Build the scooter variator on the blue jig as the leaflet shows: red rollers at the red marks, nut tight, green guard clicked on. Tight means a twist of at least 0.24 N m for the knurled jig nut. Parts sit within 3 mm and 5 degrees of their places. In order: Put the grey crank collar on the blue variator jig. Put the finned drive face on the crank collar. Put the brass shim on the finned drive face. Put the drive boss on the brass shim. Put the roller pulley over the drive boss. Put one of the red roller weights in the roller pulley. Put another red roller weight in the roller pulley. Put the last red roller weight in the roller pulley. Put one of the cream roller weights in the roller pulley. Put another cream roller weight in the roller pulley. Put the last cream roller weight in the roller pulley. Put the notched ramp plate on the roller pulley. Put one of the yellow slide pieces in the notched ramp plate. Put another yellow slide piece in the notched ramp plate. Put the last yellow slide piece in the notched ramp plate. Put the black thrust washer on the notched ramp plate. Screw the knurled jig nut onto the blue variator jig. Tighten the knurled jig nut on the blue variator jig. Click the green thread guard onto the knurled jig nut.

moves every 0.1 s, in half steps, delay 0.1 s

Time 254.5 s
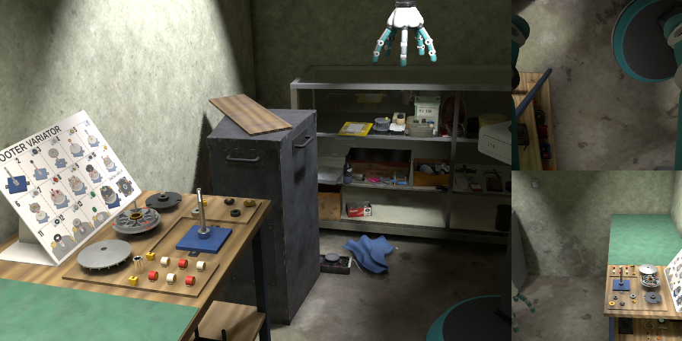C523 R611584664500600500534500406158t500410647i585472647m553573647r447573647l415472647e690514601

hold
Ri502499499l498499499
Ri510497495l490497495
Ri519494489l481494489
Ri518494489l482494489
Ri516495489l484495489
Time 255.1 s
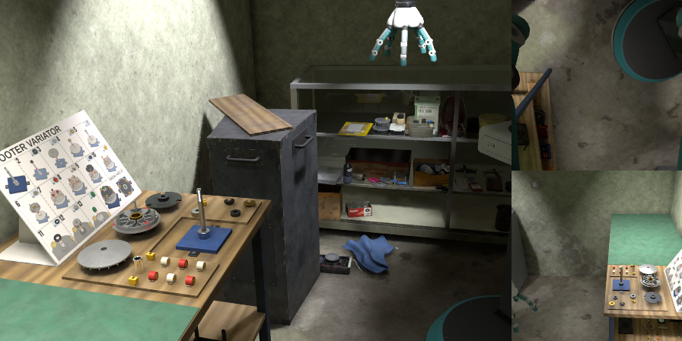C523 R611584664500600500534500406158t500410647i601467638m553573647r447573647l399467638e690514601

Ri512496491l488496491
Ri507498494l493498494
Ri504499496l496499496
hold
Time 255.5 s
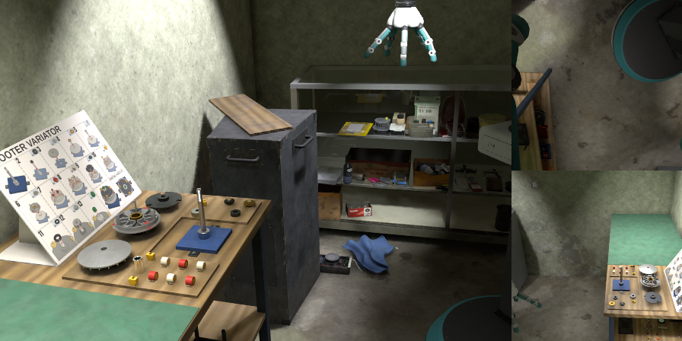C523 R611584664500600500534500406158t500410647i611464630m553573647r447573647l389464630e690514601

B501501499
B505504496
B511508492
B517513489
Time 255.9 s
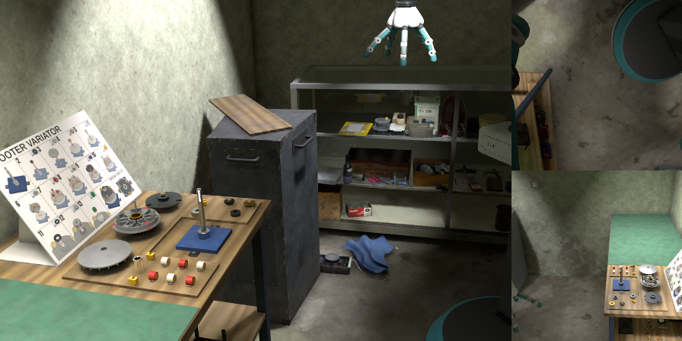C523 R610584663500600500533500406158t500410647i613464629m553573647r447573647l387464629e688514599

B522517485
B527520481
B532523478
B536527475
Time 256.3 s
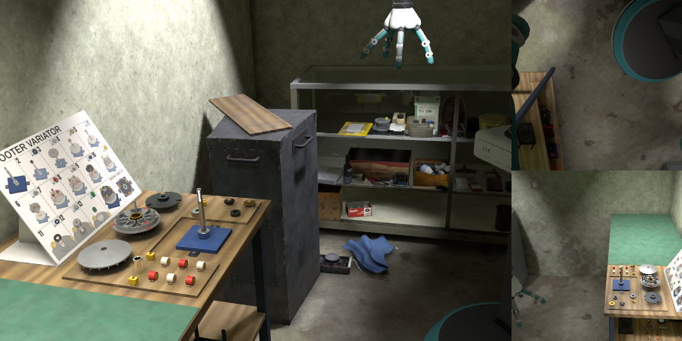C523 R604584655500600500527500404158t500410647i613464629m553573647r447573647l387464629e680514588

B540530472
B545532470
B548535467
B551537465
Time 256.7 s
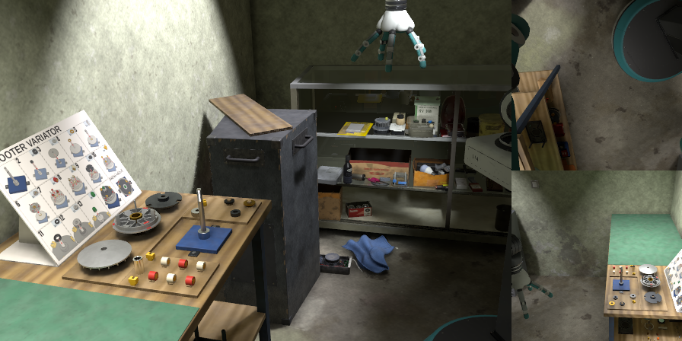C523 R596584645500600500519500402158t500410647i613464629m553573647r447573647l387464629e665514570

B554538463
B556539462
B557541461
B558542460
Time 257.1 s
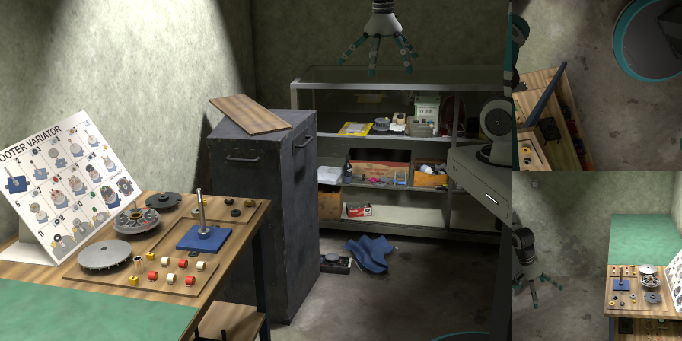C523 R582584632500600500506500400158t500410647i613464629m553573647r447573647l387464629e643514551

B558542460
B558541460
R500500502 B558541461
B556540461
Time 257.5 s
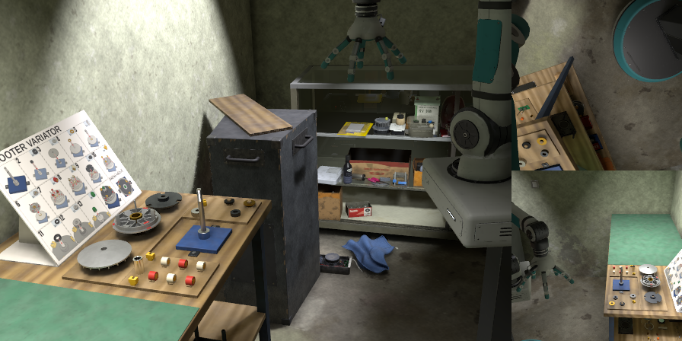C523 R569584622500600500495500400158t500410647i613464629m553573647r447573647l387464629e618514533

B554539462
B552538464
B550536466
B546533468
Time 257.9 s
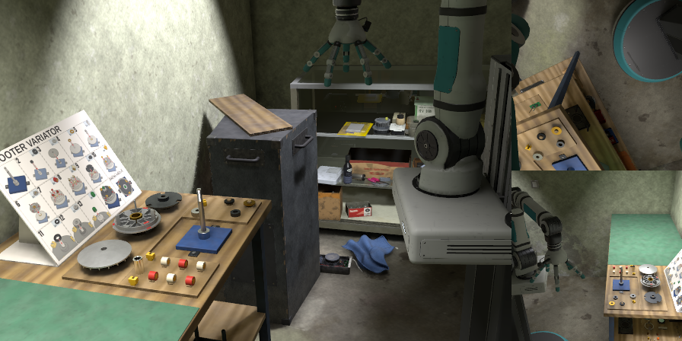C523 R553584612500600500483500402158t500410647i613464629m553573647r447573647l387464629e594514520

B542531471
B538528474
B534525477
B529522480
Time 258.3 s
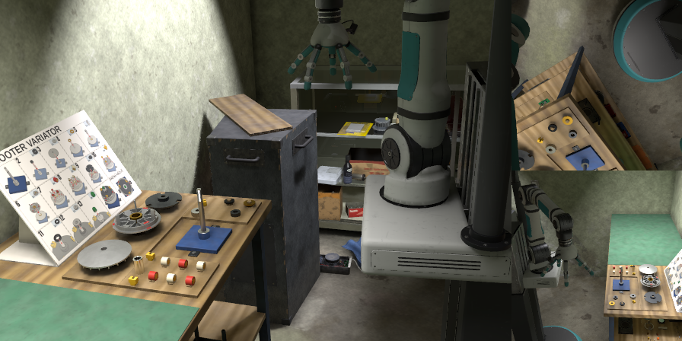C523 R542584607500600500475500403158t500410647i613464629m553573647r447573647l387464629e575514511

B524518483
B519514486
B514510490
B508506494
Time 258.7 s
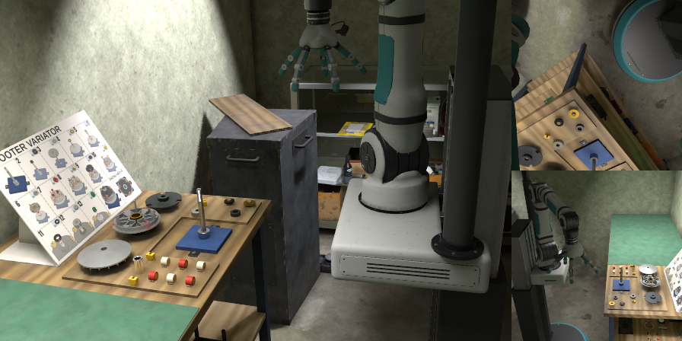C523 R538584606500600500472500404158t500410647i613464629m553573647r447573647l387464629e564514508

hold
hold
hold
hold
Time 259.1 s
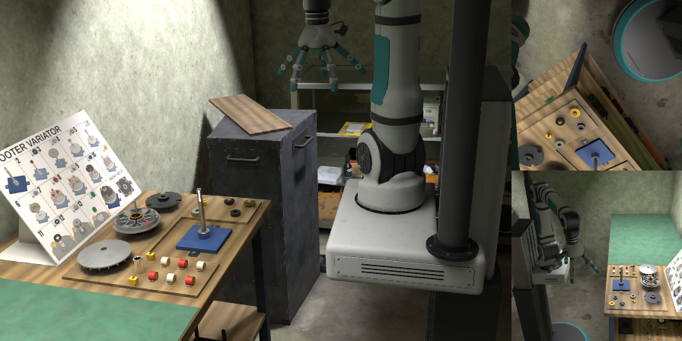C523 R538584606500600500471500404158t500410647i613464629m553573647r447573647l387464629e564514508

hold
R500498500
R500488500e500488500
R500472500e500472500
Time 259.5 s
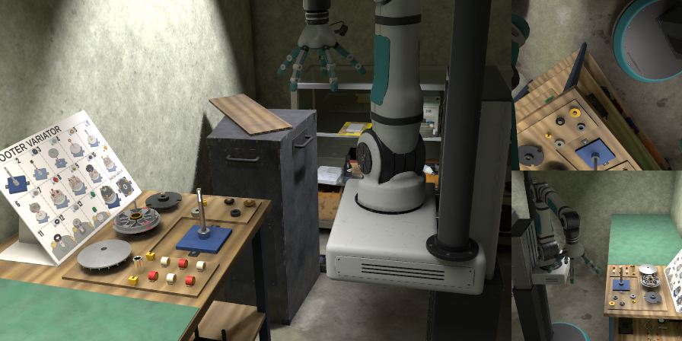C523 R538582606500600500471500404158t500410647i613464629m553573647r447573647l387464629e564513508

R500458500e500460500
R502450500e500458500
R502450500e500458500
R500454500e500458500
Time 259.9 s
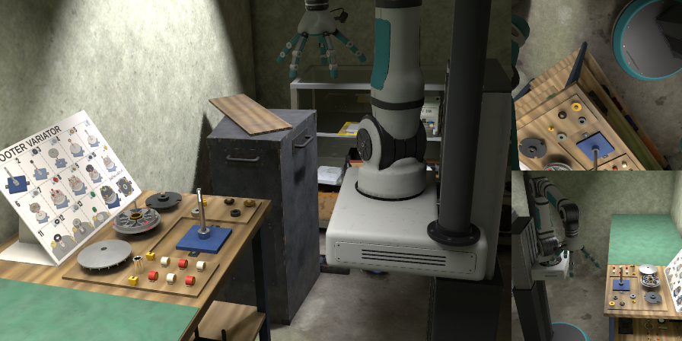C523 R538572606500600500471500404158t500410647i613464629m553573647r447573647l387464629e564504508

R500460500e500458500
R500472500e500460500
Re500478500
hold
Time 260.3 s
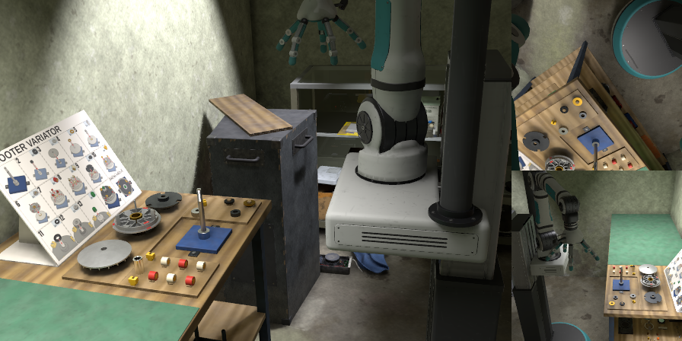C523 R538566606500600500471500404158t500410647i613464629m553573647r447573647l387464629e564496508

hold
hold
hold
R496498497500502500500t500502500m499498500r501498500
R491498494t500506500m497496500r503496500
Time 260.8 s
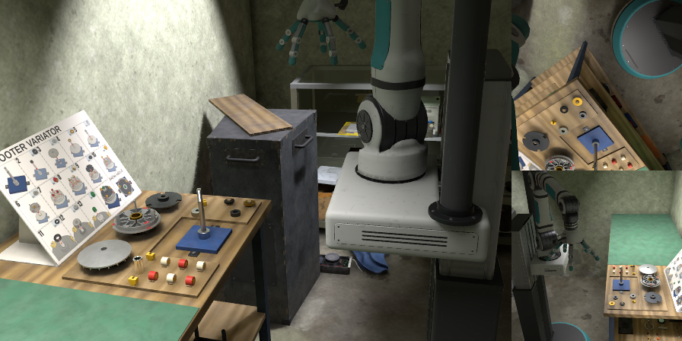C523 R538567606500600500471500404158t500410647i613464629m553573647r447573647l387464629e564497508

R484500490500504500500t500509500m495493500r505493500
R476502489500508500500t500510500m494492500r506492500
R466508485500512500500t500510500m494491500r506491500
R457516479500514500500t500507500m494491500r506491500
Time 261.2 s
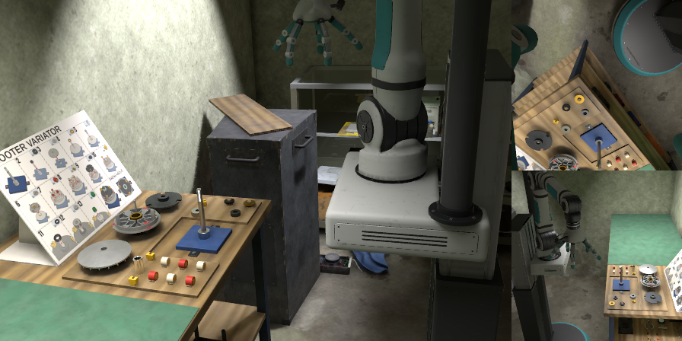C523 R533567603500600500466500406142t500421647i613464629m547564647r453564647l387464629e564497507

R452524476500516500500t500506500m494491500r506491500
R448530473500516502500t500505500m493491500r507491500
R447536472500518502500t500506500m493491500r507491500
R444540474500518500500t500507500m493491500r507491500
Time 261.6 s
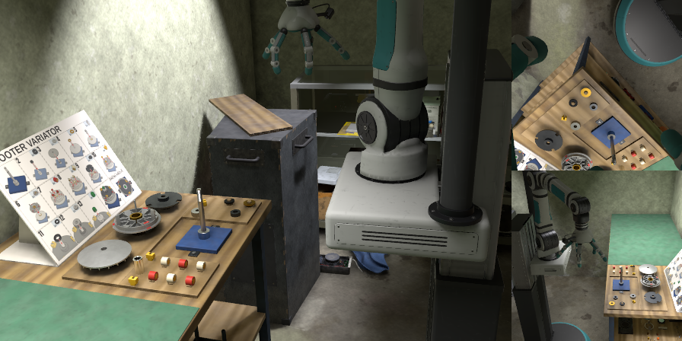C523 R521574597500600500453500412117t500430647i613464629m538552647r462552647l387464629e565497506

R445544472500518500500t500508500m493491500r507491500
R447546472500518502500t500508500m493491500r507491500
R447546472500518502500t500508500m493491500r507491500
R446544474500518502500t500508500m493491500r507491500
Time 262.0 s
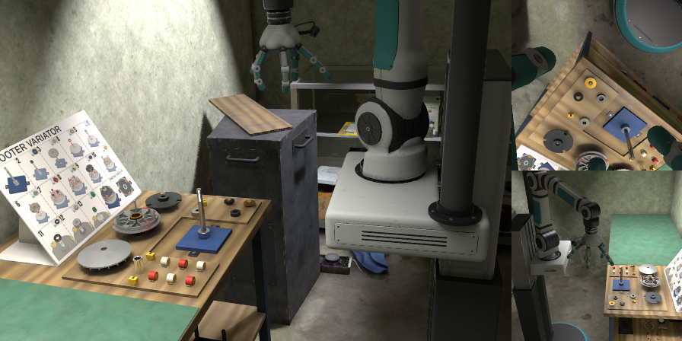C523 R508584591501600500441500419093t500440647i613464629m530542647r470542647l387464629e563497509

R446544474500516502500t500508500m493490500r507490500
R447546472500516502500t500509500m493490500r507490500
R447546472500518500500t500510500m493490500r507490500
R447544472500518500500t500511500m493490500r507490500
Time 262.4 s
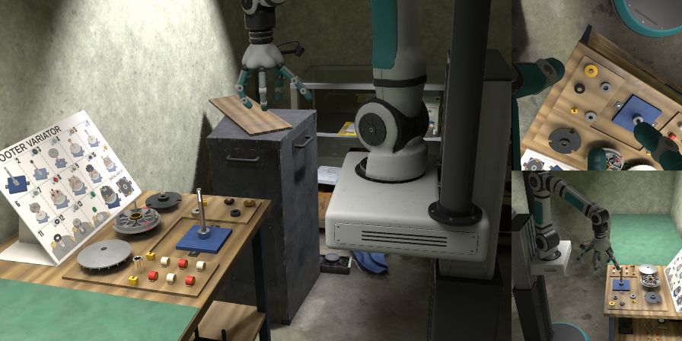C523 R498593585501600500433500426070t500449647i613464629m523532647r477532647l387464629e560497514

R445544472500518502500t500511499m496495499r504495499
R447546472500518502500t500511499m496495499r504495499
R450546475500516502500t500511500
R454544476500516502500t500511500
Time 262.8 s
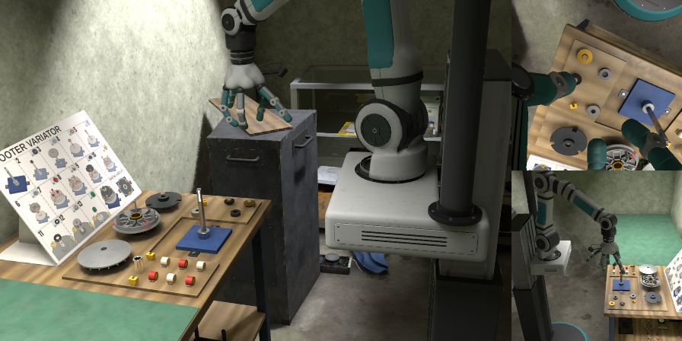C523 R486604579501600500423501436049t500462646i613464629m517524646r483524646l387464629e553498519

R461544480500514502500t500507498i499500501m496493498r504493498l501500501
R468544485500510502500t500501500i500500501m500499500r500499500l500500501
R480544490500506502500t500501501
R487544493500504500500t500507498i498500502m497496498r503496498l502500502
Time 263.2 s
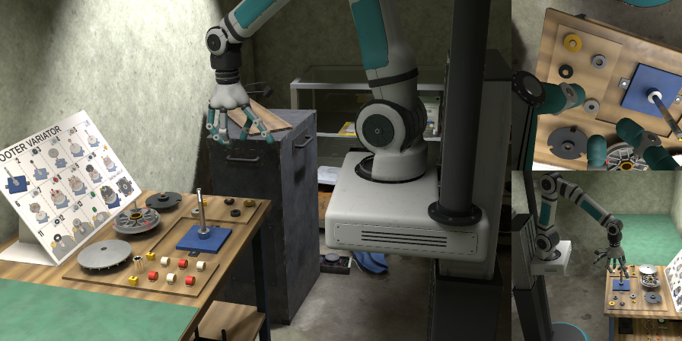C523 R477614575500600500417500444038t500470646i613463629m515520646r485520646l387463629e546499523

R495544495t500518491i495502505m491488493r509488493l505502505
R500546498t500501500i500500499m501501501r499501501l500500499
R502546500t500494503m504506503r496506503
R502544500
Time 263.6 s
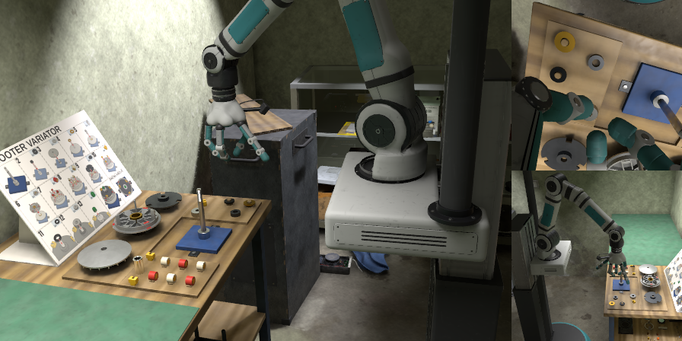C523 R476626574501600500417501445030t500476645i610464632m514518645r486518645l390464632e540501526

R502544500i504499496l496499496
R504544501i504499496l496499496
R504544499
R502544498
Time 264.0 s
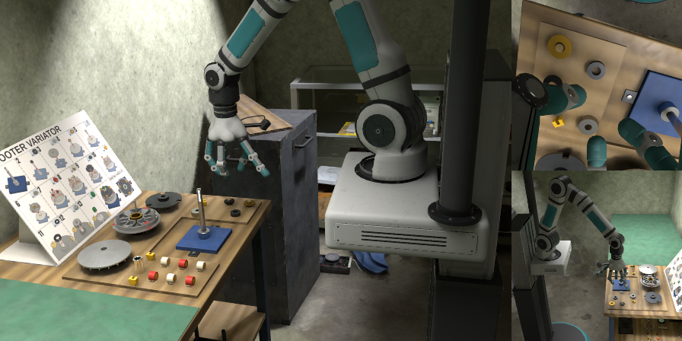C523 R476634575501600500417500445040t500472646i610465632m516523647r484522647l390465632e535504530

R500544500
R502544500
R502540500
R502536500
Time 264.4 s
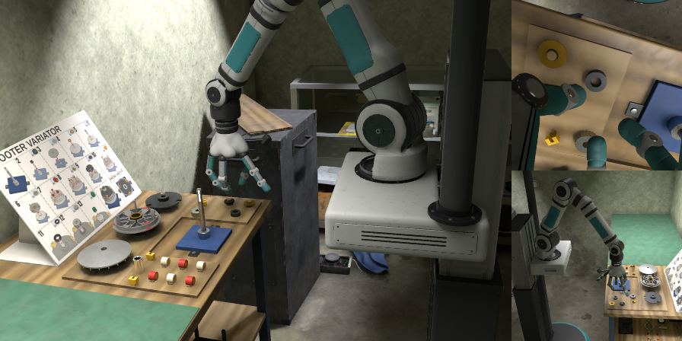C523 R476645574501600500417500445040t500472646i610465632m516523647r484523647l390465632e530507534

R502528500
R504522499
R502514500
R502508500
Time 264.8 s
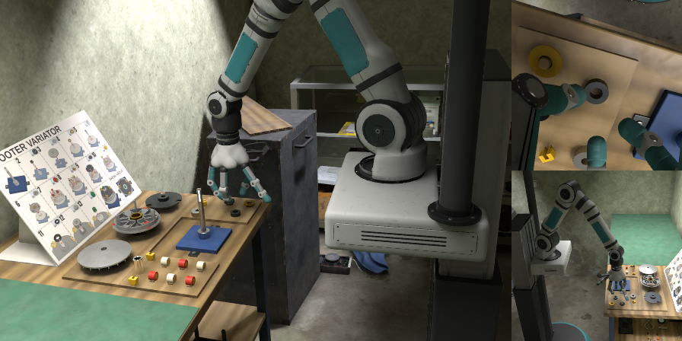C523 R476651574501600500417500445040t500472646i610465632m516523647r484523647l391465632e527509537

hold
hold
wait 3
R504498499
hold
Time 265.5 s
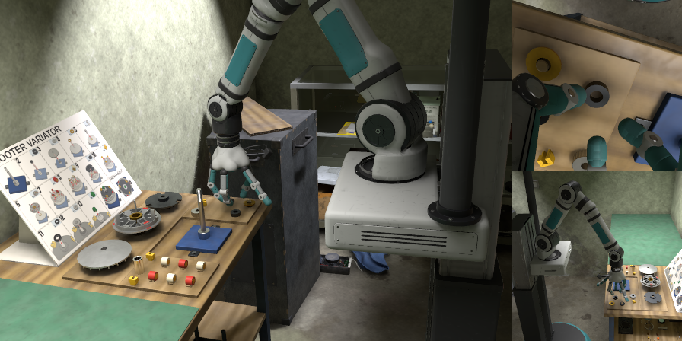C523 R476652575501600500417500445040t500472646i610465632m516523647r484523647l391465632e527509537

hold
R502498500
hold
R502500500
R502510500500502502500
R502520500
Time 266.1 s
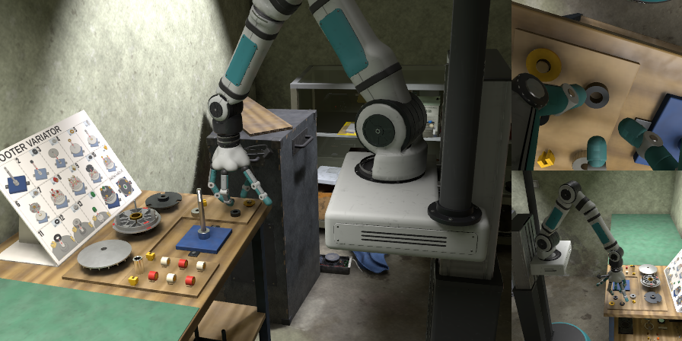C523 R476652575500600500416500445040t500472646i610465632m516523647r484523647l391465632e526510537

R502532500
R502538500
R502534500
R502524500
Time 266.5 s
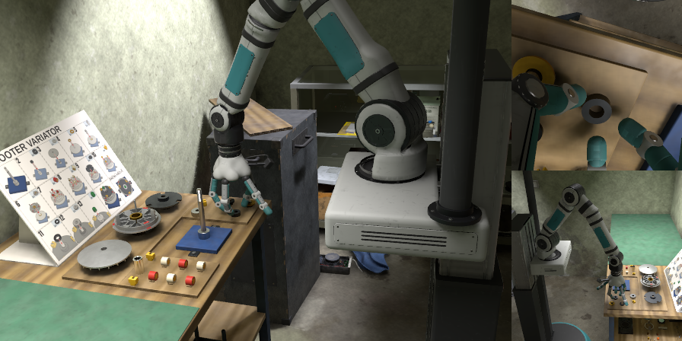C523 R476660575500600500416500445040t500472646i610465632m516523647r484523647l391465632e522513541

R502512500
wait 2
Rt500501500m499499500r501499500
R502502500t500505500m497496500r503496500
Rt500508500
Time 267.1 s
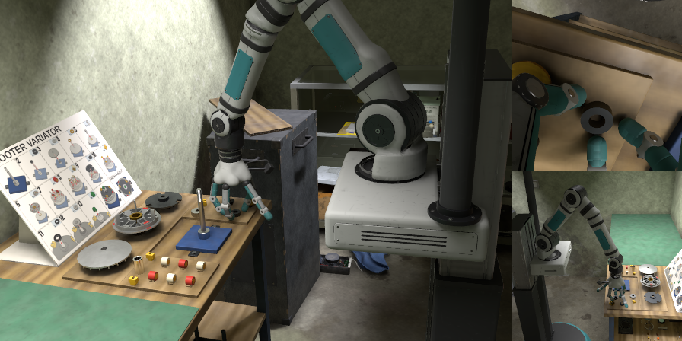C523 R476662575500600500416500445039t500472646i610465632m516522647r484522647l391465632e521514541

Rt500504500m497496500r503496500
Rt500505500m497496500r503496500
Rt500504500m497496500r503496500
Rt500501500i503499497m499499500r500499500l497499497
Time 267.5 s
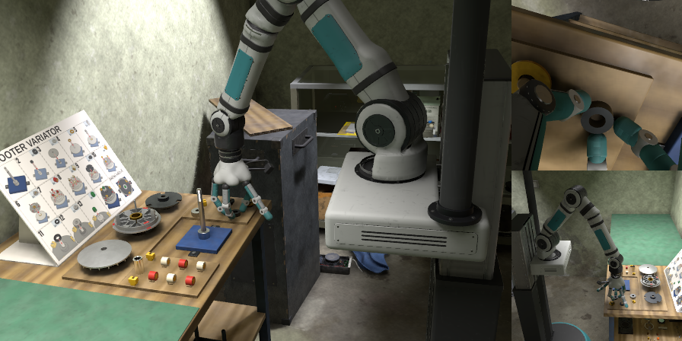C523 R476662575500600500416499445027t500479646i610465632m513518647r487518647l391465632e521514541

R502500498t500511494i502499498m494491495r506491495l498499498
R502488498t500520487i499500501m489484489r511484489l501500501
R502468500t500523485i496501504m487482487r513483487l504501504
R500440498i494502505r513483488l506502505
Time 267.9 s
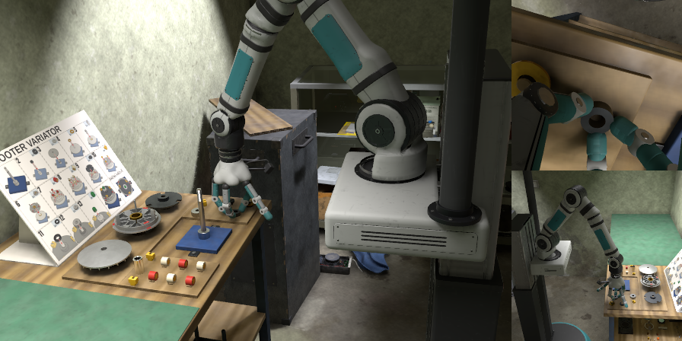C523 R476660575500600500416500445022t500482645i608465633m511516646r489516646l392465633e523512540

R496416491t500523485i494502505m487482487r513482487l506502505
R485404472t500525484i495502504m486481486r513481486l505502504
R471402451500500500500t500525483
R456406427i497501502l503501502
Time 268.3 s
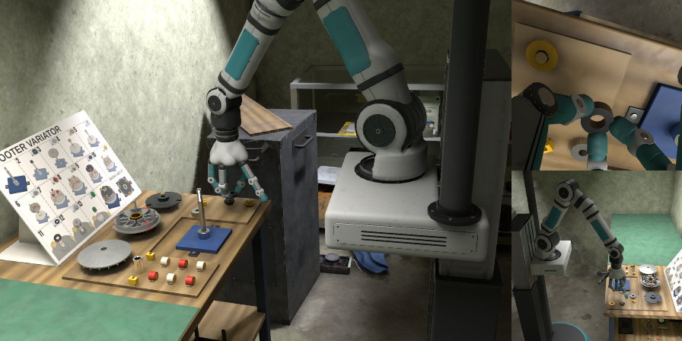C523 R473642571499600500416500445021t500482645i602467639m511516646r489516645l398467639e533504529

R445416413t500524484
R443442410
R447468420i499500501l501500501
R463488443i498500501l502500501
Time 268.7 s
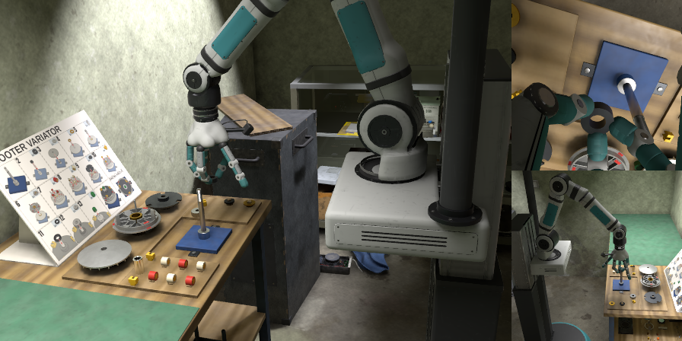C523 R460626550500600501416500445021t500482645i599468640m511516646r489516645l401468640e536502520

R479496465
R491500484
Ri498501501l502501501
hold
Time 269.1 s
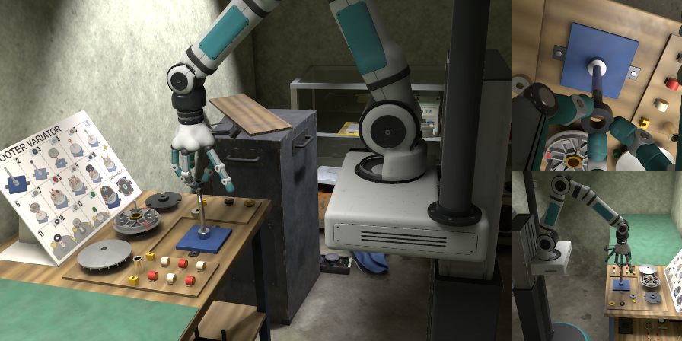C523 R457626545500600500416500446021t500482645i597468641m511516646r489516645l403468641e534502519

Ri498501501l502501501
Ri497501501l503501501
hold
R504500501i497501501m487480485l503501501
R504504503498500502500i496501502l504501502
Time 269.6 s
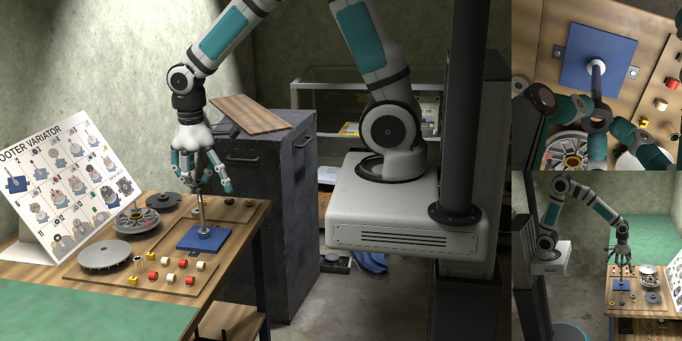C523 R457626545499600500416499445021t500482645i592470644m511516646r489516645l408470644e534502519

R502506502
R502506502
R504510501
R504518501
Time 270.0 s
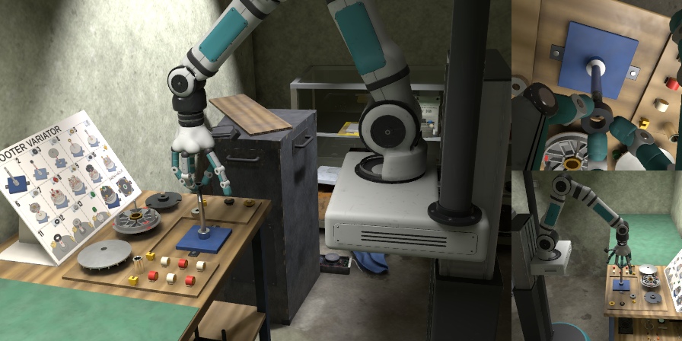C523 R457628545499600499416499445021t500482645i589471645m511515645r489516645l411471645e533502520

R504528501
R502538500
R502542500
R502544502
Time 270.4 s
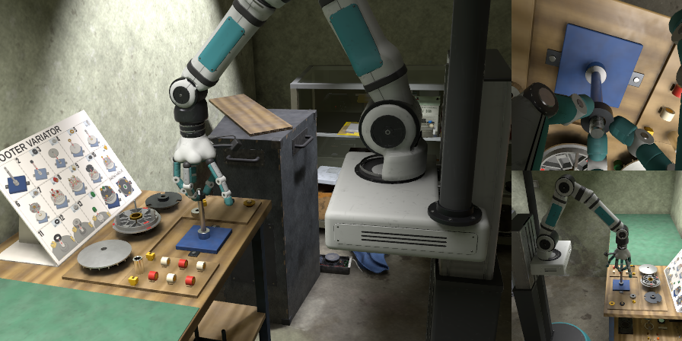C523 R457636545499600499416499446021t500482645i589471645m511515645r489516645l411471645e528505522

R504544503
R504544501
R502542500
R502542500
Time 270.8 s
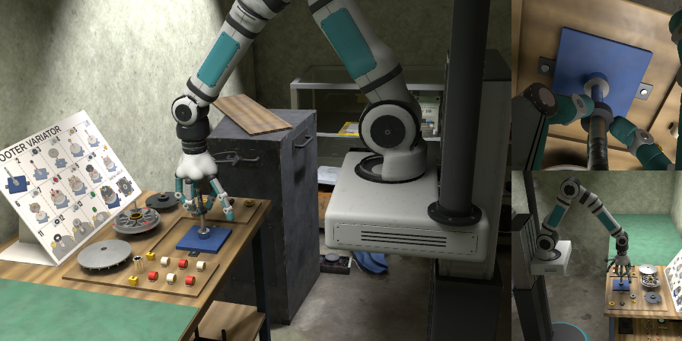C523 R457646545499600499416499446021t500482645i589471645m511515645r489516645l411471645e522508524

R502538500
R502528500
R502514500
hold
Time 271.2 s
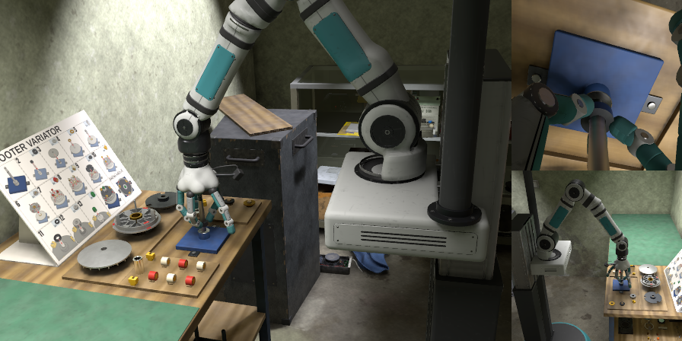C523 R457653545499600499416499446021t500482645i589471645m511515645r489516645l411471645e518511525

hold
hold
R502500500t500513493m493489494r506489494
R502502500t500499500m500499500r500499500
Rm500501500r500501500
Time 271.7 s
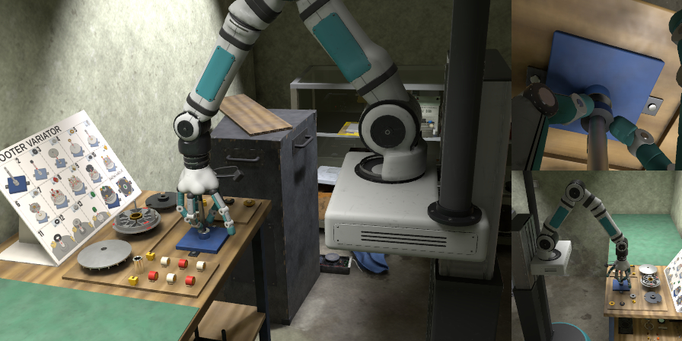C523 R457653545499600499416499446022t500481646i589471645m512516646r489516646l411471645e517511525

Rm500501500r500501500
Rt500500499m500501499
Rm501501499r500501499
R504494501t500496499i502500499m503504499r497504499l498500499
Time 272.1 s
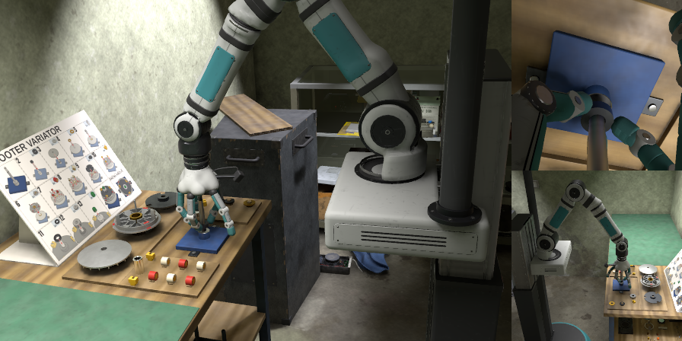C523 R457653545499600499416499446026t500479645i589471645m512518646r488517646l411471645e518511525

R504486501t500490500i512496493m506508500r493508499l488496493
R502474502t500486501i515495491m507509501r492510501l485495491
R502464502t500486501i515495490m508510501r492511501l485495490
R502454500t500488501i512496491m507510501r493510501l488496491
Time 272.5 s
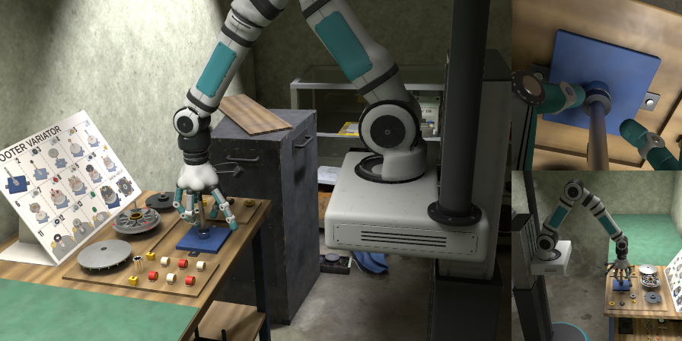C523 R457648545499600499416499446050t500466646i602467637m519526646r481527646l398467637e521509524

R502446500t500489501i509497492m507510501r493510501l491497492
R502440500t500489500i507498494m507510500r493510500l493498494
R502438500t500489500m507510500r493510500
R502440500t500488500m507510500r493510500
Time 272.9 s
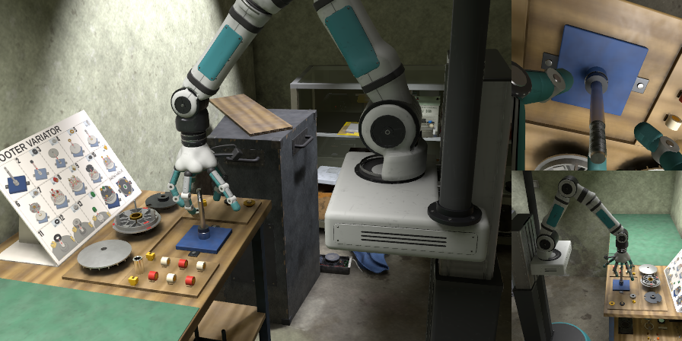C523 R457634545499600499416499446081t500451646i612464629m528539647r472539646l388464629e529504521

R502444500t500488500m507510500r493510500
R498454500t500488500m507510500r493510500
R491464496t500489500m507510500r493510500
R481478492t500489500m507510500r493510500
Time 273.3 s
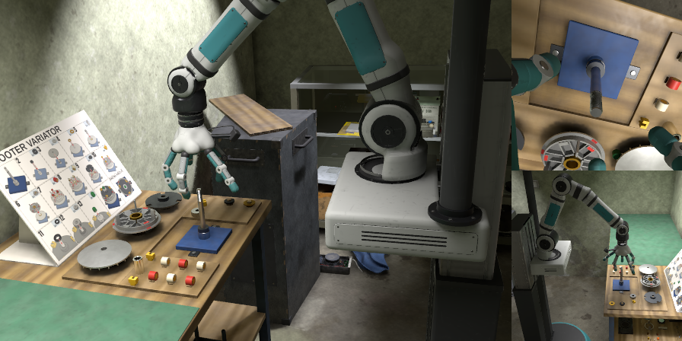C523 R456626545499600499416499446107t500438646i612464629m536549647r464550647l388464629e534502519

R469486490500502500500t500489500m507510500r493510500
R459494483t500490500m507509500r493509500
R449498479500502500500t500493500
R443500478500502500500
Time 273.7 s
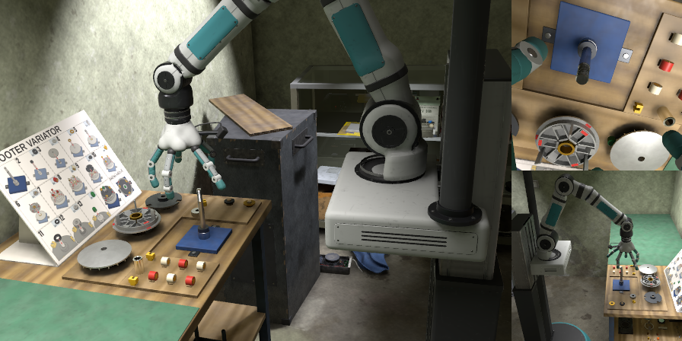C523 R446624541499600499415499447133t500425647i612464629m544560647r456560647l388464629e528504519

R441500478500502500500
R440500475
R440502475500502502500
R440512475500504502500
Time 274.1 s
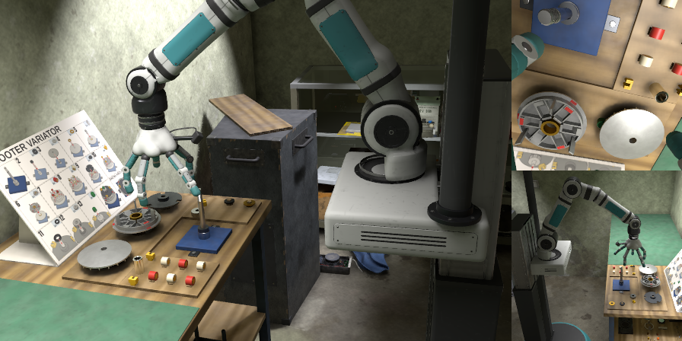C523 R433625536500600500415500448135t500424647i612464629m544561647r456561647l388464629e518509519

R440520475
R440530475500502500500
R440536475
R439544477500502502500
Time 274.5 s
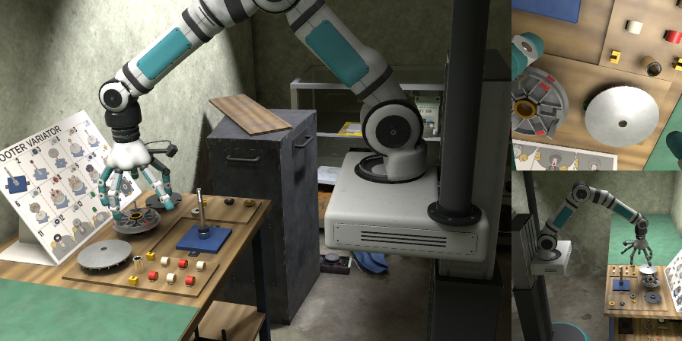C523 R419631530500600500414500449135t500424647i612464629m544561647r456561647l388464629e506518518

R439548477
R443546478502502502500
R449542479
R461534484500502502500
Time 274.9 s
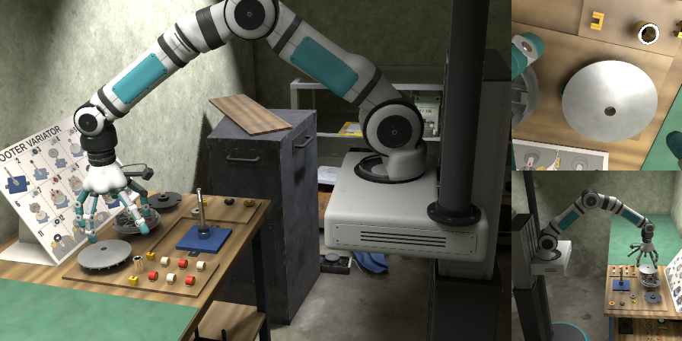C523 R406642524500600501413500451135t500424647i612464629m544561647r456561647l388464629e495529516

R472528488
R483518492
R491510496
hold
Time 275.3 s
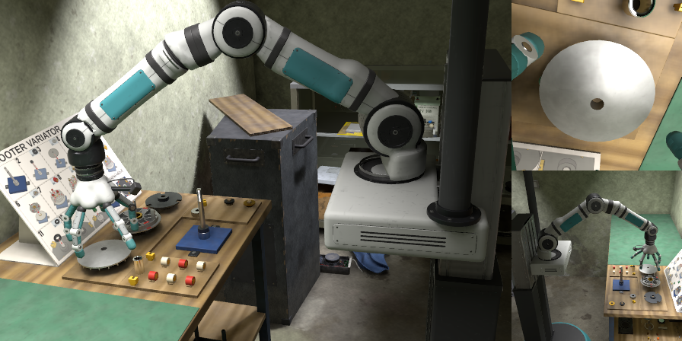C523 R401647522500600500413500451135t500424647i612464629m544561647r456561647l388464629e490535515

R502498500500500500500
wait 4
R504498503
hold
hold
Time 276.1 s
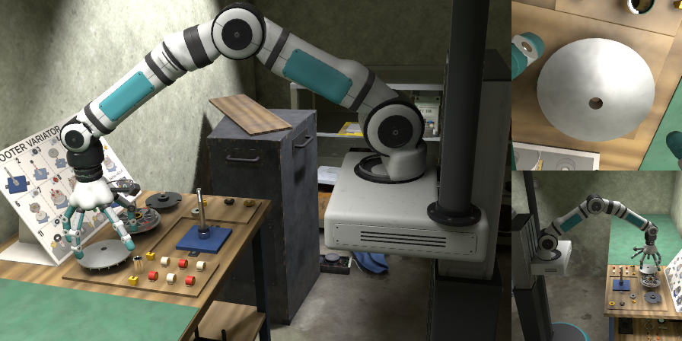C523 R401647522500600500413500451135t500424647i612464629m544561647r456561647l388464629e490535515

hold
R502508502
R502518502
R504530503
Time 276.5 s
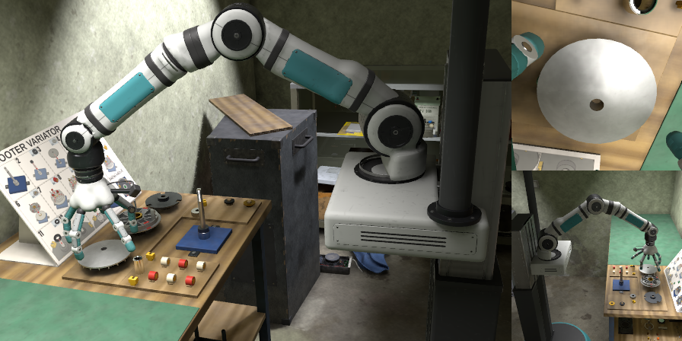C523 R400650523500600500413500451135t500424647i612464629m544561647r456561647l388464629e489536515

R504536503
R502534502
R502524500
R502510500
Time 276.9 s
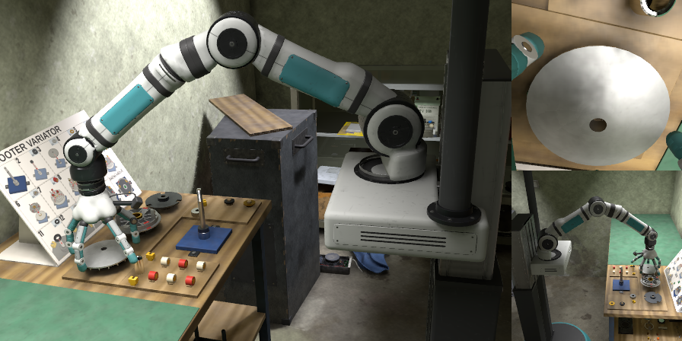C523 R400657523500600500413500451135t500424647i612464629m544561647r456561647l388464629e487540516

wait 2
Rt500505500r501499500
R504500503t500508500m498497500r503496500
Rt500507500m496494500r505493500
Rt500504500m494492500r506492500
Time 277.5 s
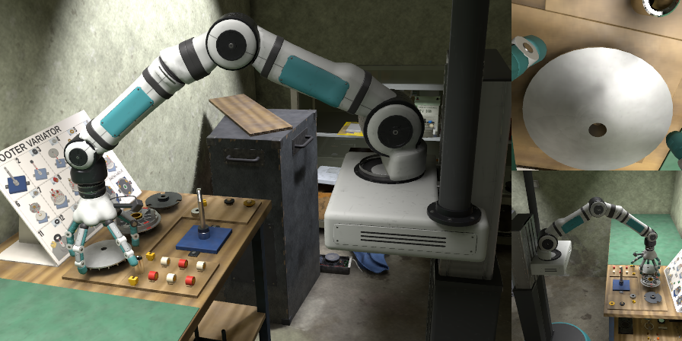C523 R401657523500600500413500451129t500430647i612464629m544560647r457559647l388464629e487540516

R502498500t500505500m498497500r503496500
Rt500496500m500501500r500499500
Rt500510501i497501503m493491501r507490501l502501502
Rt500525499i495501504m484479499r515479499l505501504
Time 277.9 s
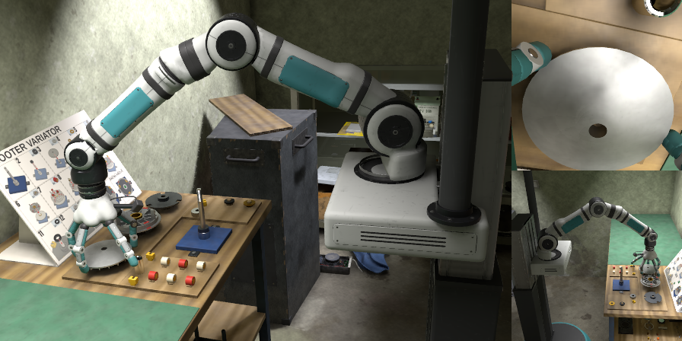C523 R400657523500600500413500451121t500431647i612464630m541556647r460555647l388464629e487540516

Rt500537494i494502505m479471496r521471495l506502505
R504496501i494502505l506502505
R504486501t500538492i494502505m478470494r523471493l506502505
R504468501t500537493i494502505m479471495r522471494l506502505
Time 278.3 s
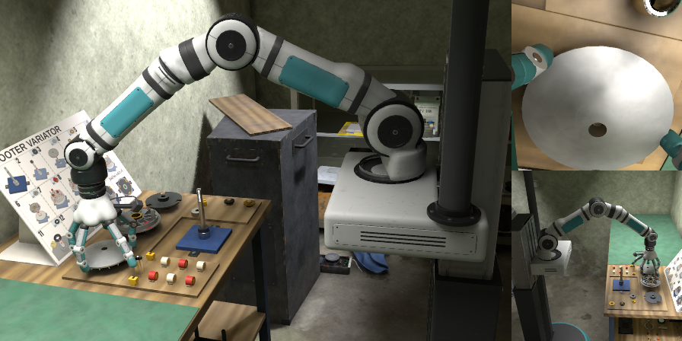C523 R401657523500600500413500451116t500434647i605466635m539554647r461553647l395466635e487540516

R513440505t500534494i494502504m481473495r520474495l506502504
R528418512t500529496i494502504m483476497r517477497l506502504
R552406523t500526497i494502504m484479497r516479497l506502504
R573404532t500524498i493502504m485481498r515481498l507502504
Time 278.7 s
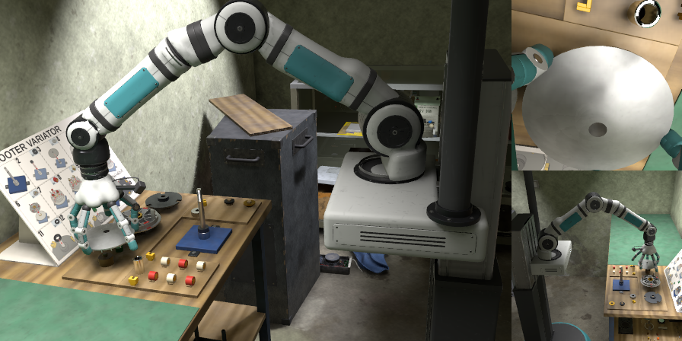C523 R407641525500600500413500451117t500433647i598468640m540554647r461553647l402468640e496528516

R588412537t500522498i493502504m486482498r514482498l507502504
R598428539t500521498m487483498r513483498l506502503
R602454540i496502502m487484499l505502503
R602476540t500520499i497501501m488484499r512484499
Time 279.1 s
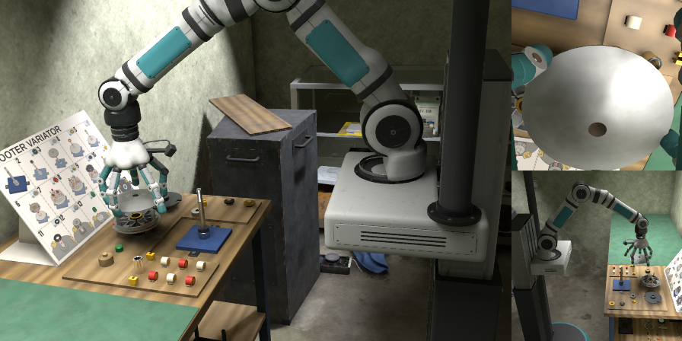C523 R430626534499600500413499451117t500433647i591470644m540554647r461553647l409471645e514512518

R600490541t500519499m488485499r512485499
R600496541t500520499
R594498538t500530496m483479498r517479497l500500499
R583496534t500538493m479473495r521473494
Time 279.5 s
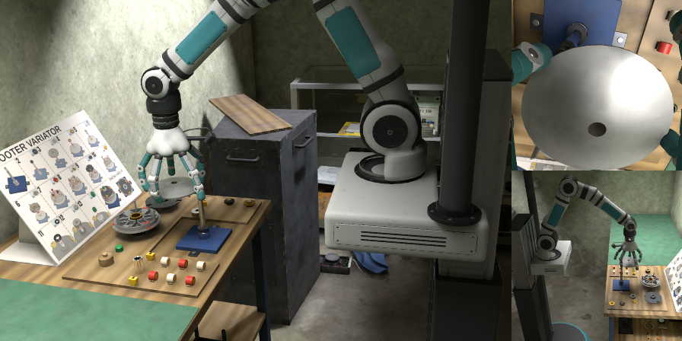C523 R450626543499600500413499451117t500433647i589471645m540554647r461552647l411471645e529504519

R560496525t500539493m478472495r522472494
R538498514m478471495
R517498506
hold
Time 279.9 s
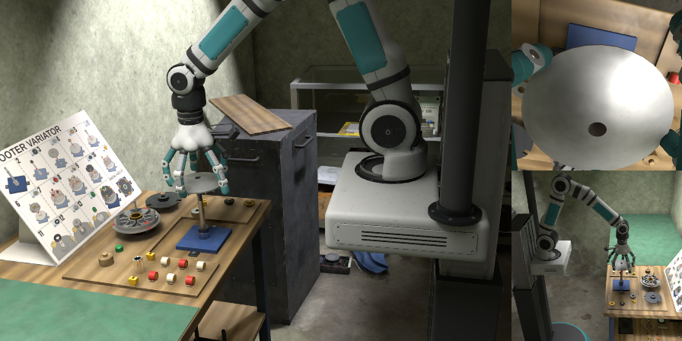C523 R457626545500600500413500451116t500433647i589471645m539553647r461552647l411471644e535502519

R502496500
hold
hold
R502500502
R500504502
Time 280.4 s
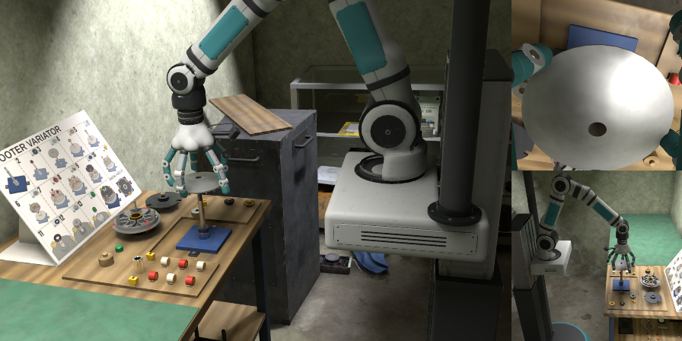C523 R457626546500600500413500451116t500433647i589471645m539553647r461552647l410471644e534502519

R500506502
R502508500
R502514500
R502522500
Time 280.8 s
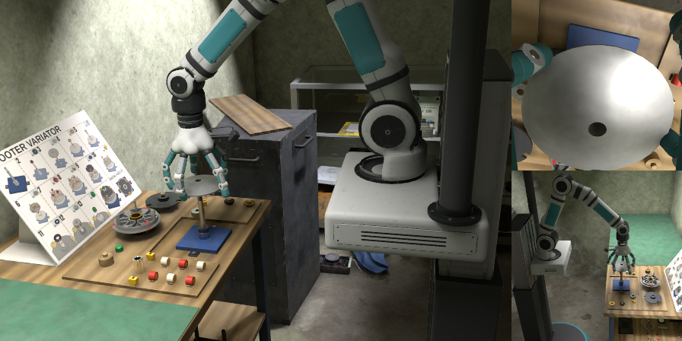C523 R457630546500600500413500451116t500433647i589471645m539553647r461552647l410471644e532503520

R502532500
R504540501
R504542501
R504542501
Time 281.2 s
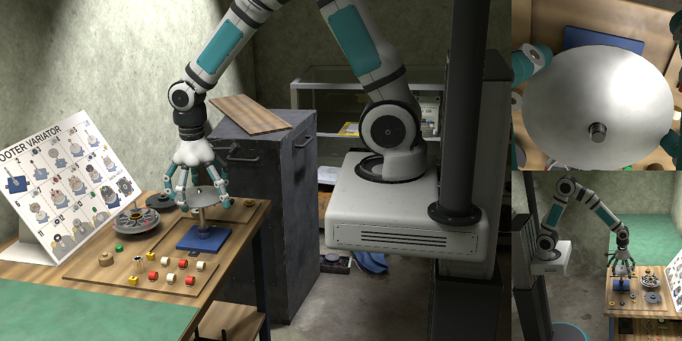C523 R457638546500600500413500451116t500433647i589471645m539554647r462552647l410471644e527505522

R504542501
R502542502
R502542502
R504540501
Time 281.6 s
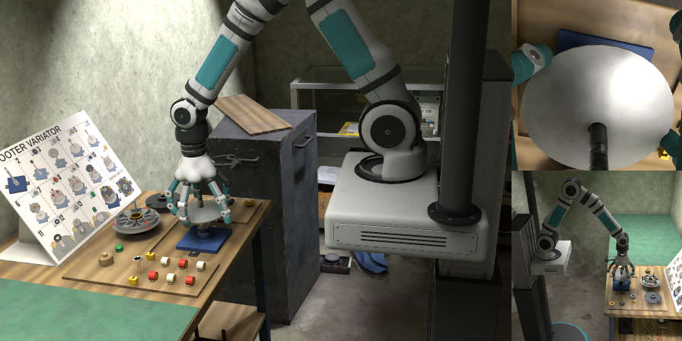C523 R456648546500600500413500451116t500433647i589471645m540554647r462552647l410471644e521509524

R504530501
R502520500
R502508500
hold
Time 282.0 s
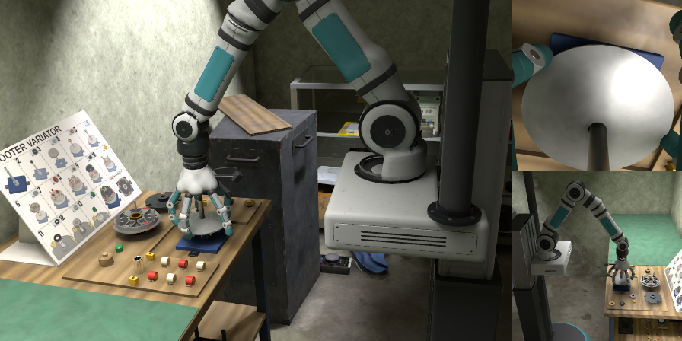C523 R457653546500600500413500451116t500433647i589471645m540553647r462552647l410471644e517511525

hold
R502498502t500530497i501500500m480474497r519474496l499500500
Rt500518500i507498496m490487501r509487501l494498497
R504498501t500499504i513496492m499500504r498503504l486495492
Rt500486502i520493486m511516501r491513502l482494489
Rt500478498r489517499l486495490
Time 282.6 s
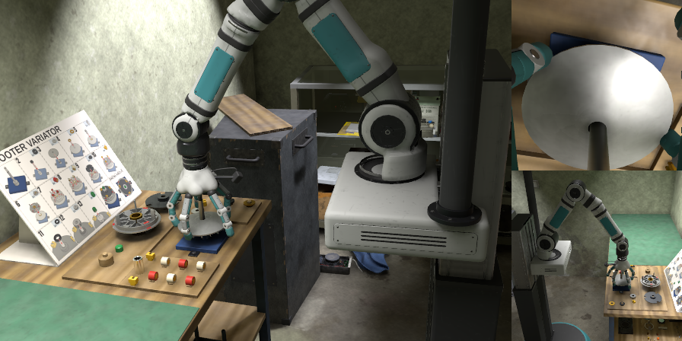C523 R457654546500600500413500451121t500431649i598468640m540555649r460554649l402468640e517511525

Rt500482497i511496492m509512498l489497491
Rm506508497r493510497l495498495
Rt500497499i502500498l498499498
Rt500498499l498499498
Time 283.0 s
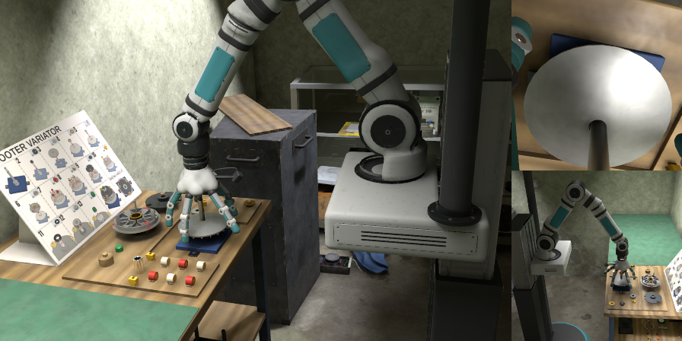C523 R457653546500600500413500451158t500411647i612463629m551571647r449571647l391465633e517511525

Rl497499498
R502496500t500506500m498497500r502497500l495499495
R502494500t500510500m496494500r504494500
R502490500t500512500m494492500r506492500l497499497
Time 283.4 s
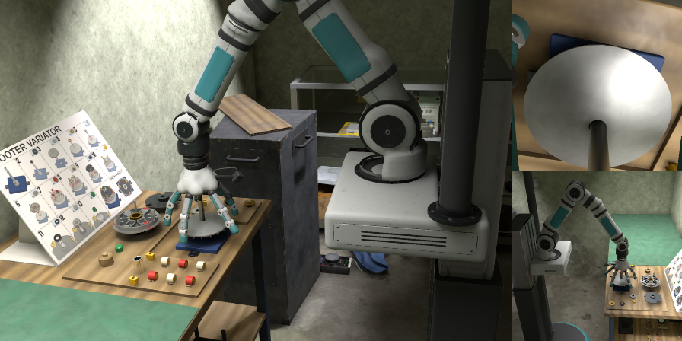C523 R457653546500600500413500451158t500413647i609465633m552571647r449571647l389464631e518511525

R502484502t500510500m494491500r506491500
R502478502t500507500m494491500r506491500
R502472500t500505500m493491500r507491500
R502466500t500504500m493491500r507491500
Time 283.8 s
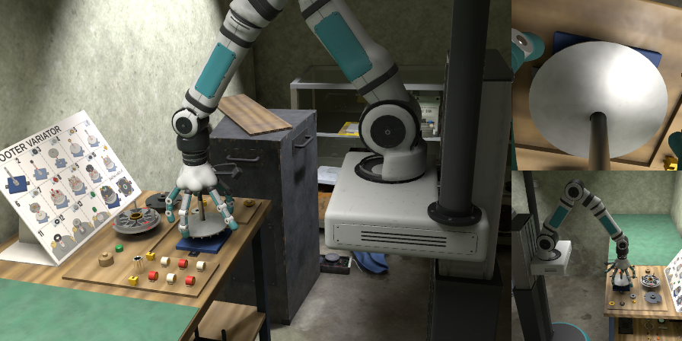C523 R457649546500600500413500451132t500426647i608465633m544560647r456560647l387463629e520509524

R502460500t500505500m493491500r507491500
R502456500t500506500m493491500r507491500
R504456501t500508500m493491500r507491500
R504456503t500508500m493490500r507491500
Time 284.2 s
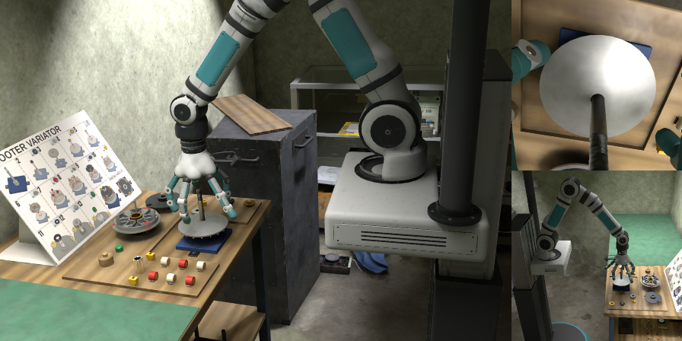C523 R457641546500600500413500451110t500432647i608465633m536549647r465549647l387463629e526506522

R504456503t500508500m493490500r507490500
R505458507t500508500m493490500r507490500
R508460512500498500500t500508500m493490496r507490495
R513466515500496500500t500509500m493490492r507490491
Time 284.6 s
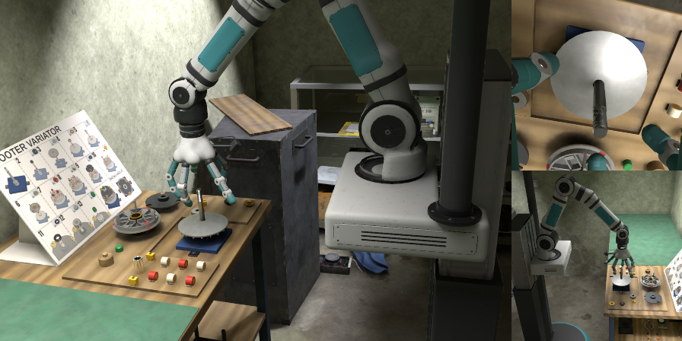C523 R457631547500600500413500451081t500444647i608465633m526536646r474536646l387463629e532503521

R518472520500494500500t500510500m493491489r506491489
R521480527500494500500t500511498m494492489r506492490
R522484529500494500500t500511494m498497494r502497494
R526490534500492500500t500511491m498497497r502497497
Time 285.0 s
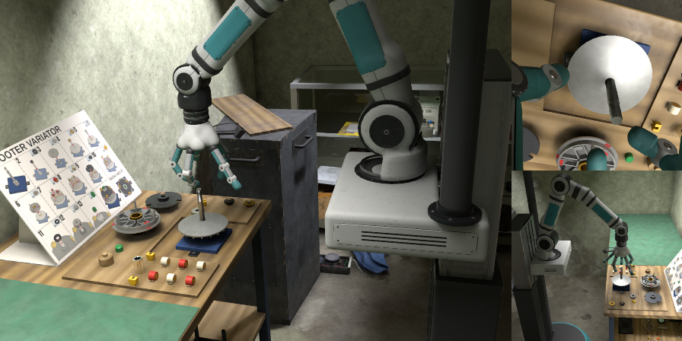C523 R461626551499600500415500448057t500455646i608465633m519526634r481526634l387463629e536502521

R527496536500492500500t500511488
R529502539500492500500t500506493r501498500
R529506539500490498500t500503495
R529512539502490498500t500502498
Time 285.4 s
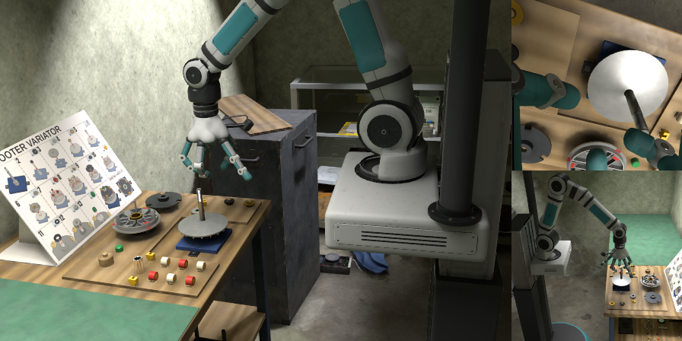C523 R467626560500600500419500441046t500467634i608465633m518525633r482524633l387463629e538501523

R529518539502490500500t500503499
R531522539500492500500t500501501m498498499r502498499
R529524539500492500500t500504499i502499498m496495497r504496497l504501504
R529528539500490500500t500501500i504498496m500499500r500500499l500500501
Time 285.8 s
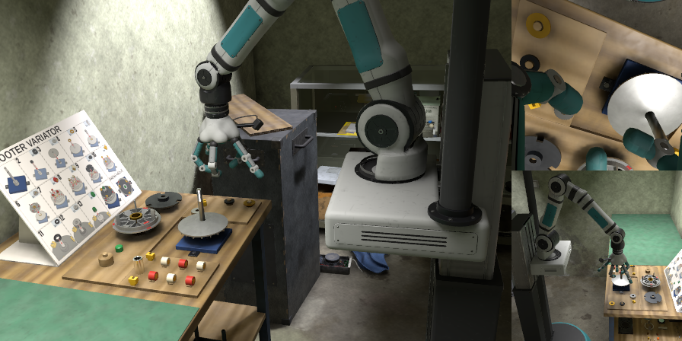C523 R472631568500600500423500436043t500469634i608465633m517524633r483523633l387463629e537502527

R529532539500490500500t500502498m499499499r501499499l501500501
R529536539502492500500t500499500m502502501r498502501l499500499
R529536539502492500500t500499500i503499498
R529534537500490500500t500500501l498499498
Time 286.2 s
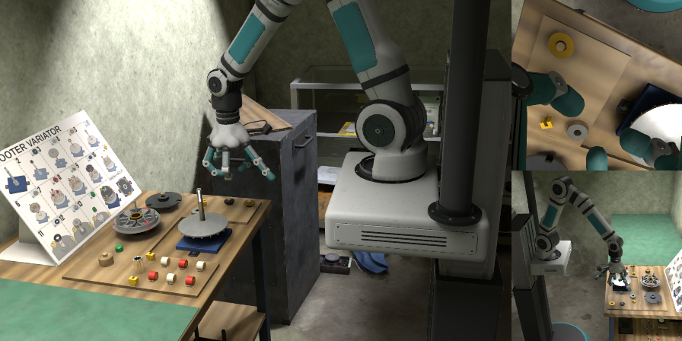C523 R478638577500600500428500431041t500471632i609464632m516523632r484523632l389464631e535504532

R528534534500492500500i503499497r499501501l497499497
R524534530502494500500
R521532525502494500500l499500499
R516530520500494500500i501500499l499500499
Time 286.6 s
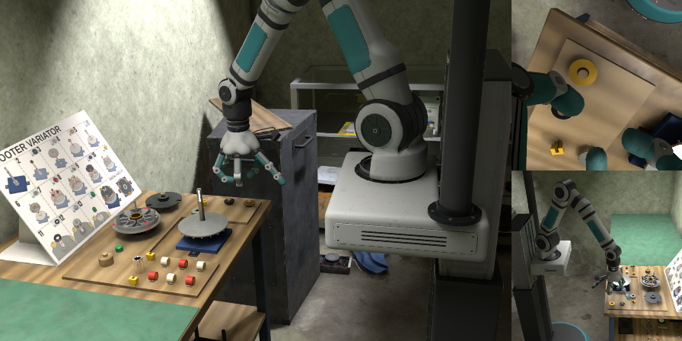C523 R484647584500600500432500426042t500471633i612463630m517523632r483524633l388464630e532507539

R513526517500496500500
R510520512l498499498
R507514508502498500500
R505510503
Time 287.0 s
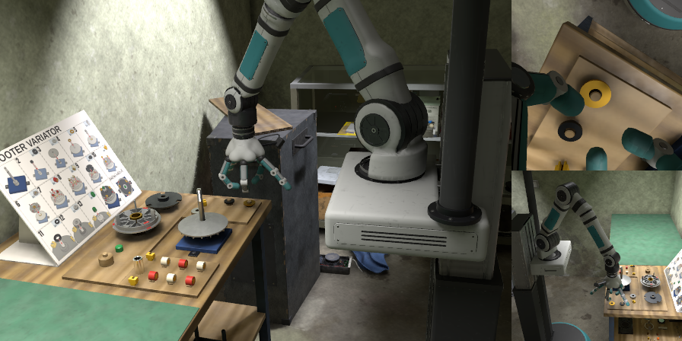C523 R485652587500600500434500425042t500471633i613463629m517523632r483524633l389464631e530510542

R504506501l499500499
hold
hold
Rl498500498
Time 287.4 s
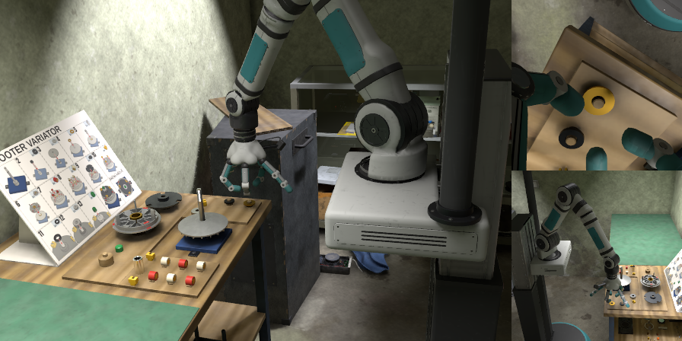C523 R486653588500600501434500425042t500471633i613463629m517523632r483524633l389464631e530510543

Rl498499498
hold
hold
R500500498l499500499
hold
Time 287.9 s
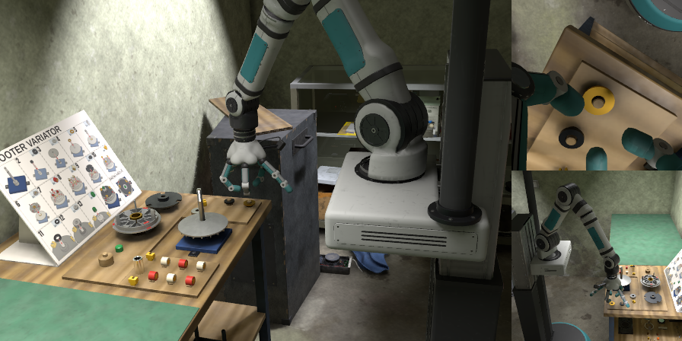C523 R485653587500600501434500425042t500471633i613463629m517523632r483524633l387463629e530510543

hold
R502498498
Rl498499498
hold
R502500498
R502508498l499500499
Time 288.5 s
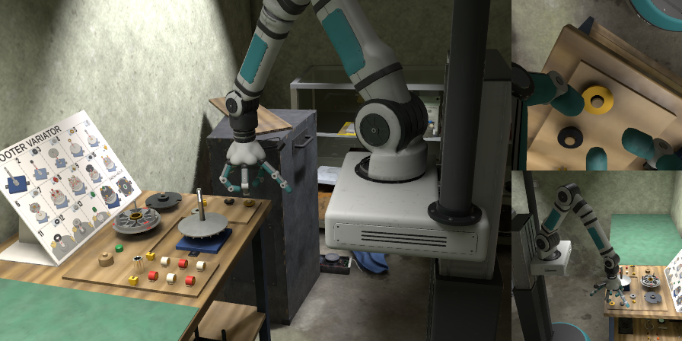C523 R485653587500600501434500425042t500471633i613463629m517523632r483524633l387463629e530510543

R502520498
R502532500
R502538500
R502532498
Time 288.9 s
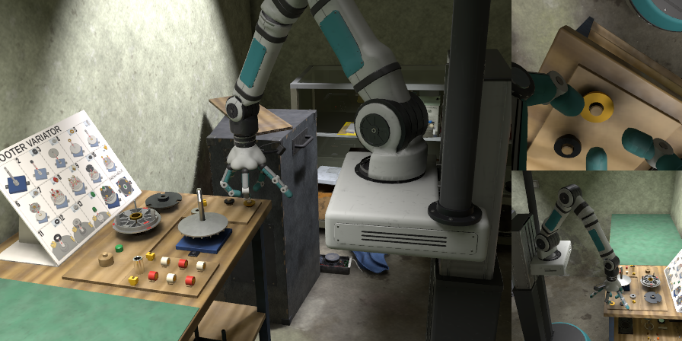C523 R486659587500600500434500425042t500471633i613463629m517523632r483524633l388464630e527513546

R502522498500500500500l498499498
R502510500
R502502500
Rl500500499
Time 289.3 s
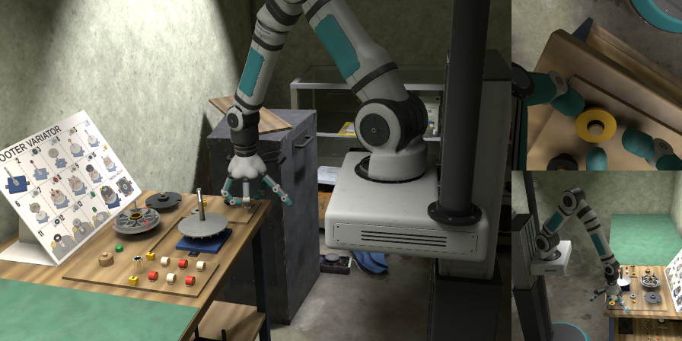C523 R485663587500600500434500425042t500471633i613463629m517523632r483524633l387463629e525515548

hold
Rt500503499m499499500r501499500
R500500500t500506499m497496500r503496500
Rt500506500
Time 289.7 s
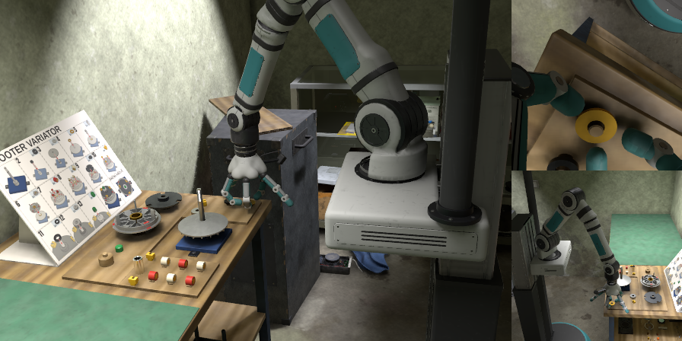C523 R486663587500600500434500425041t500472633i613463629m517523632r483523633l391465633e525515548

R502500498m497496500r503496500
R502500498t500504500m497496500r503496500
Rt500501499m499499499r501498499
Rt500505496i496501503m497496497r503496497l498499498
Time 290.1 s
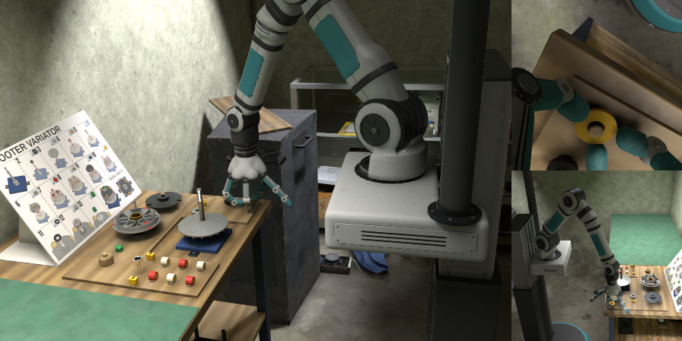C523 R485664587500600500434500425029t500478633i613463629m513518632r486519633l392465633e525515548

Rt500502498i495502504m499499499r502498498l499500499
R502496500t500503499m499498499r502498499
R502486500i498501502m498498499r502497499l499500499
R500470498t500504498i498501502m498497498r502497498l499500499
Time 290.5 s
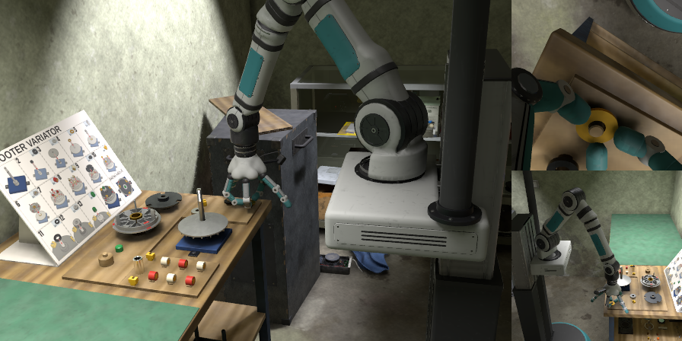C523 R485663587500600500434500425028t500479632i608465633m513518632r487518632l393466635e525515547

R494444489t500505497i497501503m497496498r503496497l499500499
R485422474i495501504l500500499
R469410453t500506496i494502504m497495497r504495497l500499500
R455406431i494502504l499499499
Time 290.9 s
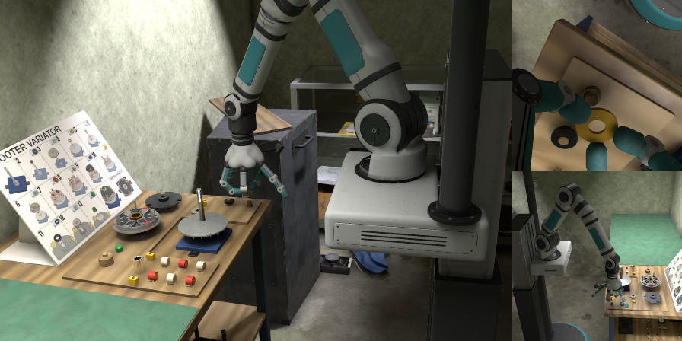C523 R483650583500600501434500425028t500479632i605466636m513518632r487518632l397467638e532507537

R447410420498500500500t500507495i494502504m496495496r504494496l499499499
R442420414t500508495m496494496
R439442412i496501503r505494495
R441466412t500509494i496501503m495493495r505493495l499500500
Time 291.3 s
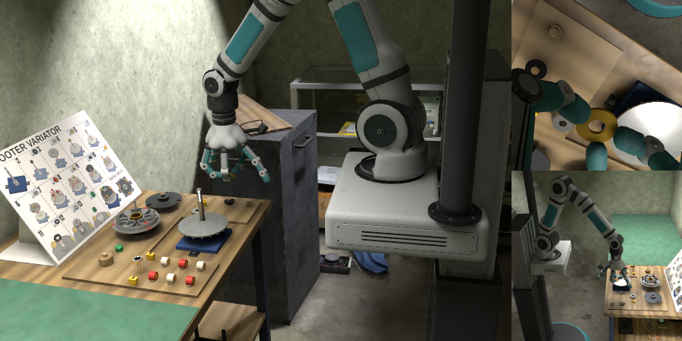C523 R471631565500600501434500425028t500479632i598468640m513518632r487518633l398466638e537502524

R444486417i495502503r506493495l500501500
R450496426l501501501
R464500448i497501502l503501502
R480500469i496501502r505493495l504501502
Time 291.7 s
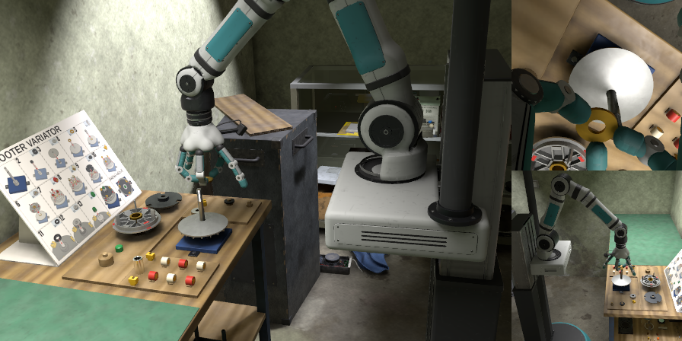C523 R459629548500600501434501425028t500479632i594470643m513518632r487518633l398467639e533502520

R493500486t500507495m496494496r504494496l502500501
Rt500506496i498501501m497496497r504496497l503501502
R502498500i498501501l505502503
Rl504501502
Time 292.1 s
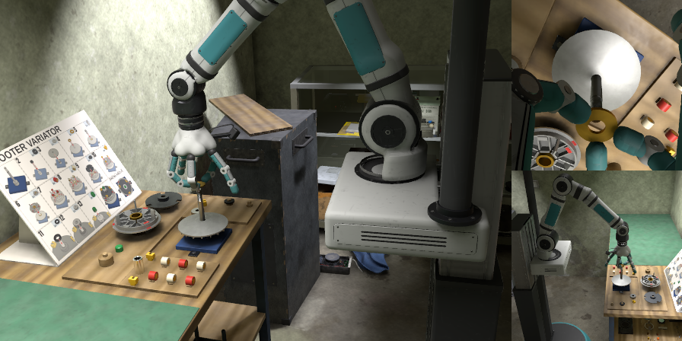C523 R457629545500600500434500425028t500479632i591471645m513518632r487518633l402468641e533503520

hold
R504502501500500502500t500505497l502501501
R504506501502500502500l503501501
R504508501502500502500
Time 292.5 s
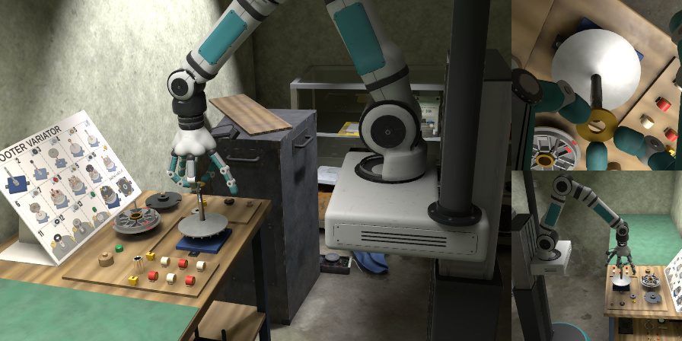C523 R457630545499600500434500425028t500479633i589471645m513518632r487518633l407470644e533503520

R502508500l503501501
R502514502
R502524502
R502534500
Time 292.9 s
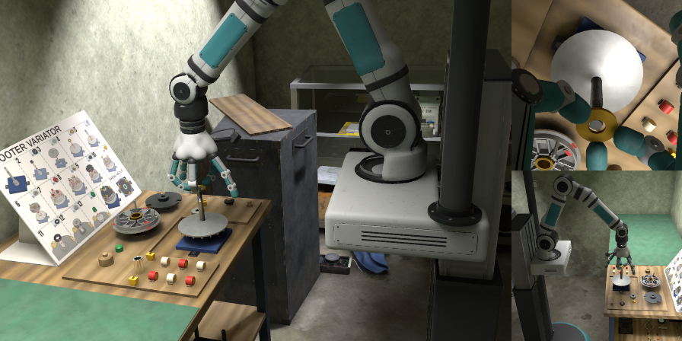C523 R457633545499600501434500425028t500479633i589471645m513518632r487518633l410471644e530504521

R502542500
R504546501
R504546501
R504544501
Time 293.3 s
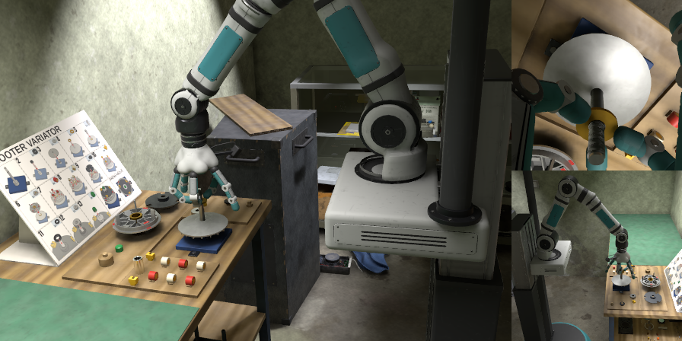C523 R457642545499600501434500425028t500479633i589471645m513518632r487518633l410471644e524507523

R504542501
R502534500
R502522500
R502510500
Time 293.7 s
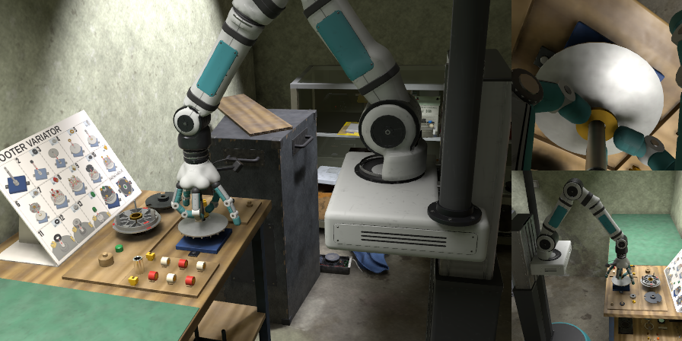C523 R457651545499600501434500425028t500479633i589471645m513518632r487518633l410471644e519510524

hold
hold
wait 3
R504498503
hold
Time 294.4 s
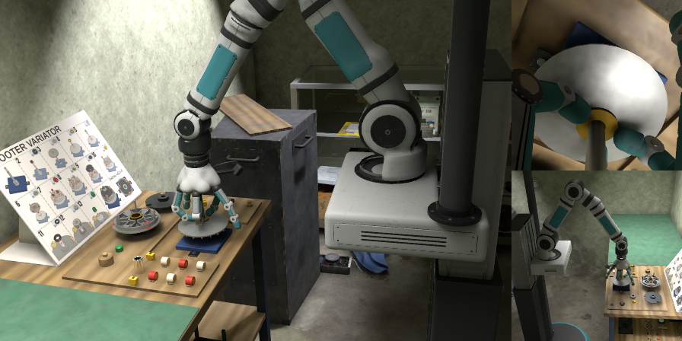C523 R457652545499600501434500425028t500479633i589471645m513518632r487518633l410471644e519510525

hold
R502498500
hold
Rt500503498m499498498r502498498
R502500500t500501500m499500500r501500500
Rt500499500m500501500r500501500
R502500500m501501500r499501500
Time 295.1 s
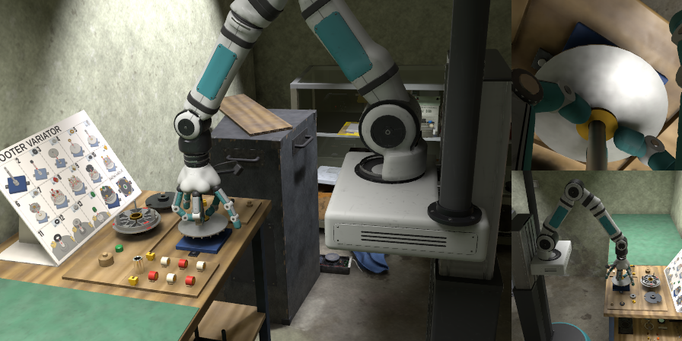C523 R457652545499600501434500425028t500479633i589471645m513518632r487518633l410471644e519510525

Rt500498500m501501500r499501500
Rt500496500i509497495m503503500r497503500l492497495
R502490500t500494500i513496492m503504501r497504500l487496492
R502476500i513496492l487496492
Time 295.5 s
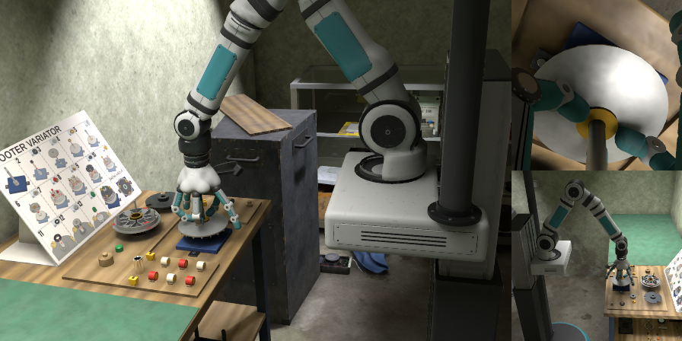C523 R457652545499600501434500425035t500474633i596469642m515521632r485521633l404469641e519510524

R504454503i513496491l486495490
R504426503i511496492l489497492
R500412500i509497493l492497494
R497414495500502500500i505498495
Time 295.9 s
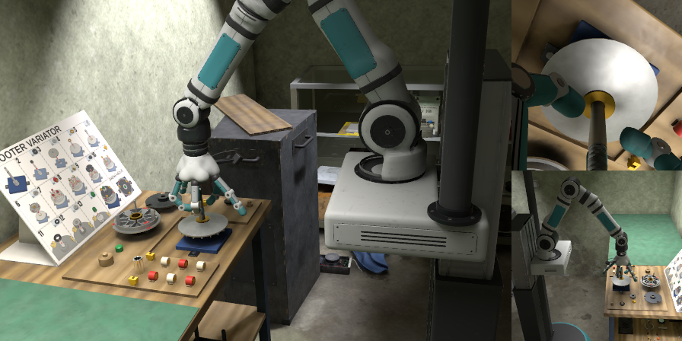C523 R457637545498600501434499425040t500472633i610464632m516522633r484523633l389464631e528505521

R485436485500510500500l498499498
R466462466500522500500i501499498
R447490448498534498500i504499496
R432510433498544498500i504499496
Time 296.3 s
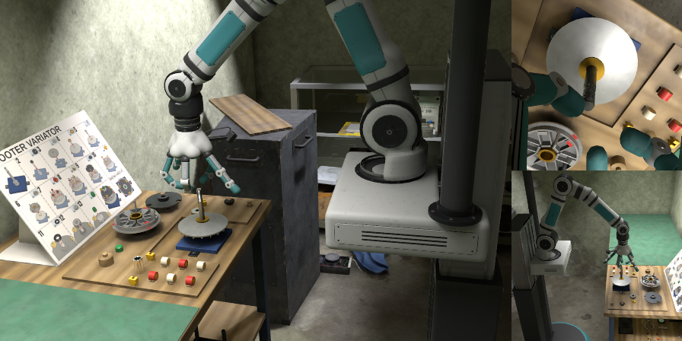C523 R450628538499600501423500436040t500472633i609464633m516522633r484523633l388463629e529504518

R422532424498550500500
R421554420500552502500i504499496
R424568423500550502500i504499496
R427574428498548502500
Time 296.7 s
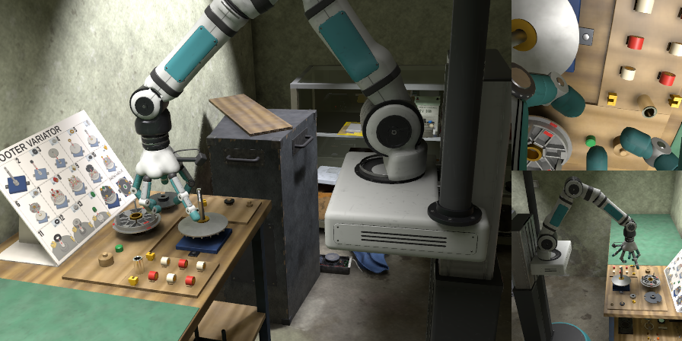C523 R434637523500600501406501465040t500472633i610465632m516522633r484523633l387463629e512513514

R441564441498540502500
R461542461498526502500
R482520480498514502500
R495506495
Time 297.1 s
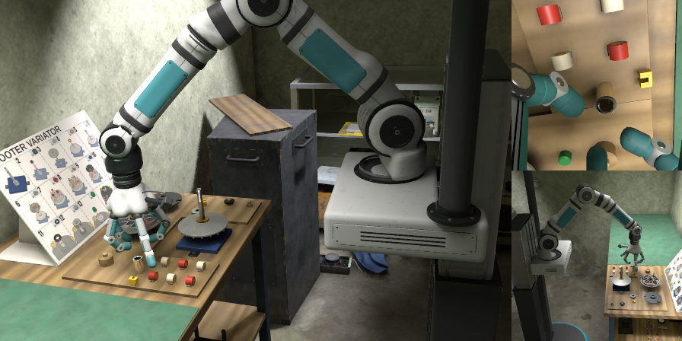C523 R423649511501600501400501490040t500472633i610465632m516522633r484523633l387463629e501522510

R500500500500500502500
hold
hold
R504508503t500501500i502499498m500499500r501499500
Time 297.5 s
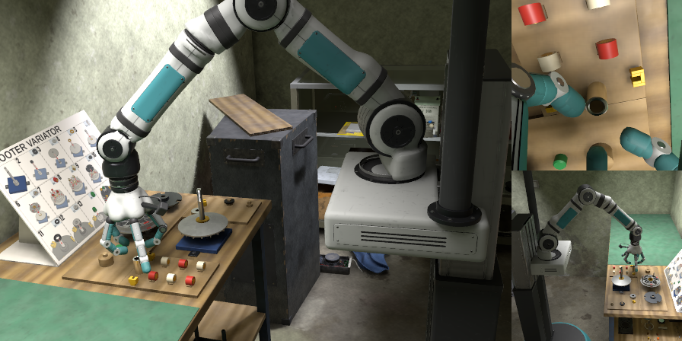C523 R422650511500600500400500491040t500472633i610465632m516522633r484523633l387463629e501522510

R504520503
R502532502t500501500
R502538500500500502500i504499496
R502532500
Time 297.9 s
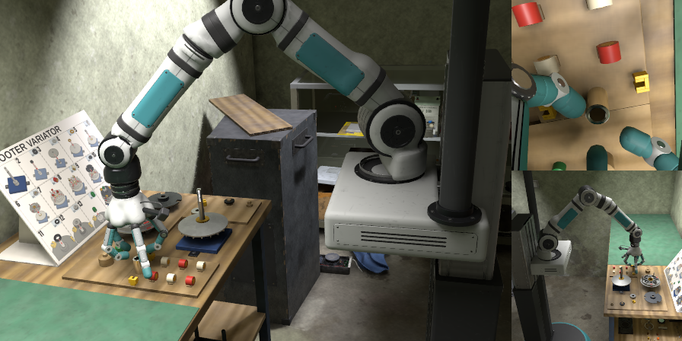C523 R422655511500600500400500491038t500473633i609465633m516522633r484522633l387463629e498525510

R502522500
R502510502
hold
hold
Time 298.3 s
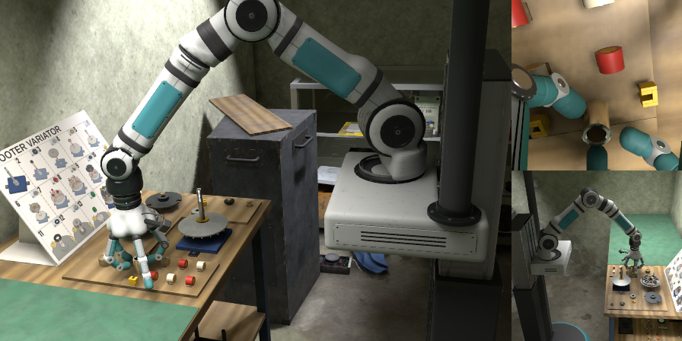C523 R422660511500600500400500491038t500473633i610465632m516522633r484522633l387463629e497527510

hold
R502498500t500504500m497497500r502497500
R502500500t500507500m495494500r504494500
Rt500510500m494492500r506491500
Rt500509500m497496500r503495500
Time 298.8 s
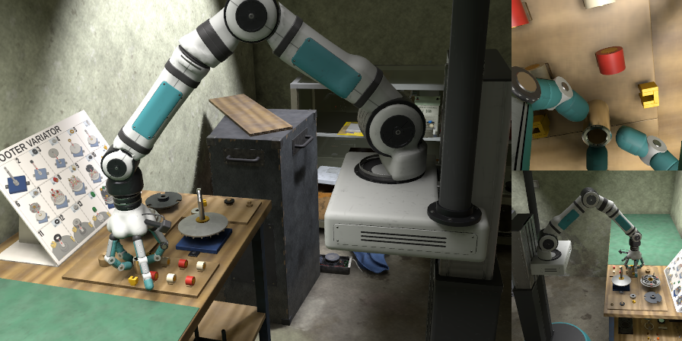C523 R422660511500600500400500491026t500479633i610465632m512517633r488517633l387463629e496527510

Rt500504500m496495500r503495500
Rt500500499m499499499r501499499
Rt500505495i501499498m496494495r505494495l503501503
Rt500512490i499500501m493490490r508490490l506502505
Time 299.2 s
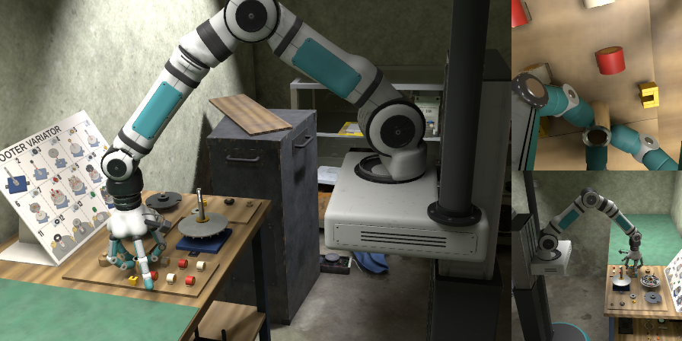C523 R422660511500600500400500491018t500483632i609465632m510514633r490514633l388463629e496527510

Rt500515488i496501504m491488489r509488489l506502505
R504496501i495502504l506502505
R505482503t500515488i494502504l506502505
R510464510i494502504l506502505
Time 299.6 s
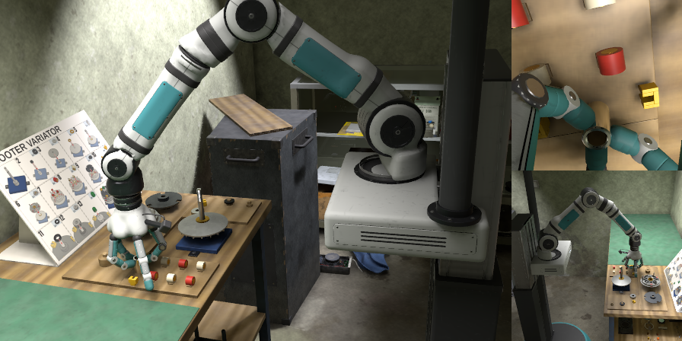C523 R422659511500600500400500491016t500484631i603467637m509513632r490513632l395466636e497526510

R527438526t500514488i494502504l506502504
R546414544t500514489i493502504l506502504
R565398563t500513489i493502504m493489490l506502504
R578398576l507502504
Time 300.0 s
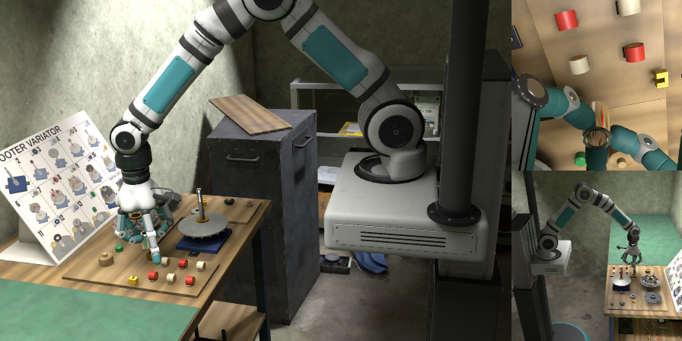C523 R431642520499600500400499491016t500484631i596469642m509513632r490513632l402468641e511514514

R583404583i495502503m493489491r508489491l506502503
R585416583
R582444578t500513490i497501501l504502502
R573470570l503501502
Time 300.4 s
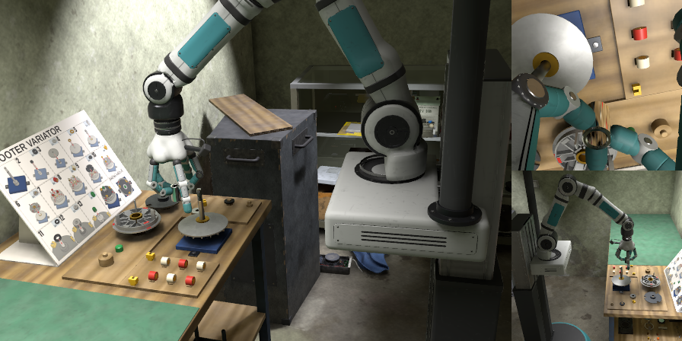C523 R449625537499600500400499491016t500484631i591471645m510513632r490513632l408470644e531503518

R554488552i498500500
R534496534r507490491
R517500516
hold
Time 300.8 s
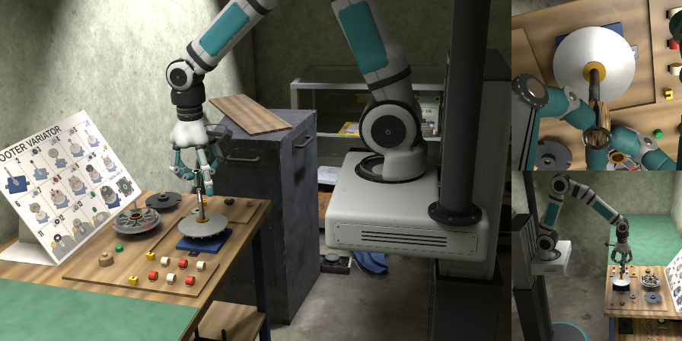C523 R457624545499600500400499491016t500484632i589471645m510513632r490513632l410471645e536501519

hold
hold
R502502500500500498500
R502506502501500496500
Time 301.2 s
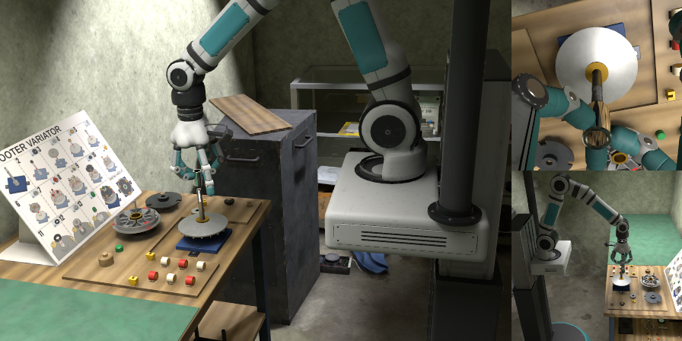C523 R457624545500600500400500491016t500484632i589471645m510513632r490513632l411471645e535502519

R502506502
R502508500
R504514501
R504522501t500512490m494489491l500500499
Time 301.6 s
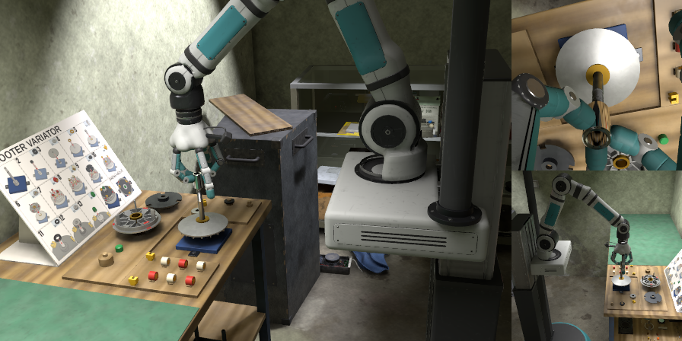C523 R457627545501600500400501491016t500484632i589471645m510513632r490513632l411471645e533502520

R502532500
R502540500
R504544501
R504546501
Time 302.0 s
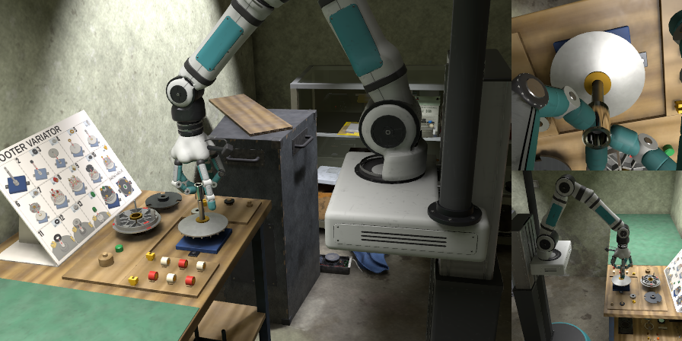C523 R457635545502600500400502491016t500484632i589471645m510513632r490513632l411471645e528505521

R502546500
R502544500
R504532501
R504520501
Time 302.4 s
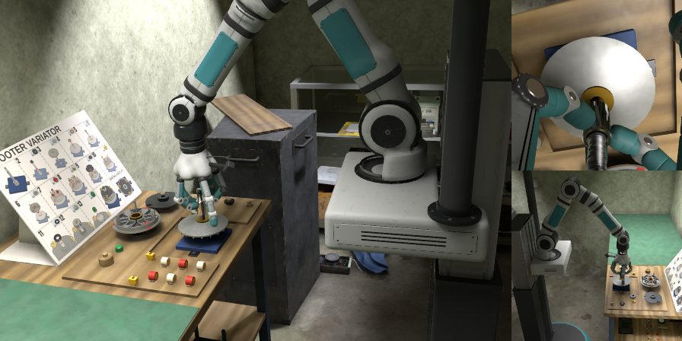C523 R457645545502600500400502491016t500484632i589471645m510513632r490513632l411471645e522508523

R502510502
hold
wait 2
R504500501t500507495m497494496r504494496
Rt500499500m500499500r500499500
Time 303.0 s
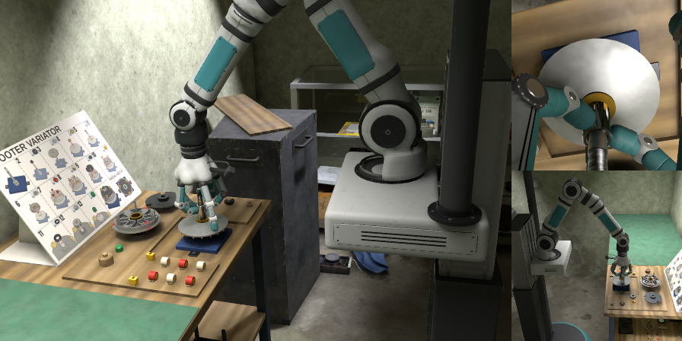C523 R457646546501600500400501491016t500484632i589471645m510513632r490513632l411471645e521508524

R502500500m500501500r500501500
Rt500499500m500501500r499501500
Rt500499499m500501499
Ri502500499m501501500r499501500l498500499
R502494500t500495500i503499499m503504500r497505500l497499499
R502490500t500491501i511496494m505507500r495508500l487496493
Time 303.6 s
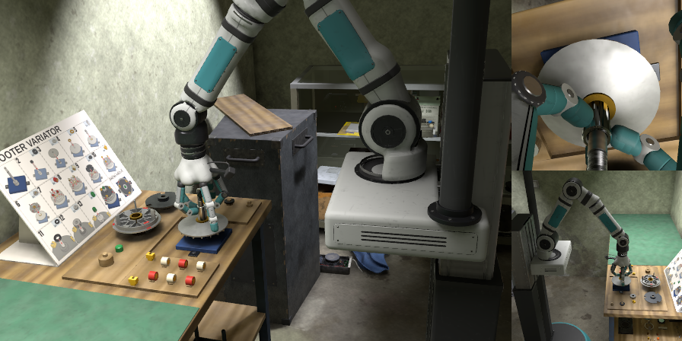C523 R457647545501600500400501491021t500481631i590471644m511515632r489515632l410471644e521508524

R504482501t500489501i513496492m507509500r493509500l484495491
R504474501t500489503i515495490m507510503r493510503l485495490
R502466502t500489507i514496490m507510507r493510507l489496491
R502460502t500489510m506508509r494508509l495498495
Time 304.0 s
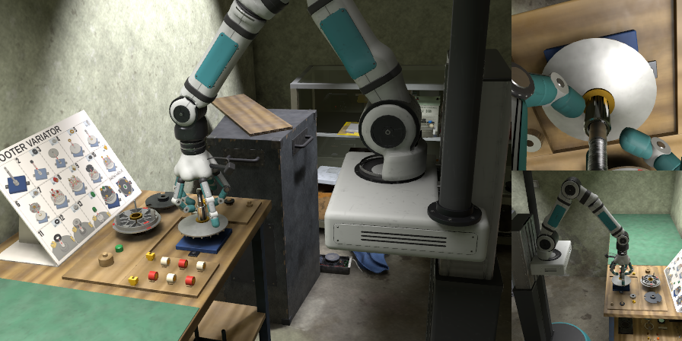C523 R457642545501600501400501491046t500469634i604466636m518525633r482525634l393465635e525506522

R502454500t500489512m505507510r495507510l493498494
R502454500t500489507i503499497m507510508r493509508
R500460500t500489503m507510505r493510505
R498468502t500489500m508511502r492511502l497499497
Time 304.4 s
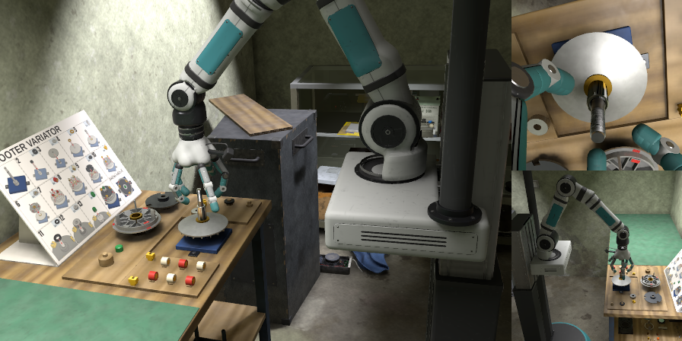C523 R457633545501600501400501491073t500455646i611464630m526536645r474536645l389464631e530504521

R493478505t500489500m507510501r493510501
R484484507t500489500m507510500r493510500
R476492509t500489500m507510500r493510500
R469496512t500488500m507510500r493510500
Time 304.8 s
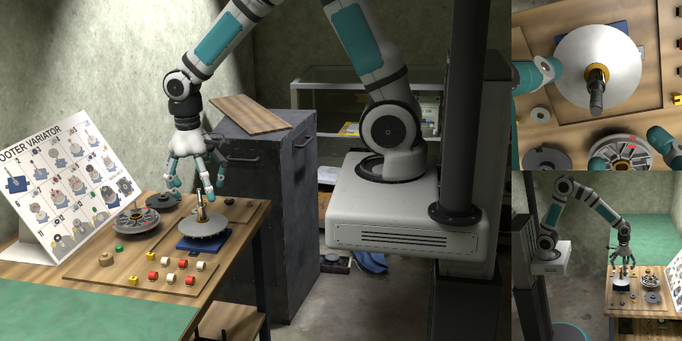C523 R454629546501600500400501491102t500441646i612464629m534547646r466547647l389464631e529504521

R462498515m506508500r494508500
R456498515
R450500516
R449502518500500502500
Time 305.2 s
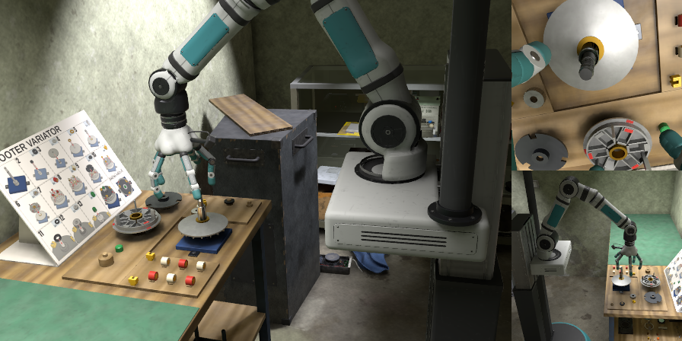C523 R444629549502600500400502491123t500431646i612464629m541556647r459556647l389464631e522508523

R447504518
R449508518
R450516516
R447522518
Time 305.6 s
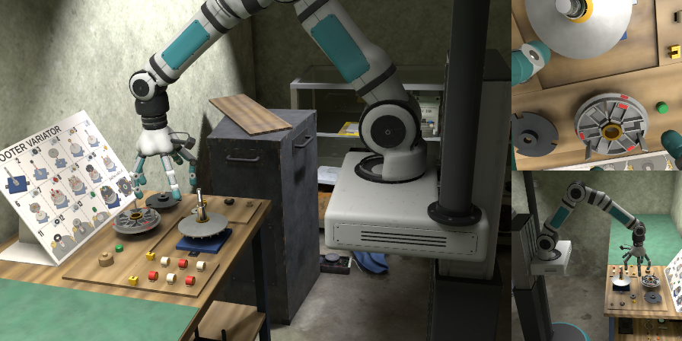C523 R432630553501600500400501491124t500431646i613464629m541557646r459557647l389464631e512514526

R447528518
R450532516
R456534515
R462530515
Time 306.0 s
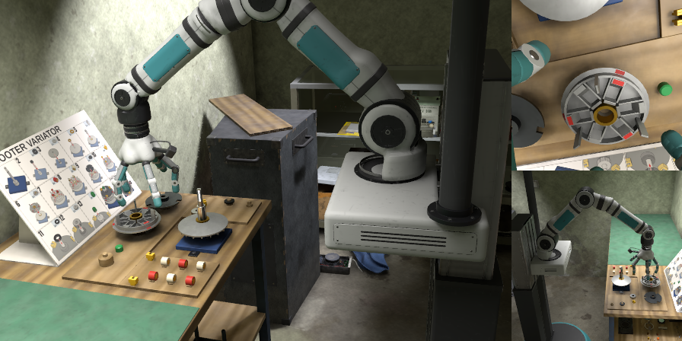C523 R419638557501600500400501491124t500431646i613464629m541557646r459557647l389464631e502524529

R469524512
R476518509
R487512505
R493506503500500502500
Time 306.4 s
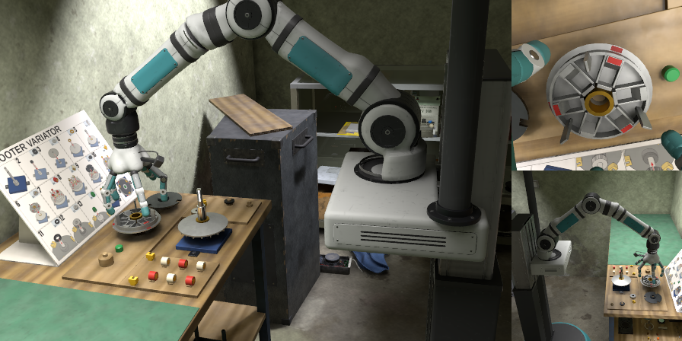C523 R413643559501600500400501491124t500431646i612464629m541557646r459557647l389464631e497530531

R498500502
hold
hold
R502508502
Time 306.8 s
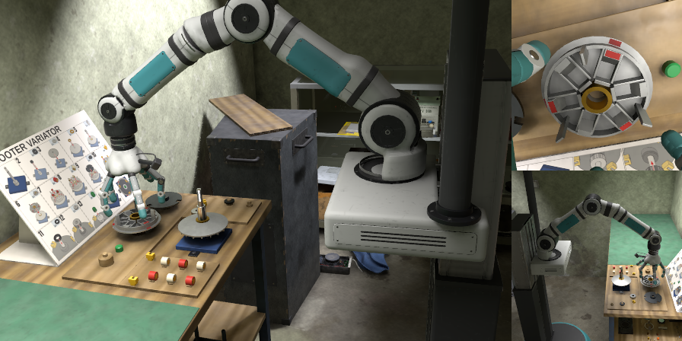C523 R413643559501600500400501491124t500431646i612464629m541557646r459557647l389464631e497530531

R502520502500500502500
R502532500
R502538500
R502534500
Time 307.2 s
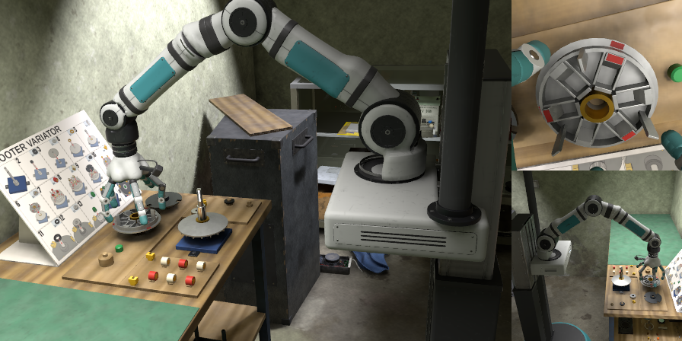C523 R412650559500600500400500491124t500431646i613464629m541557646r459557647l389464631e495533532

R502524500
R502510500
hold
hold
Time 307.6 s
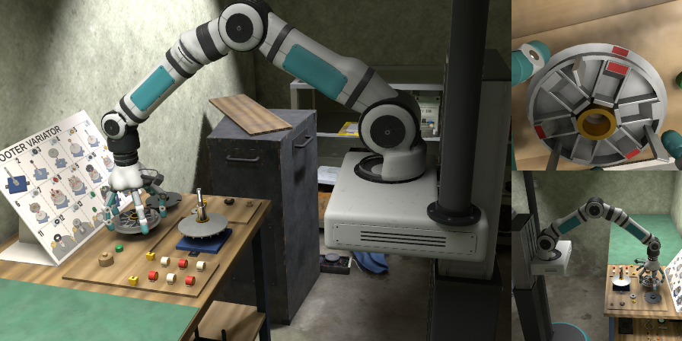C523 R412653559500600500400500491124t500431646i613464629m541557646r459557647l389464631e494535532

hold
R502500500t500507500m498497500r502497500
Rt500509500m496494500r504495500
R502500500t500507500m494491500r506492500
Rm497496500r506492500
Rt500495500m497496500r503496500
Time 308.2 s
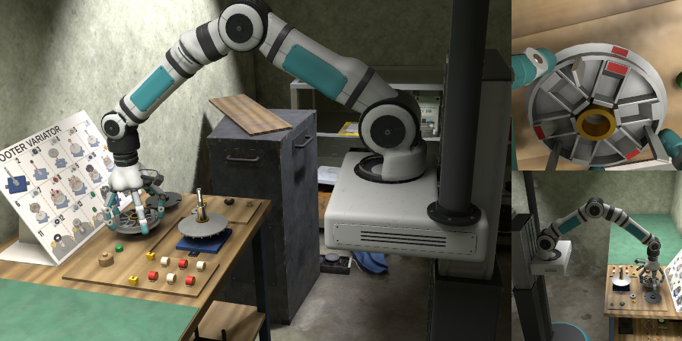C523 R412654559500600500400500491110t500437646i613464629m537551646r463551647l389464631e494535532

Rt500496500m499499500r500499500
Rt500511500i498500502m492489499r507490499l500500499
R504498501t500528497i496501503m484479497r515479497l503501502
Rt500537492i494502505m479472493r521472493l505502505
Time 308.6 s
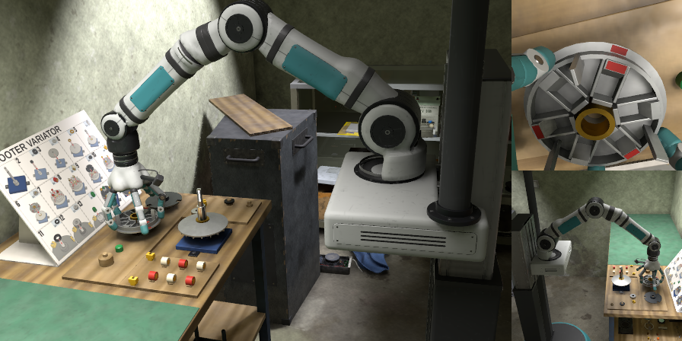C523 R412654559500600500400500491105t500438647i610464631m535548646r465548647l393465634e494535532

R504496501i494502505l505502504
R504482501t500537491i494502505m479471492r521472492l504501503
R506462501t500534493i494502505m480473493r520473493l504501503
R521430496t500531494i494502504m481475494r519475494l506501504
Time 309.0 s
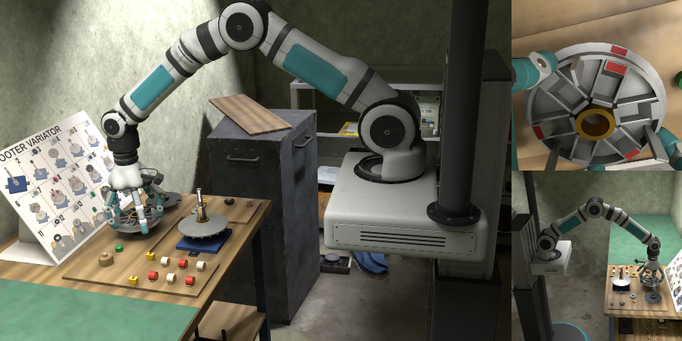C523 R413650559500600500400500491104t500439646i604466636m535548646r465548647l397467638e495533532

R543404489t500529495i494502504m482476495r518477495l504501503
R572390478502498500500t500528495i494502504m483477495r517478495
R598394471500496500500t500527495i493502504m483478495l501501501
R611418466i493502504l499500500
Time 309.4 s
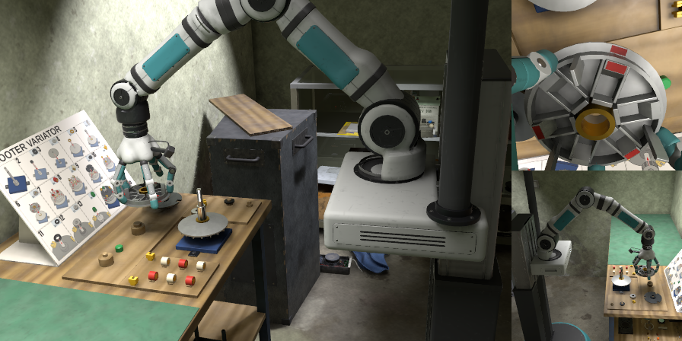C523 R427629554499600501401499490104t500438646i597468641m535548646r465548647l401468641e512515527

R615444467500498498500i493502504r517479495
R611470468500496498500i495502503
R600488470t500526496m483479496
R576498479498498498500
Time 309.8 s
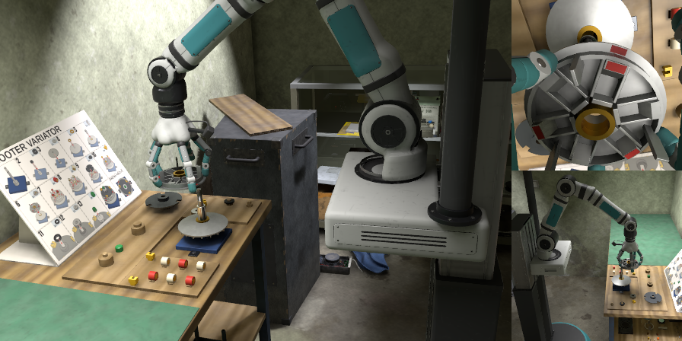C523 R451622547499600501401499488104t500438646i590471645m535548646r465548647l401468641e532503520

R548498487
R522498494
hold
R502496500
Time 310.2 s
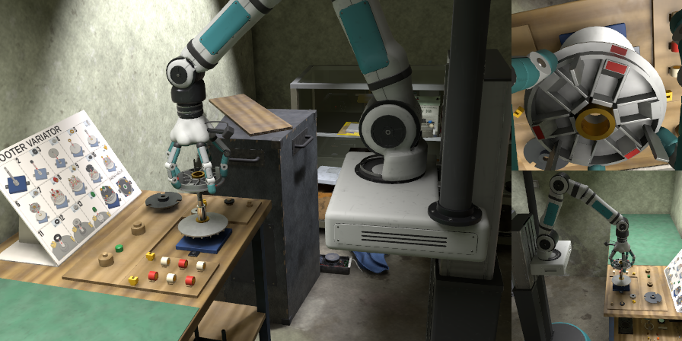C523 R457622545500600500401500487104t500438646i590471645m535548646r465548647l401468641e536501519

hold
R504498501
R502508500
R500522500
R500538500
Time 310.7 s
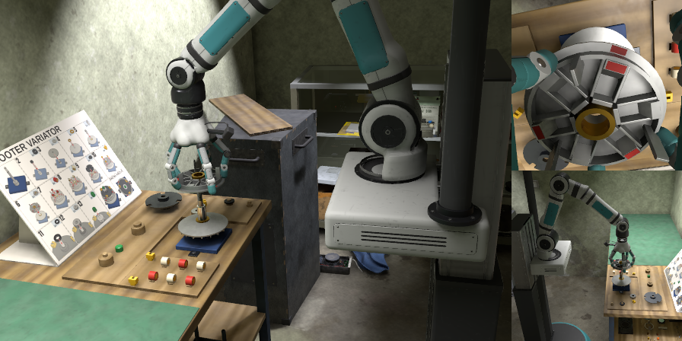C523 R457624545500600500401500487104t500438646i590471645m535548646r465548647l401468641e535502519

R502546500
R502540500500502502500
R502530500
R504524501
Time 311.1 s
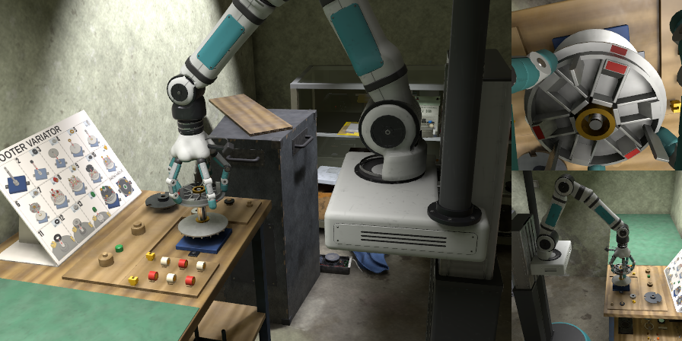C523 R456634545499600500401499488104t500438646i590471645m535548646r465548647l401468641e529504521

R504522501
R502528502
R502534502t500527495i499500500m482479495
R502528500
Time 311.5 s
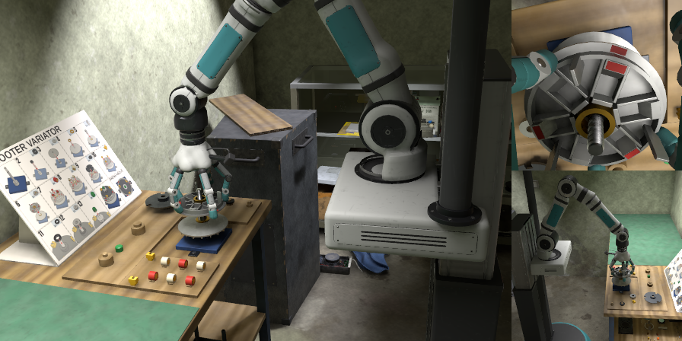C523 R456641545499600500401499488104t500438646i590471645m535548646r465548647l401468641e525506523

R502516500
R502506500
hold
R504496501
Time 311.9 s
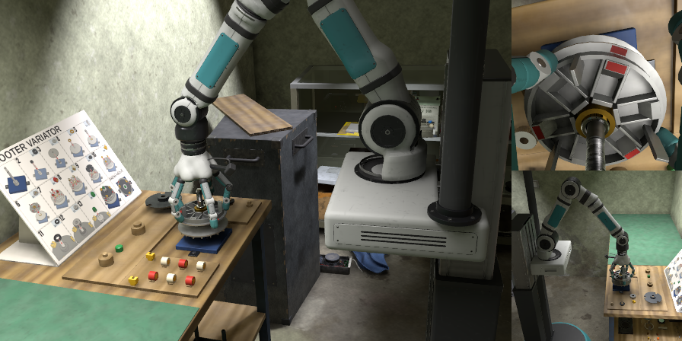C523 R456644545499600500401499488104t500438646i589471645m535548646r465548647l401468641e523507523

hold
R502498500t500520497m486484497r513484497l499500499
R502500500t500507500m495495500r504495500l499500500
R502500500t500499500m500501500r500501500
Rr500501500
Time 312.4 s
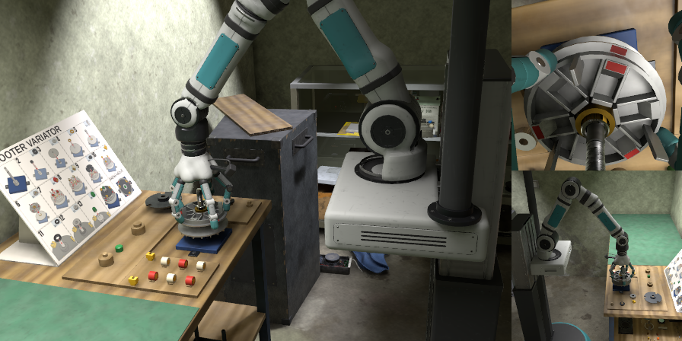C523 R456645545499600500401499488107t500437646i589471645m536549647r464549647l402468641e523507523

Rm500501500r500501500
Rt500499500m500501500l501500501
R502496500t500498500m502502500r499502500
R502484500t500496500i508497496m504504500r497505500l496498497
R502470500i516495491m503504500l492497494
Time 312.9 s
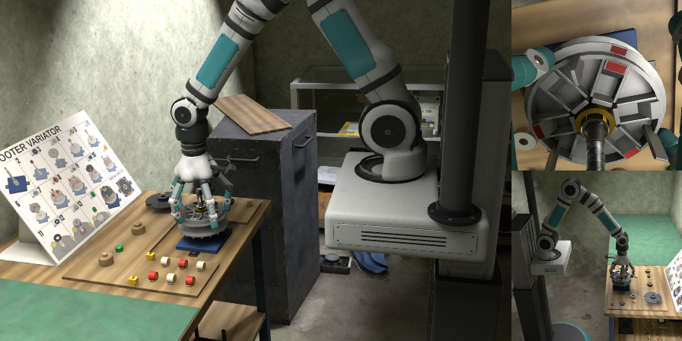C523 R456644545499600500401499488111t500435646i589471645m537551647r463551647l402468641e524507523

R502452498498502500500t500499500i516495491m502502500r498503500l491497493
R500442492498506500500i515496490m500501500l494498495
R494454472500520500500t500501500i510497492l496499496
R486478448500538498500l496499497
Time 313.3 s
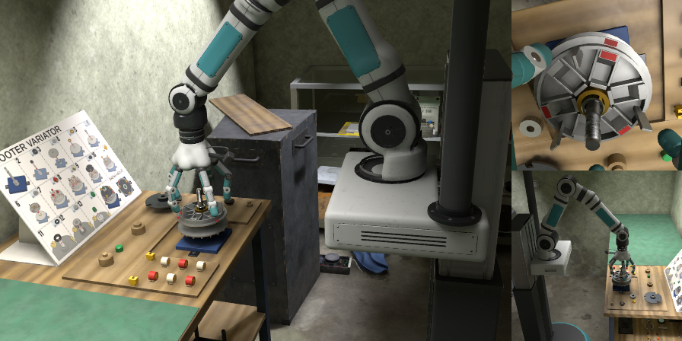C523 R456634543499600500400499492118t500433646i607465634m539554647r461554647l394465635e530504520

R479496422500556498500i504499496l495498495
R475508405500566500500i503499497l495498496
R475526403500566500500i503499497
R479544416498560500500i504499496l496499497
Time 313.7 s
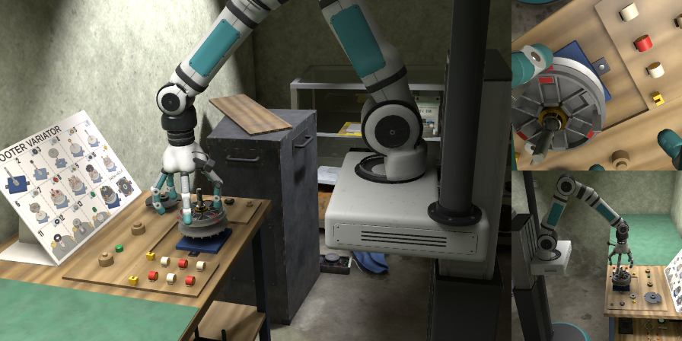C523 R451634525500600501406500535117t500433646i610464632m539554647r461554647l393465634e526505514

R485558444498542502500l496499497
R492562470500524502500i503499497l496499496
R500548488500512502500
R503530496l497499497
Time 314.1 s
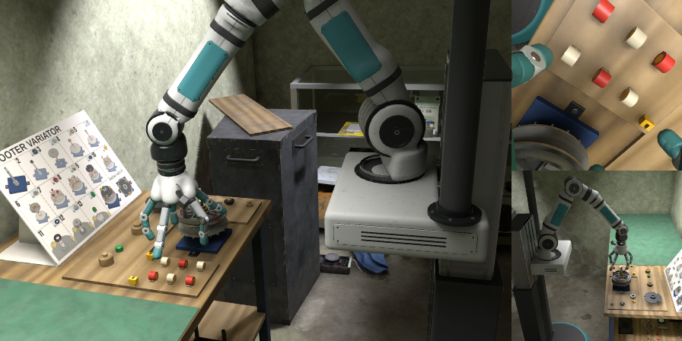C523 R448647514501600501420500560117t500433646i611464631m539554647r461554647l390464632e517510511

R504512501
hold
hold
Rt500523500i506498494m490485500r511485500l494498494
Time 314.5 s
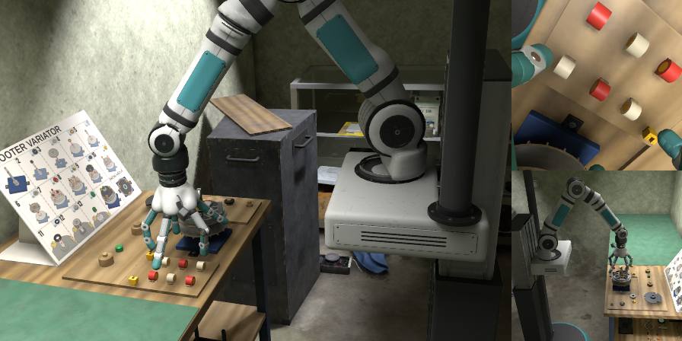C523 R448650514500600501420500560117t500433646i611464631m539554647r461554647l389464631e516511511

Rt500518504m495492503
Rt500516504i505498494m495493503r510486500l494498494
Rt500516502i502499497m495494503r509488499l497499497
Rt500520500i501499498m493491502r507491500
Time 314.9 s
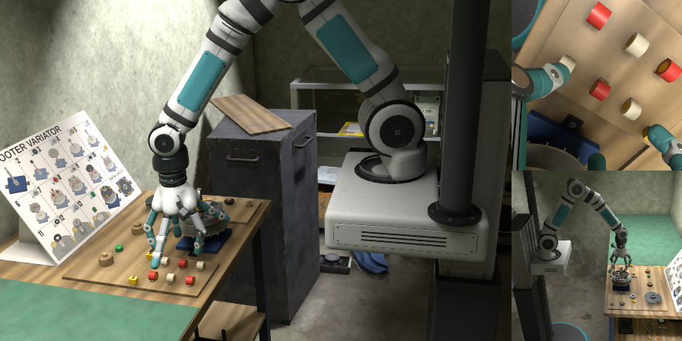C523 R448650514500600501420500560082t500455650i615463627m532545650r472538647l383462625e516511511

Rt500522498i504499496m493490501r505493500
Rt500519496m492489500
Rt500512497i504499495m492489499
Ri501500499m492489499
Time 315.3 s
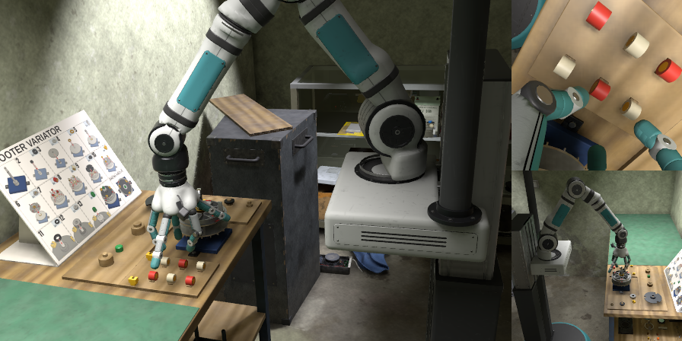C523 R448650514500600501420500560050t500480647i617462624m523532650r477532647l383462625e516511511

Ri498500502m492489498
Ri495501504m492489498
Ri497501503m492489497
Ri498501501
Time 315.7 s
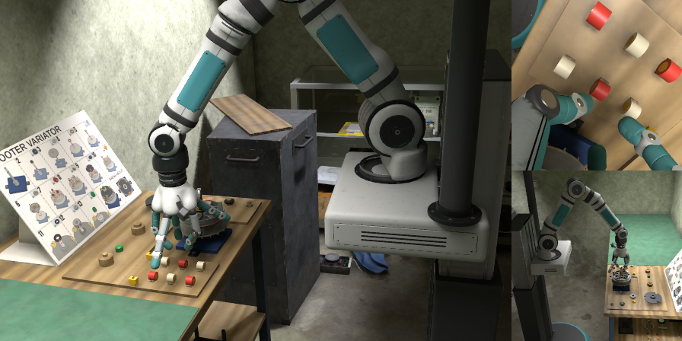C523 R448650514500600501420500560038t500482647i613463628m514519648r477531647l383462625e516511511

Ri498501501
hold
hold
hold
R502508502
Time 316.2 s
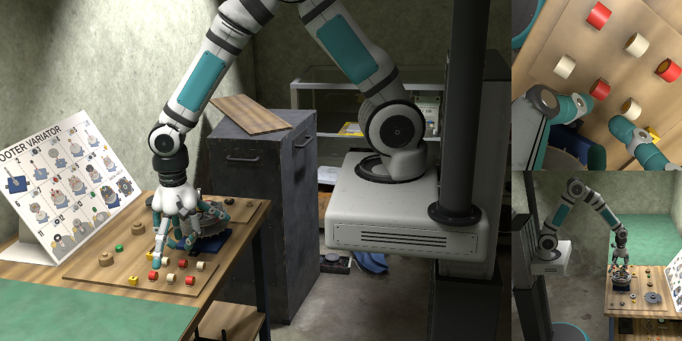C523 R448650514500600501420500560035t500482647i610464630m511515647r477531647l383462625e516511511

R502520500
R502532500
R502538500
R504534503498500500500
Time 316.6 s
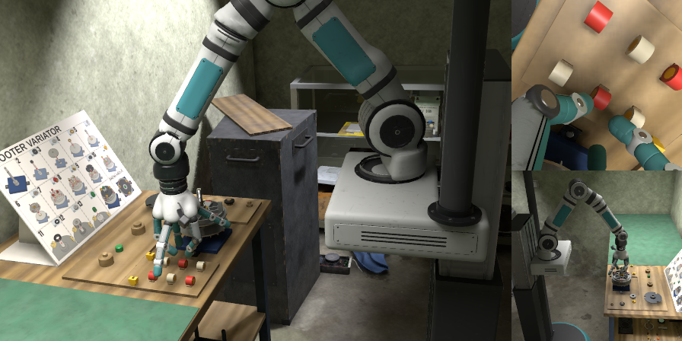C523 R448656514500600501420500560034t500482647i610464630m511515647r477531647l383462625e511514511

R504522503
R502510500
hold
hold
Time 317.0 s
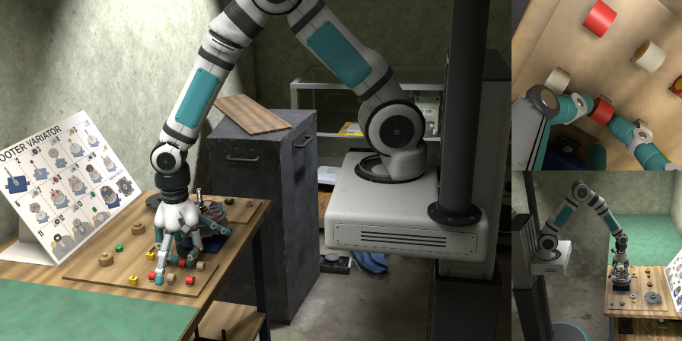C523 R448660514500600500420500560034t500482647i610464630m511515647r477531647l383462625e509515512

hold
Rt500504500m497496500
hold
Rm498497500
hold
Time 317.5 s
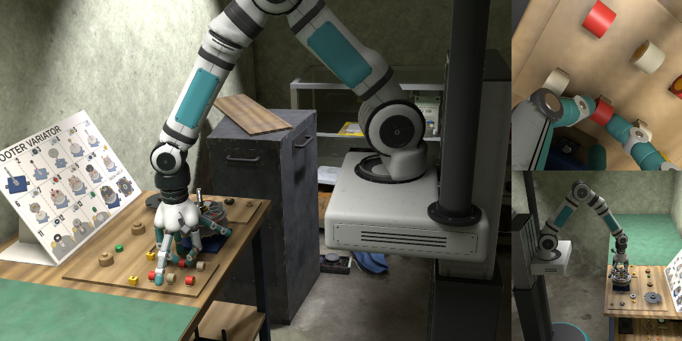C523 R448660514500600500420500560030t500485647i610464630m509512647r477531647l383462625e509515512

Rt500502500m499498499
Rt500503499m498497498
Rt500504499m498496498
Rt500504498m497495497
Rt500504498
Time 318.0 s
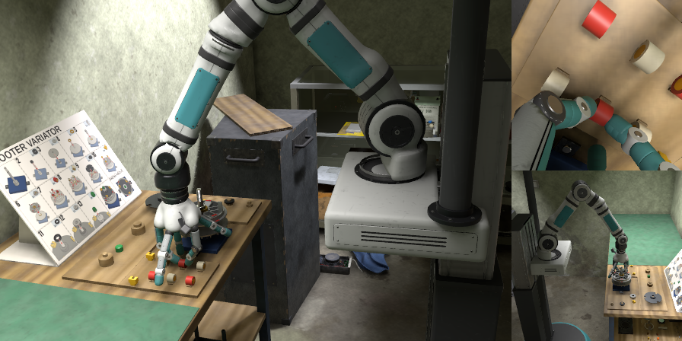C523 R448660514500600500420500560029t500486647i610464630m508512647r477531647l383462625e509515512

Rt500504497m497494496
hold
hold
R504482503
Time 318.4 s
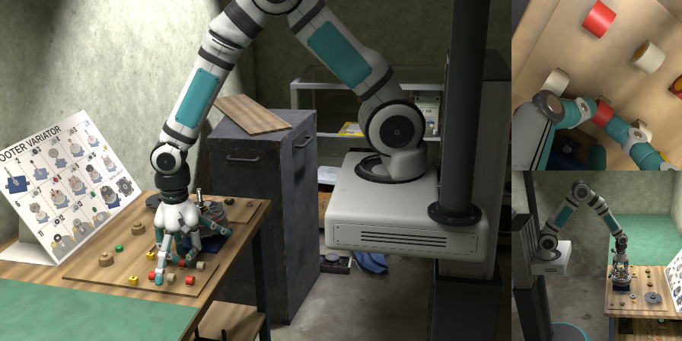C523 R448660514500600500420500560029t500486646i610464630m508512646r477531647l383462625e509515512

R504462503
R504434509
R508410520500498500500
R517396546
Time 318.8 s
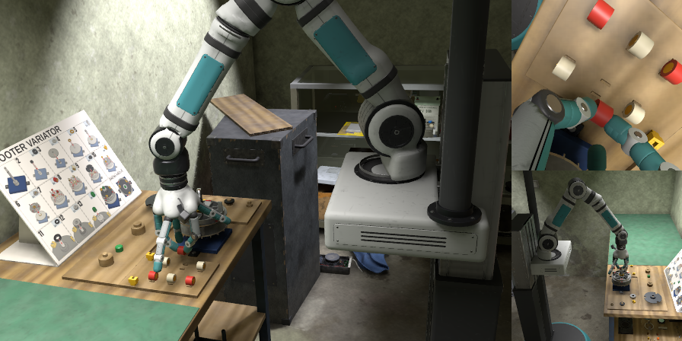C523 R448646516500600500420500559029t500486646i610464630m508512646r477531647l383462625e518509512

R525394577500498500500
R531406598500496500500
R534424611
R534452611502498498500
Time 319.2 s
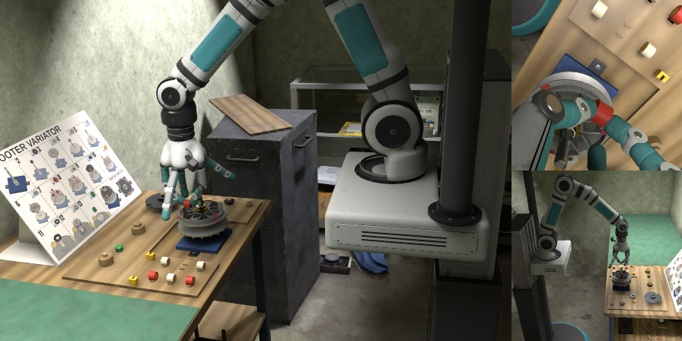C523 R454626536499600499418500558029t500486646i610464630m508512646r477531647l383462625e534502517

R533480605502496498500
R526508581
R518528553
R509548524
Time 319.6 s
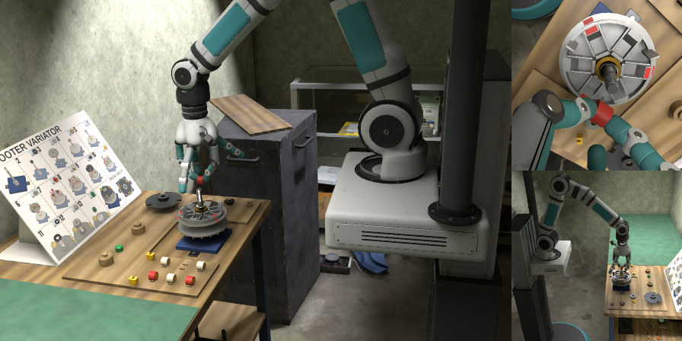C523 R459627553500600500417500556029t500486646i610464630m508512646r477531647l383462625e534502522

R503560507
R502552502
R502534500
R504516501
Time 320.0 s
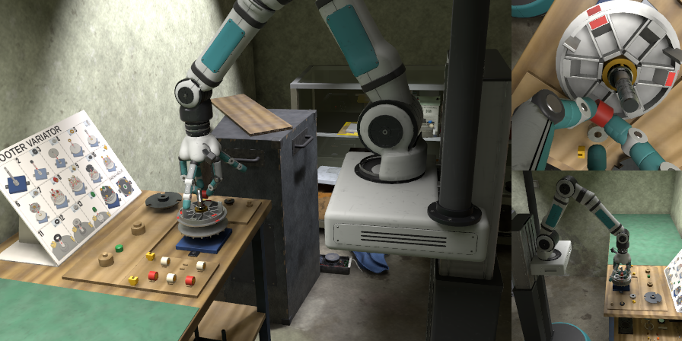C523 R459638554500600500417500556029t500486646i610464630m508512646r477531647l383462625e528505525

hold
hold
hold
R502504498500498500500
R503508496
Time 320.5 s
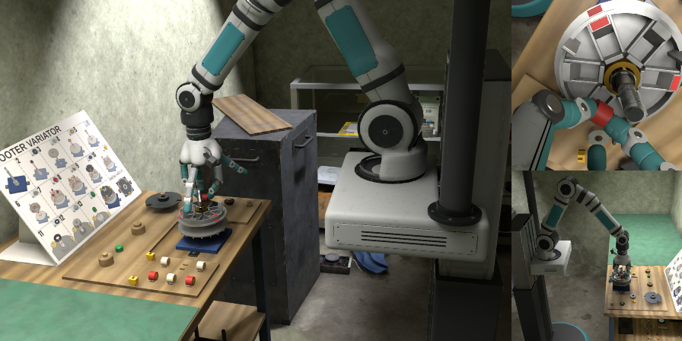C523 R459638554500600500417500556029t500486646i610464630m508512646r477531647l383462625e527506525

R502510498
R502508500
R502510500
R502510500
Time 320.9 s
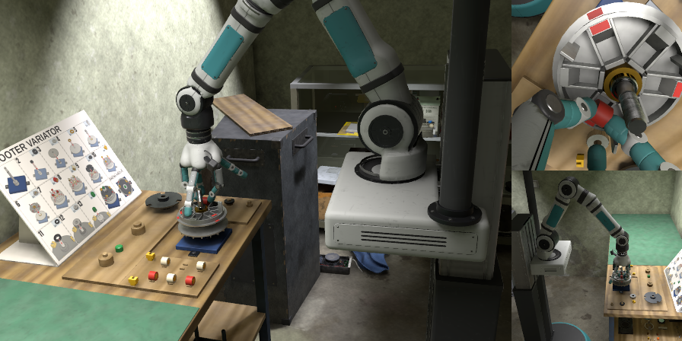C523 R459641554500600500417500556029t500486646i610464630m508512646r477531647l383462625e526506525

R504506501
hold
R502498500
hold
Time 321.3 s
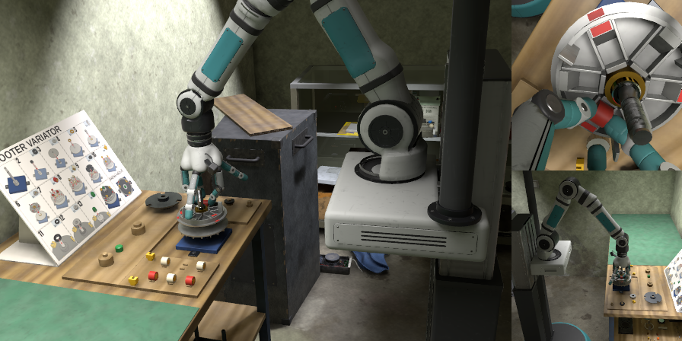C523 R460642554500600500417500556029t500486646i610464630m508512646r477531647l383462625e525507526

Rt500494500m505506500r492510500
Rt500491500m505507500r489516502
Rt500488500m505507500r489516502
Rt500496500r489516500
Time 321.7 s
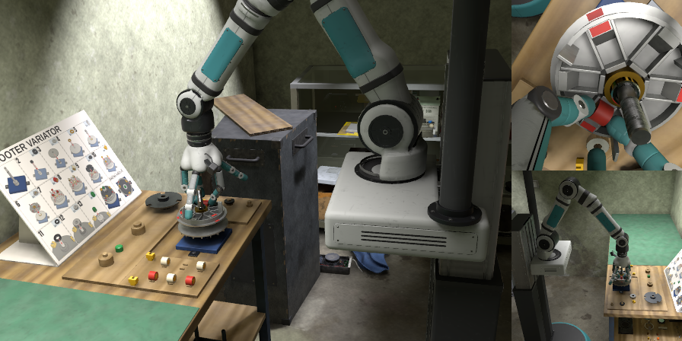C523 R460642554500600500417500556045t500480646i610464630m511516646r470542648l383462625e525507526

Rt500501501m500500501r488516499
Rt500504501m499498501r488516498
Rr488516496
Rr488516495
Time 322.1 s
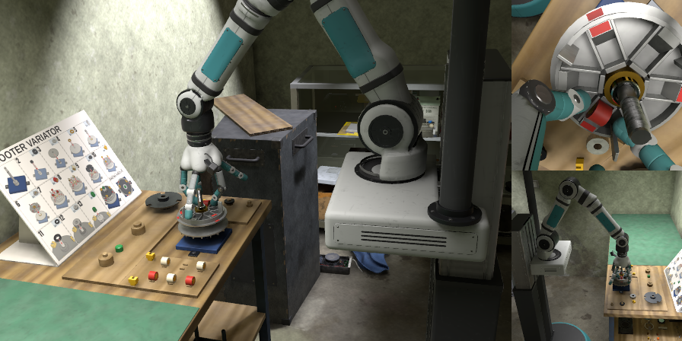C523 R460642554500600500417500556062t500479647i610464630m513518647r456560648l383462625e525507526

Rr489516494
Rr489515493
Rr489515491
Rr491513492
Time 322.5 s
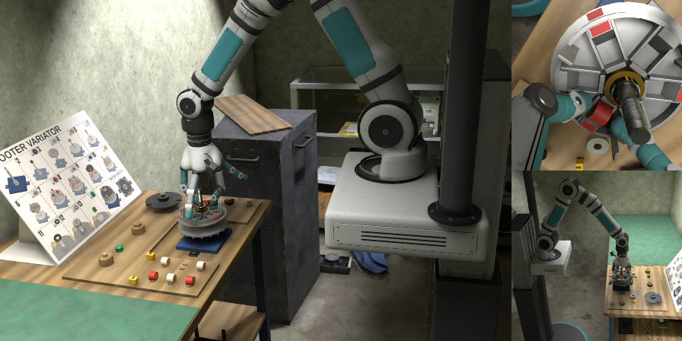C523 R460642554500600500417500556078t500480647i610464630m512517647r441581639l383462625e525507526

Rr493510493
Rr495507495
R502486500r495506495
R502470500r496505496
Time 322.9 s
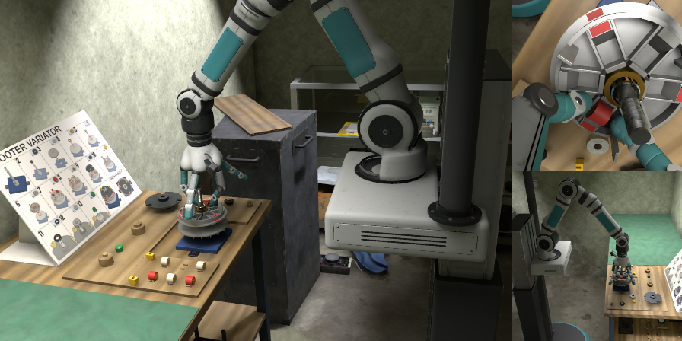C523 R460642554500600500417500556086t500480647i610464630m512517647r434591633l383462625e526506525

R501446496
R495430487
R484434468
R472450447
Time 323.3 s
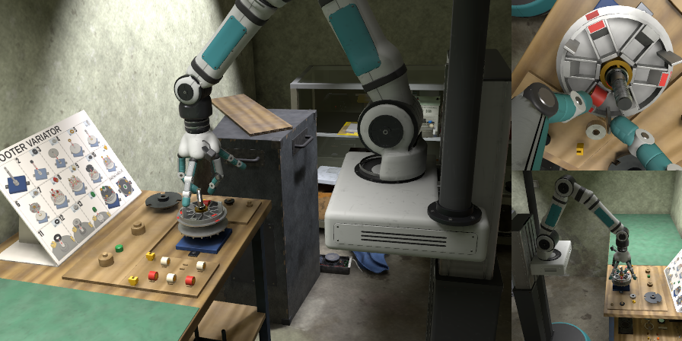C523 R458630551500600501417499556090t500480647i610464630m512517647r431595629l383462625e533503521

R460476426500502500500
R453500413500504500500
R452524408
R452542408498502500500
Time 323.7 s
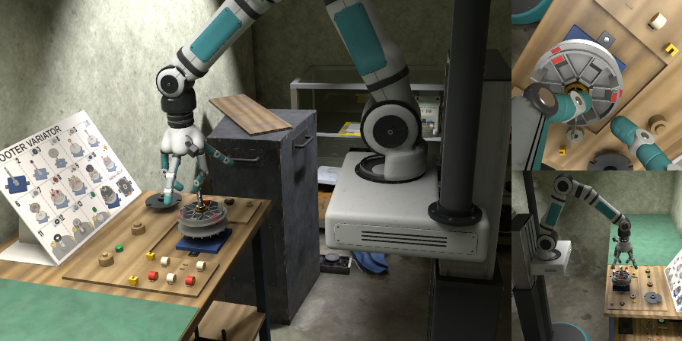C523 R449626534500600501418499557090t500480647i610464630m512517647r431595629l383462625e528504516

R452560408498502502500
R451572410498502502500
R454572415498504502500
R460566426
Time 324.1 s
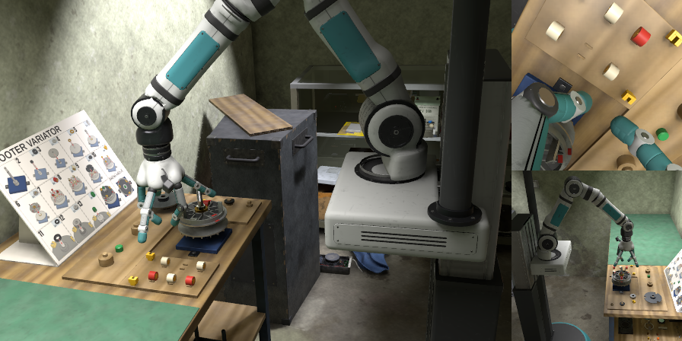C523 R438640514501600501419500558090t500480647i610464630m512517647r431595629l383462625e513512510

R472546447
R484528468
R495512487
hold
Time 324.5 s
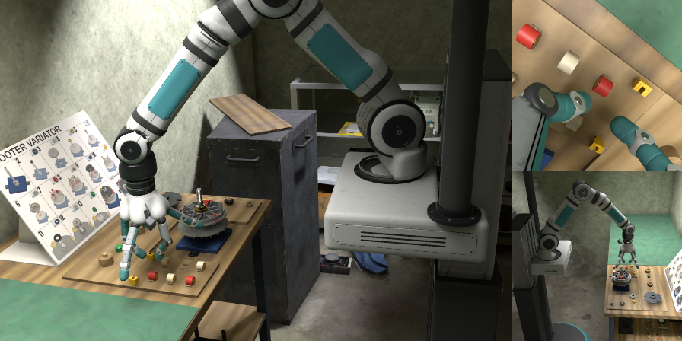C523 R432650503500600500419500559090t500480647i610464630m512517647r431595629l383462625e506517507

hold
R502508502
R502520500500502500500
R502532500
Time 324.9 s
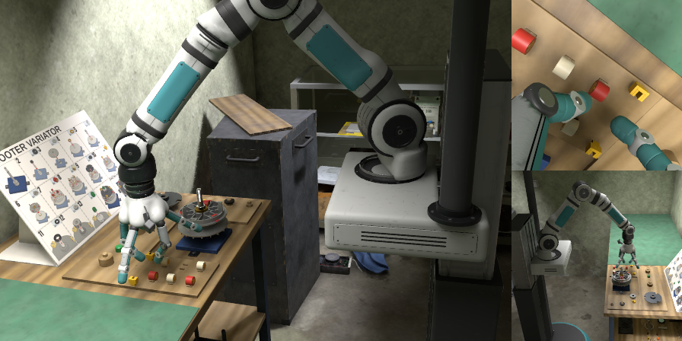C523 R432651503500600500420500559090t500480647i610464630m512517647r431595629l383462625e505518507

R502538500
R504534501
R504522501
R504510501
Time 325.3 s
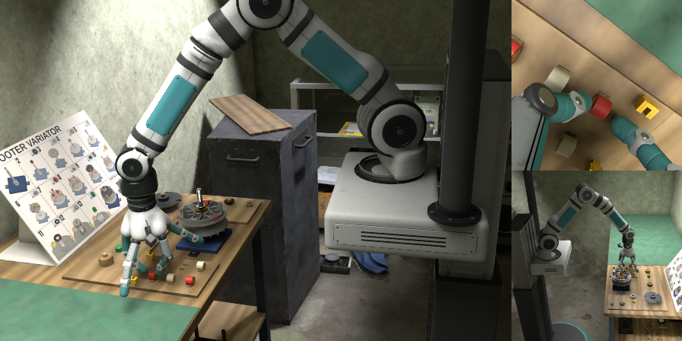C523 R432659503500600500420500560090t500480647i610464630m512517647r431595629l383462625e501522507

hold
R502498502
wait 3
Rt500506500m496495500
hold
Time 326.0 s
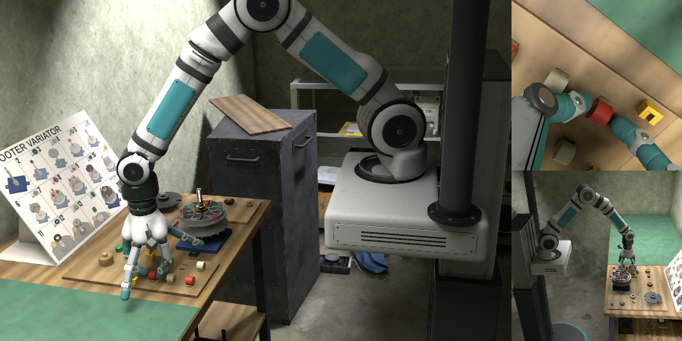C523 R432660503500600500420500560090t500480647i610464630m512517647r431595629l383462625e501522507

hold
hold
Rm499497499
Rt500502499m499496498
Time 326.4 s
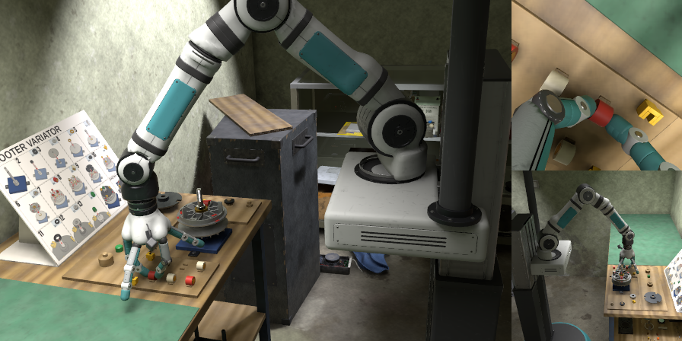C523 R432660503500600500420500560083t500485647i610464630m509513647r431595629l383462625e501522507

Rt500503498m498495497
Rt500504498m498495497
Rt500504497m498495497
hold
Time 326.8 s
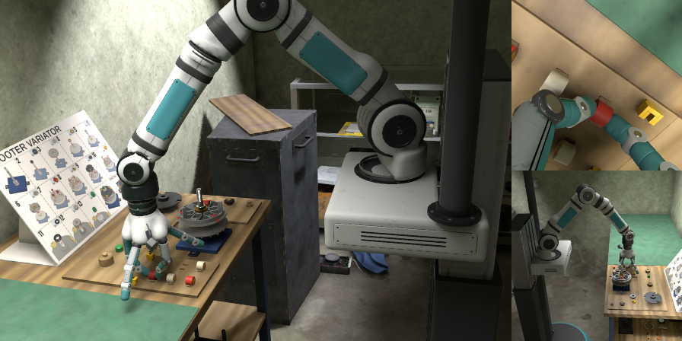C523 R432660503500600500420500560082t500485647i610464630m508512647r431595629l383462625e501522507

hold
R502484500
R505466503500504500500
R512438511500518500500
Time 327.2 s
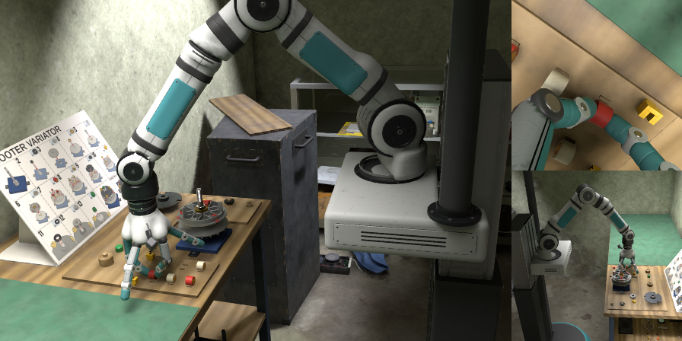C523 R432658503500600500420500560082t500486646i610464630m509512646r431595629l383462625e503520507

R520418523500534500500
R531404537500556500500
R543406548500576500500
R548420553500586500500
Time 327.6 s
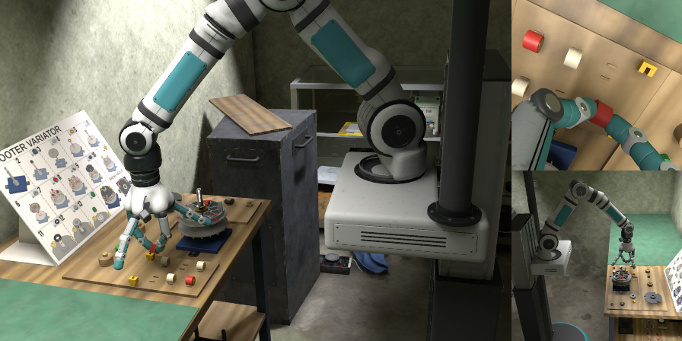C523 R437640509500600500444500583081t500486646i610464630m509512646r431595629l383462625e517509510

R550442555500590498500
R550468555500590498500
R548488555500590500500
R548496555500590500500
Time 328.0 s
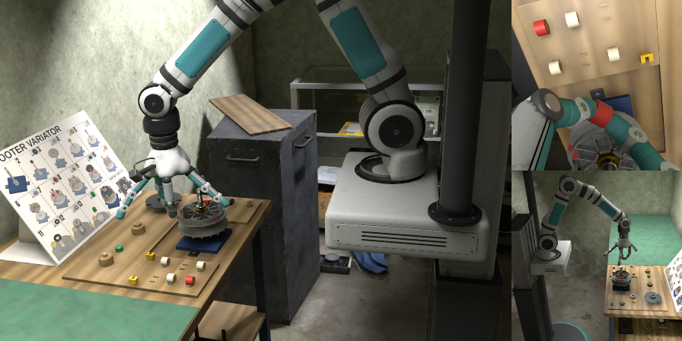C523 R447630521500600500510500600081t500486646i610464630m509512646r431595629l383462625e529504514

R550498555500590498500
R550500555500590500500
R549508551500586500500
R540524543500570498500
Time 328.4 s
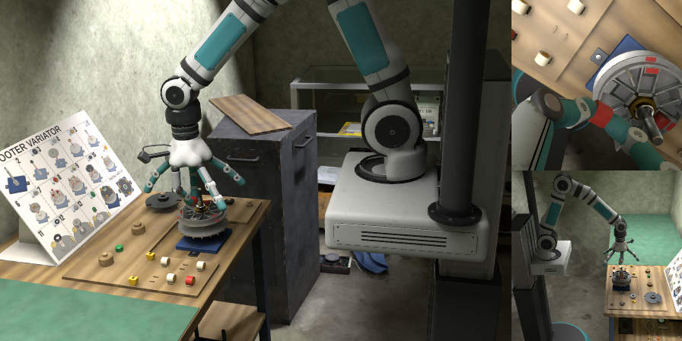C523 R459630534500600499576501565081t500486646i610464630m509512646r431595629l383462625e535502516

R530538533502552498500
R517536518502530500500
R509524506500512500500
R504512503
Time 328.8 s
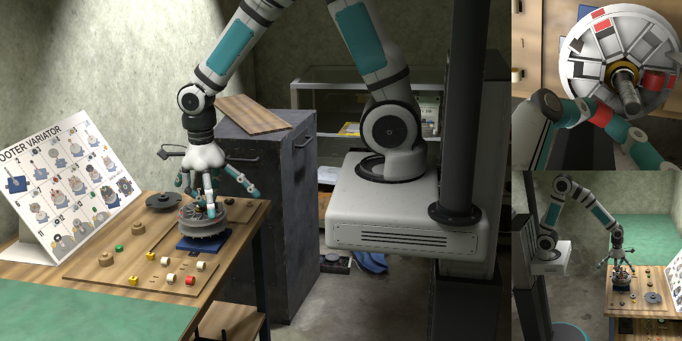C523 R463638539500600500591500542081t500486646i610464630m509512646r431595629l383462625e532503519

hold
hold
hold
R502502502502500500500
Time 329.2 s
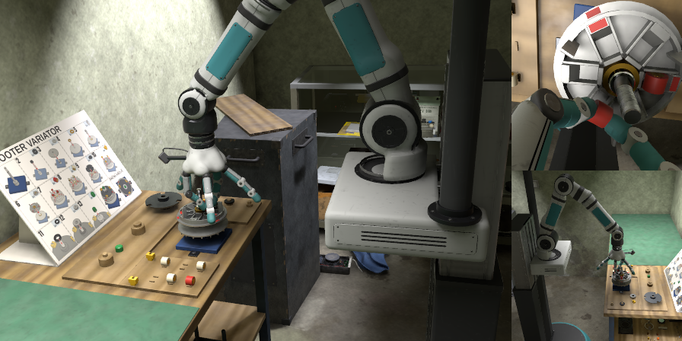C523 R463638539501600500590500543081t500486646i610464630m509512646r431595629l383462625e531503519

R500510502502502498500
R502510502
R502508502
R504510501
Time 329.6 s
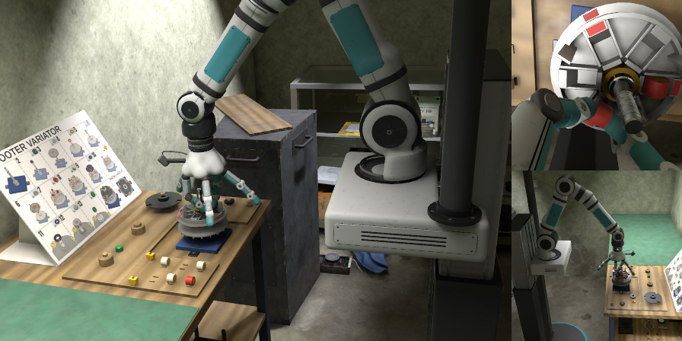C523 R462641539501600501591498542081t500486646i610464630m509512646r431595629l383462625e529504519

R504510501
R502506500
hold
hold
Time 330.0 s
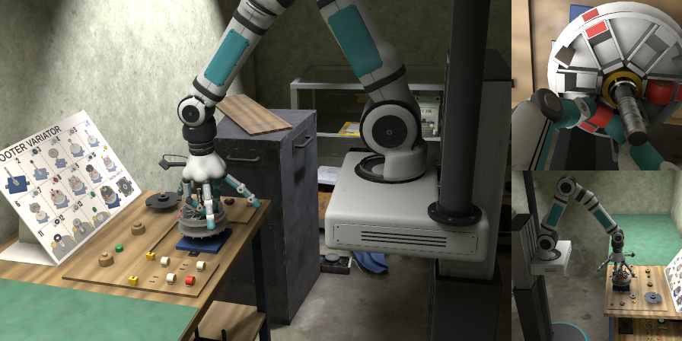C523 R462642539501600501591498542081t500486646i610464630m509512646r431595629l383462625e528505520

hold
hold
Rt500493500m504506500
Rt500489500m505507500
Rt500487499
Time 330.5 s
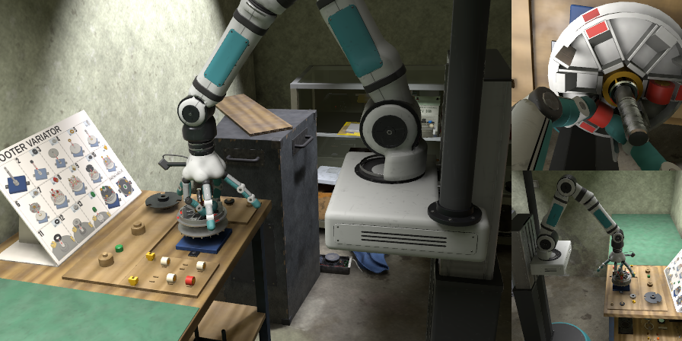C523 R462642539501600501591498542088t500481645i610464630m511515646r431595629l383462625e528505520

Rt500496500m502503500
Rt500503501m500500501
Rm499499500
Rt500504501
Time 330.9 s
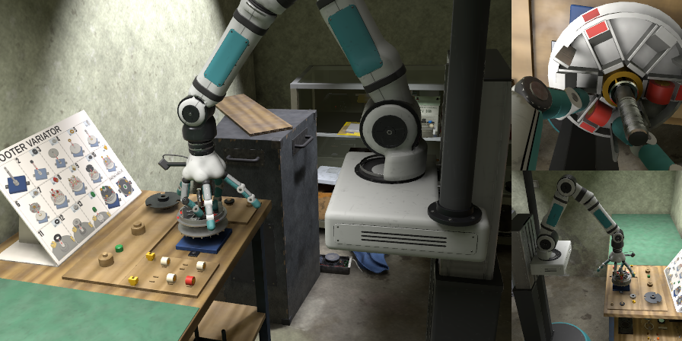C523 R462642539501600501591498542091t500479646i610464630m512517647r431595629l383462625e528504520

Rm499499500
hold
hold
R504486503
R502472500
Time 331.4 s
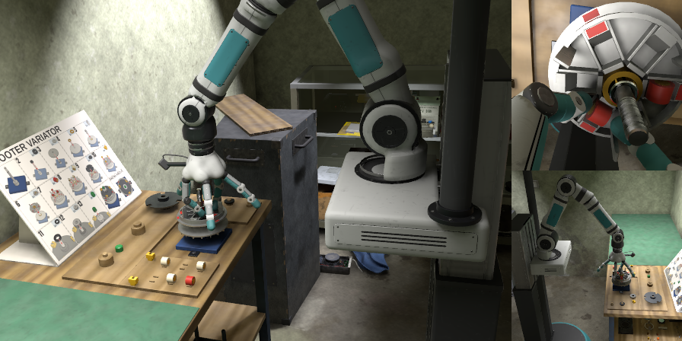C523 R463641539501600501591498542089t500480647i610464630m512517647r431595629l383462625e529504519

R501460494500492500500
R499460485500478500500
R496474471500456500500
R493490456500436500500
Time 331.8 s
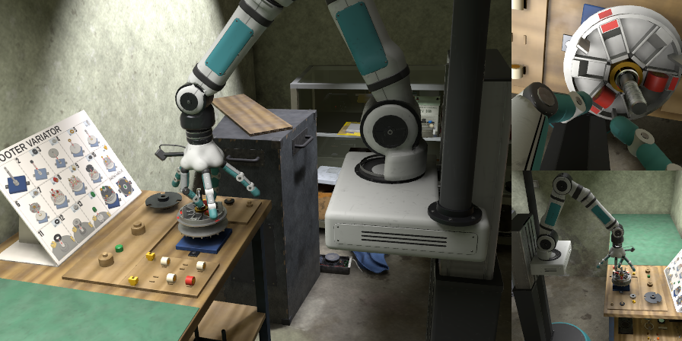C523 R462634535501600501582498557089t500480647i610464630m512517647r431595629l383462625e534502517

R489496445498424500500
R488498440498416500500
R488500438498414500500
R490500439498414502500
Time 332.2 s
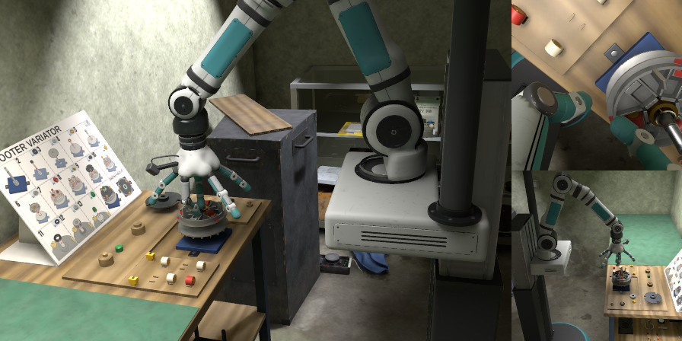C523 R459634522501600501533498594089t500480647i610464630m512517647r431595629l383462625e533502513

R490500439498412502500
R490506439498412500500
R488524440498414500500
R488540440498414502500
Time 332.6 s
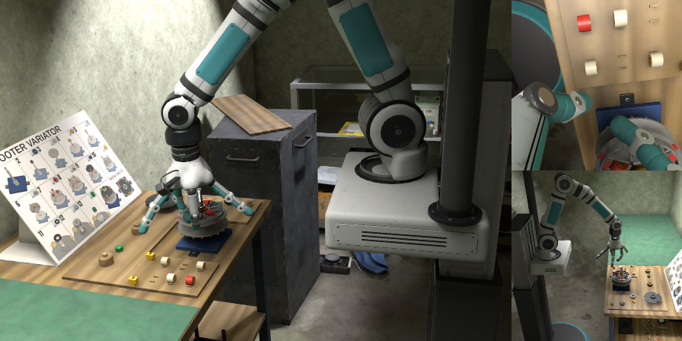C523 R456637508500600501467499594089t500480647i610464630m512517647r431595629l383462625e530503509

R489554445498420500500
R492558451498430500500
R495546464498448502500
R498526479500468502500
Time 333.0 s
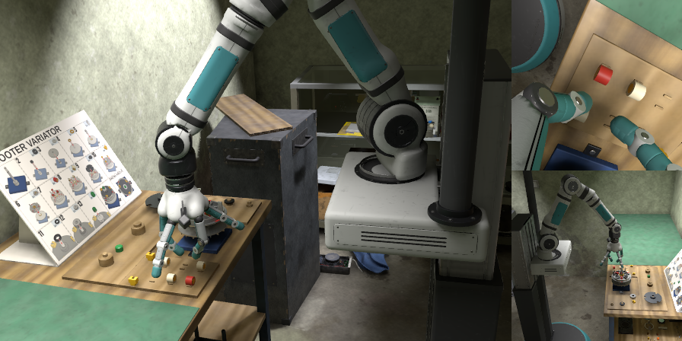C523 R454648497500600500424500565089t500480647i610464630m512517647r431595629l383462625e520508505

R502510492500486502500
hold
R502498500498500500500
hold
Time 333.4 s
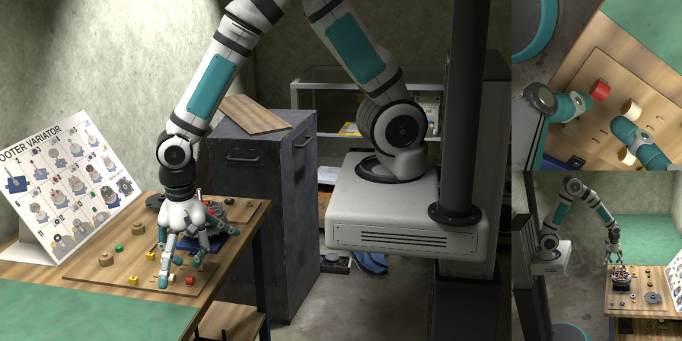C523 R453650496500600500420500560089t500480647i610464630m512517647r431595629l383462625e519509504

R502498502500500500500
hold
R504500501
R502508500
R502518502
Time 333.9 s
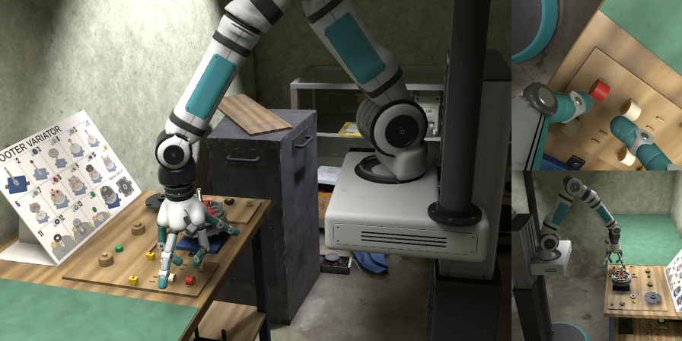C523 R453651496500600500420500560089t500480647i610464630m512517647r431595629l383462625e518509504

R502530502
R504538501
R504534501
R502522502
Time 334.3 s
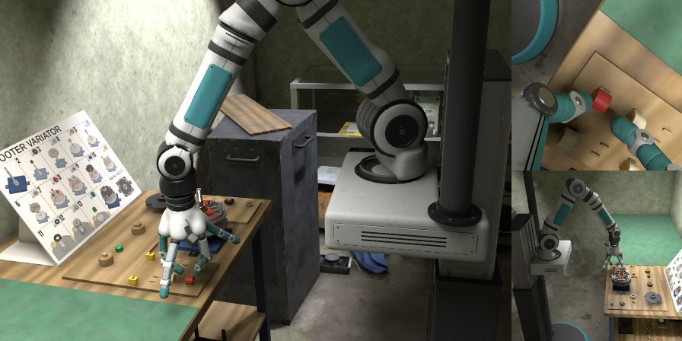C523 R453658496500600500420500560089t500480647i610464630m512517647r431595629l383462625e513513504

R502510502
hold
hold
Rt500506500m496495500
hold
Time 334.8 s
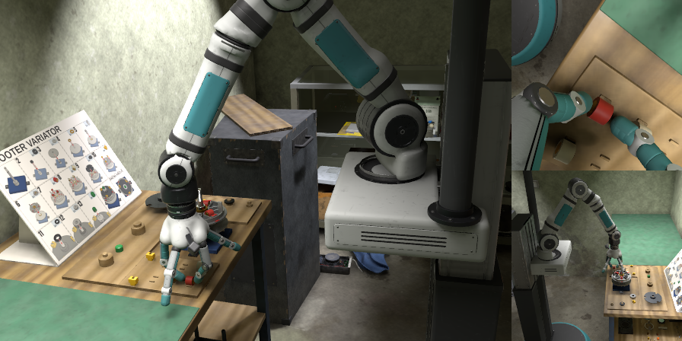C523 R453660496500600500420500560089t500480647i610464630m512517647r431595629l383462625e512513503

hold
hold
Rm499497499
Rt500502499m499496498
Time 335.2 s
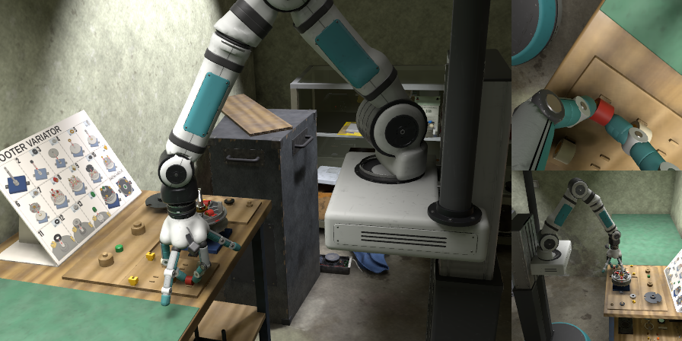C523 R453660496500600500420500560083t500485647i610464630m509513647r431595629l383462625e512513503

Rt500503499m499495498
Rm498495497
Rt500504499m498494497
Rt500504498m497494497
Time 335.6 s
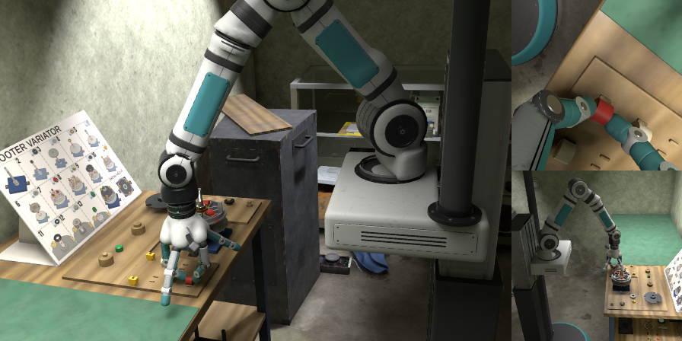C523 R453660496500600500420500560082t500485647i610464630m509512647r431595629l383462625e512513503

hold
hold
R504482503500498500500
R503464505500494500500
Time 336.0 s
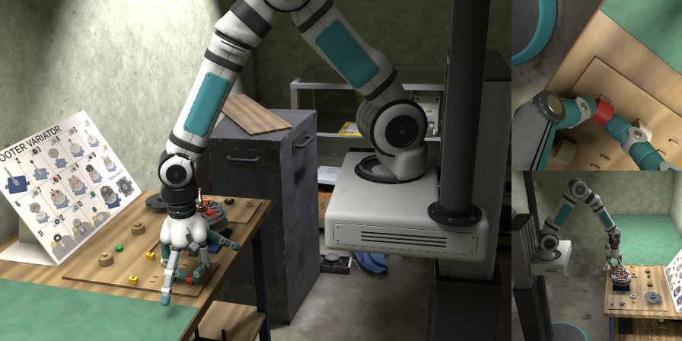C523 R453659496500600500419500559081t500486647i610464630m509512647r431595629l383462625e512513504

R500436518500478500500
R499414535500458500500
R496406550500438500500
R496408560500424500500
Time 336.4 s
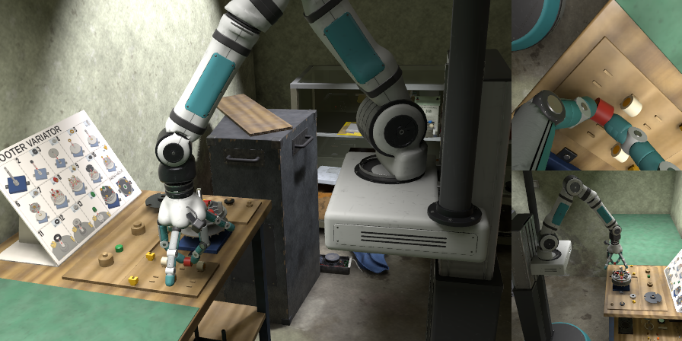C523 R453644502500600500408500539081t500486647i610464630m509512647r431595629l383462625e524506507

R495426564500418500500
R494446566502414500500
R494468566502414498500
R494484566500414498500
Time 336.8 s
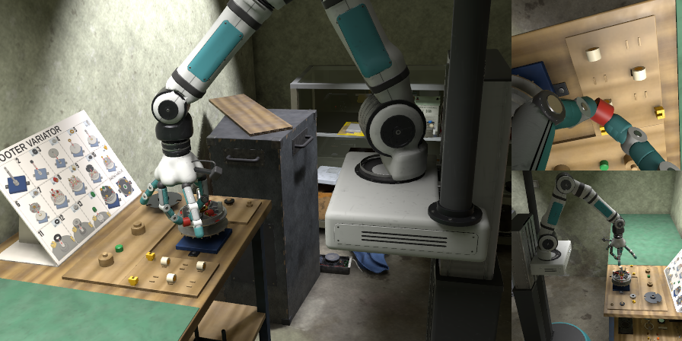C523 R451630516499600500403499477081t500486647i610464630m509512647r431595629l383462625e531503512

R494496566500414500500
R494498568502414502500
R496500569502414500500
R496502569502414500500
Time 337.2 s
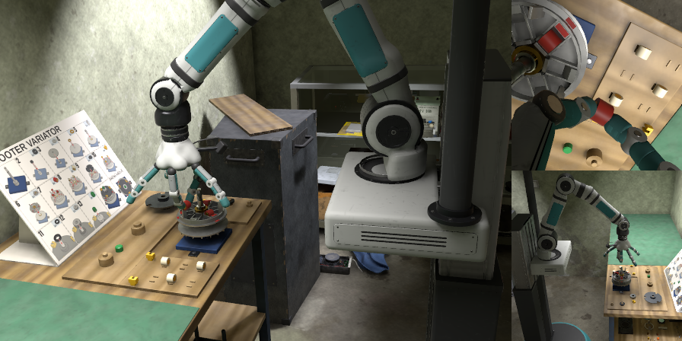C523 R449629530500600499437499422081t500486647i610464630m509512647r431595629l383462625e528504517

R495508562500418500500
R498526549500436500500
R499538533502458500500
R501536516502478500500
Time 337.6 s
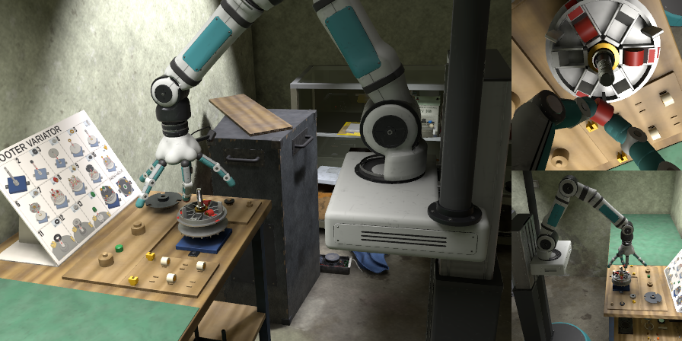C523 R448634542500600499486499401081t500486647i610464630m509512647r431595629l383462625e523507521

R503524505
R504510501
hold
hold
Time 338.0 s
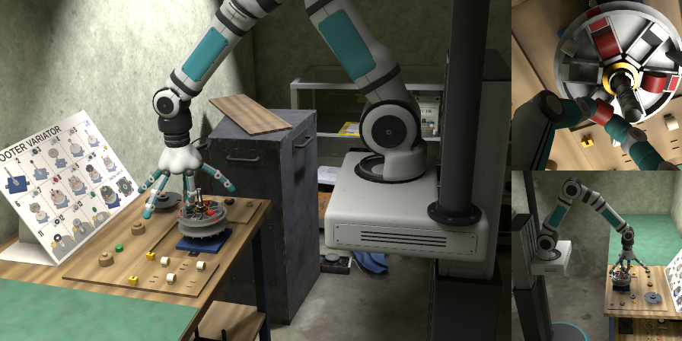C523 R448638543500600500492500400081t500486647i610464630m509512647r431595629l383462625e521508522

R502504500502504502500
R502508500504506501500
R502508500504504501500
R502508502
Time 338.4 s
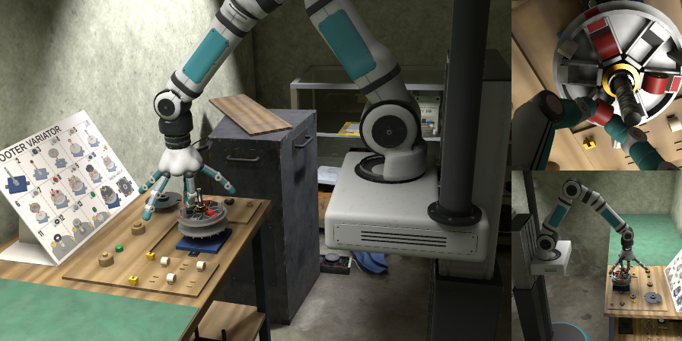C523 R448640543500600502490502401081t500486647i610464630m509512647r431595629l383462625e521508522

R504510503
R504510501
R502506500
hold
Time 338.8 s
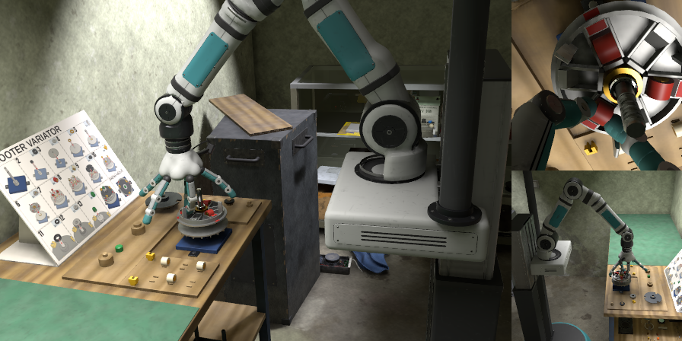C523 R448642543500600502489502401081t500486647i610464630m509512647r431595629l383462625e520509522

hold
hold
Rt500493500m502503500
Rt500489499m503504500
Rt500488498m504506500
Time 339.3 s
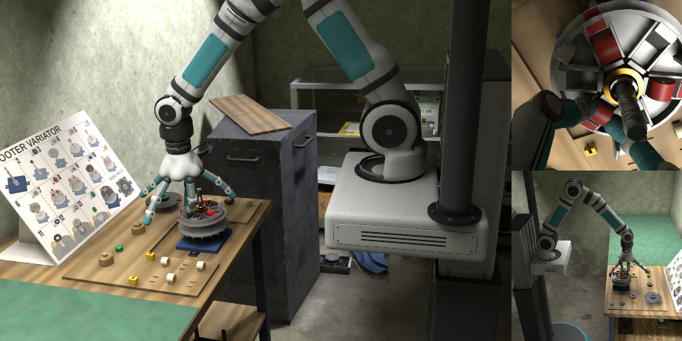C523 R448642543499600502489502401086t500481646i610464630m510513647r431595629l383462625e520509522

Rt500497500m502503500
Rt500504501m500501500
Rt500506501m499499500
Rt500505500
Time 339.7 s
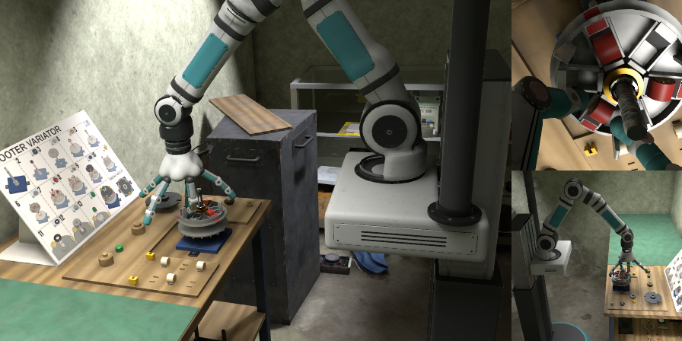C523 R448642543499600502489502401090t500478647i610464630m511516647r431595629l383462625e520509522

hold
hold
R502486500
R502470500
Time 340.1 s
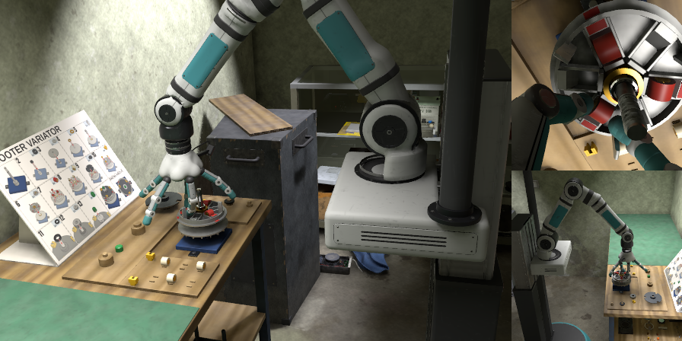C523 R448642543500600502489502401087t500482646i610464630m511515647r431595629l383462625e520509522

R503456495500496500500
R501452486500490500500
R496468462498474500500
R493488435498458500500
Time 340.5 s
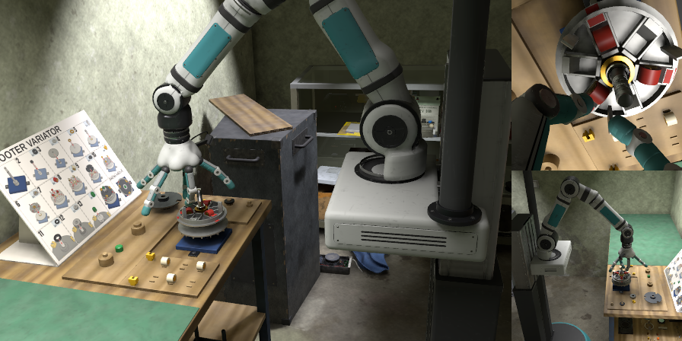C523 R448633541499600502495502400087t500482646i610464630m511515647r431595629l383462625e525506519

R490500412498444500500
R488508399498434500500
R487528395498430500500
R487546395498432500500
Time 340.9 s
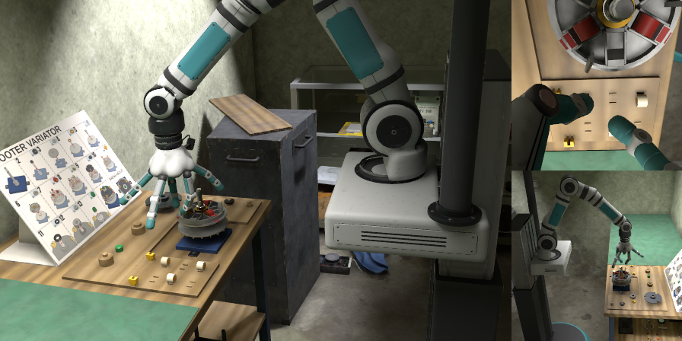C523 R445634521499600501539501408087t500482646i610464630m511515647r431595629l383462625e522507512

R490560402498436500500
R491562414498444500500
R494548442498460500500
R499528467498478500500
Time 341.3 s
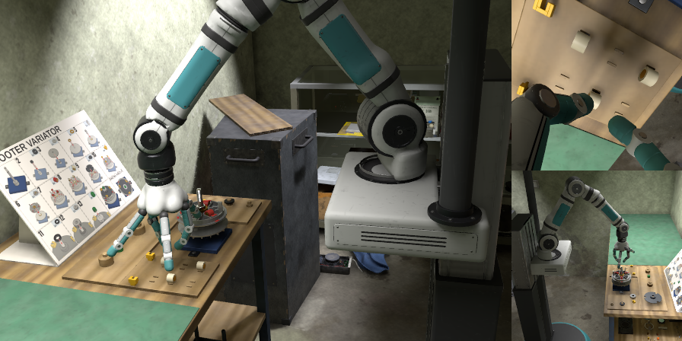C523 R442647500501600500576500435087t500482646i610464630m511515647r431595629l383462625e513512505

R501512486498490502500
hold
hold
hold
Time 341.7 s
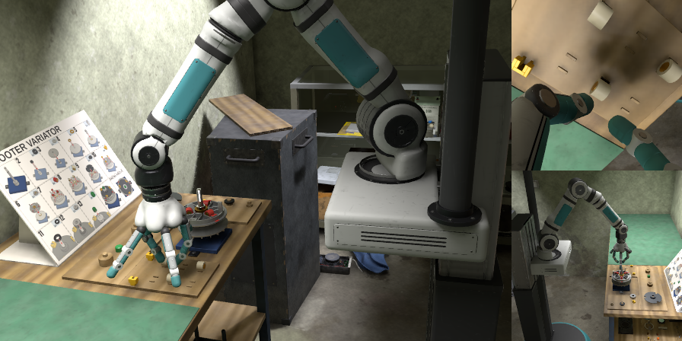C523 R442650497500600500581500441087t500482646i610464630m511515647r431595629l383462625e512513504

R504508503
R504520503
R504532501
R502538500
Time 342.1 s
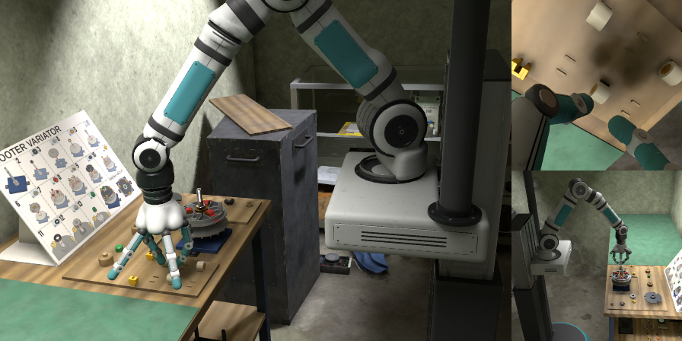C523 R442653497500600500580500441087t500482646i610464630m511515647r431595629l383462625e509515504

R502532500
R502522502
R504510503
hold
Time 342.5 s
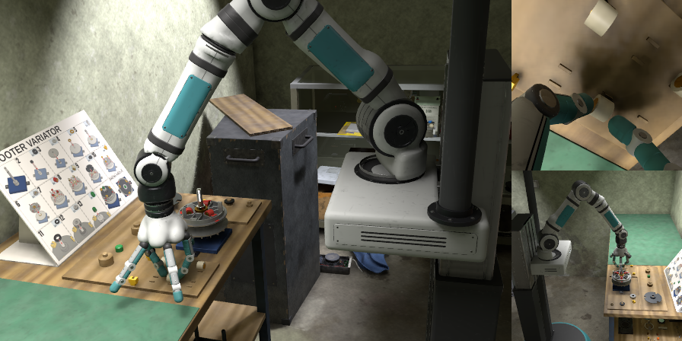C523 R442660497500600500580500441087t500482646i610464630m511515647r431595629l383462625e506518504

hold
hold
Rt500504500m498496500
R502498500
Rm498497500
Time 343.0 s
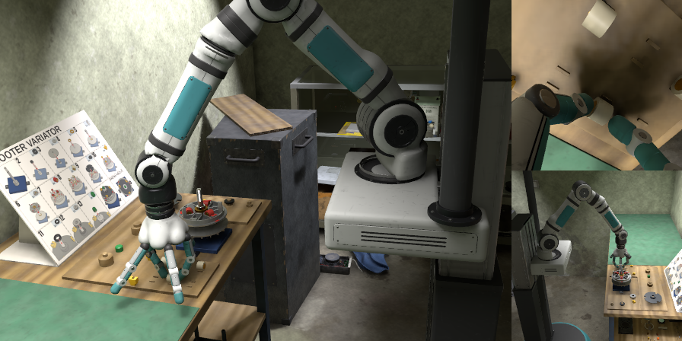C523 R442660497500600500580500441085t500484646i610464630m510514647r431595629l383462625e506518504

hold
Rt500502500m498498499
Rt500503500m497497499
Rm496496498
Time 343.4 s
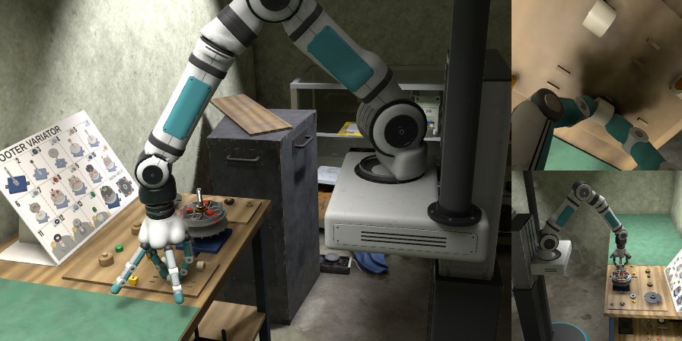C523 R442660497500600500580500441083t500485647i610464630m509512647r431595629l383462625e506518504

Rt500503500m496495498
Rt500503499m496494497
Rt500503498
hold
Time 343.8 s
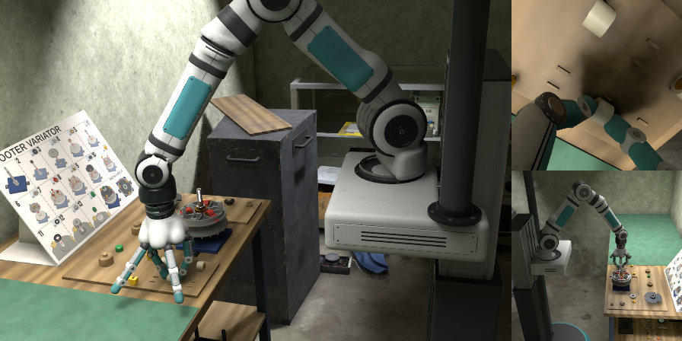C523 R442660497500600500580500441081t500486648i610464630m508512647r431595629l383462625e506518504

hold
R502484500
R502466502
R504438509
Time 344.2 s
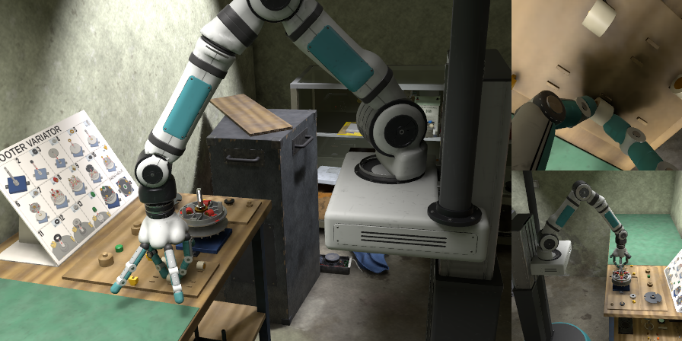C523 R442658497500600500580500441081t500486647i610464630m507512647r431595629l383462625e508516504

R508414518
R516402542
R525404568
R530422592500498498500
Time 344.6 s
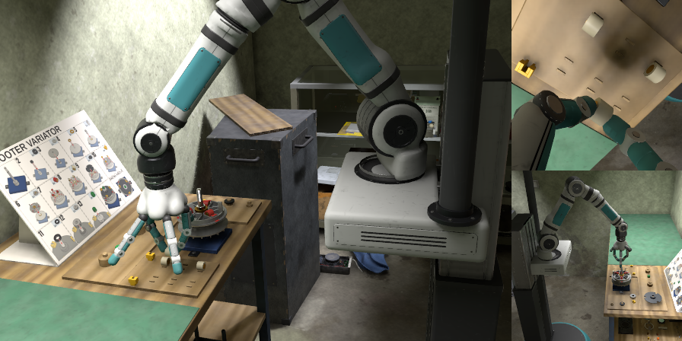C523 R444639504499600499580500441081t500485647i610464630m507512647r431595629l383462625e522507509

R533444605502496498500
R535472607
R534498601500498500500
R528524581
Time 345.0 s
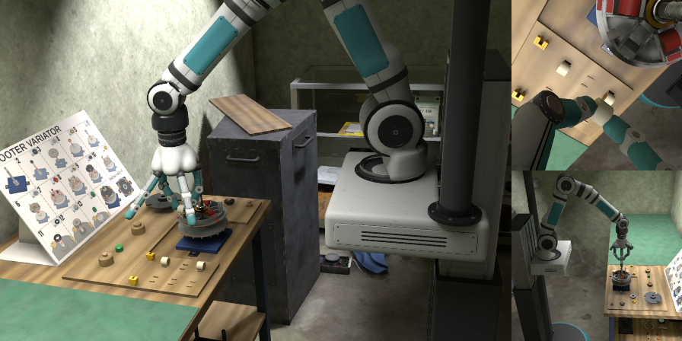C523 R451629526500600500582500442081t500485647i610464630m507512647r431595629l383462625e530503515

R520540559
R512538531
R506528509
R504512501502498500500
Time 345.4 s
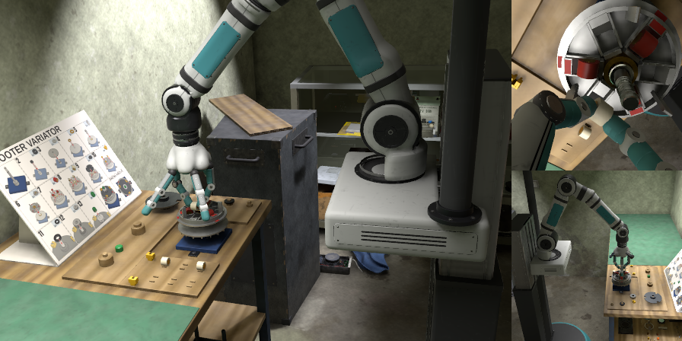C523 R454637537500600499582499443081t500485647i610464630m507512647r431595629l383462625e526505519

R504502501
hold
hold
R502502500500494500500
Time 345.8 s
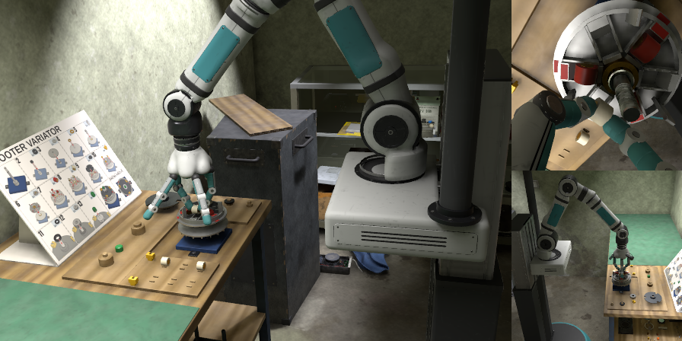C523 R454638537500600500582500443081t500485647i610464630m507512647r431595629l383462625e526505519

R502506500502486502500
R502506502502486502500
R502506502500492502500
R504510501
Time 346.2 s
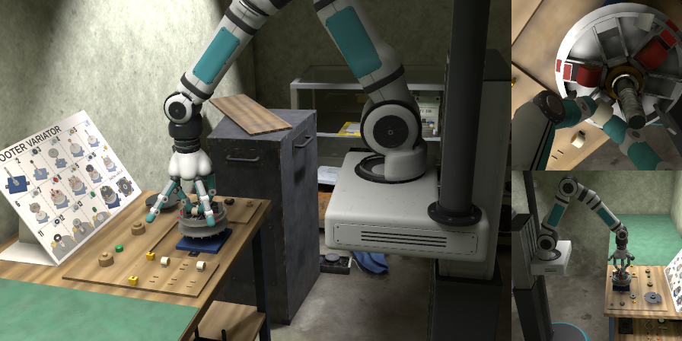C523 R454640537499600500587501451081t500485647i610464630m507512647r431595629l383462625e525506519

R504512501
R502508500
hold
hold
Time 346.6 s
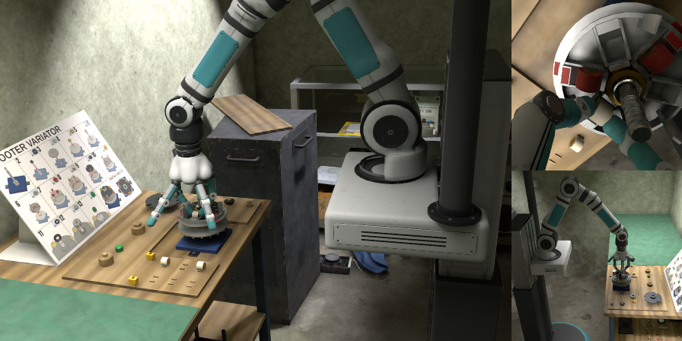C523 R454642537499600500587501451081t500485647i610464630m507512647r431595629l383462625e524506519

hold
Rt500493500m502503500
Rt500489499m503504500
Rt500488498m504506500
Rt500497500m502503500
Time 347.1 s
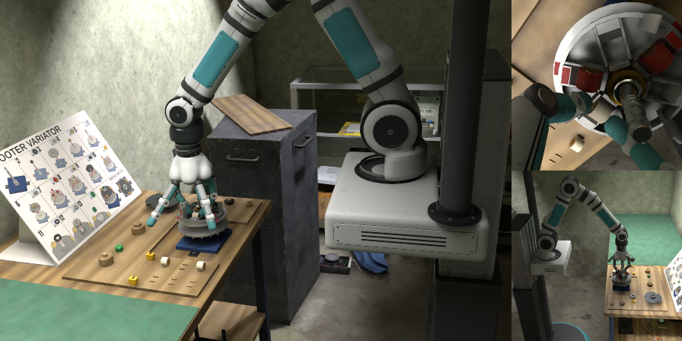C523 R454642537499600500587501451090t500476646i610464630m509515647r431595629l383462625e524506519

Rt500504501m500499500
Rt500508501
Rm499498500
Rt500502500
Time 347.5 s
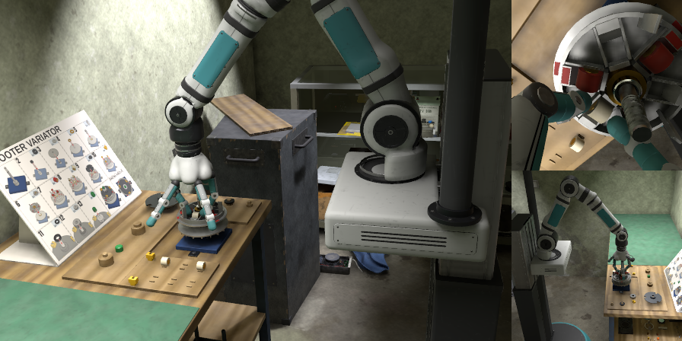C523 R454642537499600500587501451086t500481647i610464630m509514647r431595629l383462625e524506519

Rm501500500
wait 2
R504484503
R502468500500502500500
R503454496500514500500
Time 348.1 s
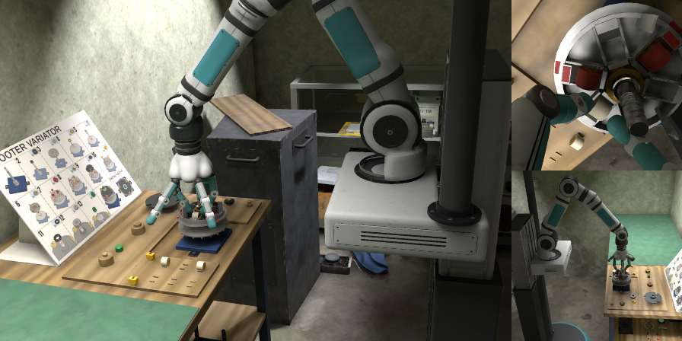C523 R454639537499600500587501450087t500481647i610464630m510514647r431595629l383462625e526505519

R504446493500528500500
R505460487500550500500
R504480480500572500500
R505494478498584500500
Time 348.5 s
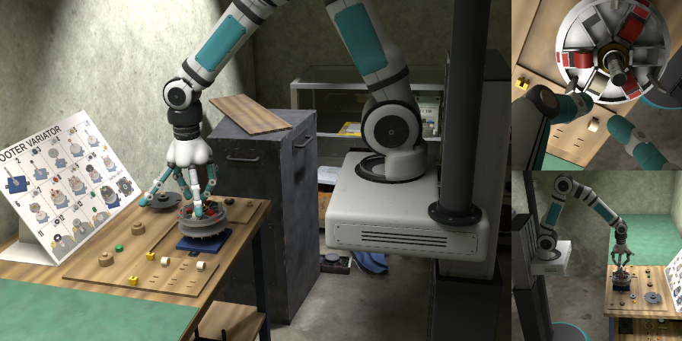C523 R455631533499600501556501417087t500481647i610464630m510514647r431595629l383462625e532503516

R505498477498588500500
R507498475500590500500
R507498475500592500500
R507498477498592500500
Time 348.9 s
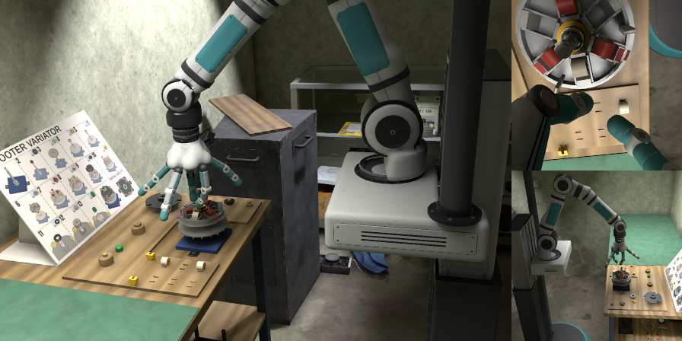C523 R456631528500600501499501400087t500481647i610464630m510514647r431595629l383462625e533502515

R505498477498590500500
R505498477500590500500
R507498477500590500500
R507500477498592500500
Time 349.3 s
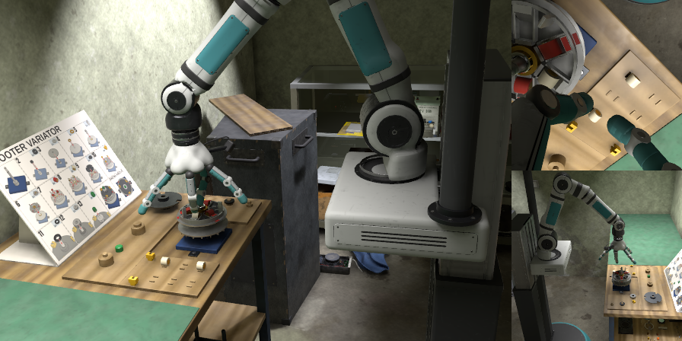C523 R456630522500600501435501424087t500481647i610464630m510514647r431595629l383462625e533502513

R507500477498592500500
R507498475500590500500
R507498475500590502500
R507498477500590502500
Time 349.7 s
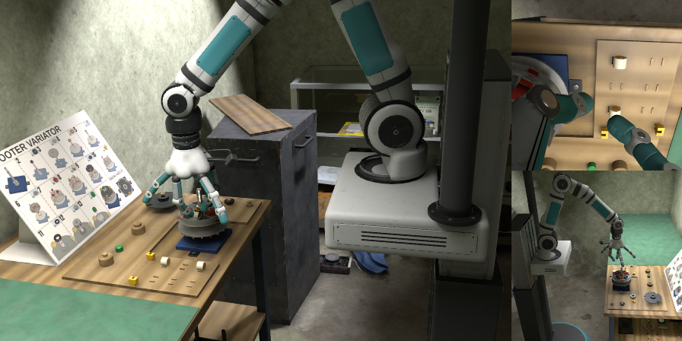C523 R457631517500600500401500483087t500481647i610464630m510514647r431595629l383462625e534501512

R505500477500590500500
R505508478498586500500
R504516480498576502500
R505522487500556502500
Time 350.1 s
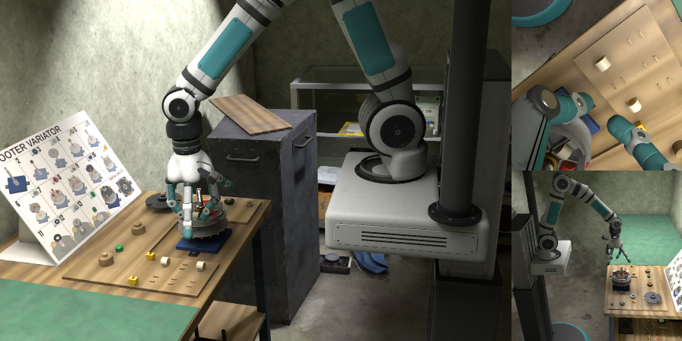C523 R458633512500600500411500546087t500481647i610464630m510514647r431595629l383462625e534502510

R506522493500534500500
R505512497500516500500
hold
hold
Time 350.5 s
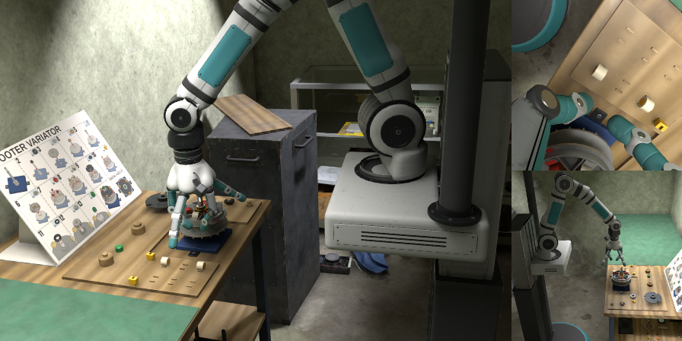C523 R458636510500600500420500560087t500481647i610464630m510514647r431595629l383462625e532502510

hold
Rr501499501
Rr507490510
Rr510486512
Rr510486512
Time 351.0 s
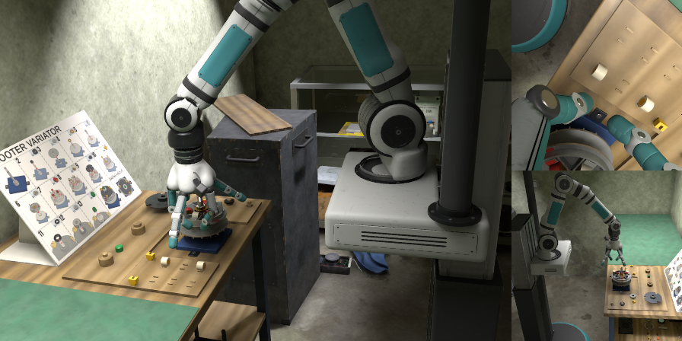C523 R458636510500600500420500560081t500481647i610464630m510514647r436588636l383462625e532502510

Rr511485510
Rr511484509
Rr511484508
Rr512484507
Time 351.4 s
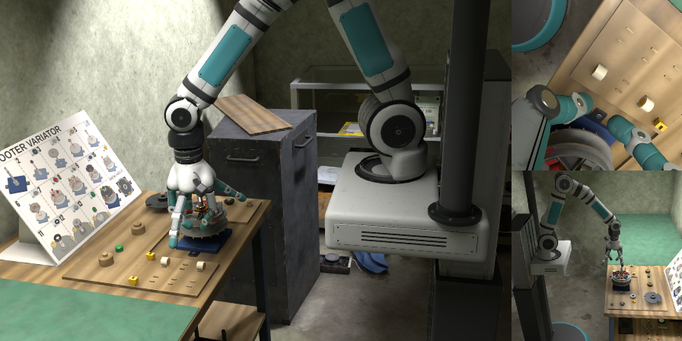C523 R458636510500600500420500559064t500481647i610464630m510514647r450568649l383462625e532502510

Rr512484505
Rr512484504
Rr512483503
Rr512483501
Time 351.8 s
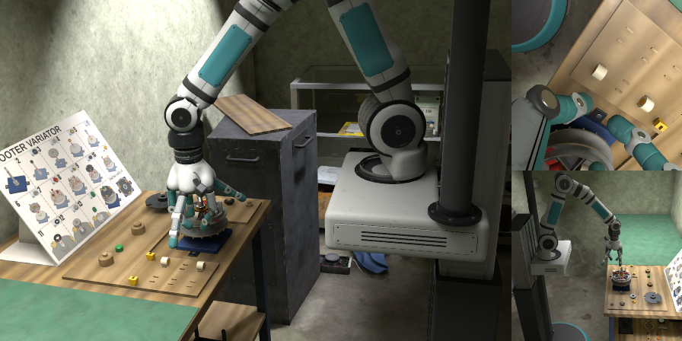C523 R458636510500600500420500559051t500481647i610464630m510514647r462552653l383462625e532502510

Rr512484500
Rr509488499
Rr507491498
Rr505493498
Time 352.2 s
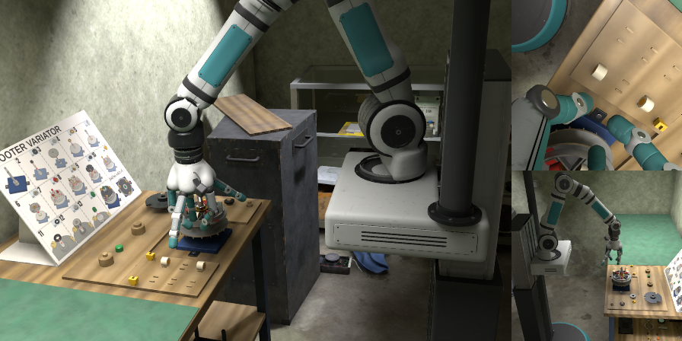C523 R458636510500600500420500559037t500481647i610464630m510514647r474535653l383462625e532502510

Rr504495498
Rr503495498
Rr503496497
Rr503496497
Rr503496497
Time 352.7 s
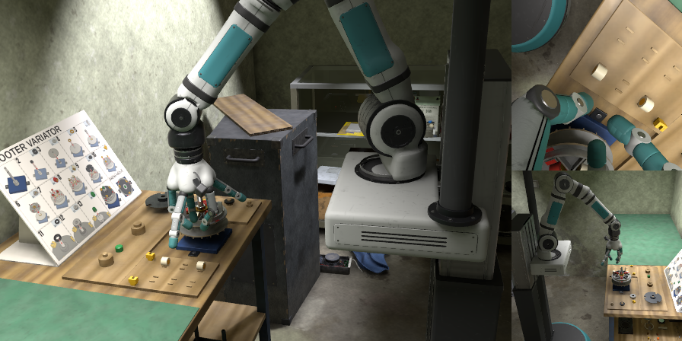C523 R458636510500600500420500559030t500481647i610464630m510514647r481526648l383462625e532502510

Rr502497498
R502500500
R502508500
R502520502
R502536502
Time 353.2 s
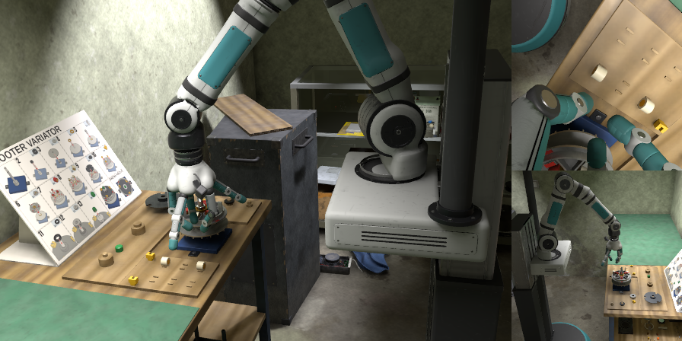C523 R458638510500600500420500559029t500481647i610464630m510514647r482525647l383462625e530503510

R504548501
R502552500
R502554500
R502554500
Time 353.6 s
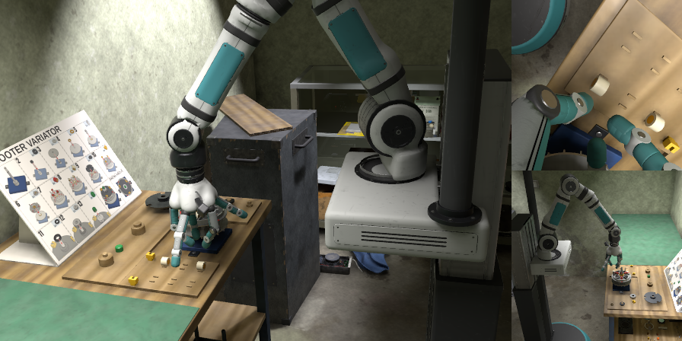C523 R458650510500600500420500559029t500481647i610464630m510514647r482525647l383462625e521507510

R504550503
R504540503
R504528501
R502514500
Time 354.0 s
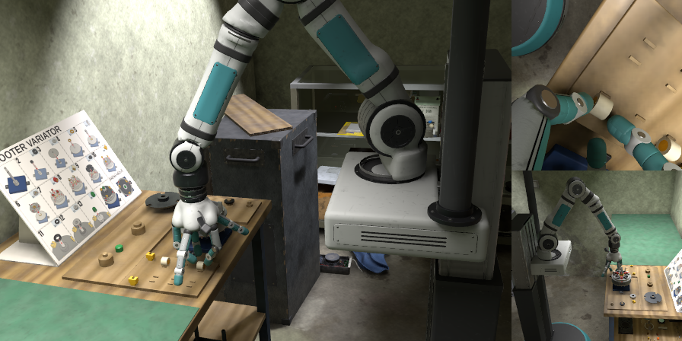C523 R458660510500600500420500559029t500481647i610464630m510514647r482525647l383462625e514511510

hold
hold
Rt500505500m498497500
hold
hold
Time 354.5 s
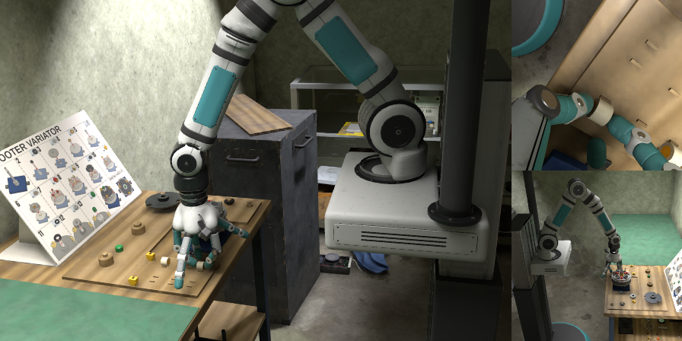C523 R458660510500600500420500559025t500484647i610464630m509513647r482525647l383462625e514512510

hold
Rt500502499m499497499
Rt500502498m498496498
Rt500503497m498496497
Rt500503496m497495496
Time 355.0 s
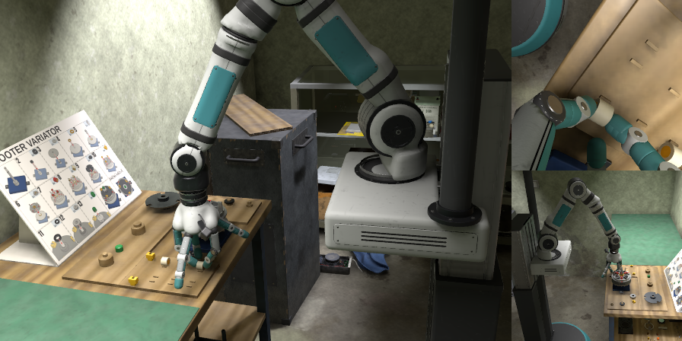C523 R458660510500600500420500559024t500485647i610464630m509512647r482525647l383462625e514512510

hold
Rt500504498m498495497
hold
hold
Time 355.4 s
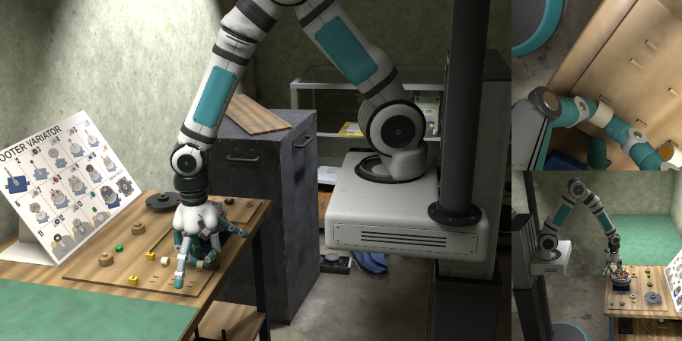C523 R458660510500600500420500559023t500485645i610464630m508512646r482525647l383462625e514512510

R502484500
R504466503500502500500
R505440513500510500500
R508418530500522500500
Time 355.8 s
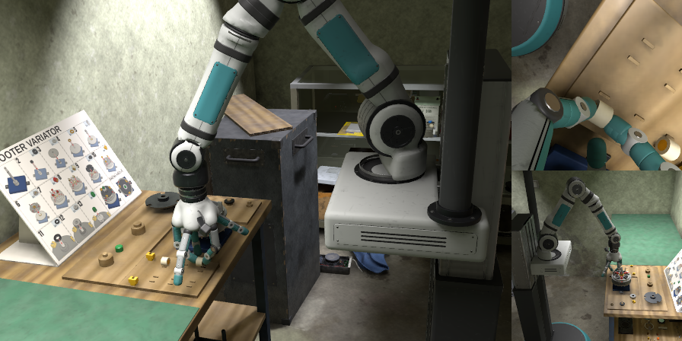C523 R458655511500600500421500561023t500486646i610464630m508512646r482525647l383462625e519508510

R514406558500544500500
R520406582500564500500
R522422599500576500500
R523444607500582500500
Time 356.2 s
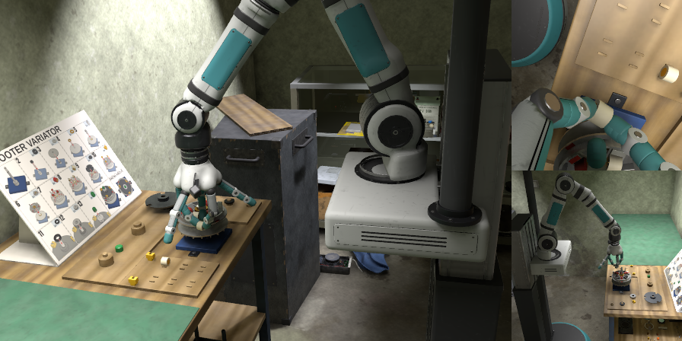C523 R462634528499600500455500590023t500486646i610464630m508512646r482525647l383462625e535501515

R522472601500578498500
R519496586500568498500
R514522560500546498500
R509538535502526500500
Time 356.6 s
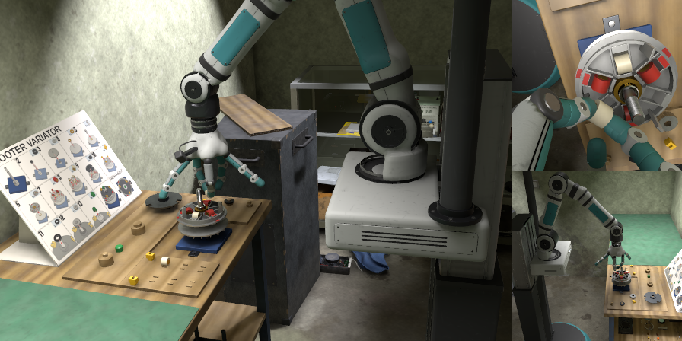C523 R465631545500600499501501600023t500486646i610464630m508512646r482525647l383462625e536501520

R505536513
R503526505502502500500
R502512500
hold
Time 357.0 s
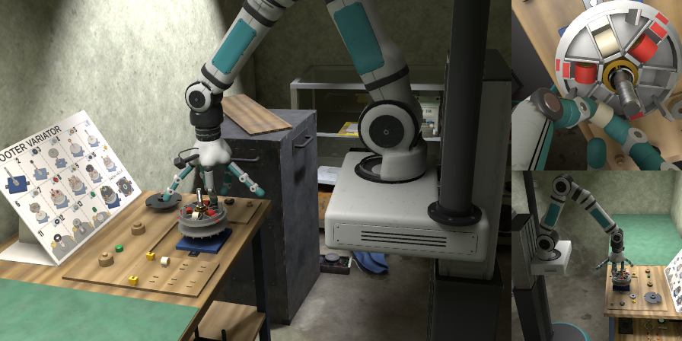C523 R466638548500600500508500600023t500486646i610464630m508512646r482525647l383462625e533503522

hold
hold
R502506500500498500500
R502512500502496500500
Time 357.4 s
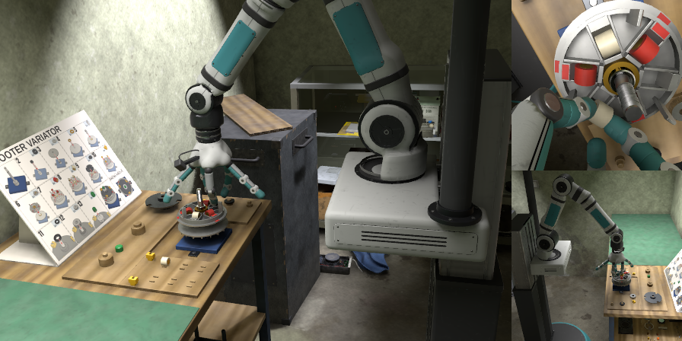C523 R466638547500600500508500600023t500486646i610464630m508512646r482525647l383462625e532503522

R502512500
R502508500
R504508501
R504508501
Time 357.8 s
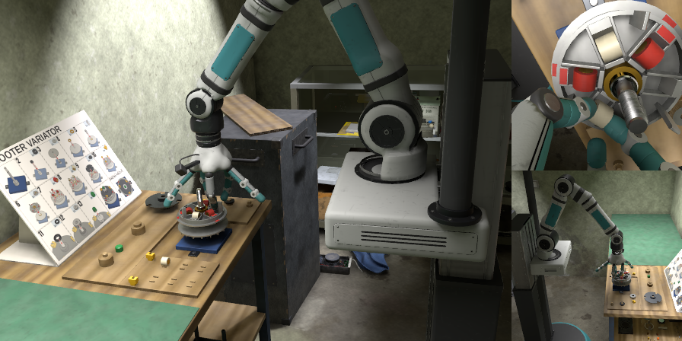C523 R466641547500600501506499600023t500486646i610464630m508512646r482525647l383462625e531504522

R502506500
hold
hold
hold
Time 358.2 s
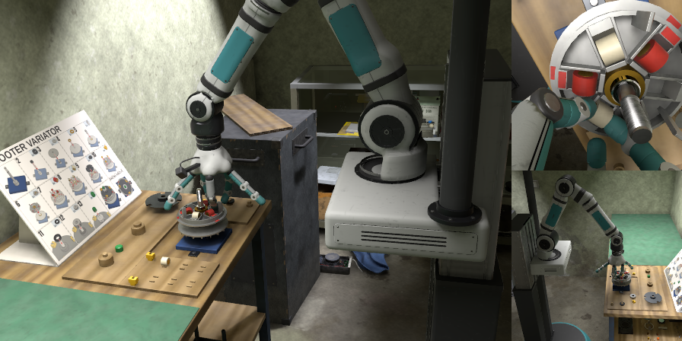C523 R466642547500600501506499600024t500486646i610464630m508512646r482525647l383462625e530504522

Rt500493500m505507500r493509500
Rt500489500r489516504
Rt500487499r489516503
Rt500497500r489516502
Rt500504501m502503501r488516500
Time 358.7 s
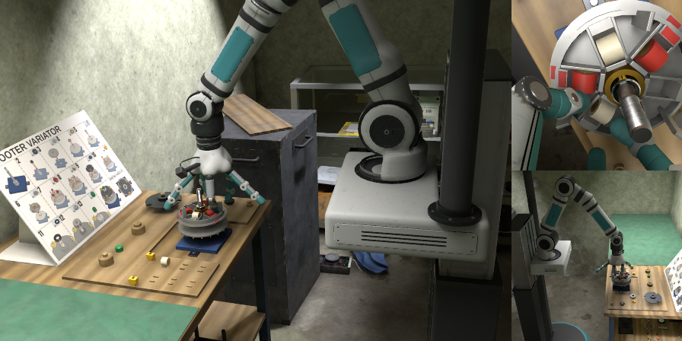C523 R466642547500600501506499600049t500476645i610464630m512518645r469543650l383462625e530504522

Rt500511501m502502501r488516499
Rt500508500m502500502r488516498
Rt500502500m502499503r488516497
Rt500498500m501497502r488516495
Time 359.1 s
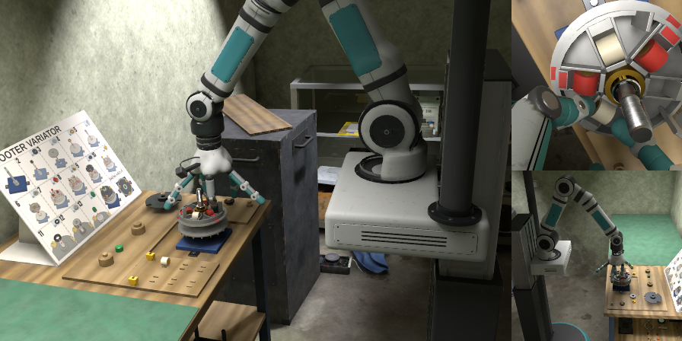C523 R466642547500600501506499600058t500484646i610464630m512517647r456560649l383462625e530504522

Rt500497500r488516494
Rm500497499r489516492
Rm499499498r489515491
Rm500502498r489515490
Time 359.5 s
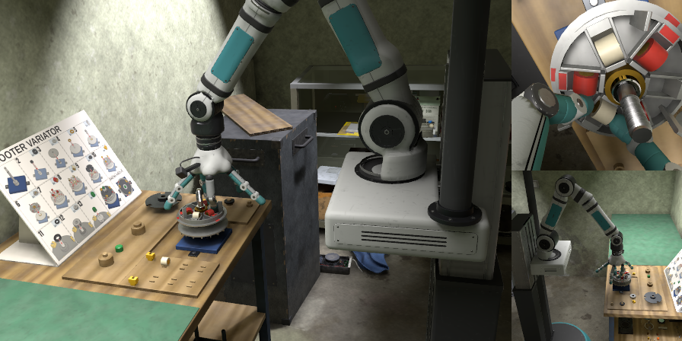C523 R466642547500600501506499600074t500482646i610464630m512514647r443579641l383462625e530504522

Rm500502498r491513490
Rt500499500m500502500r493510492
Rt500498501m500501501r495507494
hold
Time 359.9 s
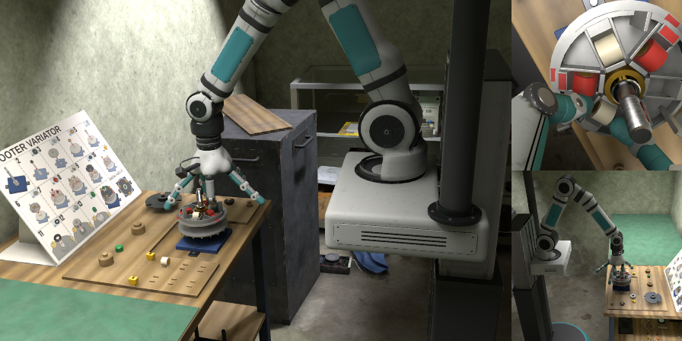C523 R466642547500600501506499600086t500481646i610464630m512517646r433592631l383462625e530504522

Rm500500501
hold
R504496501t500499501r499501499
R504486501
R502472500
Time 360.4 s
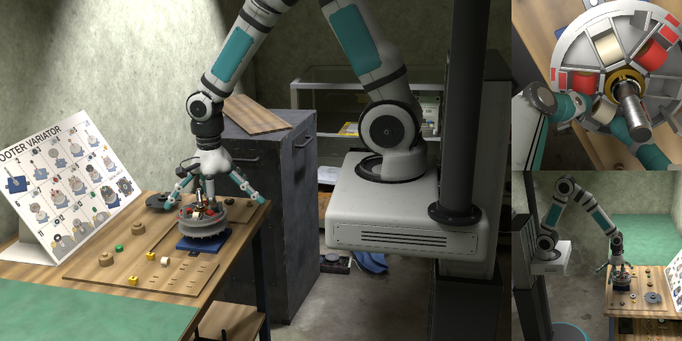C523 R466642547500600501506499600089t500479647i610464630m512517646r431594630l383462625e531504522

R502450500
R500430498500498500500
R490436488500486500500t500501499
R475456474500474498500
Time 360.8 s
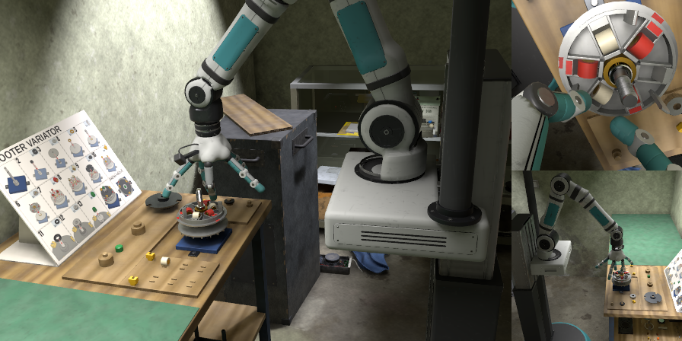C523 R465629546499600501502499600089t500479647i610464630m512517646r431595629l383462625e538501519

R455480454501456494500
R437496438502440492500
R430518426504430493500
R428536424503426495500
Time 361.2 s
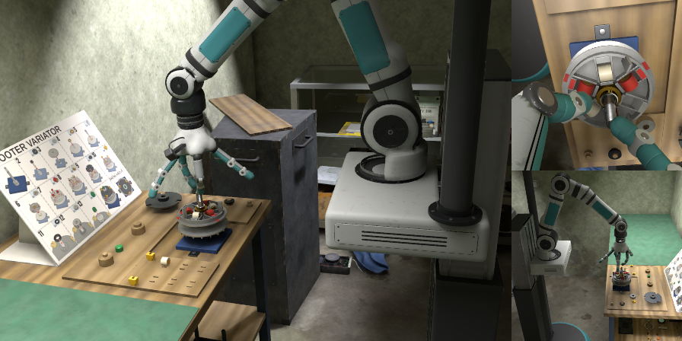C523 R454627536503600503467498594089t500480646i610464630m512517646r431595629l383462625e530503516

R432552426503430495500
R438558436505438497500
R455548452502454498500
R476530470502472500500
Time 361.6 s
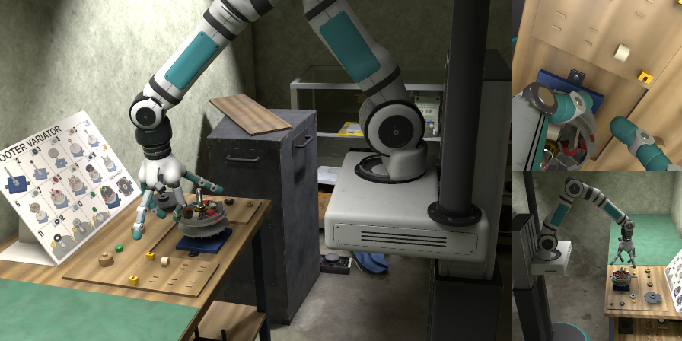C523 R439639520505599509425497566089t500480646i610464630m512517646r431595629l383462625e514512511

R490512488500486502500
hold
hold
hold
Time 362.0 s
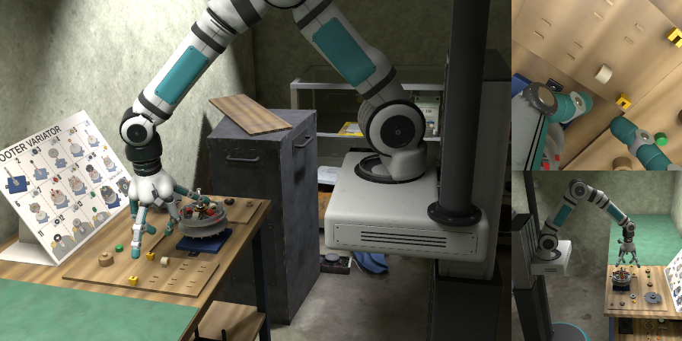C523 R437641517504599510419497559089t500480646i610464630m512517646r431595629l383462625e512513510

Rt500502500m499498500
Rl507502507
Rl515505514
Rl516505514
Rl516505513
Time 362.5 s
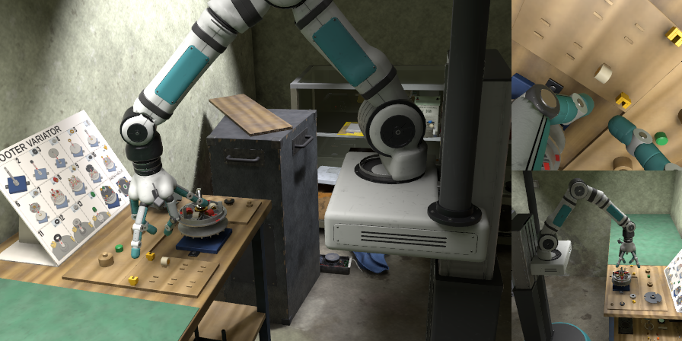C523 R437641517503599510419497559086t500482646i610464630m511515646r431595629l394466636e512513510

Rl517506511
Rl518506510
Rl518506509
Rl519506507
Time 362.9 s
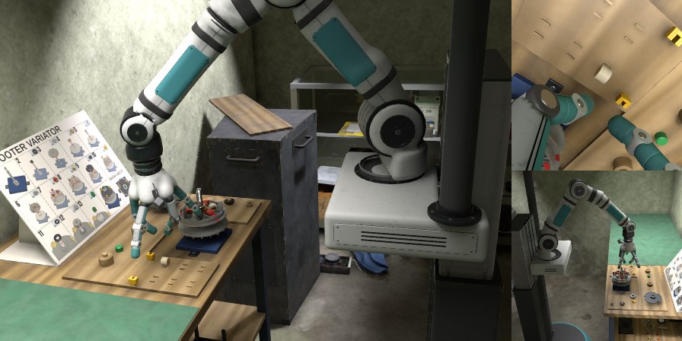C523 R437641517503599510419497559086t500482646i610464630m511515646r431595629l415472648e512513510

Rl519506506
Rl520506505
Rl520507503
Rl518506502
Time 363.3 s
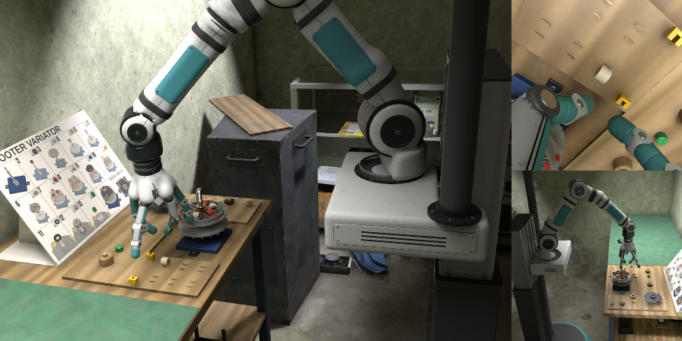C523 R437641517503599510420497559086t500482646i610464630m511515646r431595629l441481655e512513510

Rl513504501
Rl510503499
Rl507502499
Rl506502499
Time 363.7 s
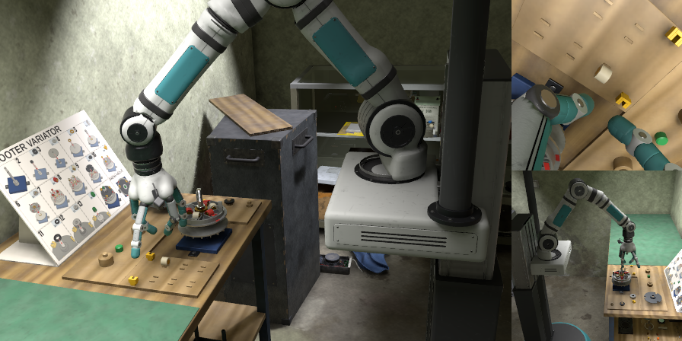C523 R437641517503599510420497559086t500482646i610464630m511515646r431595629l453485655e512513510

Rl506502498
Rl506502498
Rl506502498
Rl506502498
Rl506502497
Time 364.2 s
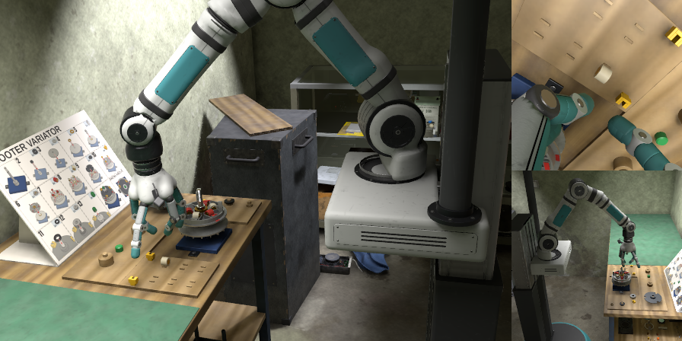C523 R437641517503599510420497559086t500482646i610464630m511515646r431595629l461487652e512513510

Rl505502497
Rl505502497
Rl505502497
Rl504501497
Rl503501498
hold
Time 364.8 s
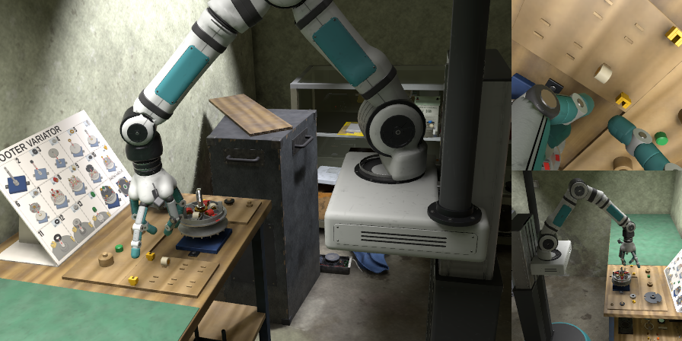C523 R437641517503599510419497559086t500482646i610464630m511515646r431595629l470490647e512513510

R502506500
R502520500
R502536502
R504548503
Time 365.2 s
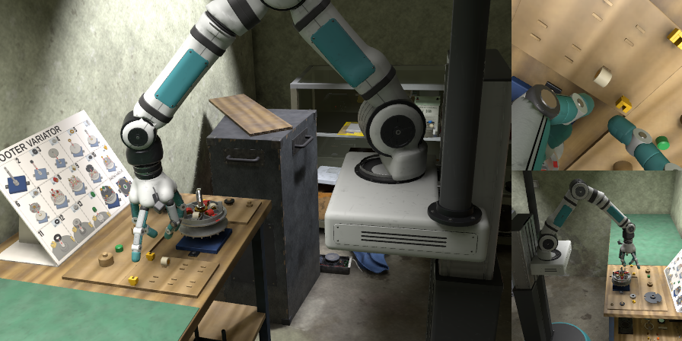C523 R437646517504599510420497559086t500482646i610464630m511515646r431595629l471490647e510515510

R504552503
R504554501
R502544500
R502530500
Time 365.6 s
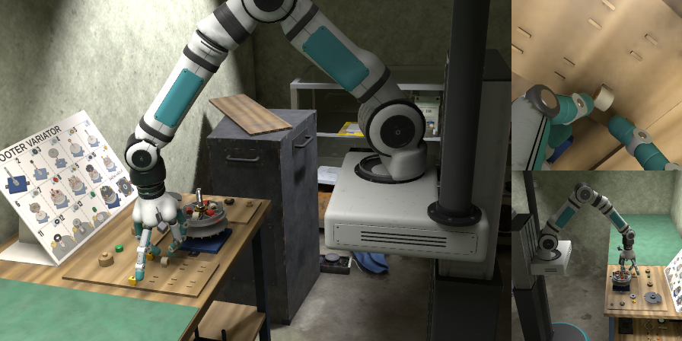C523 R437657517504599510419497559086t500482646i610464630m511515646r431595629l471490647e504520511

R504516501
hold
hold
Rt500504500m498497500
hold
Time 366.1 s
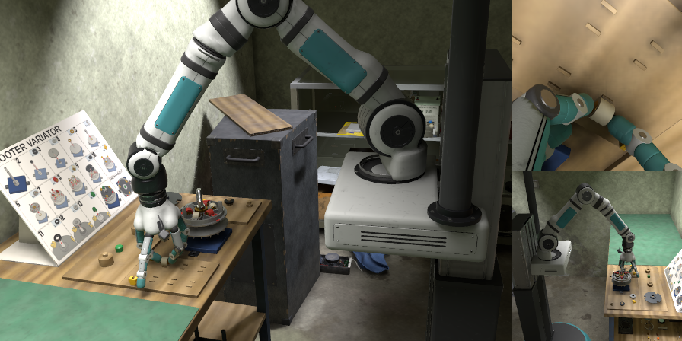C523 R437660517503599510419497559085t500483646i610464630m510514647r431595629l471490647e502521511

Rm498497500
hold
Rm498497500
Rt500502500m498496499
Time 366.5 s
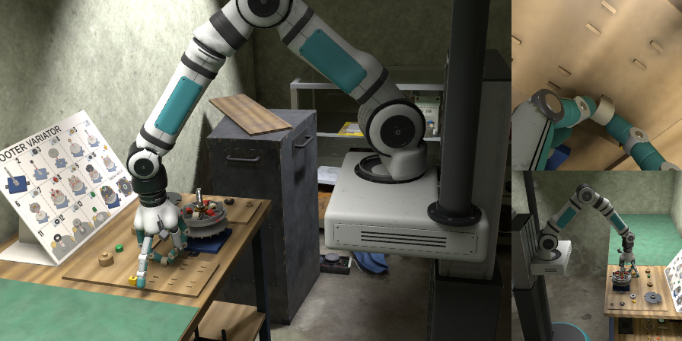C523 R437660517503599510419497559082t500485647i610464630m509513647r431595629l471490647e502521511

Rt500503500m497495498
Rt500504500m497495498
Rt500504499m497495497
Rt500504498m498494496
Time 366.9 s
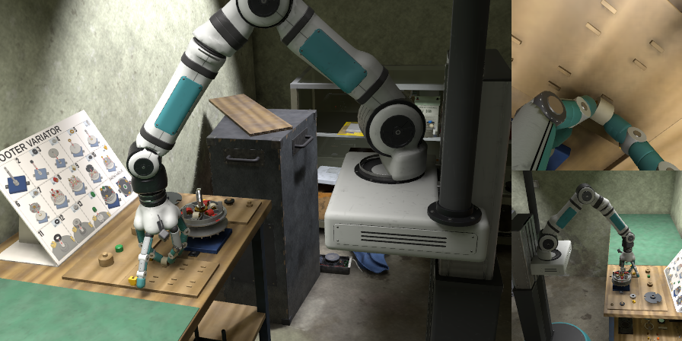C523 R437660517503599510419497559081t500486648i610464630m508512648r431595629l471490647e503521511

hold
hold
R502482502
R502462502
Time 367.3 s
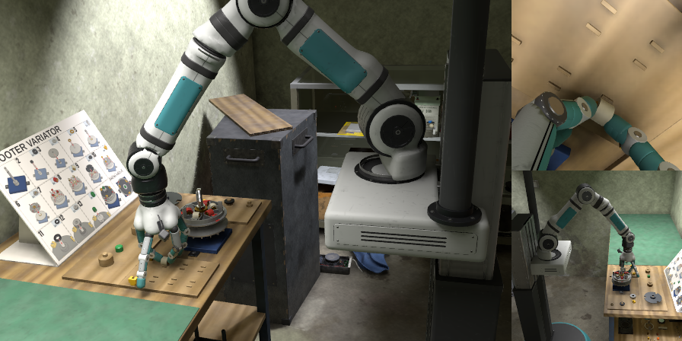C523 R437659517504599510419497559081t500486647i610464630m508512647r431595629l471490647e503520511

R504434509502492500500
R512412521502482500500
R523400548500458500500
R532404572498436500500
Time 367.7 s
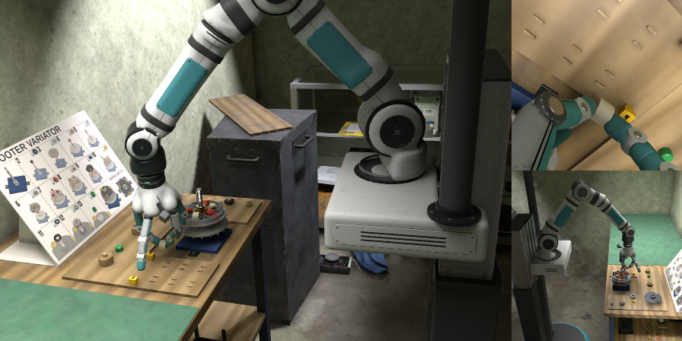C523 R438644521502599511414496550081t500486647i610464630m508512647r431595629l471491647e515511512

R534428583500428500500
R534454583500426500500
R534472583500426498500
R534488581502428498500
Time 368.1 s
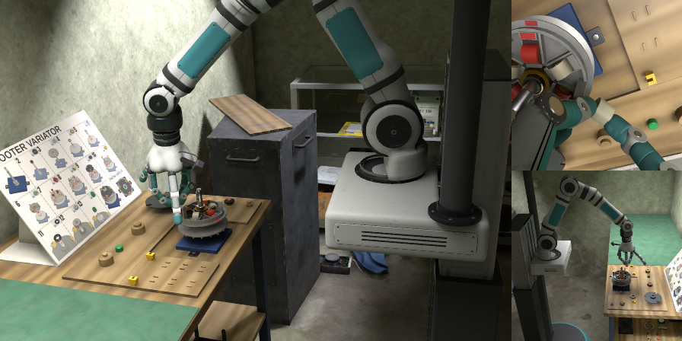C523 R446629541495600509401496491081t500486647i610464630m508512647r431595629l471491647e527505518

R532506570502436500500
R523528548500458500500
R513540525500478500500
R506536509
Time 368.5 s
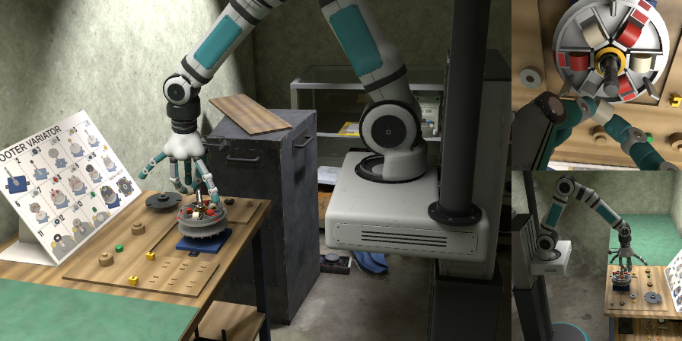C523 R450633551493600507409496459081t500486647i610464630m508512647r431595629l471491647e527505522

R502524500502498500500
hold
R502500500
hold
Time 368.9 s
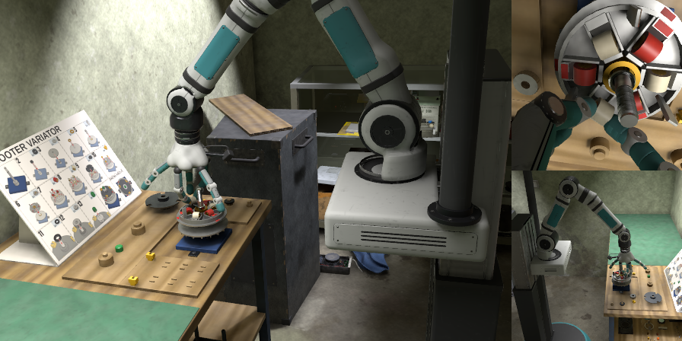C523 R450638552493599507410496457081t500486647i610464630m508512647r431595629l471491647e526506523

hold
R502502500505498495500
R502506500508494491500
R502508500506496493500
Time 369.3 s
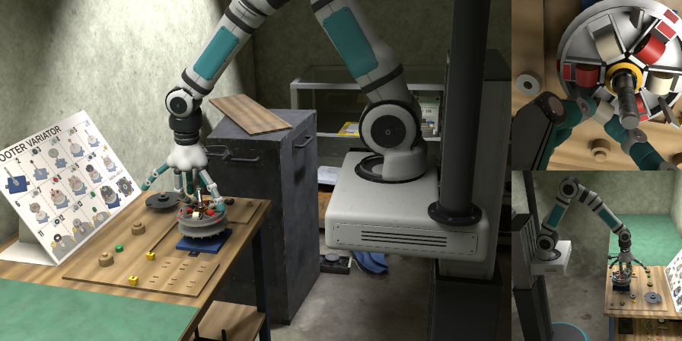C523 R450639552496599510411501455081t500486647i610464630m508512647r431595629l471491647e524507522

R502508500503498496500
R502510500
R504512501
hold
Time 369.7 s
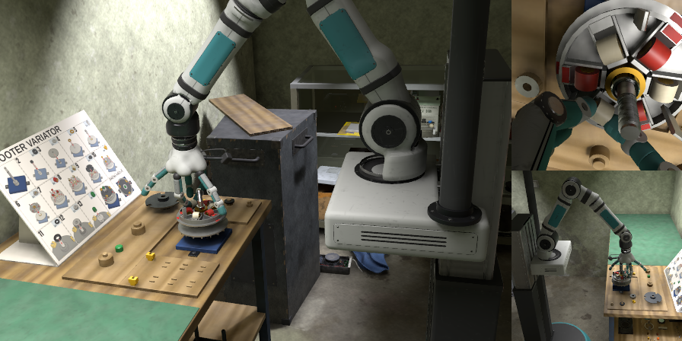C523 R450641552497599512411503454081t500486647i610464630m508512647r431595629l471491647e522508523

hold
hold
Rt500490499m502503500
Rt500489498m503504500
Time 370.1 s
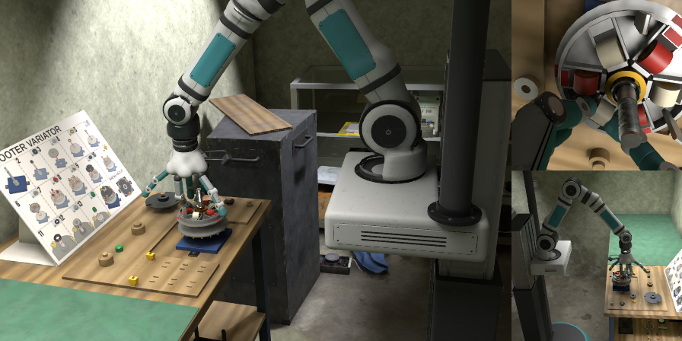C523 R451642552497599512411503454082t500484647i610464630m508512646r431595629l471491647e522508523

Rt500489498m504506500
Rt500497500m502502500
R502500500t500503502m500500501
Rt500509503m498497501
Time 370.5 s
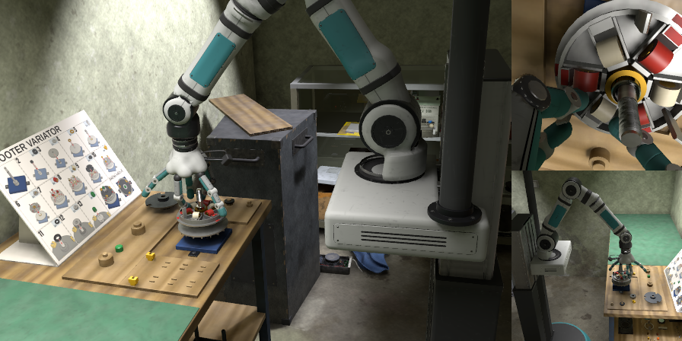C523 R450642552497599512411503454090t500476646i610464630m511515646r431595629l471491647e522508523

Rt500507502m497495501
Rt500502500m497494500
Rt500498499m499498500
Rm501501499
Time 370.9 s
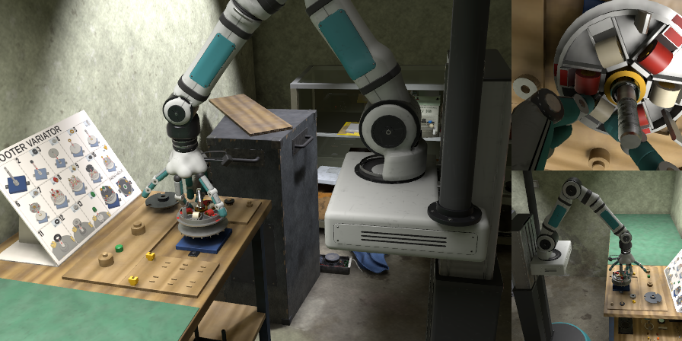C523 R450642552497599512411503454084t500482648i610464630m508511648r431595629l471491647e522508523

Rm504505500
Rm503504499
Rm502502500
R502496500m501501500
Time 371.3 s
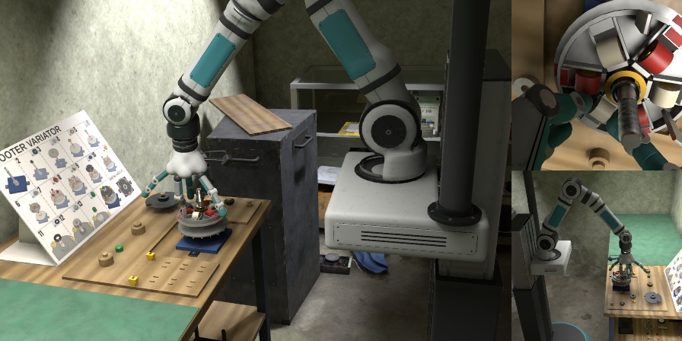C523 R450642552497599512411503454087t500480647i610464630m510514646r431595629l471491647e522508523

R502482500
R502468500m501500501
R504462501t500501500
R502464502
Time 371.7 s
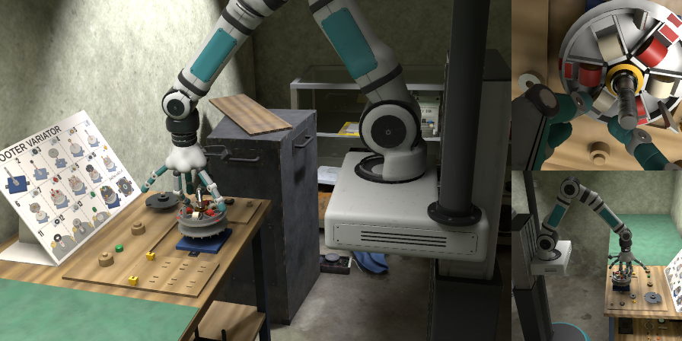C523 R451636552497599512411503454087t500480647i610464630m511515647r431595629l471491647e525506522

R502478502
hold
hold
R501496504t500489499i503499499m503505493r514480515l467489505
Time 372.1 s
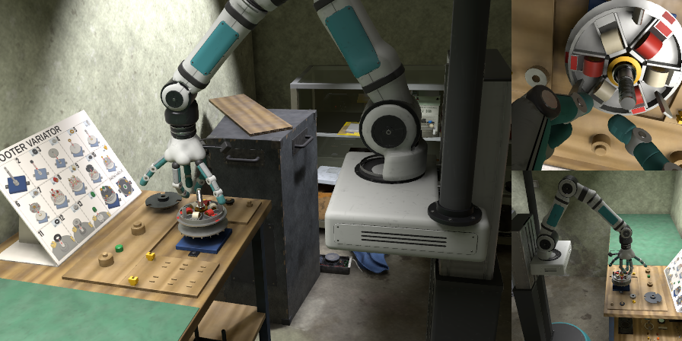C523 R450634552497599512411503454087t500481647i610464630m511515647r431595629l471491647e526505521

R498490508t500480493m506509485r519474517l417473482
R495482513t500485490m506509487r519474515
R492478519498502500500t500496487r513482506
R486478528t500504492m503504498r509488502l481494487
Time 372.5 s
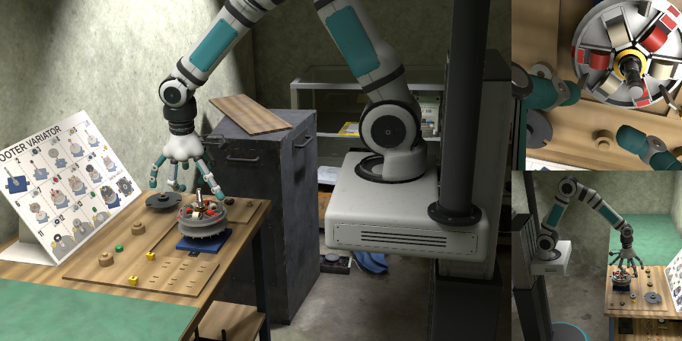C523 R449631554497599511411503455081t500466637i613464629m516522633r451568646l393465634e527505522

R482480535498502500500t500501497r508490501
R479484541496502499500t500499500r507490500
R476492544r507491500
R474500548498502500500r506491500
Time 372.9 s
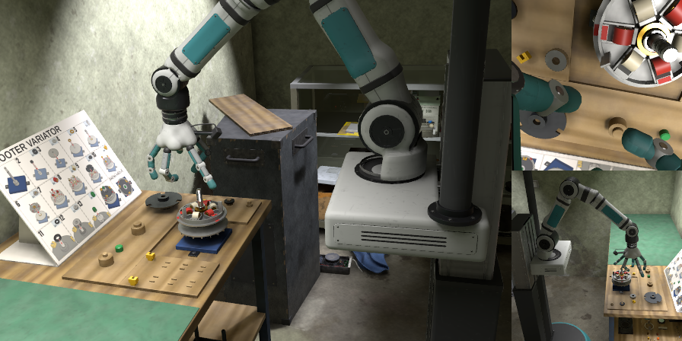C523 R443628564498600509410502456070t500467634i612464630m517524632r461554647l387463629e523508526

R474504548496502501500r506491500
R474510548496502501500r507491500
R473516550498502500500r507491500
R474524548496502499500t500497504r507491500
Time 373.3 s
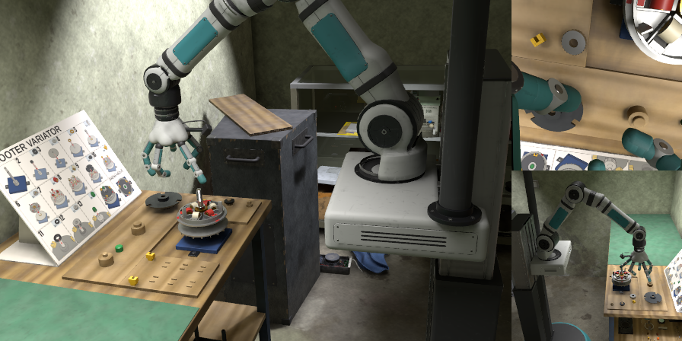C523 R437630573499600506410502457063t500467634i612464630m517524632r467545647l387463629e516514532

R474530548496502499500t500495505r507490499
R474534548498502502500r507490495
R474536548498502502500t500498502r507490492
R474538546498502500500r506491490
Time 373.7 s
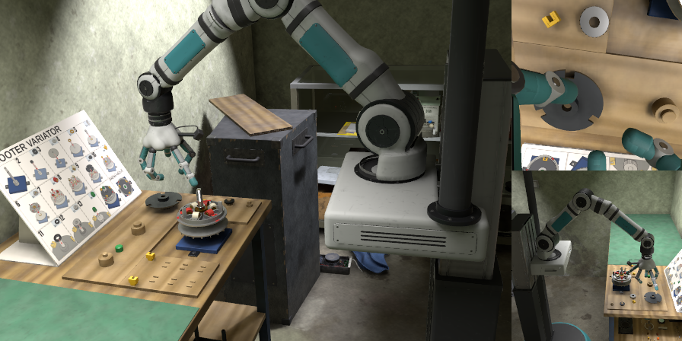C523 R431638584499600503409501459056t500462639i612464630m517524632r476533642l387463629e508523540

R477538542498504500500r506492490
R480534537498502502500r503496494
R485528532498502502500r503497497
R489522524t500505497m499498499r501499500
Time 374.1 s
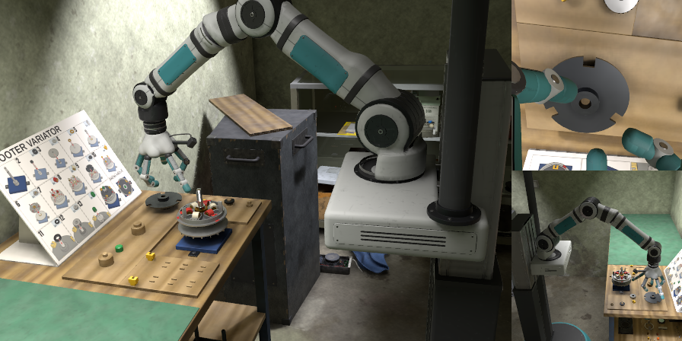C523 R426646593500600501408500461050t500462639i612464630m517524632r482525633l387463629e502532546

R492518517t500514492i498500502m495493496r504494497l503501502
R496512509500500500500t500505494i501500499m500501500r501499499l501500500
R497506504t500503496m501501501r501499499l499500499
Rt500503497i499500500m498498499r503495497l501500501
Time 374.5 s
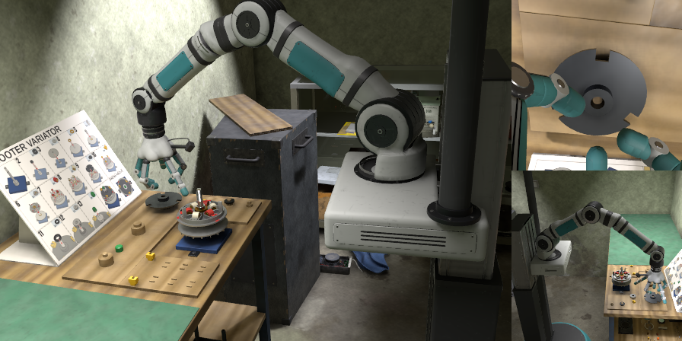C523 R424649595500600500408500461041t500470633i612464630m516522631r484523632l389464630e500536548

Rt500498500i501499499m501502501r499501501l499499499
Rt500498500m500501500r499500500
Rt500498502m503503502r498503502
R502500500t500501501m502502501l499500499
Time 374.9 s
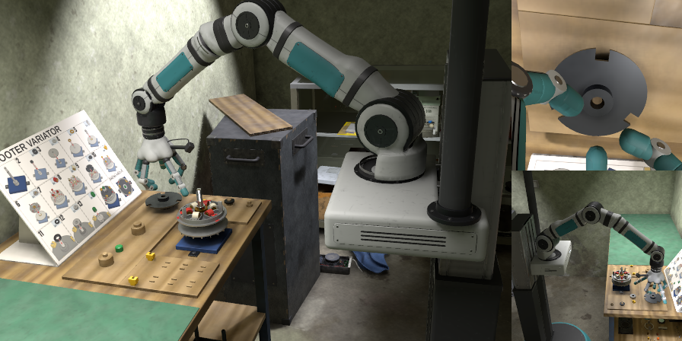C523 R424649594500600501408500461041t500470632i613463629m516523632r483522632l388463629e500536548

R502508500
R504518501
R504530499
R502538498
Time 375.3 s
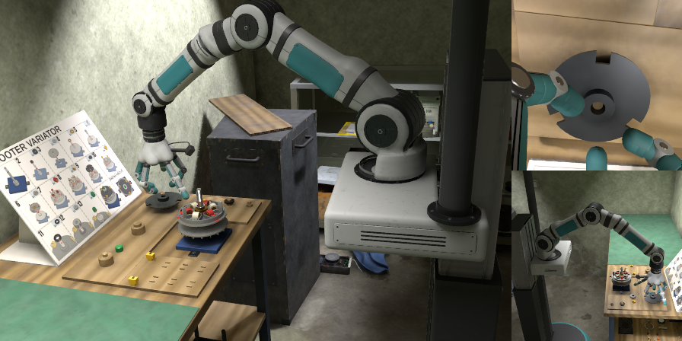C523 R424653595500600501408500461042t500471633i613463629m517524633r483523633l387463629e499538549

R502534498
R502522500
R502510500
hold
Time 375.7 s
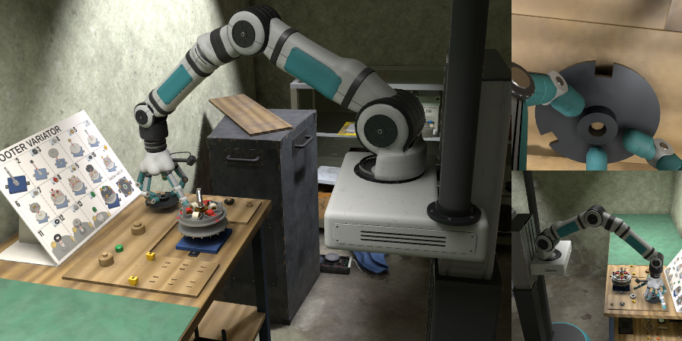C523 R424659595500600501408500461042t500471633i613463629m517524633r483523633l387463629e498541550

hold
R502500498t500503500m499499500r501499500
Rt500506500m497496500r503496500
Rm495493500r505493500
R502498500t500505500m494492500r503496500
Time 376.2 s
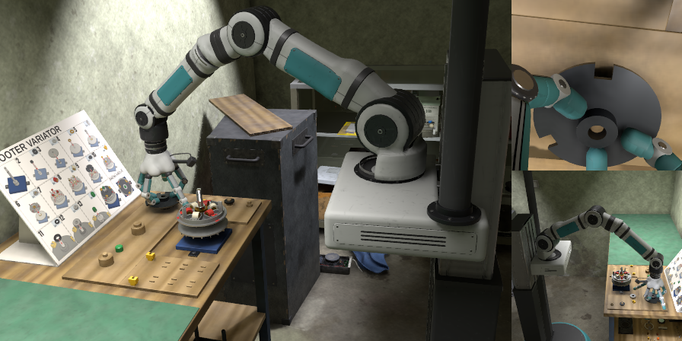C523 R424659594500600501408500461032t500476633i613463629m514520633r486519633l387463629e498541550

Rt500505500m497496500r503496500
Rm500499500r500499500
Rt500503497i499501501m497497497r503496497l501500501
R502496500t500510491i497501503m493490492r507491492l503501503
R502484500t500512489i494502506m491488490r508489490l505502505
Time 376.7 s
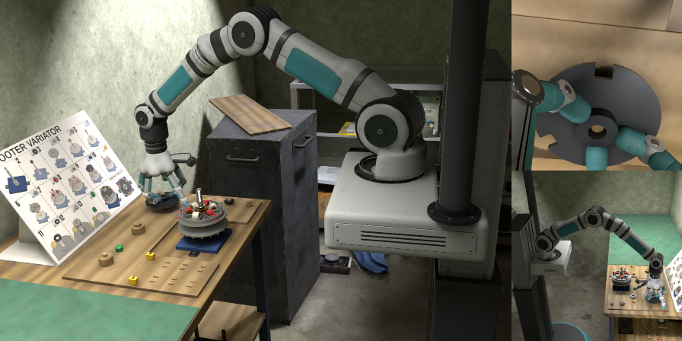C523 R425659594500600501408500461028t500479633i612463630m513518633r487518633l388463629e498541550

R503462496t500513490r508489491l506502505
R512432482t500514488i494502505m491487489r509488490l506502505
R524406464t500516487i494502505m490485488r510487489l506502505
R541394439498498500500t500517486i494502505m490485487r511486488l506502505
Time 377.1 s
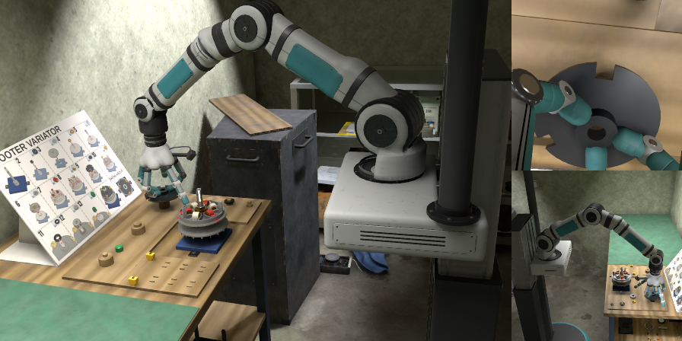C523 R427646591500600501408500461026t500479632i605466636m512517632r487517632l395466636e503531545

R556398418498496500500i494502505l506502504
R565418405i496501503l506502504
R566440401500498500500l506502504
R566468401t500516487r511487489l507502504
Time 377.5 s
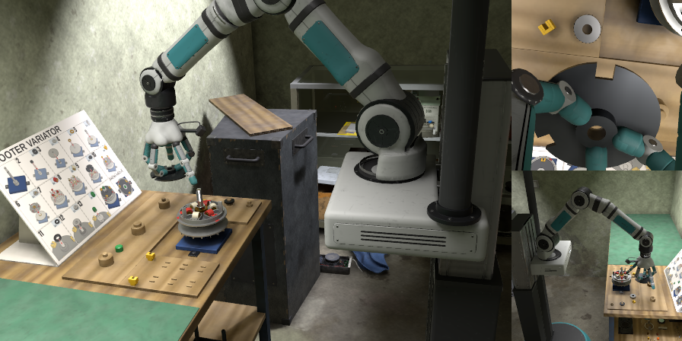C523 R438630574499600501409499459026t500479632i600467640m512517632r487517632l401468640e518512532

R566488401498498498500
R565498405498496498500
R559498414m491486488r510487489l504501502
R544498438498498500500
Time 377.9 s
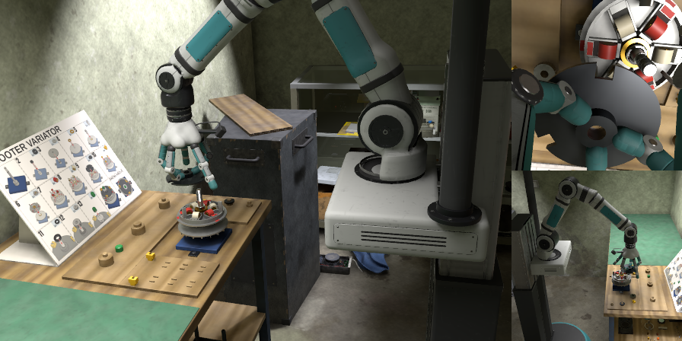C523 R452628553499600501410500457026t500479632i600467640m512517632r488517632l407470643e530504522

R528500463
R513500484t500515488l502501501
R505498495
hold
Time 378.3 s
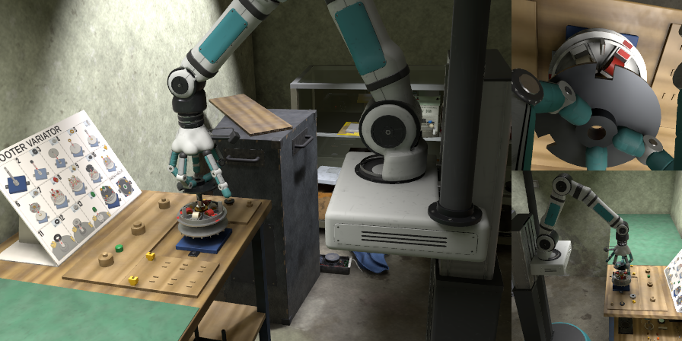C523 R457628545499600500410500457026t500479632i600467640m512517632r487517632l410470645e533502520

hold
R502502500498498500500
R502508500498496498500
R502512502500496498500
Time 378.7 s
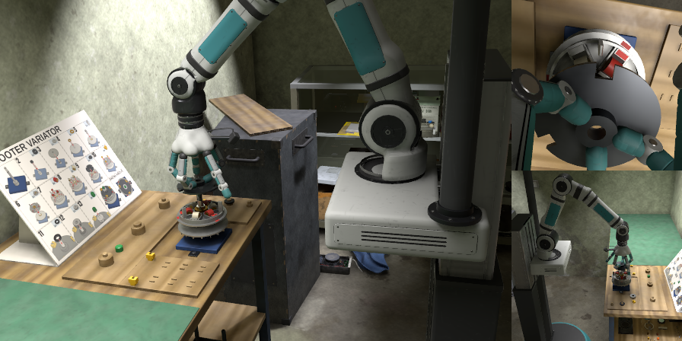C523 R457629545500600500411500455026t500479632i600467640m512517632r488517632l410471645e532503520

R504514503
R504522501
R502528500
R502534500
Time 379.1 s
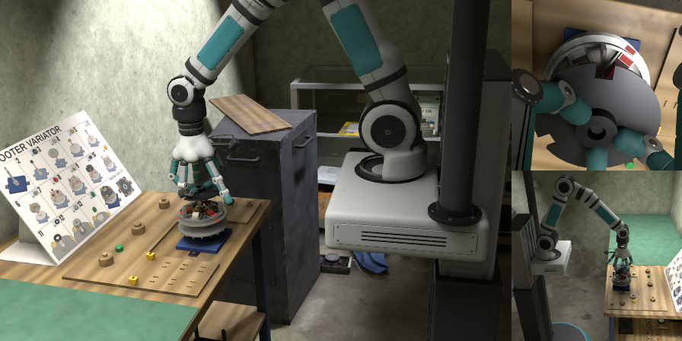C523 R457634545501600500411501455026t500479632i600467640m512517632r488517632l410471645e529504521

R502534500
R504526501
R504516501
hold
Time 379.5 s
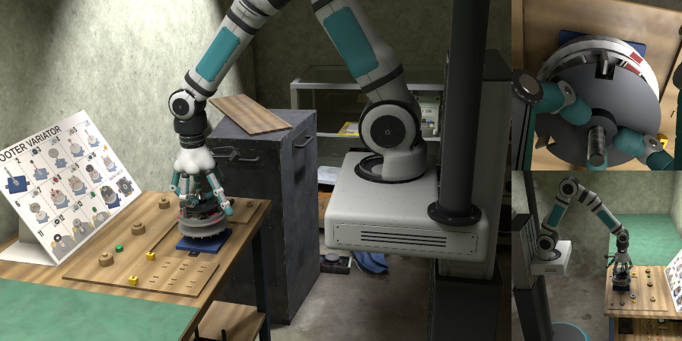C523 R457641545501600500411501455026t500479632i600467640m512517632r488517632l410471645e525506522

hold
hold
R502500500t500508494m495492495r506494495
R502502500t500499500m500499500r500499500
Rm500501500r499500500
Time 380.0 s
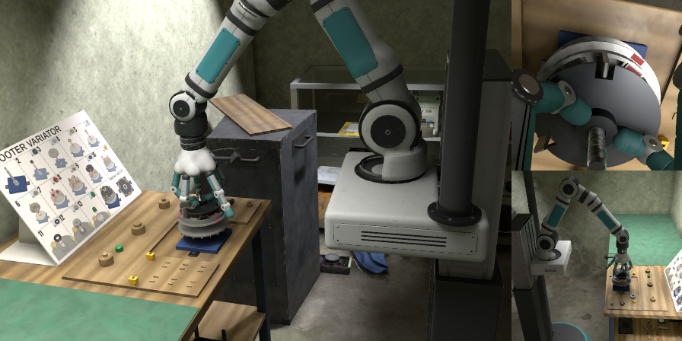C523 R457641545501600500411501455026t500479632i600467640m512517632r488517632l410471645e525506523

Rt500499500m500501500r499501500
Rm500501500
R502496500t500499500m501501500r500501500
R502486500t500496499m502503499r498503499
R502472502m502503499r498504499
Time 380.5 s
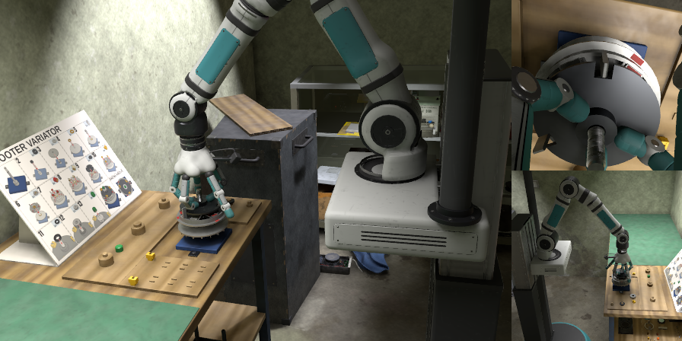C523 R457640545501600500411501455031t500476632i600467640m513519633r486519632l410471645e525506522

R502456502i502499498r498502500l496499498
R500446498500504500500t500499501i506498495r499501501l487496492
R490456490500516500500t500500501i505499496l482494489
R473476482500530500500i512496490m501500501l483495488
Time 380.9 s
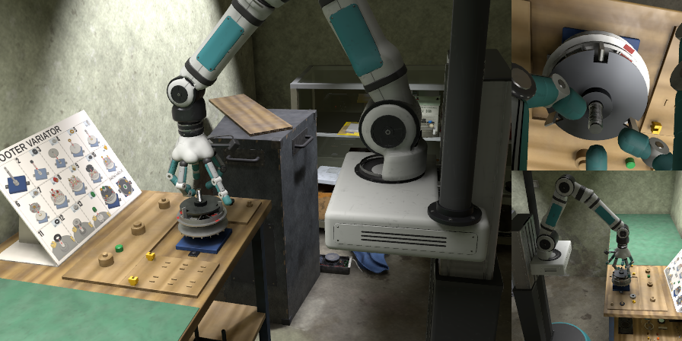C523 R456631544500600500409500459037t500473632i600467640m515521632r484521632l400467639e530504520

R451490469500550500500i511497491l489496491
R436498456500568502500i508497493
R427500450500580502500i505499496l495498495
R425498448500584502500
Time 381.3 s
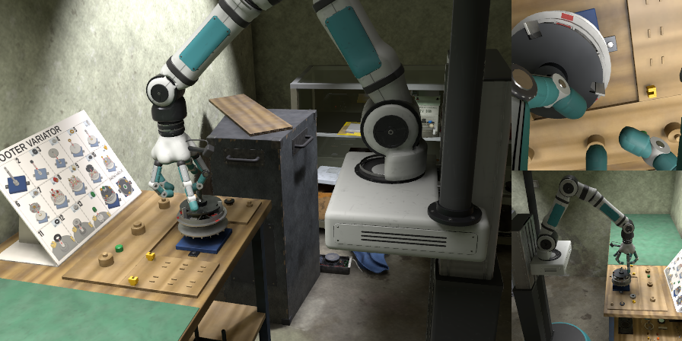C523 R442630535500600500400500507037t500473633i607465635m516521633r484521633l393465634e523507518

R431500451500578502500
R440504457500570502500i504499496
R457512471500550502500i503499497l498500498
R473514482500530502500i503499497
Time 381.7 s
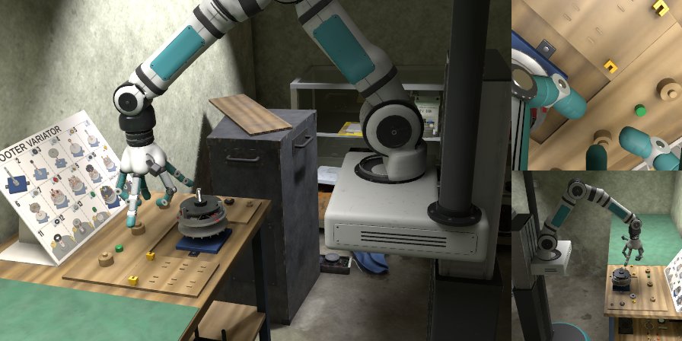C523 R428631526500600501416500554037t500473633i610465632m516521633r484521633l392465633e513512515

R489510494498514502500
Rl497499497
R504498501500500500500i504498496
hold
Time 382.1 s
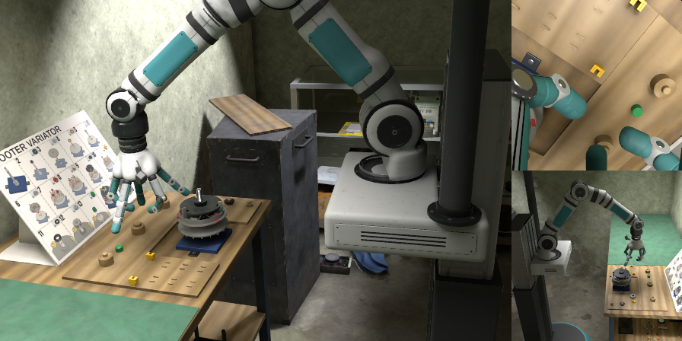C523 R427633525500600500420500560037t500473633i611464631m516521633r484521633l394466635e511514515

Ri502499497
Rt500506504i504499495m495494502r505494502l494498495
Rt500512505i502499497r492511506l505502504
R504498503t500513503i499500500m495494501r491513506
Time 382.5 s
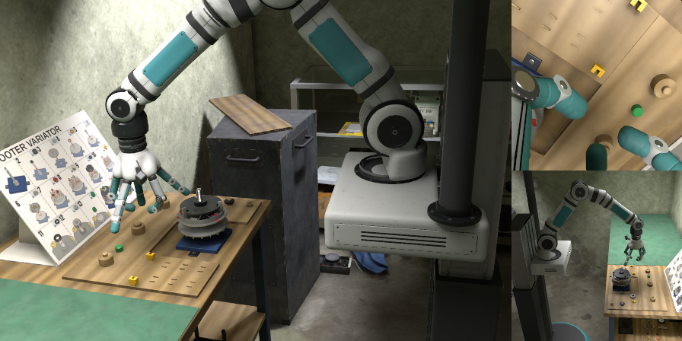C523 R427633524500600500420500560030t500478636i614463628m513518635r485520635l393465634e511514515

Rt500509502m495493501r490514506l517505512
Rt500504502m495493501r490514504l518505511
Rt500501502m495493500r490514503l518506510
Rt500500502m498497502r489515502l519506508
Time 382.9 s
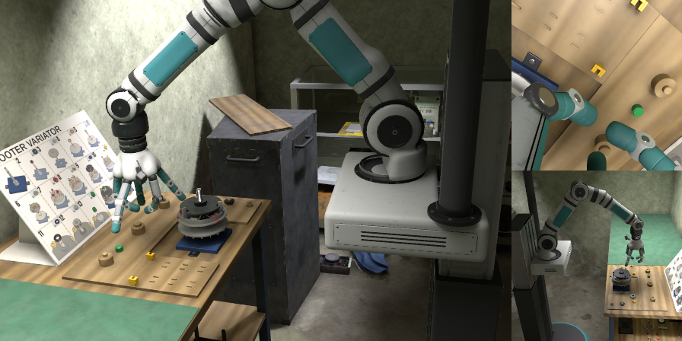C523 R427633525500600500420500560034t500487639i611464630m507510636r470541642l414472648e511514515

Rt500499501m500500503r489515501l519506507
Rm501502504r489515500l520506506
Rt500499501m502502504r489515498l520506504
Rt500498503m502503504r489515497
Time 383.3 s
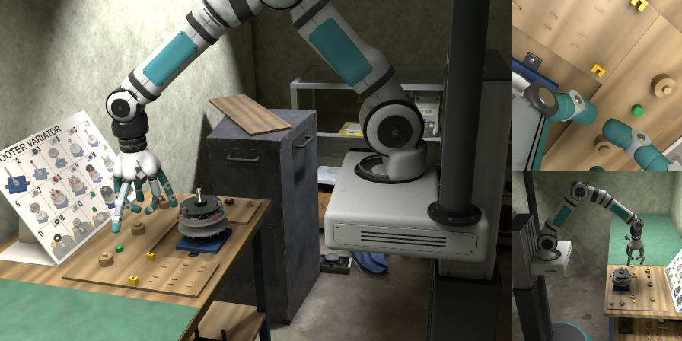C523 R427633525500600500420500560049t500486640i611464630m508511640r459556643l435479655e511514515

Rt500496505m502503504r489515496l510504501
Rt500494505m502503504r492512497l508503500
Rm502503504r494509498l507503500
Rr495507499l507502499
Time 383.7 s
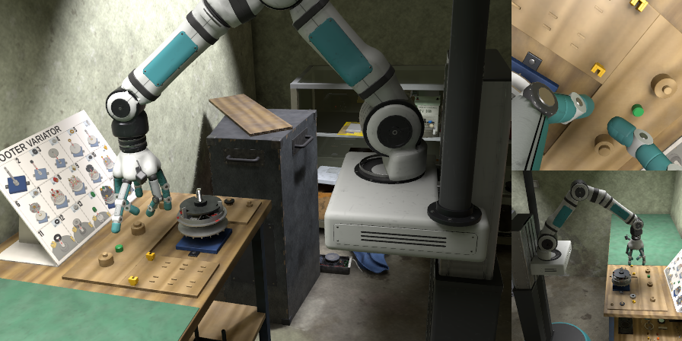C523 R427633525500600500420500560068t500481646i611464630m511515645r448572639l447483656e511514515

Rt500499501r496506499l506502499
Rr496505499l506502499
Rr496505498l506502498
Rr496505498l506502498
Rr496505498l506502498
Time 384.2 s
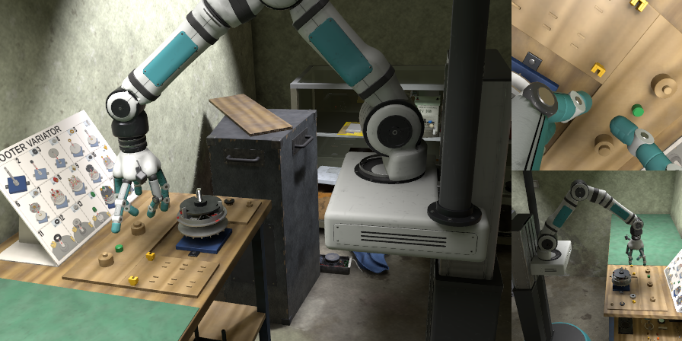C523 R427633525500600500420500560077t500480647i611464630m512516647r442580637l458486653e511514515

Rr496505498l506502498
Rr496505498l506502497
Rr497505498l506502497
Rr497505498l505502497
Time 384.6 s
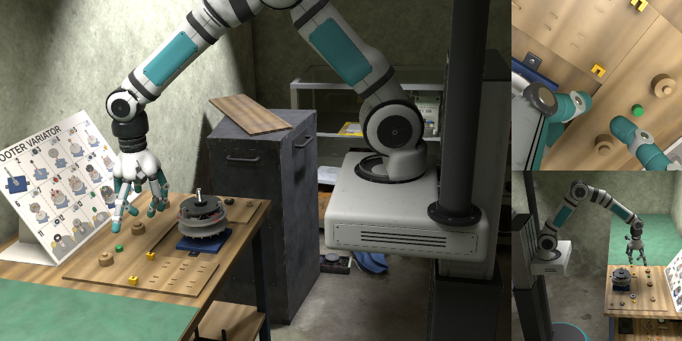C523 R427633525500600500420500560082t500480647i611464630m512516647r437587635l465489650e511514515

Rr497505497l506502497
Rr496505497l505502497
Rr496505497
Rr496504497
Rr498503498
R502508500
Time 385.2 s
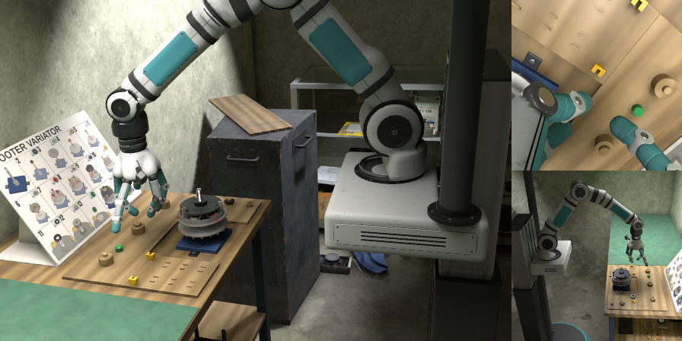C523 R427633525500600500420500560089t500480647i611464630m512516647r431594630l471491647e511514515

R502524500
R504542501
R504554501
R504560503
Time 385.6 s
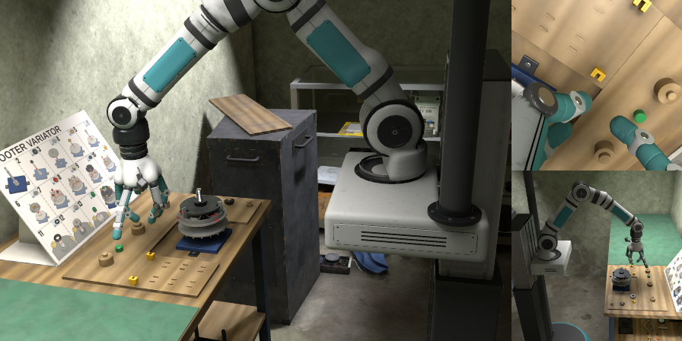C523 R427640525500600500420500560089t500480647i611464630m512516647r431596629l471491647e507517516

R502562502
R502562500
R502560500
R504550501
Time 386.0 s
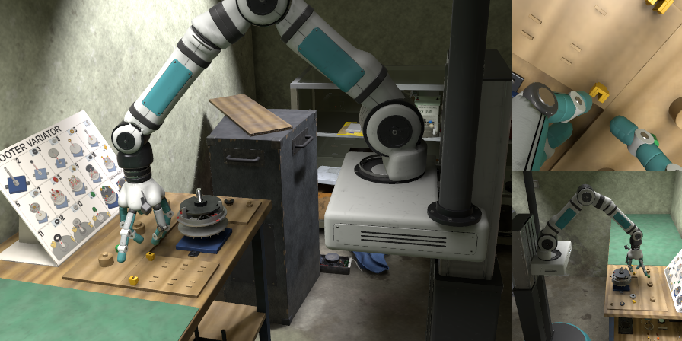C523 R427654525500600500420500560089t500480647i611464630m512516647r431595629l471491647e501523516

R504534503
R502518502
hold
hold
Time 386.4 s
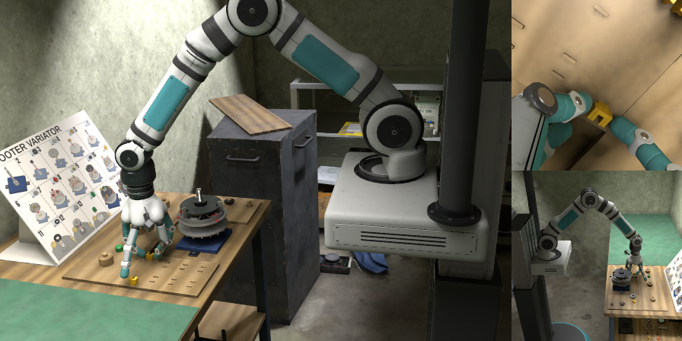C523 R427661525500600500420500560089t500480647i611464630m512516647r431595629l471491647e498526517

Rt500504500m498497500
hold
hold
hold
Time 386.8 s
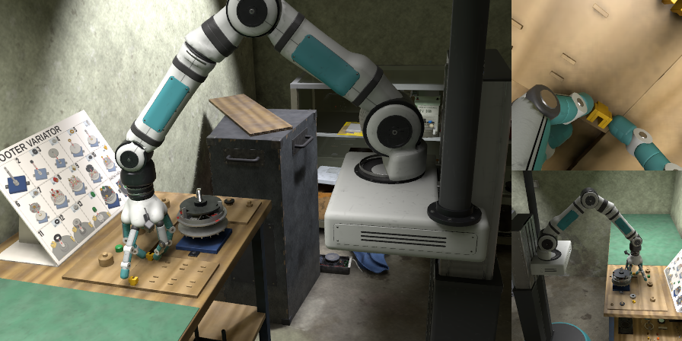C523 R427661525500600500420500560085t500483647i611464630m510514647r431595629l471491647e498525517

hold
R504498501t500502499m499498499
Rm498497499
R502498500t500503499m497496499
Rm497496499
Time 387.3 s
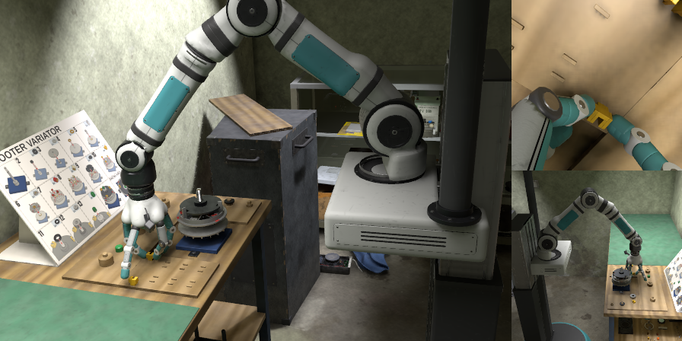C523 R427661525500600500420500560084t500484647i611464630m509514647r431595629l471491647e498525517

Rm498495498
hold
Rt500503498m499495497
R502496500m500496497
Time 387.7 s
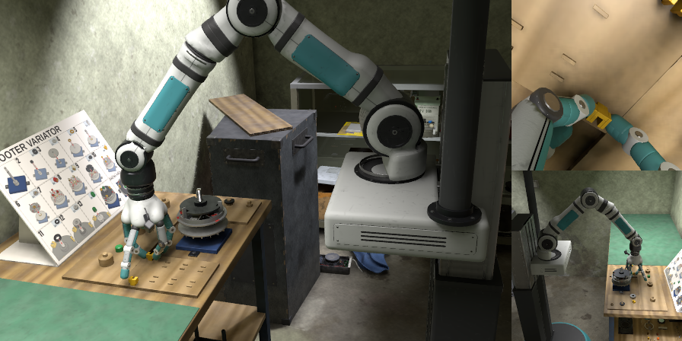C523 R427661525500600500420500560084t500484647i611464630m509513647r431595629l471491647e498525517

R502484502
R505464505500498502500
R515436515500492500500
R528414532500484500500
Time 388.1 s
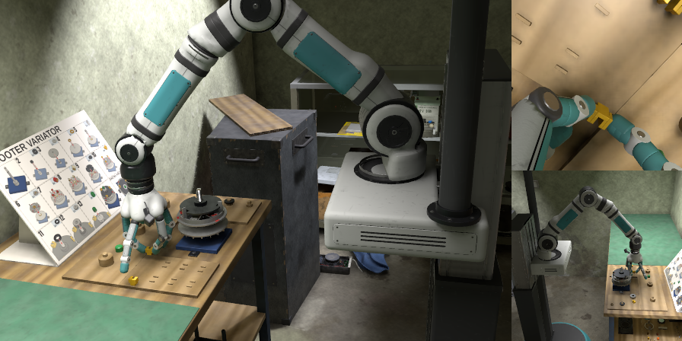C523 R429651527500600501417499556084t500484646i611464630m510513646r431595629l471491647e503521517

R547404557500474500500
R564406577500464500500
R572426587500458500500
R573450589500458498500
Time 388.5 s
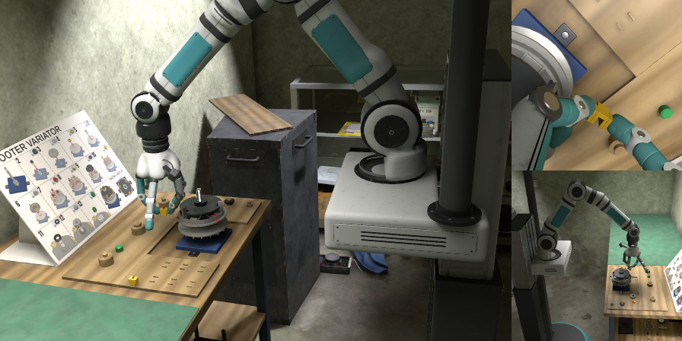C523 R440634541499600500406499535084t500484646i611464630m510513646r431595629l471491647e519509521

R568476584500460498500
R560494574500464498500
R542504552500476498500
R526510530500486498500
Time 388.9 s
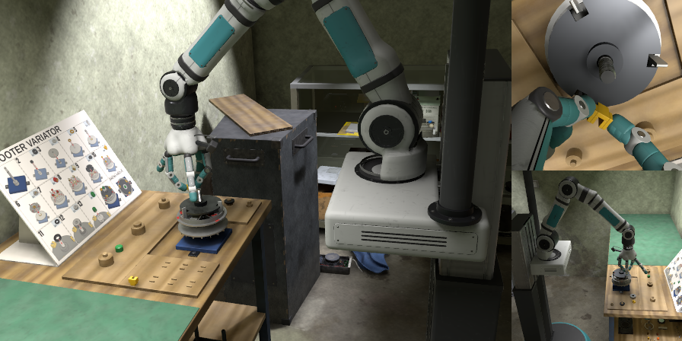C523 R452632556499600499401499510084t500484646i611464630m510513646r431595629l471491647e527506525

R514508513
hold
hold
hold
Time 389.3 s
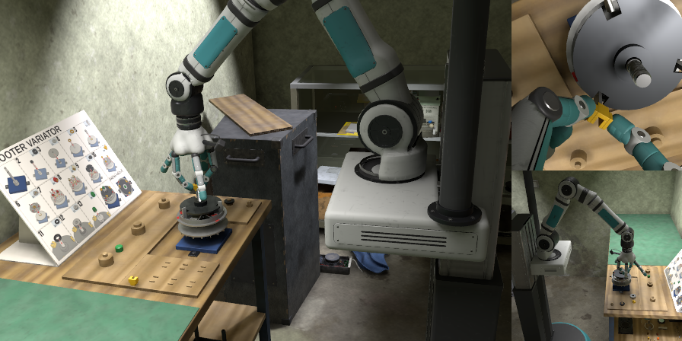C523 R454633558500600500400500507084t500484646i611464630m510513646r431595629l471491647e527506526

R502502498502504500500
R502506498502506500500
R504508499502504500500
R504508501
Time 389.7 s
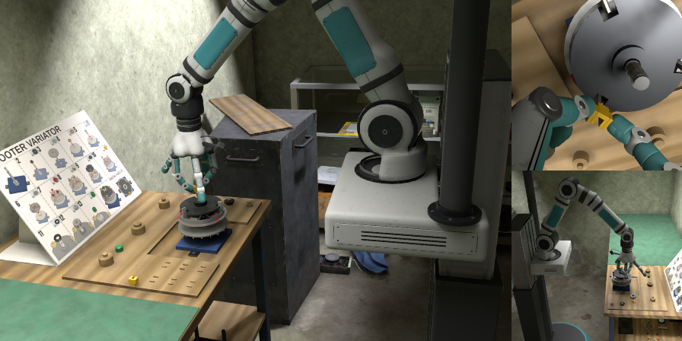C523 R454634558500600501401500510084t500484646i611464630m510513646r431595629l471491647e526506526

R502506500
hold
hold
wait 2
R502504502
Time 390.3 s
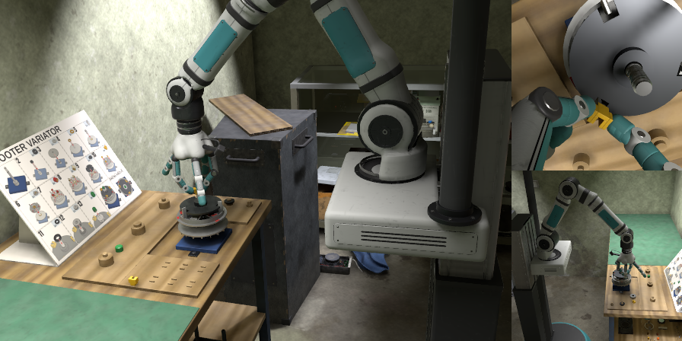C523 R454635558500600501401500510084t500484646i611464630m510513646r431595629l471491647e526507526

R502508502
R502510500
R502508500
hold
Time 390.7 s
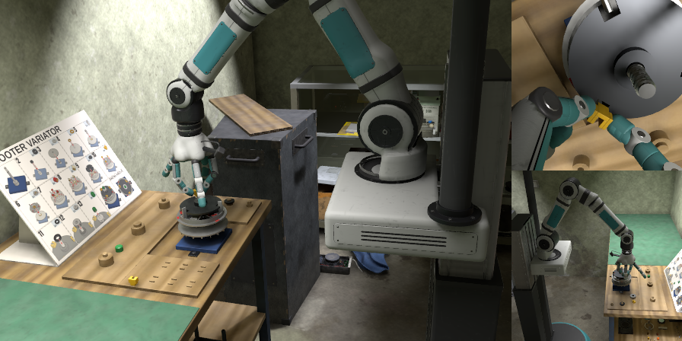C523 R454637558500600501401500510084t500484646i611464630m510513646r431595629l471491647e524507527

hold
hold
Rt500493500m504506500l489496500
Rt500489500m505507500l482494504
Rt500487499m505507500l482494503
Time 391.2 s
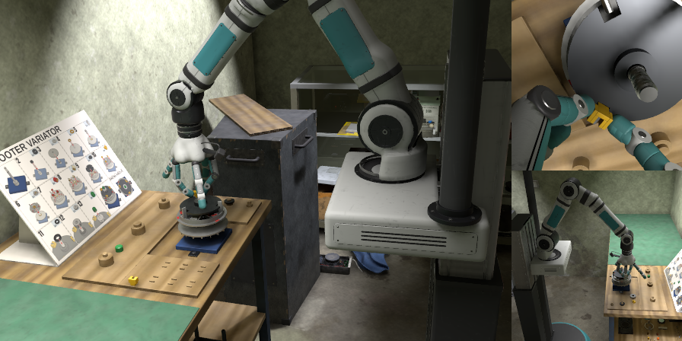C523 R454638558500600501401500510090t500479646i611464630m513516646r431595629l463488648e524507527

Rt500497500m502503500l481494502
Rt500504501m499499501l481494500
Rt500507501m497497501l481494499
Rl481494498
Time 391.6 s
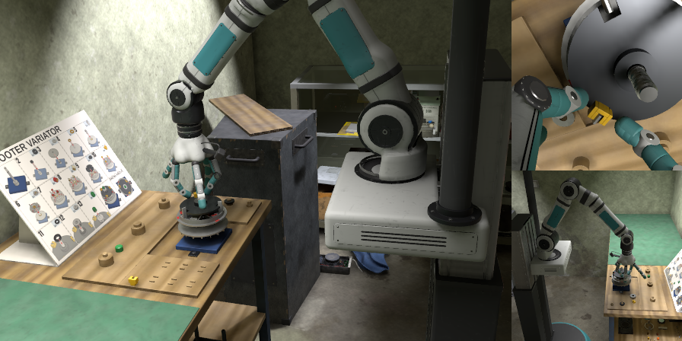C523 R454638558500600501401500510093t500477647i611464630m514518647r431595629l440481650e524507527

Rl481494497
Rl481494495
Rl481494494
Rl482494493
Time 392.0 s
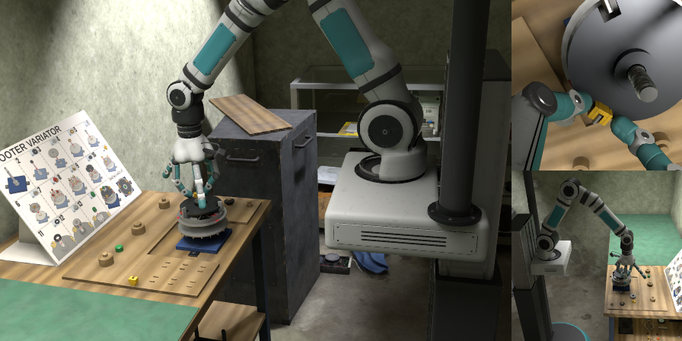C523 R454638558500600501401500510090t500479647i611464630m512516647r431595629l418474646e524507527

Rl482494491
R502496500l483494490
R502486500l485495491
R504476503500504500500l489496493
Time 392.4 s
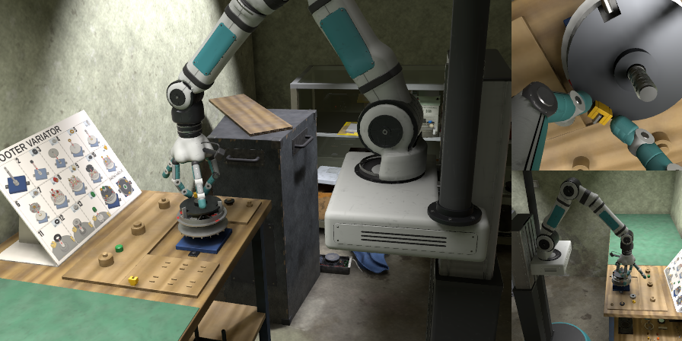C523 R454636558500600501401500511090t500479647i611464630m512516647r431595629l395466634e525507526

R503476513498516500500l492497495
R503482527498530500500l495498496
R503490544500552500500
R502498560500570500500
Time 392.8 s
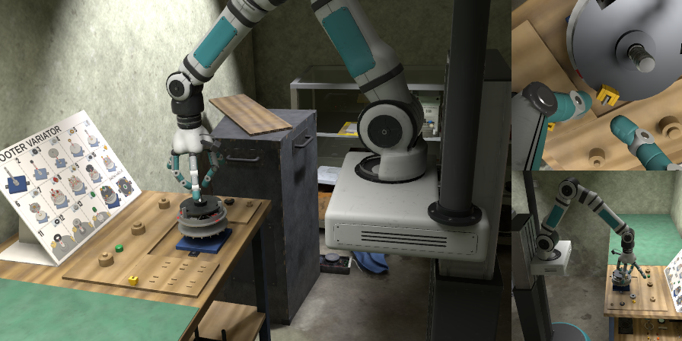C523 R454633565500600501408500540090t500479647i611464630m512516647r431595629l389464630e526507528

R502504568500580500500l499500499
R504514570500586500500
R503532572500588502500
R504550570502586502500
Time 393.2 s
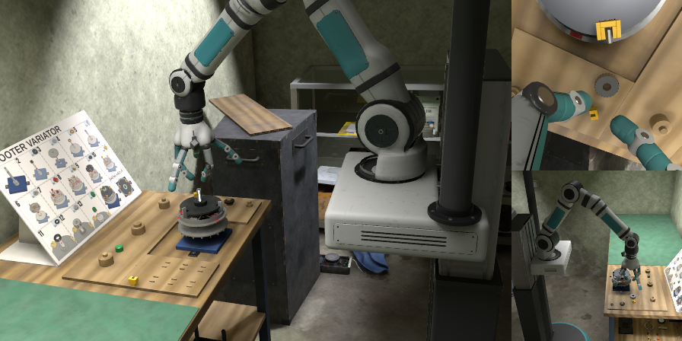C523 R454637579500600500445500583090t500479647i611464630m512516647r431595629l389464630e522511536

R503560566502580500500
R502560558500570500500
R504546542500550500500
R503526525502532502500
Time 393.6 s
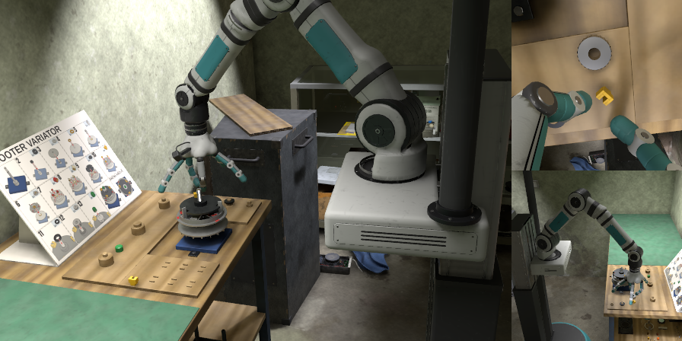C523 R454649591501600499494501600090t500479647i611464630m512516647r431595629l389464630e516520545

R502510509
R502500502502504500500
R502498498
hold
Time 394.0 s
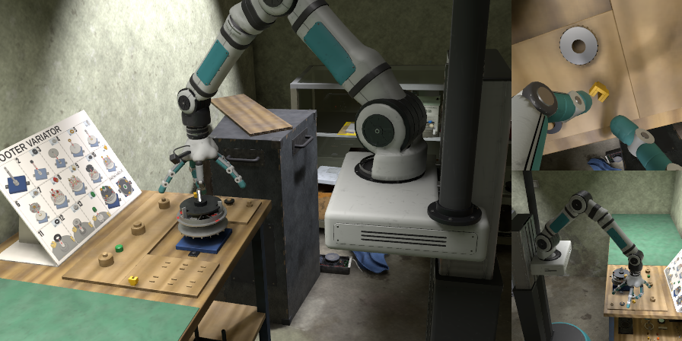C523 R454651593500600500501500600090t500479647i611464630m512516647r431595629l389464630e515520546

hold
R502498500
R502504500
R502514500
R502526500500498500500
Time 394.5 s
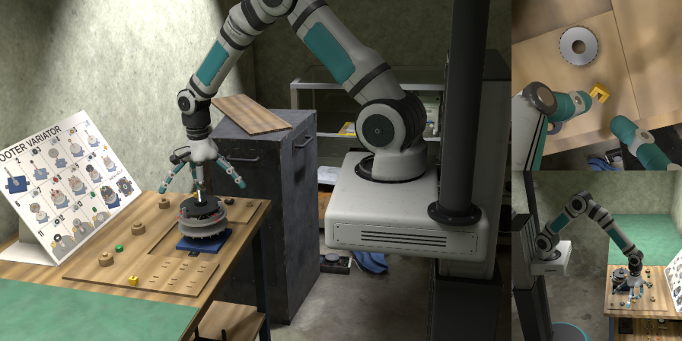C523 R454652593500600500501500600090t500479647i611464630m512516647r431595629l389464630e514521547

R500536500
R500536498
R502528498
R502516500
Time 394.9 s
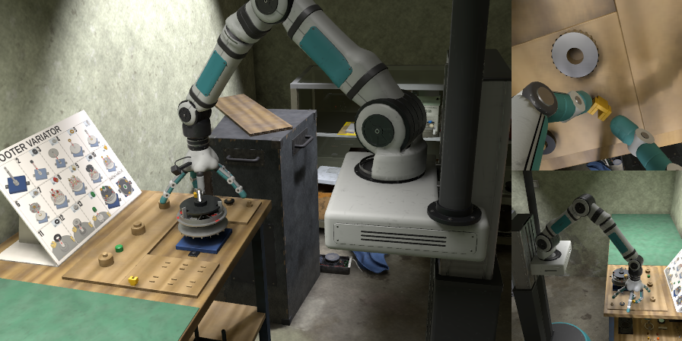C523 R454660592500600500500500600090t500479647i611464630m512516647r431595629l389464630e511525549

hold
hold
R502498498
hold
hold
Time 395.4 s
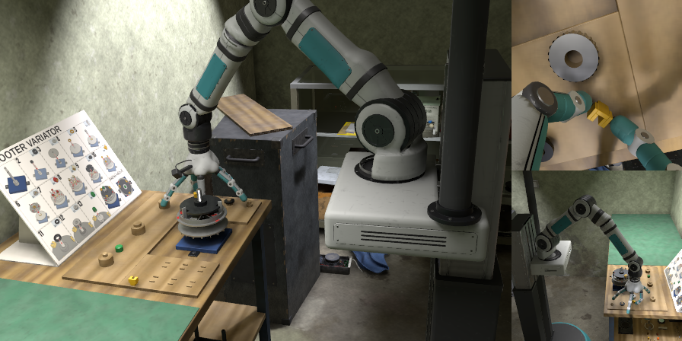C523 R454661592500600500500500600090t500479647i611464630m512516647r431595629l389464630e511525549

Rt500504500m497497500
hold
hold
hold
Rt500501500
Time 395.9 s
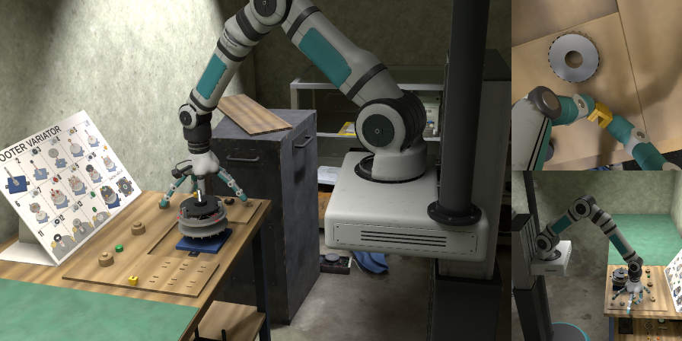C523 R454661592500600500500500600085t500483647i611464630m510514647r431595629l389464630e511525549

Rt500502500m500498499
Rt500503500m500497499
Rt500503499m500496498
Rm499496498
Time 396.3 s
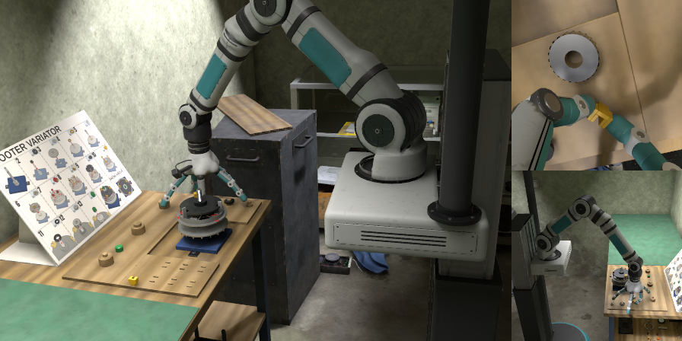C523 R454661592500600500500500600084t500484647i611464630m510514647r431595629l389464630e511525549

Rt500502498
Rt500502497m497495497
hold
R502496500t500501498m496495497
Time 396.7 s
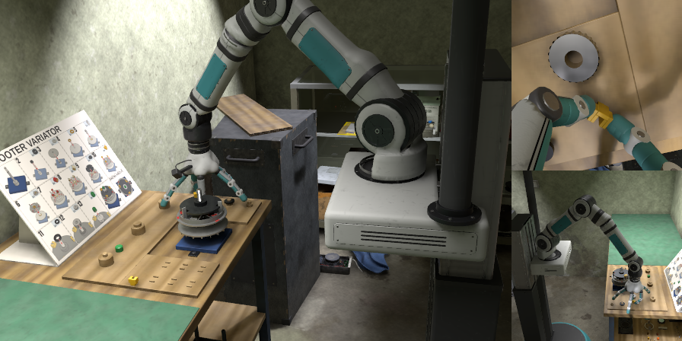C523 R454661592500600500500500600084t500484646i611464630m510513646r431595629l389464630e511525549

R502484498
R504468493500502500500
R509444475500508500500
R516420454500516500500
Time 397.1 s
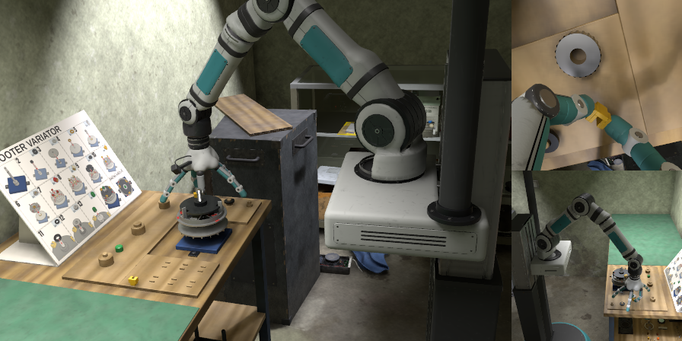C523 R455654590500600500502500600084t500483645i611464630m508512646r431595629l390464630e514521546

R523408427500524500500
R529410408500530500500
R532428396498534500500
R532452394498536500500
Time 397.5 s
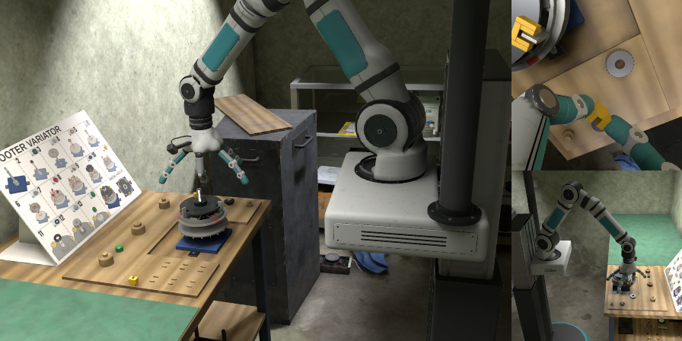C523 R460636571500600501524499597084t500483645i611464630m508512646r431595629l390464630e527507531

R532476394498534500500
R532492396498534500500
R529498408498532500500
R526498424498526500500
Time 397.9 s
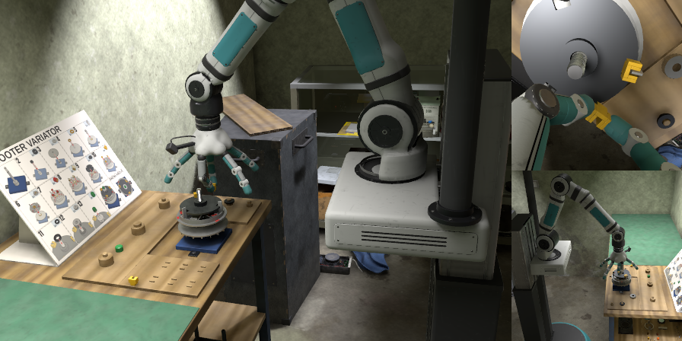C523 R467633549500600501548499588084t500483645i611464630m508512646r431595629l390464630e537501520

R519500449498516500500
R512500474498508500500
R506500491498504500500
hold
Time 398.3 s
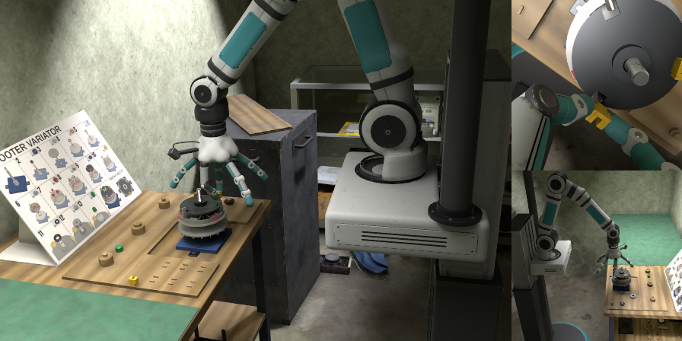C523 R470633542500600500555500583084t500483645i611464630m508512646r431595629l390464630e540500518

hold
hold
R500502502500494500500
R497508504502490500500
R499510504502492500500
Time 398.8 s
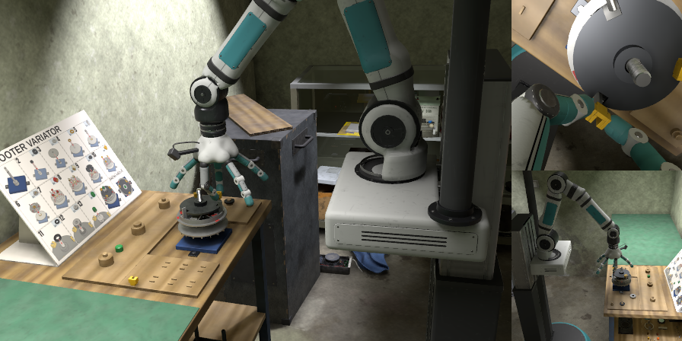C523 R469633542500600500553500585084t500483645i611464630m508512646r431595629l390464630e539501518

R502510502
hold
hold
hold
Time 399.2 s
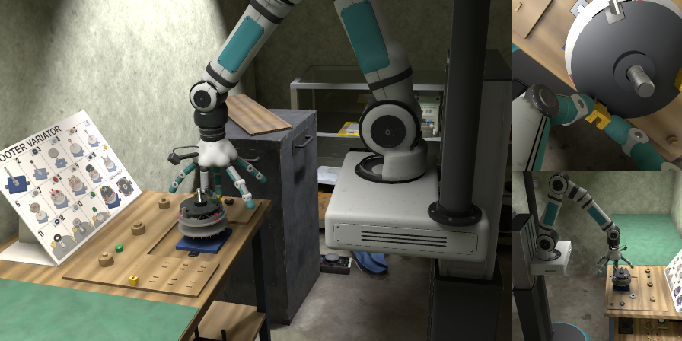C523 R469635542500600501551499586084t500483645i611464630m508512646r431595629l390464630e538501518

R504506501
R506512501500500502500
R504512501
R502508500
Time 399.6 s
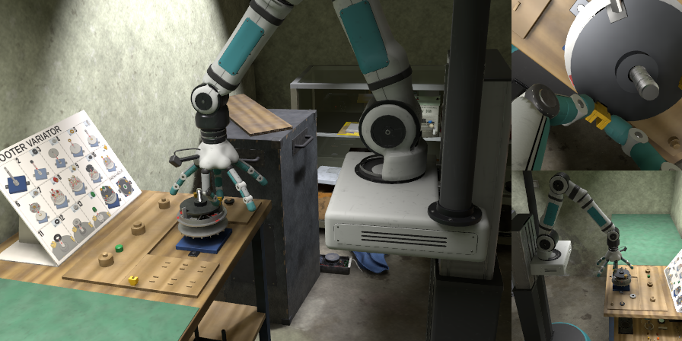C523 R469638542499600501551500586084t500483645i611464630m508512646r431595629l390464630e537501519

hold
hold
hold
hold
Rt500493500m505507500
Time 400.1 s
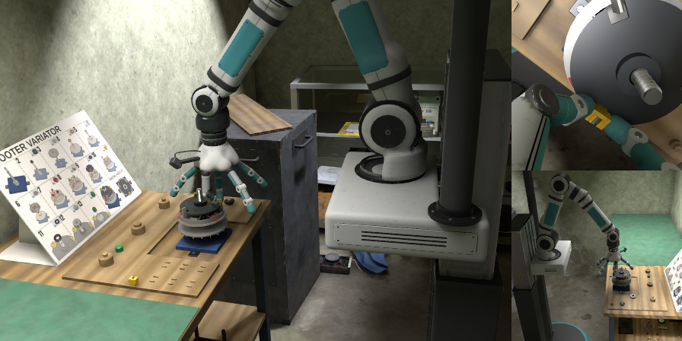C523 R469638542499600501551500586084t500483645i611464630m508512646r431595629l390464630e536501519

Rt500489500
Rt500487500m505507500
Rt500497501m505507501
Rt500502501m503503501
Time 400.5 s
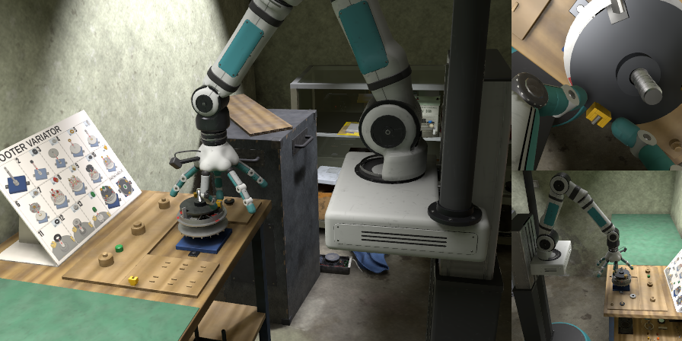C523 R469638542499600501551500586098t500472646i611464630m514520646r431595629l390464630e536501519

Rt500505501m501501501
Rt500507501
Rt500507500
Rt500506500
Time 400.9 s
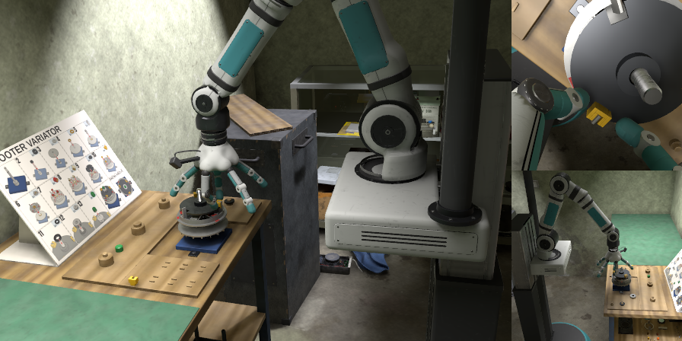C523 R469638542499600501551500586093t500479647i611464630m515521647r431595629l390464630e536501519

Rt500502499m500499500
Rt500497500
Rt500492499
Rt500493500
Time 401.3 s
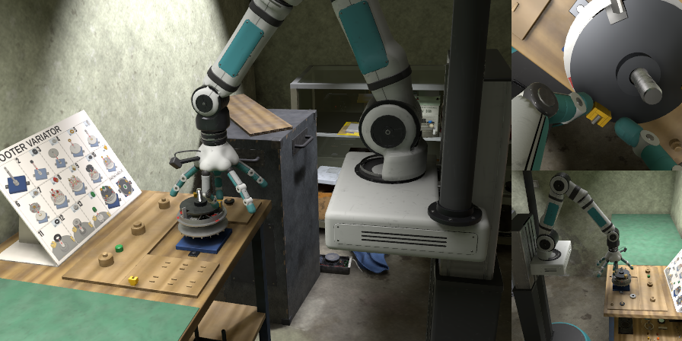C523 R469638542499600501551500586093t500478646i611464630m514520646r431595629l390464630e536501519

R504496501t500497500
R502486500t500501501
R500472500500498500500
R490458490500490500500
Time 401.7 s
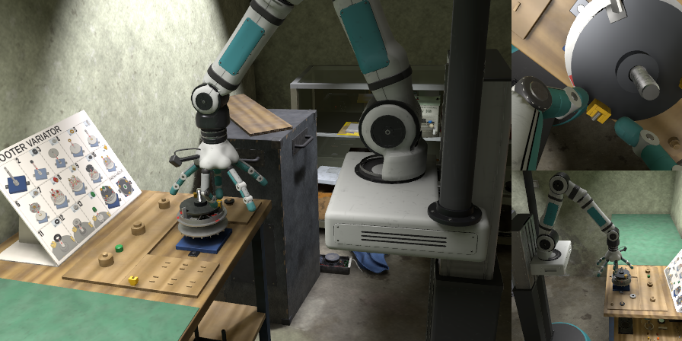C523 R469634542499600501550499587095t500476647i611464630m514520647r431595629l390464630e538501518

R476452477500478500500
R455466460500458500500
R438484446500442500500
R426496435500434500500t500499500
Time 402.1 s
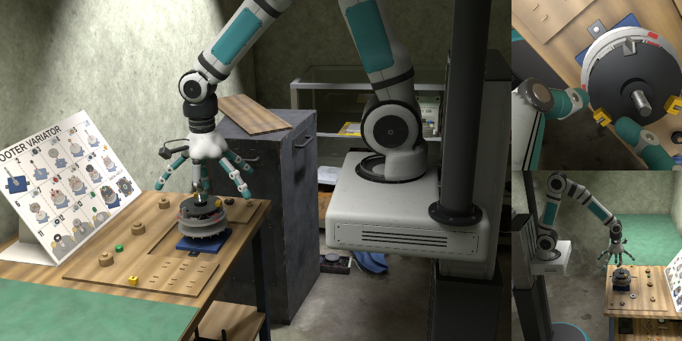C523 R460628533499600501523499597095t500476647i611464630m515520647r431595629l390464630e537501515

R421502430498430500500
R421516430498428500500
R423534431498428500500
R423554431498430500500
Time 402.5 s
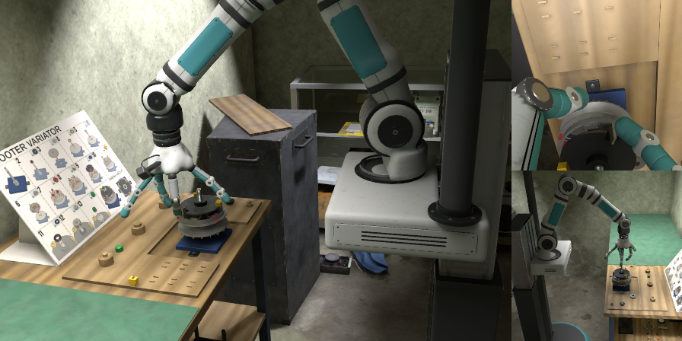C523 R442632518500600501469499595095t500475647i611464630m515520647r431596629l390464630e522507512

R422568433500430502500
R428570436500434502500
R436564444498442502500
R455548460498458502500
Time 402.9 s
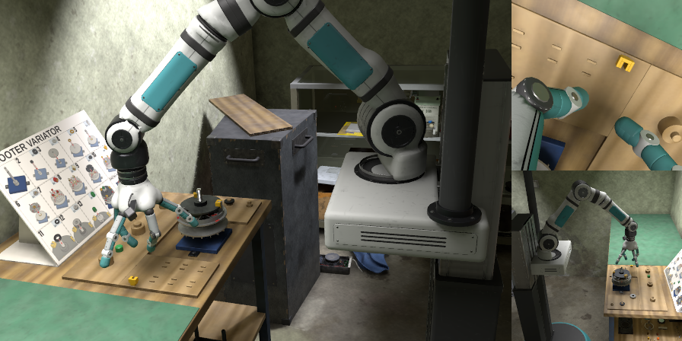C523 R425647503501600500427500568095t500475647i611464630m515520647r431595629l390464630e504519507

R474528476500474502500
R489510492
R498502500500498502500
hold
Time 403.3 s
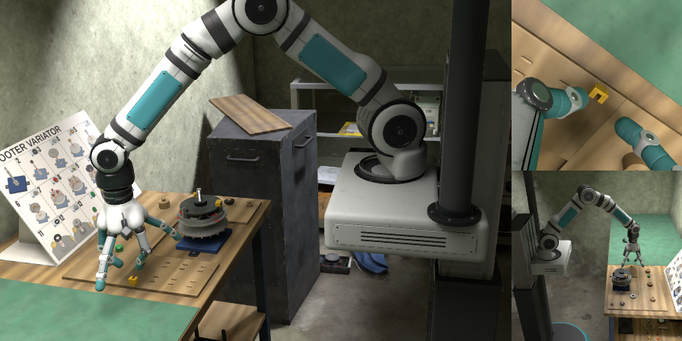C523 R421651500500600501419500559095t500475647i611464630m515520647r431595629l390464630e500523505

hold
R504508503
R504518503
R504530501
R502538500498502502500
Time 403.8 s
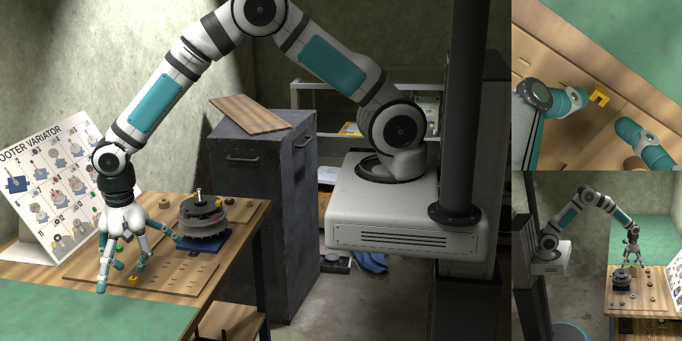C523 R422655500500600500419500559095t500475647i611464630m515520647r431595629l390464630e498525505

R502534500
R502522502
R504510503
hold
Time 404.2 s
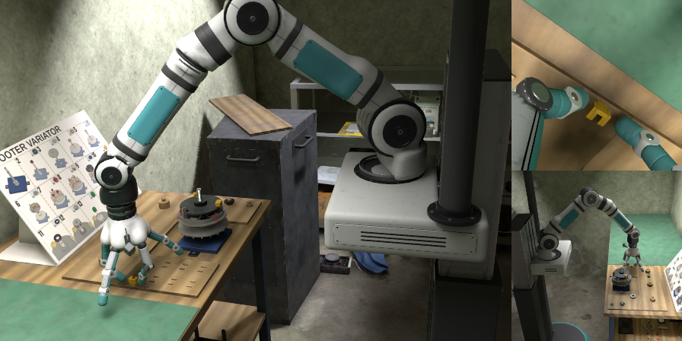C523 R422661500500600499420500560095t500475647i611464630m515520647r431595629l390464630e496528505

hold
hold
Rt500509500m495493500
hold
hold
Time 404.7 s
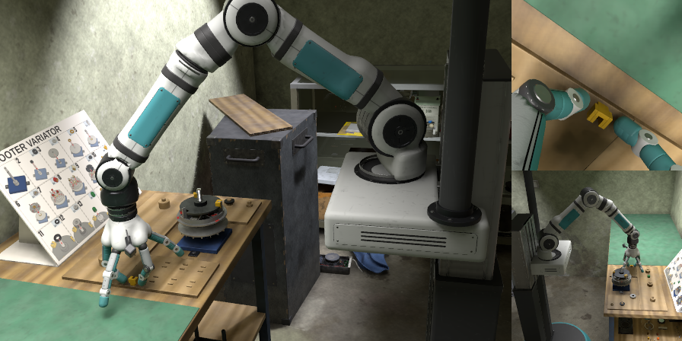C523 R422661500500600499420500560088t500481647i611464630m512516647r431595629l390464630e496528505

hold
hold
Rt500501499m498498499
Rm498497499
Rt500502498m497497498
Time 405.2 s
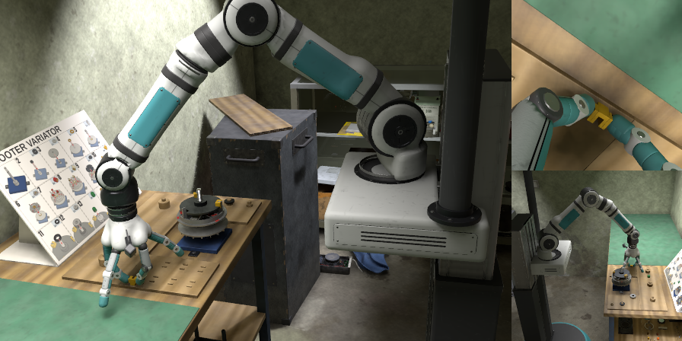C523 R422661500500600499420500560085t500483647i611464630m510514647r431595629l390464630e496528505

Rm498496498
hold
Rt500503499
hold
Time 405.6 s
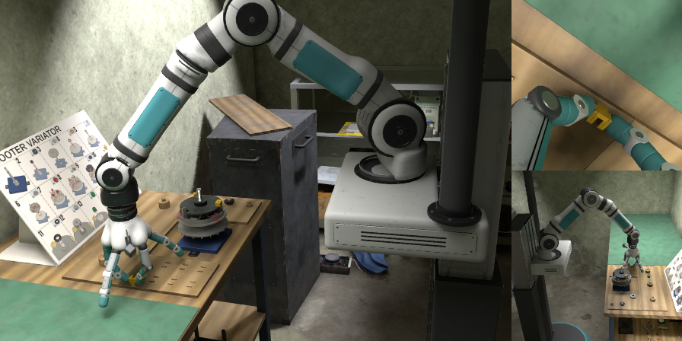C523 R422661500500600499420500560084t500484646i611464630m509513647r431595629l390464630e496528505

R502496500
R502482500500498500500
R505464503500494500500
R512438513500478500500
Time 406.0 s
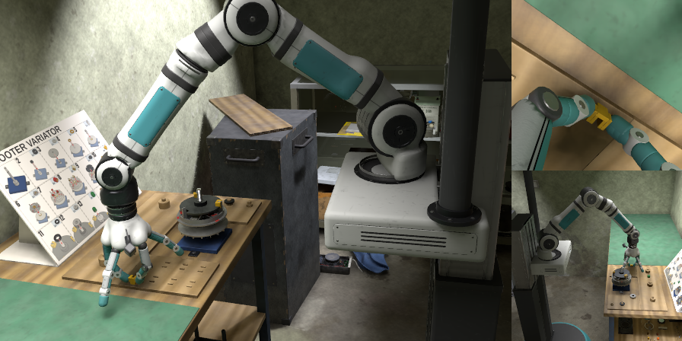C523 R421659500500600500419500559084t500484646i611464630m509513647r431595629l390464630e498526505

R518416522500458500500
R524406532500434500500
R531410539500418500500
R532430543500410498500
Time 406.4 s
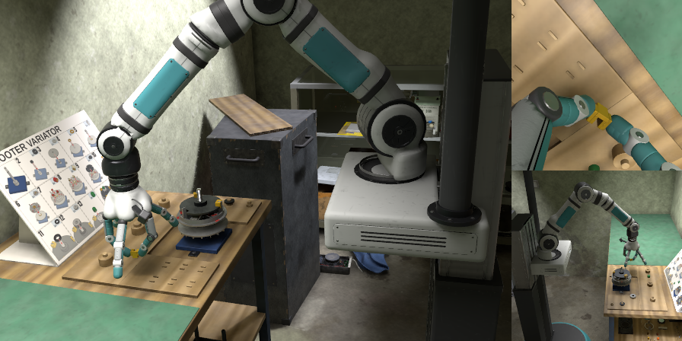C523 R425641505499600499403499523084t500484646i611464630m509513647r431595629l390464630e509515509

R533454546502406498500
R533480546502406500500
R534492544500408500500
R534498544500408498500
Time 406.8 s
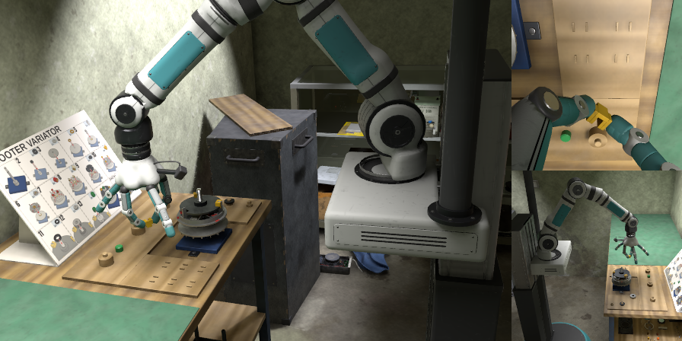C523 R432633515499600500411499455084t500484646i611464630m509513647r431595629l390464630e516510512

R534498544500406498500
R533498546500406500500
R533498546500408500500
R534498544502408500500
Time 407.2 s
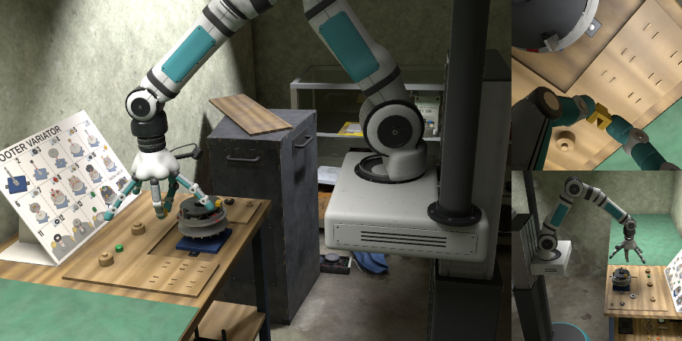C523 R439633525500600499462499407084t500484646i611464630m509513647r431595629l390464630e520508515

R534498544502408500500
R533498540500414500500
R528498534500426500500
R519500524500450500500
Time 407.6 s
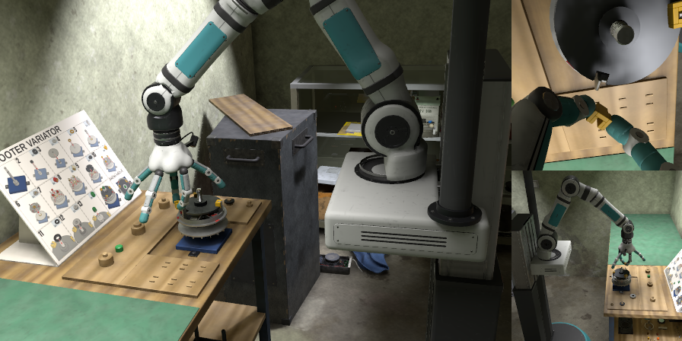C523 R446633534500600500534500406084t500484646i611464630m509513647r431595629l390464630e524506518

R511500515500472500500
hold
R504498503
hold
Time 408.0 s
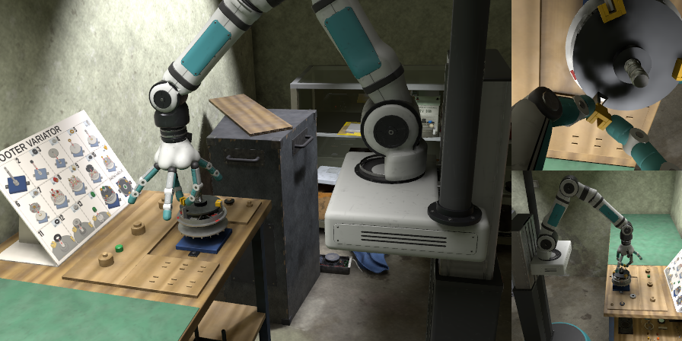C523 R448633536500600500545500411084t500484646i611464630m509513647r431595629l390464630e525506519

R502498500500500500500
R502498500500498500500
R504502503500496498500
R503508505499494496500
R503510505499494496500
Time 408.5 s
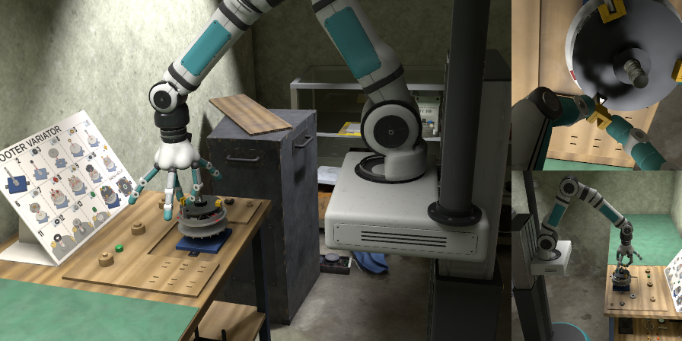C523 R448634537502600500548499412084t500484646i611464630m509513647r431595629l390464630e524506519

R504510503
hold
hold
hold
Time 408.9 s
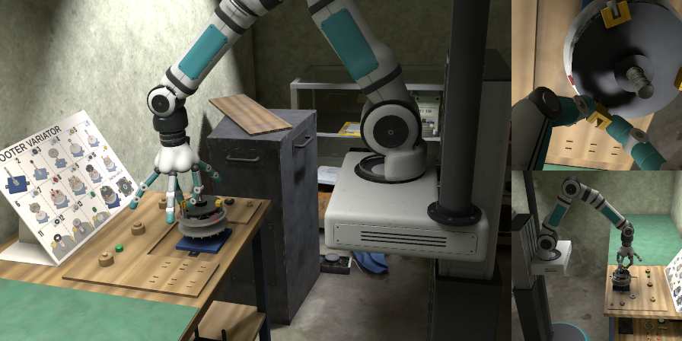C523 R448635537503600500549498413084t500484646i611464630m509513647r431595629l390464630e522507519

R502502498
R500504498
R502506498
R502506500
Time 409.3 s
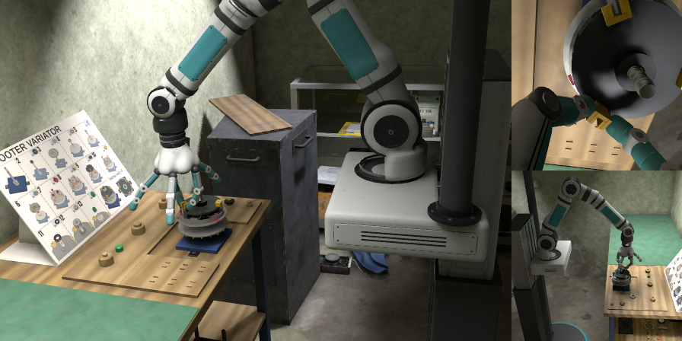C523 R448636536503600500549498413084t500484646i611464630m509513647r431595629l390464630e522507519

R504504501
hold
hold
hold
hold
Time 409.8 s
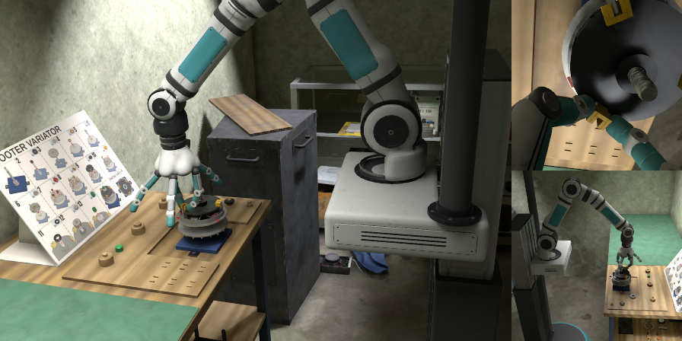C523 R448637536503600500549498413084t500484646i611464630m509513647r431595629l390464630e522508519

R502502500
R500504500498500498500
hold
R502500500
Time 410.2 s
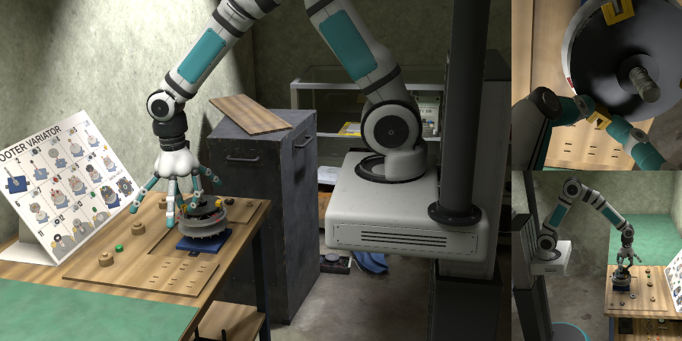C523 R448638536504600499549497413084t500484646i611464630m509513647r431595629l390464630e520508520

hold
hold
R502498502500502500500
R501498504500506500500
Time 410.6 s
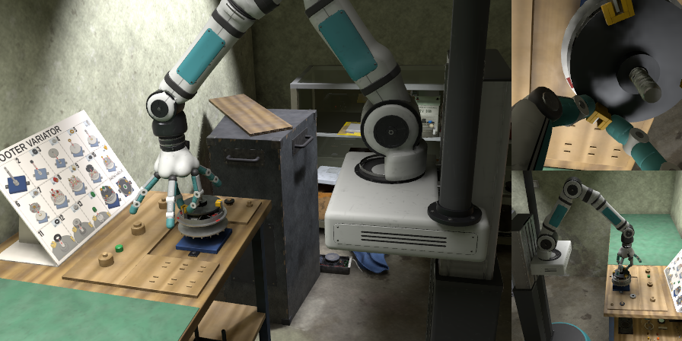C523 R448638536504600499548497412084t500484646i611464630m509513647r431595629l390464630e520508519

R499498504500510500500
R499498504500510500500
R499498504500510500500
R499498504
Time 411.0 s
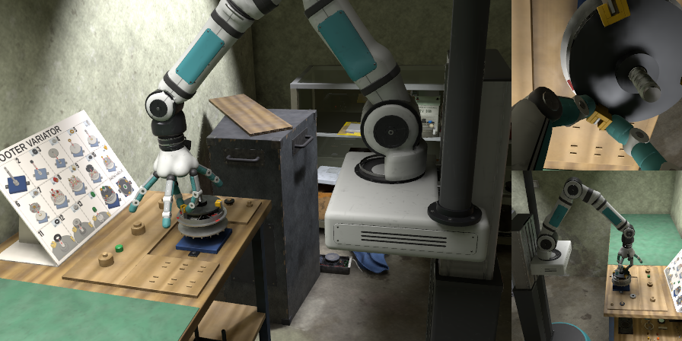C523 R447638537504600499541497409084t500484646i611464630m509513647r431595629l390464630e520509520

R502498502
R504498501500498500500
hold
hold
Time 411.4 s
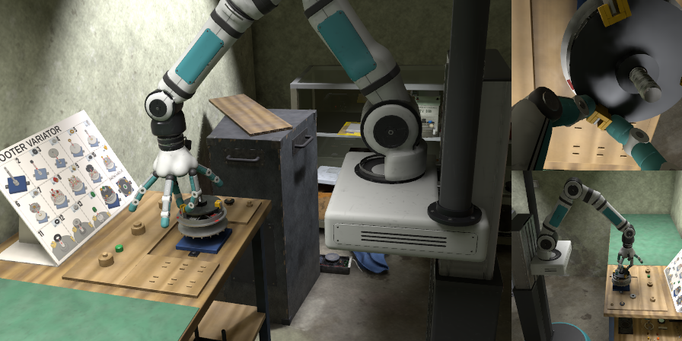C523 R447638537504600499542497409084t500484646i611464630m509513647r431595629l390464630e520509520

hold
Rt500493500m504506500
Rt500489500m505507500
Rt500487499
Rt500497500m502503500
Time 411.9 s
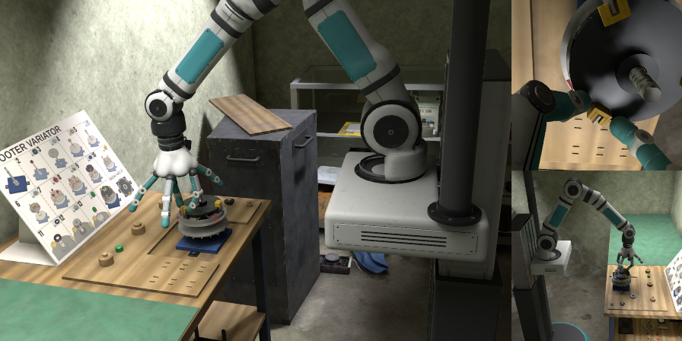C523 R447638537504600499542497409095t500474646i611464630m513519646r431595629l390464630e520509520

Rt500504500m499499500
Rt500507501m499497500
Rm499497500
Rm499498500
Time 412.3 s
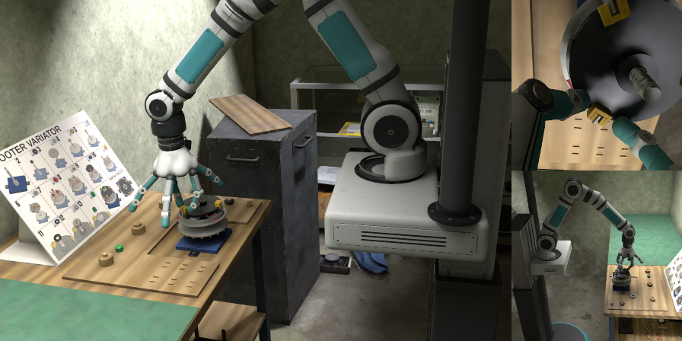C523 R447638537504600499542497409091t500479647i611464630m513517647r431595629l390464630e520509520

Rt500501500
Rt500501500
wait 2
R502484500
R502468500
R502460500
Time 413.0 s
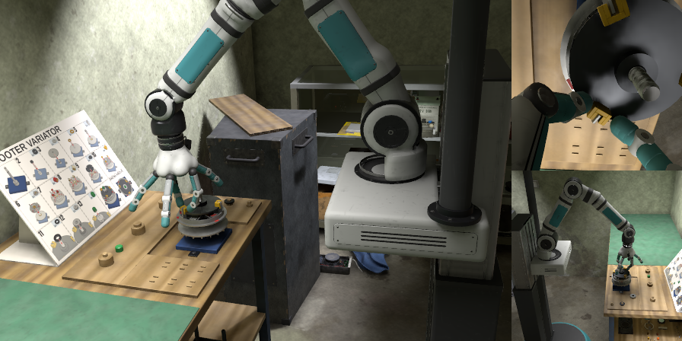C523 R447635537505600499542497409089t500480647i611464630m512516647r431595629l390464630e522508519

R504464503
R502478502
hold
hold
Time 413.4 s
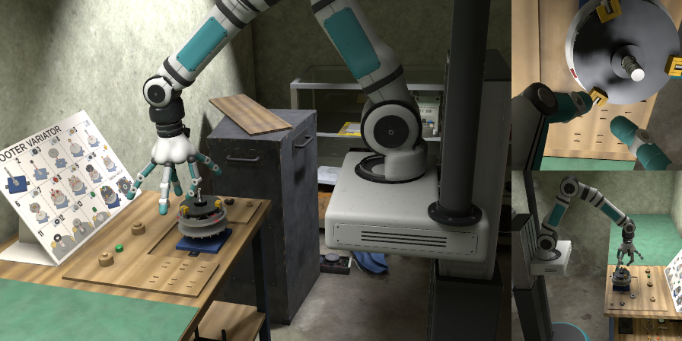C523 R447630537504600499542497409089t500480647i611464630m512516647r431595629l390464630e524506519

hold
R510486512500508502500t500488500i502500499m502503493r514480515l498499499
R517478528500518502500t500481494m505506486r519473517
R525480554500532500500t500487490r519473514
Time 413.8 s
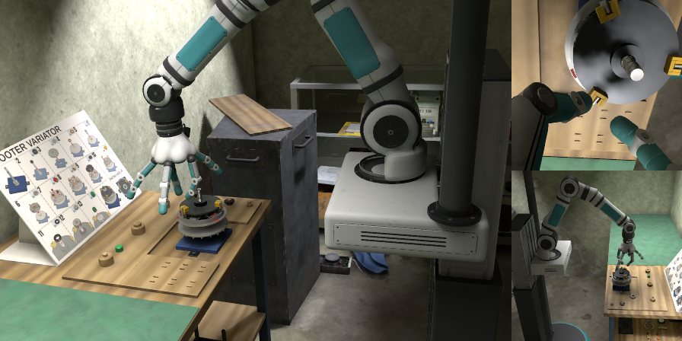C523 R448627539504600499536497407085t500471646i613463629m513517640r441581641l387463629e526505519

R533490576502544500500t500497487r513482506
R540502590502554502500t500505491m502503498r509488502
R545512595502560502500t500506496r507490501
R547530600502560500500t500504499r507490500
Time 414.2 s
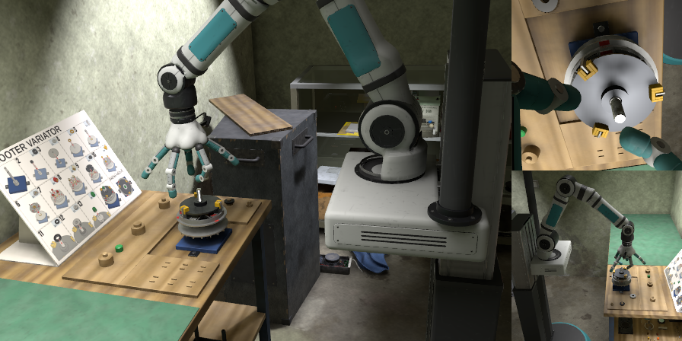C523 R455627555502600498503498400075t500469633i613464629m516522633r454563647l387463629e530505525

R547552600502560500500r507491500
R545568599504560501500r506491500
R545574597504560501500r506491500
R541574586504554501500r507491500
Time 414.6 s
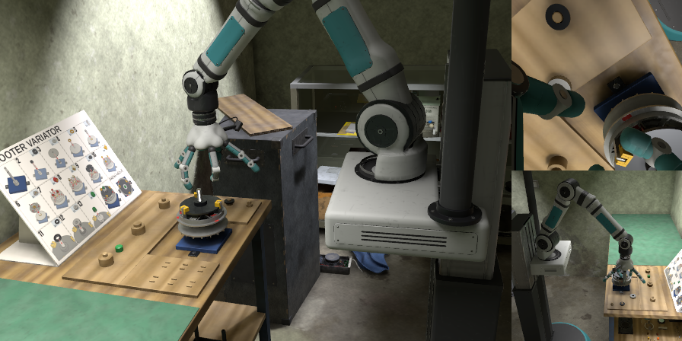C523 R466642580501600498452499412063t500472633i613464629m517522633r463550647l387463629e526510537

R536566573504546501500t500495501r507491500
R524546550504532501500r507491500
R515528528502518500500t500497500r507491500
R506512509t500500499r507490496
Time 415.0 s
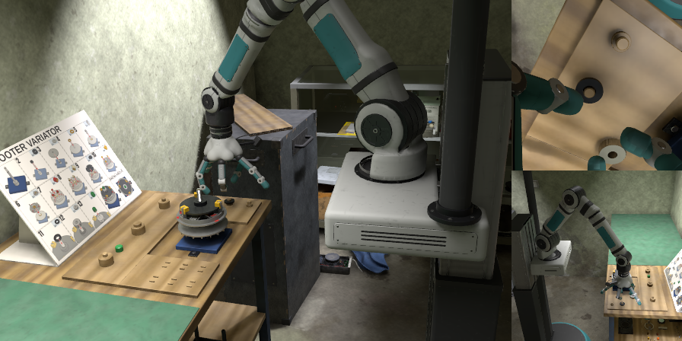C523 R471652591500600499432500426058t500468634i613464629m517522633r470541647l387463629e523515546

Rr507490491
Rr507491489
Rr506492490
Rt500501500r503496494
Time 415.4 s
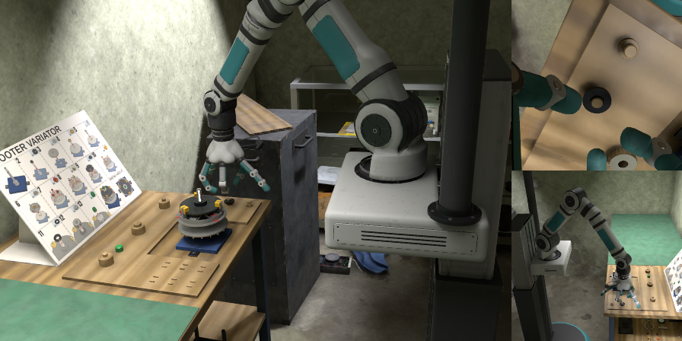C523 R471653592500600500431500427047t500468633i613464629m517522633r479529637l387463629e523515546

Rr502497497
Rt500502500r502497499
Rt500503500r502497499
Rt500501499i500500501m499499499r501499498l500500501
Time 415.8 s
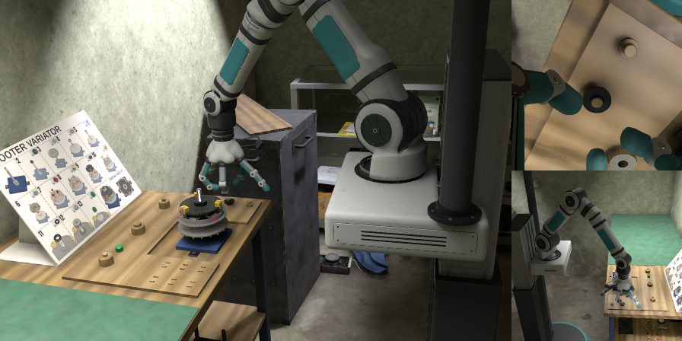C523 R471653592500600500431500427043t500470633i613464629m517522633r482525633l387463629e523515546

Rt500505496i498500502m496495496r503496496l503501503
Rt500499500i500500501m500501500r501499500l500501500
Rt500501501m501501501l499500500
R500504498t500499502m502503502r499501502
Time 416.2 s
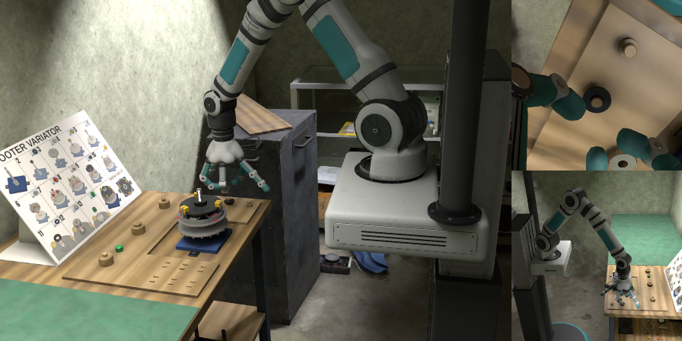C523 R471653592500600500431500427039t500472632i613463629m515521632r484522632l388464630e523515546

R500514498
R502526498
R502536500i502499498
R502536500
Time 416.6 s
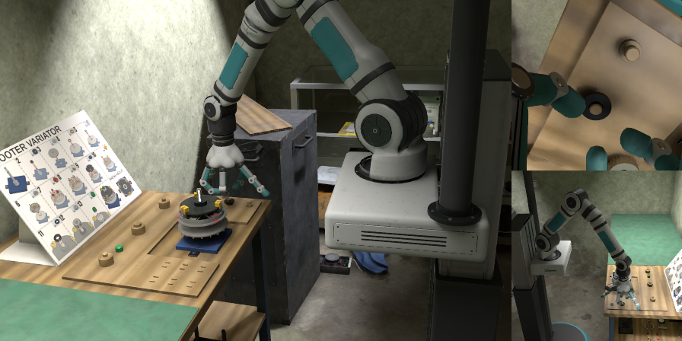C523 R471660592500600500431500427040t500472632i612464630m516523632r484523632l387464629e520518548

R502528500
R502516498i501500499
hold
hold
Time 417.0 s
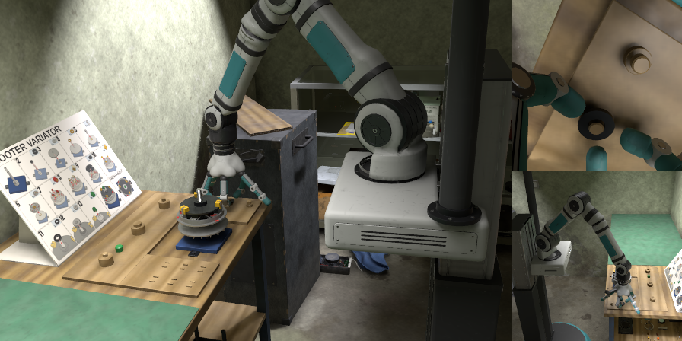C523 R471663592500600500431500427040t500472632i613463629m516523632r484523632l387464629e518520550

hold
R502500500t500504500m498497500r502497500
R502502500t500505500m497496500r503496500
Rt500505500
Rt500504500m497496500r503496500
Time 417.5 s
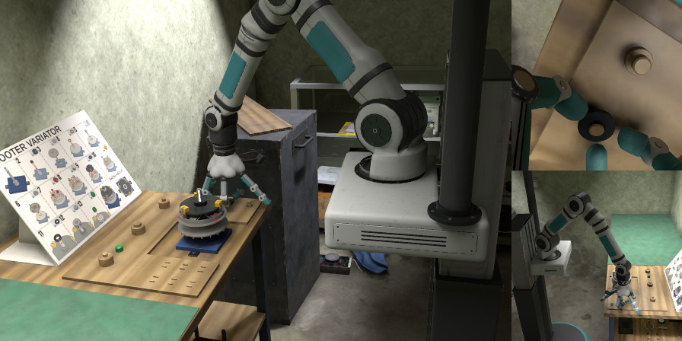C523 R471664592500600500431500427032t500476632i613463629m514520632r486519632l387464629e518521550

Rt500504500m497496500r503496500
Rt500504500m497496500r503496500
Rt500502499i499500501m499498499r501498499l501500501
Rt500502498i497501503m499498498r502498498l503501503
R502488498t500504498i496501503m498497498r502497498l505501504
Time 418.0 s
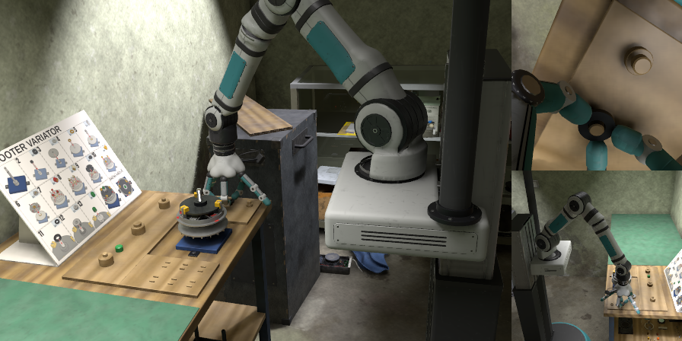C523 R471663592500600500431500427025t500480632i613463629m512516633r488516633l387464629e518520550

R501472496l505501504
R497446487t500504498i498501502l504501503
R493424474t500504497i495502504m498496498r503496498l504501503
R486410450t500505497i494502505m497496497r503496497l505502504
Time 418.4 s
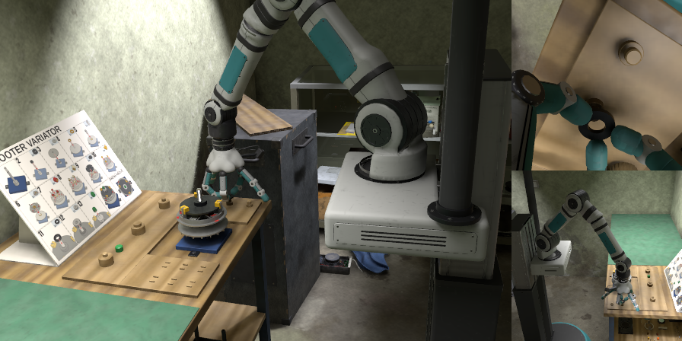C523 R470655590500600500431500427024t500480633i609464632m512516632r488516633l393465634e523515544

R479408426m497495497r504495497l505502504
R474410411t500506496i494502504r504495496l506502504
R471418402i495502504l506502504
R470440398t500507495i494502504m496494496r505494496l506502504
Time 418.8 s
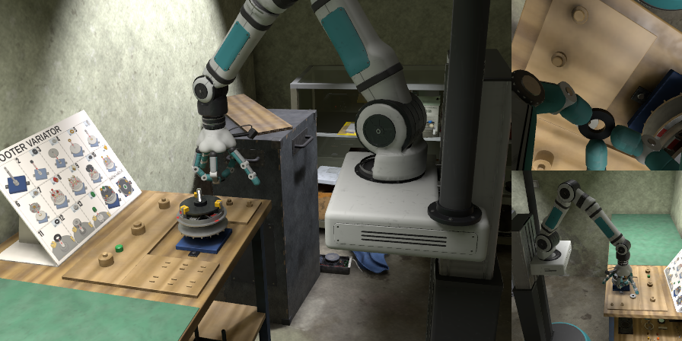C523 R465636573500600501431500427024t500480633i602467638m511516633r488516633l399467638e531505529

R470464400t500508494i495502503r505494495l506502504
R472484408l506502504
R476494419t500508495i495501502l506502503
R484498441t500507495i495501503
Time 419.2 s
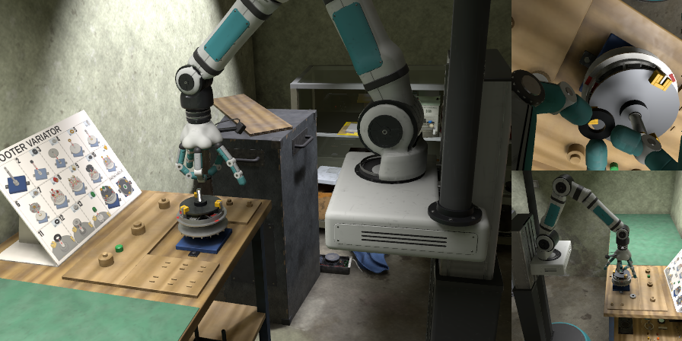C523 R459629552500600501431501427024t500480633i596469642m511516633r488516633l406469643e533503521

R491500465i494502503m496495496l503501501
R499500485l502501501
Rr504495496
Rm497495497
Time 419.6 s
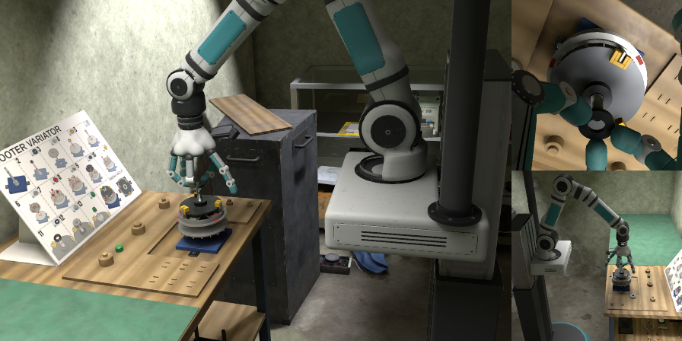C523 R457629545500600500431500427024t500480633i590471645m511516633r488516633l410471644e533503520

R502498500t500506496
hold
R504502501502500502500
R504506501l501500500
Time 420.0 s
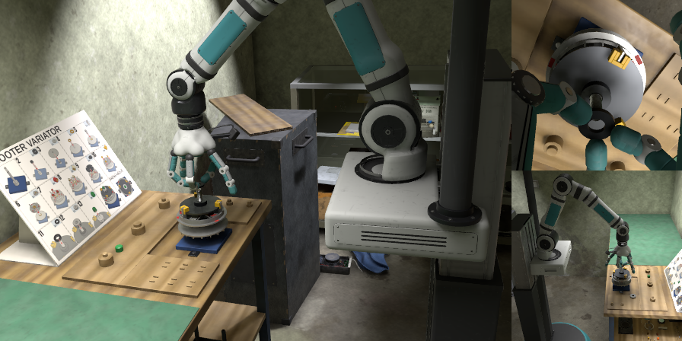C523 R457629545500600500431500427024t500480633i590471645m511516633r488516633l410471645e533503520

R504506501502500502500
R502504500
R502508500
R502516502
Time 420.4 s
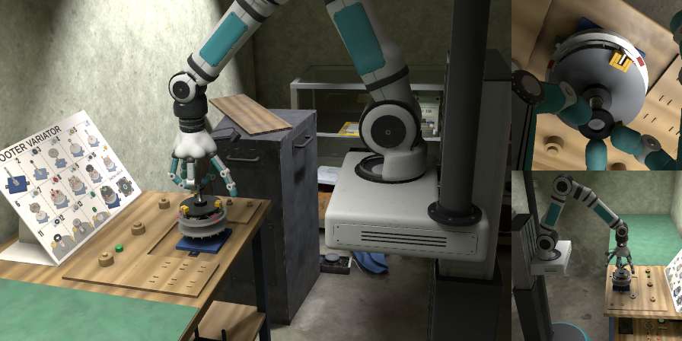C523 R457631545499600501431500427024t500480633i590471645m511516633r488516633l411471645e532503520

R504526503
R504530501
R502526500
R502518500
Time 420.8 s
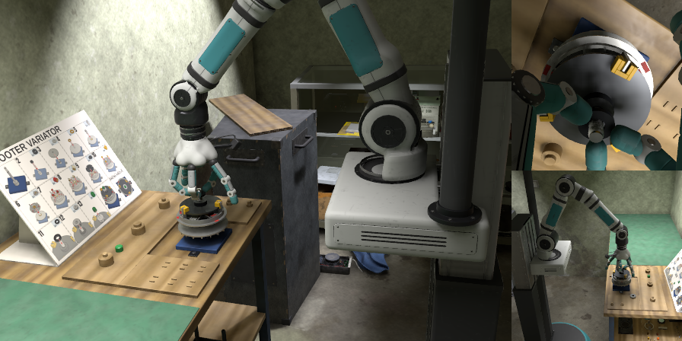C523 R457637545499600501431500427024t500480633i590471645m511516633r488516633l411471645e528505521

hold
R504500501
hold
hold
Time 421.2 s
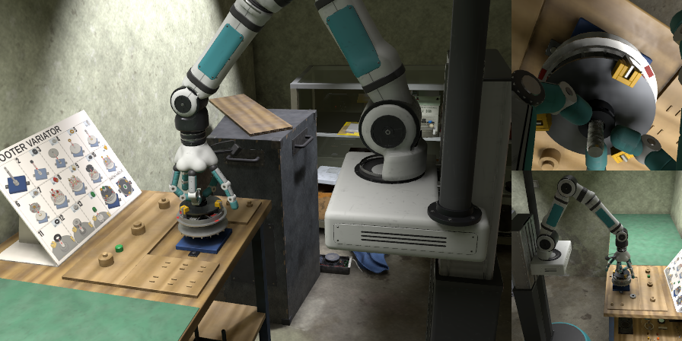C523 R457638545499600501431500427024t500480633i590471645m511516633r488516633l411471645e528505521

hold
hold
hold
R504498503
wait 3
R502500500t500503498m499498498r502498498
R502502500t500499500m500499500r500499500
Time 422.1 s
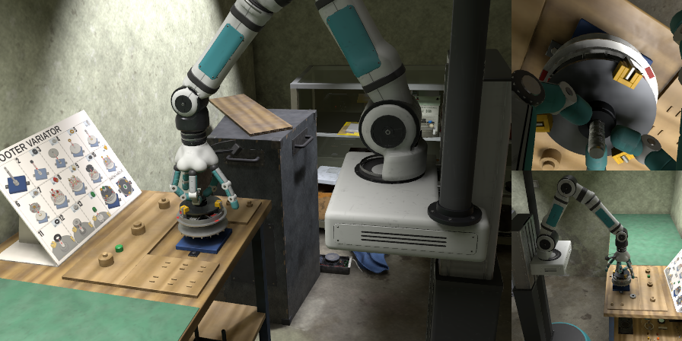C523 R457638545499600501431500427024t500480633i590471645m511516633r488516633l411471645e528505522

Rm500501500r500501500
Rt500499500m501501500r499501500
Rt500498500m501502500r499502500
R502496500i502499499m502502500l498499499
R502484500t500495500i507498497m503504500r497504500l493498497
R502470502t500493500i513496492m505506500r495506500l485495492
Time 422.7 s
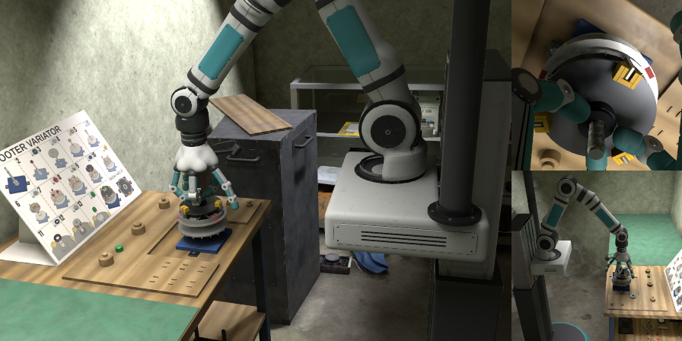C523 R457637545499600501431500427029t500477633i592470644m513518633r487518633l409470644e528505521

R502454509t500491500i513496492m506508500r494508500l484495491
R500448518500502500500i513496491r496506500l486496490
R493466542500506500500i510496492l491497492
R486494565498508500500i508497493l496499496
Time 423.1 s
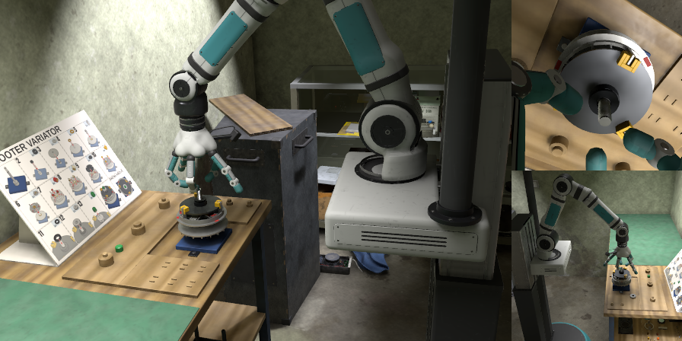C523 R456629550498600501430500429047t500468633i607466634m519526633r481525633l393466635e532503521

R482524586498510498500i505498495l497499497
R481546600500512498500
R483566599500512500500
R486576587500510500500i501500499
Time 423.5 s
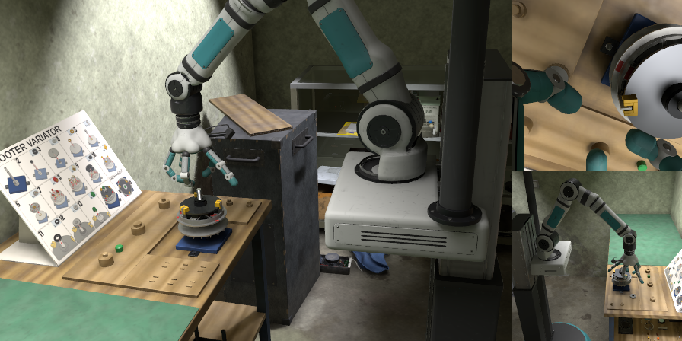C523 R452638570500600500424500435048t500468633i612464629m519526633r481526633l395466636e521511532

R489578563502508500500
R494570538
R499550516
R502530502
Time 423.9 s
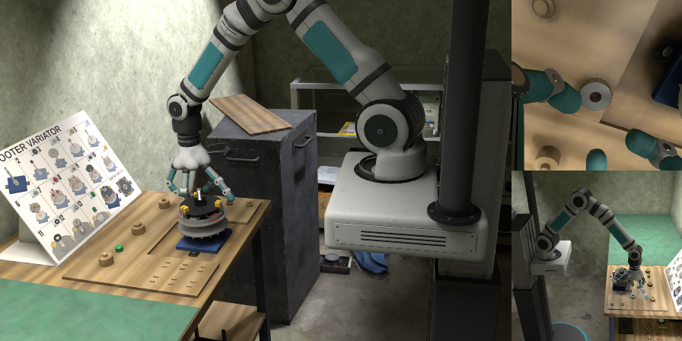C523 R450654580500600500422500437048t500468633i612464629m519526633r481526633l395466636e512520541

R502514498
hold
hold
hold
R502508500
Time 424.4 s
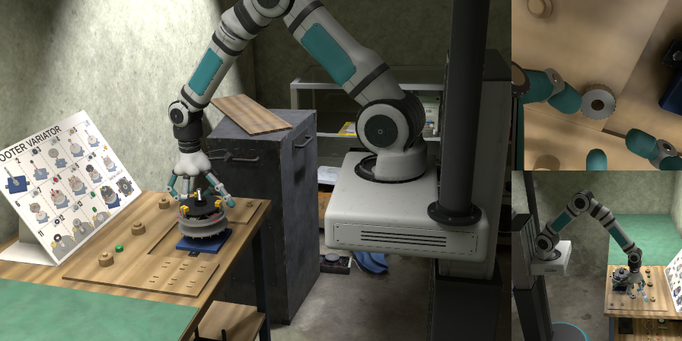C523 R450655579500600501422500437048t500468633i612464629m519526633r481526633l395466636e512520541

R502520500
R502532500498500500500
R500538500
R502534500
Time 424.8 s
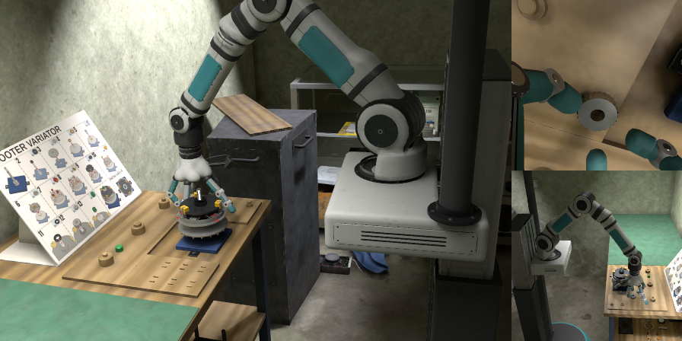C523 R450662580500600500422500437048t500468633i612464629m519526633r481526633l395466636e508524543

R502522498
R502510498
hold
Rl494498495
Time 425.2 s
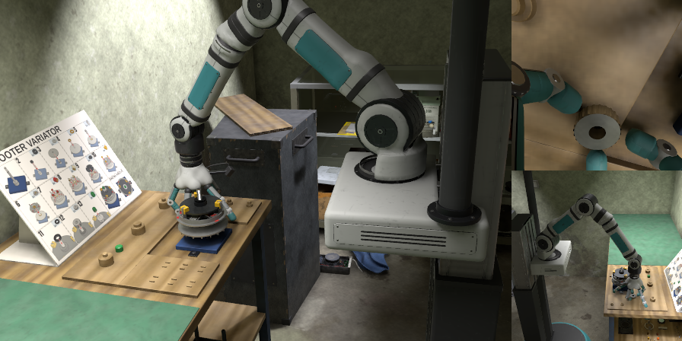C523 R450665579500600500422500437048t500468633i612464629m519526633r481526633l395466636e507526544

Rl494498494
Rt500501500m499498500r501499500l492497493
R502500500t500505500m497496500r503496500l495498495
Rt500508500m495493500l496499496
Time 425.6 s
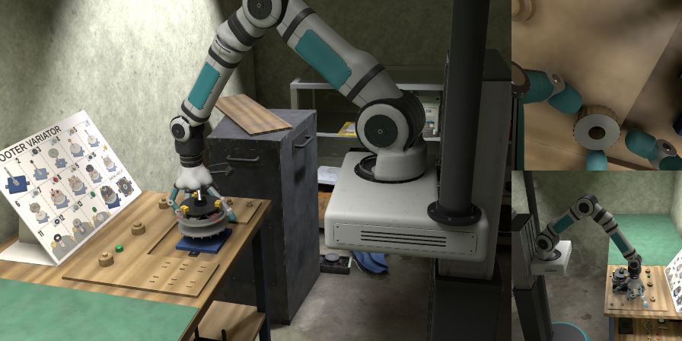C523 R450665579500600500422500437045t500469633i612464629m518525633r482525633l390464631e507526544

R502500500t500509500m497496500r503496500
Rm497496500r503496500
Rm497497500r503496500
Rt500503498m498497498r502498498l497499497
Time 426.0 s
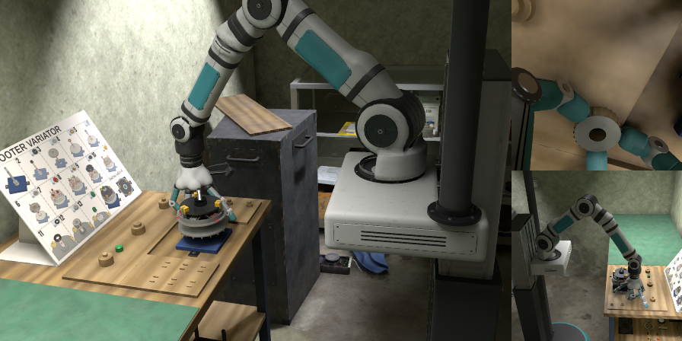C523 R450665579500600500422500437032t500477633i612464629m515520633r485520633l391465632e507526544

Rt500508494i498500502m495493495r504495495l500500499
R502496500t500511492i496501504m494491493r505493494l503501503
R502484500t500508495i494502505m496493495r504495496l506502505
R502470500i494502505r504495498l506502504
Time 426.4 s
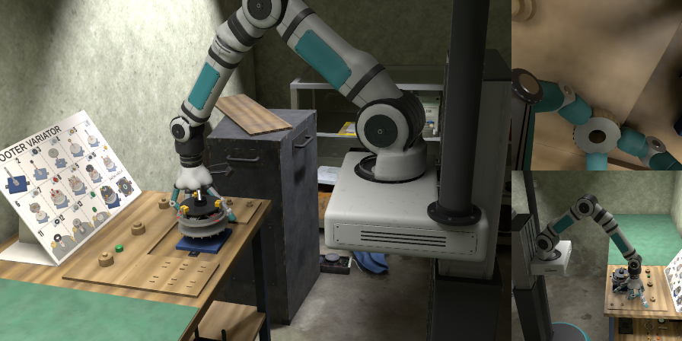C523 R450664580500600500422500437029t500479632i609464632m513519632r486519631l394466635e508525544

R502444498i494502505m496494496l505501504
R503422495500494500500i494502505l505501503
R505408487500478500500t500508495i494502504m496493496r504495497l506502504
R507406475500460500500i494502504m496493495r504495496l504501503
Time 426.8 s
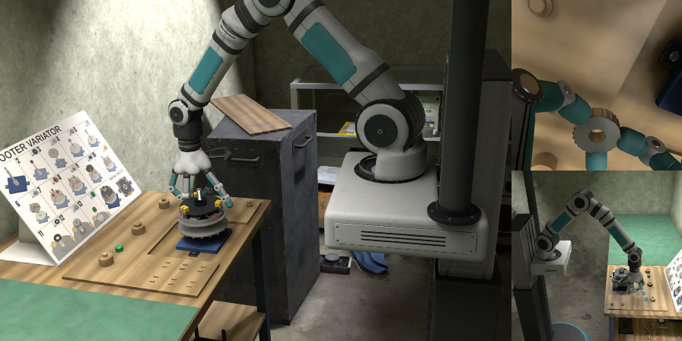C523 R450649578500600500427500432029t500479632i602467638m513519632r486518632l401468640e515517539

R508406461500440500500i494502504l504502503
R510414451500424500500i493502504m496493496l502501501
R513436448498416500500t500507495i493502504r503496497l499500499
R513458446498414500500i493502504l499499499
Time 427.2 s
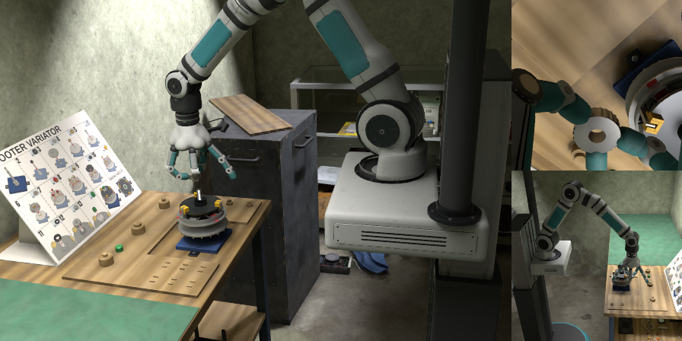C523 R452631568499600500473500404029t500479632i595469642m514519632r486518632l404469642e525508530

R513480446500414500500i494502503m497494496l501500501
R513494446500412498500t500507496
R513498446500412498500i498501501r503497498l501501501
R513498448498414500500l497499498
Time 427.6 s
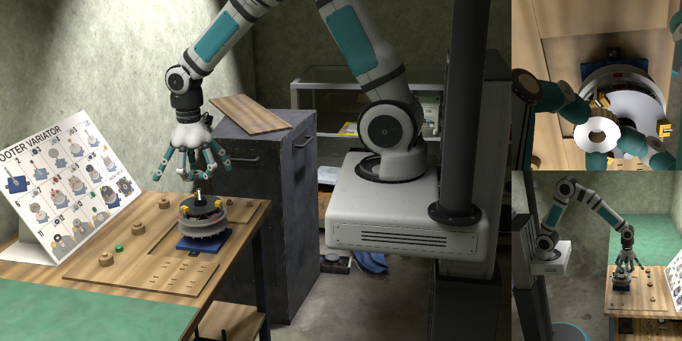C523 R455629554500600500546500411029t500479632i589471645m514519632r486518632l404469643e529505524

R512498451498420500500
R511498455498428500500
R509498467500448500500t500506496
R506498481500468502500
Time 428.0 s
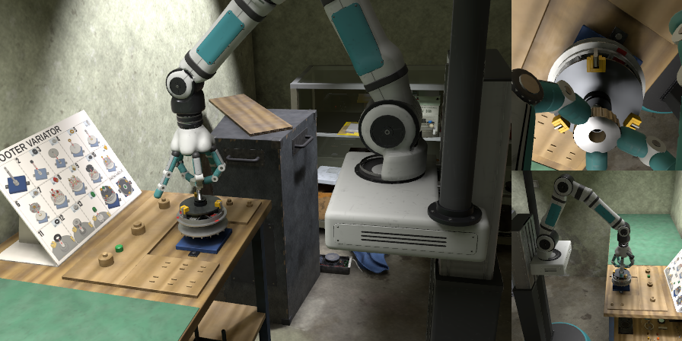C523 R456629546501600500580500439029t500479632i589471645m514519632r486519632l402468641e532503520

R504498493498486502500r502497498
hold
hold
R504502503
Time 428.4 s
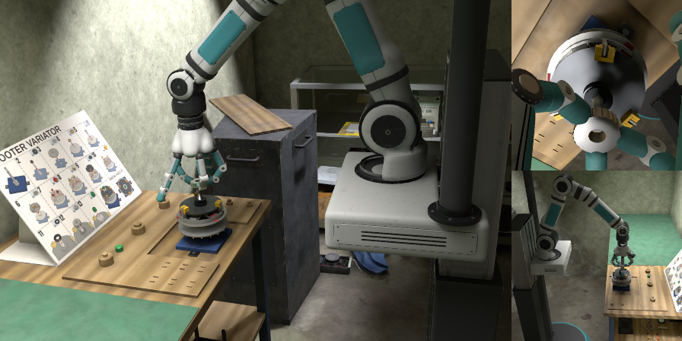C523 R457629545500600499583500445029t500479632i589471645m514519632r486519632l402468641e532503520

R504506503
R502508500
R502508500
R502510500
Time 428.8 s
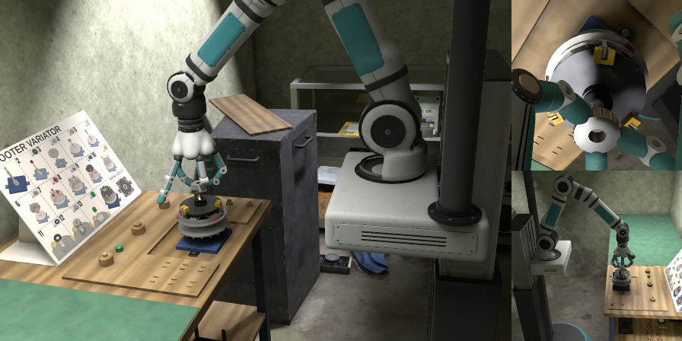C523 R457631545500600499583500444029t500479632i589471645m514519632r486519632l402468641e531503521

R504514501
R502518500
R502520500
R502512500
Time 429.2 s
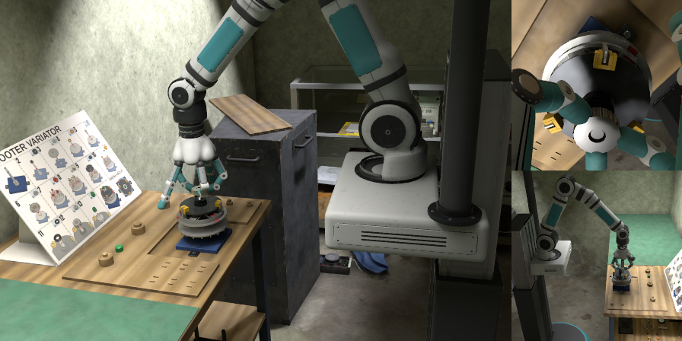C523 R457635545500600499583500444029t500479632i589471645m514519632r486519632l402468641e529505521

hold
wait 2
R502500502
R502504502
R502506500
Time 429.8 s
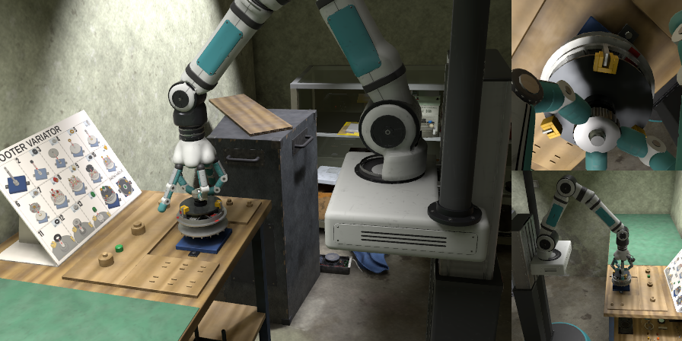C523 R456636545500600499583500444029t500479632i589471645m514519632r486519632l402468641e528505522

R502504500
Rt500507496m496493496r503496498
Rt500508495m496492495r503496497
R502498500r504495497
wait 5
R504498501500514500500
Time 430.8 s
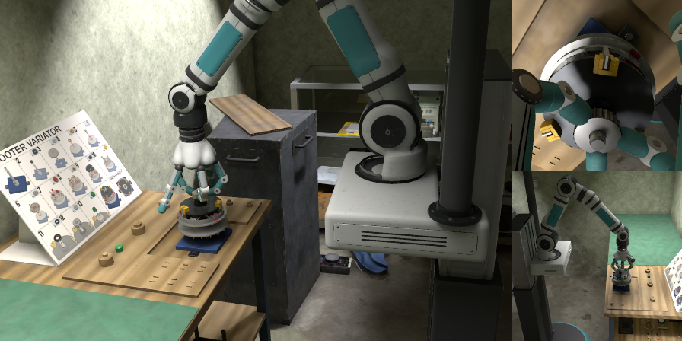C523 R456636545500600499583500444029t500479632i589471645m514519632r486519632l402468641e528505522

R504498501500534500500
R504498501500556500500
R504498501500574500500t500507495r503496498
R502498500500590500500
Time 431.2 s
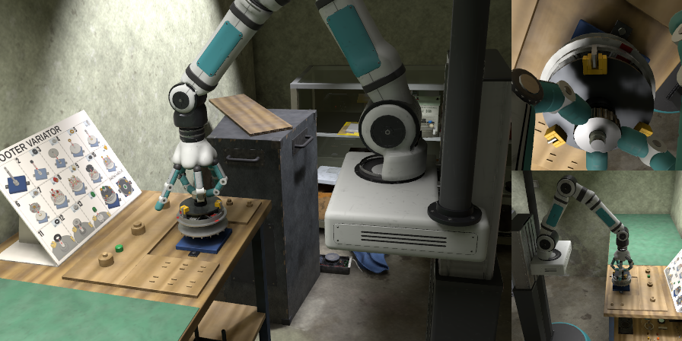C523 R457636546500600500561500421029t500479632i589471645m514519632r487519632l402468641e528505522

R502498500500598500500
R502498500500602500500
R502498500500604500500
R502498500498602500500
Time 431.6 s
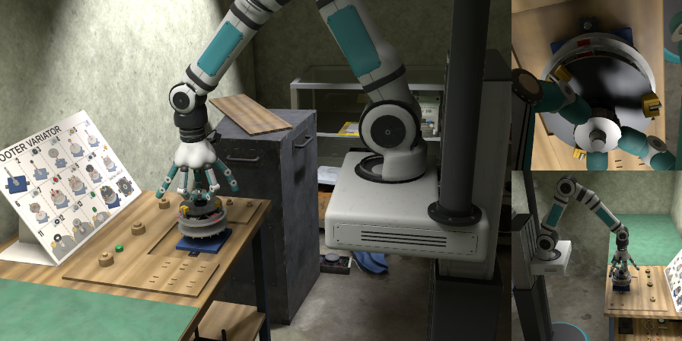C523 R457637546500600500491500400029t500479632i589471645m514519632r487519632l402468641e528505521

R502498500498602500500
R502500500500604500500
R500500500500604500500
R500498500500602500500
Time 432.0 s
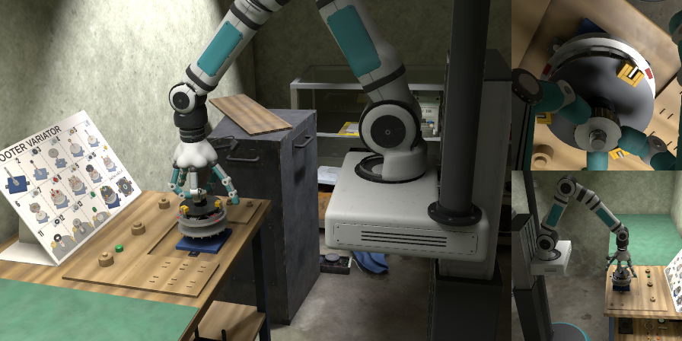C523 R457637545500600500423500436029t500479632i589471645m515519632r487519632l402468641e528505522

R500498500500602500500
R500500500500602500500
R500500500500604502500
R500498502500604502500
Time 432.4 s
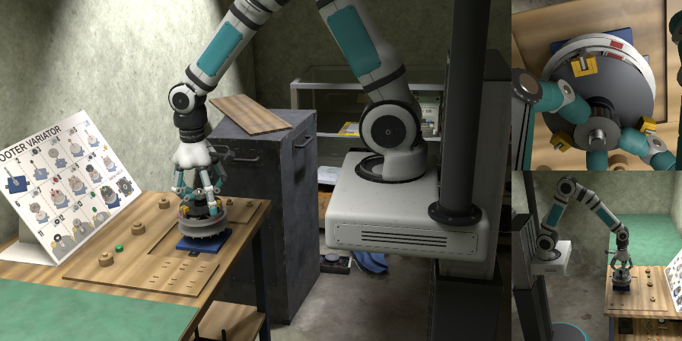C523 R457637545500600500400500508029t500478632i589471645m514518632r487518632l402468641e528505521

R502498502500602500500
R502498502500602500500
R500500502500604500500
R502498502500604502500
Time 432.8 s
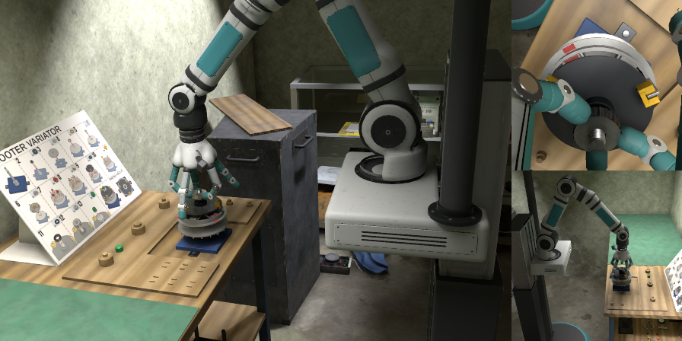C523 R457637545501600500435500576029t500478632i589471645m514518632r487518632l402468641e528505522

R502498502502602502500
R502498502500602500500
R502498502500604500500
R502498502500604500500
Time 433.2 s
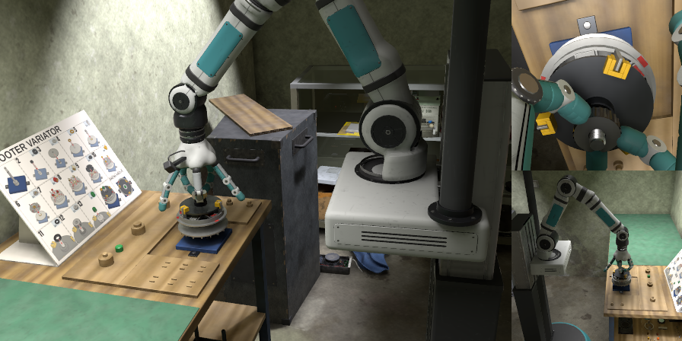C523 R457637545500600500508500600029t500478632i589471645m514518632r487518632l402468641e528505522

R502498502500602500500
R502498502500602500500
R502498502502602500500
R502498502502604500500
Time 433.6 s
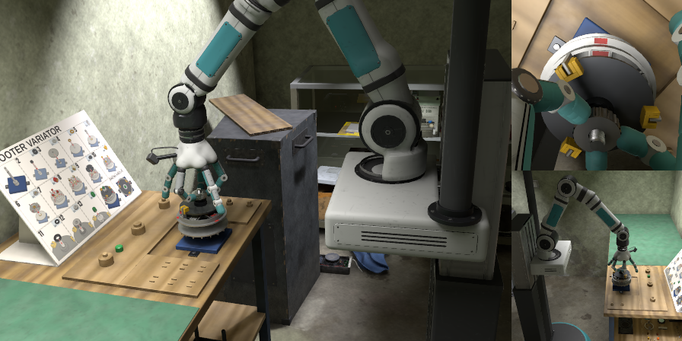C523 R457637545501600500576500565029t500478632i589471645m514519632r486518632l402468641e527505522

R504498503500604500500
R504498503500602500500
R502498502500570500500
R502498500500528500500
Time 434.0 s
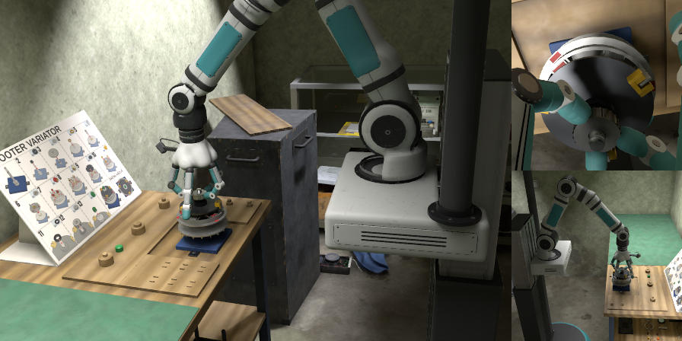C523 R457637545501600500600499495029t500479632i589471645m514519632r486518632l402468641e527505522

R504498501500506500500
hold
Rt500507496m496494496r502496498
R504498501500494500500t500503498m498497498r501498499
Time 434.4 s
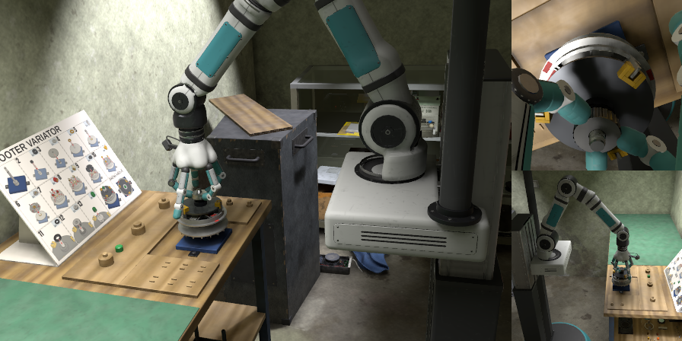C523 R457637545500600500599499489029t500479632i589471645m514519632r486518632l402468641e528505522

R504500499500486500500t500499500m500500501r501500500l499500500
R504500499500470500500m501500500r500501500
R504498499500450500500t500499500m501501500
R504498501500426500500t500499500r499502500
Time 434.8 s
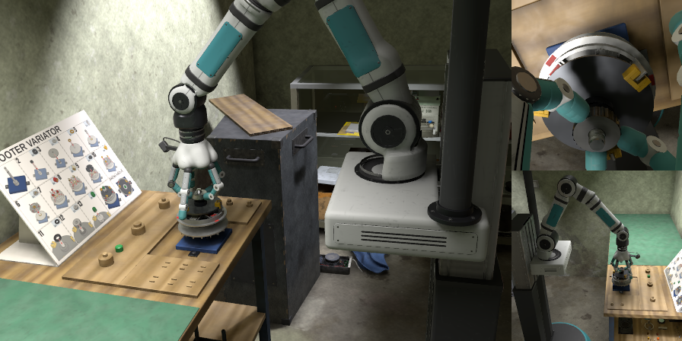C523 R457637545501600500598499519032t500476633i589471645m515519632r486519633l401468641e528505521

R504498501500408500500t500498500m501502500r499502500l501500501
R502500500500400500500t500496499m503503500r497504500
R502498500500396502500r498503500l501500501
R502498502500396502500m502502500
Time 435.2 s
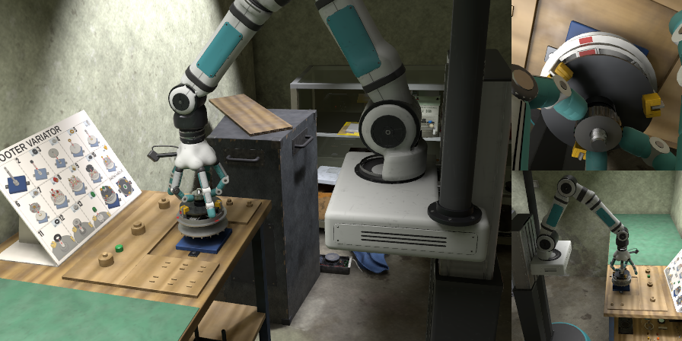C523 R457637545500600500565500576039t500473632i589471645m517522632r484522633l402468641e528505521

R502498502500398500500t500499500i512496494m500501500l493498495
R502498500500398500500i516495491l491497493
R502498500500396500500t500500501i514495491l493498495
R504498501500396500500t500500501i508497494l491497492
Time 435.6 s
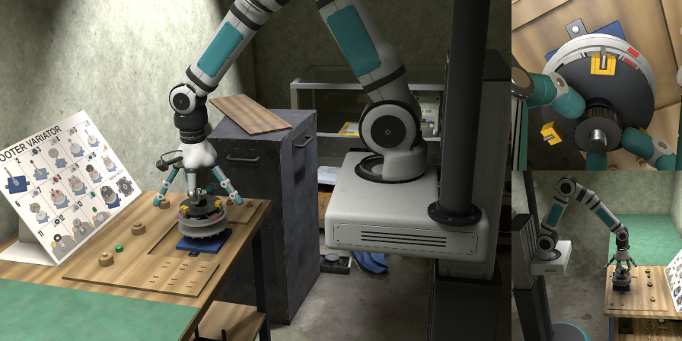C523 R457637545500600500492500600041t500472632i603467638m517523632r483523633l396466637e528505521

R502498500500398500500i506498495
R502498502500398500500i507498494l493498494
R502498502500396500500l494498495
R502500500500396500500l494498494
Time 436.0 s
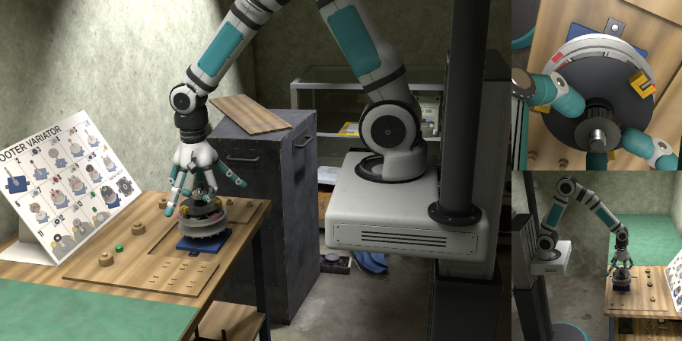C523 R457637545500600500424500565041t500472633i609465633m517523632r483523633l390464632e528505521

R502500500500398500500i504499496l497499497
R504498501500398498500l497499497
R504498501500396500500
R502498500500396500500i504498496
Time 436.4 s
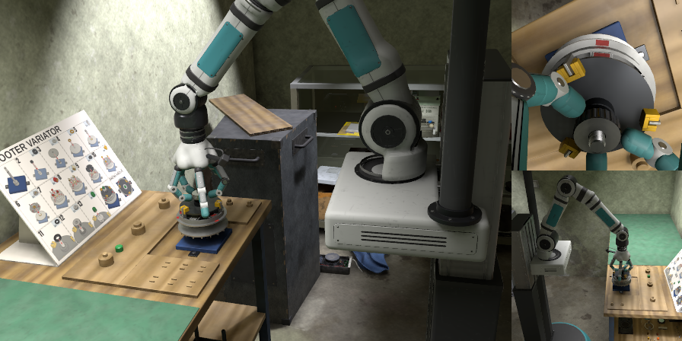C523 R457637545500600500400500491041t500472633i610465632m517523632r483523633l389464631e528505521

R502498500500398500500i504498496
R502498500500398500500
R502498500500398500500i501500498
R502498502500396500500
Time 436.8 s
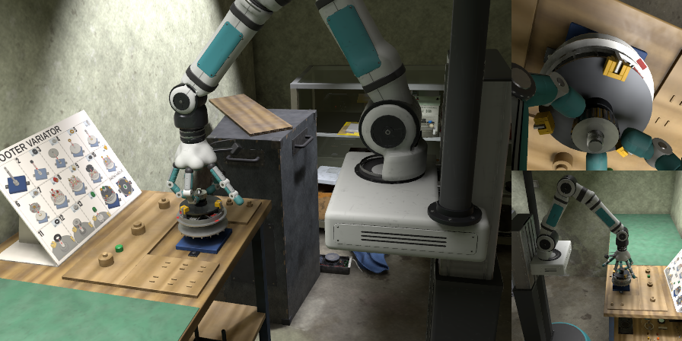C523 R457637545500600500435500424041t500472633i612463630m517523632r483523633l388464630e528505521

R502498502500396500500i501500499
R502500500500398500500i504499496
R504500501500398500500i504499496
R504498501500396500500
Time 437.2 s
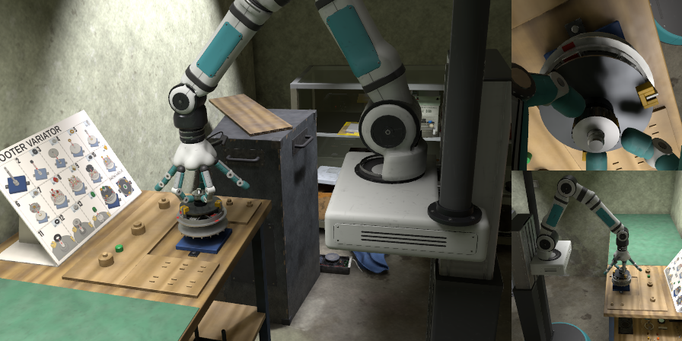C523 R457637545500600500509500400041t500472633i611464631m517523632r483523633l388464630e528505522

R502498500500396502500i503499497
R502498500500398502500i502499498
R502498500500400500500
R502498500500428500500i503499497
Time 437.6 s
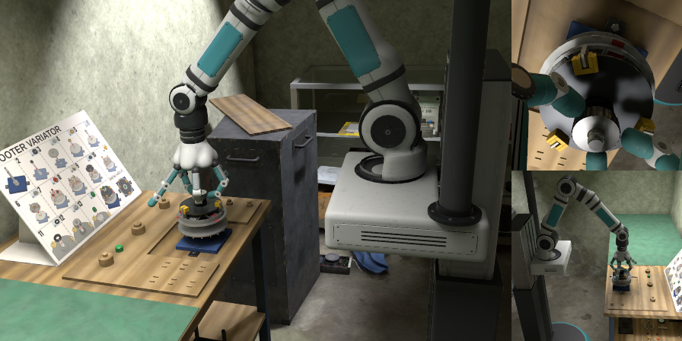C523 R457637545500600500576500436041t500472633i611464631m517523632r483523633l388464630e528505521

R502498500500470500500
hold
Ri502499498
Rt500501500l499500499
R504498503500504500500t500504500m498497500r503497500
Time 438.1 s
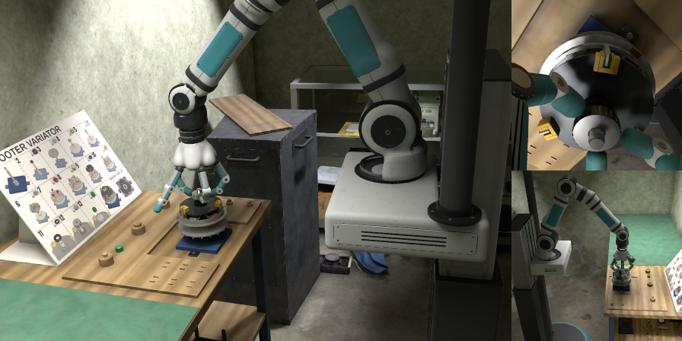C523 R457637545500600500584500446040t500472633i612463630m517523632r483523633l388464630e528505521

R504498503500510500500t500505500m497496500r503496500
R502498500500522500500t500505500r503496500
R502500500500538500500t500501500r501498500
R502500500500562500500t500505496i498501502m497496497r503496497l499500499
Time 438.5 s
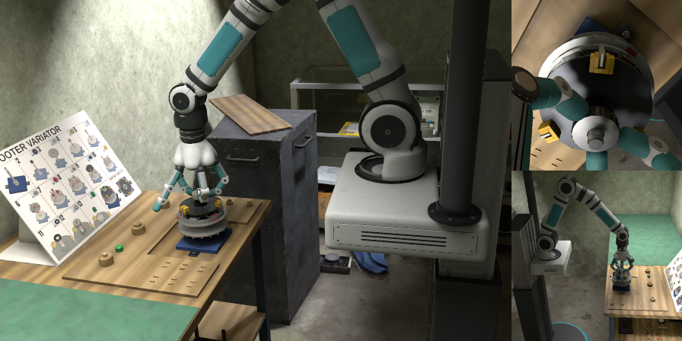C523 R457637545500600500574500433031t500476633i613463629m514519632r486519633l389464631e528505521

R504500501500588502500t500512491i495502504m494491493r506491493l502500502
R504498501500600502500t500515488i493502506m492489490r508489490l505501504
R504496501500604500500t500513491i494502505m493491493r507491493l507502505
R502496500500604500500t500513491i494502505m493490493r508490493l507502505
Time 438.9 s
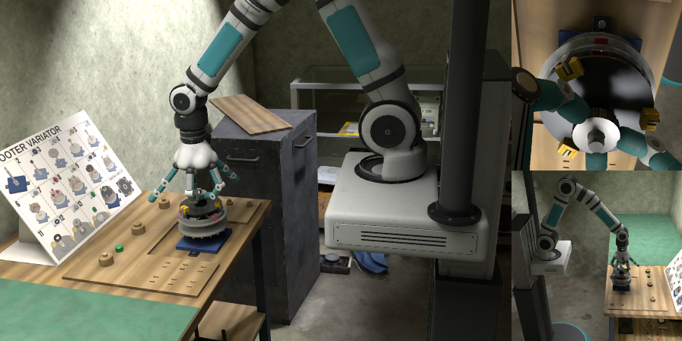C523 R457637545500600500521500402028t500478631i608465633m513518631r487518631l393465634e528505522

R502496500500604500500t500513492i494502505r507491493l506502505
R504496501500606500500t500512493i494502504m493491494r507491494l506502504
R504498501500606500500t500511493i494502504m494492494r506492494l506502504
R502498500500604500500t500509494i495502504m495493495r506493495l503501502
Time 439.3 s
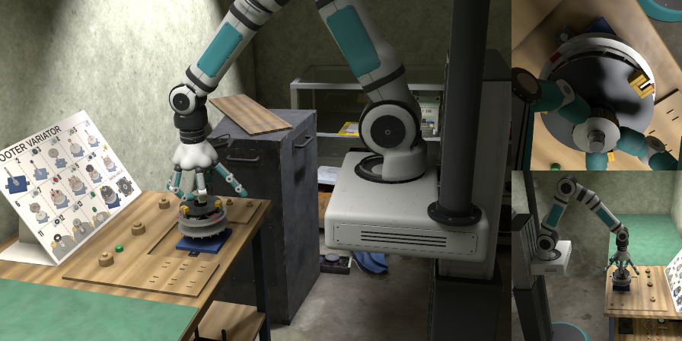C523 R457637545500600500444500417028t500478632i601467639m513518632r487518632l401468640e528505521

R502498500500604500500t500507495i494502504m496494496r505494496l504502502
R502498500500606502500i496501503r504495496
R504498501500606502500t500506496i499500500m496495496l503501502
R504498501500604500500m497495497r504496497l504501502
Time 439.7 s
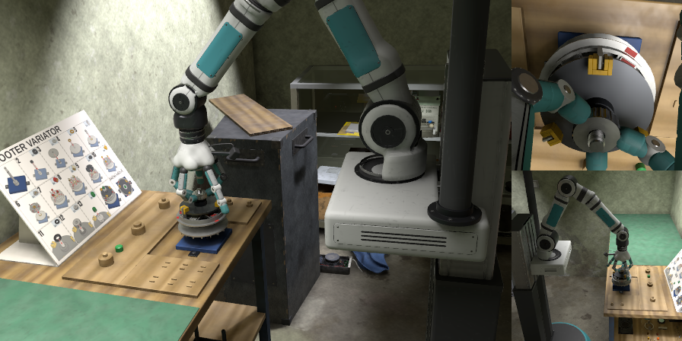C523 R457637545500600500402500482029t500478632i596469643m513518632r487518632l406470643e528505521

R502498500500604500500t500505497i503499498
R502498500500604500500l502501501
R504498501500604502500l502501501
R504498501500606502500
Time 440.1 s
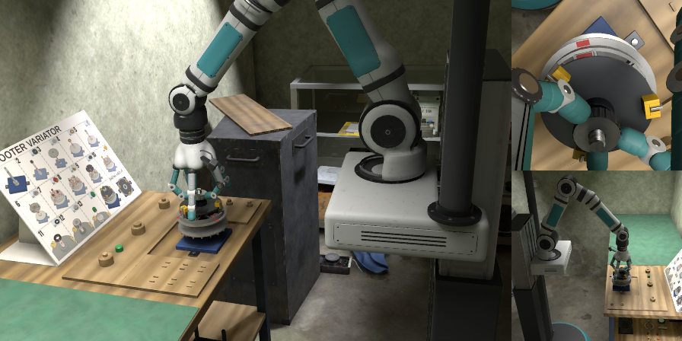C523 R457637545500600500418500558029t500478632i597468642m514518632r487518632l408470644e528505521

R502498500500606500500
R502498500500604500500
R502498500500604500500
R504498501500604500500
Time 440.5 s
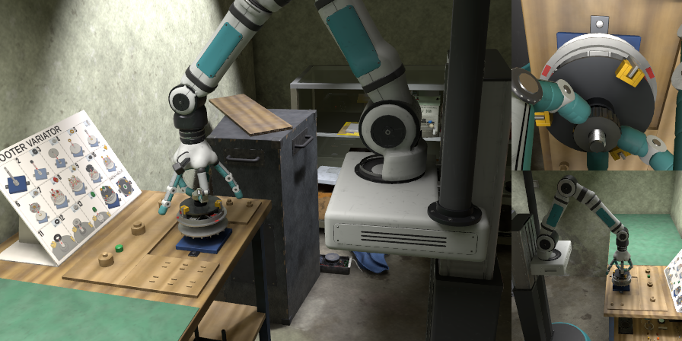C523 R457637545500600500485500599029t500478632i599468641m514518632r488519632l410471645e527505522

R504498501500604500500
R504498501500606502500t500505497m495496496r502495497l501500500
R502498500500606502500
R502498500500604500500l501500500
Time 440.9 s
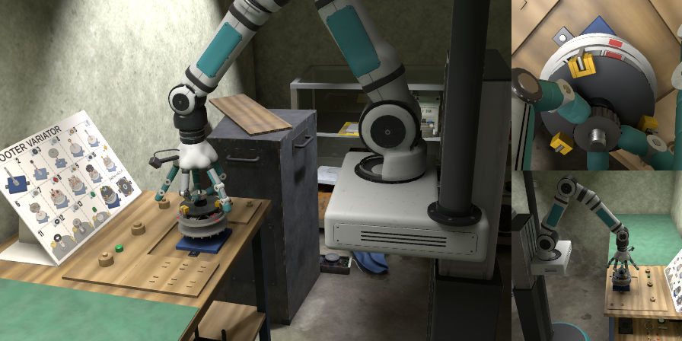C523 R457637545500600500568500573029t500478632i599468641m514518632r487518632l411471645e528505522

R504498501500604500500
R504498499500604500500r503496497
R504498499500604500500
R502498500500574500500
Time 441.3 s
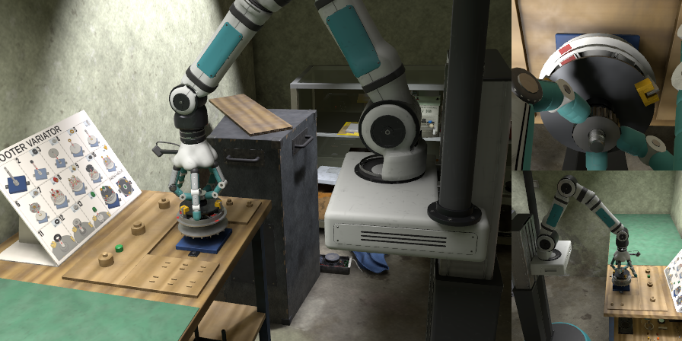C523 R457637545500600500599500513029t500478632i599468641m514518632r487518632l411471645e528505522

R504498501500530500500
hold
Rt500504498m496497498r502497498
hold
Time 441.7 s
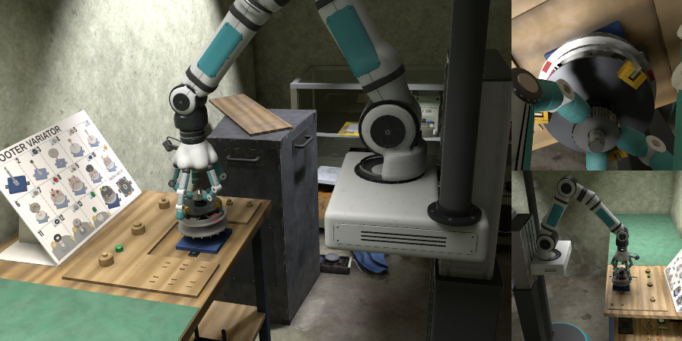C523 R457637545500600500599500489029t500478633i599468641m514518632r487518632l411471645e528505522

R502498500500494500500t500502499m498499499r501499499
R502498500500486500500t500500499m500500499r501500500
R502498500500468500500t500499500m501500500r500501500
R504498501500448500500m501500500r500501500
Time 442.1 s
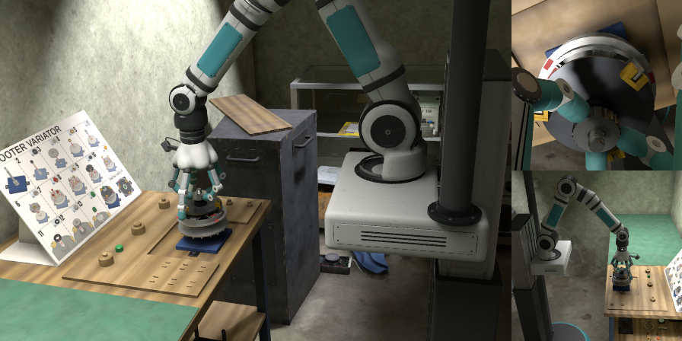C523 R457637545500600500600500502031t500477633i599468641m514519632r486518632l411471645e528505522

R502498500500428500500t500499500m501501500r499501500
R502498500500410500500t500498500m501502500r499502500
R502498500500400500500t500496499m503504500r498504499
R502498500500396500500t500496499
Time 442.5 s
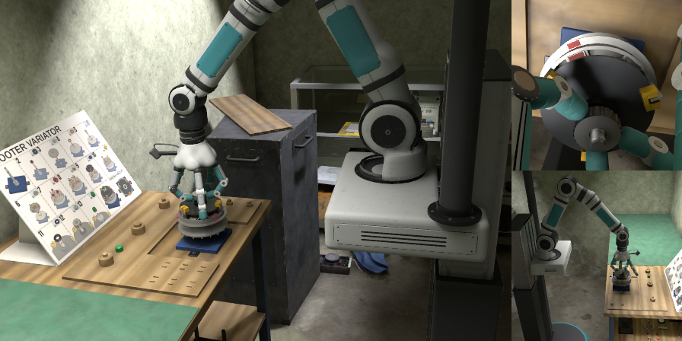C523 R457637545500600500579500562035t500474633i599468641m515521632r485521632l411471645e528505521

R502498500500396500500i501500499r499502500l498500499
R504500503500398500500t500499500i506498495m500501500l488496493
R504500503500398500500i505498496r499500500l487496492
R502498500500396500500i512496490r499500500l487496492
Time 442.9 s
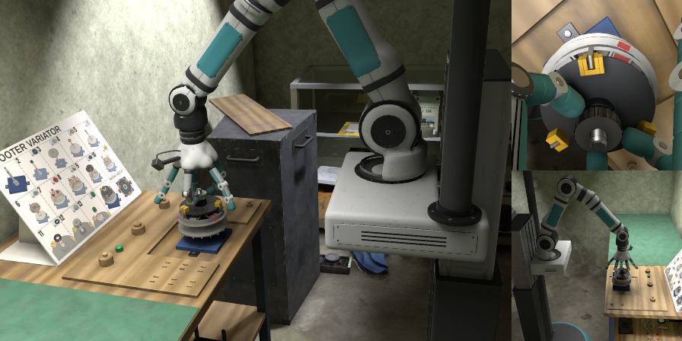C523 R457637545500600501502499600041t500471632i600467640m517523632r484523632l401468639e528505521

R502498500500396500500l489496492
R502498500498398500500i509497493l492497494
R502498500498398500500l493497495
R502498502500398500500l495498496
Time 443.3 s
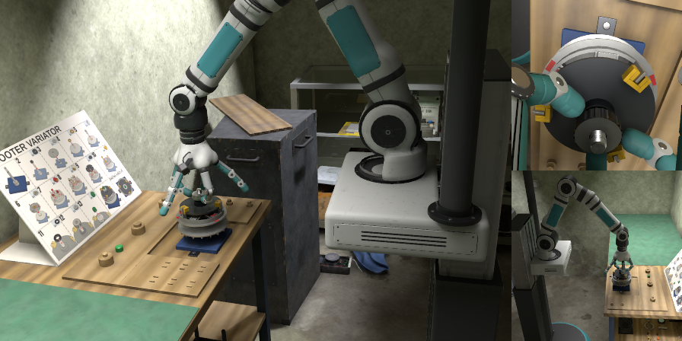C523 R457637545500600500438500578041t500471632i607465634m517523632r483523632l391465633e528505522

R504498503500398500500i504499496l496499497
R502498500500396500500i504499496
R502498500500396500500l497499497
R502498500500398500500l498500498
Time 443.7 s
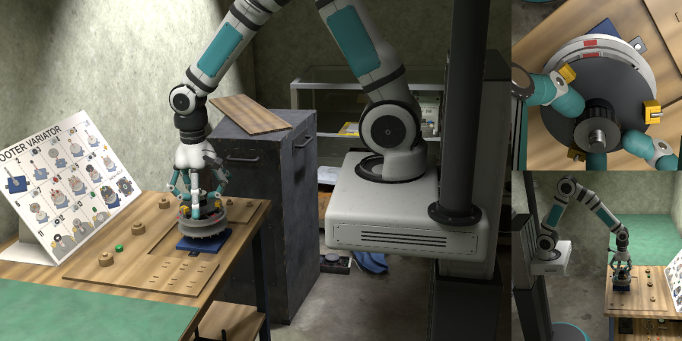C523 R457637545500600500401500511041t500471632i609465633m517523632r483523632l388464630e528505522

R502498500500398500500l499500499
R502498500500398500500
R502500500500398500500l498499498
R504500501500396500500
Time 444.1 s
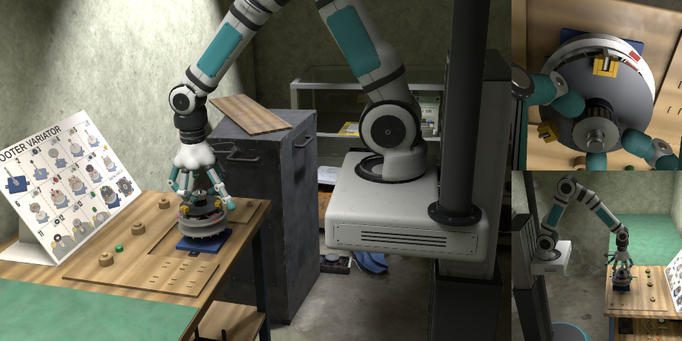C523 R457637545500600500422500438041t500471632i609465633m517523632r483523632l389464631e528505522

R504498501500396500500
R502498500500398500500l499500499
R502498500500398500500
R502498500500398500500
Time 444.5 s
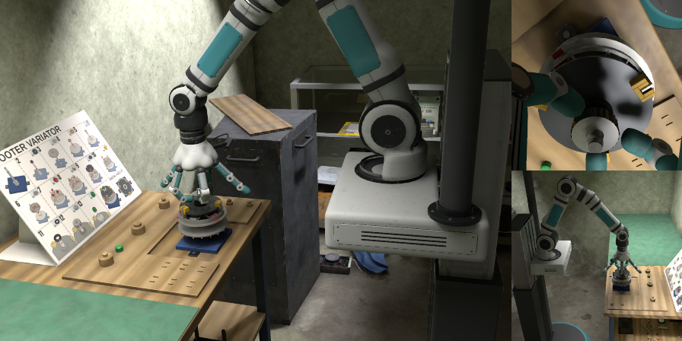C523 R457637545500600500489500401041t500471632i609465633m517523632r483523632l388464630e528505521

R502498502500398500500
R502498502500396500500l498499498
R504498501500396500500
R504498501500398500500
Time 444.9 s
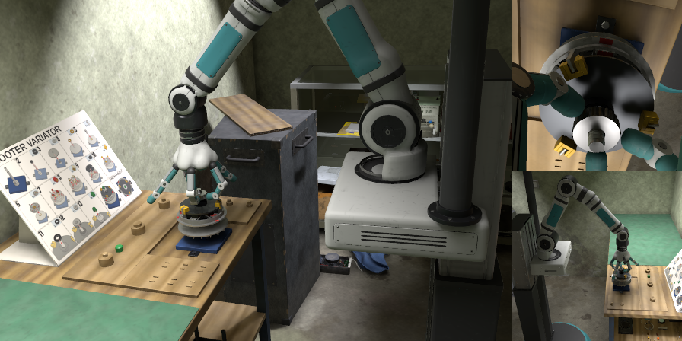C523 R457637545500600500563500422041t500471632i609465633m517523632r483523632l388464630e528505521

R502498500500430500500l500500499
R502498500500472500500
hold
Rl496499497
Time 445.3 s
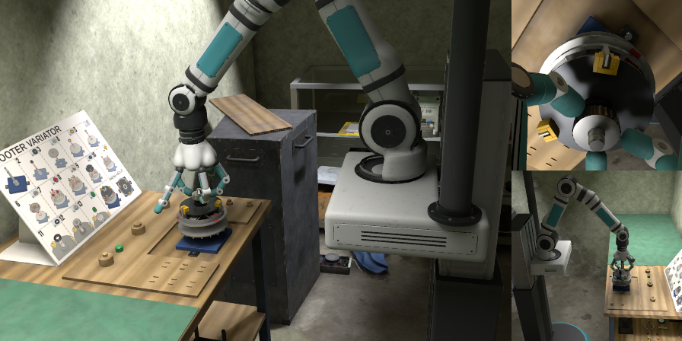C523 R457637545501600500584500446041t500471632i609465633m517523632r483523632l391465632e528505521

Rt500501500l496499497
R502500502498504502500t500504500m498497500r502497500
R502500502498510502500t500505500m498496500
R502498500500522500500t500505500m498496500r503497500
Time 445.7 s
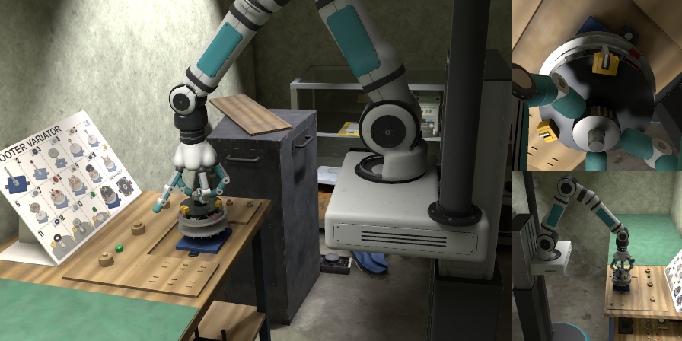C523 R457637545500600499582500443036t500475632i609465633m515521632r484521632l388464630e528505522

R502498500500536500500t500504500m497496500r503497500
R504498501500562500500t500502498m498498499r502498499l499499499
R504498501500588500500t500508494i501500499m495494495r504494495l502500501
R502498500500600500500t500513490i498501502m493491492r507490492l505501504
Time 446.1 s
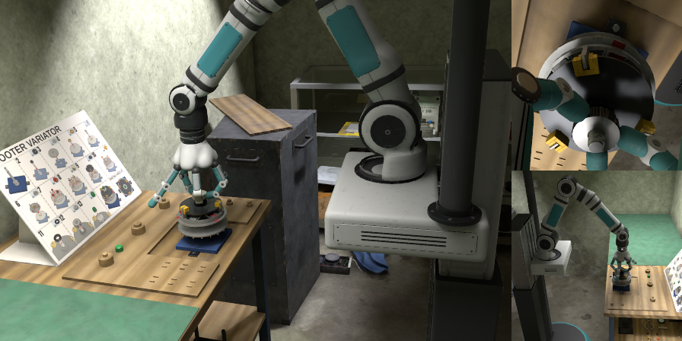C523 R457637545500600500548500412030t500477632i609465633m514518632r487519632l389464631e528505522

R502498500500604500500i495501504l506502505
R502498500500604500500t500513492i495501504m493490493l506502505
R502498500500604500500i495501504l506502505
R502498500500606500500t500512492i496502503m493491493r506491494l506502505
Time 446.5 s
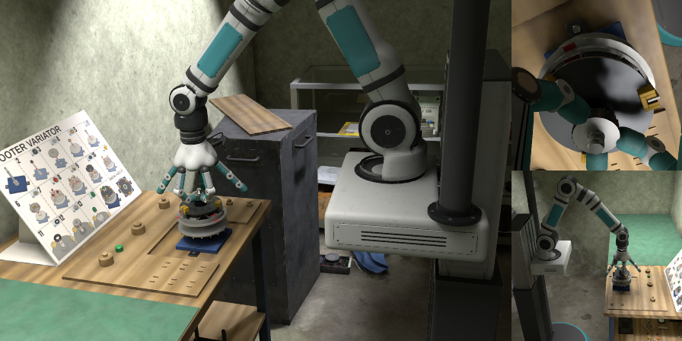C523 R457637545500600500472500404029t500478632i603466637m513518631r487518631l396466637e527505522

R502498500500606500500m494491493l506502504
R502498500500604500500t500510493i498501501m494491494r506492495
R502498500500604500500t500510494i497501502m495492495
R502498500500604500500t500509494i496501502r505492495l504501502
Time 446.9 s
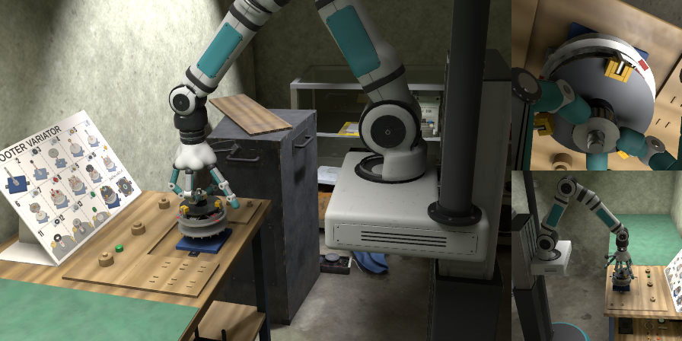C523 R457637545500600500411500454028t500478632i600468640m513518632r487518631l402468641e527505522

R504498501500604502500i495501503m495493495r505493495l505502503
R504498501500604502500t500508494l505502503
R504498501500606500500t500508495i496501502r504493496l504502502
R504498501500606500500
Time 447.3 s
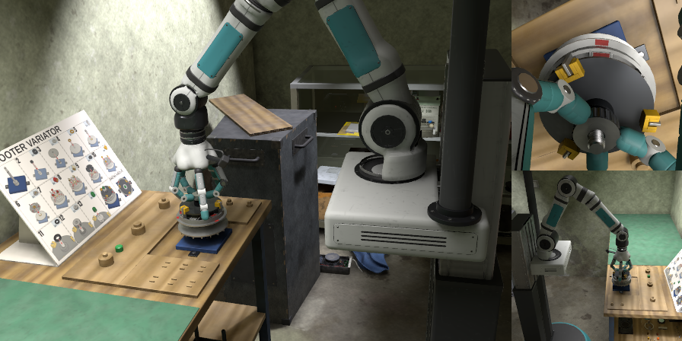C523 R457638545500600500405500531029t500478632i595469643m513518632r487518632l407470644e528505521

R504498501500604500500t500507495m496494495r504494496l502501501
R504498501500604500500i498501501l503501501
R504498501500604500500i498501501m496494496
R504498501500604500500i498501501
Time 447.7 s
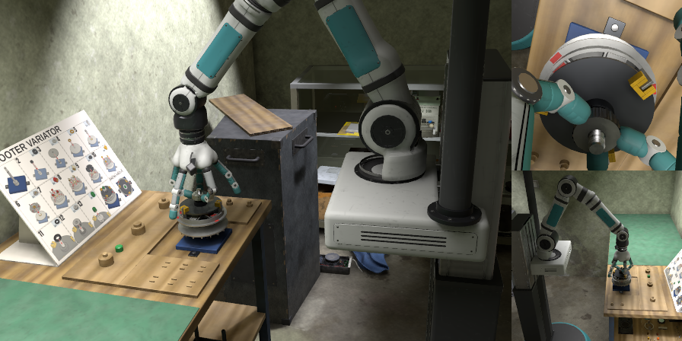C523 R457638545500600501456500590029t500478632i592470644m514518632r487519632l411471645e527505522

R504498501500604502500i498501501
R504498501500604502500
R504498501500606500500
R504498501500606500500
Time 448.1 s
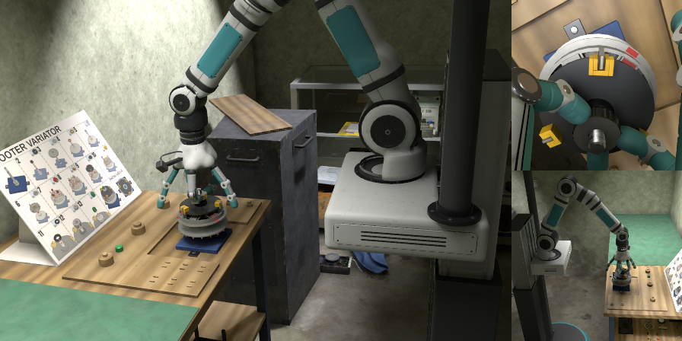C523 R457638545500600500534500594029t500478632i590471645m514518632r488519632l411472645e527505522

R504498501500604500500
R504498501500604500500
R504498499500604500500
R504498499500604500500
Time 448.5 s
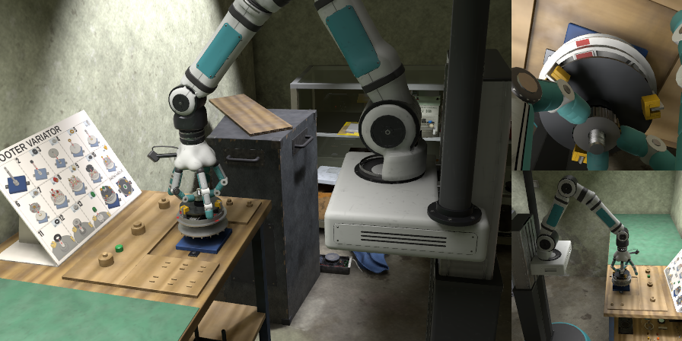C523 R457638545500600500591500542029t500478632i590471645m514518632r488518632l411472645e527505522

R504498499500604500500
R504498501500574500500
R504498501500530500500
hold
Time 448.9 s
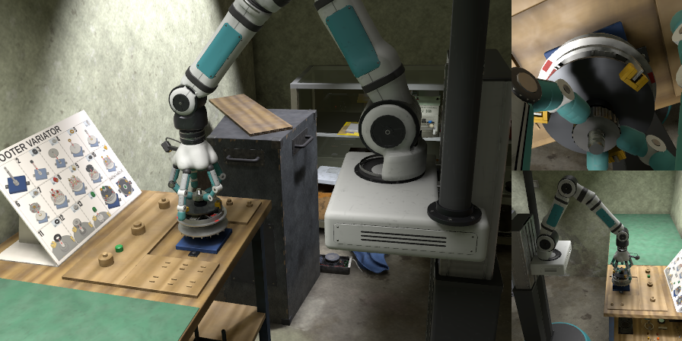C523 R457638545500600500600500490029t500478632i590471645m514518632r488518632l411472645e527505522

hold
R504498499500492500500t500505497m497496497r502496497
R504498499500482500500t500501499m499499499r500499499
R502498498500462500500t500499500m501500500r500501500
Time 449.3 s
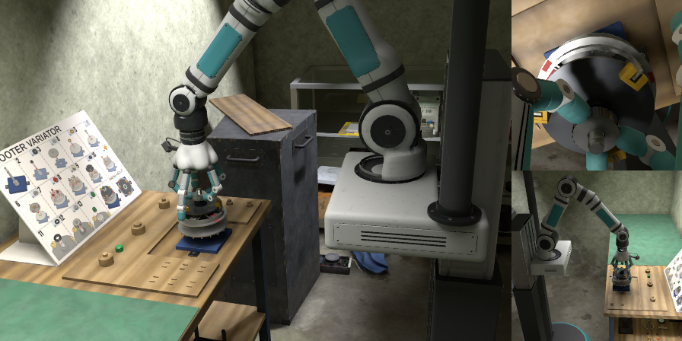C523 R457638545500600500600500496029t500477632i590471645m514518632r487518631l411472645e527505522

R502498500500440500500m501501500r500501500
R502498500500418500500t500499500m501501500r500501500
R502498500500404500500m501501500r500502500
R502498500500398500500t500496500m502503500r498504500
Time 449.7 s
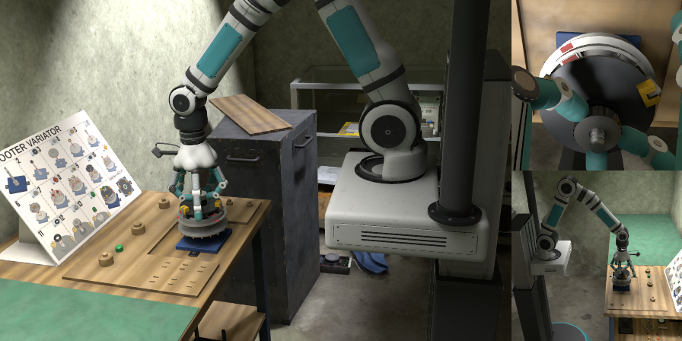C523 R457638545500600500586499552033t500475632i590471645m515520632r486520632l411472645e527505521

R502498502500398500500m503503500
R502498502500398500500m502503499r498502500
R504498501498398500500i508497495m501501500l491497495
R504498501498396500500i513496492l484495491
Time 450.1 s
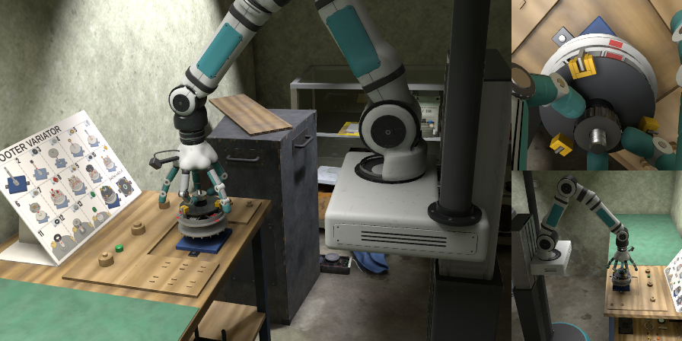C523 R457638545500600500515500599040t500472632i593470643m517523632r484522632l407470643e527505522

R502500500500396500500i516495490m499500501r499500501l484495491
R502500500500398500500i513496491l488496491
R502498500500398500500i510496492l491497492
R502498502500398500500i507497494l496498496
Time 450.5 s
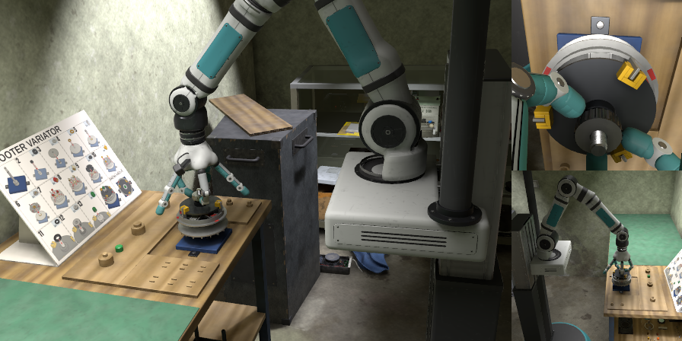C523 R457638545500600500448500586040t500472632i608465634m517523633r483523633l394466635e527505522

R502498502500398500500l497499497
R502498500500396500500
R502498500500396500500l497499497
R504498501500398500500
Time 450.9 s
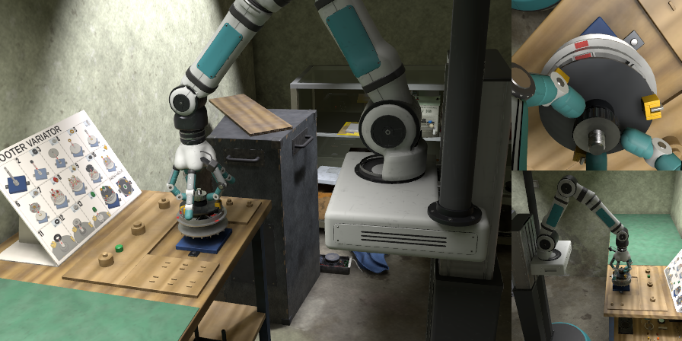C523 R457638545500600500401500514040t500472632i613463629m517523633r483523633l395466636e527505521

R504498501500398500500
R502498500500398500500l495498496
R502498500500398500500
R502500500500396500500
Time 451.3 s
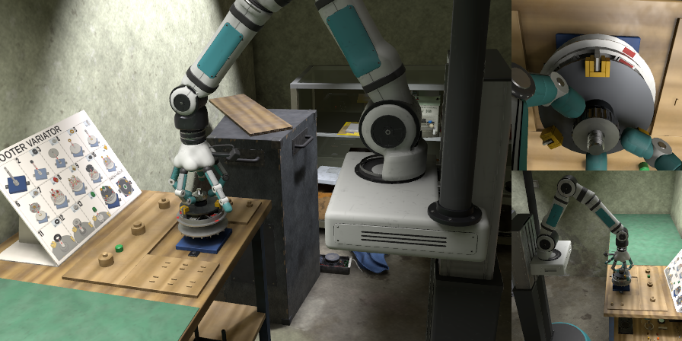C523 R457638545500600500414500448040t500472632i613463629m517523633r483523633l393465634e528505522

R502500502500396500500l496499497
R502498502500398500500l496499496
R502498500500398500500
R502498500500398500500
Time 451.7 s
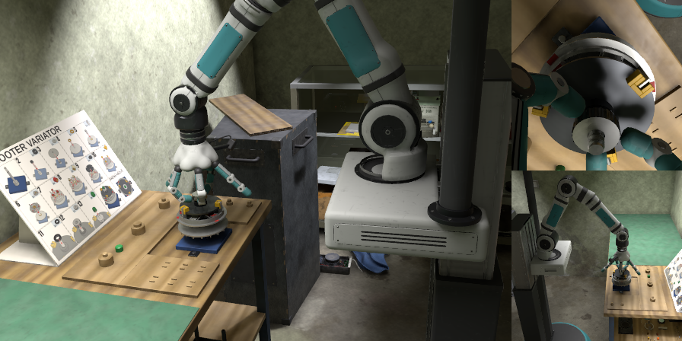C523 R457638545500600500486500401040t500472632i612463629m517523633r483523633l388464630e527505522

R504498501500398500500
R504498501500398500500
R502498500500396500500
R502498500500396500500
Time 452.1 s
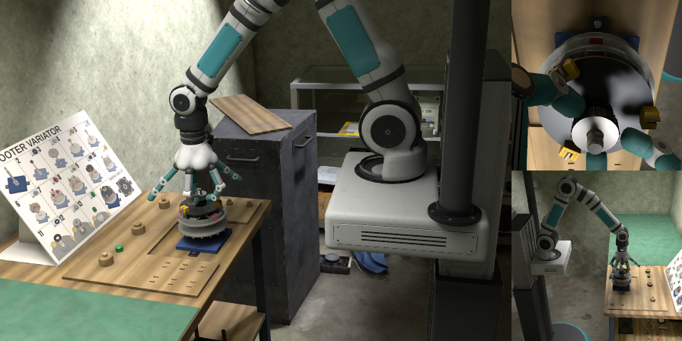C523 R457638545500600500552500415040t500472632i612463629m517523633r483523633l388464629e527505522

R502498500500404500500
R502498500500442500500
R502498500500480500500
hold
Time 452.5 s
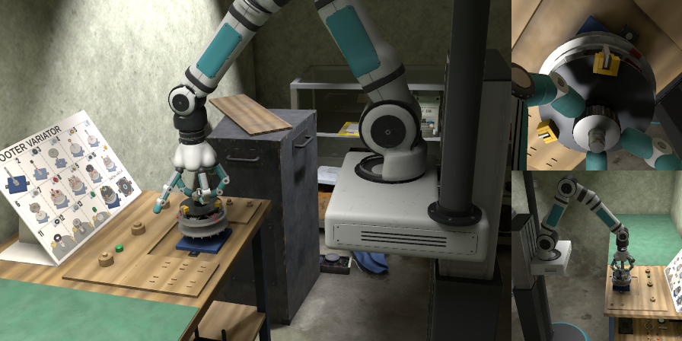C523 R457638545501600500585499447040t500472632i612463629m517523633r483523633l388464629e527505522

hold
R504500503500508502500t500502500m499498500r501499500
R504500503500514502500t500505500m497496500r503496500
R502498500500528500500m497496500
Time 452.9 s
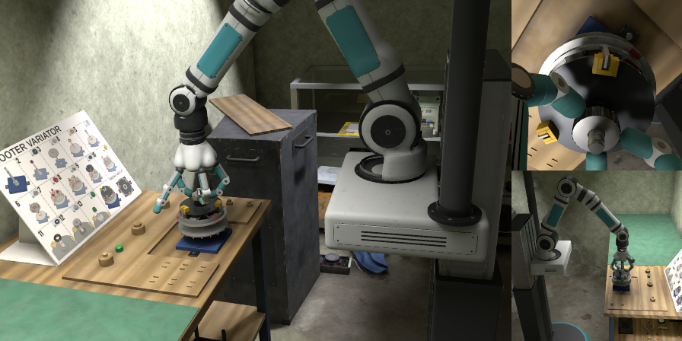C523 R457638545500600500582500443037t500474632i612463629m516521633r484522633l388464629e527505522

R502498500500544500500t500504500m497496500r503496500
R502498500500570500500t500501499m499498499r501498499
R504498501500592500500t500507495i498501502m495494495r504494495l504501504
R502498500500602500500t500513490i495502505m492490491r507490491l506502505
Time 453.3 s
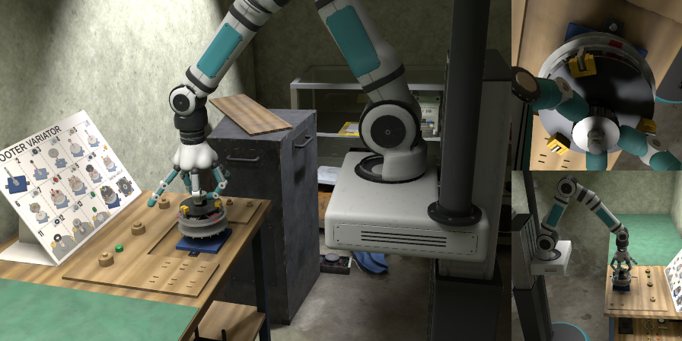C523 R457638545500600500544500410030t500476632i612463630m514518633r486518632l388464630e527505522

R502498500500604500500i493503506m492490491l506502505
R502498500500606500500t500513491i493502506m492490492r507491493l506502505
R502496500500606500500t500512492i494502505m493491493r507491494l506502505
R502496500500604500500t500512493i494502505l506502504
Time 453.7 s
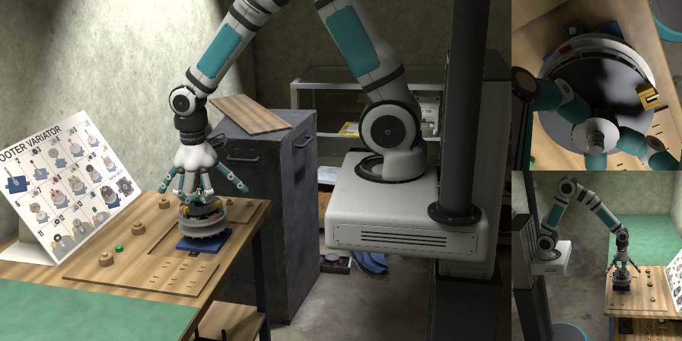C523 R457638545500600500457500410028t500478632i604466637m513518632r487518632l396466637e527505522

R502498500500604502500t500511493m493491494r507492494l506502504
R502498500500606502500t500510493m494492494l506502504
R502498500500606500500t500509494r506493495l507502504
R502498500500604500500m495493495l507502504
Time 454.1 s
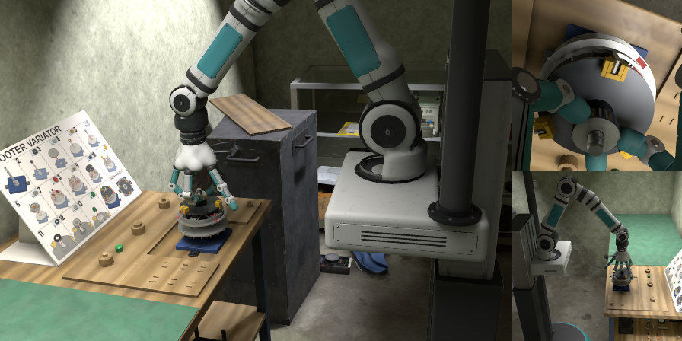C523 R457638545500600500405500468028t500478632i601467640m513518632r487518632l404469642e527505522

R504498501500604500500t500508495r505494496
R504498501500604500500l505502502
R504498501500606500500t500507495m495494495l504501502
R504498501500606502500t500507496m495494496r504495496
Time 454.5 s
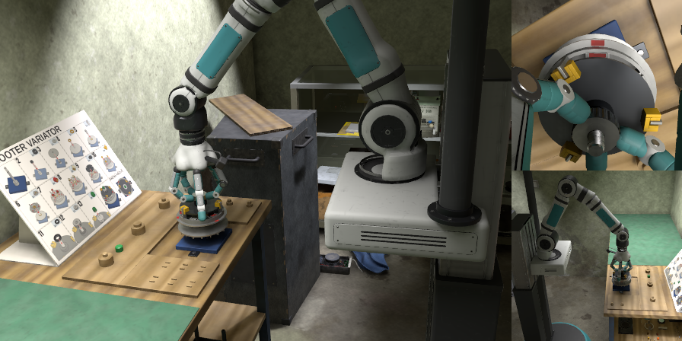C523 R457638545500600500407500537029t500478632i600467640m513518632r487518632l409471644e527505522

R504498501500604502500
R504498501500604500500
R504498501500604500500t500506496
R504498501500606500500
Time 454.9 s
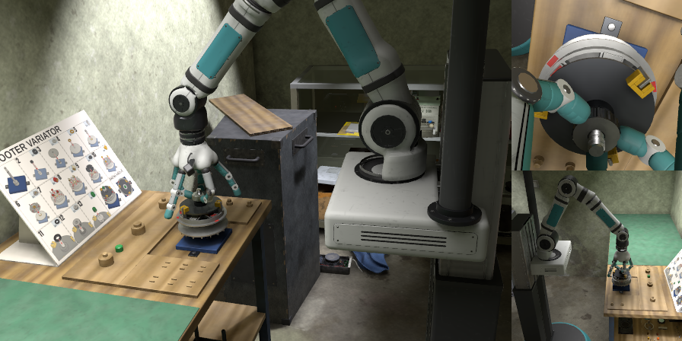C523 R457638545500600500471500596029t500478632i600467640m514518633r487518632l410471645e527505522

R504498501500606500500r504495497
R504498501500604500500
R504498499500604500500
R504498499500606500500m495495496
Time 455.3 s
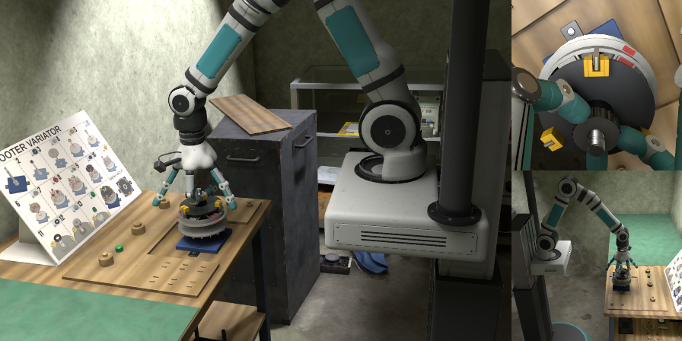C523 R457638545500600500539500592029t500478632i600467640m514518633r487518632l411471645e527505522

R504498499500606500500r503495497
R504498499500604500500
R504498499500604500500t500505497
R504498499500606500500
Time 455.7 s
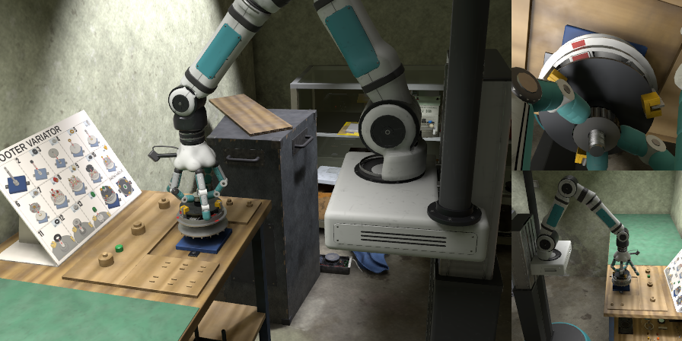C523 R457638545501600500593500536029t500478632i600467640m514518633r487518632l411471645e527505522

R504498499500598500500
R504498499502560500500
R504498499502520500500
hold
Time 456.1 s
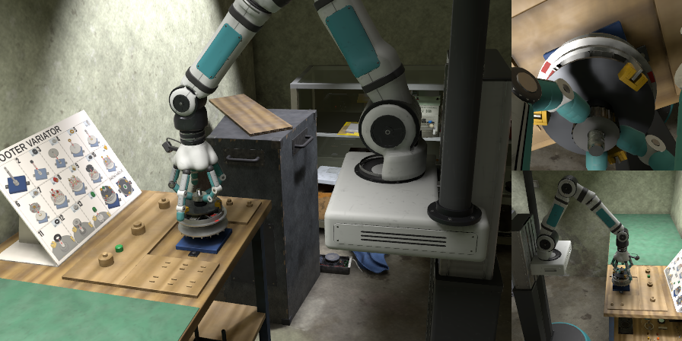C523 R457638545500600500599500489029t500477632i600467640m514518633r487518632l411471645e527505522

hold
R502498498500492500500t500503498m497498498r501498499
R502498498500480500500t500501500m500499500r501500500
R502498498500462500500t500499500m500501500r500501500
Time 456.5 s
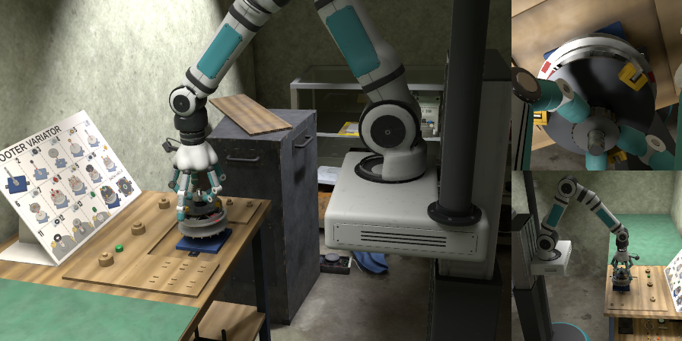C523 R457638545500600500600500495029t500477632i600467640m514518633r487518632l411471645e527505522

R502498500500442500500t500499500m501501500r500501500
R502498500500420500500t500499500r499501500
R502500502500404500500t500498500m501501500r499502500
R504500503500398500500t500495499m503503499r498504499
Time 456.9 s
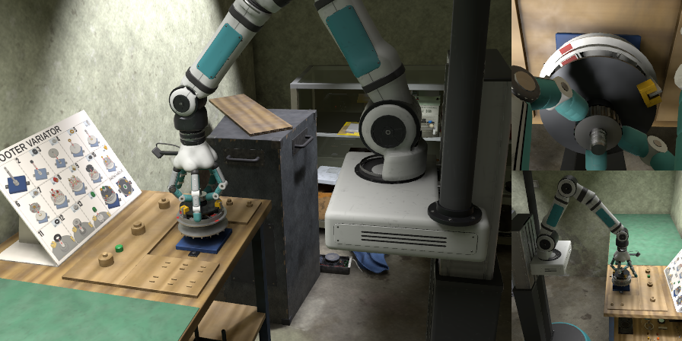C523 R457638545500600500586500550033t500475633i600467640m515520633r485519633l411471645e527505522

R502498500500396500500m503503499
R502498500500396500500t500498500i502499499r498503500l497499499
R502498500500396500500i506498495m501501500l487496493
R504498503498396500500i508497493l487496492
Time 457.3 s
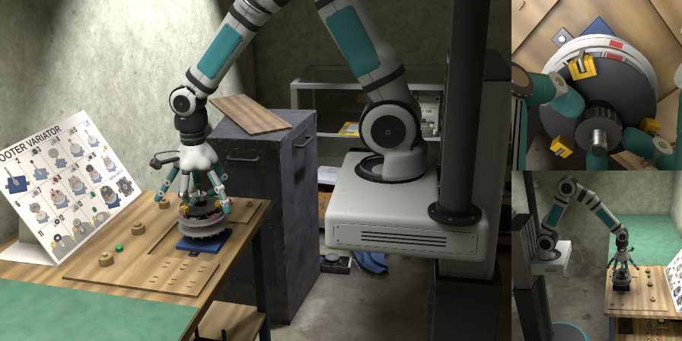C523 R457638545500600501525499597041t500471632i601467639m517523632r484523632l406469643e527505522

R502498500498398500500m499500500l488496492
R502498500500398500500l491497493
R502498500500396500500i505499496l490497492
R502498500500396500500i505499496l492498493
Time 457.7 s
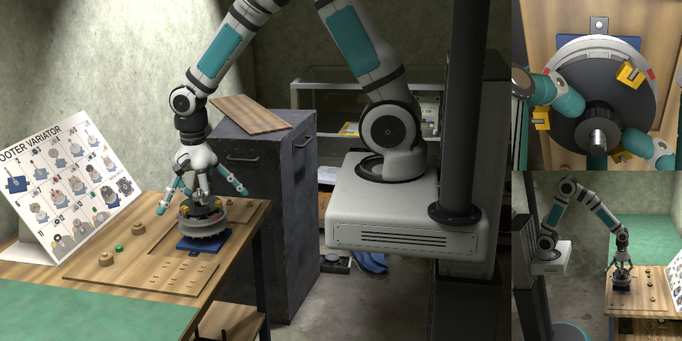C523 R457638545500600500449500586040t500472633i604466637m517523632r484523632l393465634e527505522

R502500500500398500500
R504500501500398500500
R504498503500396500500i504498497
R502498502500396500500
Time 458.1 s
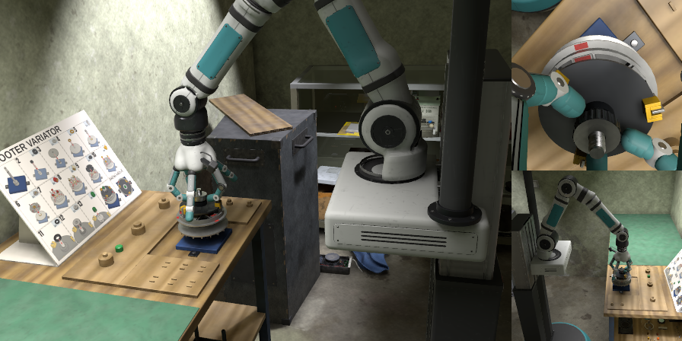C523 R457638545500600500403500524040t500472633i607465634m517523632r484523632l388464629e527505522

R502498500500398500500i504499496
R502498500500398500500i504499496
R502498500500398500500
R502498500500396500500
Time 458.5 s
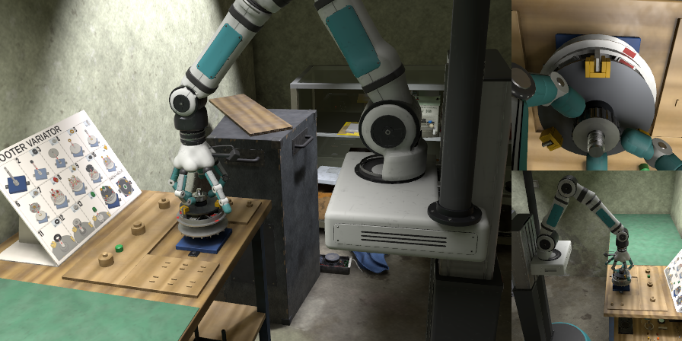C523 R457638545500600500420500440040t500472633i612464630m517523632r484523632l387464629e527505522

R502498500500396500500
R502498500500398500500
R504498501500398500500
R504498501500396500500
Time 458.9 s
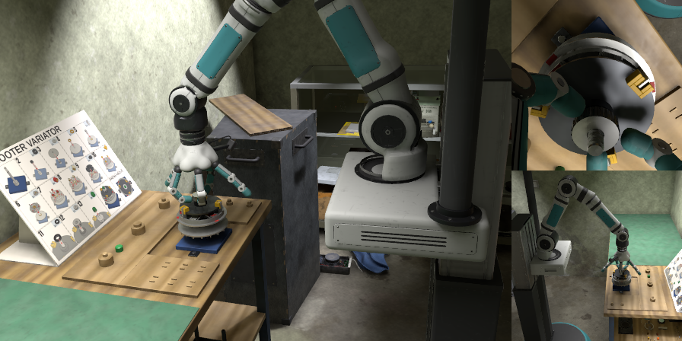C523 R457638545500600500476500403040t500472633i612464629m517523632r484523632l387464629e527505522

R502498500500396500500
R502498500500398500500
R502500502500398500500
R504500503500398500500
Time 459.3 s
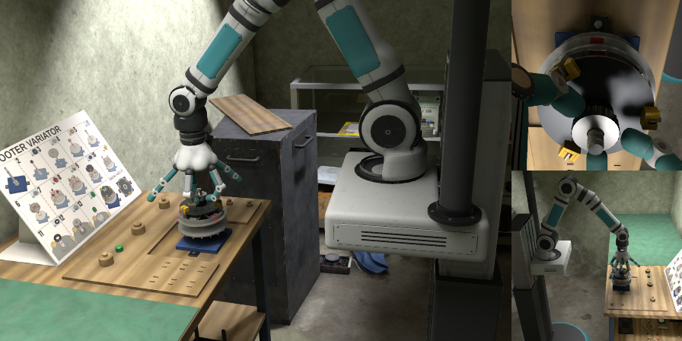C523 R457638545500600500552500415040t500472633i612464629m517523632r484523632l387464629e527505522

R504498501500404500500
R502498500500440502500
R502498500
R502498500498498500500
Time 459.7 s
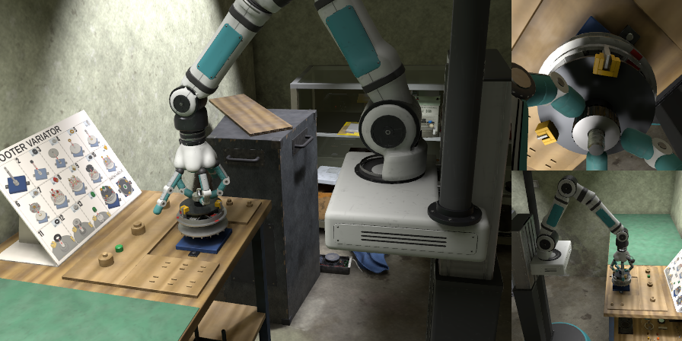C523 R457638545500600500585500447040t500472633i612464629m517523632r484523632l387464629e527505522

hold
R502498502500500500500
Rt500502500m499499500r501499500
R504498501500504500500t500506500m497496500r503496500
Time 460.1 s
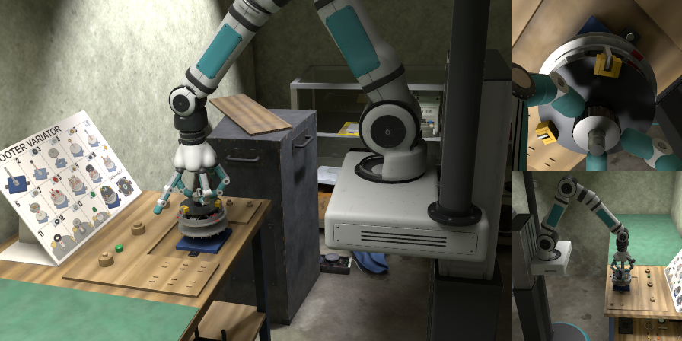C523 R457638545500600500585500447039t500473633i612464629m516522632r484523632l387464629e527505522

R504498501500510500500t500509500m495494500r505493500
R502498500500520500500t500505500m495492500
R502500500500530500500t500498499m497496500
R504500501500544500500t500504497m498498498r502497498
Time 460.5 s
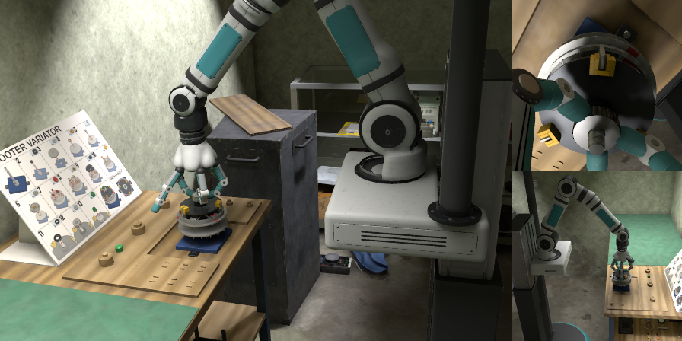C523 R457638545500600500574500432030t500475633i612464629m513517633r487518633l387464629e527505522

R502500500500560500500t500513491i497501503m494493493r506491493l504501504
R502500502500580500500t500520486i495502505m490488488r509486488l506502505
R502498500500596500500t500520484i494502505m489486486r510484486
R502498500500602500500t500520485i494502505m488485487l506502505
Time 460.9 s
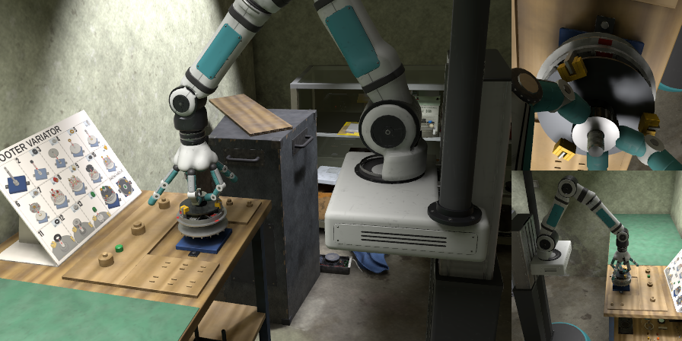C523 R457638545501600500528499404027t500479632i609465633m513517632r487518632l393465634e527505522

R502498500500602500500i494502505l506502505
R502496500502602500500i494502505m489485487l506502505
R502498500502602500500i494502504r511484486l506502504
R502498500500600502500i494502504l506502504
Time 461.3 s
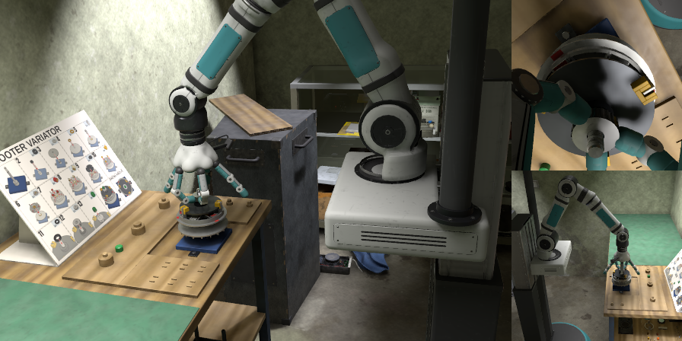C523 R457638545500600500453500412027t500479632i602467639m512518632r487518632l399467639e527505522

R502498500500600502500i495501503l505501503
R502498500500600500500i494502504l506502503
R504498501500600500500
R504498501500602500500l504501502
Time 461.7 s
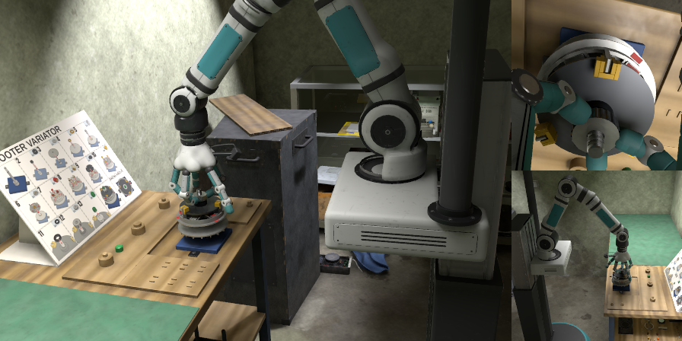C523 R457638545500600500405499469027t500479632i595469643m512518632r487518632l406470643e527505522

R504498501500602500500l505501502
R504498501500600498500
R504498501500600498500
R504498501500600500500
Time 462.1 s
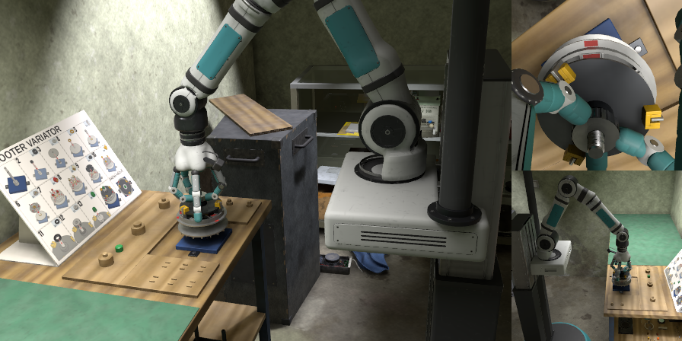C523 R457638545500600500415500553027t500479632i594470644m512518632r487518632l410471645e527505522

R504498501500600500500
R504498501500594500500
R504498501500580500500
R504498499500566500500t500518486m488484486
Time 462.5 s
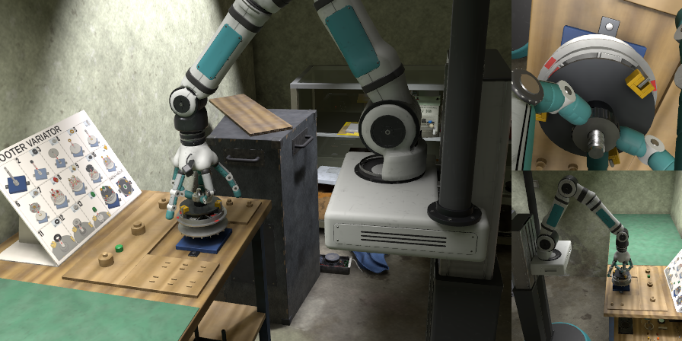C523 R457638545499600500459500591027t500479632i594470644m513518632r488518632l411471645e527505522

R504498499500562500500
R504498499498554498500
R504498499498538498500
R504498499500526500500
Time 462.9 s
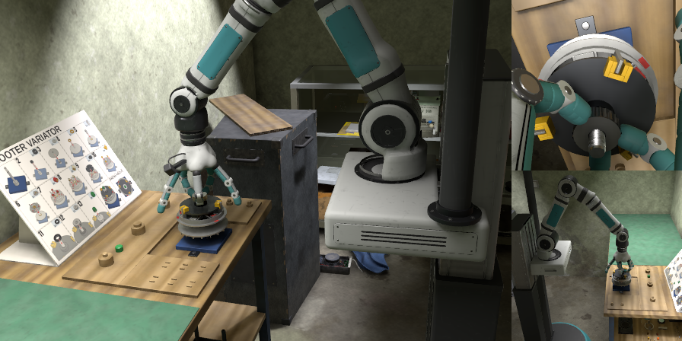C523 R457638545500600500496500600027t500479632i594470644m516517632r490519632l411471645e527505522

R502498498500522500500
R502498500500522500500i500500499m484485485r506482486
R502498500500522498500
R502498498498522498500
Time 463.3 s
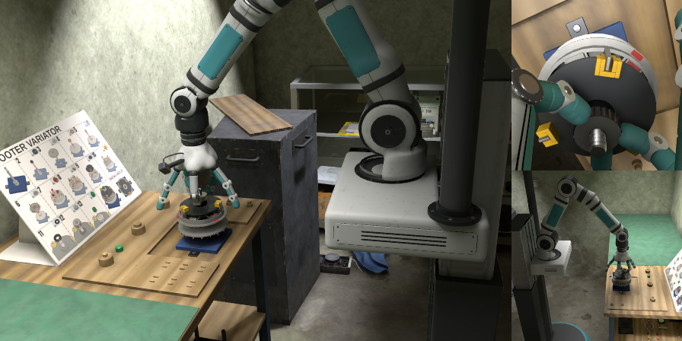C523 R457638545500600501513499599028t500479632i593470643m517517632r491519632l411471645e527505522

R502498498498522500500i497501501m482486485
R502498500500524500500
R502498500500494500500
hold
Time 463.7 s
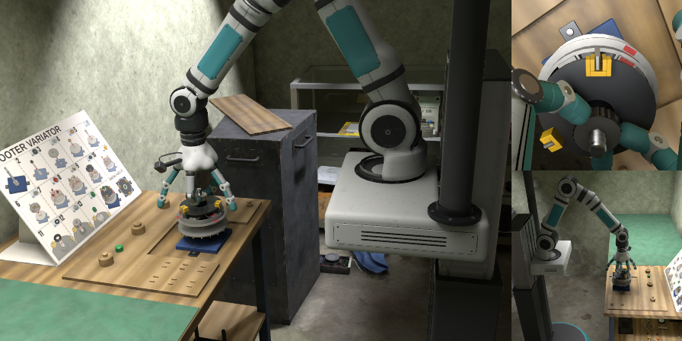C523 R457638545499600501515499599027t500479632i590471644m516517632r490519632l411471645e527505522

hold
hold
Ri499500501r506481485
R504498501500506500500
R504498501500518500500
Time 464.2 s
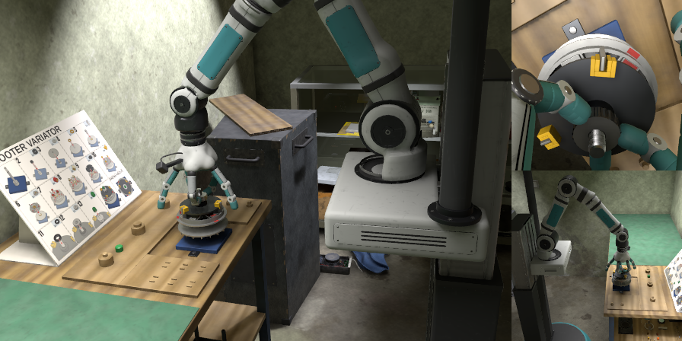C523 R457638545499600501516499599027t500479632i590471645m516517632r490519632l411471645e527505522

R504498501498528500500t501518487m482487485
R504498501498532500500
R502498500500528500500
R502498500500516498500t501519486m480488484r504480485
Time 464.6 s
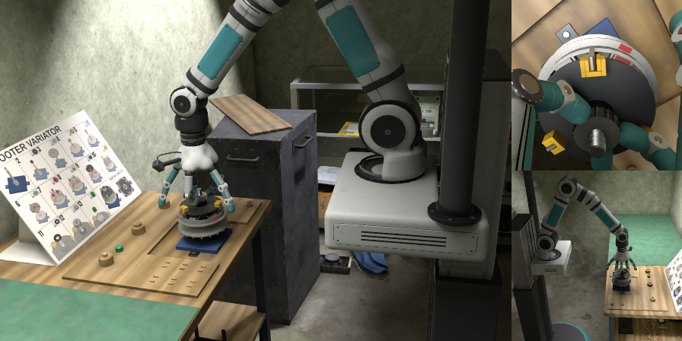C523 R457638545499600501534500594028t500479632i589471645m516516632r491519632l411471645e527505522

hold
R504498501
hold
Rt501511493m488492492r504488492
R504500501t500501499m499499499r500499499
Rt500499500m500501500r499500500
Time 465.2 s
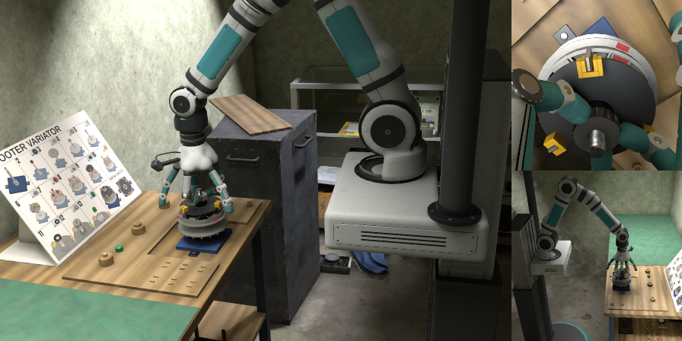C523 R457638545500600501536499593029t500478633i589471645m517516632r492520633l411471645e527505522

R502502500m500501500r499500500
Rt500499500r499500500
Rm500501500r499501500
R502492500t500496500m502504500r497503500
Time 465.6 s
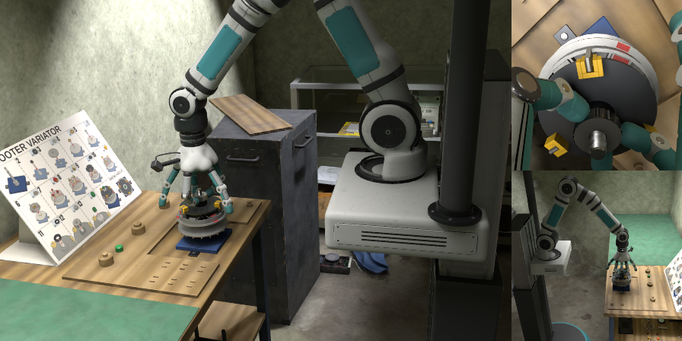C523 R457639545500600501537499593032t500476633i589471645m518517632r490521633l411471645e526506522

R504478501t500494500i511496493m502507500r494504500l489497494
R500460500500502502500i516495490m500507500r494503499l487496492
R490448500500504502500t500498500i516495490m498503501r496501500l483495490
R470452496500508500500i512496492m498500500r498499500l486496490
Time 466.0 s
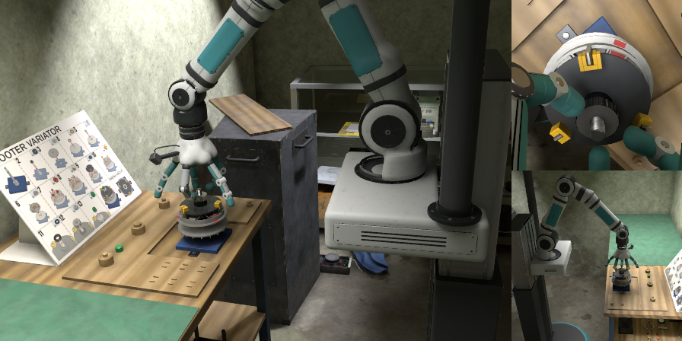C523 R456631545499600501538500592043t500471633i603467637m518524632r484524632l398467638e531503520

R440476492498516498500i509497493l490497492
R415506488498524500500i506498495l495498495
R397532485500528500500i503499497l496499496
R389552483500530500500i502499497l496499496
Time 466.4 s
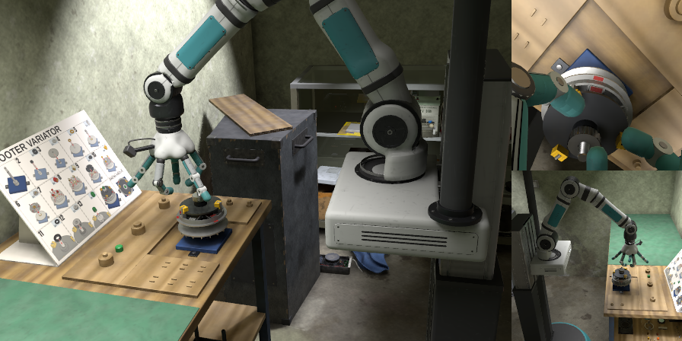C523 R438631542501600500553499585041t500471633i611464631m517523632r483523633l392465633e518510521

R388570481500530502500
R392580481500530502500i503499497
R397580485500528502500i502499498
R415568488499524504500
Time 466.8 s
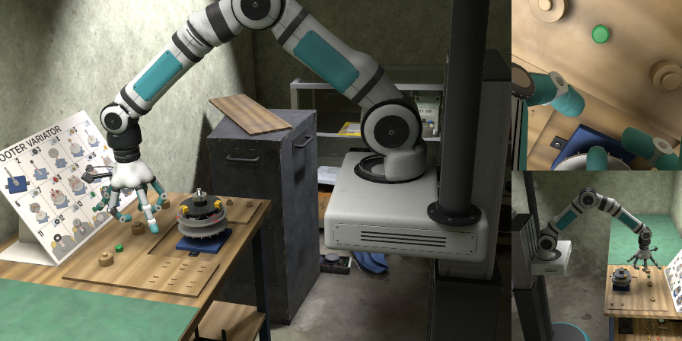C523 R411650538502600500572499569041t500471633i610464632m517523632r484523633l392465634e496529522

R442546492499518504500i504499496l496498497
R468524495
R490508498502504502500
R500500500l497499497
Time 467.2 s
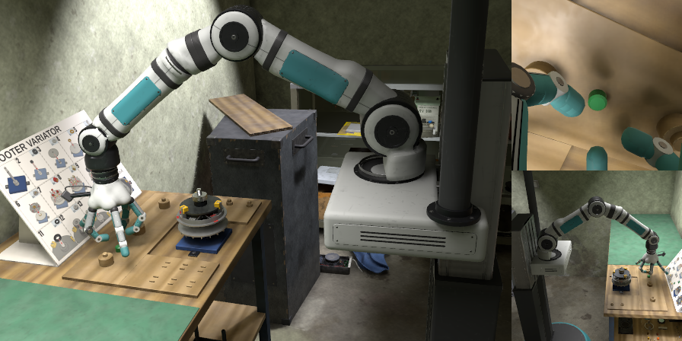C523 R405655536501600500576499564041t500471633i610464632m517523632r484523633l389464631e490537522

R502496502500500502500
R502498502
hold
R504502501t500504500i503499497m498498500r502497500
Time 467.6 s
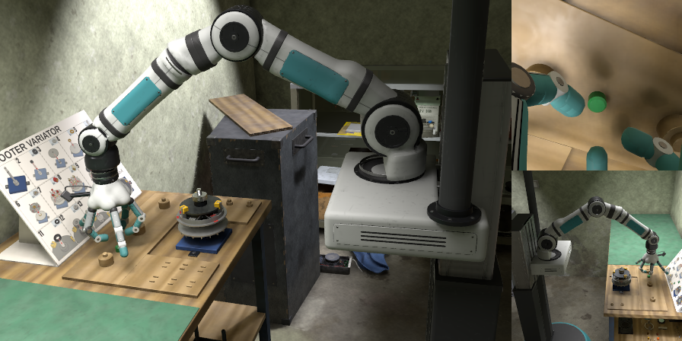C523 R405655537500600500577500564041t500471633i610464632m517523632r484523633l388463629e490537522

R504512503500498500500t500506500m497496500r503496500
R502524502r503496500
R502534502t500502499i502499498m499499499r501498499
R502536502t500506496i499500500m496495497r504495497l504501503
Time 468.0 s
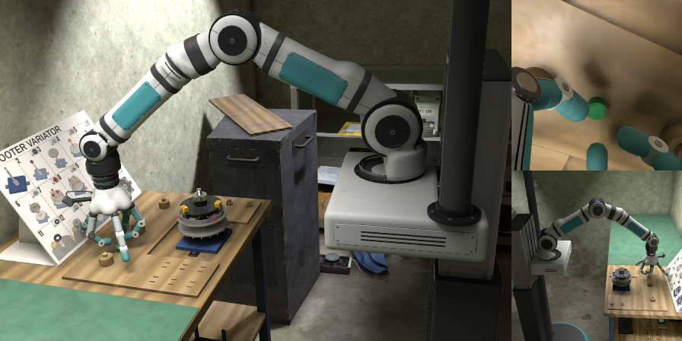C523 R405660537501600500576500565032t500477633i611464631m515520632r486519632l388463629e488540523

R502528500t500500499i502499498m499500500r500499500l499500500
R502516500t500503498i501500499m497497498r502497498l502501502
R504506501t500497503m501501502r499501502l498499498
Rt500498502i504499496
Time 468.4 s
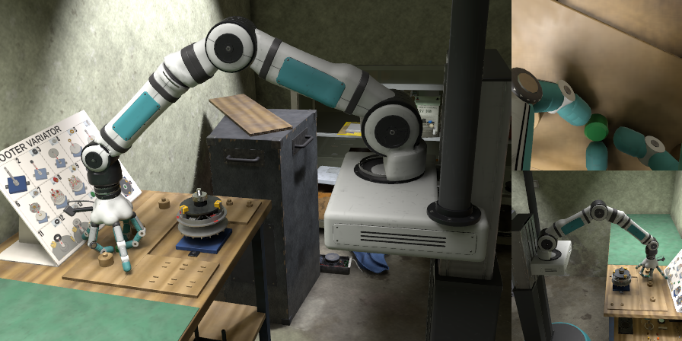C523 R405665537500600500576500565026t500479631i609464633m512517631r488517631l389464631e487543523

Ri504499496
Rl499500499
Rt500503500i503499497m498498500r502498500
R502500500t500507500m496495500r503496500
Rt500510500m494492500r503496500
R502500502t500505500m497496500r503496500
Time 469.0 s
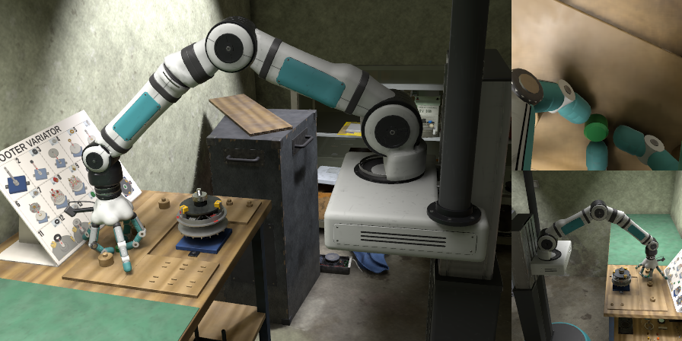C523 R405665537500600500576500565022t500481633i610465632m511516633r489516633l388463629e486543523

Rt500505500m497496500r503495500
R502498500500498500500t500503498m498497498r502497498
Rt500511492i501500499m494491493r506492493l502501503
R502500500t500516485i498501502m490487487r509488487l505502504
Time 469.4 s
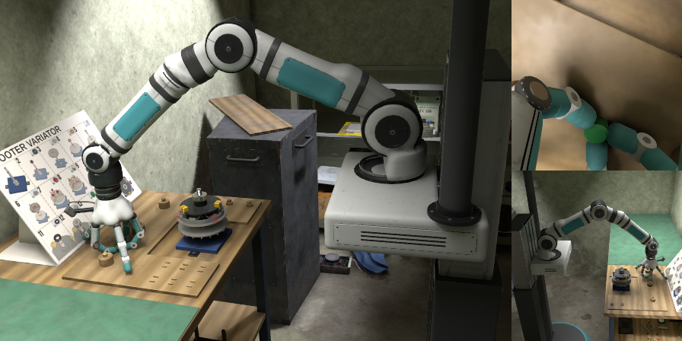C523 R405665537500600500575500566015t500486633i610465632m509512633r490513633l388463629e486543523

R504494503i495502504l506502505
R504480503t500513489i494502505m492489490r508490490l506502505
R512460502t500509493i494502505m494492493r506492493l506502505
R530434504i494502504l506502505
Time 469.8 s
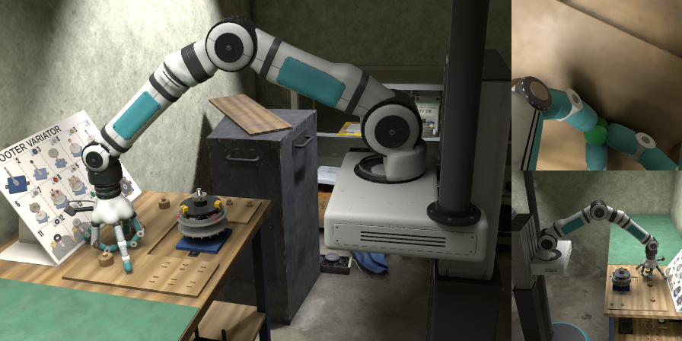C523 R405663537500600500575500566014t500486632i604466637m509512633r490513632l394466634e488540523

R553414509i496501503l506502504
R579406514t500510492i497500502l506502504
R597406516500500500500t500512490i497501502m493490491r507491491l507502504
R605408518t500513489i499500500m492489490r508490490l507502504
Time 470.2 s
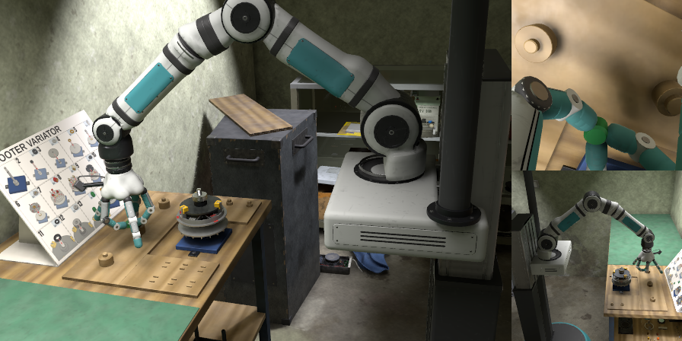C523 R421642539499600500575501566014t500486632i599468641m509512633r490513632l402468640e504521522

R608420519t500514489r509489490l507502504
R608444519i499500500l507502503
R605466518i496501502
R596484518i495502503
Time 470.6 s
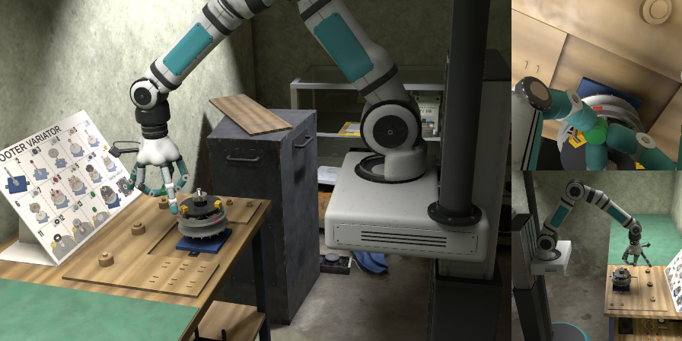C523 R441630543499600500575501566014t500486632i598468641m509512633r490513632l409470644e524507521

R581496515i495502503l501500501
R555500509t500512490i495502502r508490491
R532500505t500511491m493491492r507491492
R514498503t500510493i497501501m494492493r506492493
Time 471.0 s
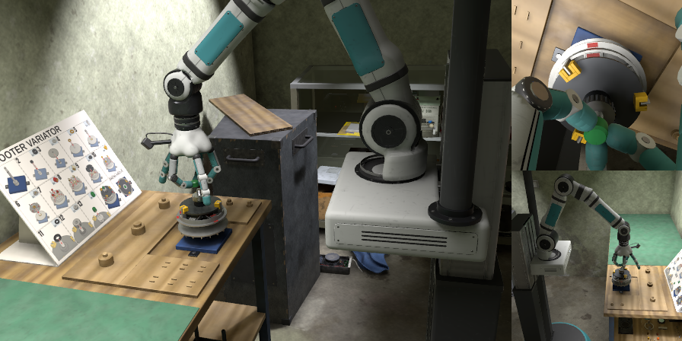C523 R456629545499600500575500566014t500486632i590471644m509512632r490513632l411471645e532503520

Rt500509493i498500501
hold
hold
R502502500
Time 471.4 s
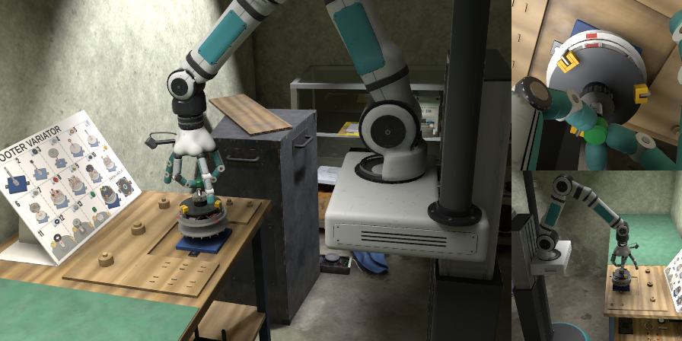C523 R457629545500600500575500566014t500486632i589471645m509512633r490513632l411471645e532503520

R500506500498500502500
R500506502
R502504502
R504508501
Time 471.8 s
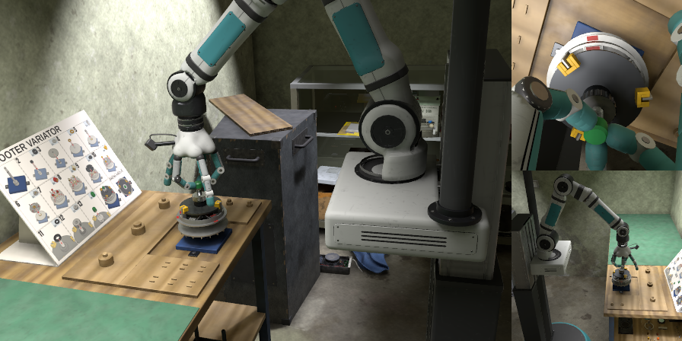C523 R456630545499600499575501566014t500486632i589471645m509512633r490513632l411471645e531503521

R504514501
R504516501
R502512500
R502506500t500510492r507492492
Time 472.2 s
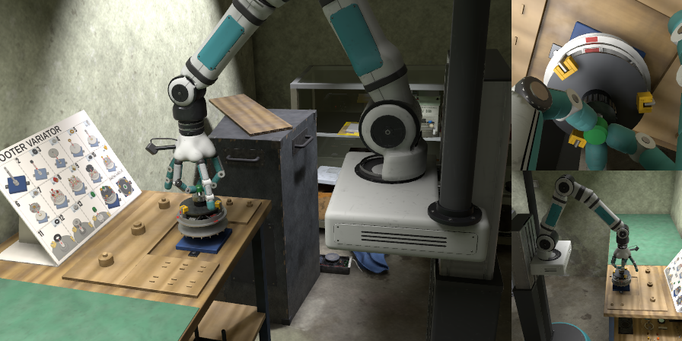C523 R456633545499600499575501566014t500486632i589471645m508512632r490513632l411471645e530504521

Rt500513490i501500500m493489491r509490491
R504504501t500515488m492487489r510488489
R504500501t500516486m491486487r511487487
R504496501
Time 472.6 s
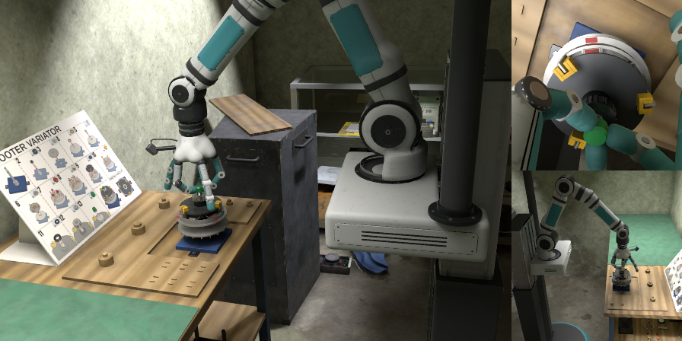C523 R456633545499600499575501566014t500486632i590471645m509512632r490513632l411471645e530504521

R504494501
Rt500513489i499501500m493489490r509489490l501501500
Rt500511491m494490492r508491492
hold
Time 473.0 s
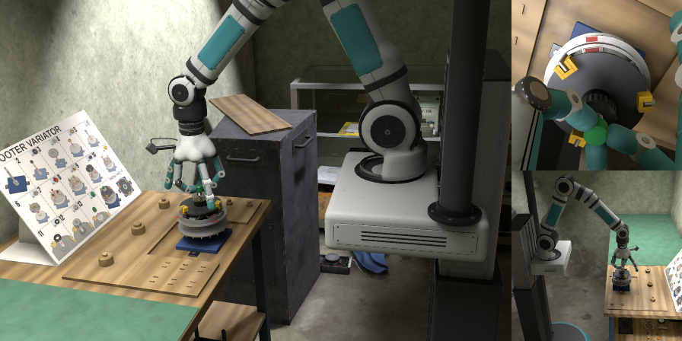C523 R456632545499600499575501566014t500486632i589471645m509512632r490513632l412472646e530504521

Rl499500500
R502496500
R502492500
R502486500
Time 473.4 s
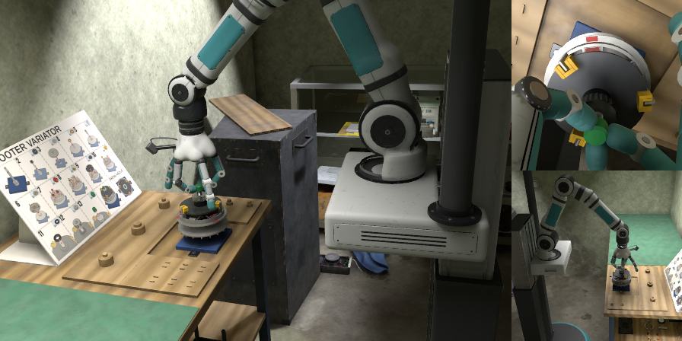C523 R456632545499600499575501566014t500486632i589472645m509512632r490513632l411471645e531503521

R502484500
R502484502
hold
R502496500
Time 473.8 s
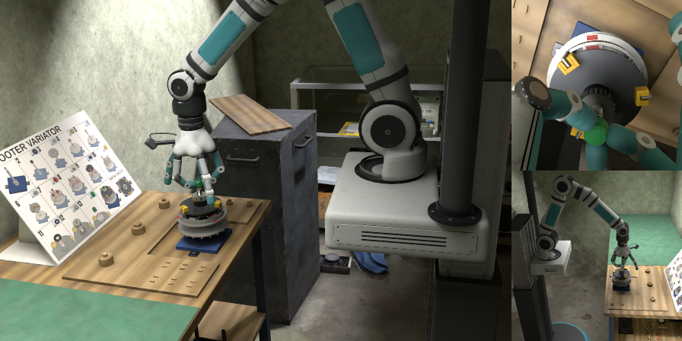C523 R456629545499600499575501566014t500486632i589472645m509512632r490513632l411471645e532503520

hold
hold
R504502501500500502500
R504506501499500504500
R504506501
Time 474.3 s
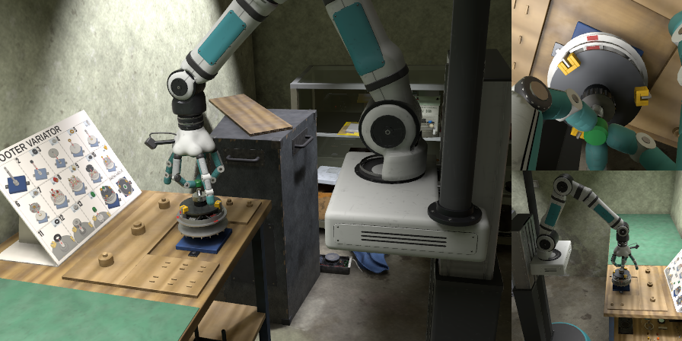C523 R456630545498600499575502566014t500486632i589472645m509512632r490513632l411471645e532503520

R502506500
R502510500
R502516500
R504516501
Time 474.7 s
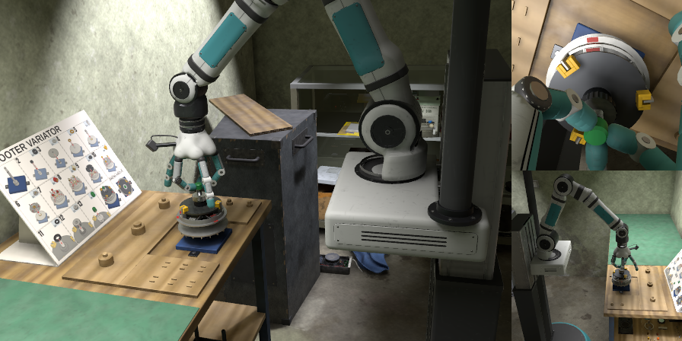C523 R456633545498600499575502566014t500486632i589472645m509512632r490513632l411471645e531504521

R504510501
R504508501t500513490m493490491r509490491
Rt500515489m491488490r510489490
R502504500t500517486m490487488r511487488
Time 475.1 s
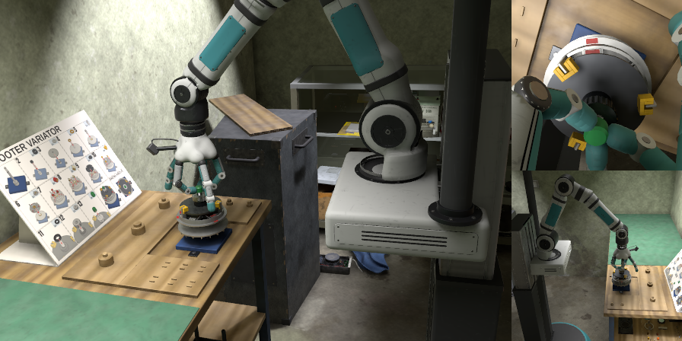C523 R456633545498600499575503566014t500486632i589472645m509512632r490513632l411471645e530504521

R502500500t500518485m490486487r512486487
R504496501
R504494501t500517485
R504494501t500514488i499500500m491488489r510489489l501500500
Rt500513489m492489490r509490490
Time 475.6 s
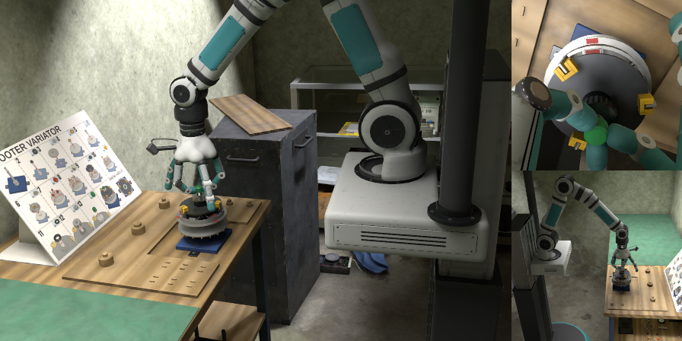C523 R456633545498600499575502566014t500487632i588472645m509512632r491513632l412472646e531504521

Rt500514488r509489489
Rt500515487i501499500m491488488r510488488l499500500
Rt500512491i501500500m493490492r508491492l499500500
Rt500504497m497497497r503497497
R502496500t500499500i499501500m500501500r500501500l501500500
R502498500
Rt500499500i499500500m500501500r499501500
Rt500499499m501500499
R502496500t500496499i503499499m502502499r498502499l497499499
R504486501t500492499i510497495m504505499r496505499l490497495
R504472501t500489500i516495491m506508500r494507500l484495491
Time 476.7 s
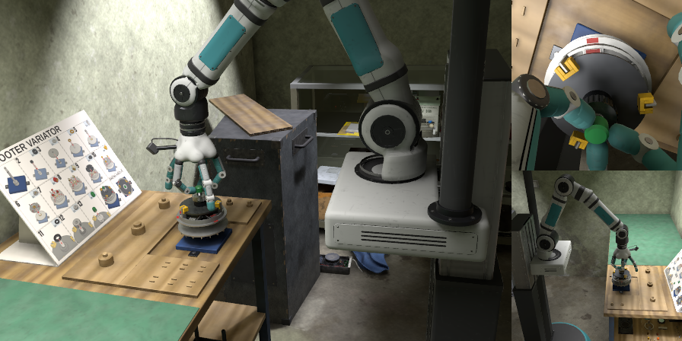C523 R456632545498600499575502566021t500482632i589471645m511514632r489516632l411471645e532503521

R502450502t500489501m506509501r493509501l484495490
R502430502t500490502i512496492m507510502r493509504l486495490
R502418500t500490506i509497493m506509506r493510508l490497492
R498420500t500489509i508497494m507509509r495508509l493498494
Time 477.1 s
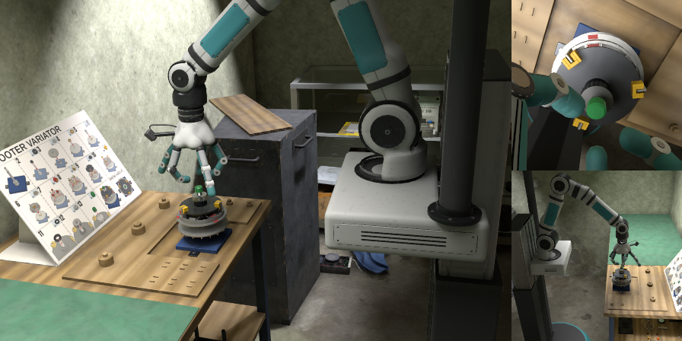C523 R457620545498600499575503566046t500469633i605466636m518525633r481526634l393465634e539500518

R482440500500500498500t500490511i506498495m504506509r496506509
R467464499503500496500m504506508r496505507l498499498
R466484497t500497504r498503504
R472494498500500498500i503499497r499501501
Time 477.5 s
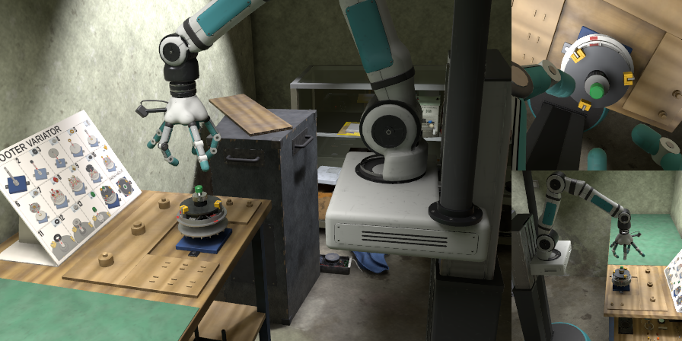C523 R451609545499600500575501566068t500458645i610464632m524534644r475534645l388464630e538501517

R486498499i503499498
hold
Ri502499498
hold
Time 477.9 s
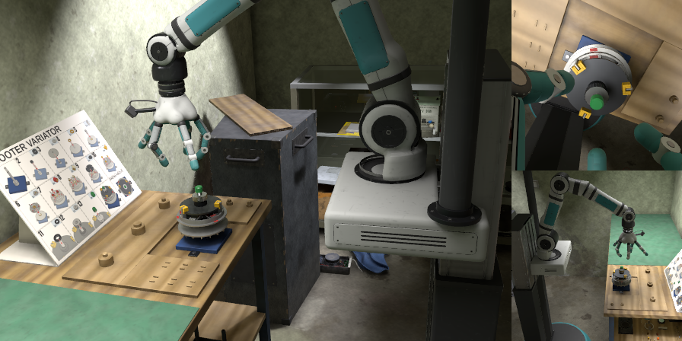C523 R448609544500600500575500566069t500457646i611464630m525535646r475534645l388463629e536501518

hold
hold
hold
hold
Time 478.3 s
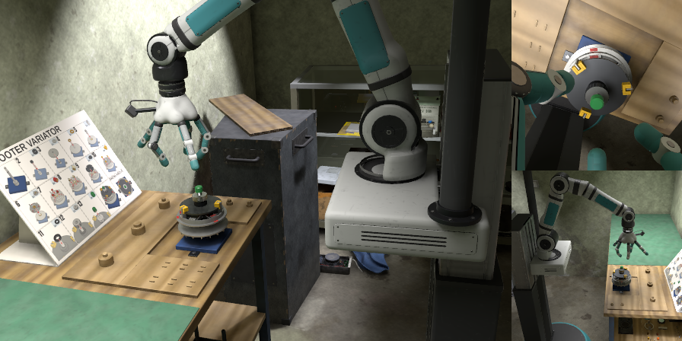C523 R448609544500600500575500566069t500457646i613463629m525535646r475534645l388463629e536501518

hold
hold
hold
hold
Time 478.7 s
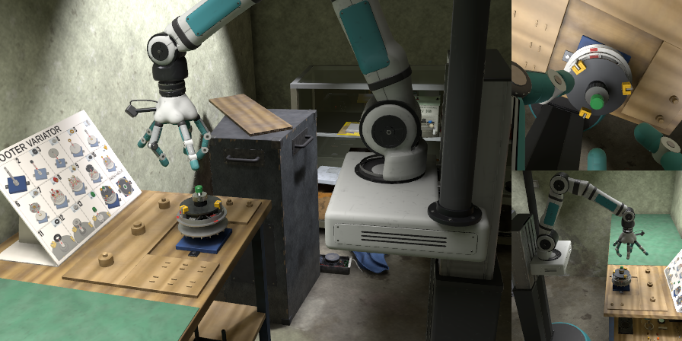C523 R448609544500600500575500566069t500457646i613463629m525535646r475534645l388463629e536501518

hold
hold
hold
hold
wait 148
done
